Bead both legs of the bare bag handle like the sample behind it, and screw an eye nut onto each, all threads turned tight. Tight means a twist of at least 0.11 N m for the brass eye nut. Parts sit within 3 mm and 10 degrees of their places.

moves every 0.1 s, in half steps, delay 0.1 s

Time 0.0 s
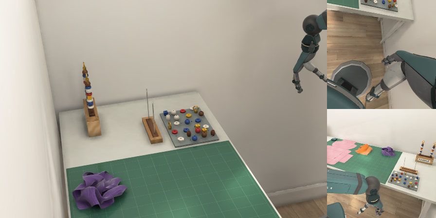C529 R633719677548582469431557545096t515488623i521606624m504606625e699626638

hold
R500498500
R500492500e500492500
R500484500e500484500
R500476500e498474501
R500470500e498468501
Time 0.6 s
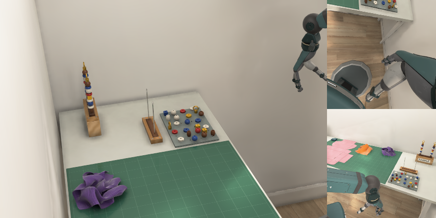C529 R633717677548582469431557545096t515488623i521606624m504606625e699624638

R500464500e498462501
R500458500e500460500
R500450500e503460498
R500448500e503460498
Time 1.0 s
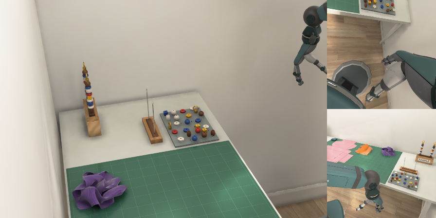C529 R633709677548582469431557545096t515488623i521606624m504606625e699617638

R500452500e502458499
R500458500e500458500
R500460500e500458500
R500460500e500458500
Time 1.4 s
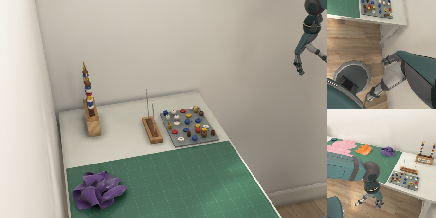C529 R633699677548582469431557545096t515488623i521606624m504606625e699608638

R500458500e500458500
R500460500e500458500
R501458502e500458500
R501460502e500458500
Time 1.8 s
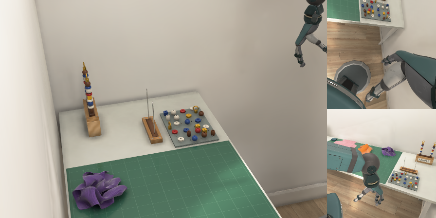C529 R633690677548582469431557545096t515488623i521606624m504606625e699599638

R500458500e500458500
R500458500e500458500
R500460500e500458500
R500458500e500458500
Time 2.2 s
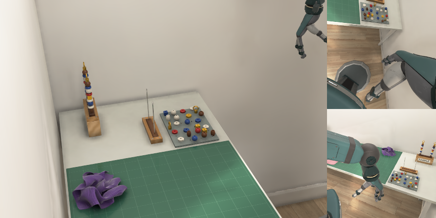C529 R633681677548582469431557545096t515488623i521606624m504606625e699590638

R500458500e500458500
R500460500e500458500
R500460500e500458500
R500460500e500458500
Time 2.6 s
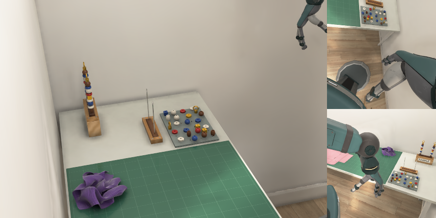C529 R633672677548582469431557545096t515488623i521606624m504606625e699580638

R500458500e500458500
R500456500e500458500
R500458500e500458500
R500460500e500458500
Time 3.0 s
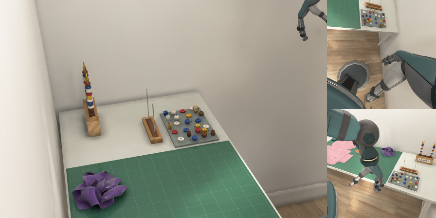C529 R633662677548582469431557545096t515488623i521606624m504606625e699571638

R500458500e500458500
R500458500e500458500
R500458500e500458500
R500460500e500458500
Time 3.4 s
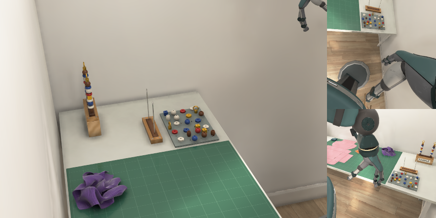C529 R633653677548582469431557545096t515488623i521606624m504606625e699562638

R500460500e500458500
R500458500e500458500
R500458500e500458500
R500462500e498458501
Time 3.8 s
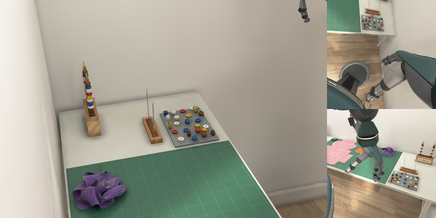C529 R633645677548582469431557545096t515488623i521606624m504606625e699553638

R501468502e497458502
R501476502e497464502
R500484500e498478501
R500490500e500492500
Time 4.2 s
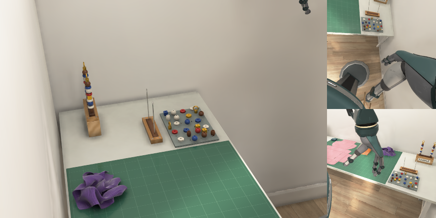C529 R633638677548582469431557545096t515488623i521606624m504606625e699545638

hold
R500498500
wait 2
B500500501
B500500508
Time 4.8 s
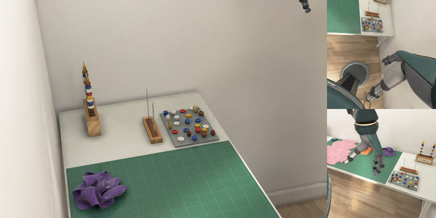C529 R633637677548582469431557545096t515488623i521606624m504606625e699544638

B500500520
B500500535
B500500547
R499500498 B500500557
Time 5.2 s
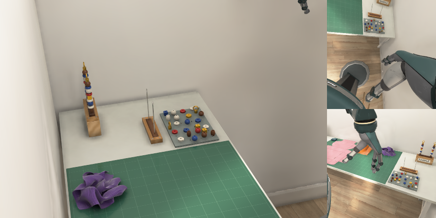C529 R631637673550582471429557541096t515488623i521606624m504606625e699544638

B500500565
B500500572
B500500575
B500500575
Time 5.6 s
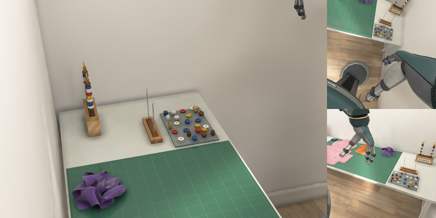C529 R626637660554582481423557527096t515488623i521606624m504606625e699544639

R500498500 B500500573
B500500568
B500500561
B500500552
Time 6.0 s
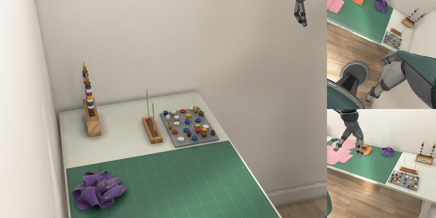C529 R623636643557582494419557509096t515488623i521606624m504606625e699544639

B500500541
B500500528
R501500502 B500500514
R499500503 B503500505
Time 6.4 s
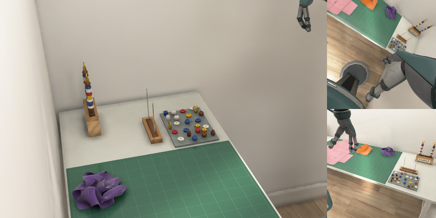C529 R623636634557582501418557499096t515488623i521606624m504606625e699544639

B513500506
B525500513
B537501521
B547501527
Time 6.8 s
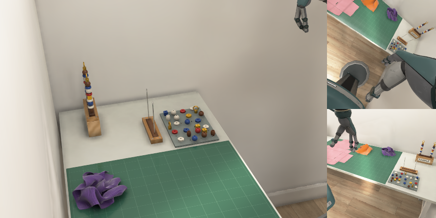C529 R619636632557582502418557497096t515488623i521606624m504606625e694544639

R499500498 B556502531
B561502534
B564502535
B565502535
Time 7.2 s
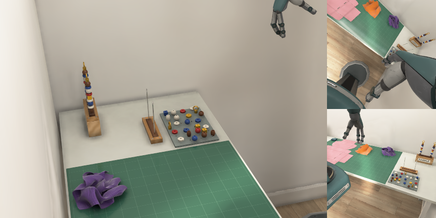C529 R596636623557582508419557489096t515488623i521606624m504606625e671544637

B563502535
B558502533
B551501528
B542501522
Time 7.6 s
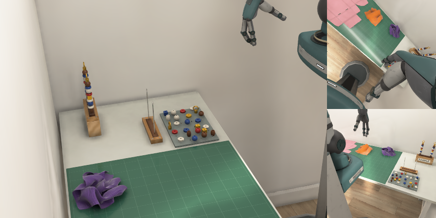C529 R571637611556582514420557481096t515488623i521606624m504606625e644544632

B531501517
B518501511
hold
hold
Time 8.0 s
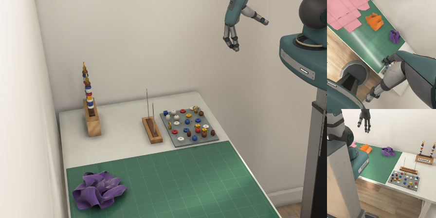C529 R558637603555582517422558476096t515488623i521606624m504606625e631544629

hold
hold
hold
hold
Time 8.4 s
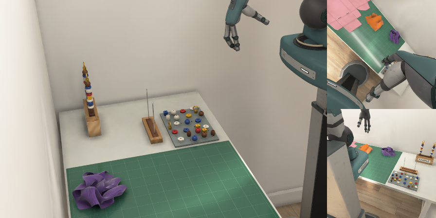C529 R559636603555582516421557476096t515488623i521606624m504606625e631544629

R501500502
hold
hold
hold
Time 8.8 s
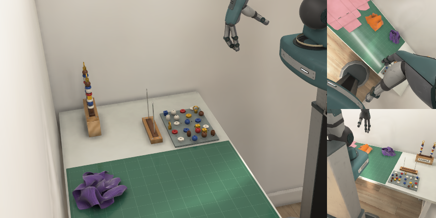C529 R559637603555582516421557476096t515488623i521606624m504606625e631544629

B500500500
Ri499500500m500490500
Ri497500500m500466493
Ri495500500m501445471
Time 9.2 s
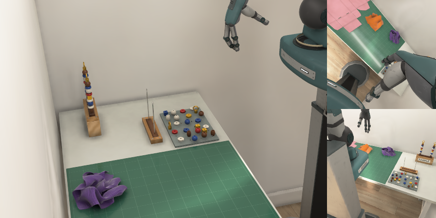C529 R559637603555582516421557476096t515488623i521606624m504604625e631544629

Ri495500500m502452457
Rm502474462
hold
Rm500498493
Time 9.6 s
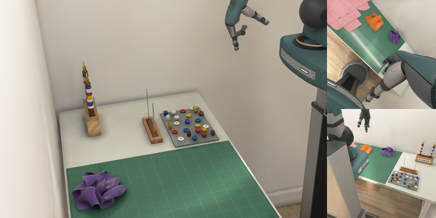C529 R559637603555582516421557476072t515488623i516605624m506545585e631544629

Rm500500495
R499502503t500505502i500490502m500500496
R493510516500508500500t500512502i500483502
R485524533499516503500t500512501i500485501
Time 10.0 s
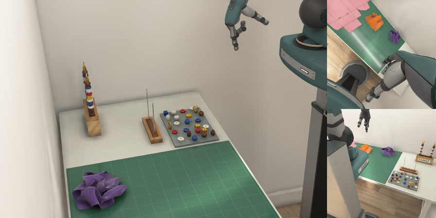C529 R559637603555582517421557476070t515489623i515603624m506544575e631544629

R471544560499528505500t500512500i500489500
R461560582499538505500t500509500i500489500
R455568595500542507500t500511500i500489500
R452574602500542507500t500511500i500489500
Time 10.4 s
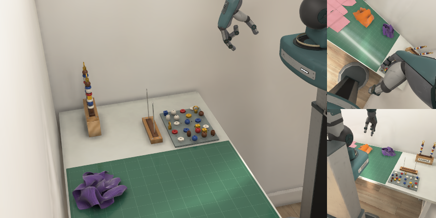C529 R553645614555583505417555492045t515504625i515584626m506544575e625543625

R454576605501540509500t500510500i500488500
R453576608501538509500t500509500i500494500
R455576607502534508500t500509500i500494500
R455576607503530510500t500506500i500498500
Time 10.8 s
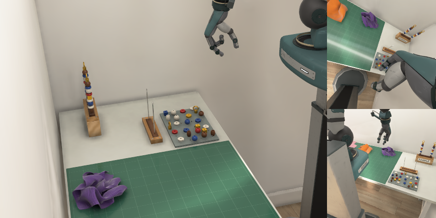C529 R543661635550586489416551518026t515516625i515571626m506543574e606542626

R454576605503526510500t500507498i501488497m500500499
R454576605503524510500t500504500i500499500m500501500
R454576605505522509500t501509498i501492498m500500499
R456576604505520509500t501518495i502485495m500500497
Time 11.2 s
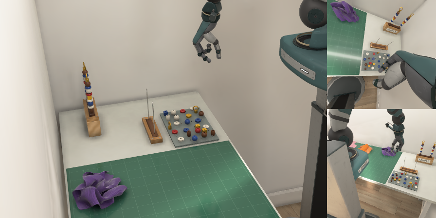C529 R533678656543588481419547536014t515525624i516563624m506544574e585548637

R455578602505518509500t499499500i499504500m500500501
R455576602505516509500
R456572597505514509500i498512503m500500502
R461566587504512507500t500496501
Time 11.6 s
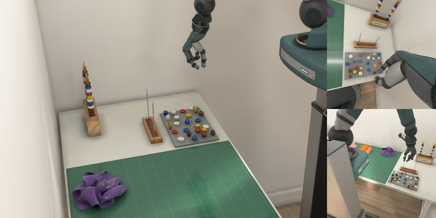C529 R523694677536591478423542548009t515530623i516564624m506544574e570561652

R472550566504508507500
R480532545503506505500
R490516522
hold
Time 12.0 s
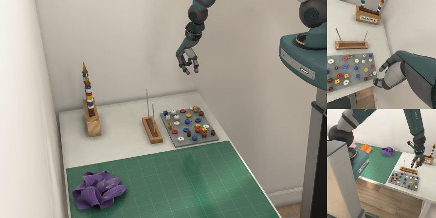C529 R516705691531592477425538555015t515525624i515568625m506544574e563572662

hold
hold
R501512486501506506500t500503500i500497500
R503530466504514514500t501511498i501490498m500500497
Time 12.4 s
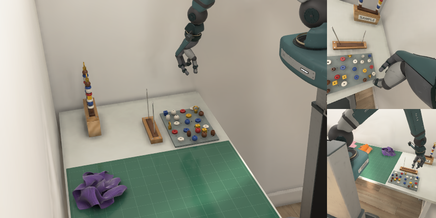C529 R516706692530593478426537555015t515526624i515568625m506544574e562572663

R505556439506518525500t501505499i501495499m500500499
R506576417506518534500t501512497i502489497m500500498
R506588405507512538500t499495501i499505501m500500502
R506594398508504540500t499494502
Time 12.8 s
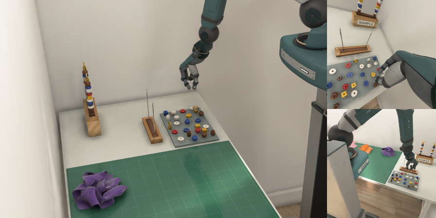C529 R516719678508597479427520566000t516536622i517558623m506544572e557576661

R506592398508496540500
R505586408507492538500
R501568432504492526500
R496548458501494513500
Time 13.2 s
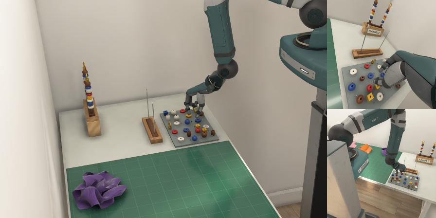C529 R516738659483597484423497564012t515528625i515565625m506544575e542598657

R495526480500496507500
hold
hold
R500500500500500500500
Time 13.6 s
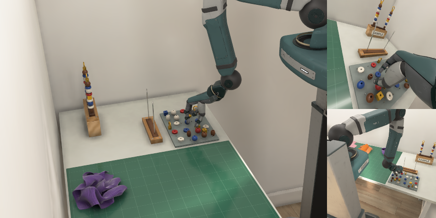C529 R515743655478596484422493562012t515528625i515565625m506544575e537608654

R500502500
R495512496500498500500
R490524492
R487532489500496500500
R487534489500496500500
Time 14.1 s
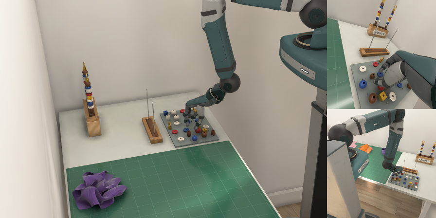C529 R514746654479596484421493561012t515528625i515565625m506544575e536611653

R488530491500496500500
R491522494
R495510496
hold
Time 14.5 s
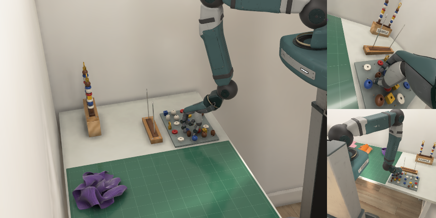C529 R511752652479596483420493559012t515528625i515565625m506544575e535617652

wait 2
Rt500505500i500496501
hold
Rt500502500i500498500
Rt500502500i500498500
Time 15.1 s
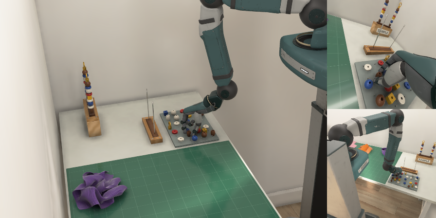C529 R511752652479596483420493559008t515531625i515563626m506544575e535617651

R500490500
R500474500i500498500
R493450500
R478426502500498500500i500498499
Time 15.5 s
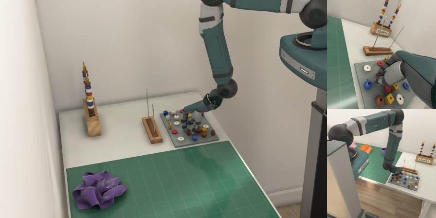C529 R511750652479596483420493559006t515532625i515562626m506544575e535614651

R460410503t500501499
R442400505500496500500
R430394505500496500500t500502499
R428394504500496500500
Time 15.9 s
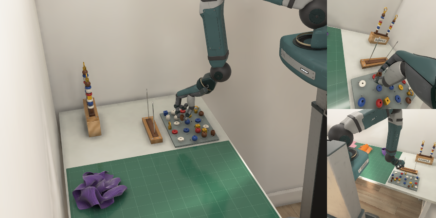C529 R503731653479596483419493558006t515532625i515561626m506544575e540595648

R428402504500496500500t501503499
R426414505500496500500i500498499
R431440506
R445472505500498500500
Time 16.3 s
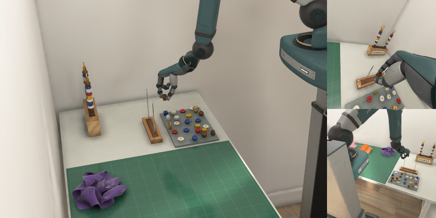C529 R488710654480596482417493556005t515532624i515561625m506544575e548578644

R464494503i500497499m500500499
R484502500t500506498i501493498m500500497
Rt500507498i501492498
Ri501493498m500500497
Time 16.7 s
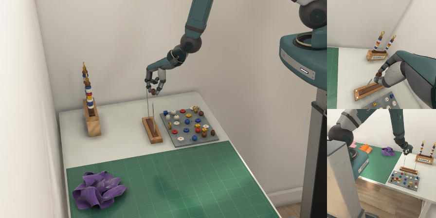C529 R479707655480596482417493555005t515532624i516561625m506544574e548578643

Rm500500497
R498508497500498500500m500500497
R493520488501496497500t501507498m500500497
R490528487501494497500
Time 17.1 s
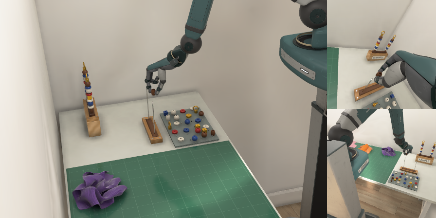C529 R479708655480596482416493554005t515533624i516560625m507544570e548578643

R493528492501496497500m500500497
R499524498
R500524500m500500497
R500528500
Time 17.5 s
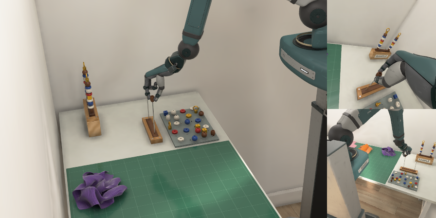C529 R478713653483597482415494552005t515533624i516560625m507544567e545583642

R500534500m500500497
R500544500497504502500
R501558502491512505500
R504574502487518510500
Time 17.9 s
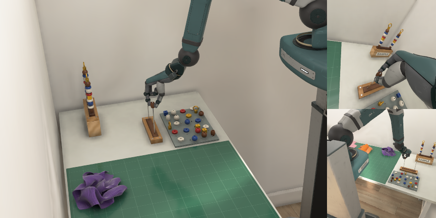C529 R478721653482597481416494553005t515533624i516560625m507544563e541589643

R504588502482522513500
R504590502486518511500
R504582502492510507500
R504564502
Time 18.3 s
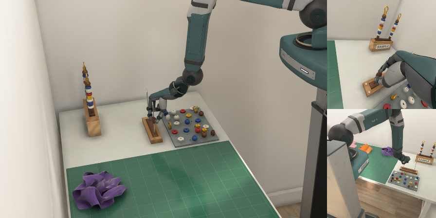C529 R478738653472592474424495565005t515533624i516560625m507544563e535606646

R501542502
R500522500
hold
hold
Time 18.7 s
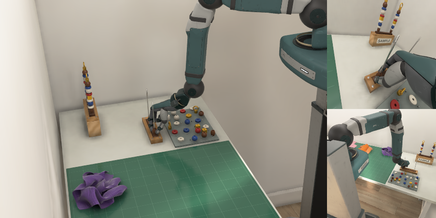C529 R478748653470592474425495566005t515533624i516560625m507544563e533616646

hold
Rt501504499i500497499
Rt499500500i500499500
Rt500498500i500502500
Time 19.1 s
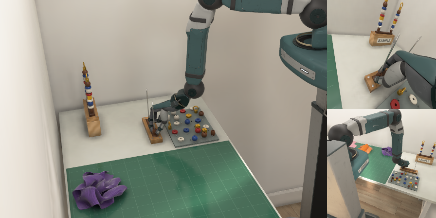C529 R478749653470592474425495566005t515533624i515561625m507544563e533617646

Rt500497500i500503500
hold
Rm500500501
R507498508t500499500i500502500m500498503
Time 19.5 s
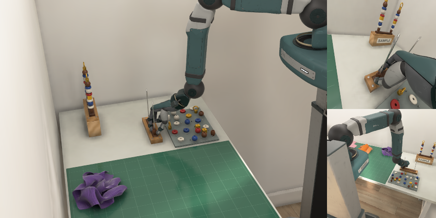C529 R478749653470592474425495566009t515530624i515564625m507544563e533617646

R518492522500504500500m500499507
R547488528498510501500t500498500m500499505
R582486523498514504500
R613486513495518508500m500500502
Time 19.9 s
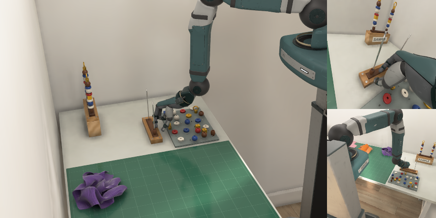C529 R486747657468591475429494570011t515529624i516566625m507543569e534615649

R633488503494520509500
R643488497494520509500t501500501m500500502
R647488495494522509500m500500502
R646490493492524510500m499500502
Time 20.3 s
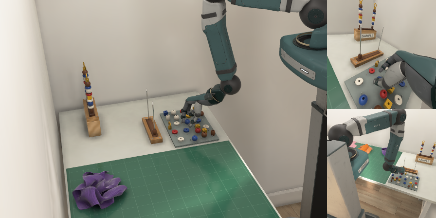C529 R514744658459588477440493580012t515528624i516566625m507543571e537614656

R640492492495526510500m499500502
R611498491496520509500
R566508490497512507500m500501502
R531512493
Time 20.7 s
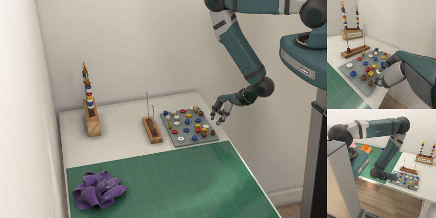C529 R539742656450584480454493588011t515528625i516566625m506542573e540625665

R511508495500502500500
hold
R500500500
hold
R495506499500498500500
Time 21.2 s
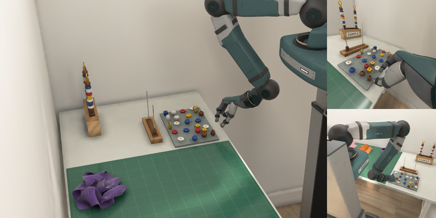C529 R542743655449584481455493589012t515528625i516566625m506543574e541630666

R487518494500496500500
R479528489500494500500
R476534487500492500500
R477532488500492500500
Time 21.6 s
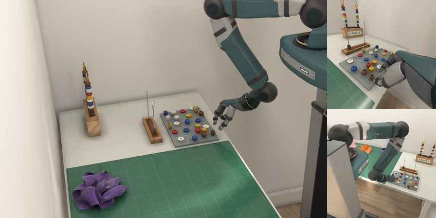C529 R539747654449584479453493588012t515528625i516566625m506543574e540632664

R482524490500494500500
R490514495
R495506499
hold
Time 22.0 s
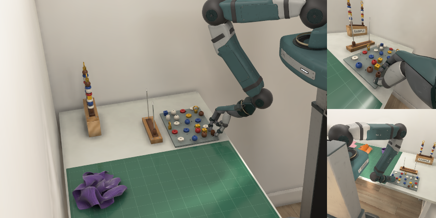C529 R535752652450584477449493586012t515528625i516566625m506543574e538636660

hold
hold
Rt500505500i500496500
hold
Ri500496500
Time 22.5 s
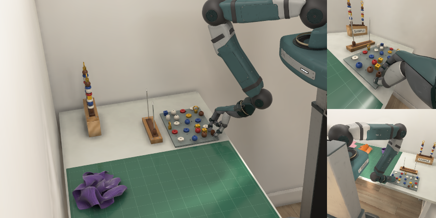C529 R535752652450584477449493586009t515530625i516564625m506543574e538636660

Rt500505499i500497499
R500488500t500508498i501493498m500500497
R500468500t500508497
R482446509i501493498m500500497
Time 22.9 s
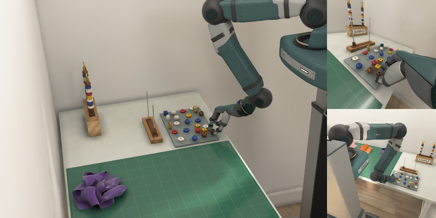C529 R535751652450584477449493586004t515533624i516561625m506543573e538635660

R451430523m500500497
R422424538m500500497
R402424547m500500497
R392424554
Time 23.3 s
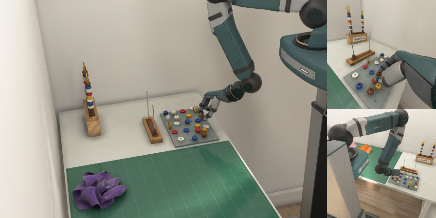C529 R523736658450584477449493586004t515534624i516561625m506544569e539616660

R390426555m500500497
R390426555
R389426556m500500497
R390430555
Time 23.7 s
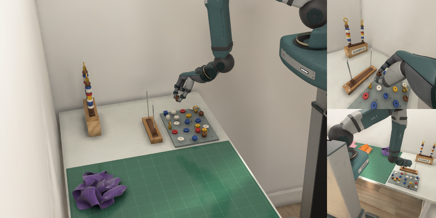C529 R499720670450584477449493586004t515534624i516561625m506544566e544594658

R397436553500502500500m500501498
R413454546
R435478535
R460494522
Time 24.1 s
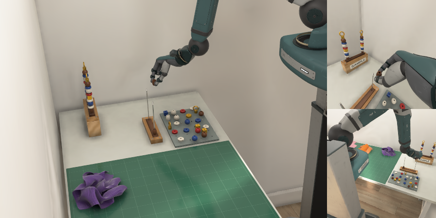C529 R478708680450584477450493586004t515534624i516561625m506545564e548585656

R485500509
hold
hold
hold
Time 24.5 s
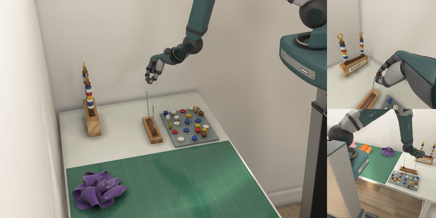C529 R475708682450584478450493586004t515534624i516561625m506545563e548586656

R490512495500498500500
R481522488500496500500
R484524489
R492522495500498500500
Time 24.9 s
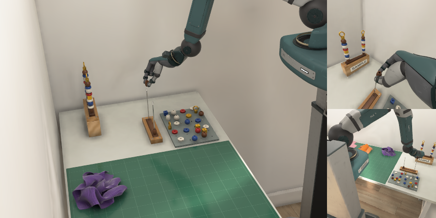C529 R473711681451584477448493585004t515534624i516561625m506545563e546589656

R499524498t502507499m500500499
R500526500
R500532500
R500540500
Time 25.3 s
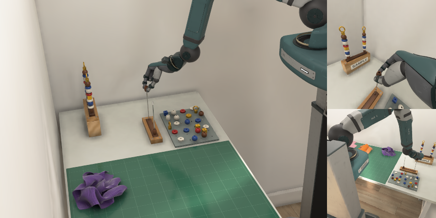C529 R472716680451584477448493585004t516534624i516561625m506545563e544593657

R500552500
R500564500
R500580500t500506498
R501588502
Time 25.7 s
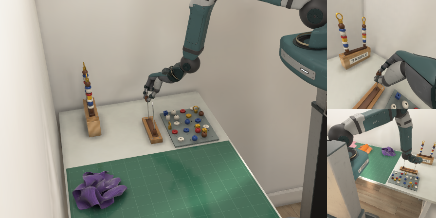C529 R472729680451584477448493585004t516534624i516561625m506545563e541603658

R503586501500500500500
R503574501
R501552502
R501530502
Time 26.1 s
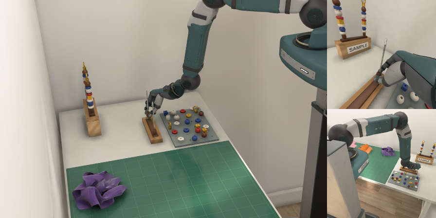C529 R472746680451584476448493585005t516534624i516561625m506545563e538620659

R501512502
hold
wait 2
R500500500t499503499i500497499
Rt500501500i500499500
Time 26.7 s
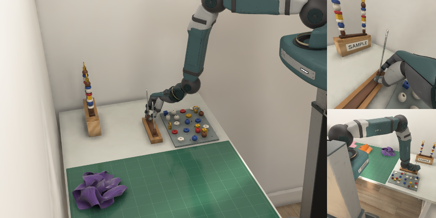C529 R472749680451584477448493585005t516534624i516561625m506545563e537624660

Rt500498500i500502500
Rt500497500i500503500
Ri500503500
Rt500497500m500500501
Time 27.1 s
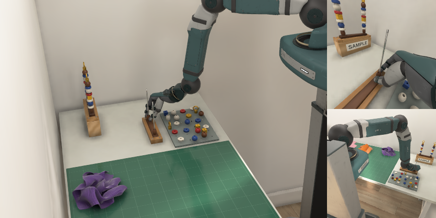C529 R472749680451584477448493585008t516531624i516563625m506545563e537624660

Rm500499506
Rt500498500m500498507
R508498505m500499508
R521494511500504500500
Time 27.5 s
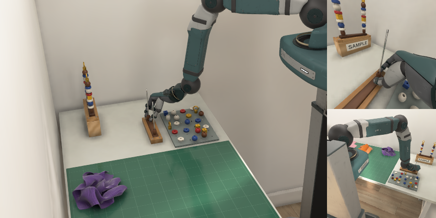C529 R472749680451584477448493585011t516529624i516565625m506543567e537624660

R534484517500506500500m500501504
R539468518500506500500m500500502
R537462515500506500500m500500502
R527462507
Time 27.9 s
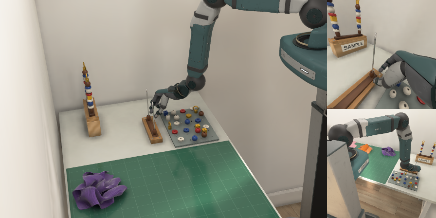C529 R478745683450584478451493587011t516528624i516565625m507543573e539619662

R515472502
hold
R502498499
hold
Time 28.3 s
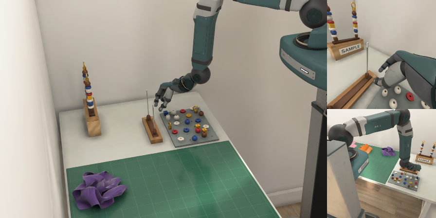C529 R482739684450584479452493588011t516528624i516565625m507543574e541613663

hold
Rt499498501i499502501
Rt499490502i499512502
Rt499477502i499525502
Rt500467499i500533498
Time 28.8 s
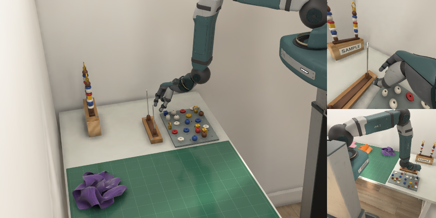C529 R482739684450584479452493588021t515522626i515573627m507543574e541613663

Rt501470497i501527496
hold
hold
Rt500497499
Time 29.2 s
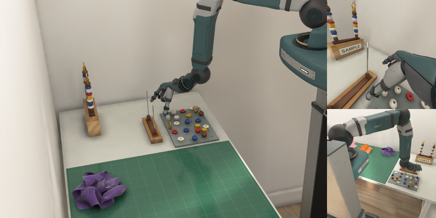C529 R482739684450584479452493588069t515490624i515605624m507543574e541613663

hold
R504500502501500497500t500512501i500487501
R515500510504498491500t500516500i500484500
R529502520507494484500t500515497i500485496
R541502529513488478500t500511492i500486484
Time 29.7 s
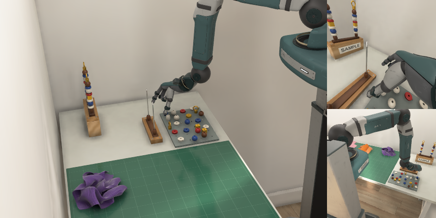C529 R484740685452586480451494587055t516498624i515593625m507543574e541612664

R551504534517484471500t500512484i500488484
R556504538519480470500t500511486i501490489
R559504539521476469500t500511490i501491496
R557504540522474470500t501510496
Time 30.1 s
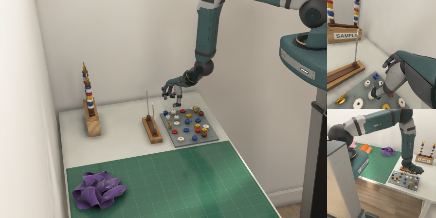C529 R495741692472595486441494580030t516515610i516576608m507543574e545607669

R554504540521474473500t501505499i501495500
R555506537522472475500i501495500
R551506534523472477500
R547508532523472479500t500501500
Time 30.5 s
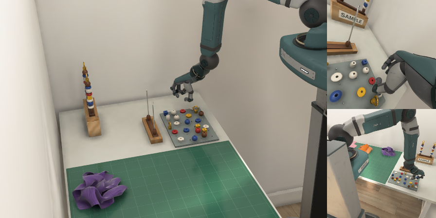C529 R508742701494600499425496566018t517523606i517568608m507543574e550605674

R543510528519476481500t500503500
R531516516513482487500t501504500
R518516510510490494500t500501500i500499500
R508510505i499500500
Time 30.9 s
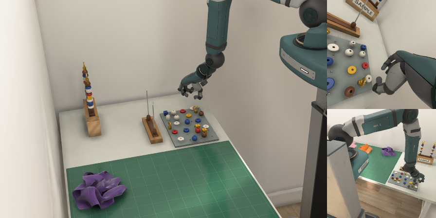C529 R517744706506599512414498551014t517525607i518566608m507543574e552605678

R503504501t500501500i500499500
R500500500500500500500t500504499i500497499m500500498
R500500500t500501500i500501500m500500499
R499504498t500501500i500501500m500500501
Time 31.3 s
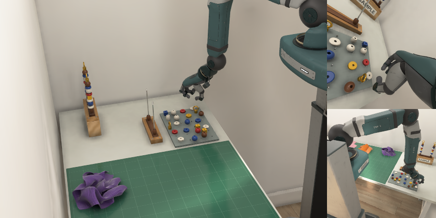C529 R518746707506599515413498550012t517527606i518565607m507543574e553607679

R500518496
R500532493500498500500
R499540491
R499540491
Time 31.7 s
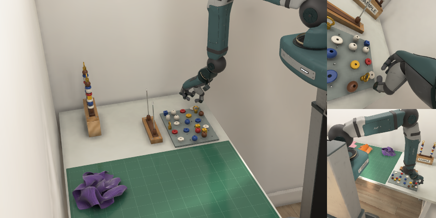C529 R518749706506599515413498549011t517528606i518566607m507543575e552610679

R500532493500498500500
R500522493
R498510497
hold
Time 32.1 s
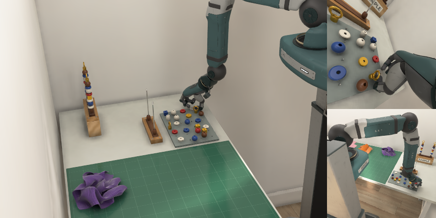C529 R518756705506599515412498548011t517528606i518566607m507543575e550617679

hold
Rt501502500i500498500
Rt501505500i500495500
hold
Rt500499500i500499500
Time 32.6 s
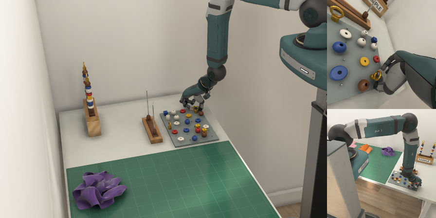C529 R517757705506599515412498548009t517530606i518564608m507543575e550617679

Rt500502499i500498499m500500498
Ri501497498m500500497
Rt501504499m500500497
R500486500i501496499m500500497
R500464500m500500497
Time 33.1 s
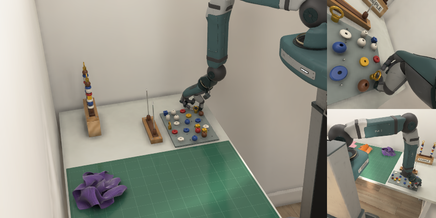C529 R517756705506599515412498548009t517530606i518564608m507543572e550617679

R485438483500496500500m500500497
R467420457500488500500
R448412433500480500500m500500497
R434410418499476498500
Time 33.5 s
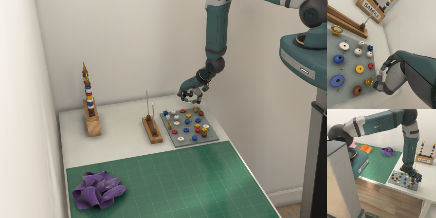C529 R514745701505599515410498544009t518530607i518564608m507543568e550606675

R428410413499476498500
R429410410500476500500m500501498
R428412408500476500500
R427416406500476500500
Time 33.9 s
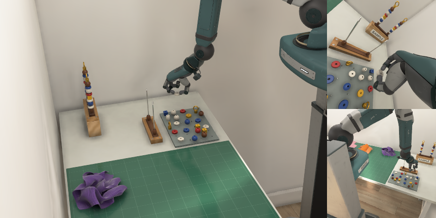C529 R500725683503599516404498528009t518530607i518564608m507543566e548588659

R425432407498476501500
R425454407498478501500
R437476419499482498500
R454492439500486500500
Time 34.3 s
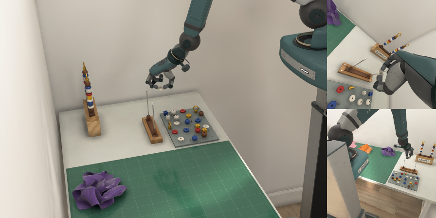C529 R484711664500599516401498510009t518530607i518564608m507544565e548579645

R474500464
R491500485498498501500
hold
R499500498
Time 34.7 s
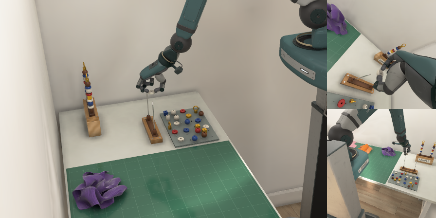C529 R478710656499599516400498504009t518530607i518564608m507544565e546579641

hold
R500512496
R501526490500498500500
R501532490
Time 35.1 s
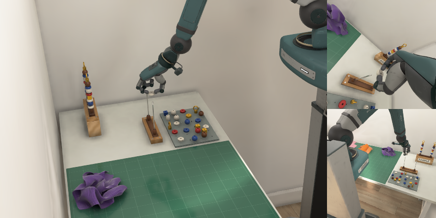C529 R477711655499599515400498504009t518530607i518564608m507544565e546580641

R502532492
R501526495
R501520497
R500516500496506500500
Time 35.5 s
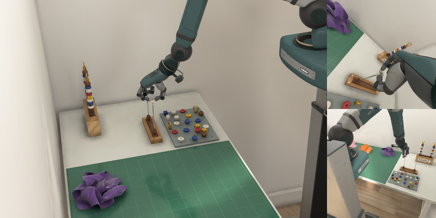C529 R478717654499599515400498503009t518530607i518564608m507544565e543585640

R498516501488514500500
R499514503480528502500
R502512503471542506500
R505510504464550510500
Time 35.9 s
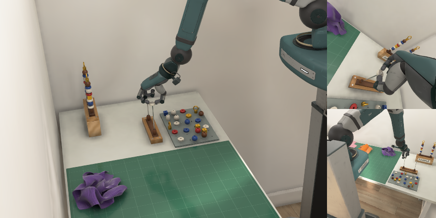C529 R477721653499600504402498518009t518530607i518564608m507544565e541587641

R505510504463552513500
R504526502466546514500
R501548502472540515500
R501568502477534516500
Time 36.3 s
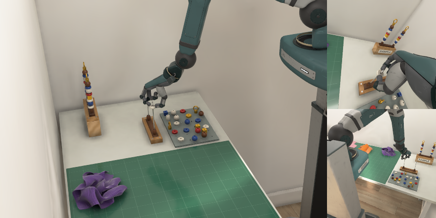C529 R478725653487597481415499552009t518530607i518564608m507544565e540591643

R502582503482528516500
R504580502487518513500
R503570501494510506500
R500552500
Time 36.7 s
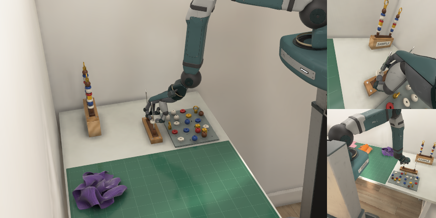C529 R478741653473592472425499567009t518530606i518563608m507544565e535607646

R501532502500500500500
R501516502
hold
hold
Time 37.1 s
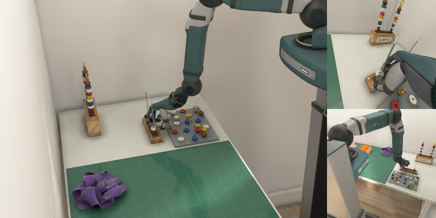C529 R478748653473592472426499567009t518530606i518563608m507544565e533615646

hold
Rt500503499i500498499
Rt500501500i500499500
Rt500498500i500502500
Rt500497500
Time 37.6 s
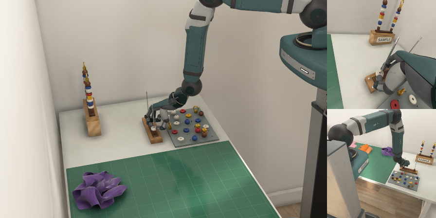C529 R478748653473592472426499567009t518530607i518563608m507544565e533615646

Ri500502500
Rt500499500i500502500m500499504
R502498503500502500500m500500506
R514494515500504500500t500501500m500500506
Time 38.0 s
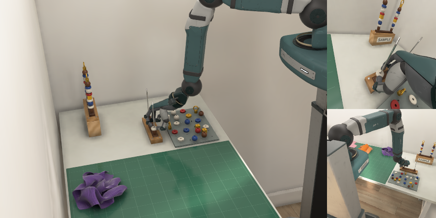C529 R478748653473592472426499567013t518527607i518565608m507544566e533615646

R533490527500508500500i499500500m500500505
R561490535500510500500
R588494538502512499500m500500502
R612496538502514499500
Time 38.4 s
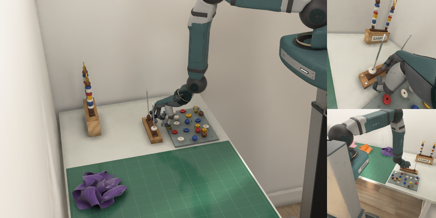C529 R485746658472592473429499571012t518528607i517566608m507543573e535612650

R625500536502516499500m500500501
R631502535501518497500
R630502533501520497500
R625502532502522499500
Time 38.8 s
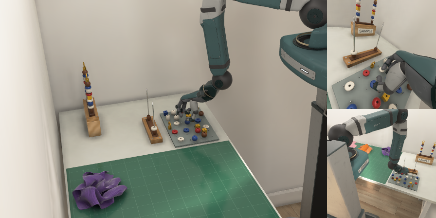C529 R511746666470593478438498579012t518528607i517566608m507543574e540611660

R608504528502520499500
R570512516501512497500
R534516505501504497500
R510510501
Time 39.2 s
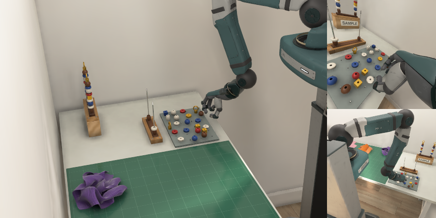C529 R532747671468593483449498586012t518528607i517566608m507543574e545615671

hold
R501500502
hold
R497504499
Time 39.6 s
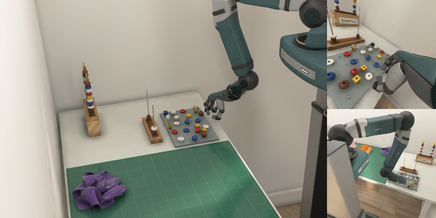C529 R534748671468593483449498586012t518528607i517566608m507543574e545617672

R490516492500496500500
R485526486500494500500
R480532482500492500500
R480532482500492500500
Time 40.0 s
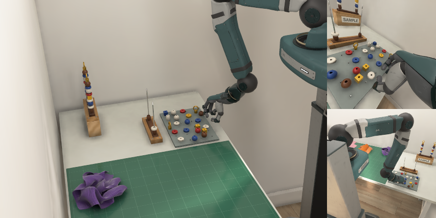C529 R532751670469593483447498585012t518528607i517566608m507543574e544619671

R482526485500494500500
R489518490500496500500
R495508496
R499502498
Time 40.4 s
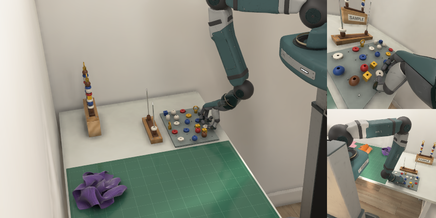C529 R528757666470593481444498583012t518528607i517566608m507543574e542625668

hold
hold
Rt500505500i501495500
hold
Ri501495500
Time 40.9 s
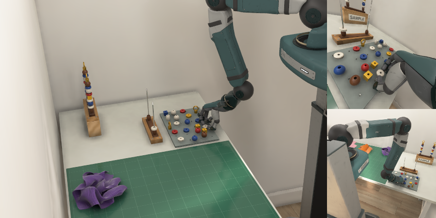C529 R528757666470593481443498582011t518529607i517565608m507543574e541625667

Rt500500499i500498499
Rt500502498i500496498m500500497
hold
R500496500t500504498m500500497
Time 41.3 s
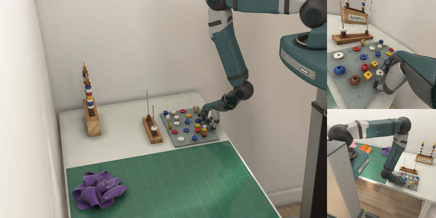C529 R528757666470593481443498582009t518530607i518563608m507543573e541625667

R500478500i501496498m500500497
R492456502m500500497
R470436509500498500500m500500497
R445424517500496500500
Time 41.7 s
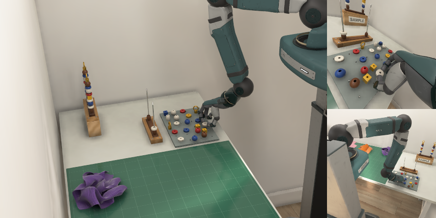C529 R528752667470593481443498582009t518530606i518563608m507543569e542620667

R420420525500496500500m500500497
R405420529500494500500
R399420531500494500500
R398420532500496500500m500501499
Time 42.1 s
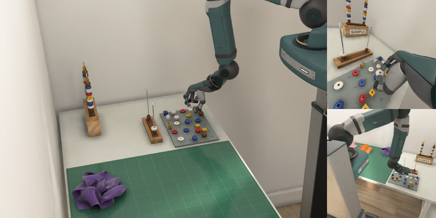C529 R512735672470593480441498580009t518530606i518564608m507544566e544600663

R398420532500496500500
R399424531500496500500
R402434531
R412448528500498500500
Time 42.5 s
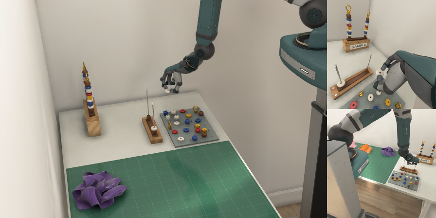C529 R490719678471593479438499579009t518530606i518564608m507544565e548587658

R434472522
R455490515501498502500
R479500508
hold
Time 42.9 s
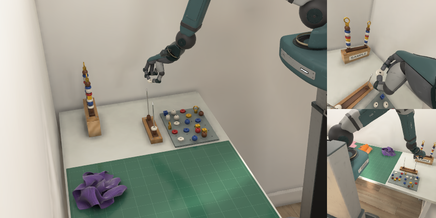C529 R475712683472593478437499578009t518530606i518564608m507544565e548586657

R502500499
hold
R498504497
R491514489500498500500
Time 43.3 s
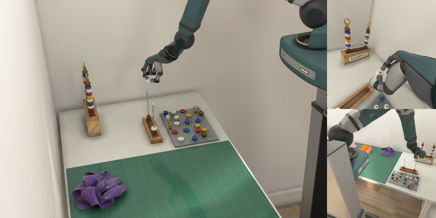C529 R475712684471593479437498577009t518530606i518564608m507544565e548586657

R486522485499496498500
R487524487
R491522489
R496520493
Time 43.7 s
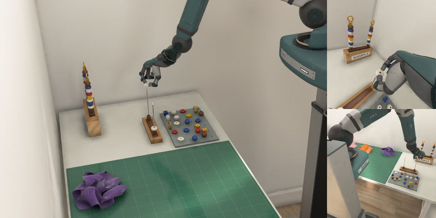C529 R472716681472593478435499576009t518530606i518564608m507544565e545590656

R499520498
R500524500
R500536500
R500554500498502501500
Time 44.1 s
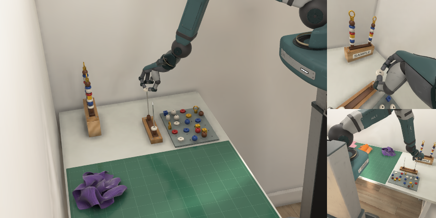C529 R472720680472593477435499576009t518530606i518564608m507544565e543594656

R500568500498504504500
R501578502498504504500
R503580501498504504500
R501570502
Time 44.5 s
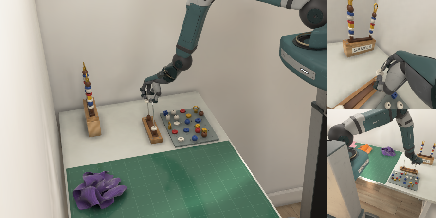C529 R472734680470593477437499577009t518530606i518564608m507544565e540606658

R501556502
R501538502
R503522501
hold
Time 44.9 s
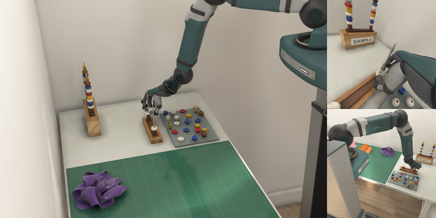C529 R472747680469592476438499578009t518530606i518564608m507544565e538618659

R500502500
Rt501503499
hold
Ri501497498
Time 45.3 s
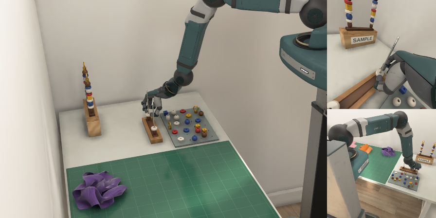C529 R472748680469592476438499578009t518530606i518563608m507544565e538619659

Rt500501500i500499500
Rt500499500i500501500
Rt499497500i499503500
hold
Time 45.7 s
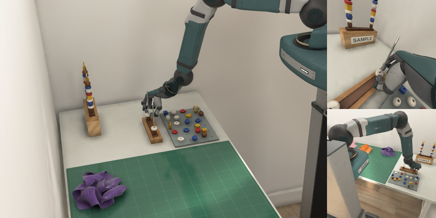C529 R472748680469592476438499578010t518530607i518564608m507544565e538619659

Rt500499500m500499503
R503498501m500499506
R512496509500504500500t500501500m500500506
R523490519500506500500m500500506
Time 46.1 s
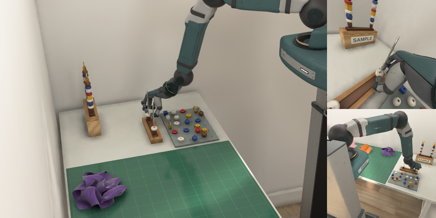C529 R472748680469592477438499578013t518527607i517566608m507543568e538619659

R533476520500506500500
R537464515500506500500
R532460506
R522466498
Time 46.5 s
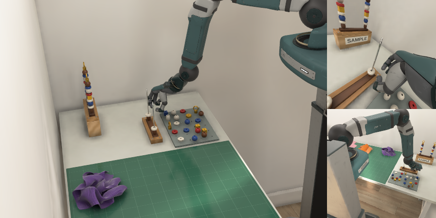C529 R478743684468592478441499581012t518528607i517566608m507543573e540613662

R510480497
hold
hold
R500500500
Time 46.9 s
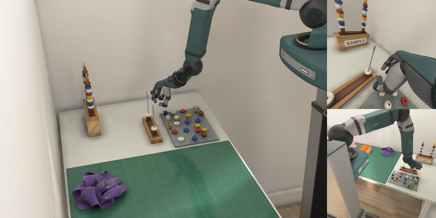C529 R481738684468592478442499581012t518528607i517566608m507543574e541607662

hold
Rt500497504i499504506
Rt500487514i497515515
Rt502473517i498530516
Rt498466511i500532508
Rt498473503
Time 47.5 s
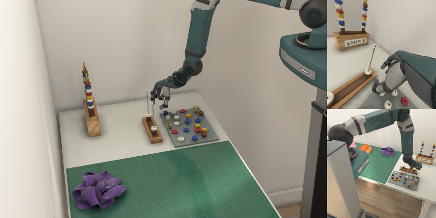C529 R481738684468592478442499581034t518515620i514584624m507543574e541607662

Rt497486499i501509498
Rt499495499
hold
Rt500502500i500496501
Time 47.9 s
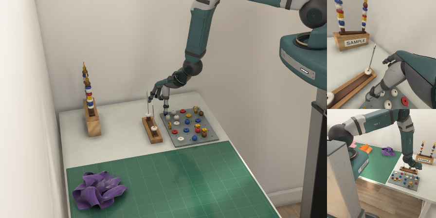C529 R481738684468592478442499581072t515488623i515606624m507543574e541607662

R509500499t500511501i500482502
R520502498t500514501
R530502496503500501500t500514500i500487500
R539502495t500513500i500489500
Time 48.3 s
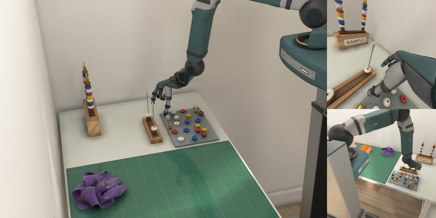C529 R484739683468592478442499581051t516500624i515589626m507543574e541607662

R550504493503502501500t499514500i499488500
R561506493t500514500i500488500
R569506491503502501500t500511500i500488500
R571506490504502500500t500509500i500494500
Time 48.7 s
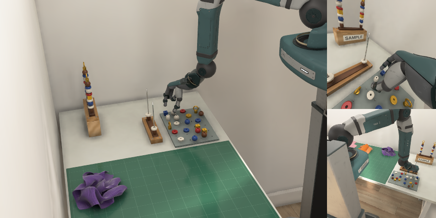C529 R495739682467592481443496582028t515516624i515575626m507543574e543606664

R572508491504502500500t500508500i500495500
R571508490503504501500t500501500i500495499
R558508491t500499500i500498500
R540510492502502499500t500501500i500498500
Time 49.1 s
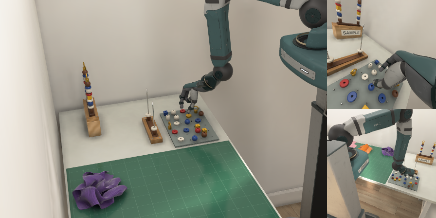C529 R511741680466593484445494583018t515523624i515568625m507543574e544607667

R525514494502500499500t500501500i500501500m499500501
R517514494t500503500i500497500
R509510495t500501500i500501500
R503504498t500502500
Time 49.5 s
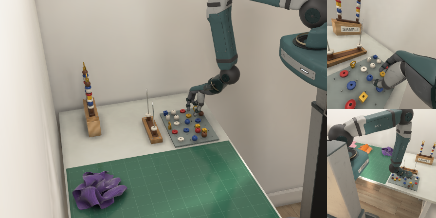C529 R516743678467593485445493583016t515524624i515567625m506543574e545609669

Ri500501500
hold
hold
R493508497500498500500
R487520494500496500500
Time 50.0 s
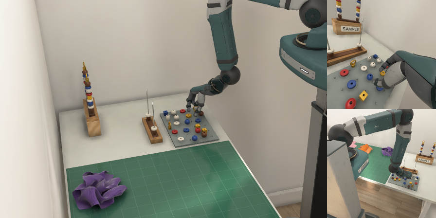C529 R516744678467593485445493583015t515526624i516568625m506543574e545610669

R483530492500496500500
R482534490500496500500
R485530490500496500500
R489524493500496500500
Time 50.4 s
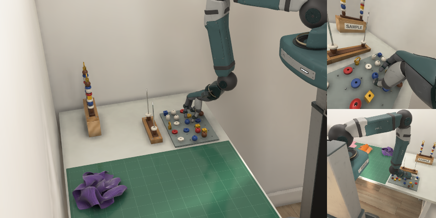C529 R512750676467593484442494581015t515526624i516568625m506543574e542616668

R492514495
hold
hold
Rt500502500i500498500
hold
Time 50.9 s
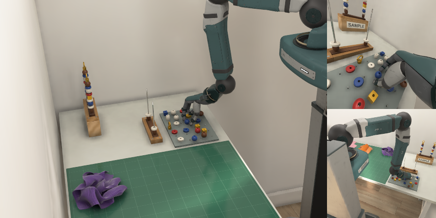C529 R511753676468593484441494581015t515526624i516568625m506543574e541619667

Rt500506499i500494499m500500498
Rt501509498i501492498m500500497
Ri501493498m500500497
Rt500505499m500500497
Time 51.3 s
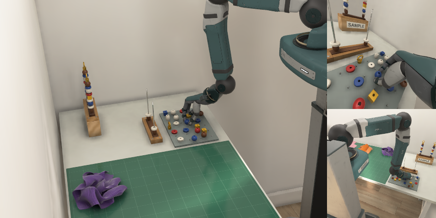C529 R511753676468593484441494581008t516530624i516563625m506543572e541619667

Ri500496499m500500497
R500486500m500500497
R500468500t500505499i500496499m500500497
R489442493500496500500t500506499i500495499m500500497
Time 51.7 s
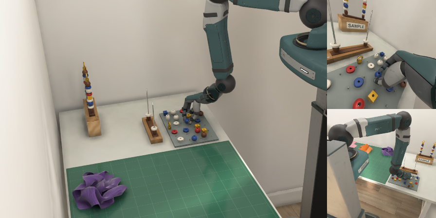C529 R511751676468593484441493581008t515530624i516563625m506544569e542618667

R472420482500492500500m500500497
R454406470500488500500i501494499m500500497
R440402459500486500500
R433400454500484500500t501507498i501493498m500501498
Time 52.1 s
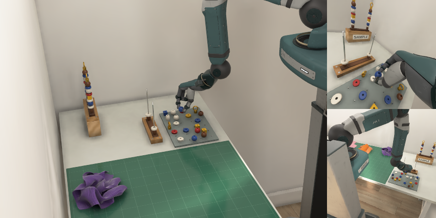C529 R504733671469593482436493577008t515531624i516563625m506544565e543602661

R429398452500484500500
R429406449500484500500
R429420449500484500500
R439448457500488500500
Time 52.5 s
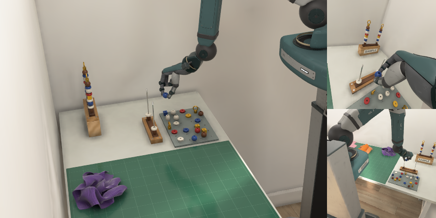C529 R489713661471593479427493568008t516531624i515563625m506545563e547583650

R451478466498492501500
R470496478498494501500
R488500491500498500500
hold
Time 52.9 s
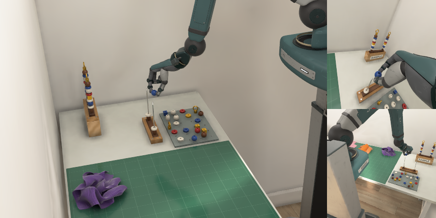C529 R480708655472593477423493564008t516531624i515563625m506545563e548579644

hold
R494514494496502500500
R488526488493504500500
R489526490495504499500
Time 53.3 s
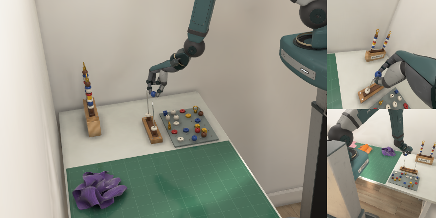C529 R480710655472593475424495565008t516531624i515563625m506545563e547580644

R495522496497502499500
R500520500
R500520500
R500524500
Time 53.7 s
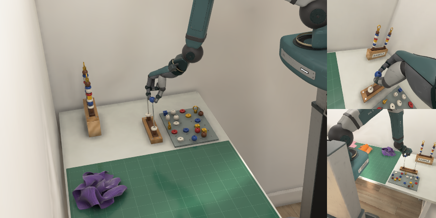C529 R479714654472592474425496566008t516531624i515563625m506545563e544584644

R500530500
R502540499
R500546500t499507498
R500562500
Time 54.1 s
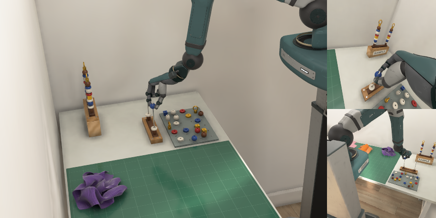C529 R479722653472592474425496566008t516531624i515563625m506545563e541590644

R501574502498502501500
R501572502
R501560502
R501540502
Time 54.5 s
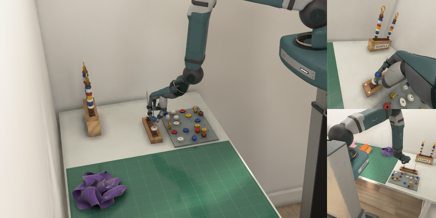C529 R478737653472592473426497567008t514531624i515563625m506545563e536603646

R501526502
R500512500
hold
hold
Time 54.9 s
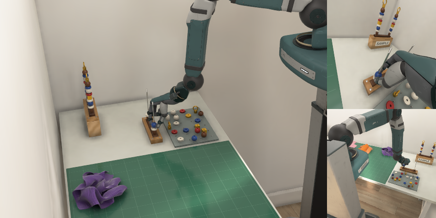C529 R479742653471592473426496567008t514531624i515563625m506545563e535609646

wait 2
Rt501504499i501496499
Rt500501500i500499500
Rt500498500i500502500
Rt500497500i500503500
hold
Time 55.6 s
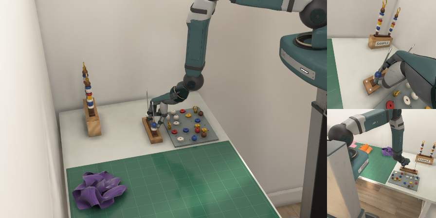C529 R479741653471592473426496567011t514529624i516565625m506545563e535609646

Ri500501500m500500501
R506498506t500499500i499501500m500499505
R516494518500504500500t500498500m500498507
R537490522498508501500i500501500m500499507
R568492515498510504500m500500505
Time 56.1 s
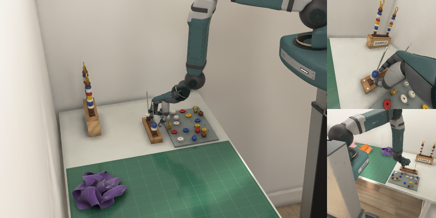C529 R481741656471592474427496568013t514527624i515567625m506543569e535608647

R599498501497512507500m500501504
R622504485496512509500m500500502
R632508474495512510500m500501502
R630510471495512510500
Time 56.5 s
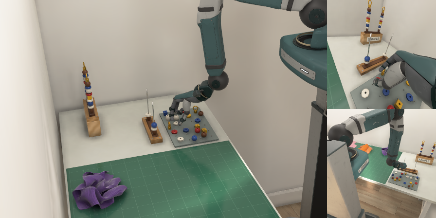C529 R503740655464590474433494574015t514526624i515568625m506543573e536608651

R609512471495510508500
R569518475496504505500
R532520483t501500500
R511512491498500501500
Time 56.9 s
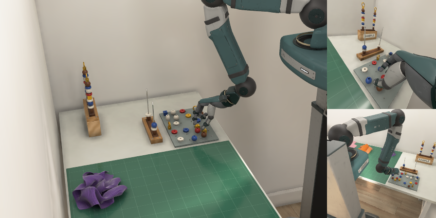C529 R522743649458587474438493578015t514526624i515567625m506544574e535617653

hold
hold
R491514494500498500500
R483526487500494500500
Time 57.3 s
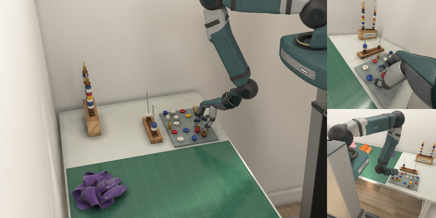C529 R522744649457586473438493578015t515526624i515567625m506544574e535619653

R479532485500494500500
R479532485500494500500
R483528487500494500500
R487520489
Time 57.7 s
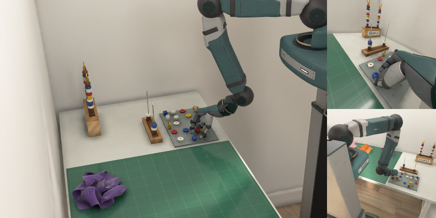C529 R518751645458586472435493575015t515526624i515567625m506544574e534625650

R492510495500498500500
hold
R500500500
hold
Rt500504500i500496500
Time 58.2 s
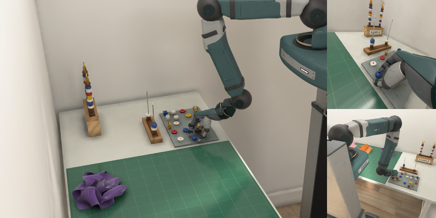C529 R517753644459586471433493574015t515526624i515567625m506544574e533627648

hold
hold
Rt500501500
Rt500504499i500496499m500500498
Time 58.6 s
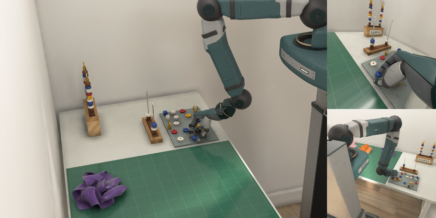C529 R517753644459586471433493574011t515529624i516564625m506544574e533627648

Rt500502499i500498499m500500497
R500496500t500503499i500497499m500500497
R500480500i500499500m500500497
R497462502m500500497
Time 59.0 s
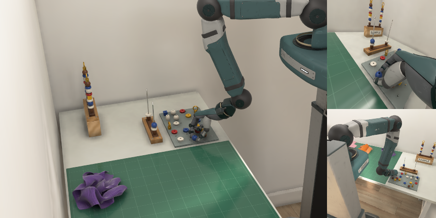C529 R517752644459586471433493574009t515529624i516563625m506544571e533627648

R480440517500502500500i500498500
R461426536500506500500
R443422553500508500500
R429422564500510500500t500503500
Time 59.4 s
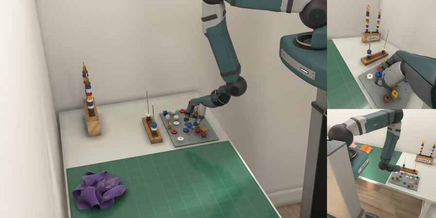C529 R511739650458586472436493576009t515529624i515563625m506544569e535613650

R423422570500510500500
R421422571500510500500
R424422572500508500500i501497499
R424424572500508500500
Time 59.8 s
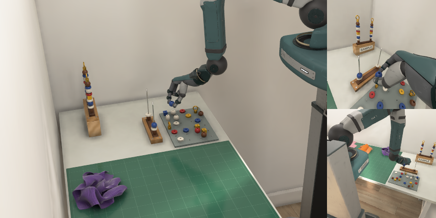C529 R494722664456586475441493581009t515530624i515563625m506544569e542594653

R426432571500508500500
R430446566500506500500
R445468552503504501500
R463488536501502502500
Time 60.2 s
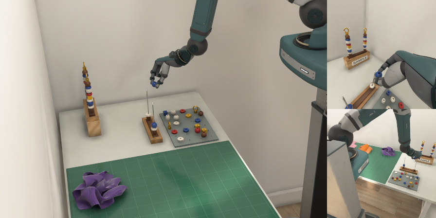C529 R479709679455586477445494584009t515530624i516563625m506544569e548585655

R482498520500502500500
R495500508
hold
hold
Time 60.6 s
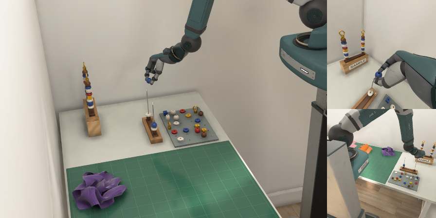C529 R475708682455587478446493584009t515530624i516563625m506544569e548585656

R490510495499500498500
R480520491496498498500
R483524492
R492522495499500498500
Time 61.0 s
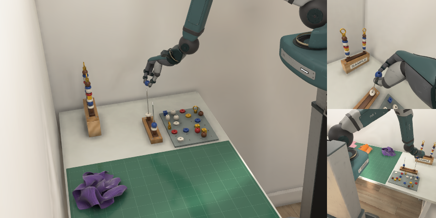C529 R473711681456587476446495584009t515530624i516563625m506544569e547587656

R498520497499500498500
R499520498
R500524500
R500532500
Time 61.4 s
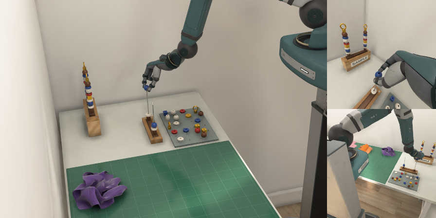C529 R472716680457587476445496584009t515530624i516563625m506544569e545591656

R500538500
R502546499
R500560500
R500574500
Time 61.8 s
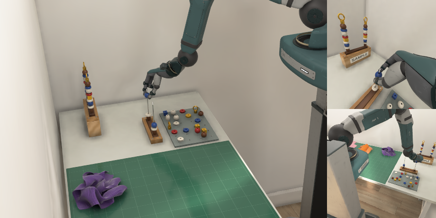C529 R472725680457587476445496584009t515530624i516563625m506544569e542598658

R501572502
R501560502
R501542502
R500526500t501504499i500498500
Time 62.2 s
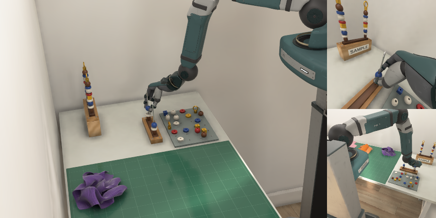C529 R472739680457587476445496584009t515530624i516563625m506544569e539612659

hold
hold
R501500502
Ri500496499
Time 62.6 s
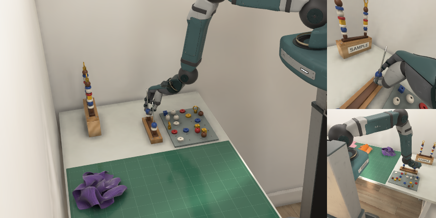C529 R472741680457587476445496584009t516530624i516563625m506544569e538615659

Rt500502500i500497499
Rt500501500i500499500
Rt500499500i500502500
Rt500497500i500504500
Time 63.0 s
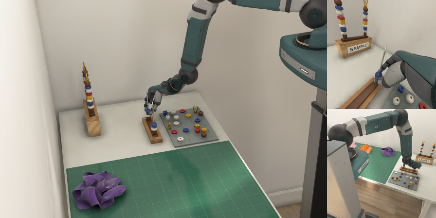C529 R472742681457587476445496584009t516530624i516564625m506544569e538615659

hold
Ri500503500m500500501
R503498501m500500502
R518494510500504500500t500499500m500499503
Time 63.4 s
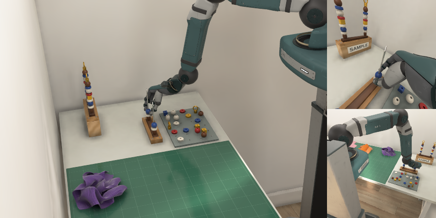C529 R472742681457587476445496584014t516527624i516567625m506544569e538615659

R534488517500506500500m500499503
R541486510m500500502
R541486498500504500500m500500502
R525490494i499500500
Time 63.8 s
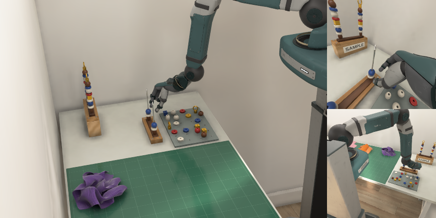C529 R479739683456587477448496585015t516526624i516568625m506543572e540612661

Rm500500502
R500500500
hold
hold
Rt500495501i500505501
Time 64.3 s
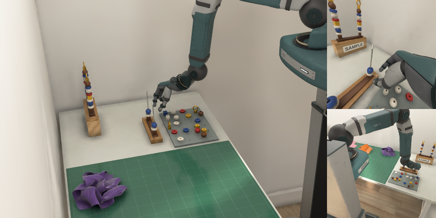C529 R481738682456587477449496586015t516526624i515568625m506543574e540610662

Rt499484502i499517502
Rt499472501i500528500
Rt500469498i501527498
Rt500477496i501520496
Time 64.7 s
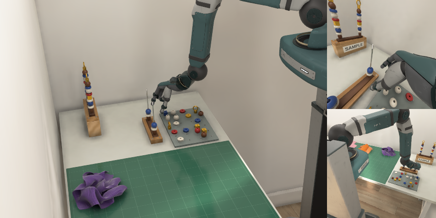C529 R481738682456587477449496586047t515505626i514591627m506543574e540610662

hold
Rt500495499
hold
Rt500503501i500497501
R506500494500498500500t501516501i500482498
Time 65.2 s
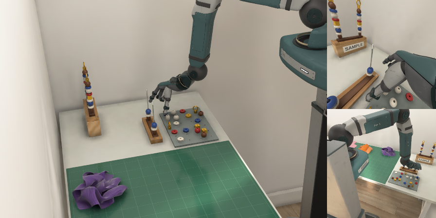C529 R481738682456587477449496586072t515488623i515605623m506543574e540610662

R512502486502498499500t500516500i500482497
R522506475501496497500t500512496i500485490
R531510467501494497500t500509491i501488485
R540512457502492496500t501511484i501489488
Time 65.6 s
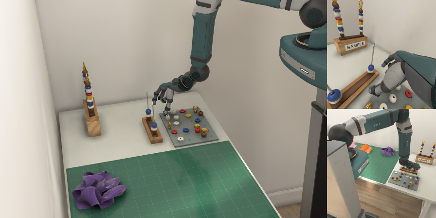C529 R484739679457587477447496585045t515504623i515585620m506543574e540609661

R544512450501490495500t500511486i501490493
R550512444501490495500t500511491i501491498
R553514440501488495500t501510497i501495500
R553516440501488495500t502510499i501495500
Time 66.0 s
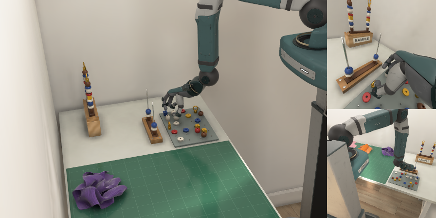C529 R494741669462589476442497581025t516518607i517571608m506543574e539609658

R549516442501488495500t500499500i500499500
R542516449502488496500t499495500i500499500
R532516457502490496500t500501500i500498500
R519516465501492497500i500498500
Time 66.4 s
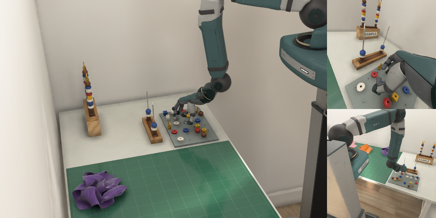C529 R505745657467591474435498576019t517522607i517568608m506543574e537611654

R508514474499494498500
R502510485500496500500t500500499
Rt500501499i500497499m500500499
R499500498t500500499i500499500m500501500
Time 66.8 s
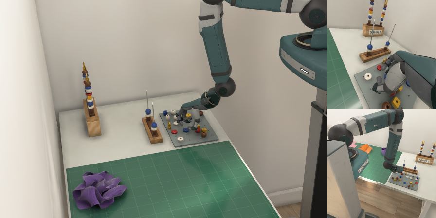C529 R507748652469591473431498572014t517525606i517566608m506543574e535614651

Rt500502500i500498500m500500499
Rt500500501i500501500m500500501
R494510494500498500500t501502501
R487522487500496500500
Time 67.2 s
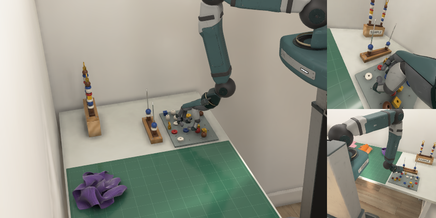C529 R507748651469591473431498572013t517527606i518565607m506543574e535614651

R483530480500494500500t500501500
R482532474500492500500
R484528477500494500500
R488522484500496500500
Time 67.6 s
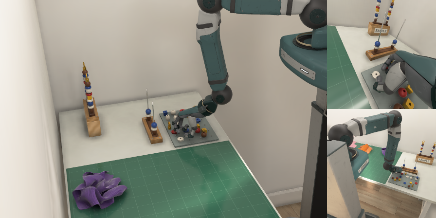C529 R504754647471591472427498569012t517528607i518566607m506543575e533620647

R492514491
R498506497500498500500
hold
hold
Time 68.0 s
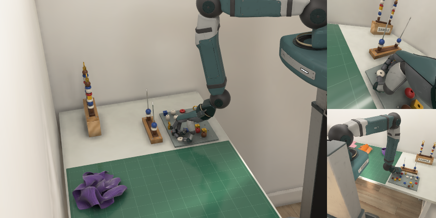C529 R502757645471591471426498567012t517528607i518566607m506543575e532623646

Rt500505500i500496501
hold
Ri500495500
Rt500500499i500498499m500500499
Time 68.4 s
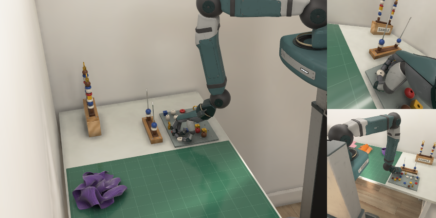C529 R502757645471591471426498567009t517530607i517564609m506543575e532623646

Rt501502498i501496497m500500497
hold
R500494500t500504498m500500497
R500474500i500497499m500500497
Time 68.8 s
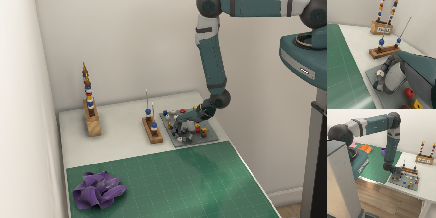C529 R502757645471591471426498567009t518529607i518563607m507543572e532623646

R495446503t499502499m500500497
R482414509500502500500m500500497
R466390518
R456378524499502498500
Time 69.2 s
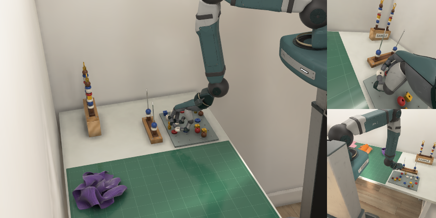C529 R500743647471591471427498568009t518530607i518563608m507543568e534612646

R448374527499504498500
R441380531
R440400532500502500500
R445442529500502500500
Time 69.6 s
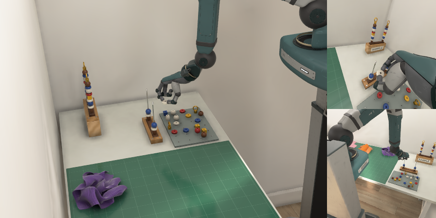C529 R488717653471591472428498570009t518530607i518563608m507543568e543586645

R456478524500502500500
R478498513
hold
R500500500
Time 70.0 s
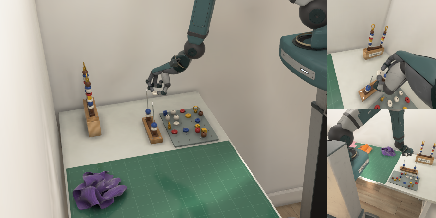C529 R481712657471591472429499571009t518530607i518563608m507543568e546582645

hold
R498504497
R490512487498500501500
R483520480497500502500
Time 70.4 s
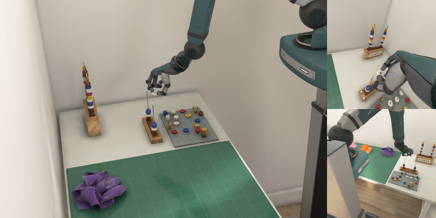C529 R480712656470591472429499570009t518530607i518563608m507543568e546582645

R484524482
R490524487498498501500
R497520495
R499520498
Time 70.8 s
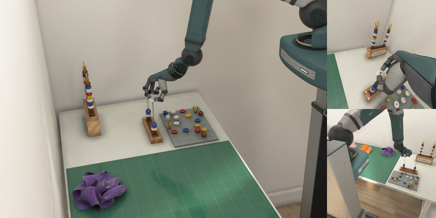C529 R478717653470591470429499570009t518530607i518563608m507543568e542587644

R500526500
R500540500
R500558500
R501570502
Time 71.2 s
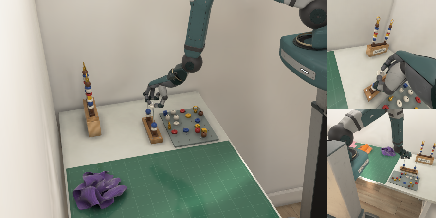C529 R477724653470591470428499570009t518530607i518563608m507543568e540592644

R501570502
R501560502
R501542502
R501522502
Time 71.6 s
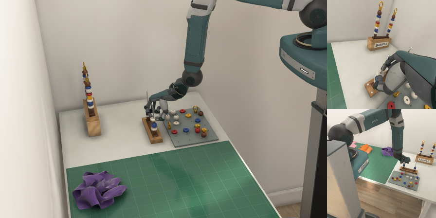C529 R478739653470591470428499570009t518530607i518563608m507543568e535605646

R500508500
hold
hold
Ri501497499
Rt500501500i500499500
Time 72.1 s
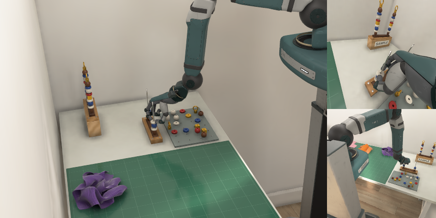C529 R478740653470591470428499570009t518530607i518563608m507543568e535608646

Rt500499500i500501500
Rt500497500i500502500
Rt500498500
Ri500502500m500500503
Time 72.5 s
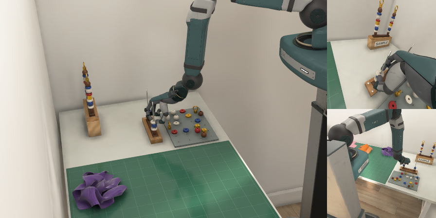C529 R478740653470591470428499570010t518529607i518564608m507543568e535608646

R501500502m500500505
R512496512500504500500m500500505
R526490524500506500500
R537486527500508500500m500500502
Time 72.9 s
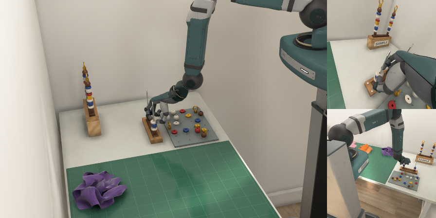C529 R478740654469590470429499571012t518528607i518566608m507543572e535608646

R543484521500506500500
R534490510500504500500
R514496503
hold
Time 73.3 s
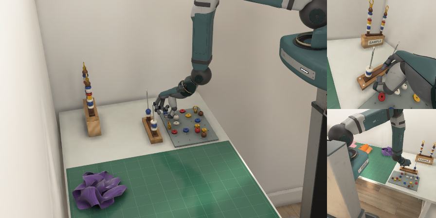C529 R486737658468590472432499574012t518528607i518566608m507543574e537604650

hold
hold
Rt500499502i499502503
Rt500491510i497511512
Rt502477517i497526517
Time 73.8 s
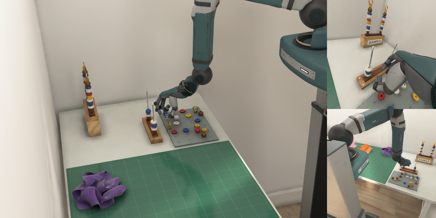C529 R487737658468590472433499574013t518527607i517567609m507543574e537604650

Rt499467514i499534511
Rt500471506i501523503
Rt497484500i501512498
Rt497493498
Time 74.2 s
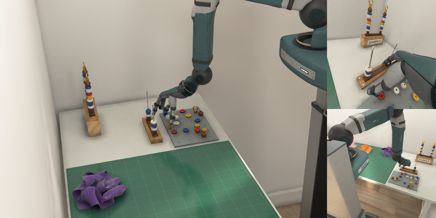C529 R487737658468590472433499574062t518495625i515602625m507543574e537604650

Rt498497499
hold
R504500500503496498500t500514501i500483502
R516500500511486491500t500516502i500482502
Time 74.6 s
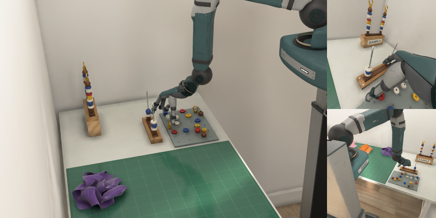C529 R487737658468590472433499574072t515488623i515605624m507543574e537604650

R529500501520474483500t500514501i500485501
R539500499529462478500t500511500i500489500
R546500498536454478500t500510500i500489500
R548502499538450482500t500511500i500489500
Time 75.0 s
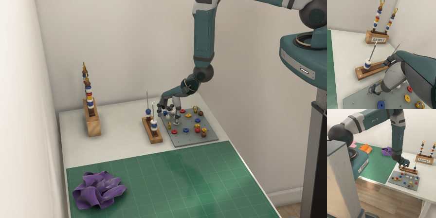C529 R493738658483597481420498560044t515505625i515585626m507543574e538601650

R548504499539448483500t500510500i500488500
R549504496541448487500t500509500i500488500
R553504496542448493500t500509500i500494500
R556506496545450496500t500510500i500495500
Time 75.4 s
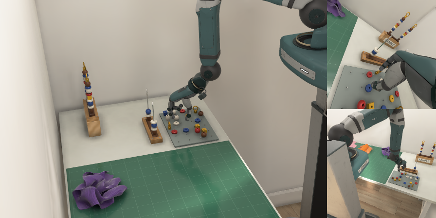C529 R504738659497600507403496525024t515518625i515570626m507543574e539599650

R559508497547452500500t500503499i500494499
R563512497548456506500t500503500i500498500
R558516500544464506500t500503500
R541520506532478506500
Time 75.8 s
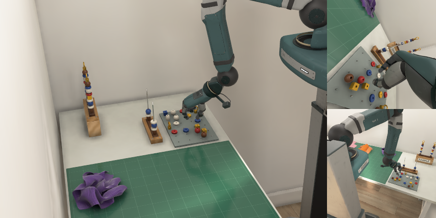C529 R516740659489592539401493488014t515525624i515564625m507543574e537605651

R523520507519488505500
hold
hold
hold
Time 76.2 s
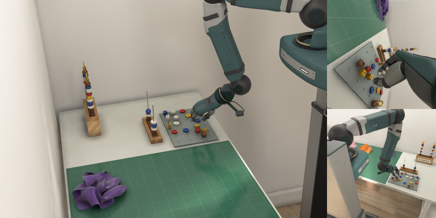C529 R522743661481584551403493475012t516528625i515565626m507543574e536614652

R497514507500502500500
R495528510
R494536513500502500500
R492536514500504500500
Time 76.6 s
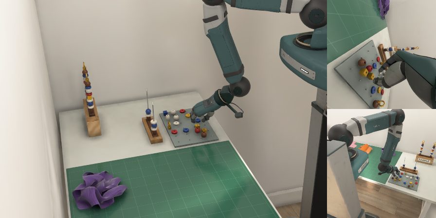C529 R522746662481584552403493476011t516528625i515565626m507543574e535616653

R494530513
R496522509500502500500
hold
hold
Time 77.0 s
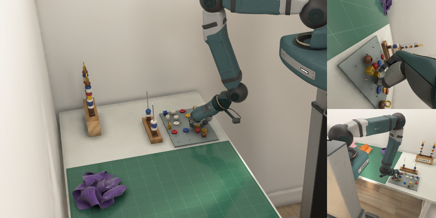C529 R520752665483584552403493478011t516528625i515565626m507543574e536623655

hold
R500500500
Rt499505500i500495500
Rt500505499i500495499
Rt500504500i500496500
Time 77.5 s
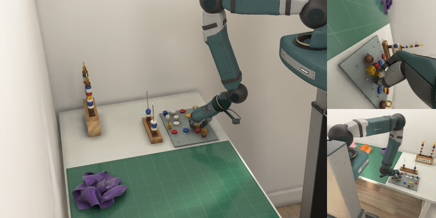C529 R520753665483584552403493478008t515530625i515563626m507543574e536623655

Rt500504499i500496499
Rt500507498i501492498m500500497
Rt500508498
R500496500i501492498m500500497
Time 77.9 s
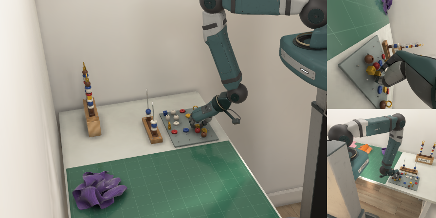C529 R520752665483584552403493478004t515533624i515561626m507543572e536623655

R500480500m500500497
R495458499t501506498i501493498m500500497
R476432491500496500500t501505499i501495499m500500497
R453412484500492500500t500504499i500496499m500500497
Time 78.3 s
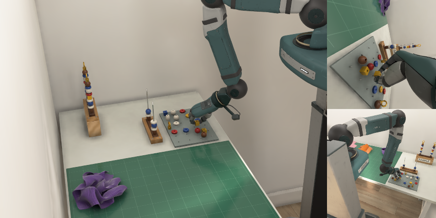C529 R519746664482584552403493478005t515533624i515560626m507543569e536618655

R430402477500488500500t500503499i501497499m500500499
R415402472500486500500t500502499m500500501
R409400469500486500500i500498499m500500502
R409400469500488500500t500504499i500497499m500500502
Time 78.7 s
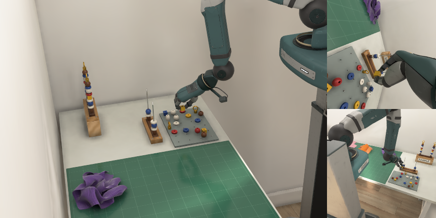C529 R503725659478584550405493469006t515532624i516561626m507543568e539596647

R409410469500488500500t501508498i501493498m500500501
R411424470500490500500i501492498m500501498
R428454474500492500500t500508498m500500497
R448482480500494500500
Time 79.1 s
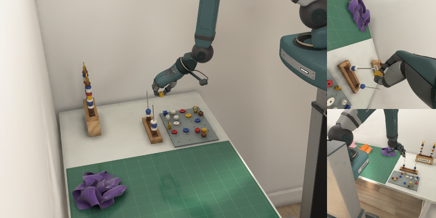C529 R484707653473584548408493461005t515533624i516560625m507544568e546579638

R472498489m500500497
R490500495
hold
Rt501506499i501493498m500501499
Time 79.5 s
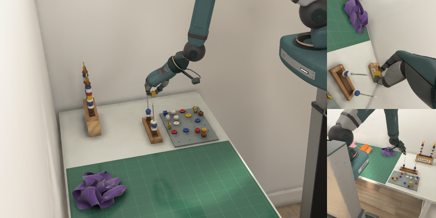C529 R479706651473584548409493459005t515533624i515560626m507544565e546579636

R500504500i501494498
R498516504499502503500t501505499
R497528507t500505499i500496499m499500502
R498532504499502503500t500504499m499499503
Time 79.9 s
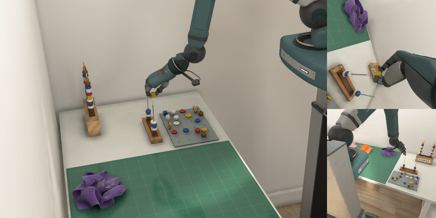C529 R479709652472583547409492460006t515532625i516560625m507545564e545580636

R499526503
R500522500t500503499i501496499m500499502
R500520500t500502499i500497499m500500502
R500520500496502498500m500500503
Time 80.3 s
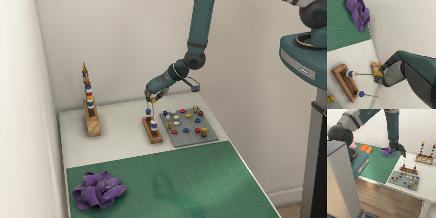C529 R479714652472583547408491461005t515532624i516561626m506544567e542585637

R500522500491508496500t500503499
R498516504477520493500t500507498i501494498m500500501
R496508505462534488500t500508498i501492498m500500498
R496504505454542490500t501508498m500500497
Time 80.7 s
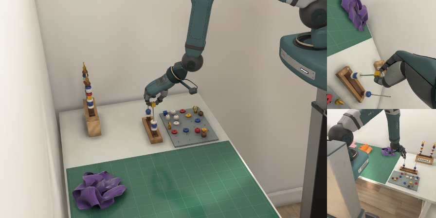C529 R478719652480590539404491472005t515532624i516560625m506544569e541588638

R495504508455548495500m500500497
R498504508454550497500m500500497
R500504507456550501500m500500497
R501506506458550507500t501507499i501493498m500501498
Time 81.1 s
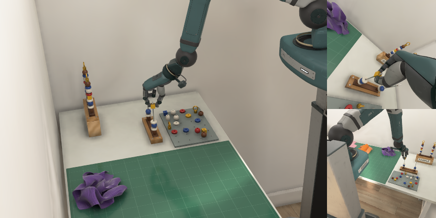C529 R478720653492599511401491510005t515533624i516560626m506544565e541587640

R502510508460550510500t501506499i501494498
R504520507466544514500
R503530505472536512500t501504499i500496499m500500501
R502546503484520508500t501503499i500497499m500499503
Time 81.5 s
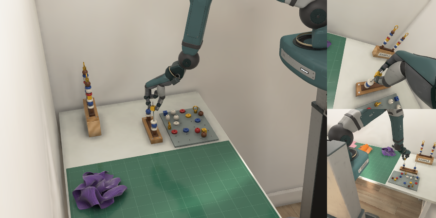C529 R478723653484598487411491545005t515532624i516560625m506545564e541590643

R501556502i500498499m500499504
R500546500t501502499m500500504
R500528500501500502500t501503499i501496499m500500503
Rt501507498i501492498m500500501
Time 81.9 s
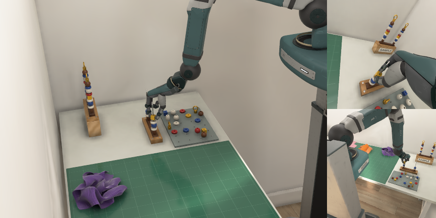C529 R478733653481597483414492551005t515532624i515561625m506544568e537599644

Rt501508498m500500498
R500500500i501492498m500500497
Rm500500497
Rt501506499i501494499
Rt500502500i500498500m500500501
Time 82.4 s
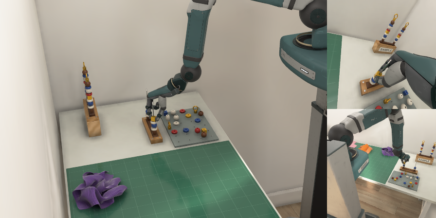C529 R478734653480597484414491551005t515533624i516560625m507544566e536601645

Rt500499500i500501500
Rt500497499i500503499
Rt500496499i500503499
Rt500497500
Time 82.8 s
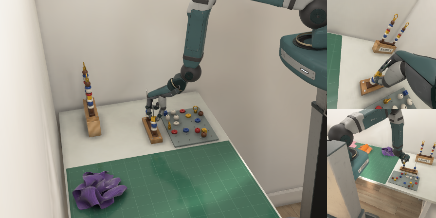C529 R478734653480597484414491551007t515531624i516562626m507544567e536601645

R502498503t500499500i499503500m500500502
R510494517500504500500m500501503
R522490533500508500500t500500501i500501500m500501504
R533486536500510500500m500500502
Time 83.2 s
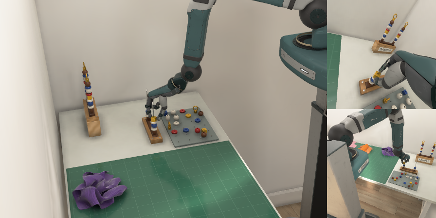C529 R479733654480597484415491552011t515528624i515565625m507544569e537600645

R536484532500508500500t500499500m500500502
R525490518500506500500m499500502
hold
R501500502m500500502
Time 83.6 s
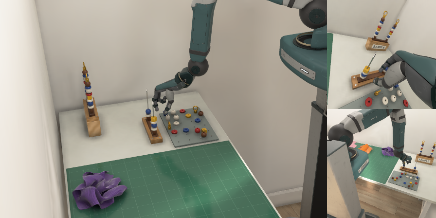C529 R486730661479597485418491557012t515528624i515566625m506544572e539597649

hold
hold
Rt500496501i499506501
Rt500484503i499519503
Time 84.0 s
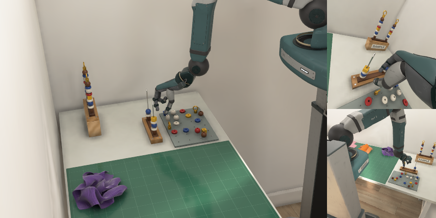C529 R486730661479597485418491557013t515527624i515566625m507544573e539597649

Rt500471501i499531500
Rt501468498i501531497m500499501
Rt500475496i501521496
hold
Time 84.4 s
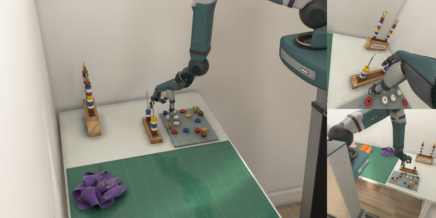C529 R486730661479597485418491557060t515497625i515600625m507544574e539597649

hold
hold
R505504511501500497500t500510502i500495502
R512508523502502496500t500516501i500488502
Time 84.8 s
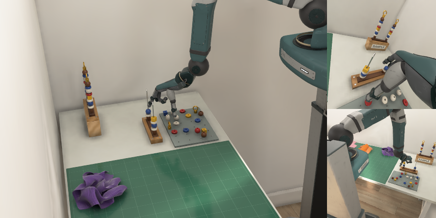C529 R486731661479597485418491557072t515488623i515606624m507543575e539597649

R516510535504502495500t500516498i500489501
R521510543504504495500t500511493i500488496
R528514553506504494500t501511486i500490490
R534518564506504491500t501510486i501487483
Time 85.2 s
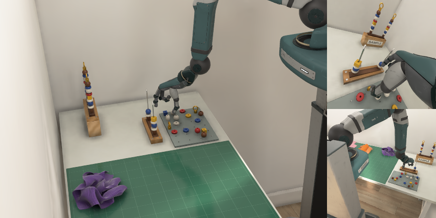C529 R490733669483598488419493559044t515507620i515589623m507543575e541598654

R536522572508504490500t501512489i501489486
R537522573508504490500t501512494i501490492
R537520573508504490500t501508498i501490498
R538520575508504490500t500503499i500495500
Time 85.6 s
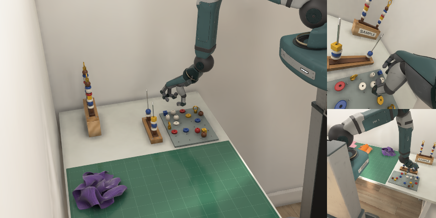C529 R498737684489599494421495561022t517522607i517574608m507543575e544600663

R537522573508504490500i500495500
R534520568506502491500t500499500i500496500
R529520555505502492500t500502500
R520520541503502493500t501503500i500498500
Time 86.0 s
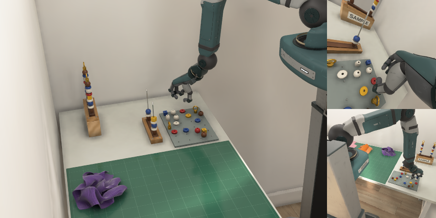C529 R505742698496600499422497562017t517524606i517567608m507543575e548604671

R515520528504500495500t500501500
R510518517t500501499i500497499m500500499
R505510509t500502500i500499500m499500500
R502504503i500498500m500500499
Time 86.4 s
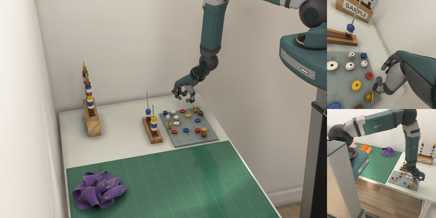C529 R508746704498600501422498562013t517526606i518565607m507543574e550608675

Ri500501500m500501500
hold
R500502500m500500501
R497514495500498500500
R495526489
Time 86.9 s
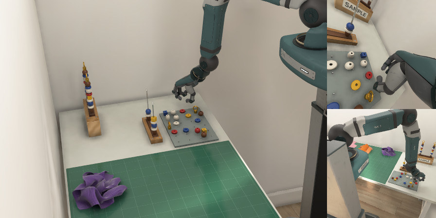C529 R508747704498600501422498562012t517528606i518566607m506544574e550609676

R494536487500496500500
R493538485
R494532487500498500500
R495524491500498500500
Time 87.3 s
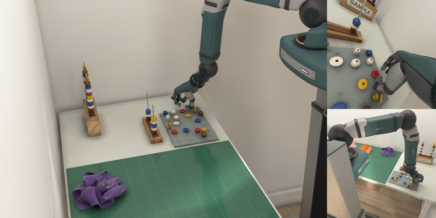C529 R507754701499600501420498561012t517528606i518566607m506543575e548615675

R497512495
R499504498
hold
hold
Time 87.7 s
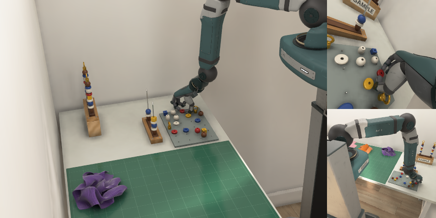C529 R507757700499600501420498560012t517528606i518566607m506543575e547618675

Rt500505500i500496500
hold
Rt501504500i501495500
Rt500500499i500499499m500500499
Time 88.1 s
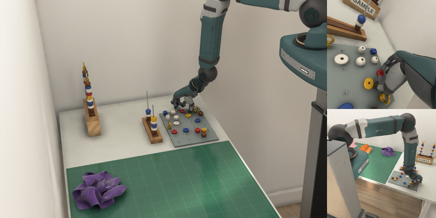C529 R507757700499600501420498560009t517530607i518564608m506543575e547618675

Rt501502498i501497498m500500497
hold
R500496500t501503499i501497499m500500497
R500482500i500497499m500500497
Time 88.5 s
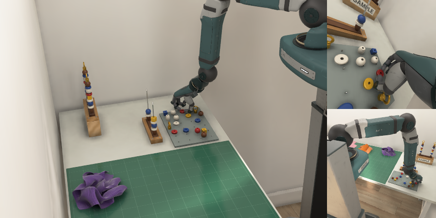C529 R507757700499600501420498560009t518530606i518564607m506543572e547618675

R498462497t500503499m500500497
R489440481500494500500i500497499m500500497
R474424462500490500500
R461418439500484500500i501496499m500500497
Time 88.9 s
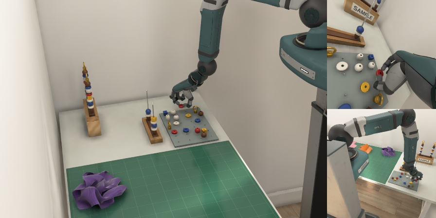C529 R505747698498600501418498558009t518530606i518563607m506544568e547611673

R452416424500480500500
R447416417499480498500
R446416416499480498500m500501498
R447418413500480500500
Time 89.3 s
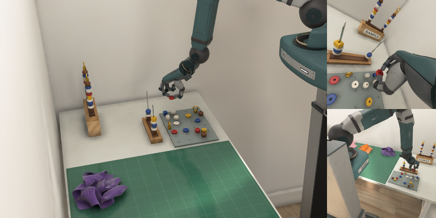C529 R495729682499600501411498546009t518530606i518563608m506544566e546594662

R445420414500480500500
R446430416500480500500
R449442419500482500500
R461466435500486500500
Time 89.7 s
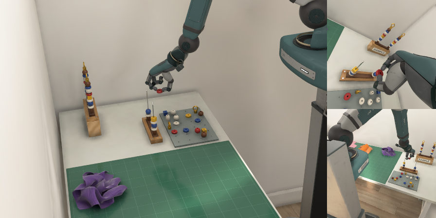C529 R484713665498600501405498532009t518530606i518563608m506545564e547581648

R472488454500490500500
R484500474
hold
hold
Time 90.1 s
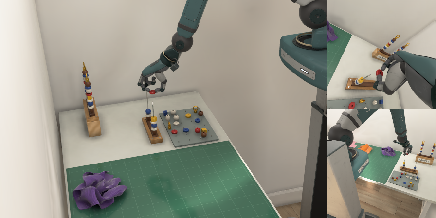C529 R478710657498600501403498525009t518530606i518563608m506545564e547579642

hold
R498516492498500501500
R497530483
R496534486498500501500
R498528489498500501500
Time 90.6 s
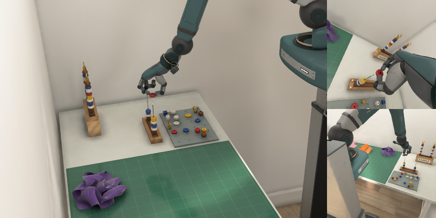C529 R478713655498600500403498526009t518530606i518563608m506545564e545582642

R500524496
R502520499498502501500
R500518500490512503500
R501518502483526506500
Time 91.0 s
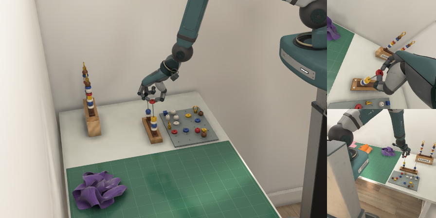C529 R478719654497600499404498526009t518530606i518563608m506545564e542586642

R502522503474538511500
R504528502471540513500
R503546501480526510500
R501560502493510504500
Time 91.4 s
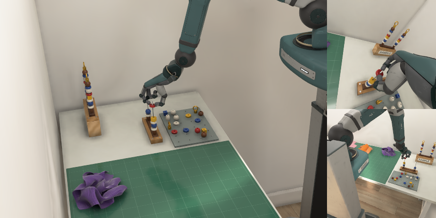C529 R478723653488598483413498549009t518530606i518563608m506545564e540590643

R500550500
R500530500
R503512501
R503504501
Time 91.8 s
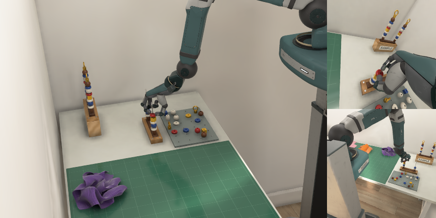C529 R478733653486597481415498553009t518530606i518563608m506545564e537599644

R500500500
hold
hold
hold
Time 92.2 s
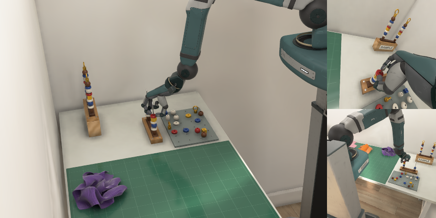C529 R478734653486597481415498553009t518530606i518563608m506545564e537600645

Rt500501499i500499499
Rt500499500i500501500
Rt500497500i500503500
hold
Rt500499500m500499504
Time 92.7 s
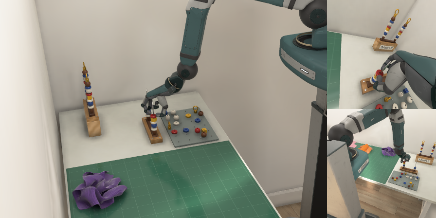C529 R478734653486597481415498553012t518528606i518565608m506545564e537600645

R501500502m500500506
R508496514500504500500m500500506
R519490531500508500500i499500500m500500506
R532486537500510500500
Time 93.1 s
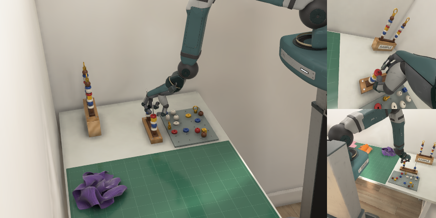C529 R479733655485597481416498555012t518528606i518566608m506544570e537599645

R539484533500508500500
R529488520500506500500m500500501
R511496507
hold
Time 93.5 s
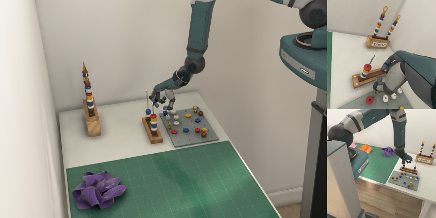C529 R485730661484597482419498559012t518528606i517566608m506544574e540596649

hold
hold
Rt500498503i499502504
Rt500490512i498513513
Rt502475517i498528516
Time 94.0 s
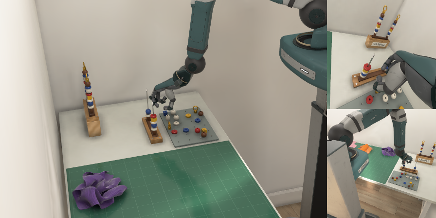C529 R486731661484597482419498559013t518527607i517567609m506544574e540596649

Rt499470514i499530511
Rt500472505i501523502
Rt497484500i501511499
Rt497492498
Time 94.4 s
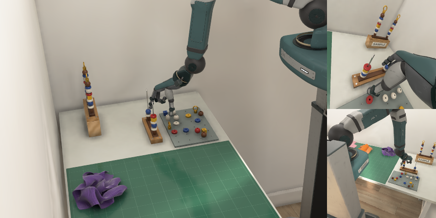C529 R485731661484597482419498559061t518496625i515601625m506544574e540596649

Ri500502499
Ri500501500
R505502504t500515501i500483501
R511504514501504502500
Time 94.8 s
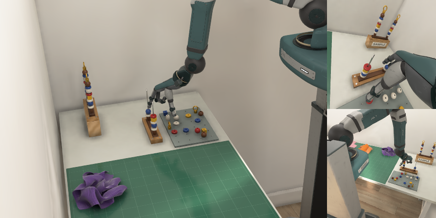C529 R485731661484597482419498559072t515488623i516605624m506544574e540596649

R516508523499508503500i499486501
R521510527498510501500i499487500
R526512536499512503500i500487500
R535516546500514504500t500502498i501489500
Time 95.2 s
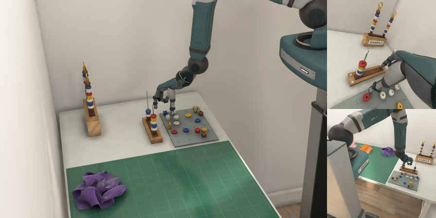C529 R489732665482597482422497563045t515505626i515585626m506544574e540597652

R539520553500516504500t500510500i500488500
R540522555499518505500t500512500i500495500
R543522556499520505500t500511500i500494500
R543522556499518503500t500510500
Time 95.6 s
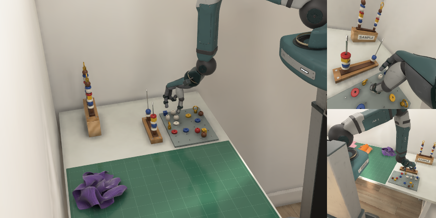C529 R496736675477596484430495571030t515512625i515571626m506544574e542601660

R536520548499516503500t500510500
R525518537500512504500t500502499i500495499
R515518524t500503500i500499500
R508518516501504502500t500502500i500498500
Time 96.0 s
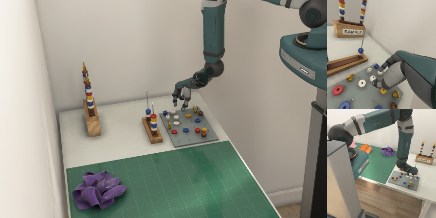C529 R503740685472595486439494579018t515523624i515567625m506544574e545605668

R506514510t500507499i500495499m500500498
R503506505500502500500t500501500i500500499m500500501
Rt500501500i500503500
hold
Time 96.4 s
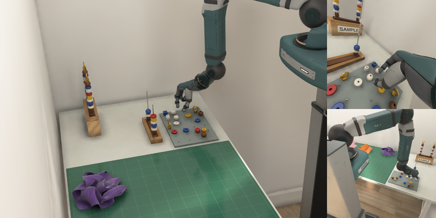C529 R504743687471595487441493580012t515526624i516563625m507544573e545608669

hold
R493514497500498500500
R487526494
R482534490500496500500
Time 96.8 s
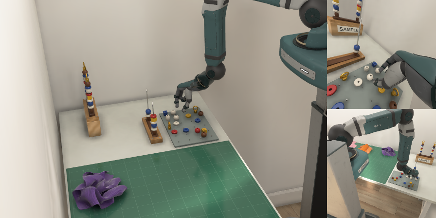C529 R504744687471595487441493580015t515526624i516567625m507544575e545610669

R482534490500496500500
R486528492500496500500
R490520495
R495510496
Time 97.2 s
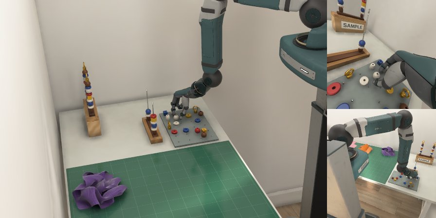C529 R500751685472595486439493579015t515526624i516568625m507544575e543616668

hold
R500500500
hold
Rt500505500i500496500
hold
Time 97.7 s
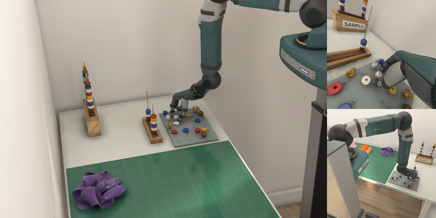C529 R500753685472595486438493578015t515526624i516567625m507544575e542618668

Ri500496500
Rt500503499m500500499
Rt500506498i500494498m500500497
Rt500507498i501493498
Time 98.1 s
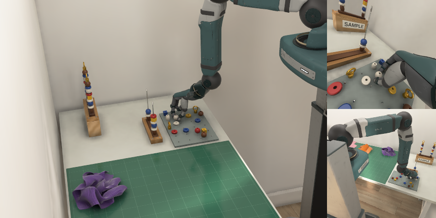C529 R500753685472595486438493578009t516530624i516564625m507544574e542618668

R500496500i501493498m500500497
R500482500m500500497
R498462497m500500497
R491436485500496500500m500500497
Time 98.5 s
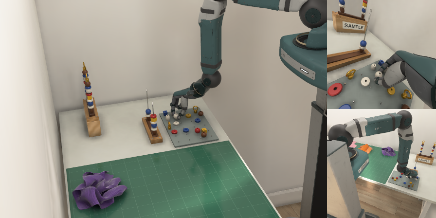C529 R500750685472595486438493578008t515531624i516563625m507544570e542616668

R479414469500492500500m500500497
R467404450500486500500
R460400438500484500500m500500497
R454396432500482500500
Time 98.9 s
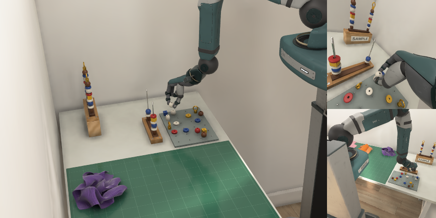C529 R495732677473595484433493574008t515531624i516563625m507544567e543600662

R453398430500482500500m500500497
R455410429499482498500
R455428429499484498500
R461458439500486500500t501506499m500501499
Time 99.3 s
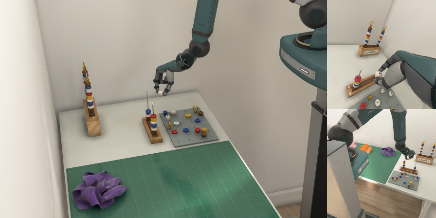C529 R485711663475595481424493564008t515531624i516563625m507544564e547582649

R469484456500490500500
R483498475
hold
hold
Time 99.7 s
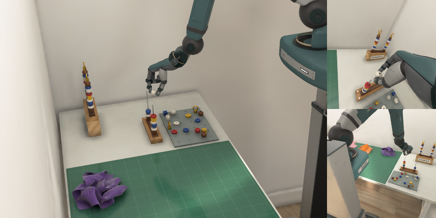C529 R480708655477595479420493559008t515531624i516563625m507545563e548578643

hold
R492512491499498498500
R486524485499496494500
R488528488
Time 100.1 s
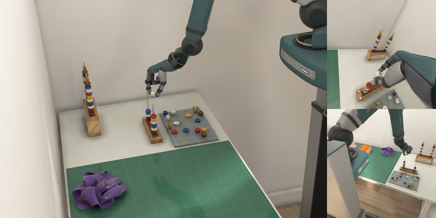C529 R479709654478595479419494559008t515531624i516563625m507545563e547579643

R495524496499500498500
R500524500
R500524500
R500528500
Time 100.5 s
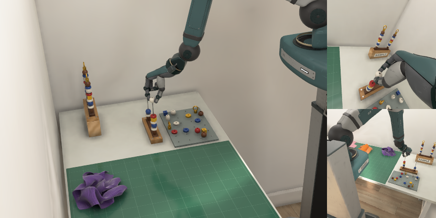C529 R478715653480595478419496558008t515531624i516563625m507545563e544584643

R500536500
R500542500
R500544500
R500536500
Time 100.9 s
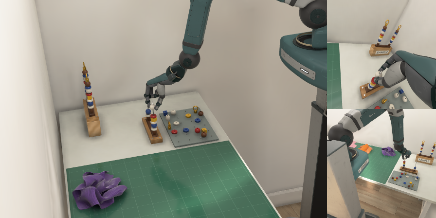C529 R478723653480595478419496558008t515531624i516563625m507545563e541590644

R500526500
hold
R501504502
hold
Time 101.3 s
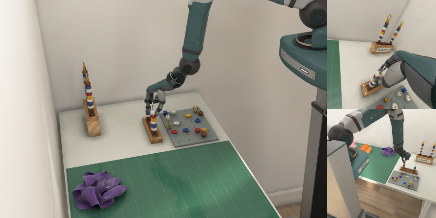C529 R478727653480595478419496558008t515531624i516563625m507545563e539595644

hold
Rt501505499i501495499
Rt500502500i500498500
Rt500499500i500501500
Rt500497500i500503500
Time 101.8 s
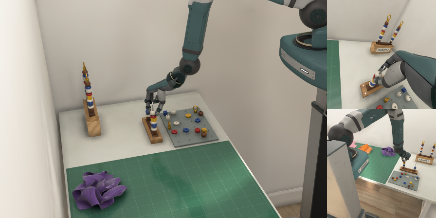C529 R478728653480595478419496558009t515530624i516563625m507545563e539595644

hold
hold
Rt500498500m500499505
Ri500501500m500498507
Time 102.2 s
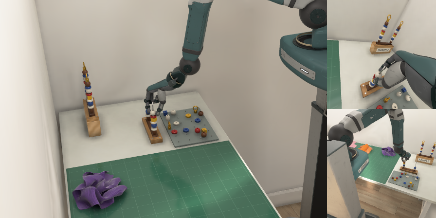C529 R478728653480595478419496558013t515528624i516566625m507545563e539595644

R501498502m500498507
R512494516500504500500t500499500i499501500
R525488529500508500500
R538484528500508500500m499500502
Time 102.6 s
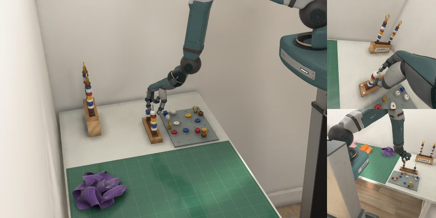C529 R480727655479595478420496560014t515526624i515567625m507543571e539594645

R542486519499506498500
R527492509m500500502
Rm500501502
R500500500500500500500
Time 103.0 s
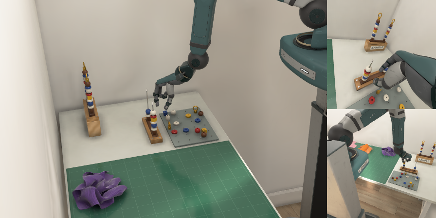C529 R486724659479595479422497563014t515526624i515568625m506542572e542590648

hold
hold
Rt500495501i500506501
Rt500484502i500518502
Rt500472501i500530500
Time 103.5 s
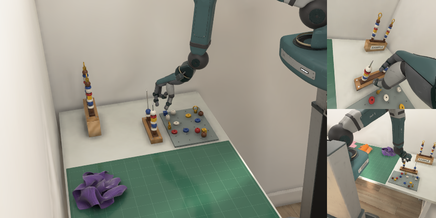C529 R486724659479595479422497563019t515524625i515571626m506543574e542590648

Rt500470498i500530497
Rt500477497
hold
hold
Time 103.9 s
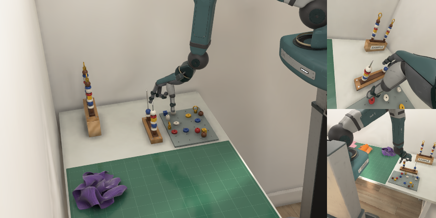C529 R486724659479595479422497563068t515491624i515604624m506543574e542590648

hold
R512508504498504501500t500504501i500497501
R523516507497508502500t500515501i500483498
R530520510496510505500i500483497
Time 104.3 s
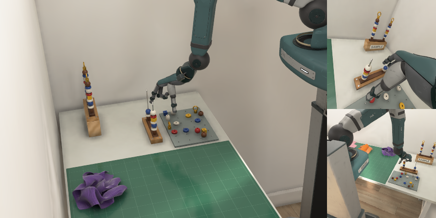C529 R488725659478595478424497564067t515491624i515603624m506543574e542591648

R535524511496512505500t500511497i500486492
R546532514494516506500t500509492i501487485
R555538518491520508500t501512483i502489487
R561542519491522508500i502491492
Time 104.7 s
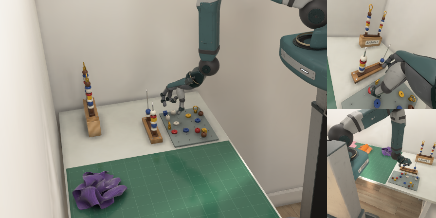C529 R496731662472593477431497572037t515509619i515578612m506543574e541596652

R563544518491522508500t501510490i501491498
R563544518492522510500t500510496i500495499
R558542519492522510500t501510499i500495500
R546536514495516508500t499500499i500499499
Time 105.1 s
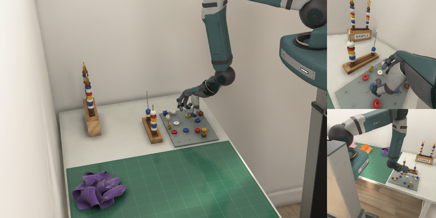C529 R509740665461589476444498583020t517522607i517569607m506543574e540606659

R531530509496510505500t500499499i501497499m500500498
R518526503498506504500t500499500i500498500m500500501
R512522500498504504500t501503500m500500501
R505514501t501504501
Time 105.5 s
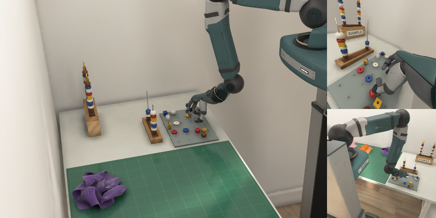C529 R515747667456587477450498587017t517523606i517567607m506543574e540616663

Rt501504500
R500500500500500500500t500501499i500498499
R500498500t500502500i500499500
Rt500501500i500498500m500500499
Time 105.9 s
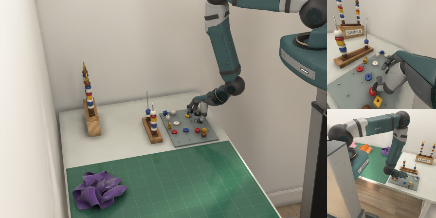C529 R515748667455586477451498587013t517526606i517566607m506543574e540618663

Rt500503499i500496499m500500497
R495506496501496497500t500501500i500501500m500500501
R484518489503490493500m500500501
R476528484503488493500t500499501
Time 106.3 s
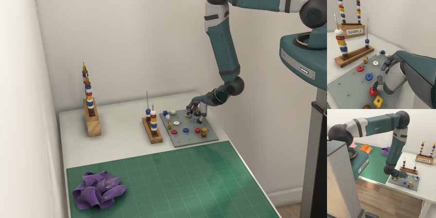C529 R514749666457587477449498586010t517529606i518565607m506543573e540618663

R471534480504488495500
R476532480502490496500
R481524484502492499500
R489514490
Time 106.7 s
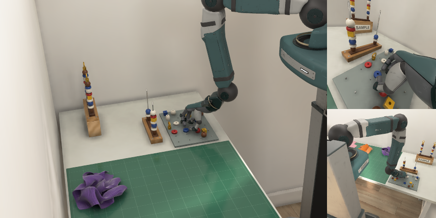C529 R509756662462589475442499582012t517528607i517566607m506543574e537623659

R495504496
R499502498i500500501
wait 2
Rt500505500i500496501
hold
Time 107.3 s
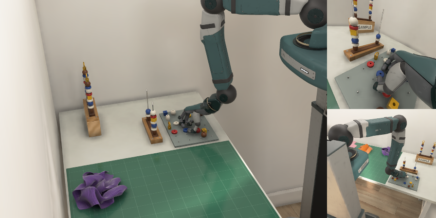C529 R508756661462589475441498581011t517528607i518566607m506543574e537624658

Ri500496501
Rt500499499i500499500
Rt500502498i500497499m500500498
Rm500500497
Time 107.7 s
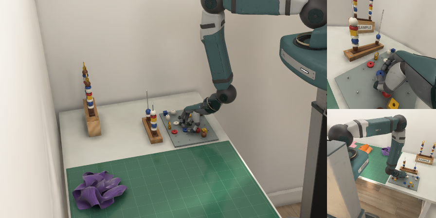C529 R508756662462589475441498581009t517530607i518564608m506543574e537624658

R501494497t501504499i501497499m500500497
R502478499i501496499m500500497
R495452499500500500500t500503499m500500497
R482428497500498500500t500502499i500497499m500500497
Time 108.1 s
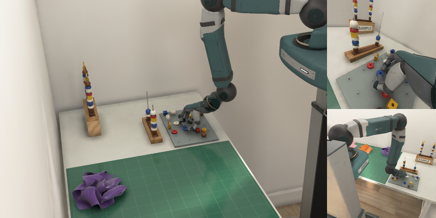C529 R508753661462589475441498581009t518530607i518563608m506543570e537622658

R468412494500496500500m500501498
R454400490500494500500i500498499
R444394489500492500500
R440394490500492500500
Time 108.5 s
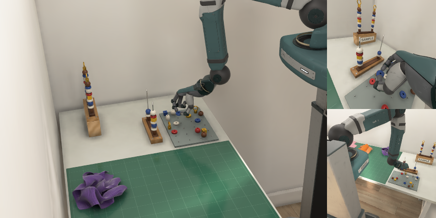C529 R500733660463589473438498579009t518530607i518563608m506544567e539604654

R438402486499492498500
R433416487499492498500
R437442489500494500500
R450474491500496500500
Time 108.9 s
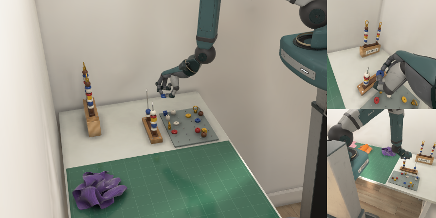C529 R487714658465589471434498575009t518530607i518563608m506544567e545584648

R467494492498496501500
R485500495
R497500499
R501500502501500502500
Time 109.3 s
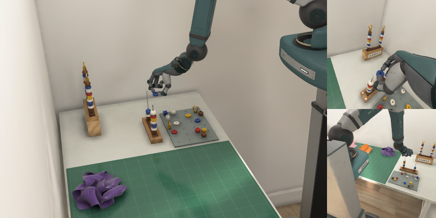C529 R481712656466589470433499574009t518530607i518563608m506544567e545583645

hold
R500500500500500500500
R494504494
R486512485498498501500
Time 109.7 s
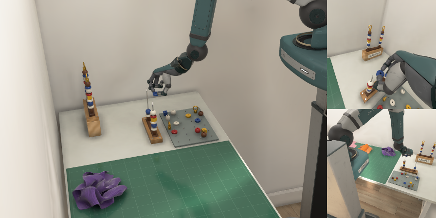C529 R481712657465589471433498574009t518530607i518563608m506544567e545583646

R483520480
R485522483499498503500
R491520489
R498518497
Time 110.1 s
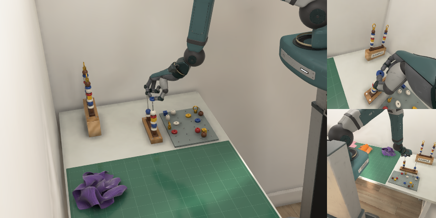C529 R478716653465588469431498573009t518530607i518563608m506544567e543587644

R500520500500500500500
R500526500
R500528500
R500528500
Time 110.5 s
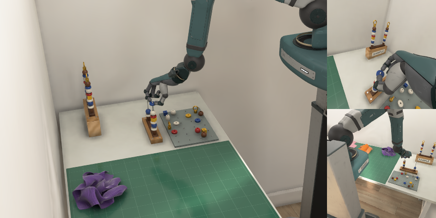C529 R478721653465588469431498573009t518530607i518563608m506544567e540591644

R500522500
R500520500
R500514500
hold
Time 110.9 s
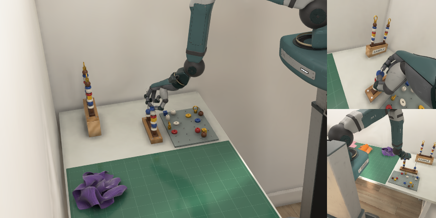C529 R478726653465588469431498573009t518530607i518563608m506544567e538596645

hold
R501500502
hold
hold
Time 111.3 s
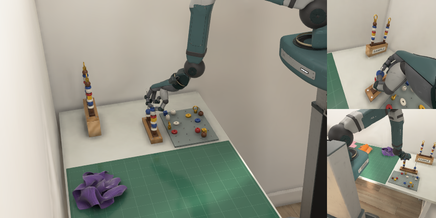C529 R478726653464588469431498573009t518530607i518563608m506544567e538597645

Rt499501499m500500501
Rt500501500i500499500m500500501
Rt500499500i500501500m500500499
Rt500497500i500503500m500500499
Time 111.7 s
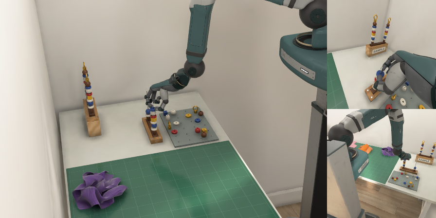C529 R478726653464588469431498573009t518530607i518563608m506544568e538597645

hold
Rt500499500m500500503
R501498502m500499505
R512496512500502500500m500500505
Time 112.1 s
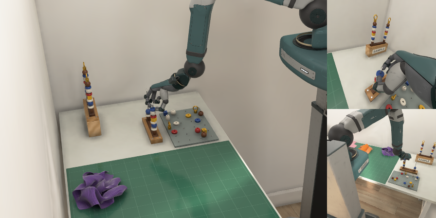C529 R478726653465588469431498573013t518527607i518566608m506544569e538597645

R527494526500506500500m500500504
R546508542500512500500
R561528559499516498500
R573550570501518497500m500500501
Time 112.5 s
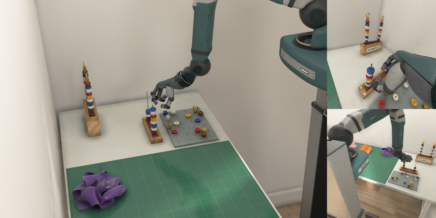C529 R485727660463588471436498577013t518528607i518566608m506544573e540596649

R580566578502520499500
R580570578502522499500
R572566569502520499500
R547554546502514499500
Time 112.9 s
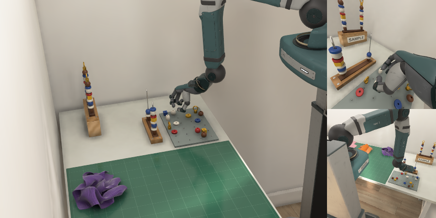C529 R501741675460589478448498586013t518528607i518566608m506544574e541606662

R521538523
R505520509
hold
hold
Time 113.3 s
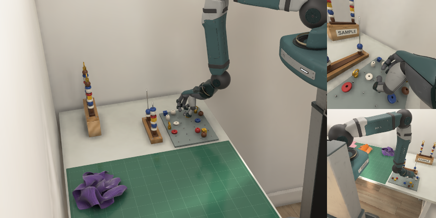C529 R505748680459589480452498588013t518528607i518566608m506544574e542615667

hold
R491512494500498500500
R483524487500496500500
R475532482500494500500
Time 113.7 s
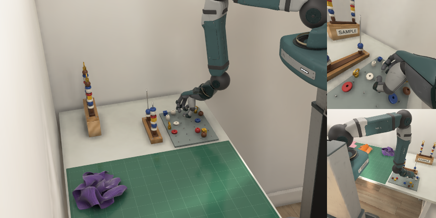C529 R504750679459589479451498587013t518528607i518566608m506544574e542616667

R474534481500494500500
R479528485500494500500
R486518488
R493510492
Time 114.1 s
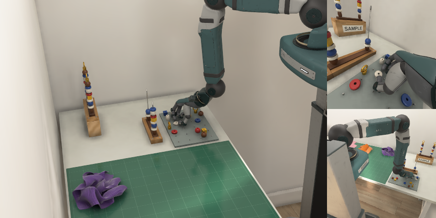C529 R499756675460589478447498585013t518528607i518566608m506544574e540623664

hold
hold
hold
Rt500505500i500495500
hold
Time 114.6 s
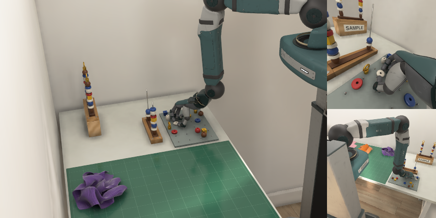C529 R499757675460589477447498585012t518528607i518566608m506544574e539624663

Ri500495500
Rt500500499i500498499
Rt500502498i501496498m500500497
hold
R500490500t501504498i501496498m500500497
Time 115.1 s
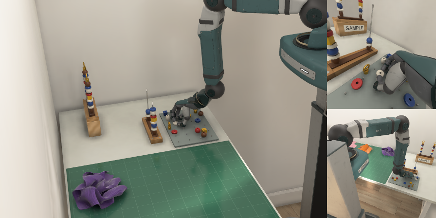C529 R499757675460589477447498585009t517529607i518563608m506544573e539624663

R500468500m500500497
R489436505m500500497
R475406508500498500500t500504499m500500497
R459384513
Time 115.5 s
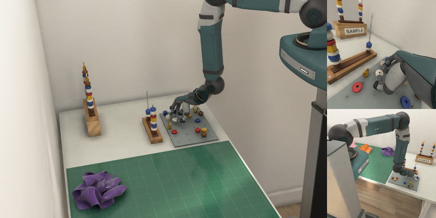C529 R498750675460589477447498585009t518530606i518563608m506544569e540617663

R448374518m500500497
R440376520499498498500
R434384522t500502499i500498499
R435414521500498500500m500500501
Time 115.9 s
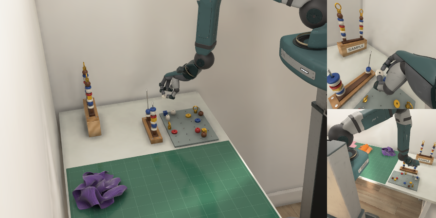C529 R488724679461589477446498584009t517530607i518563608m506544566e545593659

R443456518
R459486513500498500500m500500502
R481498507
R497500502
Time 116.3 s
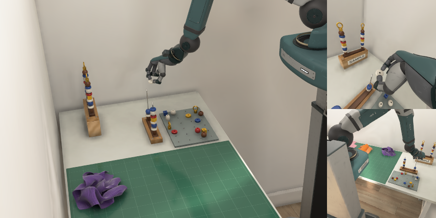C529 R476712683461589476445498584009t517530607i518563608m506544567e547587657

hold
hold
R489510493502494496500
R479518485505488492500
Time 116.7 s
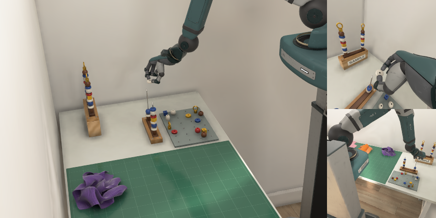C529 R475712683461589476445498584009t517530607i518563608m506544568e547587657

R479522485505488492500
R488522491504492495500
R495520496
R499520498
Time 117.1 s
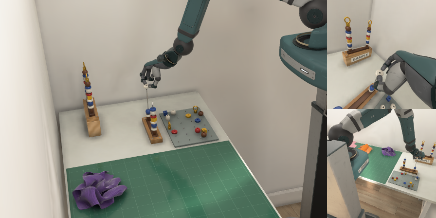C529 R472716681468592477439498579009t517530607i518563608m506544568e545591656

R499526498
R500538500
R500556500
R500568500
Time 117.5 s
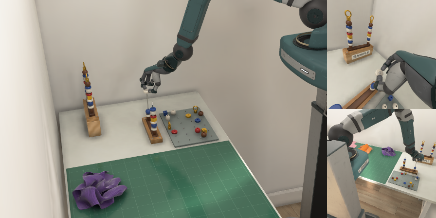C529 R472722681468592477438499579009t517530607i518563608m506544568e543596657

R500570500
R500562500500500500500
R501544502
R501526502
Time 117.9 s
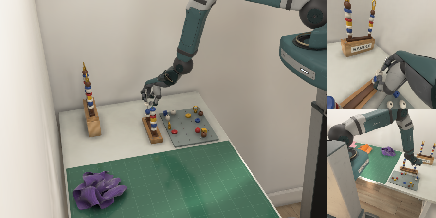C529 R472737680468592476438499579008t517530607i518563608m506544568e539609658

R501512502
hold
hold
hold
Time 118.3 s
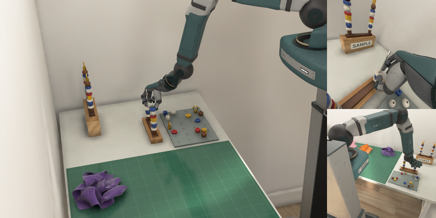C529 R472740681468592476438499579008t517530607i518563608m506544568e539612659

Rt501502499
Rt500501500i500499500
Rt500499500i500501500
Rt500497501i500503500
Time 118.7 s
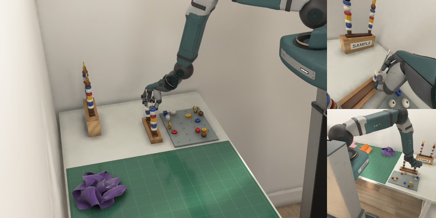C529 R472740681468592476438499579008t518530607i518563608m506544568e539612659

Rt500497500
Rt500499500m500500502
R503498501m500500504
R516494511500504500500m500500505
R531488521500506500500m500500504
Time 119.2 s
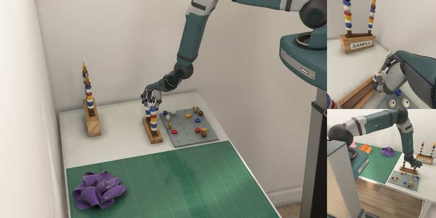C529 R472740681468592477438499579012t518528607i518566608m506544570e539612659

R542486515500506500500
R543486505500504500500
R527490498m500500501
hold
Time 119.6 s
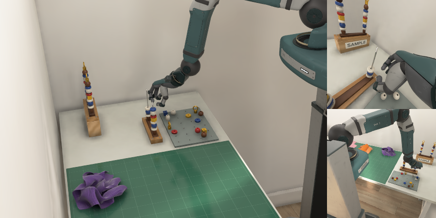C529 R480738683467592478442499581012t518528607i518566608m506544573e541607661

hold
hold
Rt500499501i499501502
Rt501493509i498509511
Rt501479516i497524517
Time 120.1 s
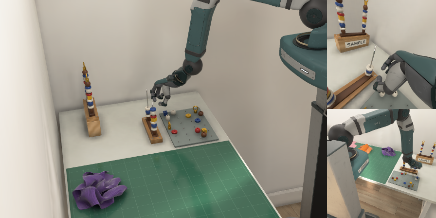C529 R481737683467592478442499581013t518527608i517567609m506543574e541606661

Rt500471515i498532513
Rt499471508i500525505
Rt498481501i501513499
Rt498490499i501506499
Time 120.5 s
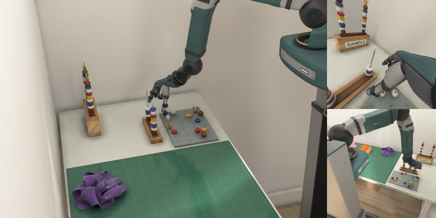C529 R481737683467592478442499581063t518495625i515602625m506543574e541606661

Rt498495499
hold
R506500499t499511501i500488501
R517500490502498499500t500515501i500482502
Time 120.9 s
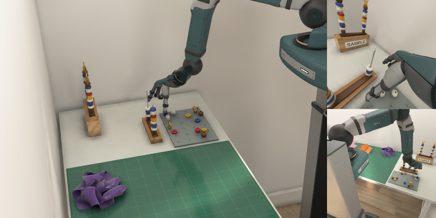C529 R481737683467592478442499581070t516489623i515605624m506543574e541606661

R532502480504494495500t500514501i500485501
R550502467506490494500t500511500i500488500
R566502458509486495500t500512500i500489500
R577504449510484494500t500512500i500488500
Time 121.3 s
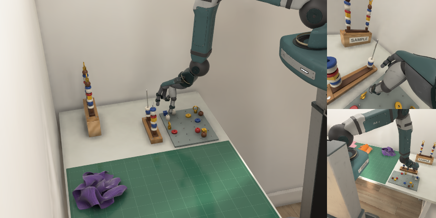C529 R490737678471593479437498578042t515506625i515584625m506543574e541604661

R583506445509482492500t500511500i500488500
R587506443511482491500t500509500i500490500
R587504443512480493500t500509500i500495500
R585506444512480493500t500500499i500497499
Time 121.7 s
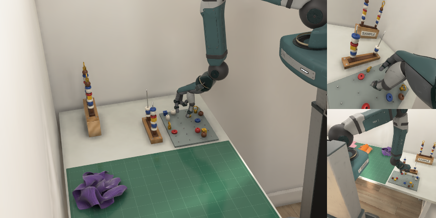C529 R508738667478596484427495569022t515520625i516570626m506543574e541602659

R581506444510480494500t500504499i500492499m500500498
R572508449509482495500t500500499i500499500m499500500
R557512459507486496500t500505500i500498500m500500499
R535516469505488497500t500501500i500503500m500500501
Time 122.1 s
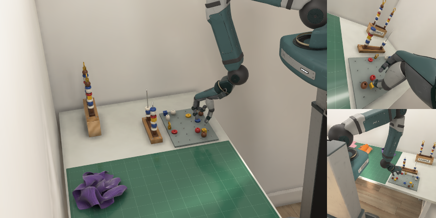C529 R525740656484598489418493558017t515523624i516566625m506543573e539604656

R516516481i500499500
R505510492t500501500i500502500m500500501
Rt500502500i500498500
Rt500506499i500495499m500500497
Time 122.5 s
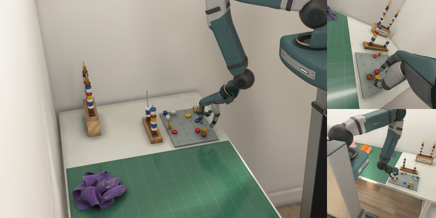C529 R528742653485598491416493554016t515525624i516567625m506543574e538609655

hold
R498506497500498500500t499499501i499503501m500500501
R494518494i499505501
R493530492500496500500t500497501
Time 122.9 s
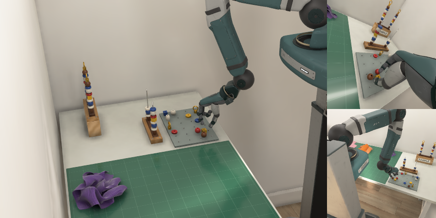C529 R528743652486599490416493553012t515527624i515565625m506543573e537609655

R489536490500496500500
R491536489500496500500
R493528492
R494518494500498500500
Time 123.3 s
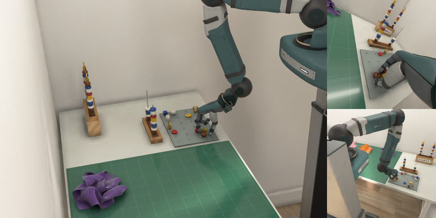C529 R526751650486599490414493551015t515526624i515568625m506543574e535616653

R498508497
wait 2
R500500500t500502500i500498500
Rt500506499i500495499m500500499
Rt500502500i500499500m499500500
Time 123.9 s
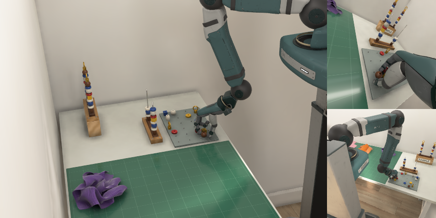C529 R526753650486599490414493551015t515526624i515567625m506543574e535619652

Rt500505499i500496499m500500499
Rt500499500i500500501m500500501
Rt500503499i500496499m500500499
Rt500506498i501493498m500500497
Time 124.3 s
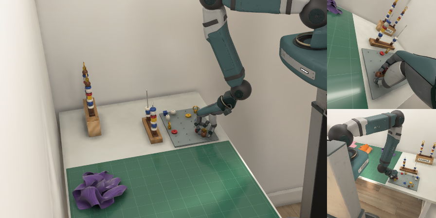C529 R526753650486599490414493551009t515530624i515565625m506543574e535619652

Rt500507499i501492498
R500492500i501494499m500500497
R500472500m500500497
R488448500t501508498m500500497
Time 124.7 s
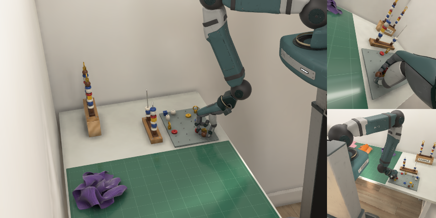C529 R526752650486599490414493551008t515531624i515563625m506543571e535618652

R461424505500498500500i501493498m500500497
R434410507500496500500
R412404509500494500500m500500497
R400402509500494500500
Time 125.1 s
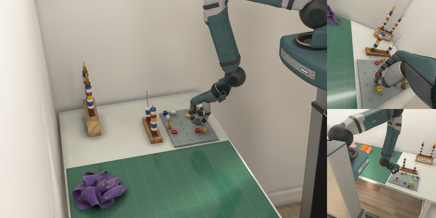C529 R518737651486598490413493549007t516531624i516563625m506544567e538601650

R396400509500494500500m500500497
R397406511500494500500
R397414511500496500500
R406432510500496500500m500501499
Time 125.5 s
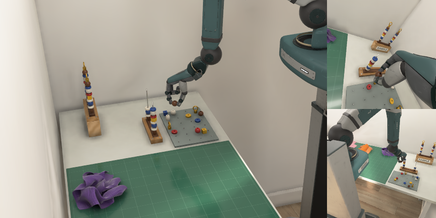C529 R496716653487599489411493545007t516531624i516563625m506544564e546580644

R425464508
R451488504
R478498502
hold
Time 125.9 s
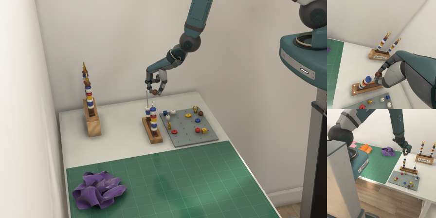C529 R480707655487599489410493544008t516531624i516563625m506544563e548577642

R500502500
R500502500
R498506497500500500500
R495516491499498498500
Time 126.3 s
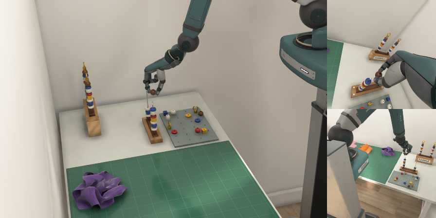C529 R479707655487599489410493544008t516531624i516563625m506545563e548577642

R494526490
R495526491499498498500
R497524495
R501518497
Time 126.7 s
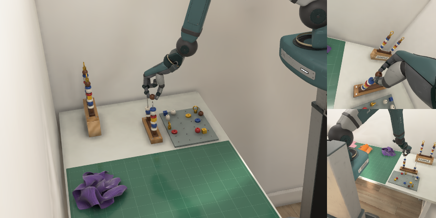C529 R478712653488599488410494543008t516531624i516563625m506545563e546581642

R502520499
R500524500
R498528501
R500524500
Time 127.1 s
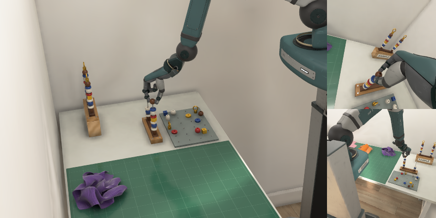C529 R478716653488599488410495543008t516531624i516563625m506545563e543585642

R500518500
R500508500
hold
hold
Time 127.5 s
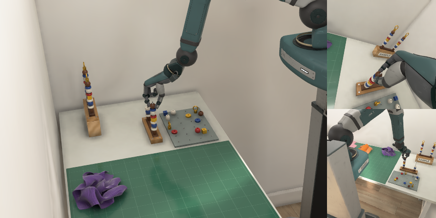C529 R478720653489599488410495543008t516531624i516563625m506545563e542588643

Rt500505499i500496499
Rt500501500i500499500
Rt500498500i500502500
hold
hold
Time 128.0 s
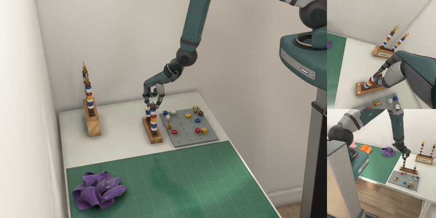C529 R478720653488599488410495543010t515530624i515564625m506545563e542588643

hold
R504498507
R511494522500504500500m500500501
R530496533497512502500t500499500m500499505
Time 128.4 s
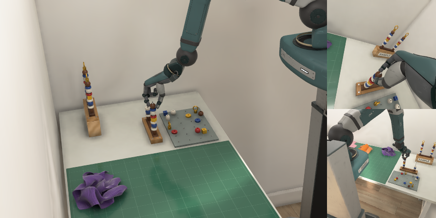C529 R478720653488599488410494543011t515529624i515565625m506545563e542588643

R566512535488526507500m500498505
R598530527482538513500m500499507
R621546518476544519500m500500504
R633556511474548523500
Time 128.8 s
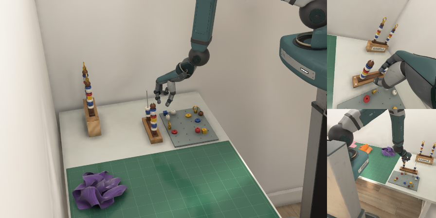C529 R491722659481597483419494558011t515529624i515565625m506543568e543588648

R640560507476548526500m500500502
R640560507480546529500m500500502
R634558505483542529500m500500502
R613554502486536527500m500500502
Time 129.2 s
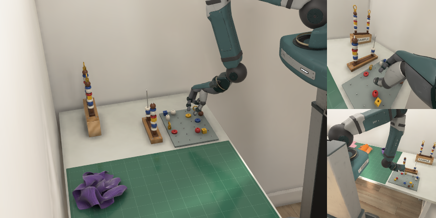C529 R519734661456587478445493583011t515528624i515565625m507543572e540606660

R569546498491522520500m500501502
R530534496496510509500
R511518498499504503500
R503506501
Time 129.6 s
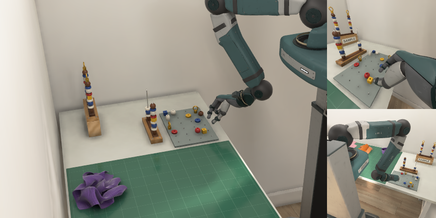C529 R535743660440578481462493592011t515528624i515565625m507543574e541629667

R500502500500500500500
R500500500
R496504498498500501500
R486516497499500505500
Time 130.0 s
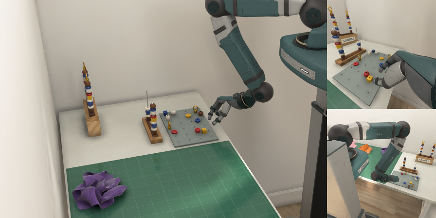C529 R535744660440578482463493593011t515528624i515565625m507544574e541631667

R477528493497498507500
R472534489499496505500
R473532491498496504500
R479526492499496503500
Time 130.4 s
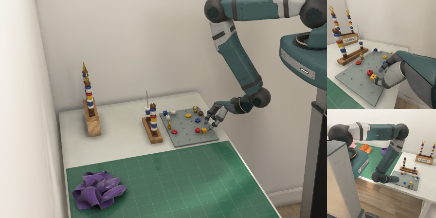C529 R530749659437575479462493592011t515528624i515565625m507544574e540636664

R485516495500496500500
hold
hold
R500500500
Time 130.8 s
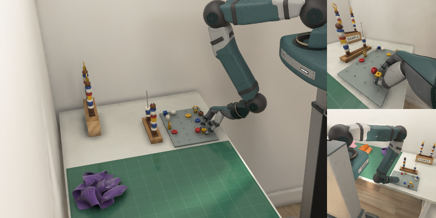C529 R527753657437574478460493591011t515528624i515565625m507544574e539638662

hold
Rt500504500i500496500
hold
Ri500496500
hold
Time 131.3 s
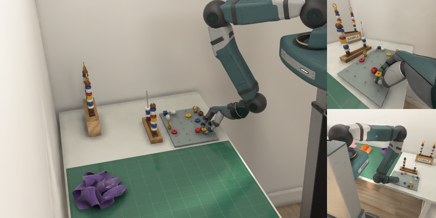C529 R527753657437574478460493591007t515531624i516562625m507544574e539638662

Rt500505499i501494498m500500498
Rt500507498i501493498m500500497
R500492500t501508498i501493498m500500497
R500476500m500500497
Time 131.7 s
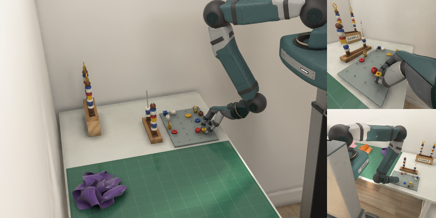C529 R527753657437574478460493591005t515532624i516560625m507544572e539638662

R491456505m500500497
R469436514m500500497
R446424526m500500497
R423422535
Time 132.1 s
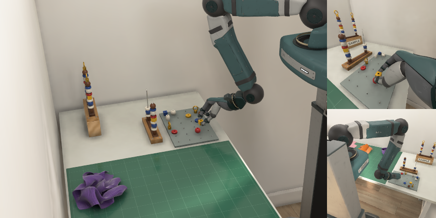C529 R523742660437574478460493591005t515533624i516560625m507544568e538628662

R409424543m500500497
R403424545
R404424546m500500497
R404424546
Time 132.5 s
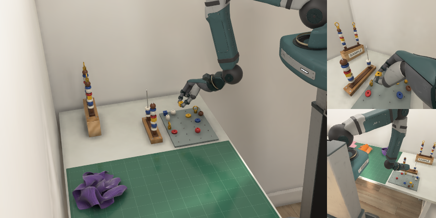C529 R503725669437574477459493591005t515533624i516560625m507544565e541605660

R406428545
R408436544m500501499
R419452540
R440476532
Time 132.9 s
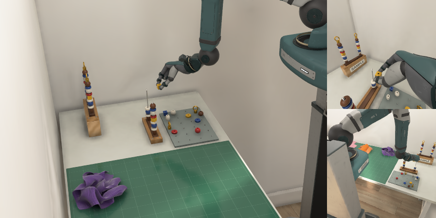C529 R483711678437574477459493591005t515533624i516560625m507545563e546590658

R461492521501500502500
R485500509
R497500502
hold
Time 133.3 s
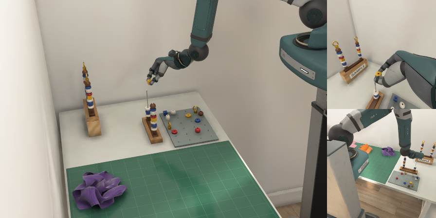C529 R476709682437574477459493591005t515533624i516560625m507545563e546590658

hold
R488508496500498500500
R478516490499496498500
R480520491
R491520496
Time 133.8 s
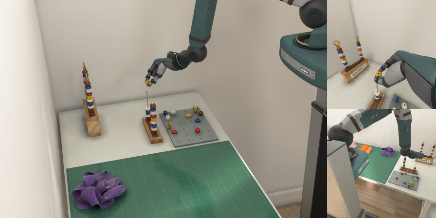C529 R474711681437574476458493591005t515533624i516560625m507545563e545592657

R499520498
R502522499
R500526500
R500534500
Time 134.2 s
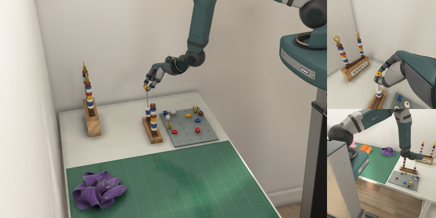C529 R473715680438574476458494590005t515533624i516560625m507545563e543596657

R500544500
R500550500
R500556500
R500558500
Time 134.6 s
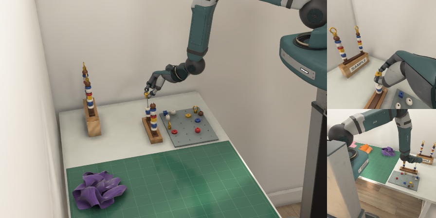C529 R472724680438574476458494590005t515533624i516561625m507545563e540604659

R501544502
R501526502
R503512501
hold
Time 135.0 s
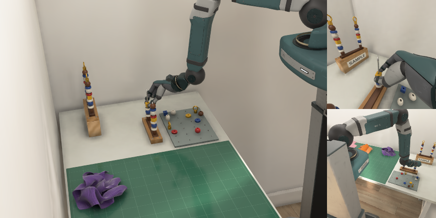C529 R472734680438574476458494590005t515533624i516561625m507545563e539613659

hold
hold
Rt500503499i500497499
Rt500499500i500499500
Rt500498500i500502500
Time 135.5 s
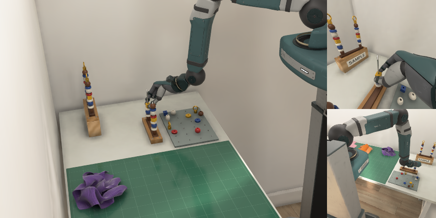C529 R473734680438574476458494590006t515532624i515561625m507545563e539613660

Rt500497500i500503500
Ri500503500
Rm500500501
Rt500499500i500502500m500498504
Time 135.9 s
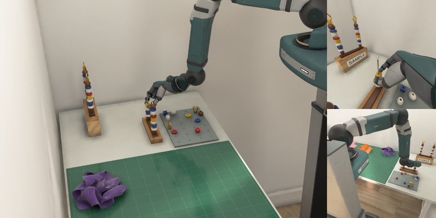C529 R473734680438574476458494590010t515529624i516564625m507545563e539613660

Rt500499500m500499504
R509496504500502500500m499499507
R528492511500504500500m499500505
R541486510500506500500m500500503
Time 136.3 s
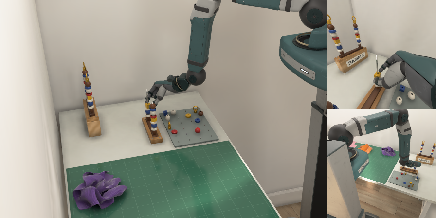C529 R474734681437574476458494591011t515529624i516566625m506543569e539613660

R545484501m500500502
R536488494m500500502
Rm500500502
R503498498m500500502
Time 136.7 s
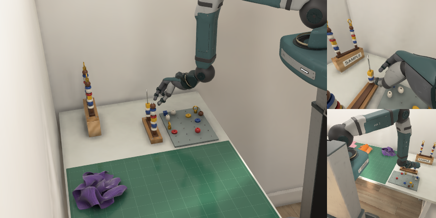C529 R482731681437574478461494592011t515528624i516566625m506543572e541609662

hold
R500500500
Rt500498501i499502501
Rt500490502i499512502
Rt500476502i499525501
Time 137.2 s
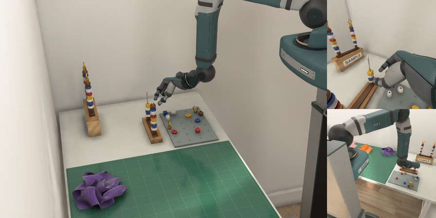C529 R482731681437574478461494592014t515527625i515568626m506543574e541608662

Rt500468499i500532498
Rt501470497i501527496
hold
Rt500491498
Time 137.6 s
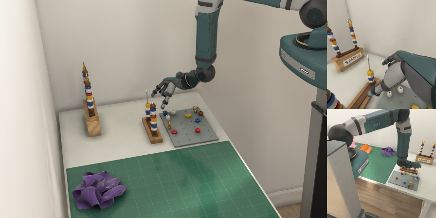C529 R482731681437574478461494592065t515493624i515602624m506543574e541609662

hold
hold
R505504492504494491500t500509501i500485501
R510508485507488481500t500511501i500481496
R513510478512480474500t500513501i500483493
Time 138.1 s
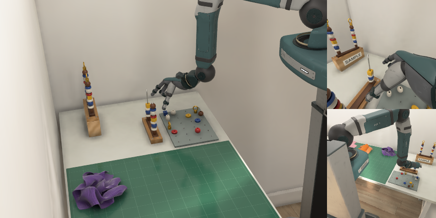C529 R483731681439576478459494591067t515490624i515601624m506543574e541608661

R515512475517474471500t500511497i501486484
R516514472518468468500t500512490i501489488
R515516470521464469500t501513483i501490492
R515516470524460469500i501491498
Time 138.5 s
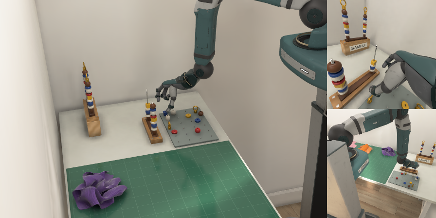C529 R487735676461589478442494581038t516507621i516577610m506543574e541604659

R515516470525458471500t500510491i500494499
R516514472525458476500t500510497i500495500
R516514472525456480500t501510499i500496500
R513514471527456483500t500499499i500498499
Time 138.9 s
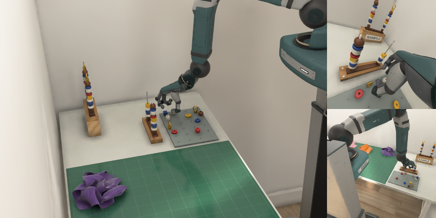C529 R491738670486598488419496559021t516520607i517569608m506543574e540602656

R514516473528456485500t500499499i501496498m500500498
R514518473527458486500t500501500i500499500m500500501
R513518476524462490500i500500501
R509520480517472494500t501504500
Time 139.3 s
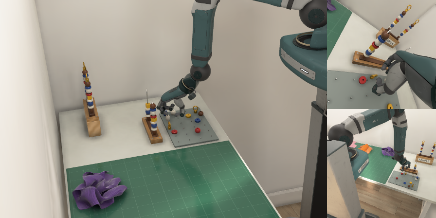C529 R495742665499600506404497528016t517523606i518565607m506543573e538603652

R507520484512480497500t500501500i500499500m500501500
R504512491506490499500t500503499i500497499m500500498
Rt500502500i500501500m500501500
R500500500500500500500m500500501
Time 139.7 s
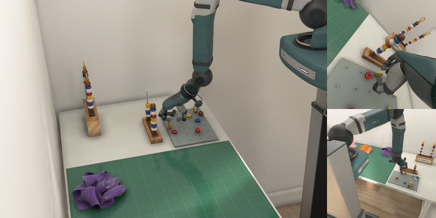C529 R497746662500599516401498513013t517526606i518565607m506543574e537606650

Ri500502500
R499502498
R500516496
R501530495500498500500
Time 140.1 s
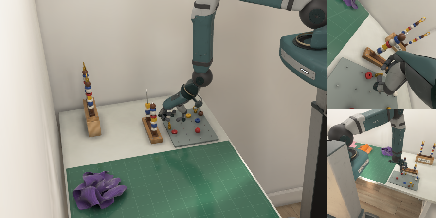C529 R497746662500599516401498512012t517528606i518566607m506543574e536606650

R502538492
R502540492500498500500
R502534492
R501524495
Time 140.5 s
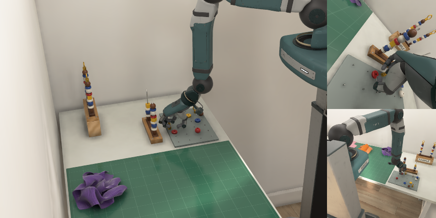C529 R497753661500599516401499511012t517528606i518566607m506543574e535613650

R502512496
R501504497
hold
hold
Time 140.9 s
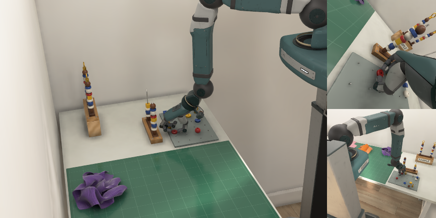C529 R497757660500599515401498511012t517528606i518566607m506543574e534617650

Rt500505500i500495500
hold
hold
Rt500500499i500499499m500500499
Rt501502498i501497498m500500497
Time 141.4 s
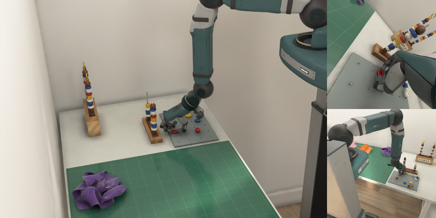C529 R497756660500599515401498511009t517530607i517564608m506543574e534617650

hold
R500498500t501504499i501497499m500500497
R500482500m500500497
R497460502i500496499m500500497
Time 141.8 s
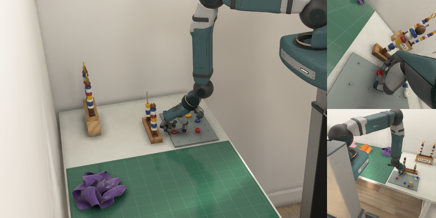C529 R497756660500599515401498511009t518530606i518564607m506543571e534617650

R487432513m500500497
R473412526500504500500
R459400537500506500500m500500497
R449394547500506500500
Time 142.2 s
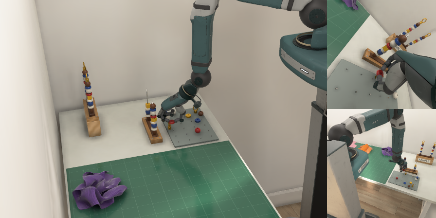C529 R494743662500599516401498512009t518530607i518564608m506544568e537604650

R443392553500506500500
R443394553500506500500m500501498
R442404554500506500500
R443422553500506500500
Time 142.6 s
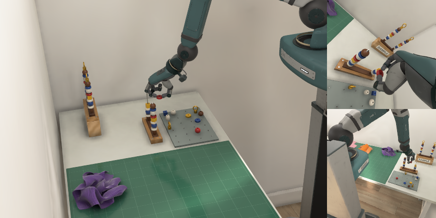C529 R482720673500599516401498517009t518530607i518564608m506544565e544588651

R450454544
R464484533502502499500
R481498519500502500500
hold
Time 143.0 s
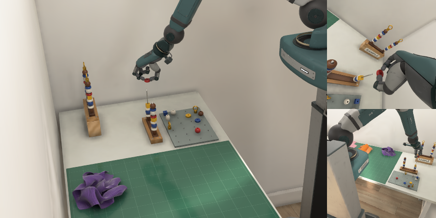C529 R472709682502599516402498519010t518530607i518564608m506545564e547585653

hold
hold
R499518494502496499500
R500534488
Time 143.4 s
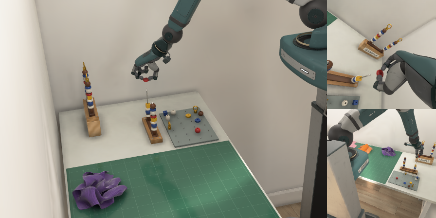C529 R471709683501599515402498520010t518530607i518564608m506545564e547585653

R500538488502496499500
R500530493
R501526497
R500520500498502501500
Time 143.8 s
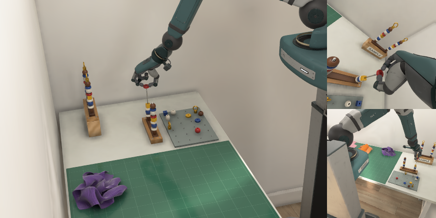C529 R471716681502599517401499517010t518530607i518564608m506545564e544590653

R500518500489514502500
R501514502478530506500
R502510503470544511500t499503498
R502510503464552515500t499502499i500498499m500500502
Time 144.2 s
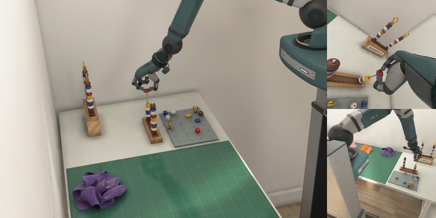C529 R471720681501600508404499528009t518530607i518564608m506545564e543593654

R504514502465554519500
R504520502469550521500m500499503
R503540501481532514500t500503499i500497499
R501558502
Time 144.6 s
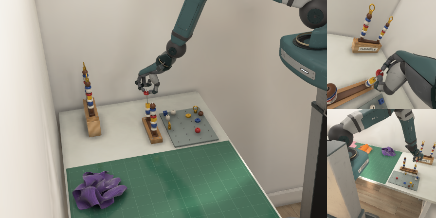C529 R471723680486598485422498562009t517530606i518563608m506544566e542596656

R498552501
R500532500
R502514499
hold
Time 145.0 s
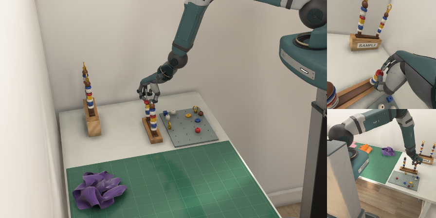C529 R471733680484597482425499566009t517530607i518563608m506544567e540604657

R500500500500500500500
hold
hold
hold
hold
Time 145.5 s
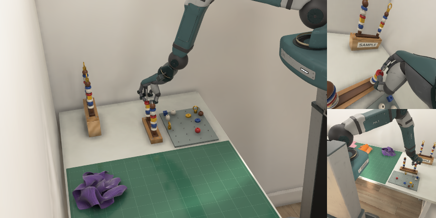C529 R471734680483597483425499566009t517530607i518563608m506544567e540605657

hold
hold
hold
hold
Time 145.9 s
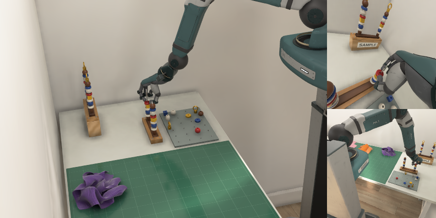C529 R471734680483597483425499566009t517530607i518563608m506544567e540605657

hold
Rt501503499
hold
hold
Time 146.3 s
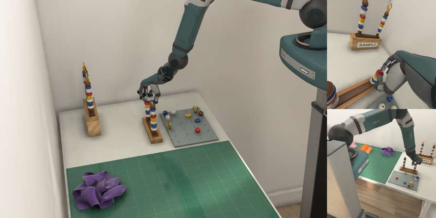C529 R471734680483597483425499566009t517530607i518563608m506544567e540605657

hold
hold
hold
hold
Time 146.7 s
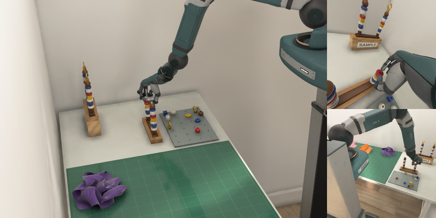C529 R471734680483597483425499566008t517530607i518563608m506544567e540605657

hold
hold
hold
hold
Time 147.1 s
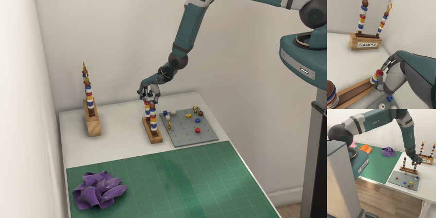C529 R471734680483597483425499566008t517530607i518563608m506544567e540605657

hold
Rt500502499i500498499
Rt500501500i500499500
Rt500499500i500501500
Rt500497500i500503500
hold
Rt500499500m500500503
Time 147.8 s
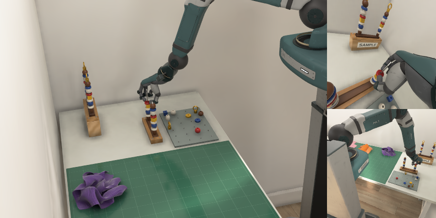C529 R471734680483597483425499566010t517529607i518564608m506544567e540605657

R503498505m500500505
R516494518500504500500m500500505
R529488529500508500500
R541486525500508500500m500500502
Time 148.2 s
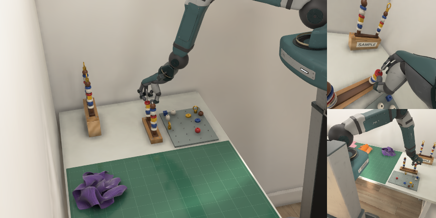C529 R473733682483597483426499567012t517528607i518566608m506543572e540604658

R541486517500506500500
R525490511500504500500
hold
hold
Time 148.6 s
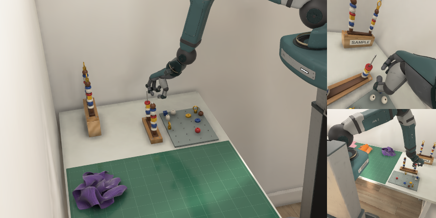C529 R480731686482597484429499570012t517528607i518566608m506543574e543600661

hold
hold
hold
Rt501497505i499505507
Rt501486514i497517515
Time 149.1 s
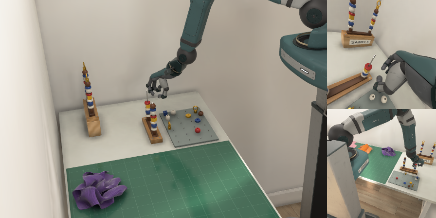C529 R480731686482597484429499570012t517528607i518566608m506543574e543600661

Rt500472517i498531515
Rt500466511i499529508
Rt498474503
Rt498487499i501509499
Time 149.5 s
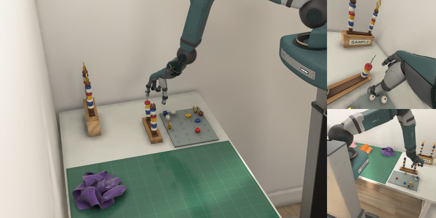C529 R480731686482597484429499570061t518496625i515600625m506543574e543600661

Rt498495499
Ri500502499
R503500501t499508501i499494501
R509504504499502503500t500516501i500487501
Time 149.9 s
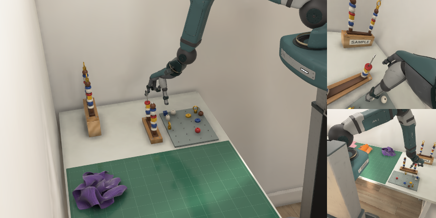C529 R480731686482597484429499570070t515488623i515603625m506543574e543600661

R513506506499504503500t500515501
R517508508499506503500t500512500i500493499
R521508511499506503500t500513500i500492499
R528512516498510504500t500514500i500489500
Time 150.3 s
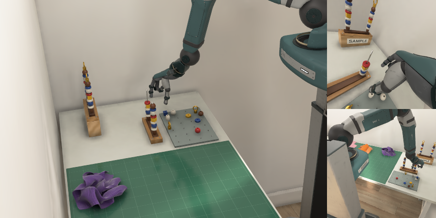C529 R483732688480597484432498573045t515506624i515589626m506543574e544600662

R537516519499512505500t500512500i500489500
R544520522499514505500t500510500i500488500
R544520522497514507500t500508500i500488500
R542520523500514507500t500500499i500497500
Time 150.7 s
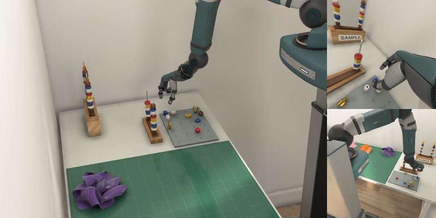C529 R491735692475595484439496579023t515521625i515575626m506543574e545602666

R542520523500514507500t500505499i500493499m500500497
R544522522499514505500t500499500i500498500m500500501
R539520521499512505500t500504500i500494499m500500499
R524518513500508504500t500502500i500499500m500500502
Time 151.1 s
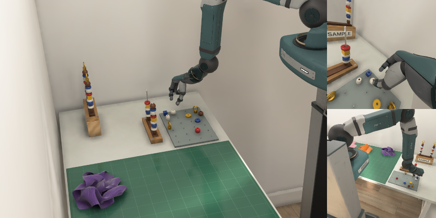C529 R500740696468594487447494585017t515524624i515568625m507543573e547606671

R511516507t500503500i500497500m500500501
R505514504501502502500t500499500i500501500
R504512502t500503500i500497500m500500499
R501508502t500500501i500501500m500501500
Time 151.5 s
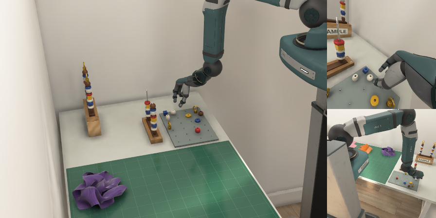C529 R502743698466593488450493586015t515525624i516567625m507543574e548610673

hold
R500500500t500499500m500500501
hold
R500502500
R493514497
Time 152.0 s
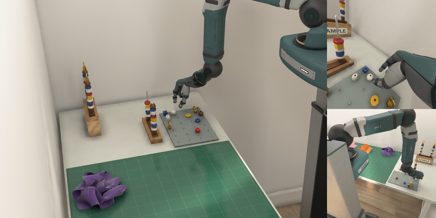C529 R502744698466593488450493586015t515526624i516567625m507543574e548611674

R486524492498498501500
R480532491500496500500
R480532491500496500500
R484526493
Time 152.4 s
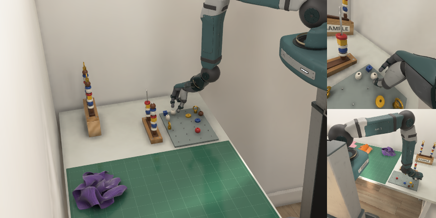C529 R499749696466593487448493585015t515526624i516567625m507543574e546615673

R490518495500498500500
R493510497
hold
hold
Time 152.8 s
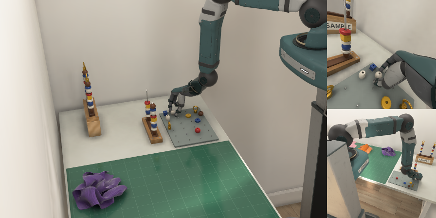C529 R497753695466593486447493585015t515526624i516567625m507543574e545620672

Rt500501500
Rt500505500i500496500
hold
Rt500502500i500498500
Rt500504499i500497499m500500499
Rt500507498i500494498m500500497
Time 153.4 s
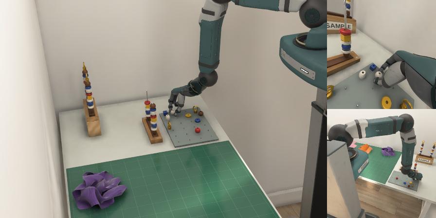C529 R497753695466593486447493585010t515529624i516565625m507543574e545620672

Rt500505499i500496499
R500490500t500502500i500498500m500500497
R500472500m500500497
R495450496500498500500i501497499m500500497
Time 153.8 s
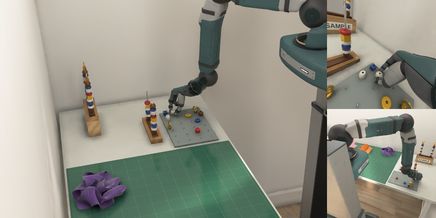C529 R497752695466593486447493585008t515530624i515564625m507544571e545619672

R486428492t501504499i501496499
R472408484500494500500
R459398475500492500500
R455392471500490500500
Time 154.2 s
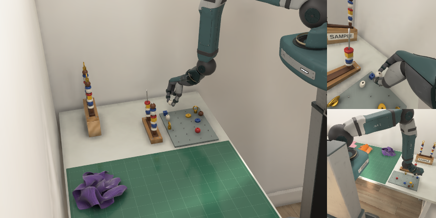C529 R494737694466593486445493583008t515530624i516563625m507544568e546605669

R452392471500490500500
R448402468500490500500
R443418464500490500500
R445444468500490500500
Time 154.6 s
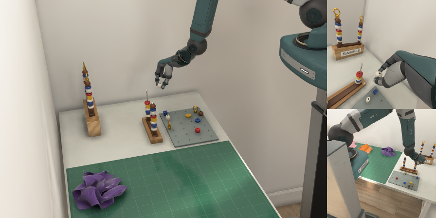C529 R484715688467593484439493579008t515531624i516563625m507544568e549587660

R456476473500492500500
R474496483
R489500493500498500500
hold
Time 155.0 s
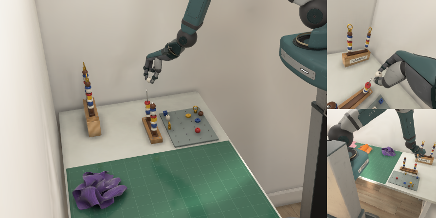C529 R475708683469593482435493576008t515531624i516563625m507544568e549583656

hold
R499504498
R490514492498498497500
R483522487497498495500
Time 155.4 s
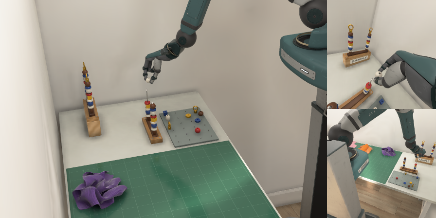C529 R474708682469593482434493575008t515531624i516563625m507544568e549584655

R485526490497498495500
R492524495
R499522498
R500522500
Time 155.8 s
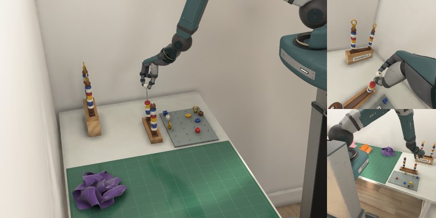C529 R472713680472594479433497574008t515531624i516563625m507544568e546588655

R501530502
R501536502
R500542500
R500544500
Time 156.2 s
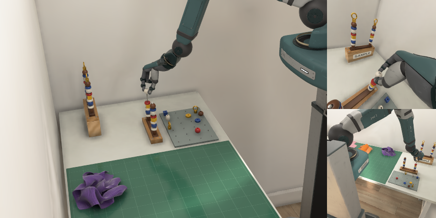C529 R472719680472594479433497574008t515531624i516563625m507544568e544593656

R500538500
R500526500
hold
R501502502
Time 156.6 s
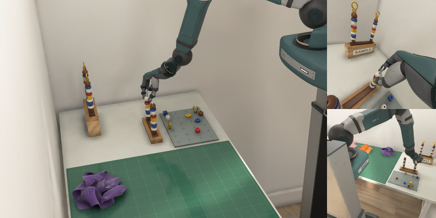C529 R472727680472594479433497574008t515531624i516563625m507544568e541600657

hold
R500500500
Rt500503500i500498500
Rt500501500i500499500
Rt500499500i500501500
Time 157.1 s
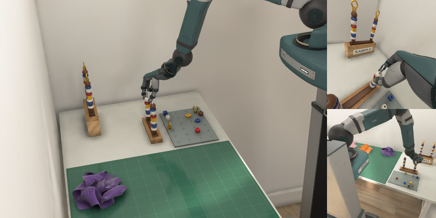C529 R472728680472594479433496574008t515530624i516564625m507544568e541600657

Rt500497500i500503500
hold
Rt500497500
Rm500500502
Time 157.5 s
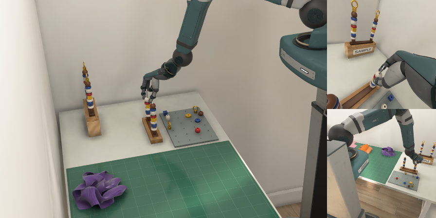C529 R472728680472594479433496574012t515528624i516566625m507544568e541600657

Rm500499503
R504498502m500499503
R515494514500504500500m499500502
R531490524500506500500i499501500m499500502
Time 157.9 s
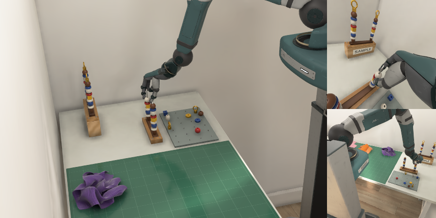C529 R472727681472594480434496575014t515526624i516567625m507543571e541600657

R542486519500506500500m500500502
R544484511500506500500m500501502
R528490504
Rm500501501
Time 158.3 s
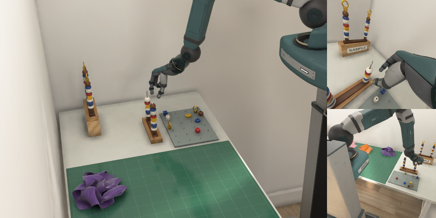C529 R481724684471594481437496578015t515526624i515568626m506543573e544595660

hold
hold
hold
Rt500495501i500505501
Rt500484502i500517502
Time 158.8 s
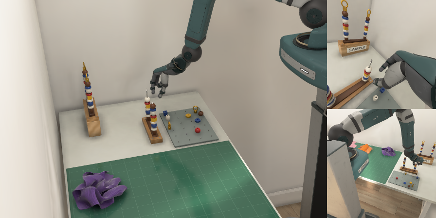C529 R481724684471594481437496578015t515526624i515569626m506544574e545595660

Rt500472501i500528500
Rt500469498i500527498
Rt500477496i500520496
hold
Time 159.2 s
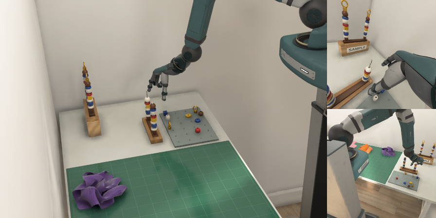C529 R481724684471594481437496578061t515496625i515599626m506544574e545595660

Ri501504499
hold
Rt500505502i500497501
R512504500t501516500i500488501
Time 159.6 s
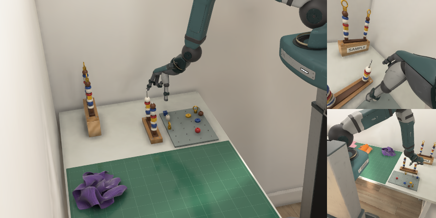C529 R481724684471594481437496578071t515488623i515604624m506544574e545595660

R526510501500502500500t501516498i500488501
R543518502499504498500t500511496i500490496
R557526501501504497500t500508492i500490489
R568532501501506497500t500511485i500488483
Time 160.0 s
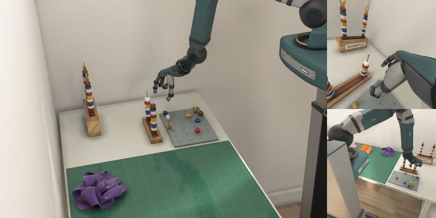C529 R488727684471594481439497579046t515506621i515588624m506544574e545595661

R578536502501508497500t501512486i501490486
R586540504501508497500t500511491i501490493
R590540502501508497500t501510497i502490498
R590540502501510497500i501495499
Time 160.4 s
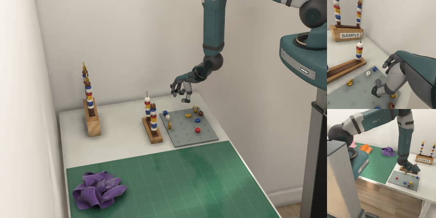C529 R505735685472594483443498582024t516520607i516574608m506544574e546599666

R585540502501510497500t501507500i501495500
R574538502501510497500t500496500i500499500
R561534500499508498500t500495499i500498500
R540530497t500501500i500498500
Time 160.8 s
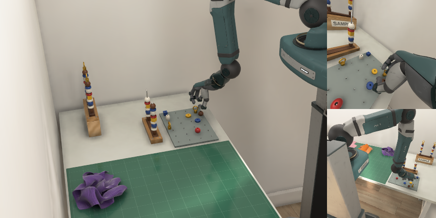C529 R522743685472595485449498586017t517524607i517568608m506544574e548606673

R523526495t500503500
R512516497500500500500t500504500
R504506500500500500500t500500499i500499500
Rt500502499i500497499m500500499
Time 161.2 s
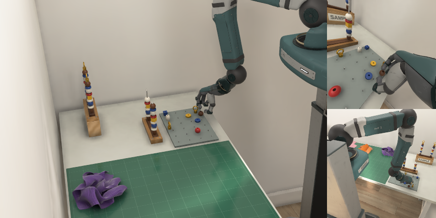C529 R527748684472595486450498587015t517526606i517566608m506544574e549612676

Rt500499500i500499500m500500501
Rt500502500i500498499m500500499
R492510495500498500500i500501501m500500501
R487522489500496500500
R481530484500494500500
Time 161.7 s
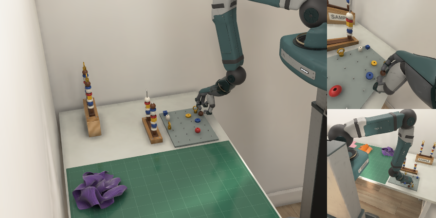C529 R526749683472595486449498586012t517527606i518565608m506544574e548613675

R480534482500492500500i500501500
R482528485500494500500
R486520488500496500500
R491512494
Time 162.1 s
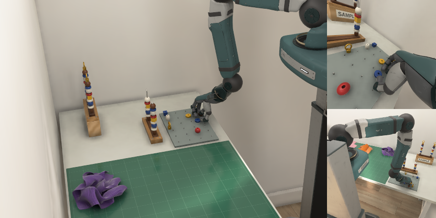C529 R522756680473595484445498584012t517528606i518566608m506544575e545619673

hold
R500500500500500500500
hold
Rt500503501i500496500
Rt501504501i501495500
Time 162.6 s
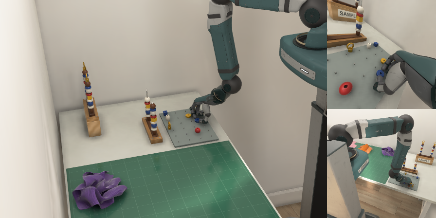C529 R521757680473595484445498583012t517528606i518566608m506544575e545621672

Rt501504500i501495500
Rt500499499i500499499
Rt500502498i500497498m500500498
Rm500500497
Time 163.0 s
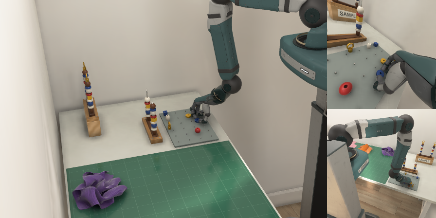C529 R521757680473595484445498583009t517529607i518563608m506544575e545621672

Rt500504499i500497499m500500497
R500484500m500500497
R497460499m500500497
R475434501500496500500i501496498m500500497
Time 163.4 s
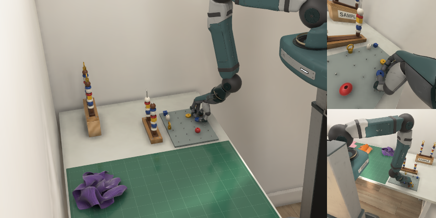C529 R521754680473595484445498583009t517530607i518563608m506544571e545619672

R447416504500492500500
R420406507500490500500m500500497
R404402507500490500500
R396402507500490500500
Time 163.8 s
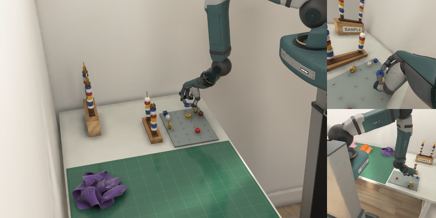C529 R508736681474595483440498580009t517530607i518563608m506544567e546602667

R395402508500490500500m500501498
R395410508500490500500
R397420508500492500500
R414448505500494500500
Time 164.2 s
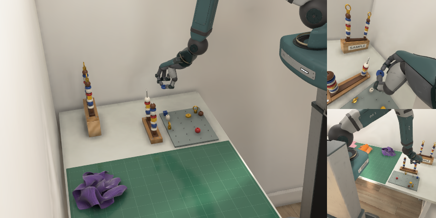C529 R486716683476595481435498576009t517530607i518563608m506545565e549587659

R437476503500496500500
R463494501
hold
R500502500501500502500
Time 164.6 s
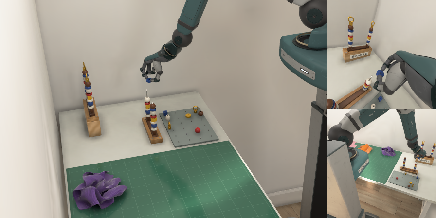C529 R474711684477595480432499574009t517530607i518563608m506545565e548586656

hold
hold
R492510491498500501500
R485520483497500502500
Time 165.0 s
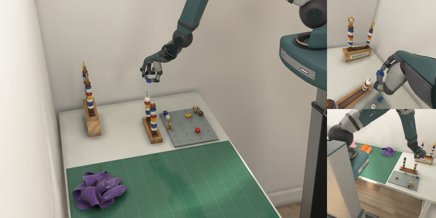C529 R474711683476595480432498574009t517530607i518563608m506545565e548586656

R485526483
R490526487498500501500
R494522494
R498518497
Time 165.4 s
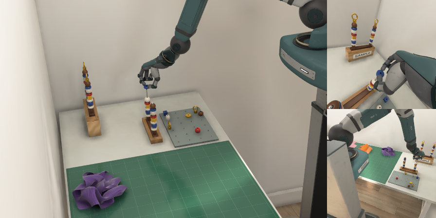C529 R471717680475594479432499574009t517530607i518563608m506545565e545590656

R500522500
R500528500
R500528500
R500524500
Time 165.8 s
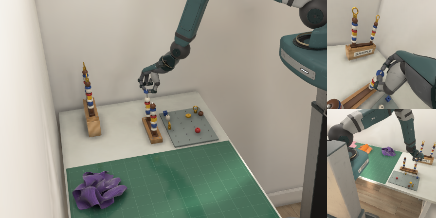C529 R471722680475594478432499574009t517530607i518563608m506545565e543595656

R500522500
R500518500
R500510500
hold
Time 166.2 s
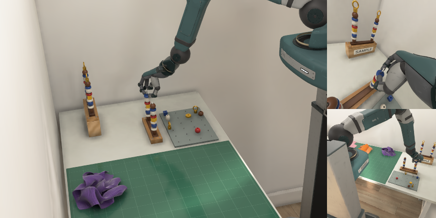C529 R471726680475594478432499574009t517530607i518563608m506545565e542599657

hold
Rt500503498i500497499
Rt500501500i500499500
Rt500499500i500501500
Rt500497501i500502500
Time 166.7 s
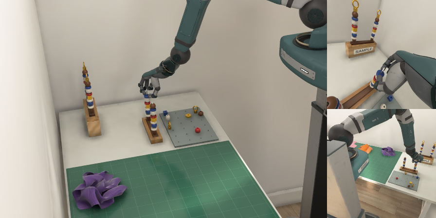C529 R471726680475594478432499574009t517530607i518563608m506545565e541599657

Rt500497500
Rt500499500i500502500m500499504
R504500502t500500499m500500506
R515494514500504500500m500500506
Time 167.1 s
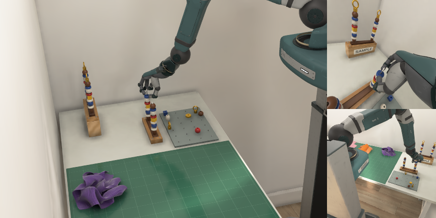C529 R471726680475594478432499574013t517527607i518565608m506544566e541599657

R531488524500506500500m500500505
R541484522500508500500m500499504
R543484514500506500500
R529492506
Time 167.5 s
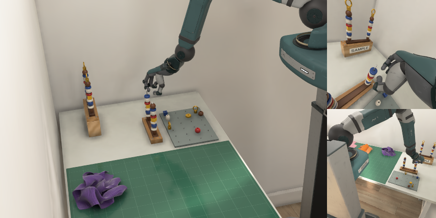C529 R477724684474594479435499576013t517527606i518566608m506544573e544596659

hold
R501500502500500500500
hold
R500500500
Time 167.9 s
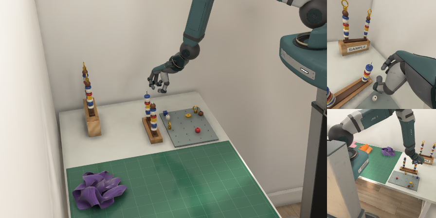C529 R480723685474594480436499577012t517527606i518566608m506543574e545594660

Rt501498504i499504506
Rt501488514i497516515
Rt499473518i497530516
Rt499467512i499533508
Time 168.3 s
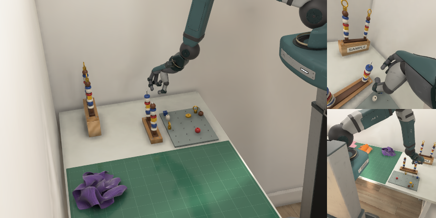C529 R480723685474594480436499577025t518520616i515578620m506543574e545594660

Rt499474503
Rt498487498i501509498
Rt498494498
hold
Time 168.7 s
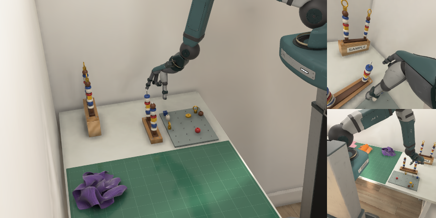C529 R480723685474594480436499577069t516490624i515605624m506543574e545594660

Rt499502501i500496501
R510504501503498498500t500518502i500482502
R523508503506494494500t500517501
R538512505511488491500i500487500
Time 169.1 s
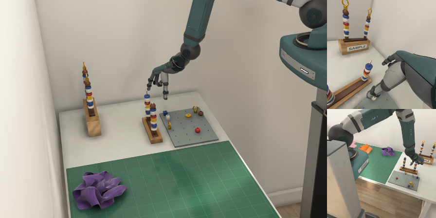C529 R482724685475595481435498576055t515499625i515594626m506543574e545594660

R553516506514484489500t500508499i500489500
R564522506517480485500t500514500i500488500
R574526507520476483500t500514500i500488500
R580528508525474483500t500512500i500488500
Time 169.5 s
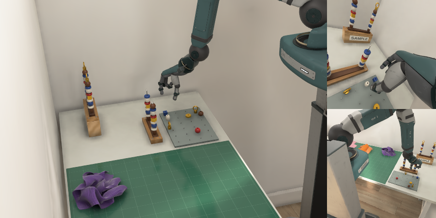C529 R494728686486598490426497567032t515514624i515578625m506543574e547593662

R582530509526474484500t500509500i500495500
R584530507527474486500t500506500i500495500
R581530507525476487500t500502500
R574530507523480488500
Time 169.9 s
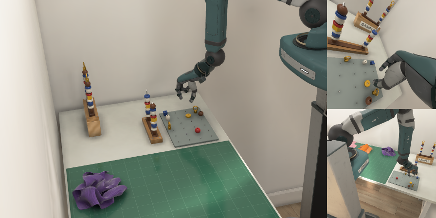C529 R513734688497600507414494550018t515524624i515570626m507543574e549595667

R562530507521484492500t500504499i500494499m500500498
R545526505516488495500t500501500i500499500m499500500
R528524504510494497500t500504499i500496499m500500499
R515518502505498497500t500500501i500502500m500500501
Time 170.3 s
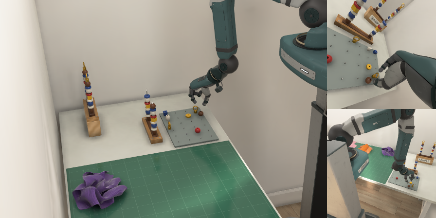C529 R524740690501598521408493539014t515526624i516566625m506543573e550601672

hold
hold
R500500500500500500500t500499500
hold
R500510500
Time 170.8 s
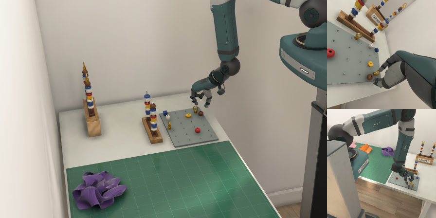C529 R526742690502598522408493539015t515526625i516568625m506543574e549604673

R500524500
R498536501
R498540504
R498534504
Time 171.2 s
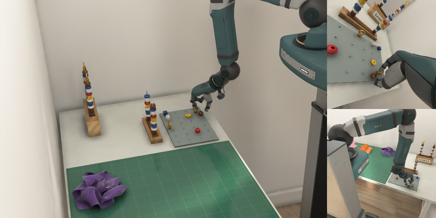C529 R525748690502598522408493539015t515525625i516568625m506543574e548608674

R498526501
R500516500
hold
hold
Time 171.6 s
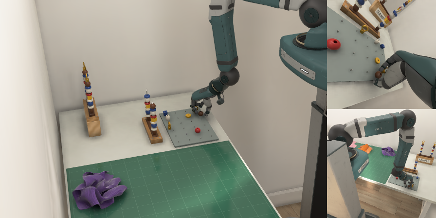C529 R525753691502598522408493539015t515525625i516568625m506543574e548614675

Rt500504500i499499501
Rt500505500i499497501
Ri500495500
Rt501505499i501495499
Rt500501500
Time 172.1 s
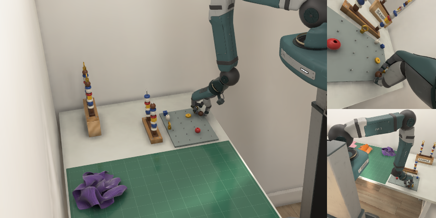C529 R525753691502598522408493539009t515530625i515565626m506543574e548614675

R500486500i500498500
R499468498
R484446496500496500500t500501500
R460428492500492500500t500502499
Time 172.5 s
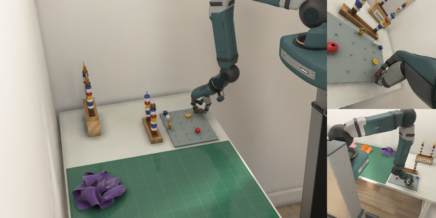C529 R525748690502598522408493538009t515530625i515564626m506543574e548611674

R433420487500488500500i500498499
R412418483500486500500
R401420480499484498500t500502500
R398420478499484498500
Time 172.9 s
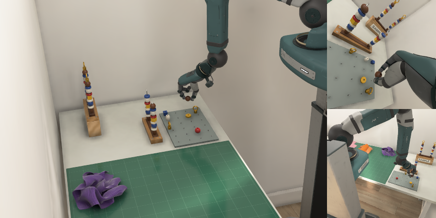C529 R509731688500598522405493530009t515530624i515563625m506543574e548595666

R399418477500486500500t500503500
R399418477501488502500
R402428477500488500500t500503499
R405438478500488500500t500503499
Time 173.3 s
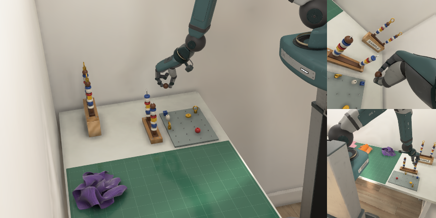C529 R488713683497598522402493519008t515530625i515563625m506543574e549583656

R421460482500492500500
R441484487498494501500t500503499i500497499
R466496490
R488500496
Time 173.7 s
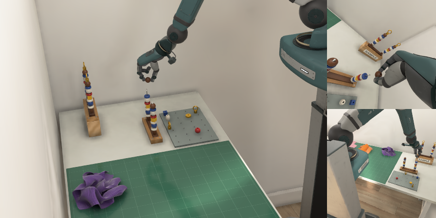C529 R473707680497598521401494514008t515530624i515563625m506543574e548582651

Ri500497500
Ri500498499
Rt501506499i501495499m500500499
R499510498t501507498i501493498m500500497
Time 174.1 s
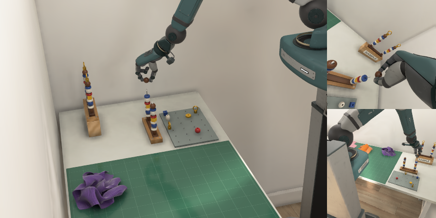C529 R472706680496598521401493513008t515530624i515563625m506543574e548582651

R499524498499500498500t501508498
R497530499498500497500t500507498m500500497
R497528499m500500497
R499522498m500500497
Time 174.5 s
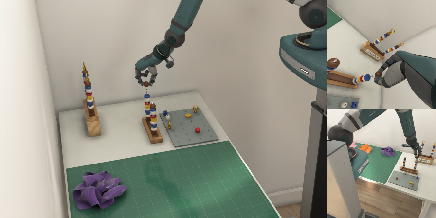C529 R471711680498598520401495514007t515531624i515563625m506544571e546585651

R502518499
R500520500m500500497
R500526500
R500528500
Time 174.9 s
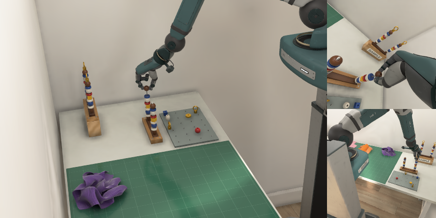C529 R472716680498598520401495514007t515531624i515563625m507544567e544589652

R500522500m500500497
R502514499
R500504500
hold
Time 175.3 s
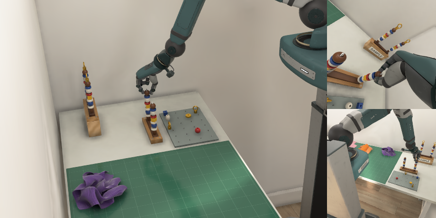C529 R472720680498598520401495514007t515531624i515563625m507544564e542593653

R500500500m500501499
Rt501506499
Rt500503499i500497499
Rt500499500i500501500m500499501
Rt500498500i500503500
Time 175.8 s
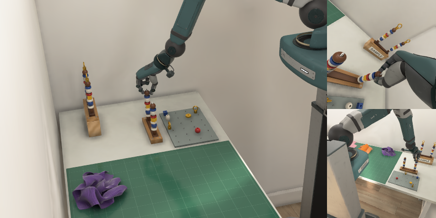C529 R472720680498598520401495514008t515531624i515563625m507545563e542593653

Rt500496500i500504500
hold
Rm500500503
Rt500498500i500501500m500500506
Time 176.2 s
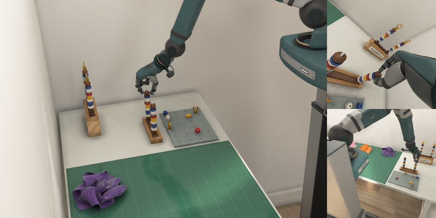C529 R472720680498598520401495514013t515527624i515567625m507544564e542593653

Rm500500506
R502494511500502500500m500500505
R503484524500504500500m499500505
R517478527500506500500m499500502
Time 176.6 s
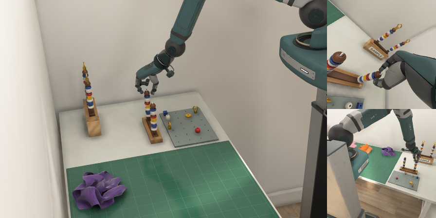C529 R472720680498598520401495514015t515526624i515568625m507543570e543592653

R534476521500506500500m500500502
R560488499
R581504472
R573538451501496497500
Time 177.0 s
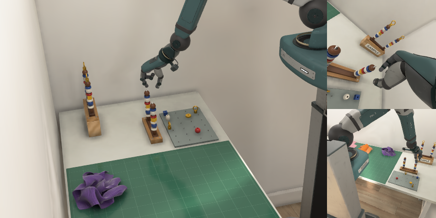C529 R479716684498598520402495518015t515526624i515568625m506543573e546587655

R551576441501492497500
R530596442501488497500
R518596445501488497500
R511578461501492497500
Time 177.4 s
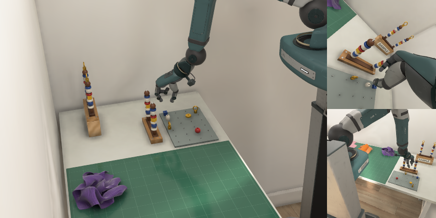C529 R491729672499598521401496512015t515526624i515568625m507543574e542593653

R507556477499496498500
R501530490
R500510496500498500500
hold
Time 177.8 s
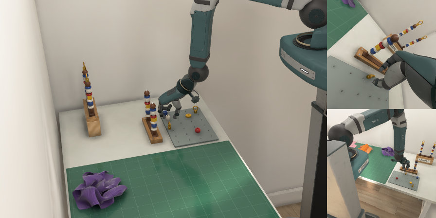C529 R493742667499598521400497508015t515526624i515568625m507543574e538604652

hold
R500514500
R498530501
R498538501
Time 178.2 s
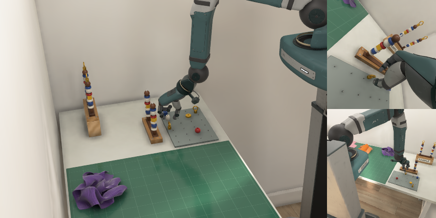C529 R493743666499598521400497508015t515526624i515568625m507543574e537605651

R500540500
R500534500
R500524500
R500512500
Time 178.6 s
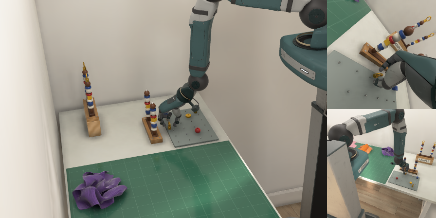C529 R492751667499598521400497508015t515526624i515568625m507543574e536613652

hold
hold
Rt501505500i500495500
Rt501501500i500497500
Rt501505499i501495499m500501499
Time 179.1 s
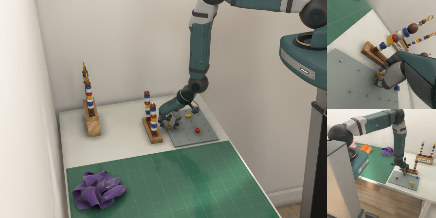C529 R492753667499598521400497508014t515526624i515567625m507543574e535614652

Rt500504500i500495500m500501501
Rt500503500i500496500
Rt500502501i500497501
Rt499503500i500496500
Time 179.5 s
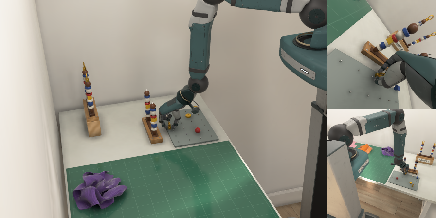C529 R492753667499598521400497508007t515531624i516561625m507544574e535614652

Rt500504500i500497500
Rt500502499i500497499
Rt501505499i501493498m500500498
Rt501509497i502490496m500500497
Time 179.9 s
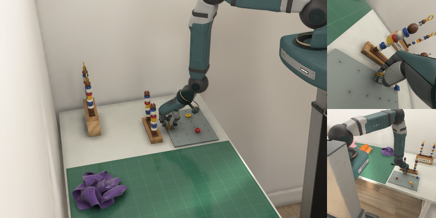C529 R492753667499598521400497508004t515533624i516559626m507544575e535614652

Rt501510497i502490497m500500497
R500496500t501510497m500500497
R500478500m500500497
R499454498i501490497m500500497
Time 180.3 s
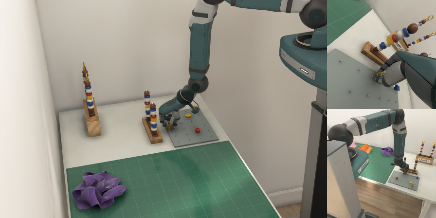C529 R492752667499598521400497508002t515534624i516558625m507544571e535614652

R490420492500498500500m500500497
R482392483500496500500
R474374476500494500500m500500497
R471370471499492498500
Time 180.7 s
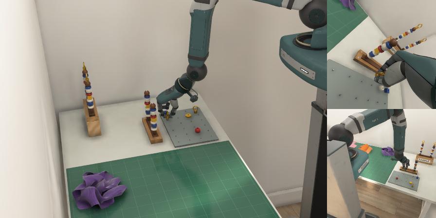C529 R490736665498598521400497506002t515534624i516557625m507544568e539599649

R465374465499490498500m500500497
R461388463500490500500
R460430461500490500500m500501497
R465474465500492500500
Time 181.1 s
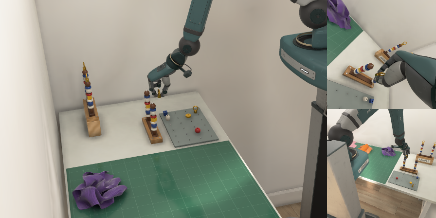C529 R483710658497598521400497499002t515534624i516557625m507544564e548578642

R477496477
R490500492500498500500
hold
hold
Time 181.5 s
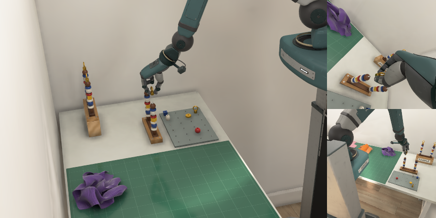C529 R478707653496598521400497495003t515534624i516557625m507545562e548577639

R500516496501498502500
R499530494502496503500
R500530496502498503500
R499524498
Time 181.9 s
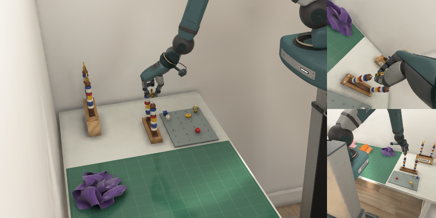C529 R478710652495597522400496494003t515534624i516557625m507545562e546579639

R500518500501500502500
R500512500
R500510500
R500508500
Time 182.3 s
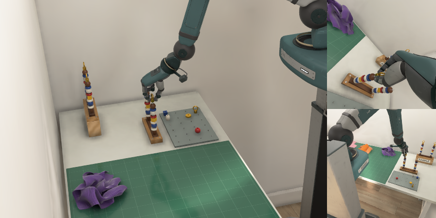C529 R478714652494597522400495493003t515534624i516557625m507545562e544582639

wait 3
Rt501505499i501495499
Rt500499500i500499500
Rt500498500i500502500
Rt500496500i499504500
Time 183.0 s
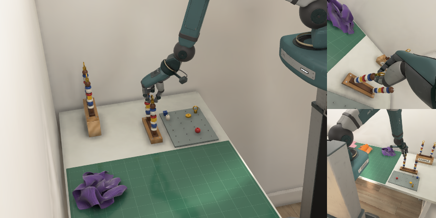C529 R478715652494597522400495494004t515533624i516558626m507545562e543583639

Rt500492500i499510499m500500502
Rt500493500m500497504
Rt500496500m500499505
Ri500502500m499499508
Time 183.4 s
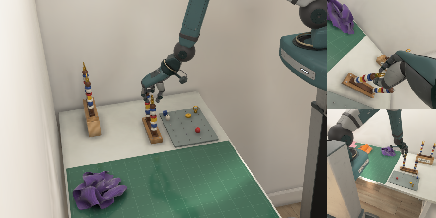C529 R478715652494597522400495493015t515526624i515566625m507544564e543583639

hold
Rm500501504
R500492500m500500502
R500474500m500500502
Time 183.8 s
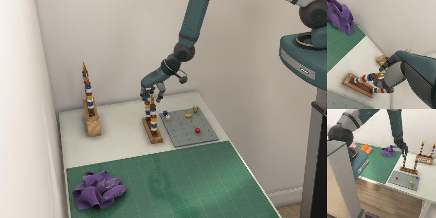C529 R478715652494597522400495494016t515525624i515569625m506543572e543583639

R506458499
R517450497
R542460493m500500501
R574480488
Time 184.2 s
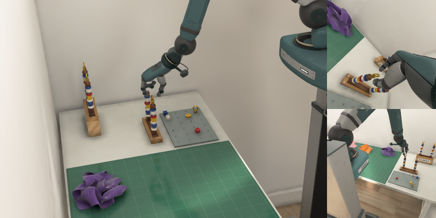C529 R479707652493597522400495493016t515525624i515569625m506543573e548577638

R590508506497508499500
R585534544495520499500
R570552577492530498500
R558560596490536499500
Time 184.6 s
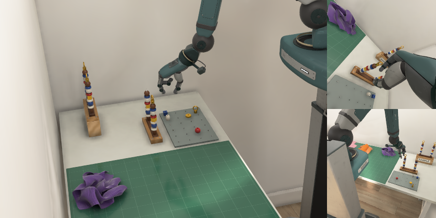C529 R497708654495598521400495501016t515525624i515569625m506543574e552573641

R555562602490540499500
R554562605490540499500
R553560606491540501500
R554560605492540502500
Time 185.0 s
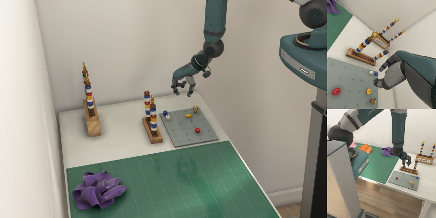C529 R509721674500599514404496529016t515525624i515569625m506543574e550582656

R551562600492538502500
R546564591493534504500
R533560566495526503500
R517550532
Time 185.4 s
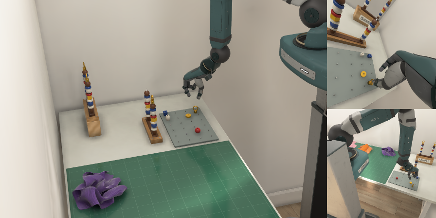C529 R519734694501600507416497554016t515525624i515569625m506543574e552595672

R506534510
R501514502
hold
hold
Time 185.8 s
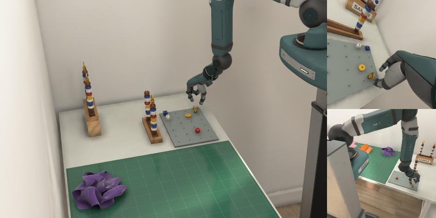C529 R521742698501600506419498559016t515525624i515569625m506543574e552602676

hold
R497514499
R497530499
R496538498500498500500
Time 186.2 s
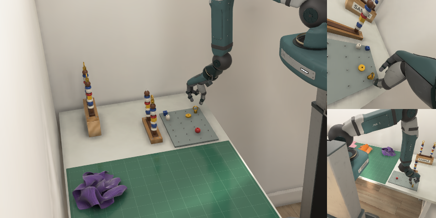C529 R521743698501600506419497559016t515525624i515569625m506543574e552603676

R495538496
R497534495
R498524497
R497512499
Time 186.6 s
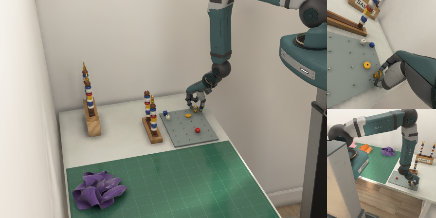C529 R520751697501600506419498558016t515525624i515569625m506543574e550611677

hold
R500500500
hold
Rt500505500i500495500
Rt500502500i500497500
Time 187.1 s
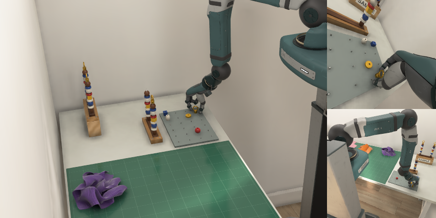C529 R520753697501600506419497558016t515525624i515569625m506543574e550613677

Rt500505499i500495499m500500499
Rt500504500i500496500m500501500
hold
Ri500497501m500500501
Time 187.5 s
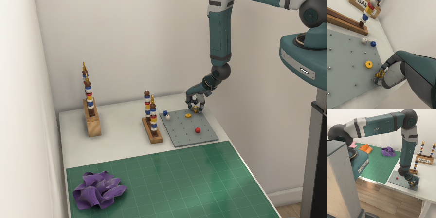C529 R520753697501600506419497558009t515530624i515564625m506543573e550613677

Rt500503500i501496500
Rt500504500i501496500
Ri500497500
Rt500502499i500496499
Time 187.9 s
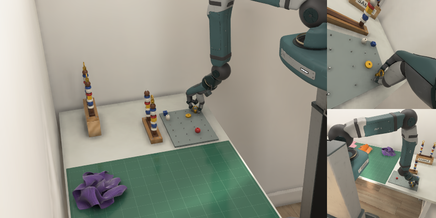C529 R520753697501600506419497558004t515533624i516560626m506543574e550613677

Rt500505498i501492497m500500497
Rt501509497i502489496
R500496500i502491497m500500497
R500482500t501510497m500500497
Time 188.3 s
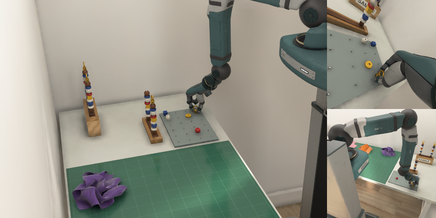C529 R520753697501600506419497558003t515533624i516557625m506543572e550613677

R497464499m500500497
R481442493500496500500m500500497
R460426484500490500500
R435418478500486500500m500500497
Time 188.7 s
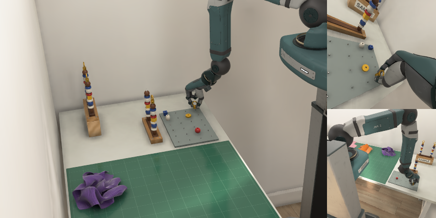C529 R518745697501600506418497557002t515534624i517558625m507544569e550606675

R417418471499484498500
R409418469500484500500m500500497
R408416467500484500500
R409418466500484500500m500501497
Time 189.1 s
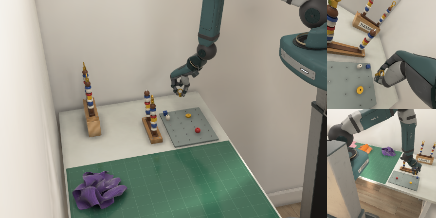C529 R502728692500600506412497548002t515534624i517558625m507544566e550591665

R409420466500486500500
R411430465500486500500
R415444467500488500500
R432468473500492500500
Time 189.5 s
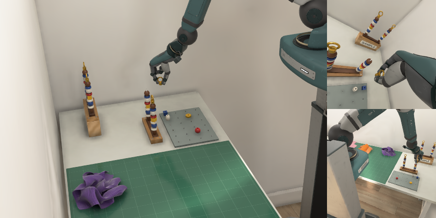C529 R483711685500600506407498537003t515534624i517558625m507545563e550582656

R454490481500494500500
R476500491
hold
hold
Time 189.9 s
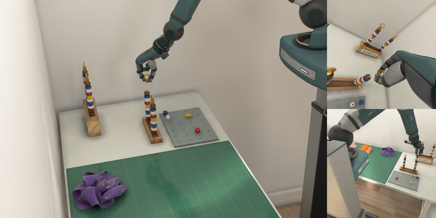C529 R472707681500600506405498533003t515534624i517558625m507545563e548583652

hold
R499514494505494504500
R497528490508490505500
R498530492507492503500
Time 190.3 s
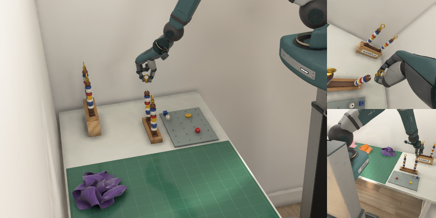C529 R472708681498600507405496531003t515534624i517558625m507545563e547584652

R498524497504496502500
R500516500
R500512500
R500510500
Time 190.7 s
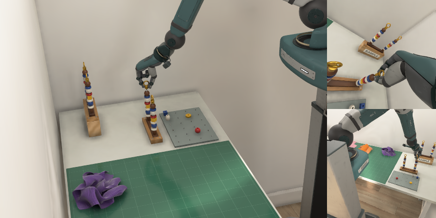C529 R471713680497599510404494527003t515534624i517558625m507545563e545587653

R500510500
hold
Rt502509497
hold
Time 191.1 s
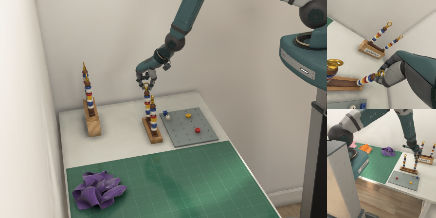C529 R471715680496599510404494527002t515534624i517558625m507545563e544589653

hold
Rt501504499i500496499
Rt499500500i500499500
Rt500498500i500502500
Rt500496500i500504500
Rt500491500i500510499m500500502
Ri499509500m500497504
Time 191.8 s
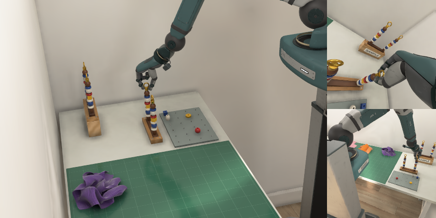C529 R471715680496599510404494527007t515531624i516561625m507545563e544589653

Rt500495500m500498507
Rm500499507
Rt500500501m500501506
Rm500501504
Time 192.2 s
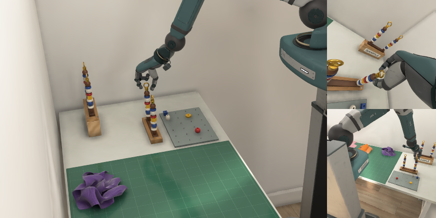C529 R471715680496599510404494527017t515524624i516569625m507542571e544589653

R500488500
R500468500
R502456499
R502452499m500500501
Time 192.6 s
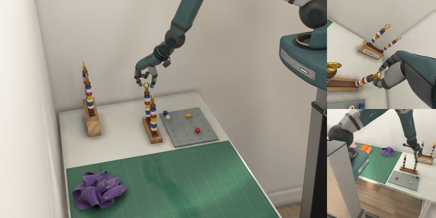C529 R471711680496599511404493527017t515525625i516569625m507543573e546587652

R500462500
hold
hold
R500500500
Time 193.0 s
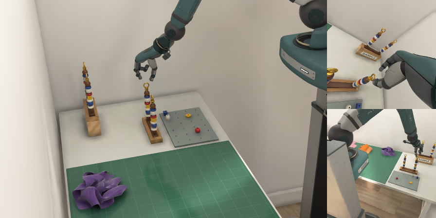C529 R471705680496599510404494527017t515525625i516569625m507543574e548581651

hold
Rt500499500i500502501
Rt500491501i500511502m499501509
Rt500478501i500523501m498513534
Rt500470500i504528499m496544548
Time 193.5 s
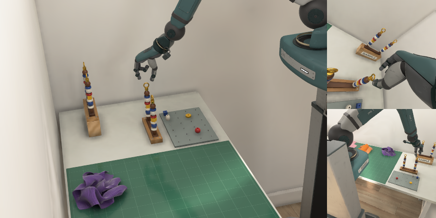C529 R471704680496599510404494527026t515520625i516577627m506543580e548581651

Rt500472497i504521497m498558538
Ri505514497m500542516
Rm501523501
Rm501511499
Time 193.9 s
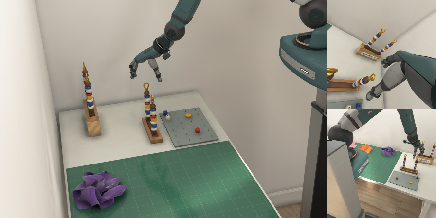C529 R471704680496599510404494527096t515489623i520603625m504597626e548581651

hold
R500500500502496496500t500513501i500491501m500490500
R497500499503490486500t500517501i500488501
R495500499504480472500i500486501m500488500
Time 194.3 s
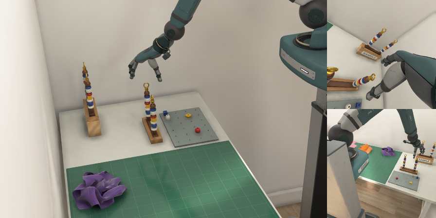C529 R472705680499599511403496525090t515495624i521600625m504599625e548581651

R493500497503464451500t500512500i500489500m500488500
R492498495503450435500t500514500i500488500m500488500
R492496495497438429500t500514500i500490500m500488500
R496496493494430431500t500512500i500489500m500488500
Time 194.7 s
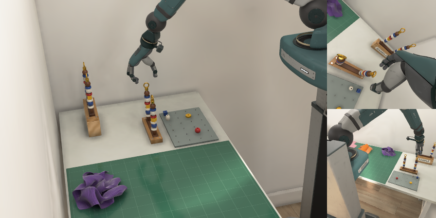C529 R471704680532593518406533496056t515513624i521584626m504583625e545586651

R502496492494420448500t500510500i500488500m500488500
R505496492495412465500t500499500i500499500m500499500
R508498493497404483500t500504499i500497499m500499499
R508502493500400496500t500503500i500495500m500497500
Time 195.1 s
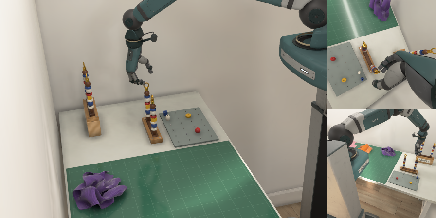C529 R472703679544580541441560446039t515521624i521575626m504574625e538602651

R509508495500406500500t500502500i500495500m500497500
R508518498500424500500t501505499i500495499m500497499
R503536501500456500500t500499500i500499500m499500500
R500548500500482500500t500503500i500497500m500499500
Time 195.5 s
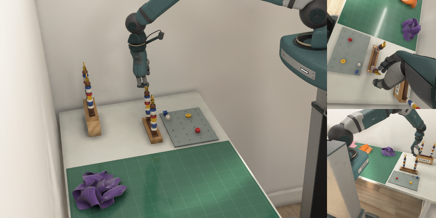C529 R472706679512580559484560422030t515525624i521569625m504571625e538599649

R500544500500494500500t500505499i500496499m500498500
R502530499t500499500i500499500m500500501
R500514500i500502501m500499501
R500504500i500503501
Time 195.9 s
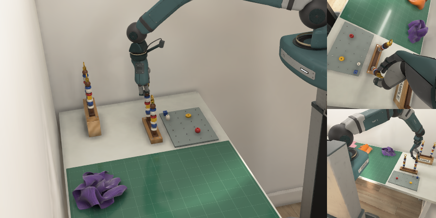C529 R472714679510580559488560421027t515527623i521567625m504570625e537604649

Rm500499500
Rt500500501
R500500500500496500500t500504501i500494500m500494500
R501500502500480500500
R504500502500466500500t500505500i500494500m500494500
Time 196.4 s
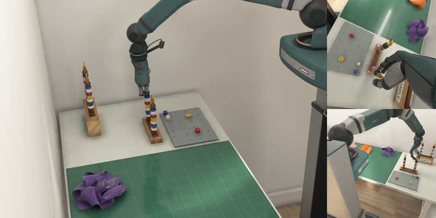C529 R472714679509580560488560421028t515525625i521568626m504568626e537605649

R507498503500460500500t500506500i500494500m500494500
R505500501500462500500i500494500m500494500
R503500501500470500500t500505500i500494500m500494500
R501500502500480500500i500499499m500499499
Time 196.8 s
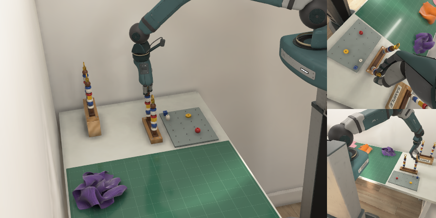C529 R472714679492580560510560421014t515531625i521560626m504560626e537602649

R501500502500490500500t500506498i500496498m500497498
Rt501511496i499492497m500495497
Rt501516494i499489496m500493497
R499500498500508500500t501513496
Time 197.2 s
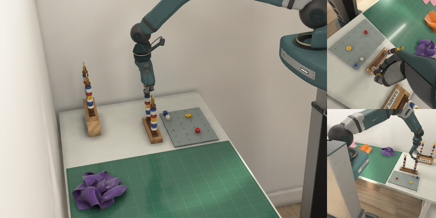C529 R472714680487580559518560422009t515534624i521558625m504559626e538601649

R496500498500532500500t500508498i500493498m501494498
R493502500500560500500t501509497m501494497
R490502499501586502500t501512496i499492497
R489502502501604502500t501513496i499492497m501493497
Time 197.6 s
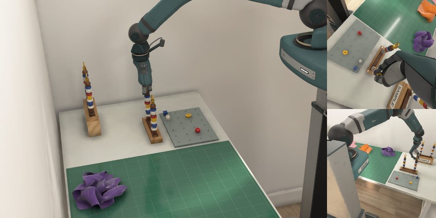C529 R472714679501580560499560420008t515535624i522556625m504559626e537604649

R488500503500614500500
R490500506500616500500
R492500510500618500500
R495500510500618500500
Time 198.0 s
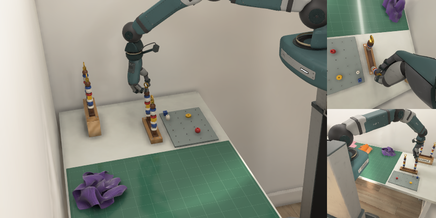C529 R471715679545580541441560446008t515535624i521556625m504559625e536612651

R496500512500618500500
R498500513500618500500
R501500513500620500500
R503500512500620500500
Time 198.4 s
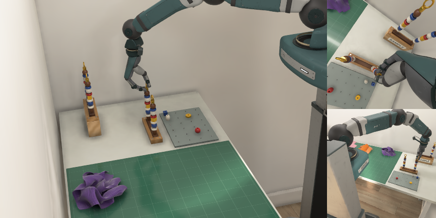C529 R471715680560580492421560511008t515535624i521556625m504559625e536615655

R507500512500618500500
R508498509499616498500
R511498507499616498500
R512498504500614500500
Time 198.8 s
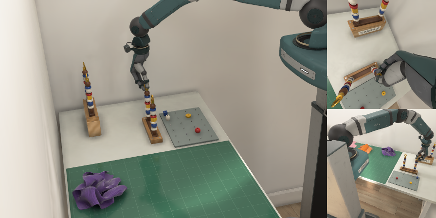C529 R471715680531580449458560568008t515535624i522556625m504559625e539610658

R513498502500612500500
R512498500499612498500
R511500498499610498500
R510500497499610498500
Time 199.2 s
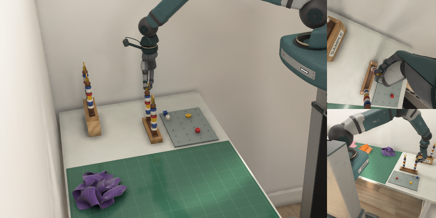C529 R471715681482580443523560577008t515535624i522556625m504559626e541601658

R510500494499608498500
R506498491500606500500
R505498490500606500500
R504498491500600500500
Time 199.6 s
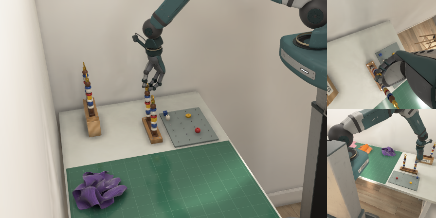C529 R472715681446580472571560536008t515535624i522556625m504559626e542596655

R502500492500582500500
R500500496500560500500
R499500498500532500500
R499500498
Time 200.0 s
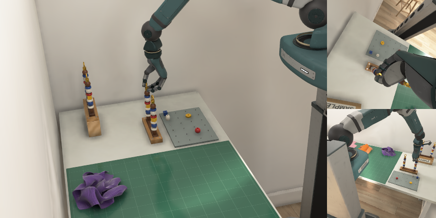C529 R472715681441580508579560489007t515535624i522556625m504559626e541595652

hold
hold
R498498501501488502500t501508498i499495498m500495498
R498496504501472502500t500502500i500499500m500499500
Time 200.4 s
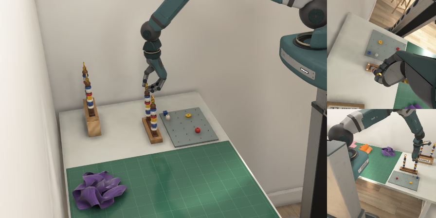C529 R472715681442580511579559485007t515535624i522556625m504559626e541596652

R496496505501450502500t500498500i500501500m500502500
R497496507501428502500t500497500i500503500m500504500
R495496508501410502500t500494499i500507499m500507499
R495496508500400500500t500490500i500512500m500509499
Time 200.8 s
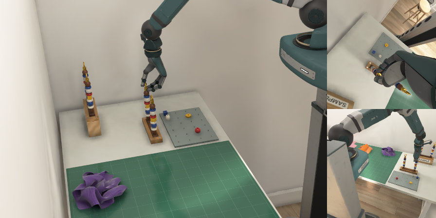C529 R472714681441580490579560514013t515533624i522559625m504562626e542595654

R494500506500396500500t500492500m500506500
R491500505500392500500t500496500i499505500m500503500
R490500503500392500500t500499500
R491500501500390500500i500499500
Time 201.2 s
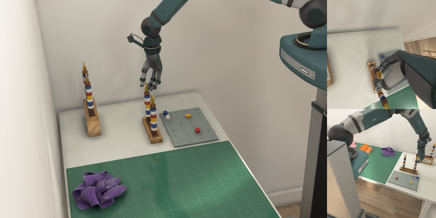C529 R471713681465580451547560565031t515524624i521570625m504569625e542598657

R490500499501388502500
R491500496501388502500
R492500495500386500500
R491500494500386500500
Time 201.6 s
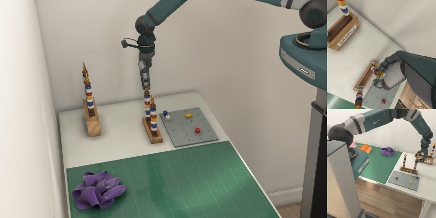C529 R471713680512580441484560578031t515524624i521569625m504570625e540605658

R493500492500384500500
R495500491500382500500
R498500489500382500500
R500500488500382500500
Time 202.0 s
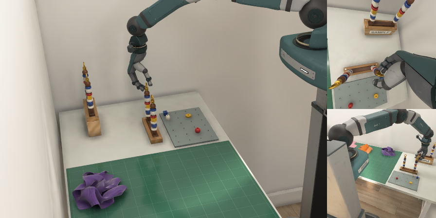C529 R471713680553580471430560539031t515524624i521569625m504570625e538612657

R503500489500382500500
R505500490500382500500
R506500491500384500500
R508498493500384500500
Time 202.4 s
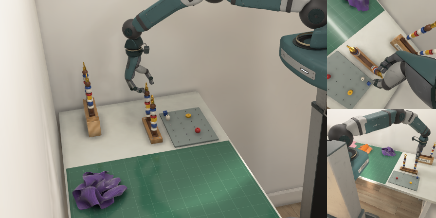C529 R472714679556580522426560471031t515524624i521569625m504570625e536613653

R509498495500384500500
R510500497500384500500
R512500500500386500500
R511500503500388500500
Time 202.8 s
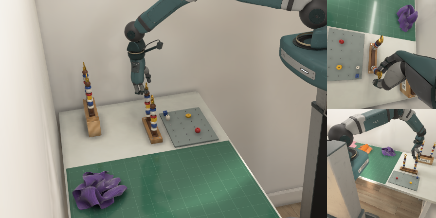C529 R472714680519580557474560425031t515524624i521569625m504570625e536606650

R511500503500390500500
R509502504499394498500
R508504505499410498500
R507504503500432500500
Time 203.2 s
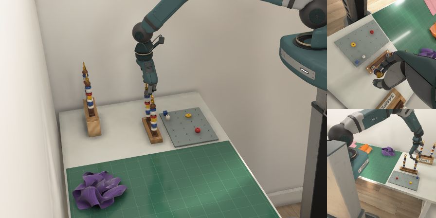C529 R472714680472580553537560429031t515524624i521569625m504570625e538599649

R504504502500462500500
hold
hold
hold
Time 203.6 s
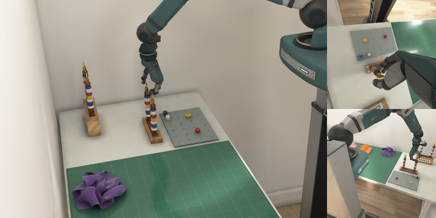C529 R473714680456580541558560445031t515524624i521569625m504570625e539597650

R501500502500490500500t500504500i500495500m500495500
R499500503500478500500
R499498503500474500500i500495500m500495500
R501498502500476500500t500503500i500495500m500495500
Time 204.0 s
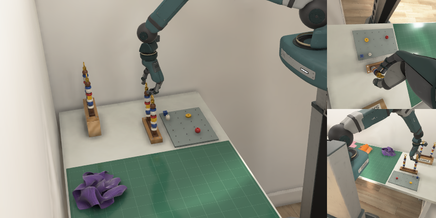C529 R472715680453580538562560450024t515527624i521566625m504566625e540597650

R501500502500480500500i500495500m500495500
R501500502500486500500t500503500i500495500m500495500
Rt500503501i500495500m500499500
R500500500500498500500t500503501i500495500m500501500
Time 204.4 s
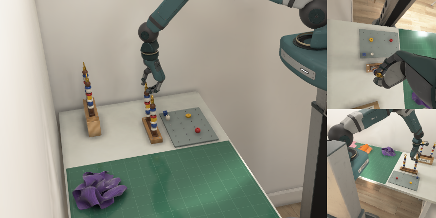C529 R472714680448580531569560459016t515529624i521560625m504561626e540596651

Rt499500500i500499500m500498500
R500500500500504500500t500506498i499496498m500496499
R499500498500524500500t501511496i499494497m500495498
R497500495500548500500t501509497i499495498
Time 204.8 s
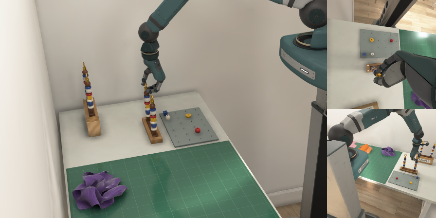C529 R472714680448580531569560459013t515530625i521557625m504560626e540596651

R493500492500572500500t502509497i500494498
R493500492501590502500t502509497i499493497m501495498
R491500494501600502500t502510497
R490500495500604500500t501510497i499492497m501494498
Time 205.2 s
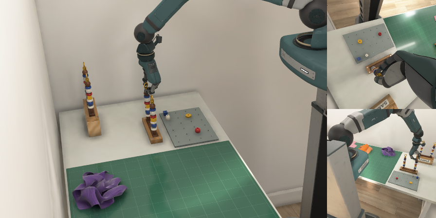C529 R472715680469580552541560431010t515533623i521557625m504560625e538599649

R489498497500604500500t501511497
R488498500501606502500i499490497m500493498
R489500502501608502500t501511497m500493497
R490500503501608502500
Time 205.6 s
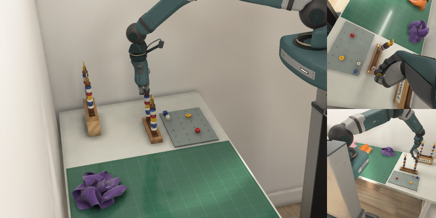C529 R472714679515580558481560422009t516534623i521557625m504560626e536606649

R490500506501608502500
R492500510500610500500
R493500511500610500500
R496500512500610500500
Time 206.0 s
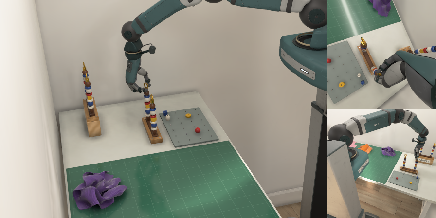C529 R471715679552580530431560460009t516534623i521556625m504559626e536614652

R498500513500612500500
R500498512500612500500
R502498511500610500500
R505498511500610500500
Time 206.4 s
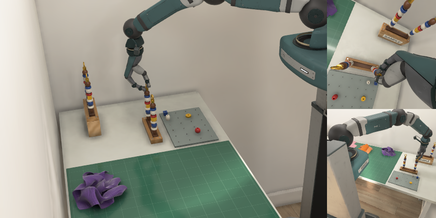C529 R470715680557580482424560524009t516534623i521556625m504559626e537615656

R508500509500610500500
R510500508500610500500
R511500507499608498500
R510498505499606498500t500509497i500492497
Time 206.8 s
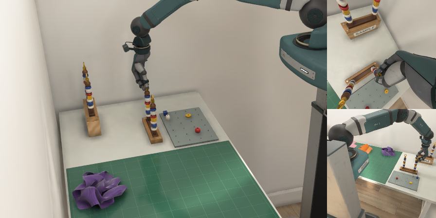C529 R470715681525580446466560572009t516534623i521556625m504559625e539609658

R510498501500606500500t500511496i500491496
R511498498500604500500
R512498497499602498500t500511497i499492497
R510500497499602498500
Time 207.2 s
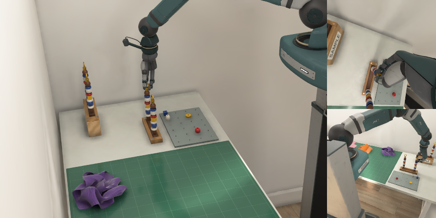C529 R471715681479580444527560575008t515534623i522556625m504559625e541601658

R509500495500602500500
R506500491500600500500
R506498491500600500500
R504500491500596500500
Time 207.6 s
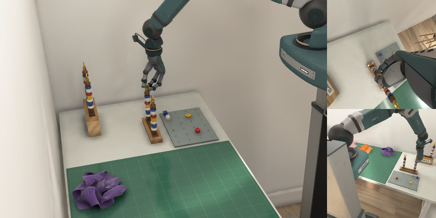C529 R472715681446580473571560536009t515534623i521556625m503560625e542596655

R502500492500580500500
R501500495500562500500
R500500496500534500500
R499500498500512500500
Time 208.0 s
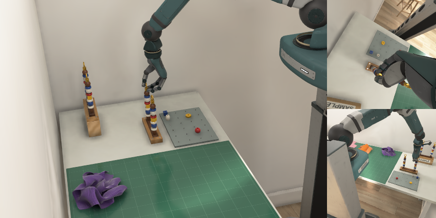C529 R472715681440580508579560490009t515534623i521556625m503560625e541596652

hold
hold
R498498501501486502500t501508498i499494498m501494498
R497496502501472502500t500503499i500498499m500498499
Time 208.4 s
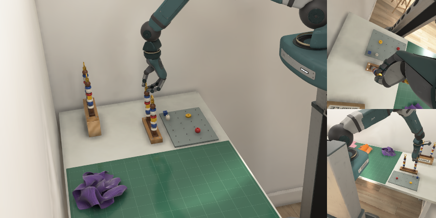C529 R472715681441580511579560485008t515534623i521556625m503560625e541596652

R496496505500450500500t500499500i500501500m500501500
R497496507500428500500t500497500i500503500m500503500
R495496508501410502500t499495500i500505500m500505500
R495498508501400502500t500490500i500513499m500510499
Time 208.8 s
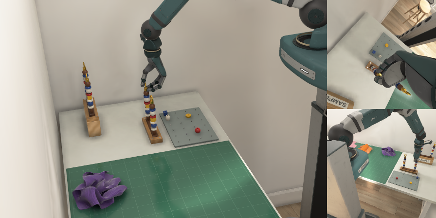C529 R471714681441580489579560514012t515533624i521558625m503562626e541596654

R494500506500396500500t500492501i500512500m500507500
R491500505500392500500t500496501i500507501m501504500
R490500503500392500500i500501501m501500500
R492500502500392500500
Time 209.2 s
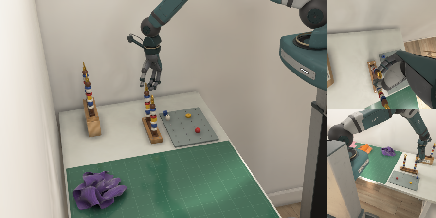C529 R471714681465580451547560565031t515524624i521570625m504570626e542599657

R490498499500390500500
R491500496500386500500
R490500495501386502500
R491500494501386502500
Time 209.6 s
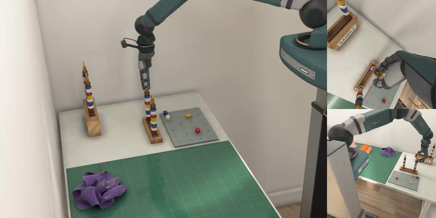C529 R471714680512580441485560578030t515524625i521569626m504569625e540606658

R495500491500384500500
R497500490500382500500
R497500490500382500500
R500500488500382500500
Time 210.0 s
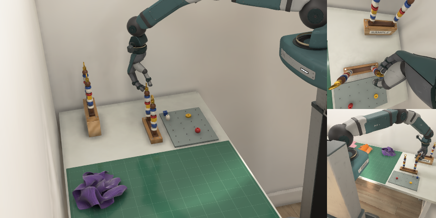C529 R471714680553580471430560539030t515524625i521569626m504569625e537613657

R503500489500382500500
R505500490500382500500
R506500491500382500500
R508498493500384500500
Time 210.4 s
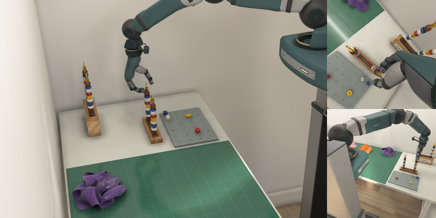C529 R471714679556580522426560471030t515524625i521569626m504569625e536613653

R509498495500384500500
R511500498500386500500
R512500500500388500500
R510500501499388498500
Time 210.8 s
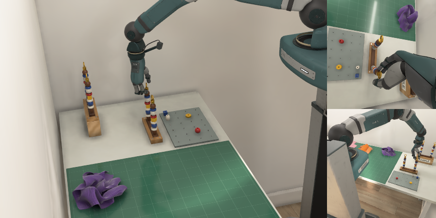C529 R472714680519580557474560425030t515524625i521569626m504569625e536606650

R511500503499388498500
R509504504500392500500
R508504505500410500500
R508504505500434500500
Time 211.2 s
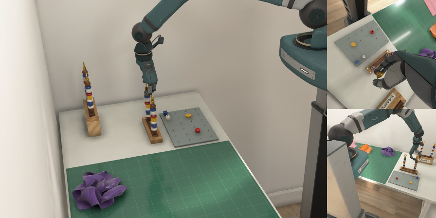C529 R472714680471580553538560430030t515524625i521569626m504569625e538599649

R504502502500462500500
hold
hold
hold
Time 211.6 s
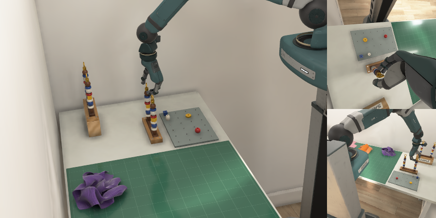C529 R472715680456580541558560445030t515524625i521569626m504569625e539597650

R501500502500490500500t500506500i500494500m500495500
R502500503500480500500
R502500503500476500500t500506500i500493500m500495500
R501500502500476500500t500505500i500493500m500495500
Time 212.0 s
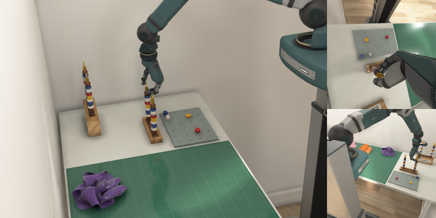C529 R472715680453580538562560449022t515528625i521565626m504566625e540597650

R501500502500480500500t500505500i500493500m500495500
R501500502500486500500t500500499i500493500m500495500
R500500500500492500500t501504498i499496498m500499499
Rt501511496i499494497m500498498
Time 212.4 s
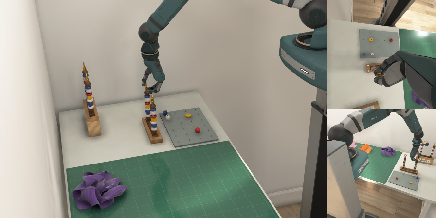C529 R472715680448580531569560459014t515531625i522559627m504561626e540596651

Rt502517495i499492496m500497498
R500500500500504500500t502514496i499493497
R499500498500524500500t502513497i499492497
R497500495500548500500t502513496i499491497m500496498
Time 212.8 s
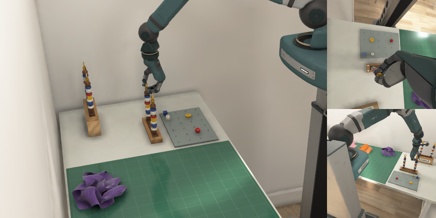C529 R472715681448580531569560459010t515535623i521558625m504561625e540596651

R495500491501572502500
R492500491501590502500m501495498
R491500494500600500500
R490502495500604500500
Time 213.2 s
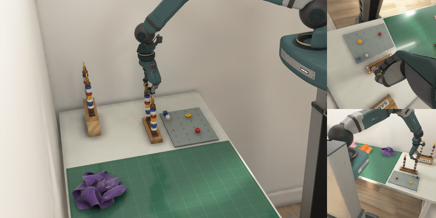C529 R472715680469580552541560431008t515536623i521557625m504561625e538599649

R489502497501606502500
R490500499501604502500
R489500502501606502500
R488500503501608502500
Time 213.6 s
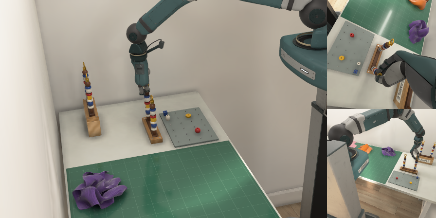C529 R472715679515580558481560422008t515536623i521557625m504561625e536606649

R490500506500608500500
R492500510500610500500
R495500510500610500500
R496500509500612500500
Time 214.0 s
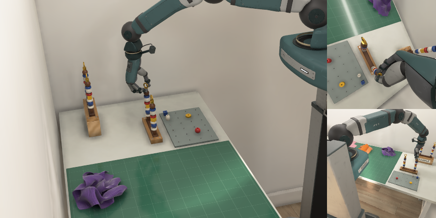C529 R471715679552580530431560460008t515536623i521557625m504561625e535614652

R497500511500612500500
R498498513500612500500
R503498512500610500500t501508498i499492497
R505498511500610500500t500507498i500493497m500495498
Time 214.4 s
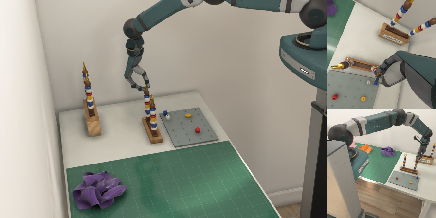C529 R470715680557580481424560524008t515536623i521557625m504561625e537615656

R508500509500610500500t500506499i500494498
R508500509500610500500m500496499
R510498508500608500500t501507498i499495498
R510498505500606500500
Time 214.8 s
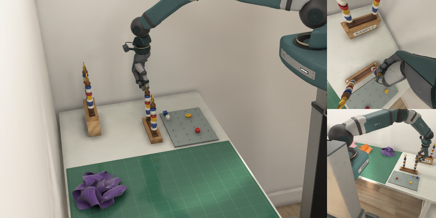C529 R470715681525580446466560572009t515535624i522556625m504561625e539609658

R512500500499604498500
R511500498499604498500
R511500498500604500500
R510500497500602500500
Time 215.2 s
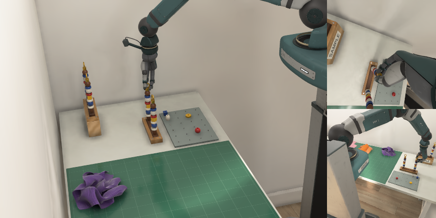C529 R471715681480580443527560575009t515535624i521557625m504561625e541601658

R510500494499600498500
R508500493499600498500
R506500491500600500500t501508497m501496498
R503500489500596500500t501507498
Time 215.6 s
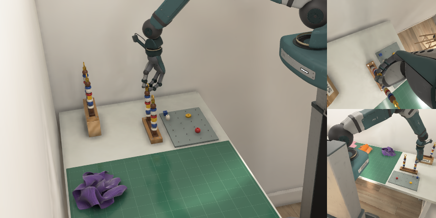C529 R472715681446580473571560536009t515535624i521557625m504561625e542597656

R504500491500582500500
R501500495500562500500
R500500496500534500500
hold
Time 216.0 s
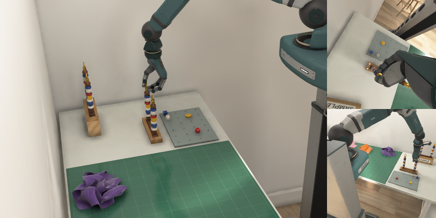C529 R472715681440580508579560489009t515535624i521557625m504561625e541596653

hold
R499498503500488500500t501506499i499496499m500497499
R499496503500472500500t500502500i500499500m500499500
R498496504501450502500t500499500i500501500m500501500
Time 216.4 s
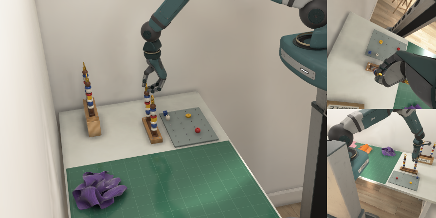C529 R472715681441580509579560488009t515535624i521557625m504561625e541596652

R497496507501428502500t500496500i500503500m500503500
R495496508500410500500t500495500i500505500m500505500
R494498509500400500500t500491500i500511500m500508500
R492500507500394500500t500493500i500510500m500505500
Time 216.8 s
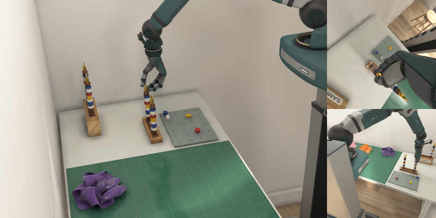C529 R472714681444580479575560527016t515531624i521560625m504565625e542596655

R491500505500392500500i500506500m500502500
R490498503500392500500
R491500501500392500500
R490500499501390502500
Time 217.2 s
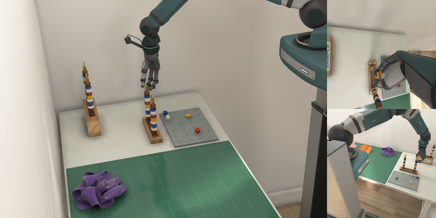C529 R471714681476580445533560573030t515525624i521569625m504569625e541600658

R491500496501388502500
R491500494500386500500
R491500494500384500500
R493500492500384500500
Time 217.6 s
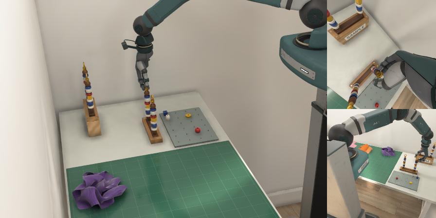C529 R471714680524580445468560573030t515525624i521569625m504569625e539607658

R495500491500384500500
R498500489500382500500
R500500488500382500500
R503500489500382500500
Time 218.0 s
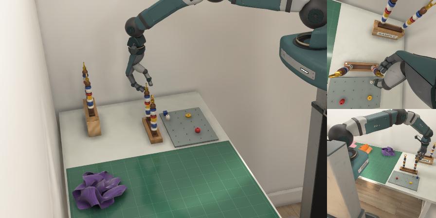C529 R471714680558580483424560523030t515525624i521569625m504569625e537614656

R505500490500382500500
R506498491500382500500
R508498493500384500500
R509500495500384500500
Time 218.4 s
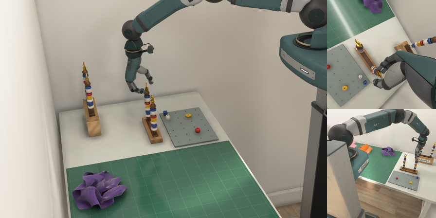C529 R472714679550580533434560456030t515525624i521569625m504569625e536612652

R511500498500384500500
R512500500500386500500
R510500501500388500500
R511500503500390500500
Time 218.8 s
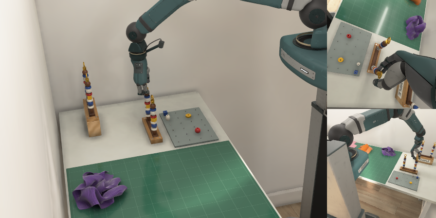C529 R472714680507580560490560421030t515525624i521569625m504569625e537604649

R509502504499394498500
R508504505499410498500
R506504506500432500500
R504502502500462500500
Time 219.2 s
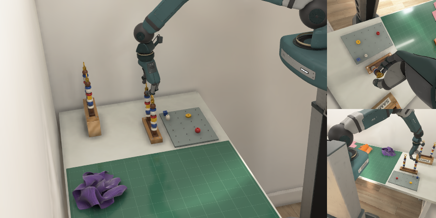C529 R472714680464580548548560436030t515525624i521569625m504569625e539599650

hold
hold
hold
R501500502500490500500t500504500i500496500m500496500
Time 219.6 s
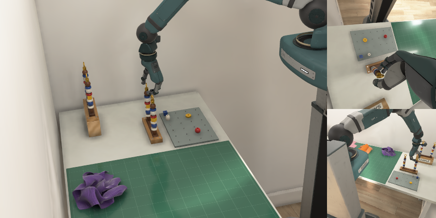C529 R472715680457580541558560445030t515525624i521569625m504569625e539597650

R501500502500478500500
R501500502500474500500i500496500m500495500
R499500503500476500500t500503500i500496500m500495500
R499500503500480500500t500503500i500496500m500495500
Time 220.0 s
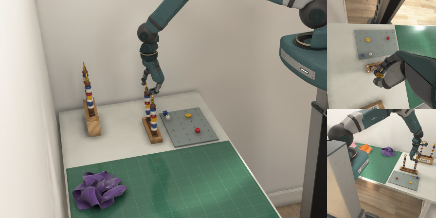C529 R472715680452580536564560453023t515528624i521566625m504565625e540597650

R501500502500486500500t500503500i500496500m500495500
Rt500503500i500495500m500498500
R500500500500498500500t500499500i500495500m500501500
Rt500499500i500499500m500499500
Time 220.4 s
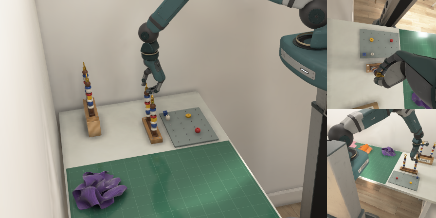C529 R472715680448580530569560460015t515530624i521561625m504561626e540597651

R500500500500504500500t501506499i499498499m500497499
R499500498500524500500t501512497i499496498m500495498
R497500495500548500500i499495498
R496500493501572502500i500494498m500495498
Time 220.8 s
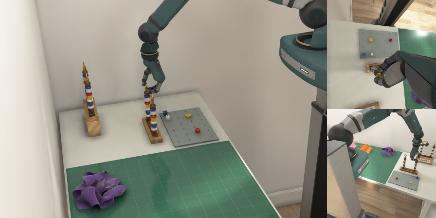C529 R472715680451580534566560455013t515532624i521559625m504560625e540597651

R493500492501590502500
R491500494500600500500
R490500495500604500500t502509498i499494498
R488500496500604500500m501495498
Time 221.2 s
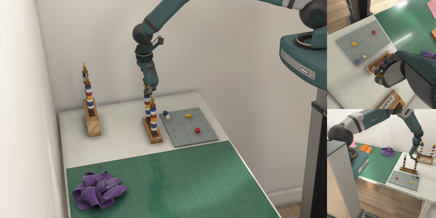C529 R472715680480580557527560425011t515534623i521558625m504560625e538601649

R489500497501606502500t502508498i499495498
R491500501501606502500t501509497
R490500503500608500500t501508497
R490500506500610500500t501508498i500495499
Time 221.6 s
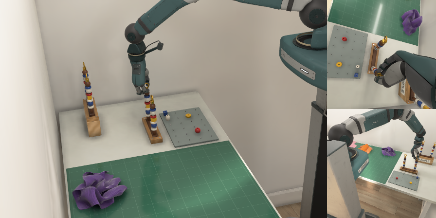C529 R472715679526580554466560428011t515533624i521558624m504560625e536608650

R491500508501610502500
R492500510501610502500
R495500510500610500500
R498500513500610500500
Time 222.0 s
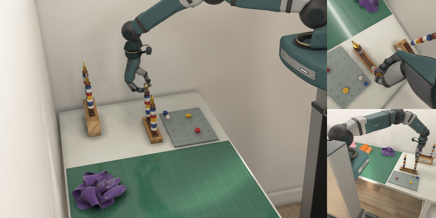C529 R471715679557580518424560475011t515533624i521558625m504560625e536615653

R500500512500612500500
R502500511500612500500
R505498511500610500500
R506498510500610500500
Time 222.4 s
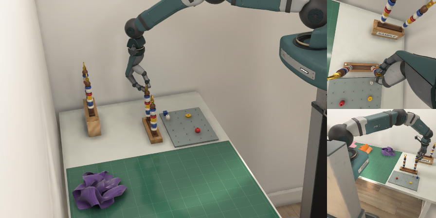C529 R470715680552580470431560539011t515533624i521558625m504560625e537614657

R508500509500610500500
R510500505500608500500
R511498503500606500500
R511498503500604500500
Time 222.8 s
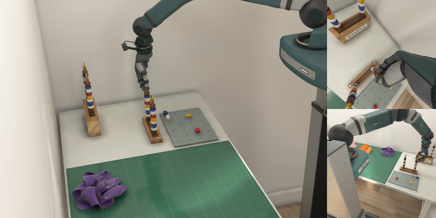C529 R471715681514580442481560578011t515533624i521558625m504560625e540607659

R510500501499604498500
R511500498499604498500
R510498497500602500500
R510500494500600500500
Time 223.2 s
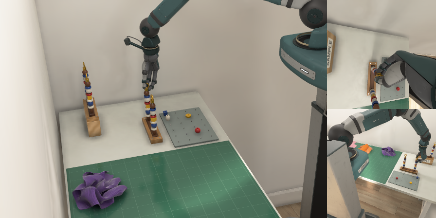C529 R471715681469580448541560569011t515533624i521558625m504560625e541600658

R509500492499600498500
R506500491499600498500t502509498
R504500491500596500500
R502500492500582500500
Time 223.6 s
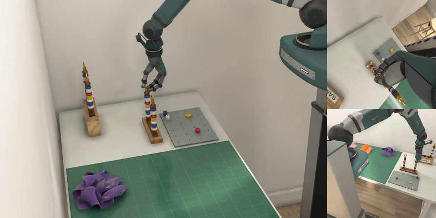C529 R472715681442580483577560523011t514533624i521558625m504560625e542596655

R501500495500562500500
R500500496500534500500
hold
Rt503509497m500494498
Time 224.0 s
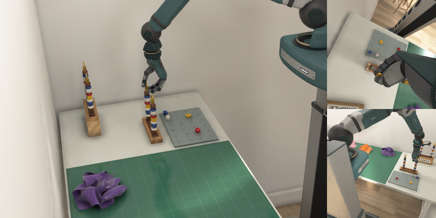C529 R472715681441580510579560486011t515533624i521558625m504560625e541596652

Rt503511496i499494497m500494497
Rt502509497i499495498m500495498
R499498503500490500500t500503499i500498499m500499499
R498496504500474500500t499498500i500501500m500502500
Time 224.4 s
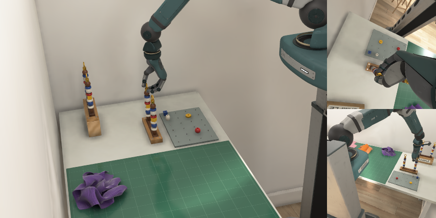C529 R472715681441580511579560486010t515534623i521558625m504560625e541596652

R498494504501454502500t499496500i500503500m500504500
R496494505501436502500t500494500i500504500m501505500
R497496507500420500500t500491501i500510501m501509500
R495500508500410500500t500494501i500508501m500506500
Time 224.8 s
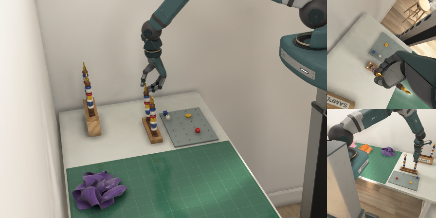C529 R472714681440580491579560511018t515530624i521562625m504564625e541596654

R494500506500404500500
R493500504500402500500
R493500504500402500500
R490500503501402502500
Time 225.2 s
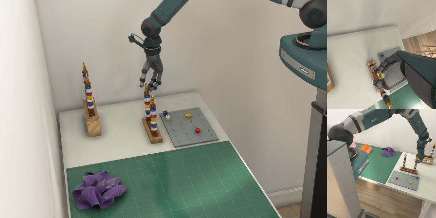C529 R471714681460580455553560559031t514524625i521569626m504570626e542598657

R491500501501400502500
R492500498500400500500
R492500498500398500500
R491500496500396500500
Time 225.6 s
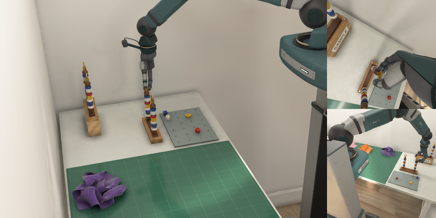C529 R471714680501580440499560580031t514524625i521569626m504570626e540604658

R491500494500396500500
R493500492500396500500
R495502491500394500500
R497502490500396500500
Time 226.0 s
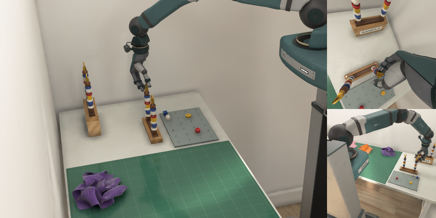C529 R471714680543580457444560556031t514524625i521569626m504570625e538611658

R497504490500412500500
R499504494500434500500
R501502497500462500500
hold
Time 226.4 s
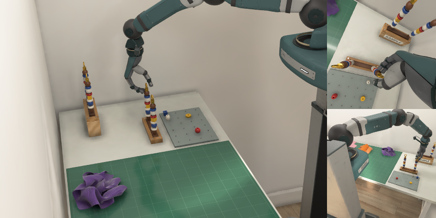C529 R471715679560580492421560511031t514524625i521569626m504570625e536616655

hold
hold
R501500497500484500500t501507500i500494500m500495500
R502500496500466500500
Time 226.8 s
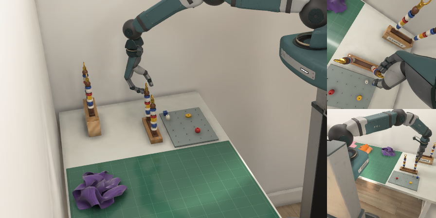C529 R471715680560580496421560506031t514524625i521569626m504570625e536616655

R501500495500460500500t500506500i500493500m500494500
R501500495500460500500t500505500i500493500m500494500
R502500496500468500500t500500499i500493500m500494500
R502498499500478500500t500499500i500493500m500494500
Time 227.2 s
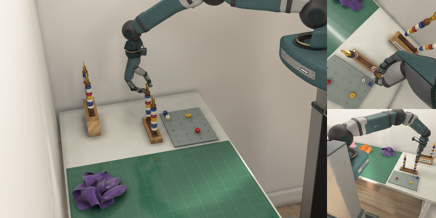C529 R471715679559580512422560484017t515531625i521561626m504563626e536615654

R502500499500488500500i500493500m500499500
Rt500501500m500499499
R500500500t501508498i499496498m500498499
R500500500500504500500t501513496i499494496m500496498
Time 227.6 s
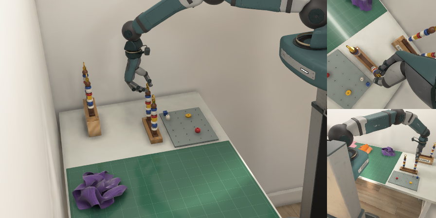C529 R471715679557580518424560476013t515529625i522555627m504559626e536615653

R499500503500526500500t501510497
R498498508500554500500t501508498i499494498m500495498
R499500510500582500500t501508498i499494498m501493497
R500500512500602500500t501510497
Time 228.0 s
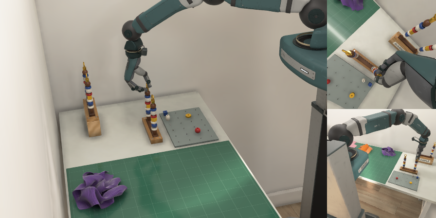C529 R471715679560580507421560491008t515534623i521553625m504560625e536615654

R501500513500610500500t501509497i500496498
R505498511500612500500t501507498i500497498
R506498510500612500500t501508498m500495498
R508500509499612498500t501510498i499496499m500494498
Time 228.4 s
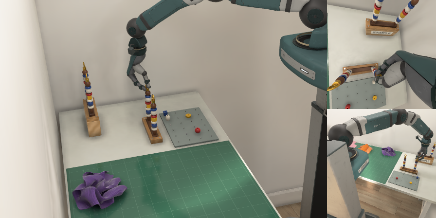C529 R471715680547580462438560550008t515533623i521551624m504560625e538612657

R511500507499610498500t502512496i499495498m500493497
R512500504500608500500
R512500500500606500500
R512500497499606498500t502511497
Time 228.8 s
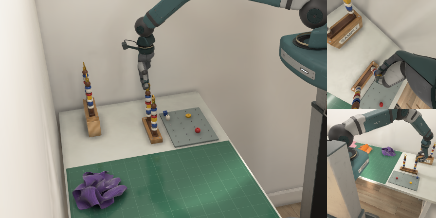C529 R471715681504580440494560580007t514534623i521551624m504560625e540605659

R511500495499604498500
R509500492499600498500
R506500491499584498500
R505502492499564498500
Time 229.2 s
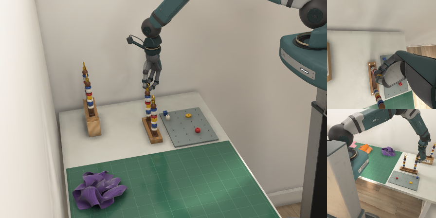C529 R472715682461580454551560561007t515534623i521551624m504560625e542598657

R502502496500536500500
hold
Ri500497499m500492497
hold
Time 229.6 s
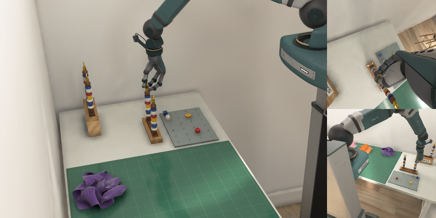C529 R472715682449580468567560543007t515534624i521551624m504560625e542597656

hold
R496500498500486500500t501506498i500498499m501496498
R495498496500470500500t500501500i500499500m500499500
R495496499500450500500t500498500i500502500m500502500
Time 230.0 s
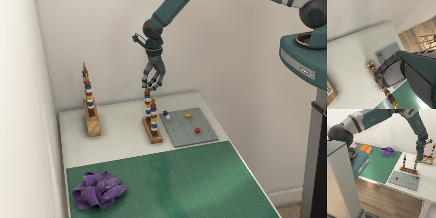C529 R472715681450580466566560545007t515534623i521551624m504560625e542597656

R494496501500430500500t499496500i500504500m500504500
R491498501500410500500t500490500i500514500m500510500
R489500502500400500500t500490500i500517500m500508500
R490500499500394500500t500495500i499517500
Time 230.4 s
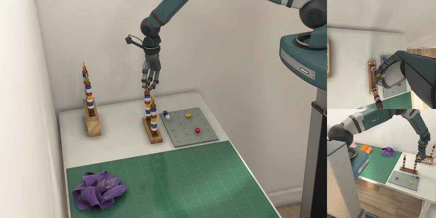C529 R471714681473580446536560571017t515529624i521557624m504565625e541600658

R491500496500392500500i500509500
R491498496501390502500t500501501i500501501
R490498495501390502500i500497501
R493500492500388500500
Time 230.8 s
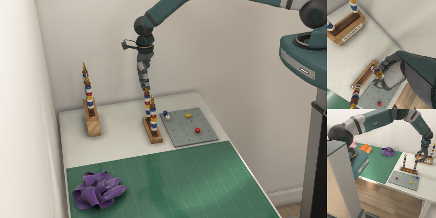C529 R471714680520580443474560575033t515524624i521573625m504570625e540607658

R495500491500386500500i500498500
R497502490500386500500
R498504489500390500500
R498504489500406500500
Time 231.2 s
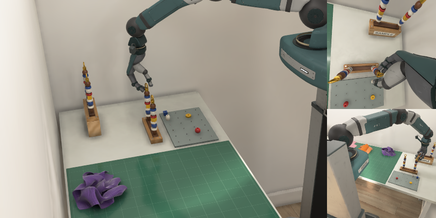C529 R471714680555580477426560531030t515524625i521570625m504570625e537613656

R500504493500428500500
R500502496500460500500
R499500498500486500500
R500500500
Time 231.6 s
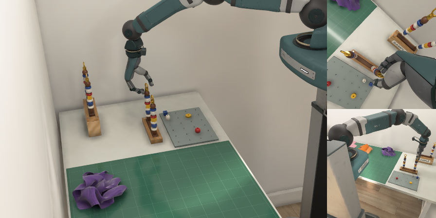C529 R471715679560580508421560489030t515524625i521570625m504570625e536615654

hold
R500500500500498500500t500506500i500496500m500495500
R501500495500482500500
R504500488500466500500t500506500i500496500m500495500
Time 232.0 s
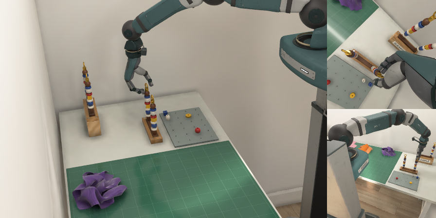C529 R471715679559580510421560486025t515527625i521567625m504567625e536615654

R505500490500458500500t500505500i500496500m500495500
R506500494500458500500t500505500i500496500m500495500
R505502497500466500500t500500499i500495500m500495500
R503502498500476500500i500495500m501495500
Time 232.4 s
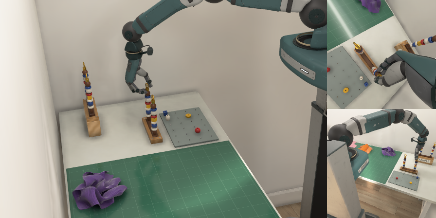C529 R472715678553580527429560464016t515532625i521563625m504562625e536613652

R502500499500486500500i500495500m501495500
Ri500495500m500501500
Rt500501500i500495500
R500500500499506498500i500495500
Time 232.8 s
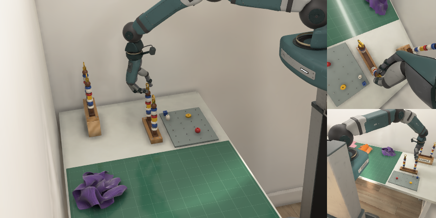C529 R472715678551580532432560458014t515530624i521556625m504560626e536612651

R498500501499528498500i500495500
R496500505500554500500t501507498i500496498m500497499
R494500509500582500500t501515496i499493496m501494498
R493500511500602500500t502521493i499491494m501492497
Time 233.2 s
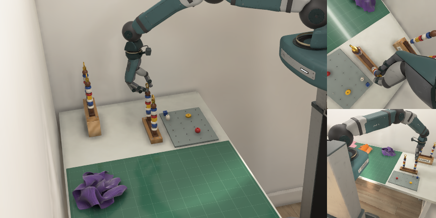C529 R471715678558580517423560478010t515531624i521550624m504561625e536613652

R494502513500610500500t502518494i499492496m501491497
R496500512500612500500i500491496m500490496
R500500512500612500500
R506500513500612500500m500491497
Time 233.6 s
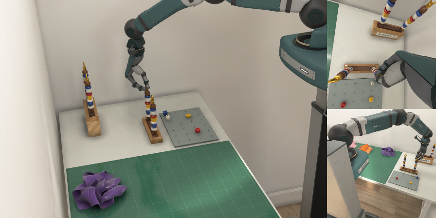C529 R470715679551580469431560541005t515534623i521549623m504561625e537615656

R507500512500612500500i499494497
R509500511499612498500
R511502507499610498500
R512502504499608498500
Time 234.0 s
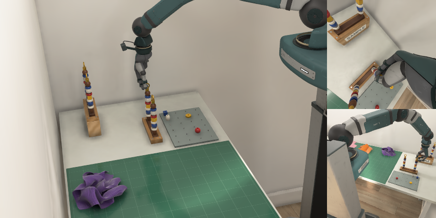C529 R469715681512580441484560578005t515534623i521547623m504561625e539608658

R513500502499608498500
R513500499499606498500
R514502496499604498500
R512502493500604500500
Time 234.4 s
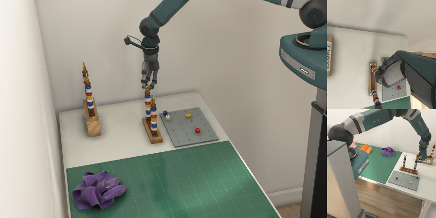C529 R471715682466580450544560566005t515535623i521547622m504561626e541601658

R511500491500602500500
R508502490499600498500
R505502490500590500500i499496498m501490496
R503502489500578500500
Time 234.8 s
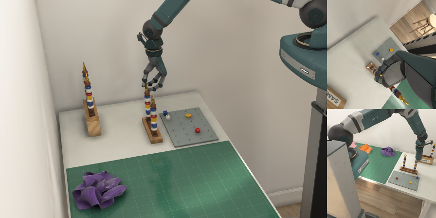C529 R472715682442580486578560518004t516535623i521547622m504560625e542597655

R504500491500562500500
R501500495500544500500
R500500496501524502500
Rt500510497i499499500m500492497
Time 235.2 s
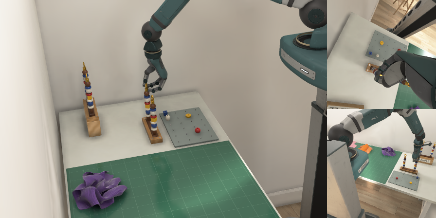C529 R473715682441580510579560486005t516535623i521548623m504560625e541596653

Rt500511497
hold
Ri500497499
R497500499500490500500t500505499i500498500m500497499
R496498498500476500500t500499500i500501500m500501500
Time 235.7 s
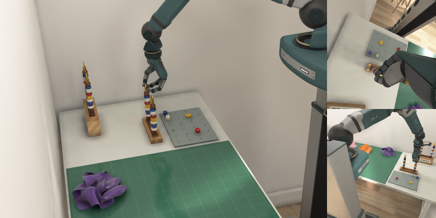C529 R473715682441580511579560486005t515534624i520549623m504560625e541596653

R495496499500454500500t500497500i500503500m500503500
R494496501501432502500t500495500i500505500m500505500
R496498505501412502500t500490500i500517501m500510500
R496498505500400500500i500520500m500507500
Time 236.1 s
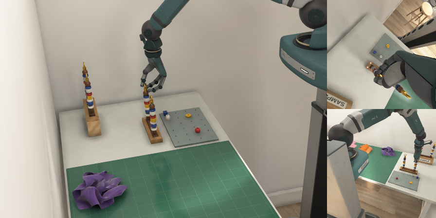C529 R472715681441580487578560518014t516530624i521553624m504564625e541596654

R494498506500394500500t500496500i500520500m501503500
R491498505500392500500i501506500
R490500503500390500500i501499501
R489500502500388500500
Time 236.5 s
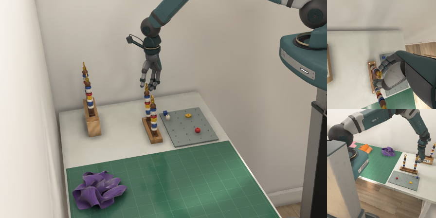C529 R471714681469580449542560568032t516524624i521572624m504569625e542599657

R488500500501388502500
R492500498501386502500
R492502495500384500500
R489502493500386500500
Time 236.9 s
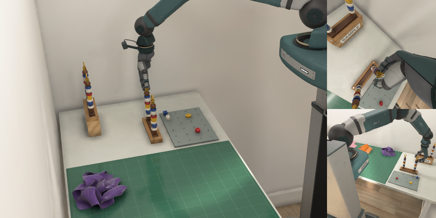C529 R471714680517580442477560577031t516524624i521570625m504569625e540605658

R491504494500400500500
R494504494500420500500
R498504497500452500500
hold
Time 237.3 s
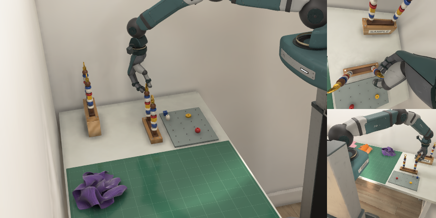C529 R470715680550580466434560545030t516524624i521570625m504569625e538613657

hold
R500498500500500500500
hold
Rt500502500i500497500m500497500
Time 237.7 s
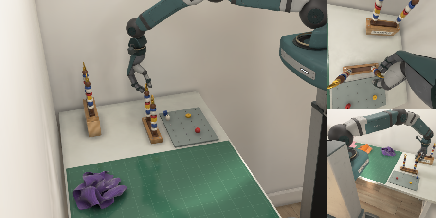C529 R471715680551580467433560543030t516524624i521570625m504569625e537614657

R499502494500486500500t500504500i500496500m500495500
R497502488500466500500i500496500
R497502488500456500500t499503500i500496500m500495500
R501500490500456500500t499503500i500496500m500495500
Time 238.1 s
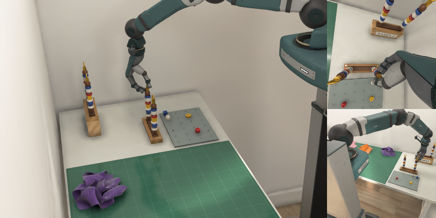C529 R470715679555580476427560532023t516528624i521566625m504565625e537615656

R503500493500464500500t499498500i500496500m500495500
R502502496500472500500i500496500m500495500
R502502496500484500500t500499500i500496500m500494500
Ri500495500m500494500
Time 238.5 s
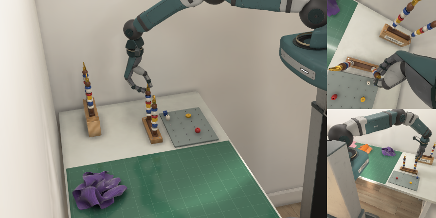C529 R470715679559580491421560513021t515525624i521561625m504561626e536615655

Rt500501500i500495500m500494499
R502502499499502498500i500495500m500493499
R501502502499528498500i500495500m501493499
R500500504499560498500i500495500m501492499
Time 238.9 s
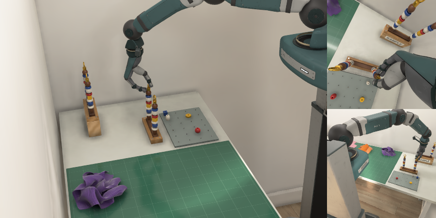C529 R470715679559580490421560514019t515522625i522555625m503558627e536615655

R502500508499584498500t501509499i499498499m501496498
R506502510499596498500t501517497i499495497m500494496
R505504509499588498500t502524494i499492495m501492495
R504502507500568500500t502524493i499491496m501491496
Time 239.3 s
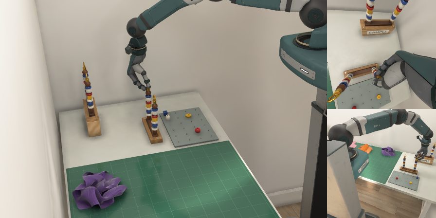C529 R470715679543580458443560556012t516526625i521549623m504557626e537613657

R502502503500540500500t500518494i500495497m501491496
R503500501500516500500t501512496i500494498m500494498
hold
Ri499493497
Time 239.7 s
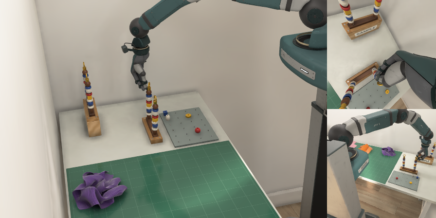C529 R469715680531580449458560568000t516539622i521548623m505550623e538611658

hold
R500500500t501508497i499494497m500498499
R497500502t500503499i500502500m500504500
R491498505t500496502i500510502m500509502
R489498505t499493503i500513502m500511502
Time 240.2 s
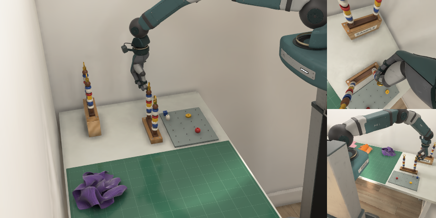C529 R469715680531580449459560568000t516539622i522549623m504550623e538612658

R489500505m500509501
R489500505
R492500502t500499500m500501500
hold
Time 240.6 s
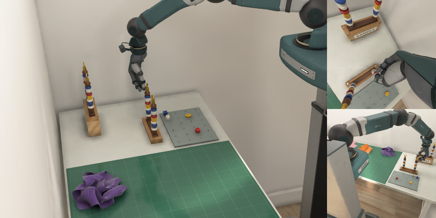C529 R467715681531580449459560568015t515532625i522561625m504562625e538615658

hold
hold
R500498500
R498496501
R498492501
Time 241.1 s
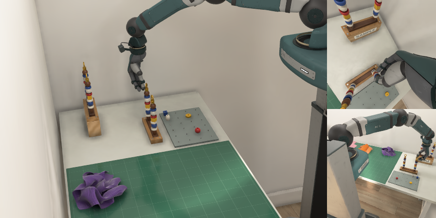C529 R466715681531580449459560568015t515532624i522562625m504562625e538616658

R500488500
R502484499
R500482500
R500480500
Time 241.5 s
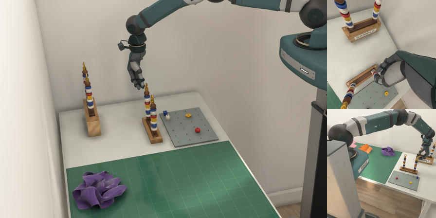C529 R466713681531580449459560568015t515532624i522562625m504562625e538614658

R501478502
R501476502
R502478499
R500480500
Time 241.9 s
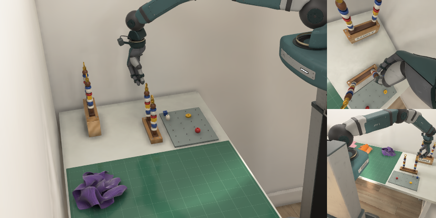C529 R466708681531580449459560568015t515532624i522562625m504562625e538611658

R500484500
R500490500
hold
hold
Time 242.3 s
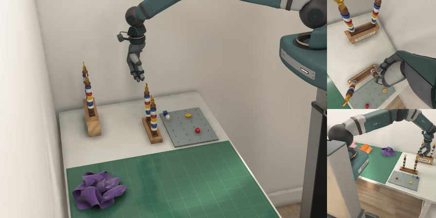C529 R466705681531580449459560568015t515532624i522562625m504562625e539608658

hold
Rt500492500i500508500m500508500
hold
hold
hold
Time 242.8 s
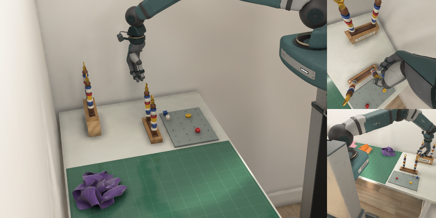C529 R466705681531580449459560568028t515526624i522568625m504569625e539608658

hold
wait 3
R503500498500486500500
R509498495500468500500
R514500489500446500500
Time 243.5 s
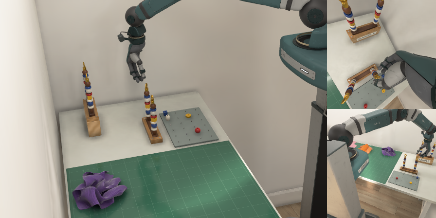C529 R467705681535580451454560565030t515524624i522569625m504570625e539608658

R516508488500434500500
R512528493500452500500
R507548496500478500500
R502548499500492500500
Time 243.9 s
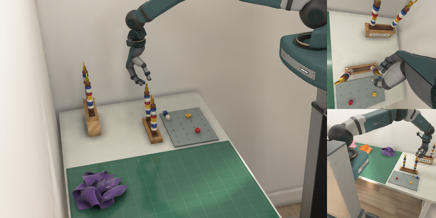C529 R470709680550580467433560544030t515524624i522569625m504570625e538608657

R500536500
R502518499
R502506499
hold
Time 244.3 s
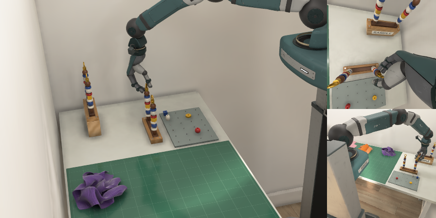C529 R471715680551580468432560543030t515524624i522569625m504570625e537614657

hold
R497500495500482500500t500506500i500495500m500495500
R495500489500462500500
R497500488500456500500i500495500m500495500
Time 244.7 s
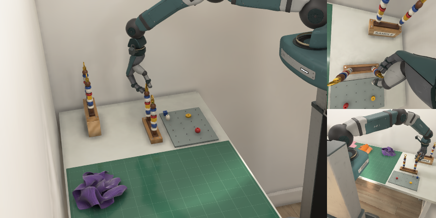C529 R470715679553580473429560536025t515527624i522567625m504567625e537614657

R500500493500458500500t500504500i500495500m500495500
R502500496500466500500t500504500i500495500m500495500
R502500496500476500500t500499500i500495500m500495500
R501500497499488498500i500495500m500494500
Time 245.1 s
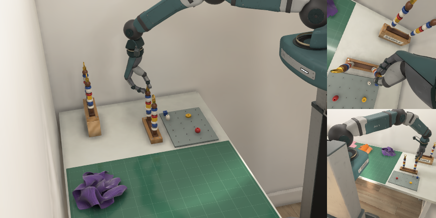C529 R470715678559580489421560515016t515530625i522561625m504562626e536615655

Ri500495500m500495500
R500500500500500500500i500495500m500500499
Ri500494500
Rt500503500i499497500m500499500
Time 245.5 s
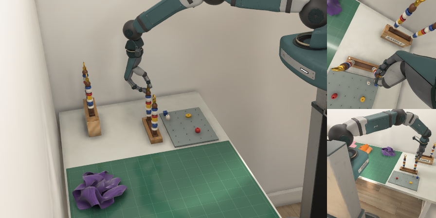C529 R470715678559580491421560512014t515528625i522555626m504559625e536615655

Rt501511497i499495497m500495499
Rt501515496i499494496m500493498
R500500500500504500500
R499500503500520500500t500513497i500497499m500492497
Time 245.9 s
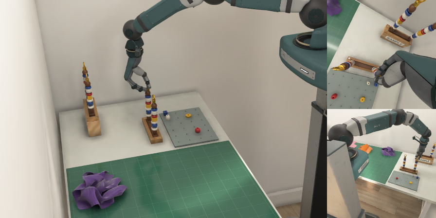C529 R470715678559580491421560512006t516533624i521548622m504559626e536615655

R501500506500538500500t500514495i500496499m500490496
R501502509499552498500t500516494i500495498m501489495
R500500507499556498500t500513495m501488495
R501500506500550500500t499514495i499496498m501486494
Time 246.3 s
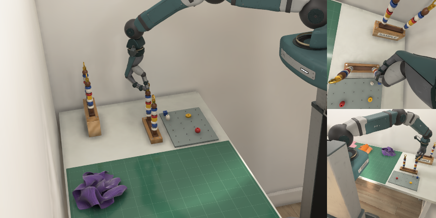C529 R470715679554580474428560535000t517538623i521544621m504559626e537615656

R502500503500538500500t501517493m501488494
R501500502499520498500t501519492i499495497
Rt501521490i500494496m501487494
hold
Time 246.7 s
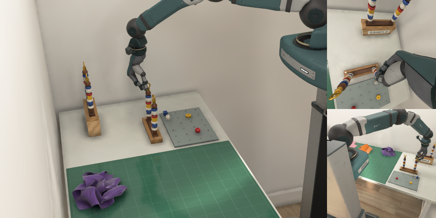C529 R470715679547580462438560550000t517538623i519544621m504559626e537613657

R502500499500500500500t501522490i500492496m500486494
Ri498493497
Rm501486494
Rt502521492i501491496m502487495
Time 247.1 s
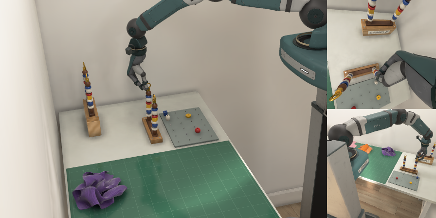C529 R470715679546580462438560551000t516538623i518544621m503559626e537613657

Rt500510497i501495498m501494498
Rt499499500i500500499m500501500
Rt499498500i499502500m499503500
Rt499496499i500504499m499505499
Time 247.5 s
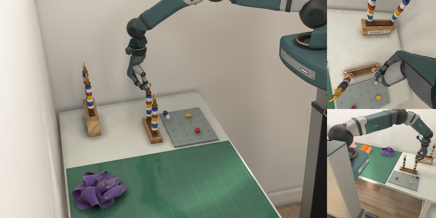C529 R470715679546580462438560550002t517535623i518546622m503559626e537613657

Rt499491500i499515502m500512499
Rt499491501i500517503
Ri502516503m501506500
Ri503510502
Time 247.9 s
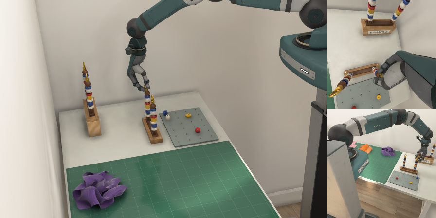C529 R470715679547580462438560550024t516527624i518561624m503570625e537613657

Rm501499500
hold
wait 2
R500498500i500501500
R500496500
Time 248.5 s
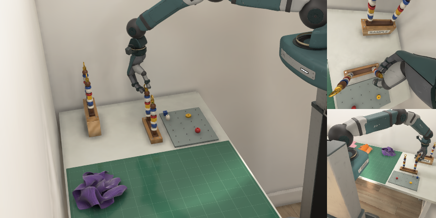C529 R470715679547580462438560550030t516525624i521568626m504570625e537613657

R500492500
R500488500
R500484500
R500482500
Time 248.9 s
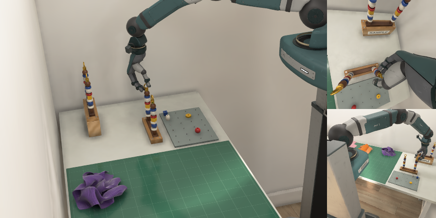C529 R470713679547580462438560550030t516525624i521569626m504570625e538612657

R500488500
hold
hold
R504506502500530500500
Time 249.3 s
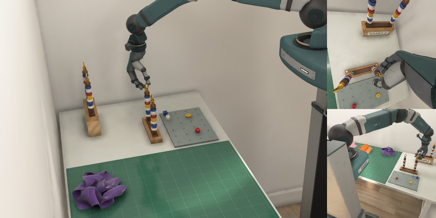C529 R470711679547580462438560551030t516525624i521569626m504570625e538611657

R507514508500560500500
R509516511500572500500
R509516511500568500500
R506510506500542500500
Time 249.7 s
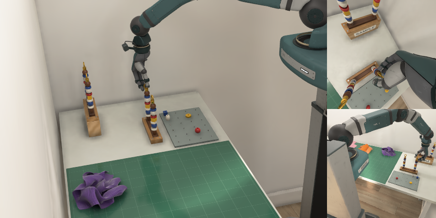C529 R470714680527580446464560571030t516525624i521569626m504570625e539609658

hold
hold
hold
R497500499500488500500t500505500i500494500m500496500
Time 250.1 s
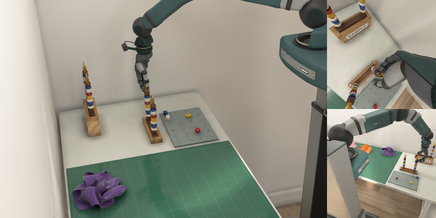C529 R471715680521580443473560575030t516525624i521569626m504570625e539608659

R496500498500478500500
R498502497500474500500i500494500m500495500
R498500497500474500500t499504500i500494500m500495500
R499500498500478500500t499504500i500494500
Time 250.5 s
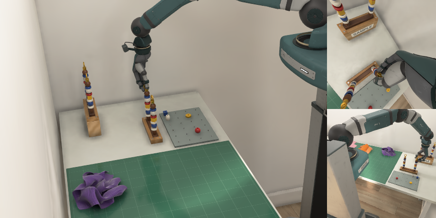C529 R470715680529580447462560570020t516529624i521563626m504566625e539609658

R499500498500484500500t500504500i500494500m500495500
R501500497500492500500t500499500i500493499m500495500
Ri500491499m500495500
Ri500491499m500495500
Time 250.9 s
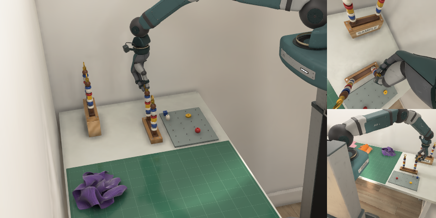C529 R470715680534580450455560566014t515530625i521559626m504559625e539610658

R500502500500504500500t500503499i500497499m501500500
R503502501500520500500t501510498i500497498m500500499
R504502502500540500500t502516496i500494497m500498499
R507500503500560500500t502517495i499490496m500495498
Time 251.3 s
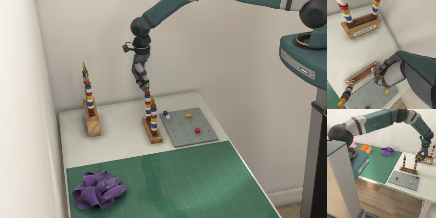C529 R470715680529580447461560570010t515532624i521555626m504559625e539610658

R508500502499572498500m501493497
R509500499499568498500
R506500499499552498500i499493497
R506500499499530498500t506515496i499495498m500492498
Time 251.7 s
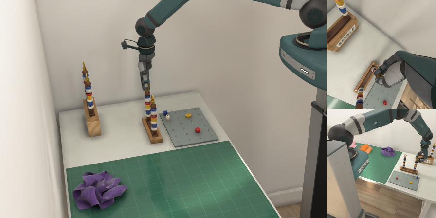C529 R470715681501580440497560580009t512533624i521551624m504561625e540605659

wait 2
Rt508516495i500498499
Rt506512497i500501501m500493498
Rt502504499i500501500m500497499
Rt500499500m500501500
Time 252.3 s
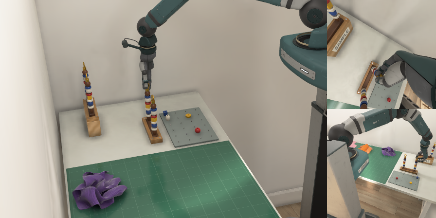C529 R471715681496580440504560580007t512533624i520547623m504562626e541604659

Rt500497500i500504500m500503500
Rt500495500i500506501m500505500
Rt502490500i500519502m500510500
Rt503494500i500525502m500510500
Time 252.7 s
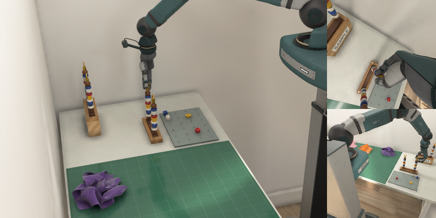C529 R471715681496580440504560580013t511530624i520549622m504565625e540604659

R499502498i501524501m500509500
Ri501507501m499500500
Rt501501500i501498501m500496500
Rm500495500
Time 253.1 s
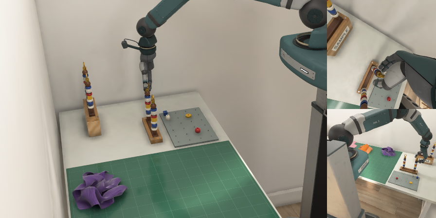C529 R471715680497580440504560580036t514524624i521575625m504575625e540604658

Ri500497500
Rt501500500
R500500500500494500500
R499500498500488500500
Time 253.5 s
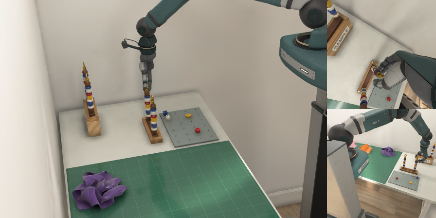C529 R471715681497580440504560580031t515524624i521570625m504570625e540604658

R497500499500478500500
R497500499500470500500
R497500499500470500500
R497500499500478500500
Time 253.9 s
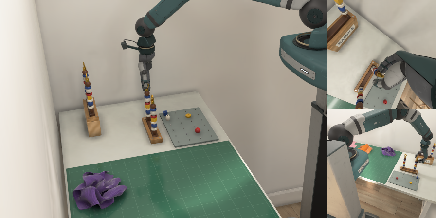C529 R471715680506580440492560579031t515524624i521570625m504570625e540606659

R499500498500488500500
hold
R500500500
hold
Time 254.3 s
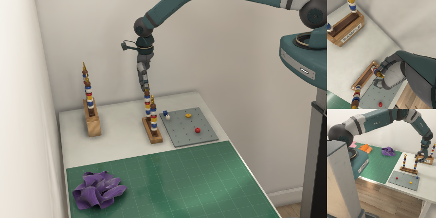C529 R471715680512580441484560578031t515524624i521570625m504570625e540607658

R500500500500498500500t500504500i500495500m500496500
R495500499500482500500
R491500496500466500500t500504500i500495500m500495500
R492500495500458500500t500504500i500495500m500495500
R497502495500460500500t500504500i500495500m500495500
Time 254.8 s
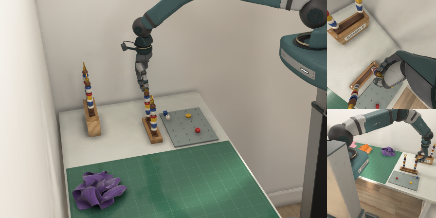C529 R470715680520580443474560575023t515528624i521565625m504566625e539609658

R499502494500468500500t500504500i500495500m500495500
R500500496500476500500t500504500i500495500m500495500
R501502497500486500500t500499500i500494500m500495500
R501502497i500493500m500494500
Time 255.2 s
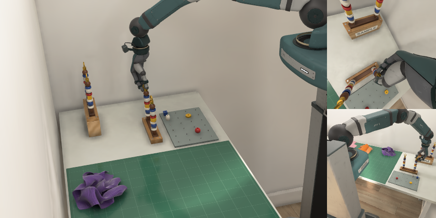C529 R470715680533580450456560567015t515531625i521560626m504561626e538611658

Rt500506499i499497499m500499500
Rt501519494i499492496m501498498
Rt503529489i499487493m501495496
Rt503527488i499484492m501491495
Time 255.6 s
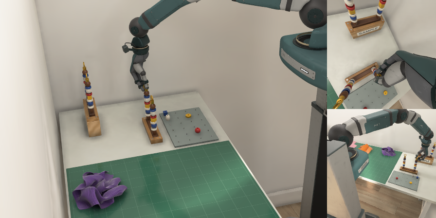C529 R470715680534580451454560566009t515533624i521556625m504559625e538611658

Rt502523490m501488495
R502500499499504498500m501489497
R503500501499520498500t502520491i498487494
R504500502499540498500m501489496
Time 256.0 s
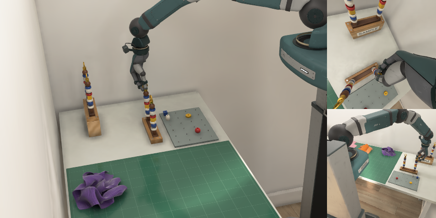C529 R469715680533580451454559566004t516538623i522553624m504561625e538611658

R507500503499552498500
R507500503498556497500
R507500503498550497500t503522491i497489495
R504500502499538498500
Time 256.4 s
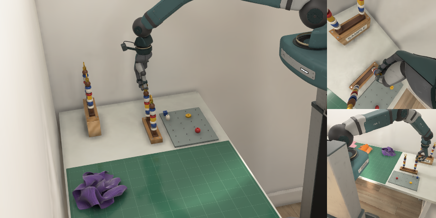C529 R470715680515580442478560577005t514537623i523551623m505562625e539608658

R503502501499520498500t505524490i497489495
hold
R501502497
hold
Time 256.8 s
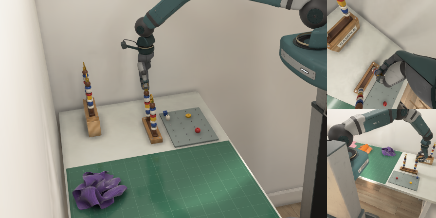C529 R470715681504580441492560580004t511537623i520549623m504562625e540606659

Rt507518493i500494497m501491497
Rt502506498i500498499m500497499
Rt500499500i500501500m500501500
Rt500497500i500504500m500503500
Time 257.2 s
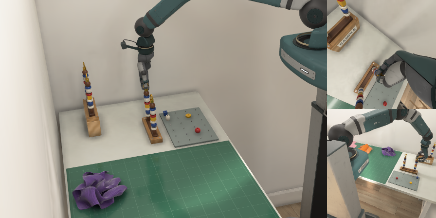C529 R470715681505580440492560580005t511536623i521549622m504562624e540606658

Rt500496500i500506501m500506501
Rt503490500i500519502m500511501
Rt505489501i500521502m500511501
Rt504493501i500515502
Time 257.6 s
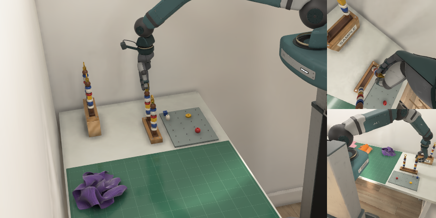C529 R470715680505580440493560580023t512528623i521561624m504571625e540606658

Rt502498501i500504501m501498500
Rm501495500
hold
R500498500
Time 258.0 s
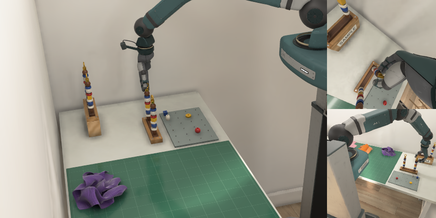C529 R470715680505580440493560580032t515524624i521570625m504571625e540606658

R500494500
R500490500
R500488500
R500486500
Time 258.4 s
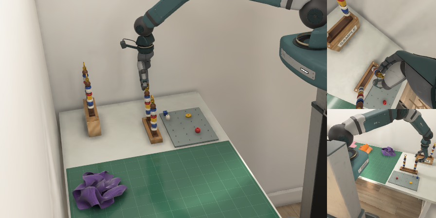C529 R470714680505580440493560580031t515524624i521569625m504570625e540606658

R500484500
R500488500
hold
hold
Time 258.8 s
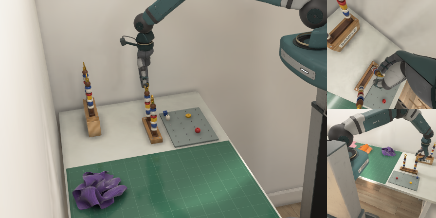C529 R470711680505580440493560580031t515524624i521569625m504570625e540604658

hold
R502480499
R502458499
R501444495500492500500
R502446485500478500500
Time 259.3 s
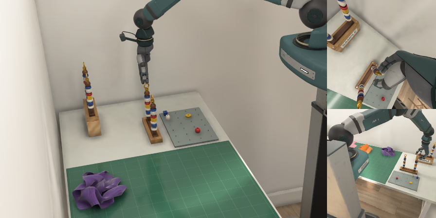C529 R470706680506580440492560580031t515524624i521569625m504570625e541600658

R504464460500444500500
R507486438500412500500
R511498421499392498500
R512500416499386498500
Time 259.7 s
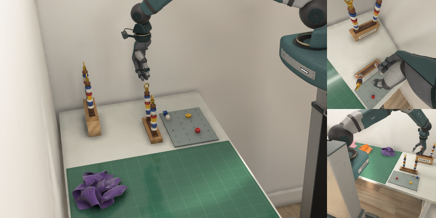C529 R472699671533580450456560567031t515524624i521569625m504570625e542594653

R516500415500384500500
R518502421500390500500
R513518441500416500500
R510540463500446500500
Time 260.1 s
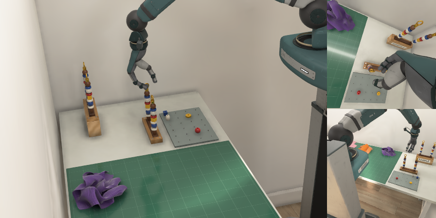C529 R476700655559580490421560513031t515524624i521569625m504570625e540591643

R505554485500474500500
R501556497
R500548500
R500534500
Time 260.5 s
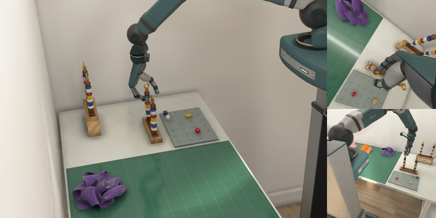C529 R477711652560580501420560499031t515524624i521569625m504570625e537596641

R500518500
hold
R500500500500500500500
hold
R500498500500498500500t500504500i501496500m500495500
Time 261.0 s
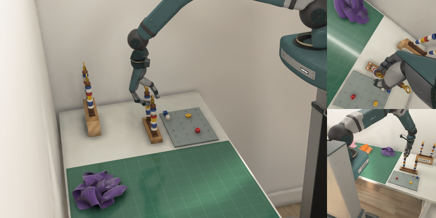C529 R477714652560580501420560499031t515524624i521569625m504570625e536599641

R502498499500482500500
R502500496500464500500t500504500i500496500m500495500
R502500496500456500500t500504500i500496500m500495500
R502500496500458500500t500504500i500496500m500495500
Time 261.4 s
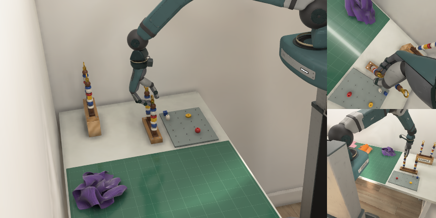C529 R477714652559580511421560485022t515528624i521565625m505564625e536599640

R502500496500466500500t500504500i500496500m500495500
R501500497500474500500t500504500i500496500m500495500
R502498499500486500500t500504500i500496500m499500500
Rt500499500i500496500
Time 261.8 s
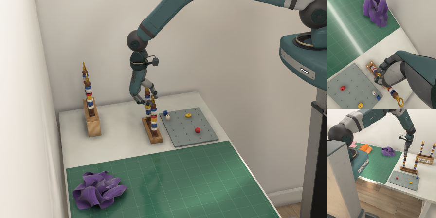C529 R478714652555580525427560467013t515532625i521560625m504560626e536599639

R500500500i500496500
R500502500500504500500t500504499i500499500m500497499
R499502503500526500500t501512497i499497498m501496498
R497502507500554500500m501496499
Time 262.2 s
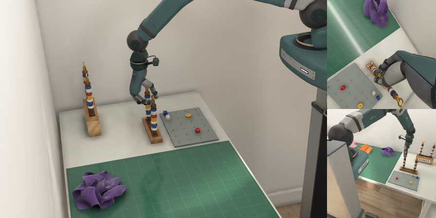C529 R478714652555580523426560470012t515532624i521557625m504560625e536599639

R496502509500582500500t501510497i500496498m501495498
R498500513500602500500i500495498
R501500513499610498500t501510497i500493498m500494498
R503500512499610498500t501511497i499493498
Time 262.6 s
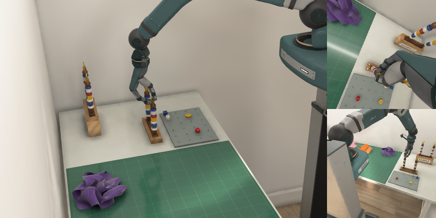C529 R477714652558580485422560520009t516536624i521558625m504560625e536599642

R505500511500610500500
R508500509500610500500t501512496i499493497
R510500508500608500500t501513495i499492497m501493497
R510500505499606498500t501513496
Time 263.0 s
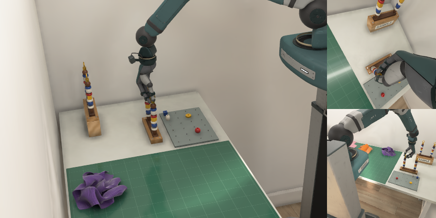C529 R477714653528580447461560570008t516536624i521557625m504560625e539595645

R509500504499606498500
R510500501499604498500
R511500498499602498500
R510500497500602500500
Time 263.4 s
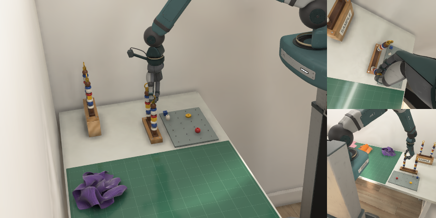C529 R478715654483580442522560577008t516536624i521557625m504560625e541590645

R509498495500600500500
R509498492500600500500
R506498491500600500500
R504498491500594500500
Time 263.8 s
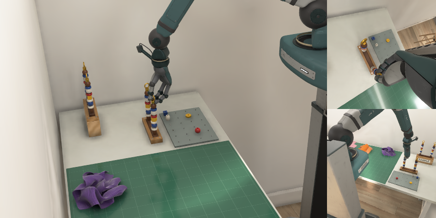C529 R479714654448580469569560541008t516536624i521557625m504560625e542587642

R505500492500580500500
R503500493500562500500
R501500497500534500500
hold
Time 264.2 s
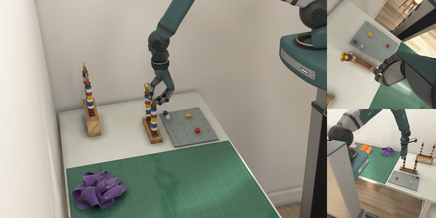C529 R479714653440580500580560500007t516537624i521557625m504560625e542586639

hold
hold
R498498501501488502500t500510497i500493498
R497496502501472502500t500504499i500497499m500497499
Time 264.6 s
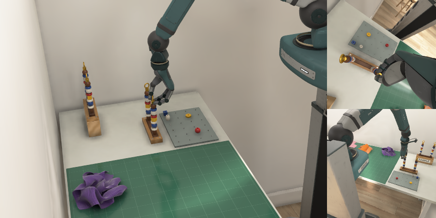C529 R479715654440580500580560500007t516537624i521557625m504560625e541586639

R495494503501450502500t500499500i500501500m500501500
R496494505501430502500t500497500i499503500m500503500
R494496506500412500500t499495500i499504500m500504500
R494498506500400500500t499490500i500510500m500508499
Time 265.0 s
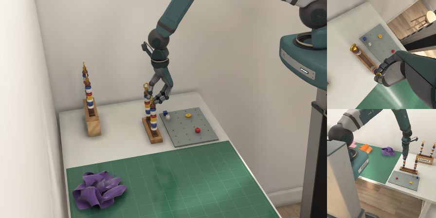C529 R478714653445580475573560533013t516534624i521560625m504563626e542586640

R493500504500396500500t499491500i500510499
R492500502500394500500i500507500m500504500
R489500502501392502500i500502500
R491500501501390502500
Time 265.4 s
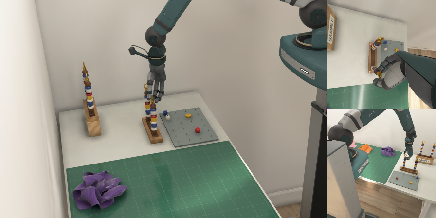C529 R478713653479580444529560574030t515525624i521570625m504570625e542588644

R490500499500388500500
R491500496500388500500
R491500494500386500500
R493498492500384500500
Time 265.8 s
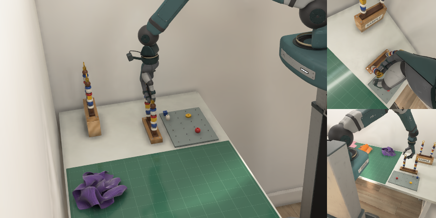C529 R477713653527580446465560572031t515525624i521570625m504570626e540593645

R497500490500384500500
R498500489500384500500
R500500488500382500500
R500500488500380500500
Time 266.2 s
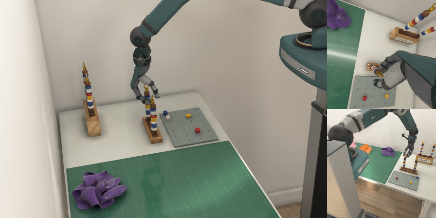C529 R478713652559580486423560519031t515525624i521570625m504570626e537598643

R504500491500382500500
R506500491500382500500
R508500493500382500500
R510500494500382500500
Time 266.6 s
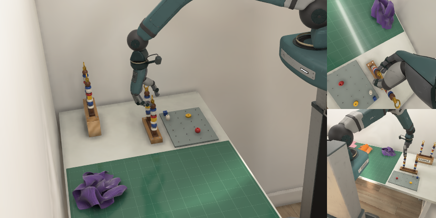C529 R478714652548580536436560452031t515525624i521570625m504570626e536598639

R510498497500384500500
R512498500500386500500
R510500501500386500500
R509500504500386500500
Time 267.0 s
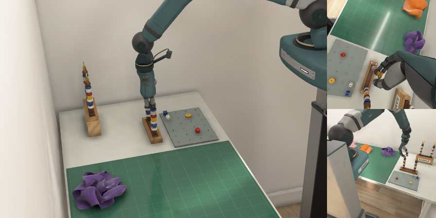C529 R479713653503580560495560420031t515525624i521570625m504570626e537593635

R509502504500388500500
R510504505500394500500
R507504508500410500500
R506504506499432498500
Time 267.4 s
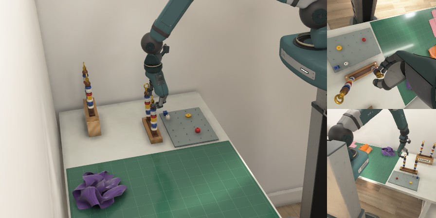C529 R479714653459580544554561441031t515525624i521570625m504570626e540589635

R504502502499464498500
R500500500500488500500
hold
hold
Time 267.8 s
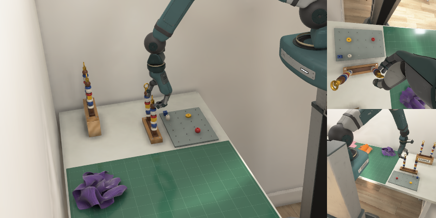C529 R479714653450580533566560456031t515525624i521570625m504570626e540588636

R499500503500490500500t500504501i500496501m500494500
R499500503500480500500
R499500503500476500500t500504500i500495500m500494500
R499500503500476500500t500505500i500493500m500494500
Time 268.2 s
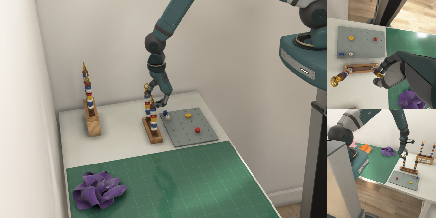C529 R479714653447580528570560462023t515528625i521567626m504565626e541587636

R499500503500480500500t500505500i500493500m500494500
R501500502500486500500i500494500m500497500
R501498502500492500500i500493500m500501500
Rt500504499i500496499m500497499
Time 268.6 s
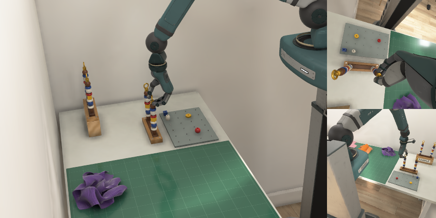C529 R479714653444580521575560472014t515531625i521560626m504560626e541587637

Rt501510497i499494497m500495498
R499500498500504500500
R498500497500524500500t501510497i499495498m500494498
R497500495500548500500t501510497i500493498
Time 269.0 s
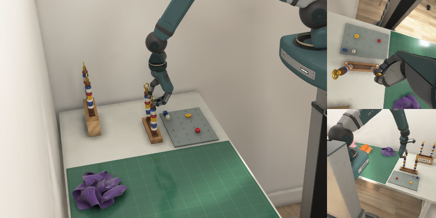C529 R479714653445580523574560470011t515534624i521558625m504560626e541587637

R498500492501572502500t501511496i500492497m501493497
R495500491501590502500t501512496i500491497
R492500491500600500500t501510497i499493498
R490500492500602500500t500508498i499494498
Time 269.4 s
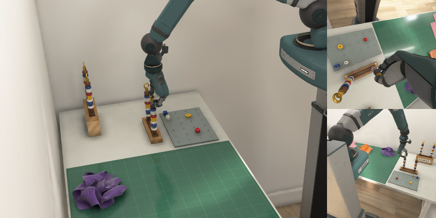C529 R479715653466580549546560435008t516535623i522557625m504560626e539589635

R490500495501604502500t500510497i499493497
R491500496501606502500t500509497i499495498
R490498499501608502500t501508497m500494497
R489498502501608502500t501508498
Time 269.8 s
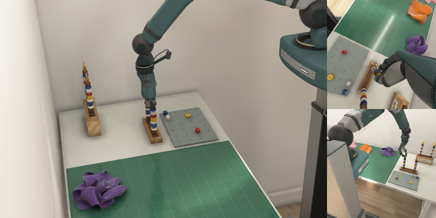C529 R478715652510580559487560421009t515535624i521557625m504560626e537594635

R489500505500610500500
R490500506500610500500
R491500508500610500500
R495500510501612502500
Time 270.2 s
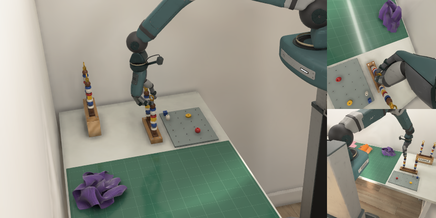C529 R477714652551580533434560456009t515535624i521557625m504560625e536599638

R497500511501612502500
R498500513500612500500
R500498512500612500500
R502498511500610500500
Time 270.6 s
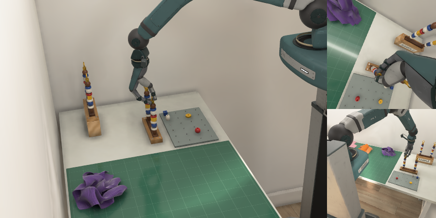C529 R477715652558580485423560520009t515534624i521557625m504560625e536599642

R505500511500610500500
R508500509500610500500
R509500506500608500500
R510500505499606498500
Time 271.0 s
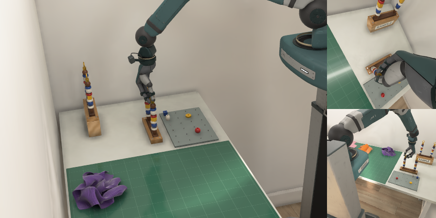C529 R477715653528580447461560570009t515535624i521557625m503560625e539595645

R509498504499606498500
R510500501500604500500t500509497
R511500498500602500500
R512500497499602498500
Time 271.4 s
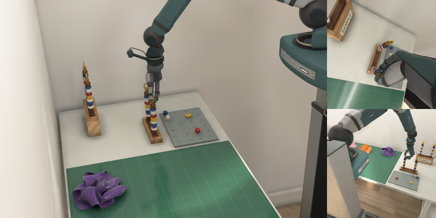C529 R477715654483580442522560577009t515535624i521557625m503560625e541591645

R510498497499602498500m501493497
R509500495500600500500t500510497i499493498
R506500491500598500500t501511496i499492497m501492496
R505498490500596500500t500507498i500495498m501493497
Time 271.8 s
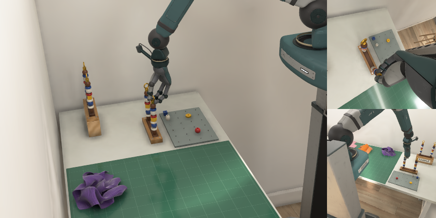C529 R478715654448580469568560541009t515535623i521557625m504560625e542587642

R504498491500580500500t500509498i500494498
R503500493500560500500t500507498i499495498
R501500497500534500500t500508498
hold
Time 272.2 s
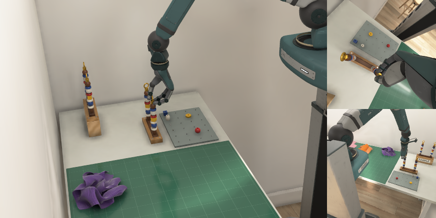C529 R479715653440580500580560501009t515534624i521557625m504560625e541587639

hold
hold
R498498501501488502500t500504499i500498499m500497499
R499496503501472502500t500501500i501500500m500499500
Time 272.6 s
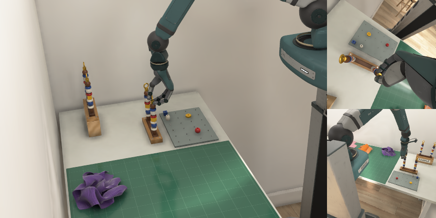C529 R478715653440580500580560500009t515534624i521557625m504560625e541587639

R498494504500450500500t500498500i500502500m500502500
R496496505500430500500t500496500i500504500m500504500
R494496506500412500500t500491500i499509500m500509499
R494498506500400500500t500491500i499511500
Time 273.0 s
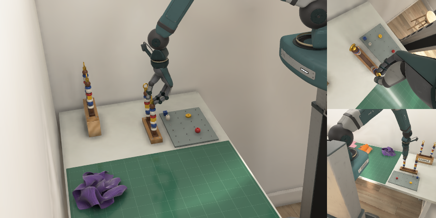C529 R478714653445580475573560533016t515531624i521561625m504563626e542586640

R492500507500394500500t500494500i500507500
R490500503500394500500t500498500i500502500m500501500
R489498502501392502500
R491500501501390502500
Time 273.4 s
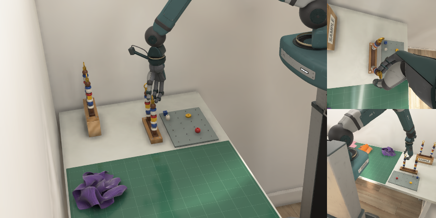C529 R477714653479580444529560574031t515524624i521570625m504570625e541589644

R490500499500390500500
R491500496500388500500
R491500494500386500500
R494500490500384500500
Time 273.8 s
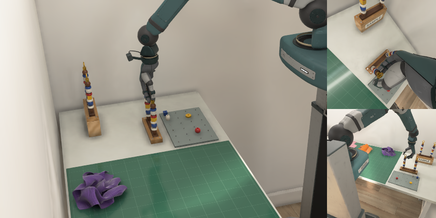C529 R477714653527580446464560571030t515524624i521569625m504570625e539593645

R495500489500384500500
R498500489500382500500
R499500491500382500500
R501500490500382500500
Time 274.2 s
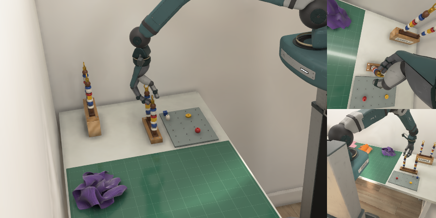C529 R477714652559580486422560518030t515524624i521569625m504570625e537598643

R505500490500382500500
R505498490500380500500
R508498493500382500500
R510500494500382500500
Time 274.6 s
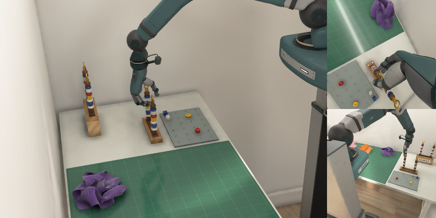C529 R478713652548580537437560452030t515524624i521569625m504570625e536598639

R510500497500384500500
R512500500500384500500
R510500501500386500500
R509500504500388500500
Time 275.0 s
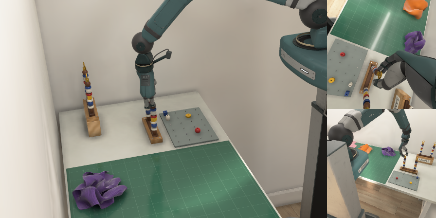C529 R478714653503580560496560420030t515524624i521569625m504570625e537594635

R510502505500390500500
R509502506500394500500
R508504505500410500500
R505504504499432498500
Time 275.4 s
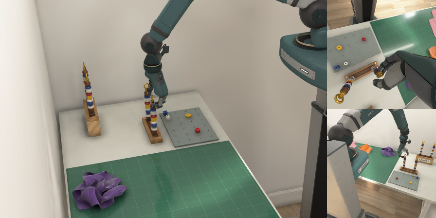C529 R479714653459580544554561441030t515524624i521569625m504570625e540589635

R502502503499462498500
R501500502
hold
hold
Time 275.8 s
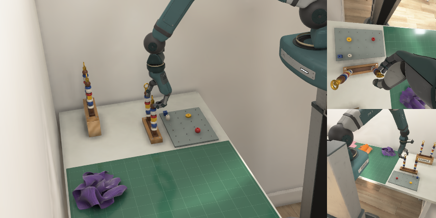C529 R479715653450580533567560456030t515524624i521569625m504570625e540588636

R501500502500490500500t500505500i500496500m500495500
R502500503500480500500
R502500503500476500500i500496500m500495500
R502500503500476500500t500504500i500496500m500495500
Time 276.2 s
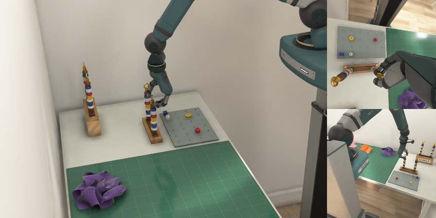C529 R479715653447580528570560462023t515528624i521566625m504565625e540587636

R499500503500480500500i500496500m500495500
R499500503500486500500t500503500i500496500m500495500
Rt500501500i500496500m500499500
R500500500500498500500t500499500i500496500m500501500
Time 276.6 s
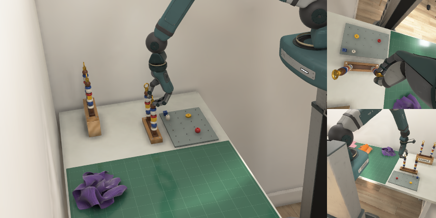C529 R479715653444580521575560472015t515531624i521561625m504561626e541587637

Ri500495500
R500500500500504500500t500504499i500499499m500497499
R499500498500524500500t501512497i500496498m500495498
R499500494500546500500t502515496i500495498m500494498
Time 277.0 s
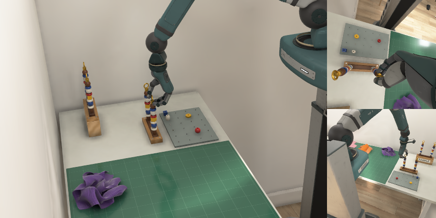C529 R479715654445580523574560470014t515531624i521558625m504561625e541587637

R498500492500572500500t502510497i500495498m501496498
R495500491500592500500m501495498
R492500491501600502500t501507498
R490500492501602502500
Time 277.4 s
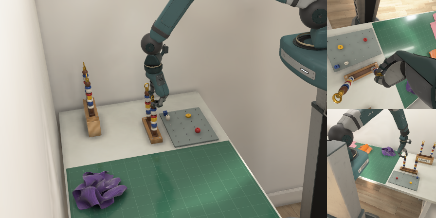C529 R479715653466580549546560434011t515534623i521558625m504560625e539589635

R490500495501604502500
R491500496500606500500
R490498499500608500500
R489498502501608502500
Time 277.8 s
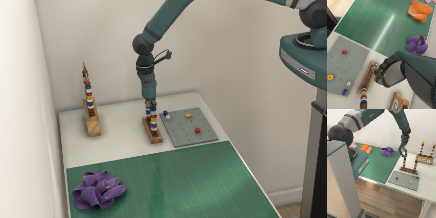C529 R479715652511580559487560421011t515534623i521558624m504560625e537594635

R489500505501608502500
R490500506500610500500
R491500508500612500500
R494500509500612500500
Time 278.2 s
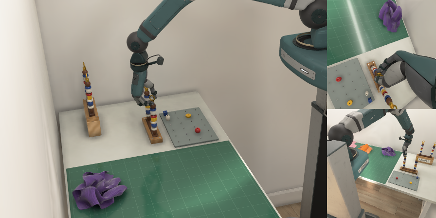C529 R478715652551580533434560456011t515534623i521558624m504560625e536599638

R496498509501612502500
R500498512500612500500
R500498512500612500500
R502500511500610500500
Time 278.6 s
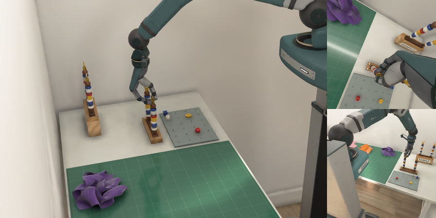C529 R477715652558580485423560520011t515534623i521558624m504560625e536599642

R505500511500610500500
R508500509500610500500
R508500509500608500500
R510500505500606500500
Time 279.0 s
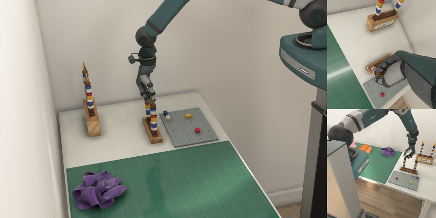C529 R477715653529580447462560570011t515534623i521558624m504560625e539595645

R509500504500606500500
R510500501499604498500
R512500500499604498500
R511500498499602498500
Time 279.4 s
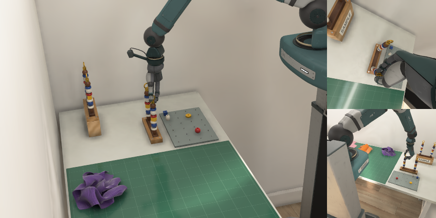C529 R478715654483580442522560577011t515534623i521558624m504560625e541591645

R510500497500600500500
R509500495500600500500
R508500493500598500500
R505500492500596500500
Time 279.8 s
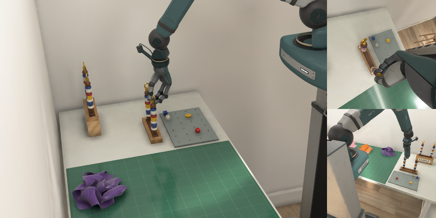C529 R478715654448580469568560541011t515534623i521558624m504560625e542587642

R505500492500582500500
R503500493500560500500
R500500496500534500500
hold
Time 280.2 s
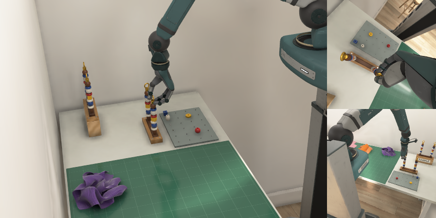C529 R479715654440580500580560500011t515534623i521558624m504560625e542586639

Rt502508498
hold
R500498500500498500500t502506498i499497499m500496498
R498498501500488500500t500502500i500499500m500499500
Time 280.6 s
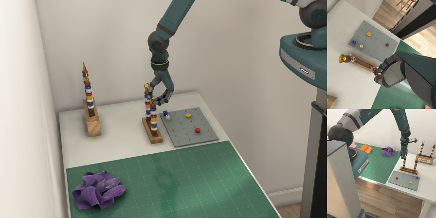C529 R479715654440580501580560499011t515534624i521558624m504560625e541587639

R498496504500474500500t500499500i500501500m500501500
R498496504500452500500t500497500i500503500m500503500
R496496505501434502500t500495500i500505500m500505500
R494496506501416502500t500492500i500508500m500509499
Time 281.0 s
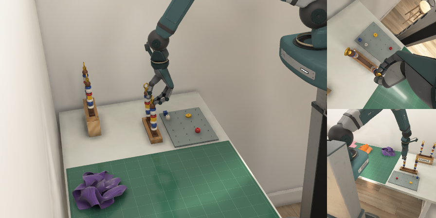C529 R478714654442580485578560520016t515531624i521561625m504563625e542586640

R494498506500406500500t500494501m500507500
R494500506500400500500i500505501
R493500504500400500500m500501500
R492500502500398500500
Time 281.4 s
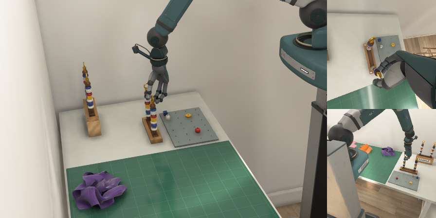C529 R478714654465580451547560565030t515524625i521569625m504570625e542587643

R491500501500396500500m500499500
R490500499500396500500
R489498497500396500500
R491500494500392500500
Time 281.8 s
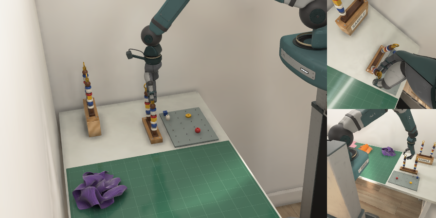C529 R477714653509580440488560579030t515524625i521569626m504569625e540591645

R493500492501392502500
R493502492501390502500
R495502491500392500500
R497506490500408500500
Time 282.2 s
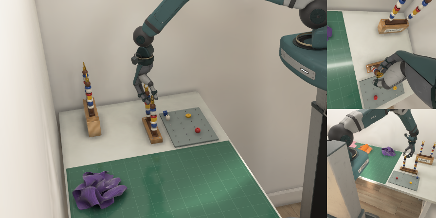C529 R477714653549580466434560546030t515524625i521569626m504569625e538596644

R498504492500430500500
R500502496500462500500
R500500500500488500500
R498500501500498500500
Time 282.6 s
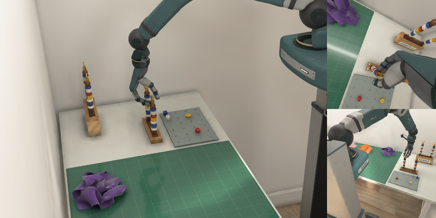C529 R477715652559580489421560514030t515524625i521569626m504569625e536599642

hold
R500500500
R502500499500496500500t500506500i500494500m500495500
R502500496500472500500
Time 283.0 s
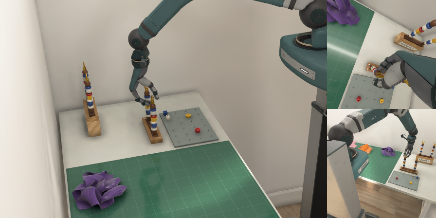C529 R477715652559580490421560514030t515525625i521569626m504569625e536600642

R500498493500446500500t500506500i500494500m500495500
R501500490500434500500t500505500i500494500m500495500
R502500492500432500500t500505500i500494500m500495500
R504500495500444500500t500505500i500493500m500495500
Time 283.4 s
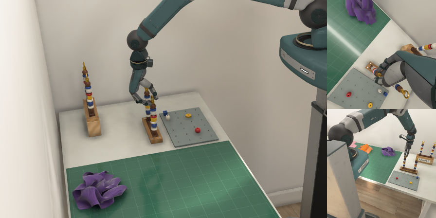C529 R477715652559580513422560483015t515532625i521561626m504562625e536600640

R503500498500462500500t500500499i500493500m500501500
R502500499500480500500t500504499i499497499m500499499
Rt500510497i499495497m500497498
Rt500511497m500496499
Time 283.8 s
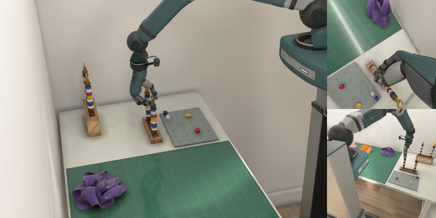C529 R478715652554580527429560464011t515533625i521557626m504561625e536599639

R500500500500504500500t501511497i500494498m500496499
R499500503500526500500m501495498
R497500507500554500500t501510497i499493498m501494498
R496500509499582498500t501511496i499494497
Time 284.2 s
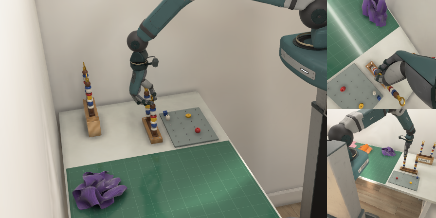C529 R478715652556580520424560474007t515536624i522555625m504561625e536599639

R497500511499604498500t501513496i499493497m500493497
R501500513500612500500t501513495m500492497
R503500512500612500500
R505500511499612498500
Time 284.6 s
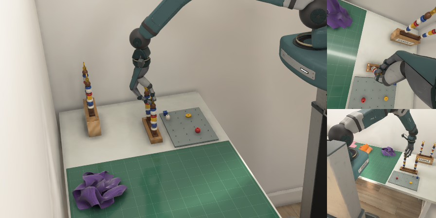C529 R477715652554580475427560533006t516537623i521555625m503561625e537599643

R506500510499610498500
R508500509499610498500
R511500507499608498500
R511500503500606500500
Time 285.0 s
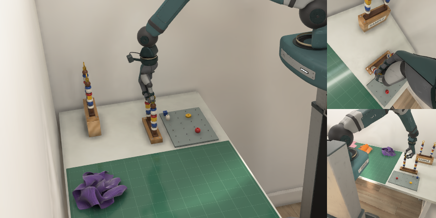C529 R477715653519580443474560576005t516538623i521554624m503561625e539595645

R512500500500606500500t500511497m501494498
R511500498499604498500
R510500497499602498500
R509500495500602500500
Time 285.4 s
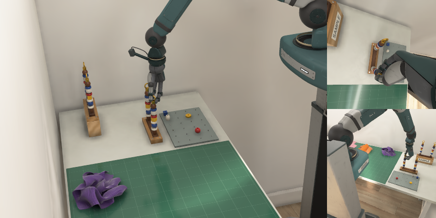C529 R478715654473580446535560572005t516538624i521554625m503561625e541590644

R508500493500602500500
R506500491500600500500
R505500490500596500500
R504500491500582500500
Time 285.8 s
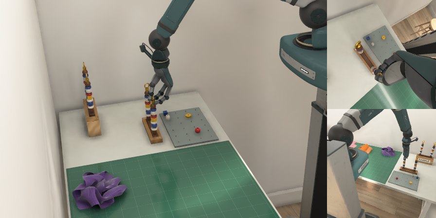C529 R478715654444580479575560528005t516538624i521554625m503561625e542587641

R501500495500562500500
R500500496500534500500t500509497i499495498
R499500498t500506498i499497499m501494498
hold
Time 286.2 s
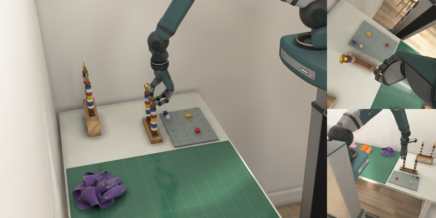C529 R479715653440580501580560499005t515538624i521554625m503561625e541587639

hold
R498498501501488502500t500506498i500498499m501495498
R497498502501472502500t500502499i500499499m500498499
R496496505500450500500t500499500i500501500m500501500
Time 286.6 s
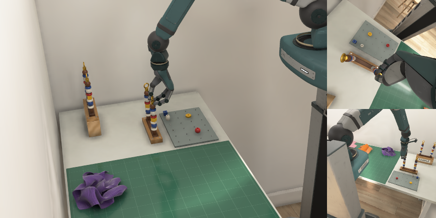C529 R478715653440580497580560504006t515537624i521555625m504561626e541587639

R497496507500430500500t500497500i500503500m500503500
R494496506501412502500t500495500i500504500m500505500
R494496506501400502500t499489500i500513500m500510499
R493498504500394500500i499514500m500506500
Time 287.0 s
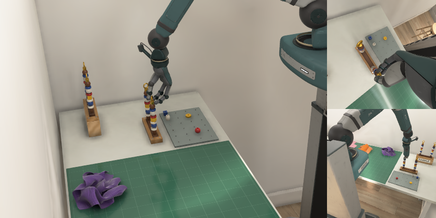C529 R478714653451580466565560546015t516533624i522560625m504566626e542587641

R490500503500392500500i499513500m500502500
R489500502500392500500i500503500
R491500501500392500500i500498501
R492500498500390500500
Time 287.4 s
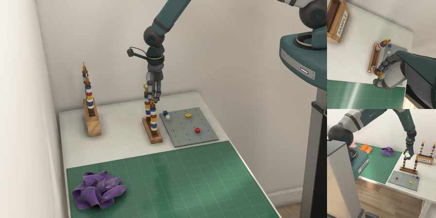C529 R477714653491580441513560579031t515525624i521572625m504570625e541590644

R492500495500388500500i500498500
R491500494500386500500
R492500491500384500500
R495500491500382500500
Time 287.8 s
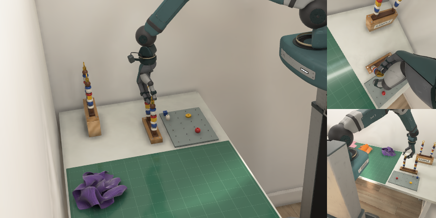C529 R477714653538580453450561562030t515524624i521569625m504570625e539595645

R498500489501382502500
R500500488501382502500
R501500490500382500500
R504500491500382500500
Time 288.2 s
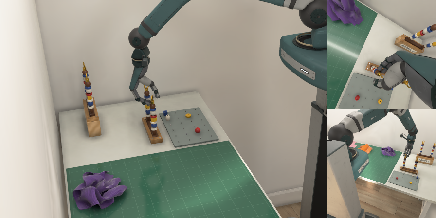C529 R478714652560580499420560501030t515524624i521569625m504570625e537598642

R506500491500382500500
R508500493500382500500
R510500494500382500500
R510498497500384500500
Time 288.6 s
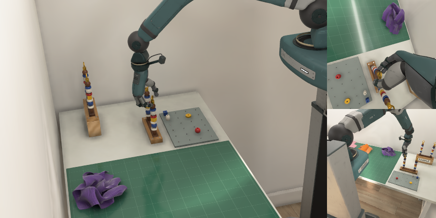C529 R478714652538580546448560439030t515524624i521569625m504570625e536597638

R509498499500386500500
R510500501499386498500
R511500503500386500500
R510502505500390500500
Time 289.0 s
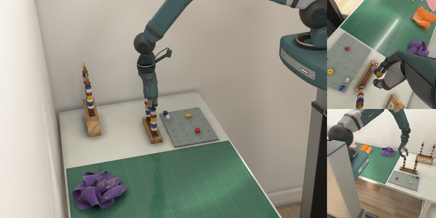C529 R478714653491580559512560421030t515524624i521569625m504570625e538593635

R509502506500394500500
R506504506500410500500
R505504504499432498500
R504504502499462498500
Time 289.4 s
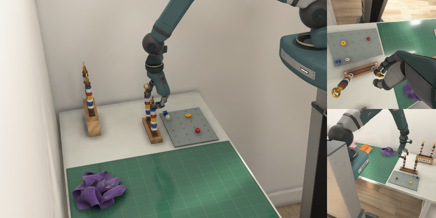C529 R479715653453580539561561449030t515524624i521569625m504570625e540588636

R501500502500488500500
hold
R500500500
R500500500500498500500t501503501i500496500m500495500
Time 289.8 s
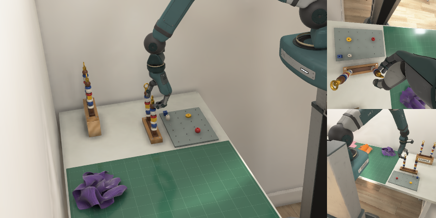C529 R479715653450580533566560456030t515524624i521569625m504570625e540588636

R501500502500490500500
R500500504500482500500t500504500i500496500m500495500
R500500504500476500500t500505500i500496500m500495500
R500500504500476500500t500505500i500496500m500495500
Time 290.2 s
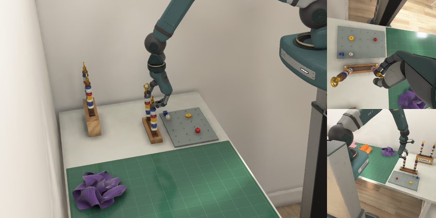C529 R479715653447580529570560462022t515528624i521565625m504564625e540588636

R501500502500480500500t500504500i500495500m500495500
R500500500500486500500t500505500i500495500m500499500
R498500501500492500500t500505500i500495500
Rt500501500i500499500m500499500
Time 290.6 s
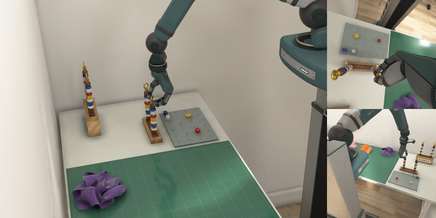C529 R479715653444580521575560472013t515533625i521560626m504561626e541587637

R500500500t500506498i500497499m501496499
R500500500500504500500t501512496i499493497m501493498
R499500498500524500500t502515494i499491496m501493497
R499500494500548500500m500493497
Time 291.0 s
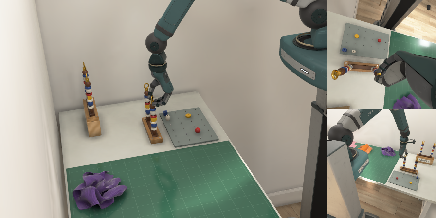C529 R479715653445580523574560470009t515535624i521558625m504560626e541587637

R497500490501572502500t501512496
R495500491501590502500
R493498492501600502500
R491498494501604502500
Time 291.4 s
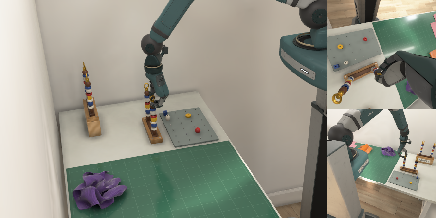C529 R479715653466580549546560435008t516536623i521558624m504559625e539590635

R490500495501604502500
R489500497500604500500
R488500500500606500500
R489500502501610502500
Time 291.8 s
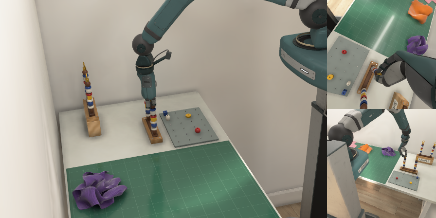C529 R478715652511580559487560421008t516536623i521558624m504559625e537594635

R490500503501610502500
R490500506500610500500
R492500507500610500500
R495500510500612500500
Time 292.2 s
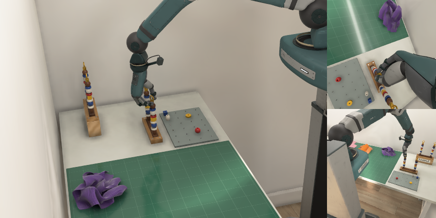C529 R477715652551580533434560456007t516536623i521558624m504559625e536599638

R497498511500612500500
R500498512500612500500
R500500512500612500500
R502500511500610500500
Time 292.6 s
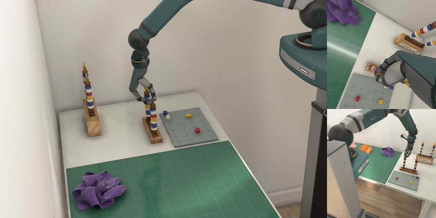C529 R477715653558580485423560520007t516536623i521558624m504559625e536600642

R505500511500610500500
R508500509499610498500
R510500508499608498500
R510500505499606498500
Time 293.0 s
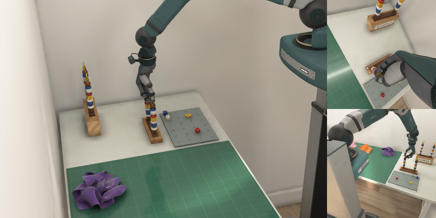C529 R477715653529580447461560570007t516536623i521558624m504559625e538596645

R509500504500606500500
R510500501500604500500t500511497m501493497
R511500498499602498500
R510500497499602498500
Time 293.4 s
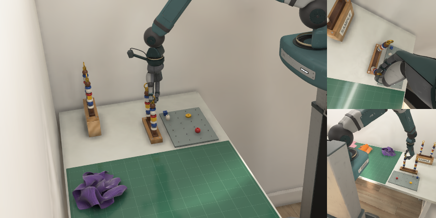C529 R477715654483580442522560577008t516536624i521558624m504559625e541591645

R509500495500602500500
R509500495500600500500
R508500493500598500500
R504500491500594500500
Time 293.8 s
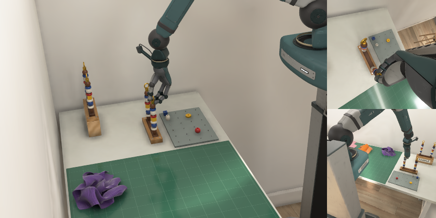C529 R478715654448580469569560541008t515536624i521558624m504559625e542588642

R502498492500582500500t500509497i500494499m500494498
R503498493500562500500t499508498i500495499m500495498
R501500497500534500500t500509497m501494497
R500500500m501493497
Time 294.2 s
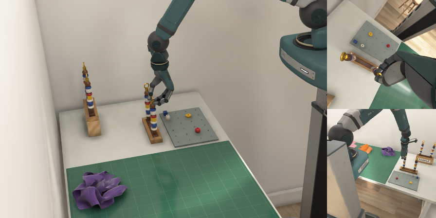C529 R479715654440580500580560500008t515535624i521558625m504560626e541587639

hold
R500500500501500502500
hold
hold
R498498501501488502500t500506498i499496498m500495497
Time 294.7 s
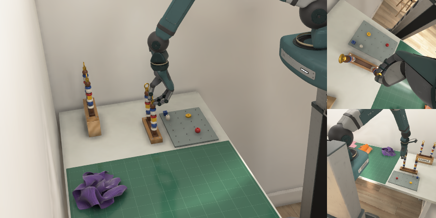C529 R479715654440580501580560499008t515536624i521558625m504560625e541587639

R497496502501472502500t500502499i500499499m500498499
R496496505501452502500t500499500i500501500m500501500
R496496505500432500500t500497500i500503500m500503500
R494496506500416500500t500495500i500504500m500505500
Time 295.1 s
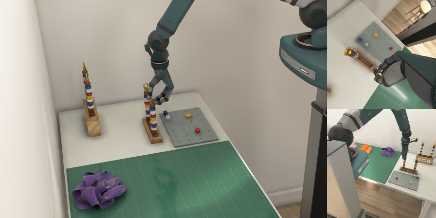C529 R478715654442580485577560520011t515534624i522560625m504561626e542587640

R494496506500404500500t500490500i500510500m501510499
R494498506500398500500m501508500
R492500502500398500500t500495501i500505501m500504500
R489500502501396502500
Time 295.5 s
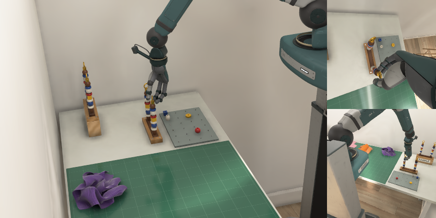C529 R478714653466580450546560566030t515525624i522569625m504570625e542588643

R491500501500394500500
R491500501500394500500
R491500496500392500500
R491502494500392500500
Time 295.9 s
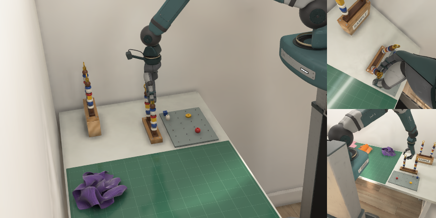C529 R477714653511580441486560578030t515524625i521569626m504570625e540592645

R491504494500394500500
R492504495501408502500
R494504494501430502500
R498502497500460500500
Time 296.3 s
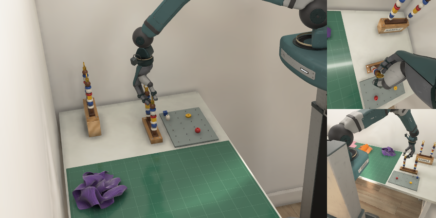C529 R477715653547580463437560549030t515524625i521569626m504570625e538597644

hold
hold
hold
R501500495500472500500t500507500i500493500m500495500
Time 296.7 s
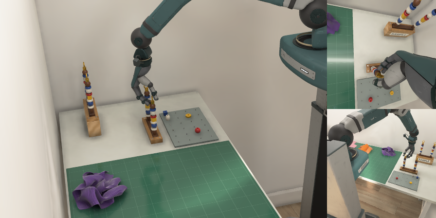C529 R477715653552580469432560542030t515524625i521569626m504570625e537599644

R501500490500440500500
R501500490500428500500t500507500i500493500m500495500
R500500493500430500500t500506500i500493500m500495500
R501500495500444500500t500501499i500493499m501500500
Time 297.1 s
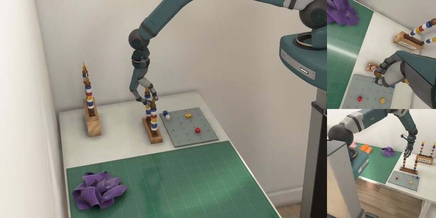C529 R477715652560580492421560511018t515531625i522562626m504565625e536599642

R501500495500460500500t500500499i500492499m500501500
R501500497500478500500t500503499i499498499m500499500
Rt501509498i499497499m500496499
Rt501514497i499493497m500495499
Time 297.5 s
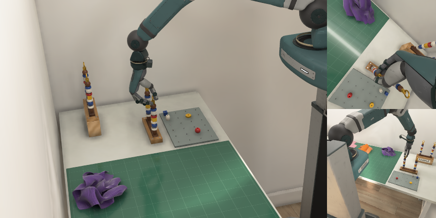C529 R477715652560580508421560490013t515532624i521556625m504563625e536600641

R501500502500504500500t501511497m500497499
R499500503500524500500m500497499
R500500507500550500500t501510497m500496499
R499500510499576498500t501511496i499493497m501495498
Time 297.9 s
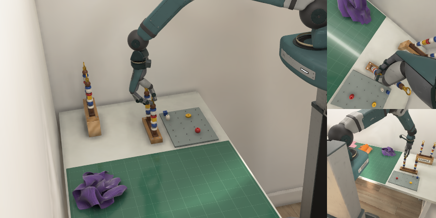C529 R477715652560580500420560500007t516537624i521554625m504562625e536600641

R502502511499594498500t501513496
R505502511500602500500m501494498
R506500510500600500500m500495499
R505500509499584498500
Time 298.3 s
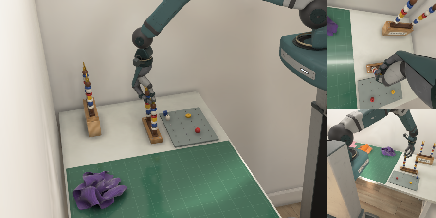C529 R477715652546580462438560551006t516537624i521553624m504562625e537598644

R504502507499562498500
R504502502499534498500
hold
hold
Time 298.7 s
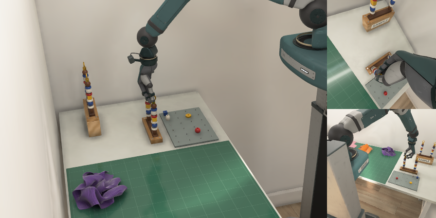C529 R477715653528580447462560570005t516537624i521553624m504562625e539595645

hold
R499500498499486498500t500508497i500497499m500497499
R498498497499470498500t500502500i500499500m500499500
R499496494500446500500t500498500i500501500m500501500
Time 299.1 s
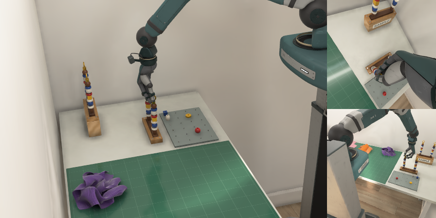C529 R477715653532580449457560567005t516537624i521553624m504562625e539595645

R498496492500424500500t500496500i500503500m500504500
R498496492500404500500t500492500i500509500m500507500
R498498489500390500500t500489500i500514501m500508500
R500498488500384500500m500503500
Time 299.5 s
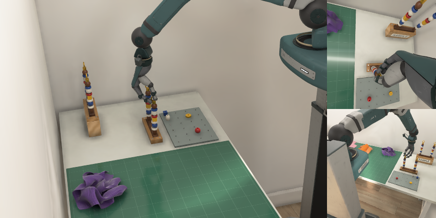C529 R478714652555580477426560531017t516531624i521559624m504568625e537597643

R503500489500384500500
R504500491500384500500
R506500491500384500500i500501500
R509500495500384500500
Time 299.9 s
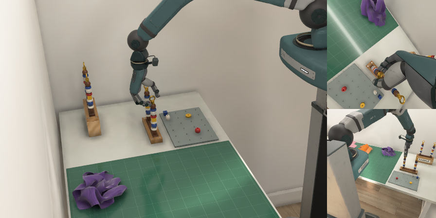C529 R478714652553580528429560464030t516525624i521568625m504569625e536599639

R509500495500386500500
R510500497500386500500
R511502498500390500500
R511504498499408498500
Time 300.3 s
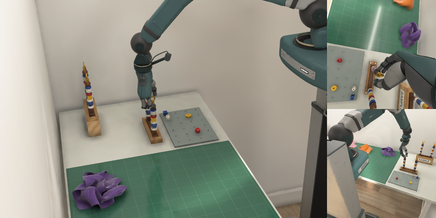C529 R479714652514580558480560423030t516524624i521569625m504569625e537595636

R509504499499430498500
R504504500500460500500
hold
hold
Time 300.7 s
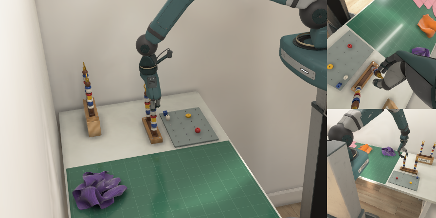C529 R479715652488580559515560422030t516524624i521569625m504569625e538592635

hold
R505500504500490500500t500504500i500496500m500495500
R508500505500480500500
R508500505500476500500i500496500m500495500
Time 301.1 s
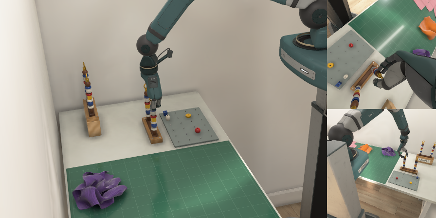C529 R479715652486580559519560422026t516526624i521567625m504567625e538592635

R504500502500476500500t499503500i500495500m501495500
R502500503500480500500m501495500
R501500502500486500500t500503501i500495500m500495500
Rt500503501i500495500m500495500
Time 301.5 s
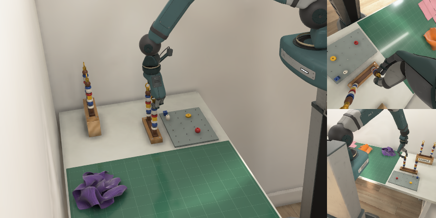C529 R480715653476580556531560426018t515530624i521562625m504562625e539590635

Rt500504500i500494500m500495500
Rt500499500i500494500m500499500
R498500501500504500500i500494500
R497500499500530500500t501509498i500496498m500497499
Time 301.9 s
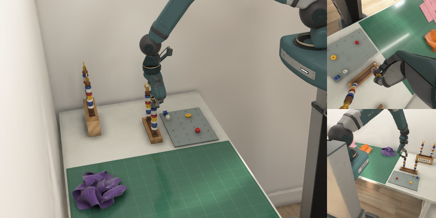C529 R480715653476580555532560427013t515530625i521557626m504558626e539590635

R495502496500558500500t502518495i500493496m500494498
R492502495500578500500t502518495
R488500496500586500500i499492497m501492497
R492500498500578500500t501517494i499491497m501492496
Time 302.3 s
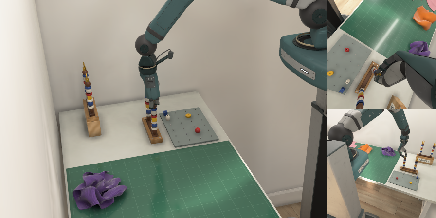C529 R480715652503580560497560420008t515534624i522555625m504559626e538593635

R495500499500558500500t502518493i499490496m501491495
R497500499500532500500t502519493i499490496m501491496
hold
R501502502500502500500
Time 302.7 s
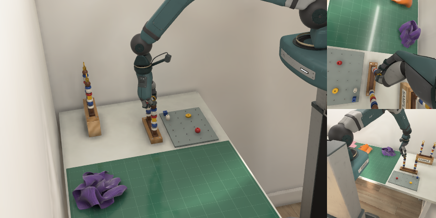C529 R479715651524580555469560426006t515536623i522554624m504560626e537596636

hold
Rt502515495i498493497m501491497
R500500500500506500500t502517494i498492496m501490496
R498500501500528500500i498491496
R494502501500552500500
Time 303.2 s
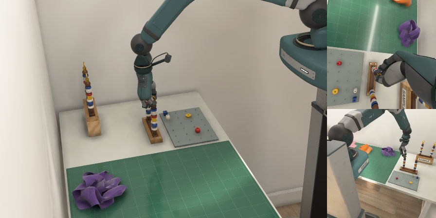C529 R479715651524580555467560427006t515536623i522554624m504560626e537596636

R492502502500576500500
R491500505499592498500
R491500508499600498500
R492502510500602500500
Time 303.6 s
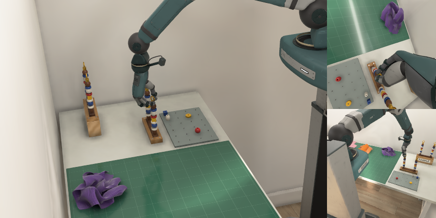C529 R478715651548580536436560453006t515536624i521554624m504560626e536598638

R495502510500602500500
R496500509499598498500
R499502510499588498500i499492497
R501502509499576498500
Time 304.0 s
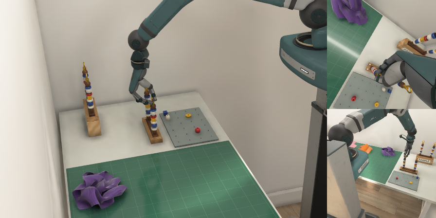C529 R477715651559581494420559509007t514535624i521553624m504560626e536599641

R501502506498560497500
R502502503498542497500
hold
R504502500499506498500
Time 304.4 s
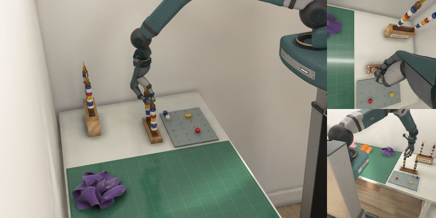C529 R476715652550581468431559542006t514535624i521553624m504560626e537598643

hold
hold
R503502501500524496500t504518493i500494497m500489495
R504502502498550497500
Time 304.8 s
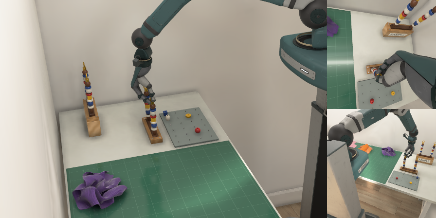C529 R476715652549581467432559544006t514535624i521553624m504560626e537598643

R506502506498574497500
R508500509498590497500
R510500508498596497500
R510500508499598498500
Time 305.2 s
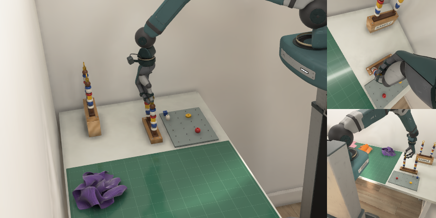C529 R476715653527580447462560571006t515536623i521552623m503560625e538596645

R510500505499596498500
R511500503499594498500t502517494i499496499m501488496
R510500501499584498500
R507502500499572498500
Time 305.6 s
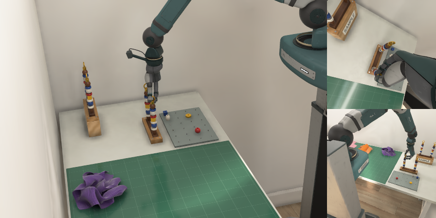C529 R477715654486580442517560578006t516535623i521552623m503560625e541591645

R504502500499556498500
R503500498499540498500
R502502499499522498500
R500502500500508500500t505520493i500498499m501487495
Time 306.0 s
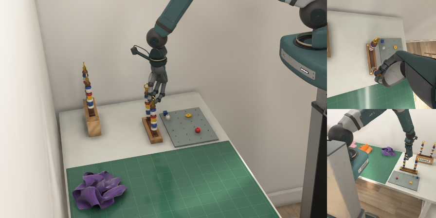C529 R477715655463580452548560563007t513534624i521551623m503561626e541589644

hold
hold
R502502499500534500500
R505502497500562500500
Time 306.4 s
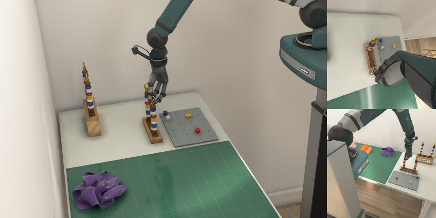C529 R477715655462580453551560562007t513534624i521550623m504561625e541589644

R503502498500548500500
R499502498t508521492i500501500m501486494
hold
hold
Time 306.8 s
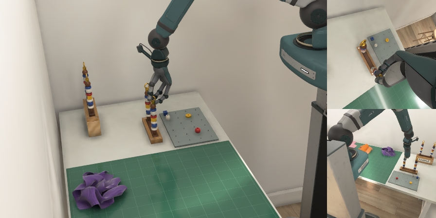C529 R478715655450580467567560544008t512533624i521549623m504562625e542588643

Rt507519494m500488496
Rt503508498m500495498
Rt499499500m500501500
Rt499497500i500503500m500503500
Rt500496499i500505500m500505500
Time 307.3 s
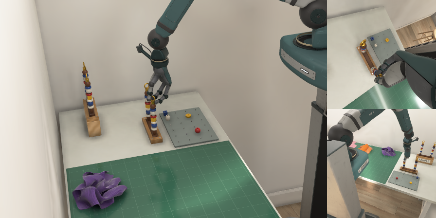C529 R478715655450580467567560544010t513531624i521550623m504562625e541588642

Rt501492500i500516502m500510501
Rt502493500i500516502m500510500
Rt502497500m500505500
Ri500505501m500499500
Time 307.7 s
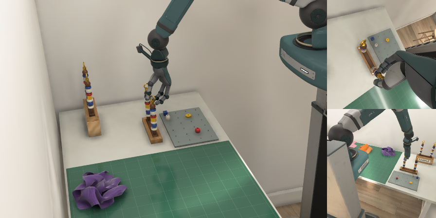C529 R478715655450580467567560544029t513524624i521564624m504571625e541588642

R500500500500496500500t501501500
R500500500500488500500
R500500500500476500500m500499500
R499498498500468500500
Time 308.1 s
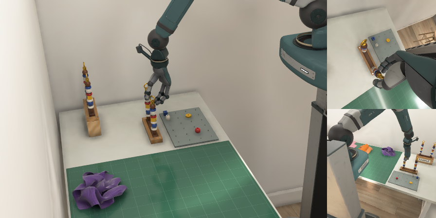C529 R478715655451580465565560547031t515524624i521569625m504570625e541588643

R499498498500468500500
R499500498500474500500
R500500500500484500500
hold
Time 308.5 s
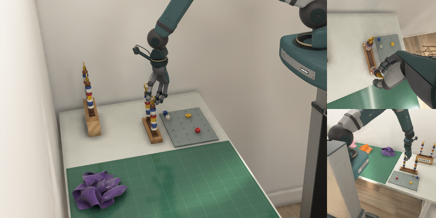C529 R478715654460580455553560560030t515524624i521569625m504570625e541588643

hold
R495500503500488500500t500503500i500497500m500496500
R491500505500476500500t500504500i500495500m500495500
R493502504500470500500t500504500m500495500
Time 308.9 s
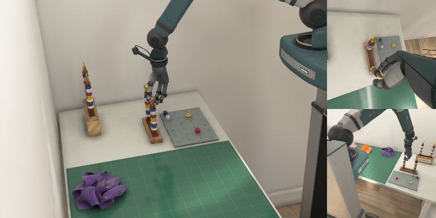C529 R478715654463580453549560563029t515525624i521568625m504569625e541589644

R494500501500472500500t500504500i500495500m500495500
R496500500501476502500t500503500i500495500m500495500
R499500498500484500500t500503500i500495500m500495500
R500500500500492500500t500503500i500495500m500495500
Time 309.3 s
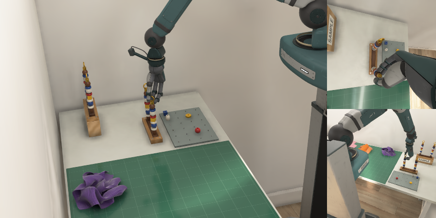C529 R477715654473580446535560572018t515530624i521562625m504562625e541590644

Rt500504500i500495500m500495500
R500500500t500499500i500495500m500500499
R499500498500500500500i500495500m500501499
Rt500502499i500499499m500498499
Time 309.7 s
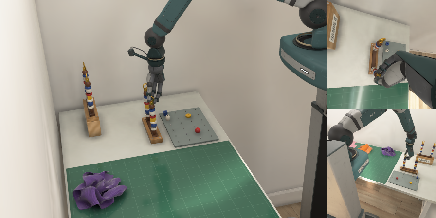C529 R477715654475580445533560573012t515531625i521556626m504559626e541590645

Rt501513497i500494498m500494499
Rt502519495i499491496m500493498
R502500499500506500500t502519494i499489496m501492497
R504500500500532500500t502520493i499490496m501490496
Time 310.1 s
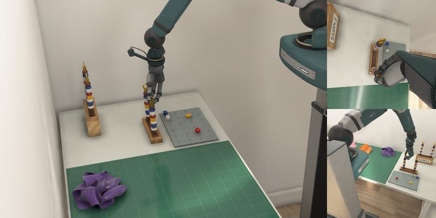C529 R477715654476580445533560573008t515533624i521553625m504559626e541590645

R506500499500558500500t502522492i499489495m501488495
R506500499500564500500t503525490i499489494
R505502497500556500500t505527489
R502502499501532502500t507527489i499492496m501486494
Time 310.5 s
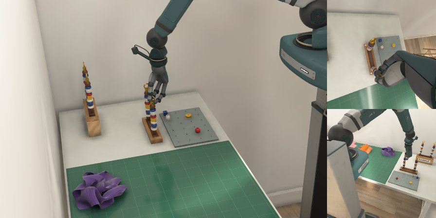C529 R478715655459580456555560558006t512533624i521549623m504561626e541589643

R500502500501512502500i499495498
hold
hold
Rt507521493i500498499m500489496
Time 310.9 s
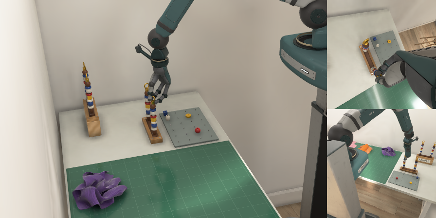C529 R478715655453580462563560550005t511534624i520546622m505562626e542588643

Rt502507498i500499499m500496498
Rt500499500i500501500m500501500
Rt500497500i500503500m500503500
Rt500496500i500505501m500506501
Rt502491500i501520503m500512501
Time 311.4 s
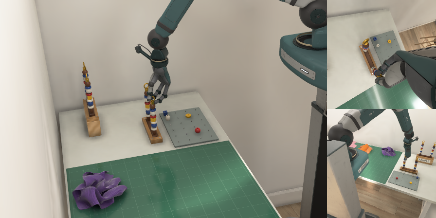C529 R478715655453580463563560550010t511530624i521548622m505563625e542588643

Rt504491500i500525503m500511500
Rt503496500i500521502m500505499
R499500498t502500500i500506501m500498499
Ri500498500
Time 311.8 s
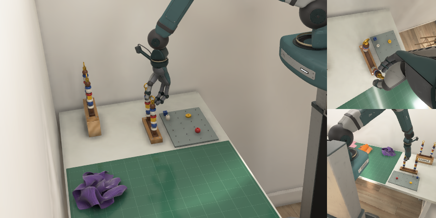C529 R478715655453580463563560550035t514523624i521573625m505573625e541588643

hold
Ri500498500
hold
R500498500
R500494500
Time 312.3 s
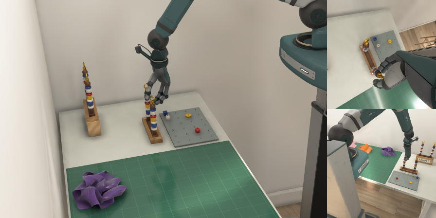C529 R477715655453580463562560550031t515524624i521569625m505570625e541588643

R500490500
R500488500
R500484500
R500484500
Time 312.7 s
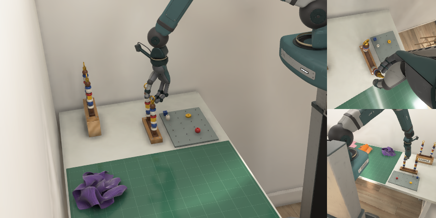C529 R477713655453580463562560550031t515524624i521569625m505570625e542587643

R500490500
hold
hold
R500478500t500493500i500507500m500506500
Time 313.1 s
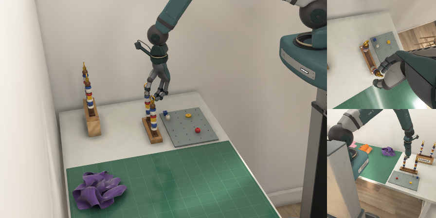C529 R477711655453580463562560550031t515524624i521569625m505570625e543585642

R504456500t500482500i500519500m500518500
R523440495t500482500i500519500m500518500
R548436490
R575444485
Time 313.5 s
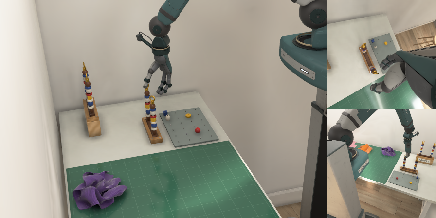C529 R481702654452580463562560550064t515508624i521587625m505587625e547579641

R592458482
R578472483499502498500
R554482488
R526492493
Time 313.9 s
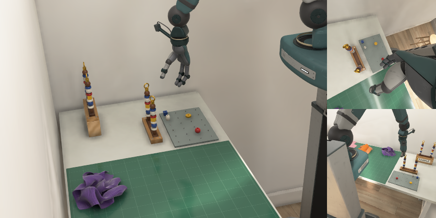C529 R498693650452580463563560549070t515505624i521589625m505589625e558565639

hold
hold
hold
hold
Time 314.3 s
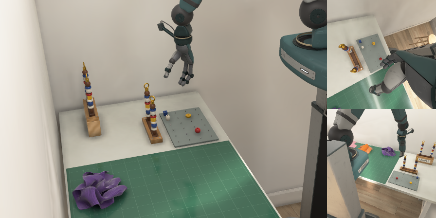C529 R500693650453580463563560549070t515505624i521589625m505589625e561563638

hold
hold
hold
hold
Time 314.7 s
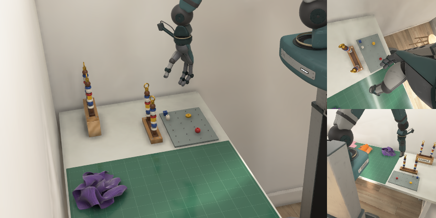C529 R499693650453580463563560549070t515505624i521589625m505589625e560563638

hold
hold
hold
hold
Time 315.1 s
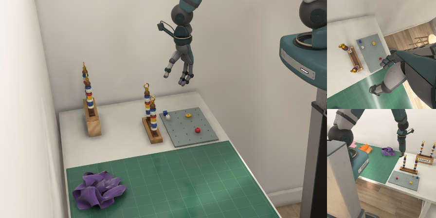C529 R499693650453580463563560549070t515505624i521589625m505589625e560563638

done
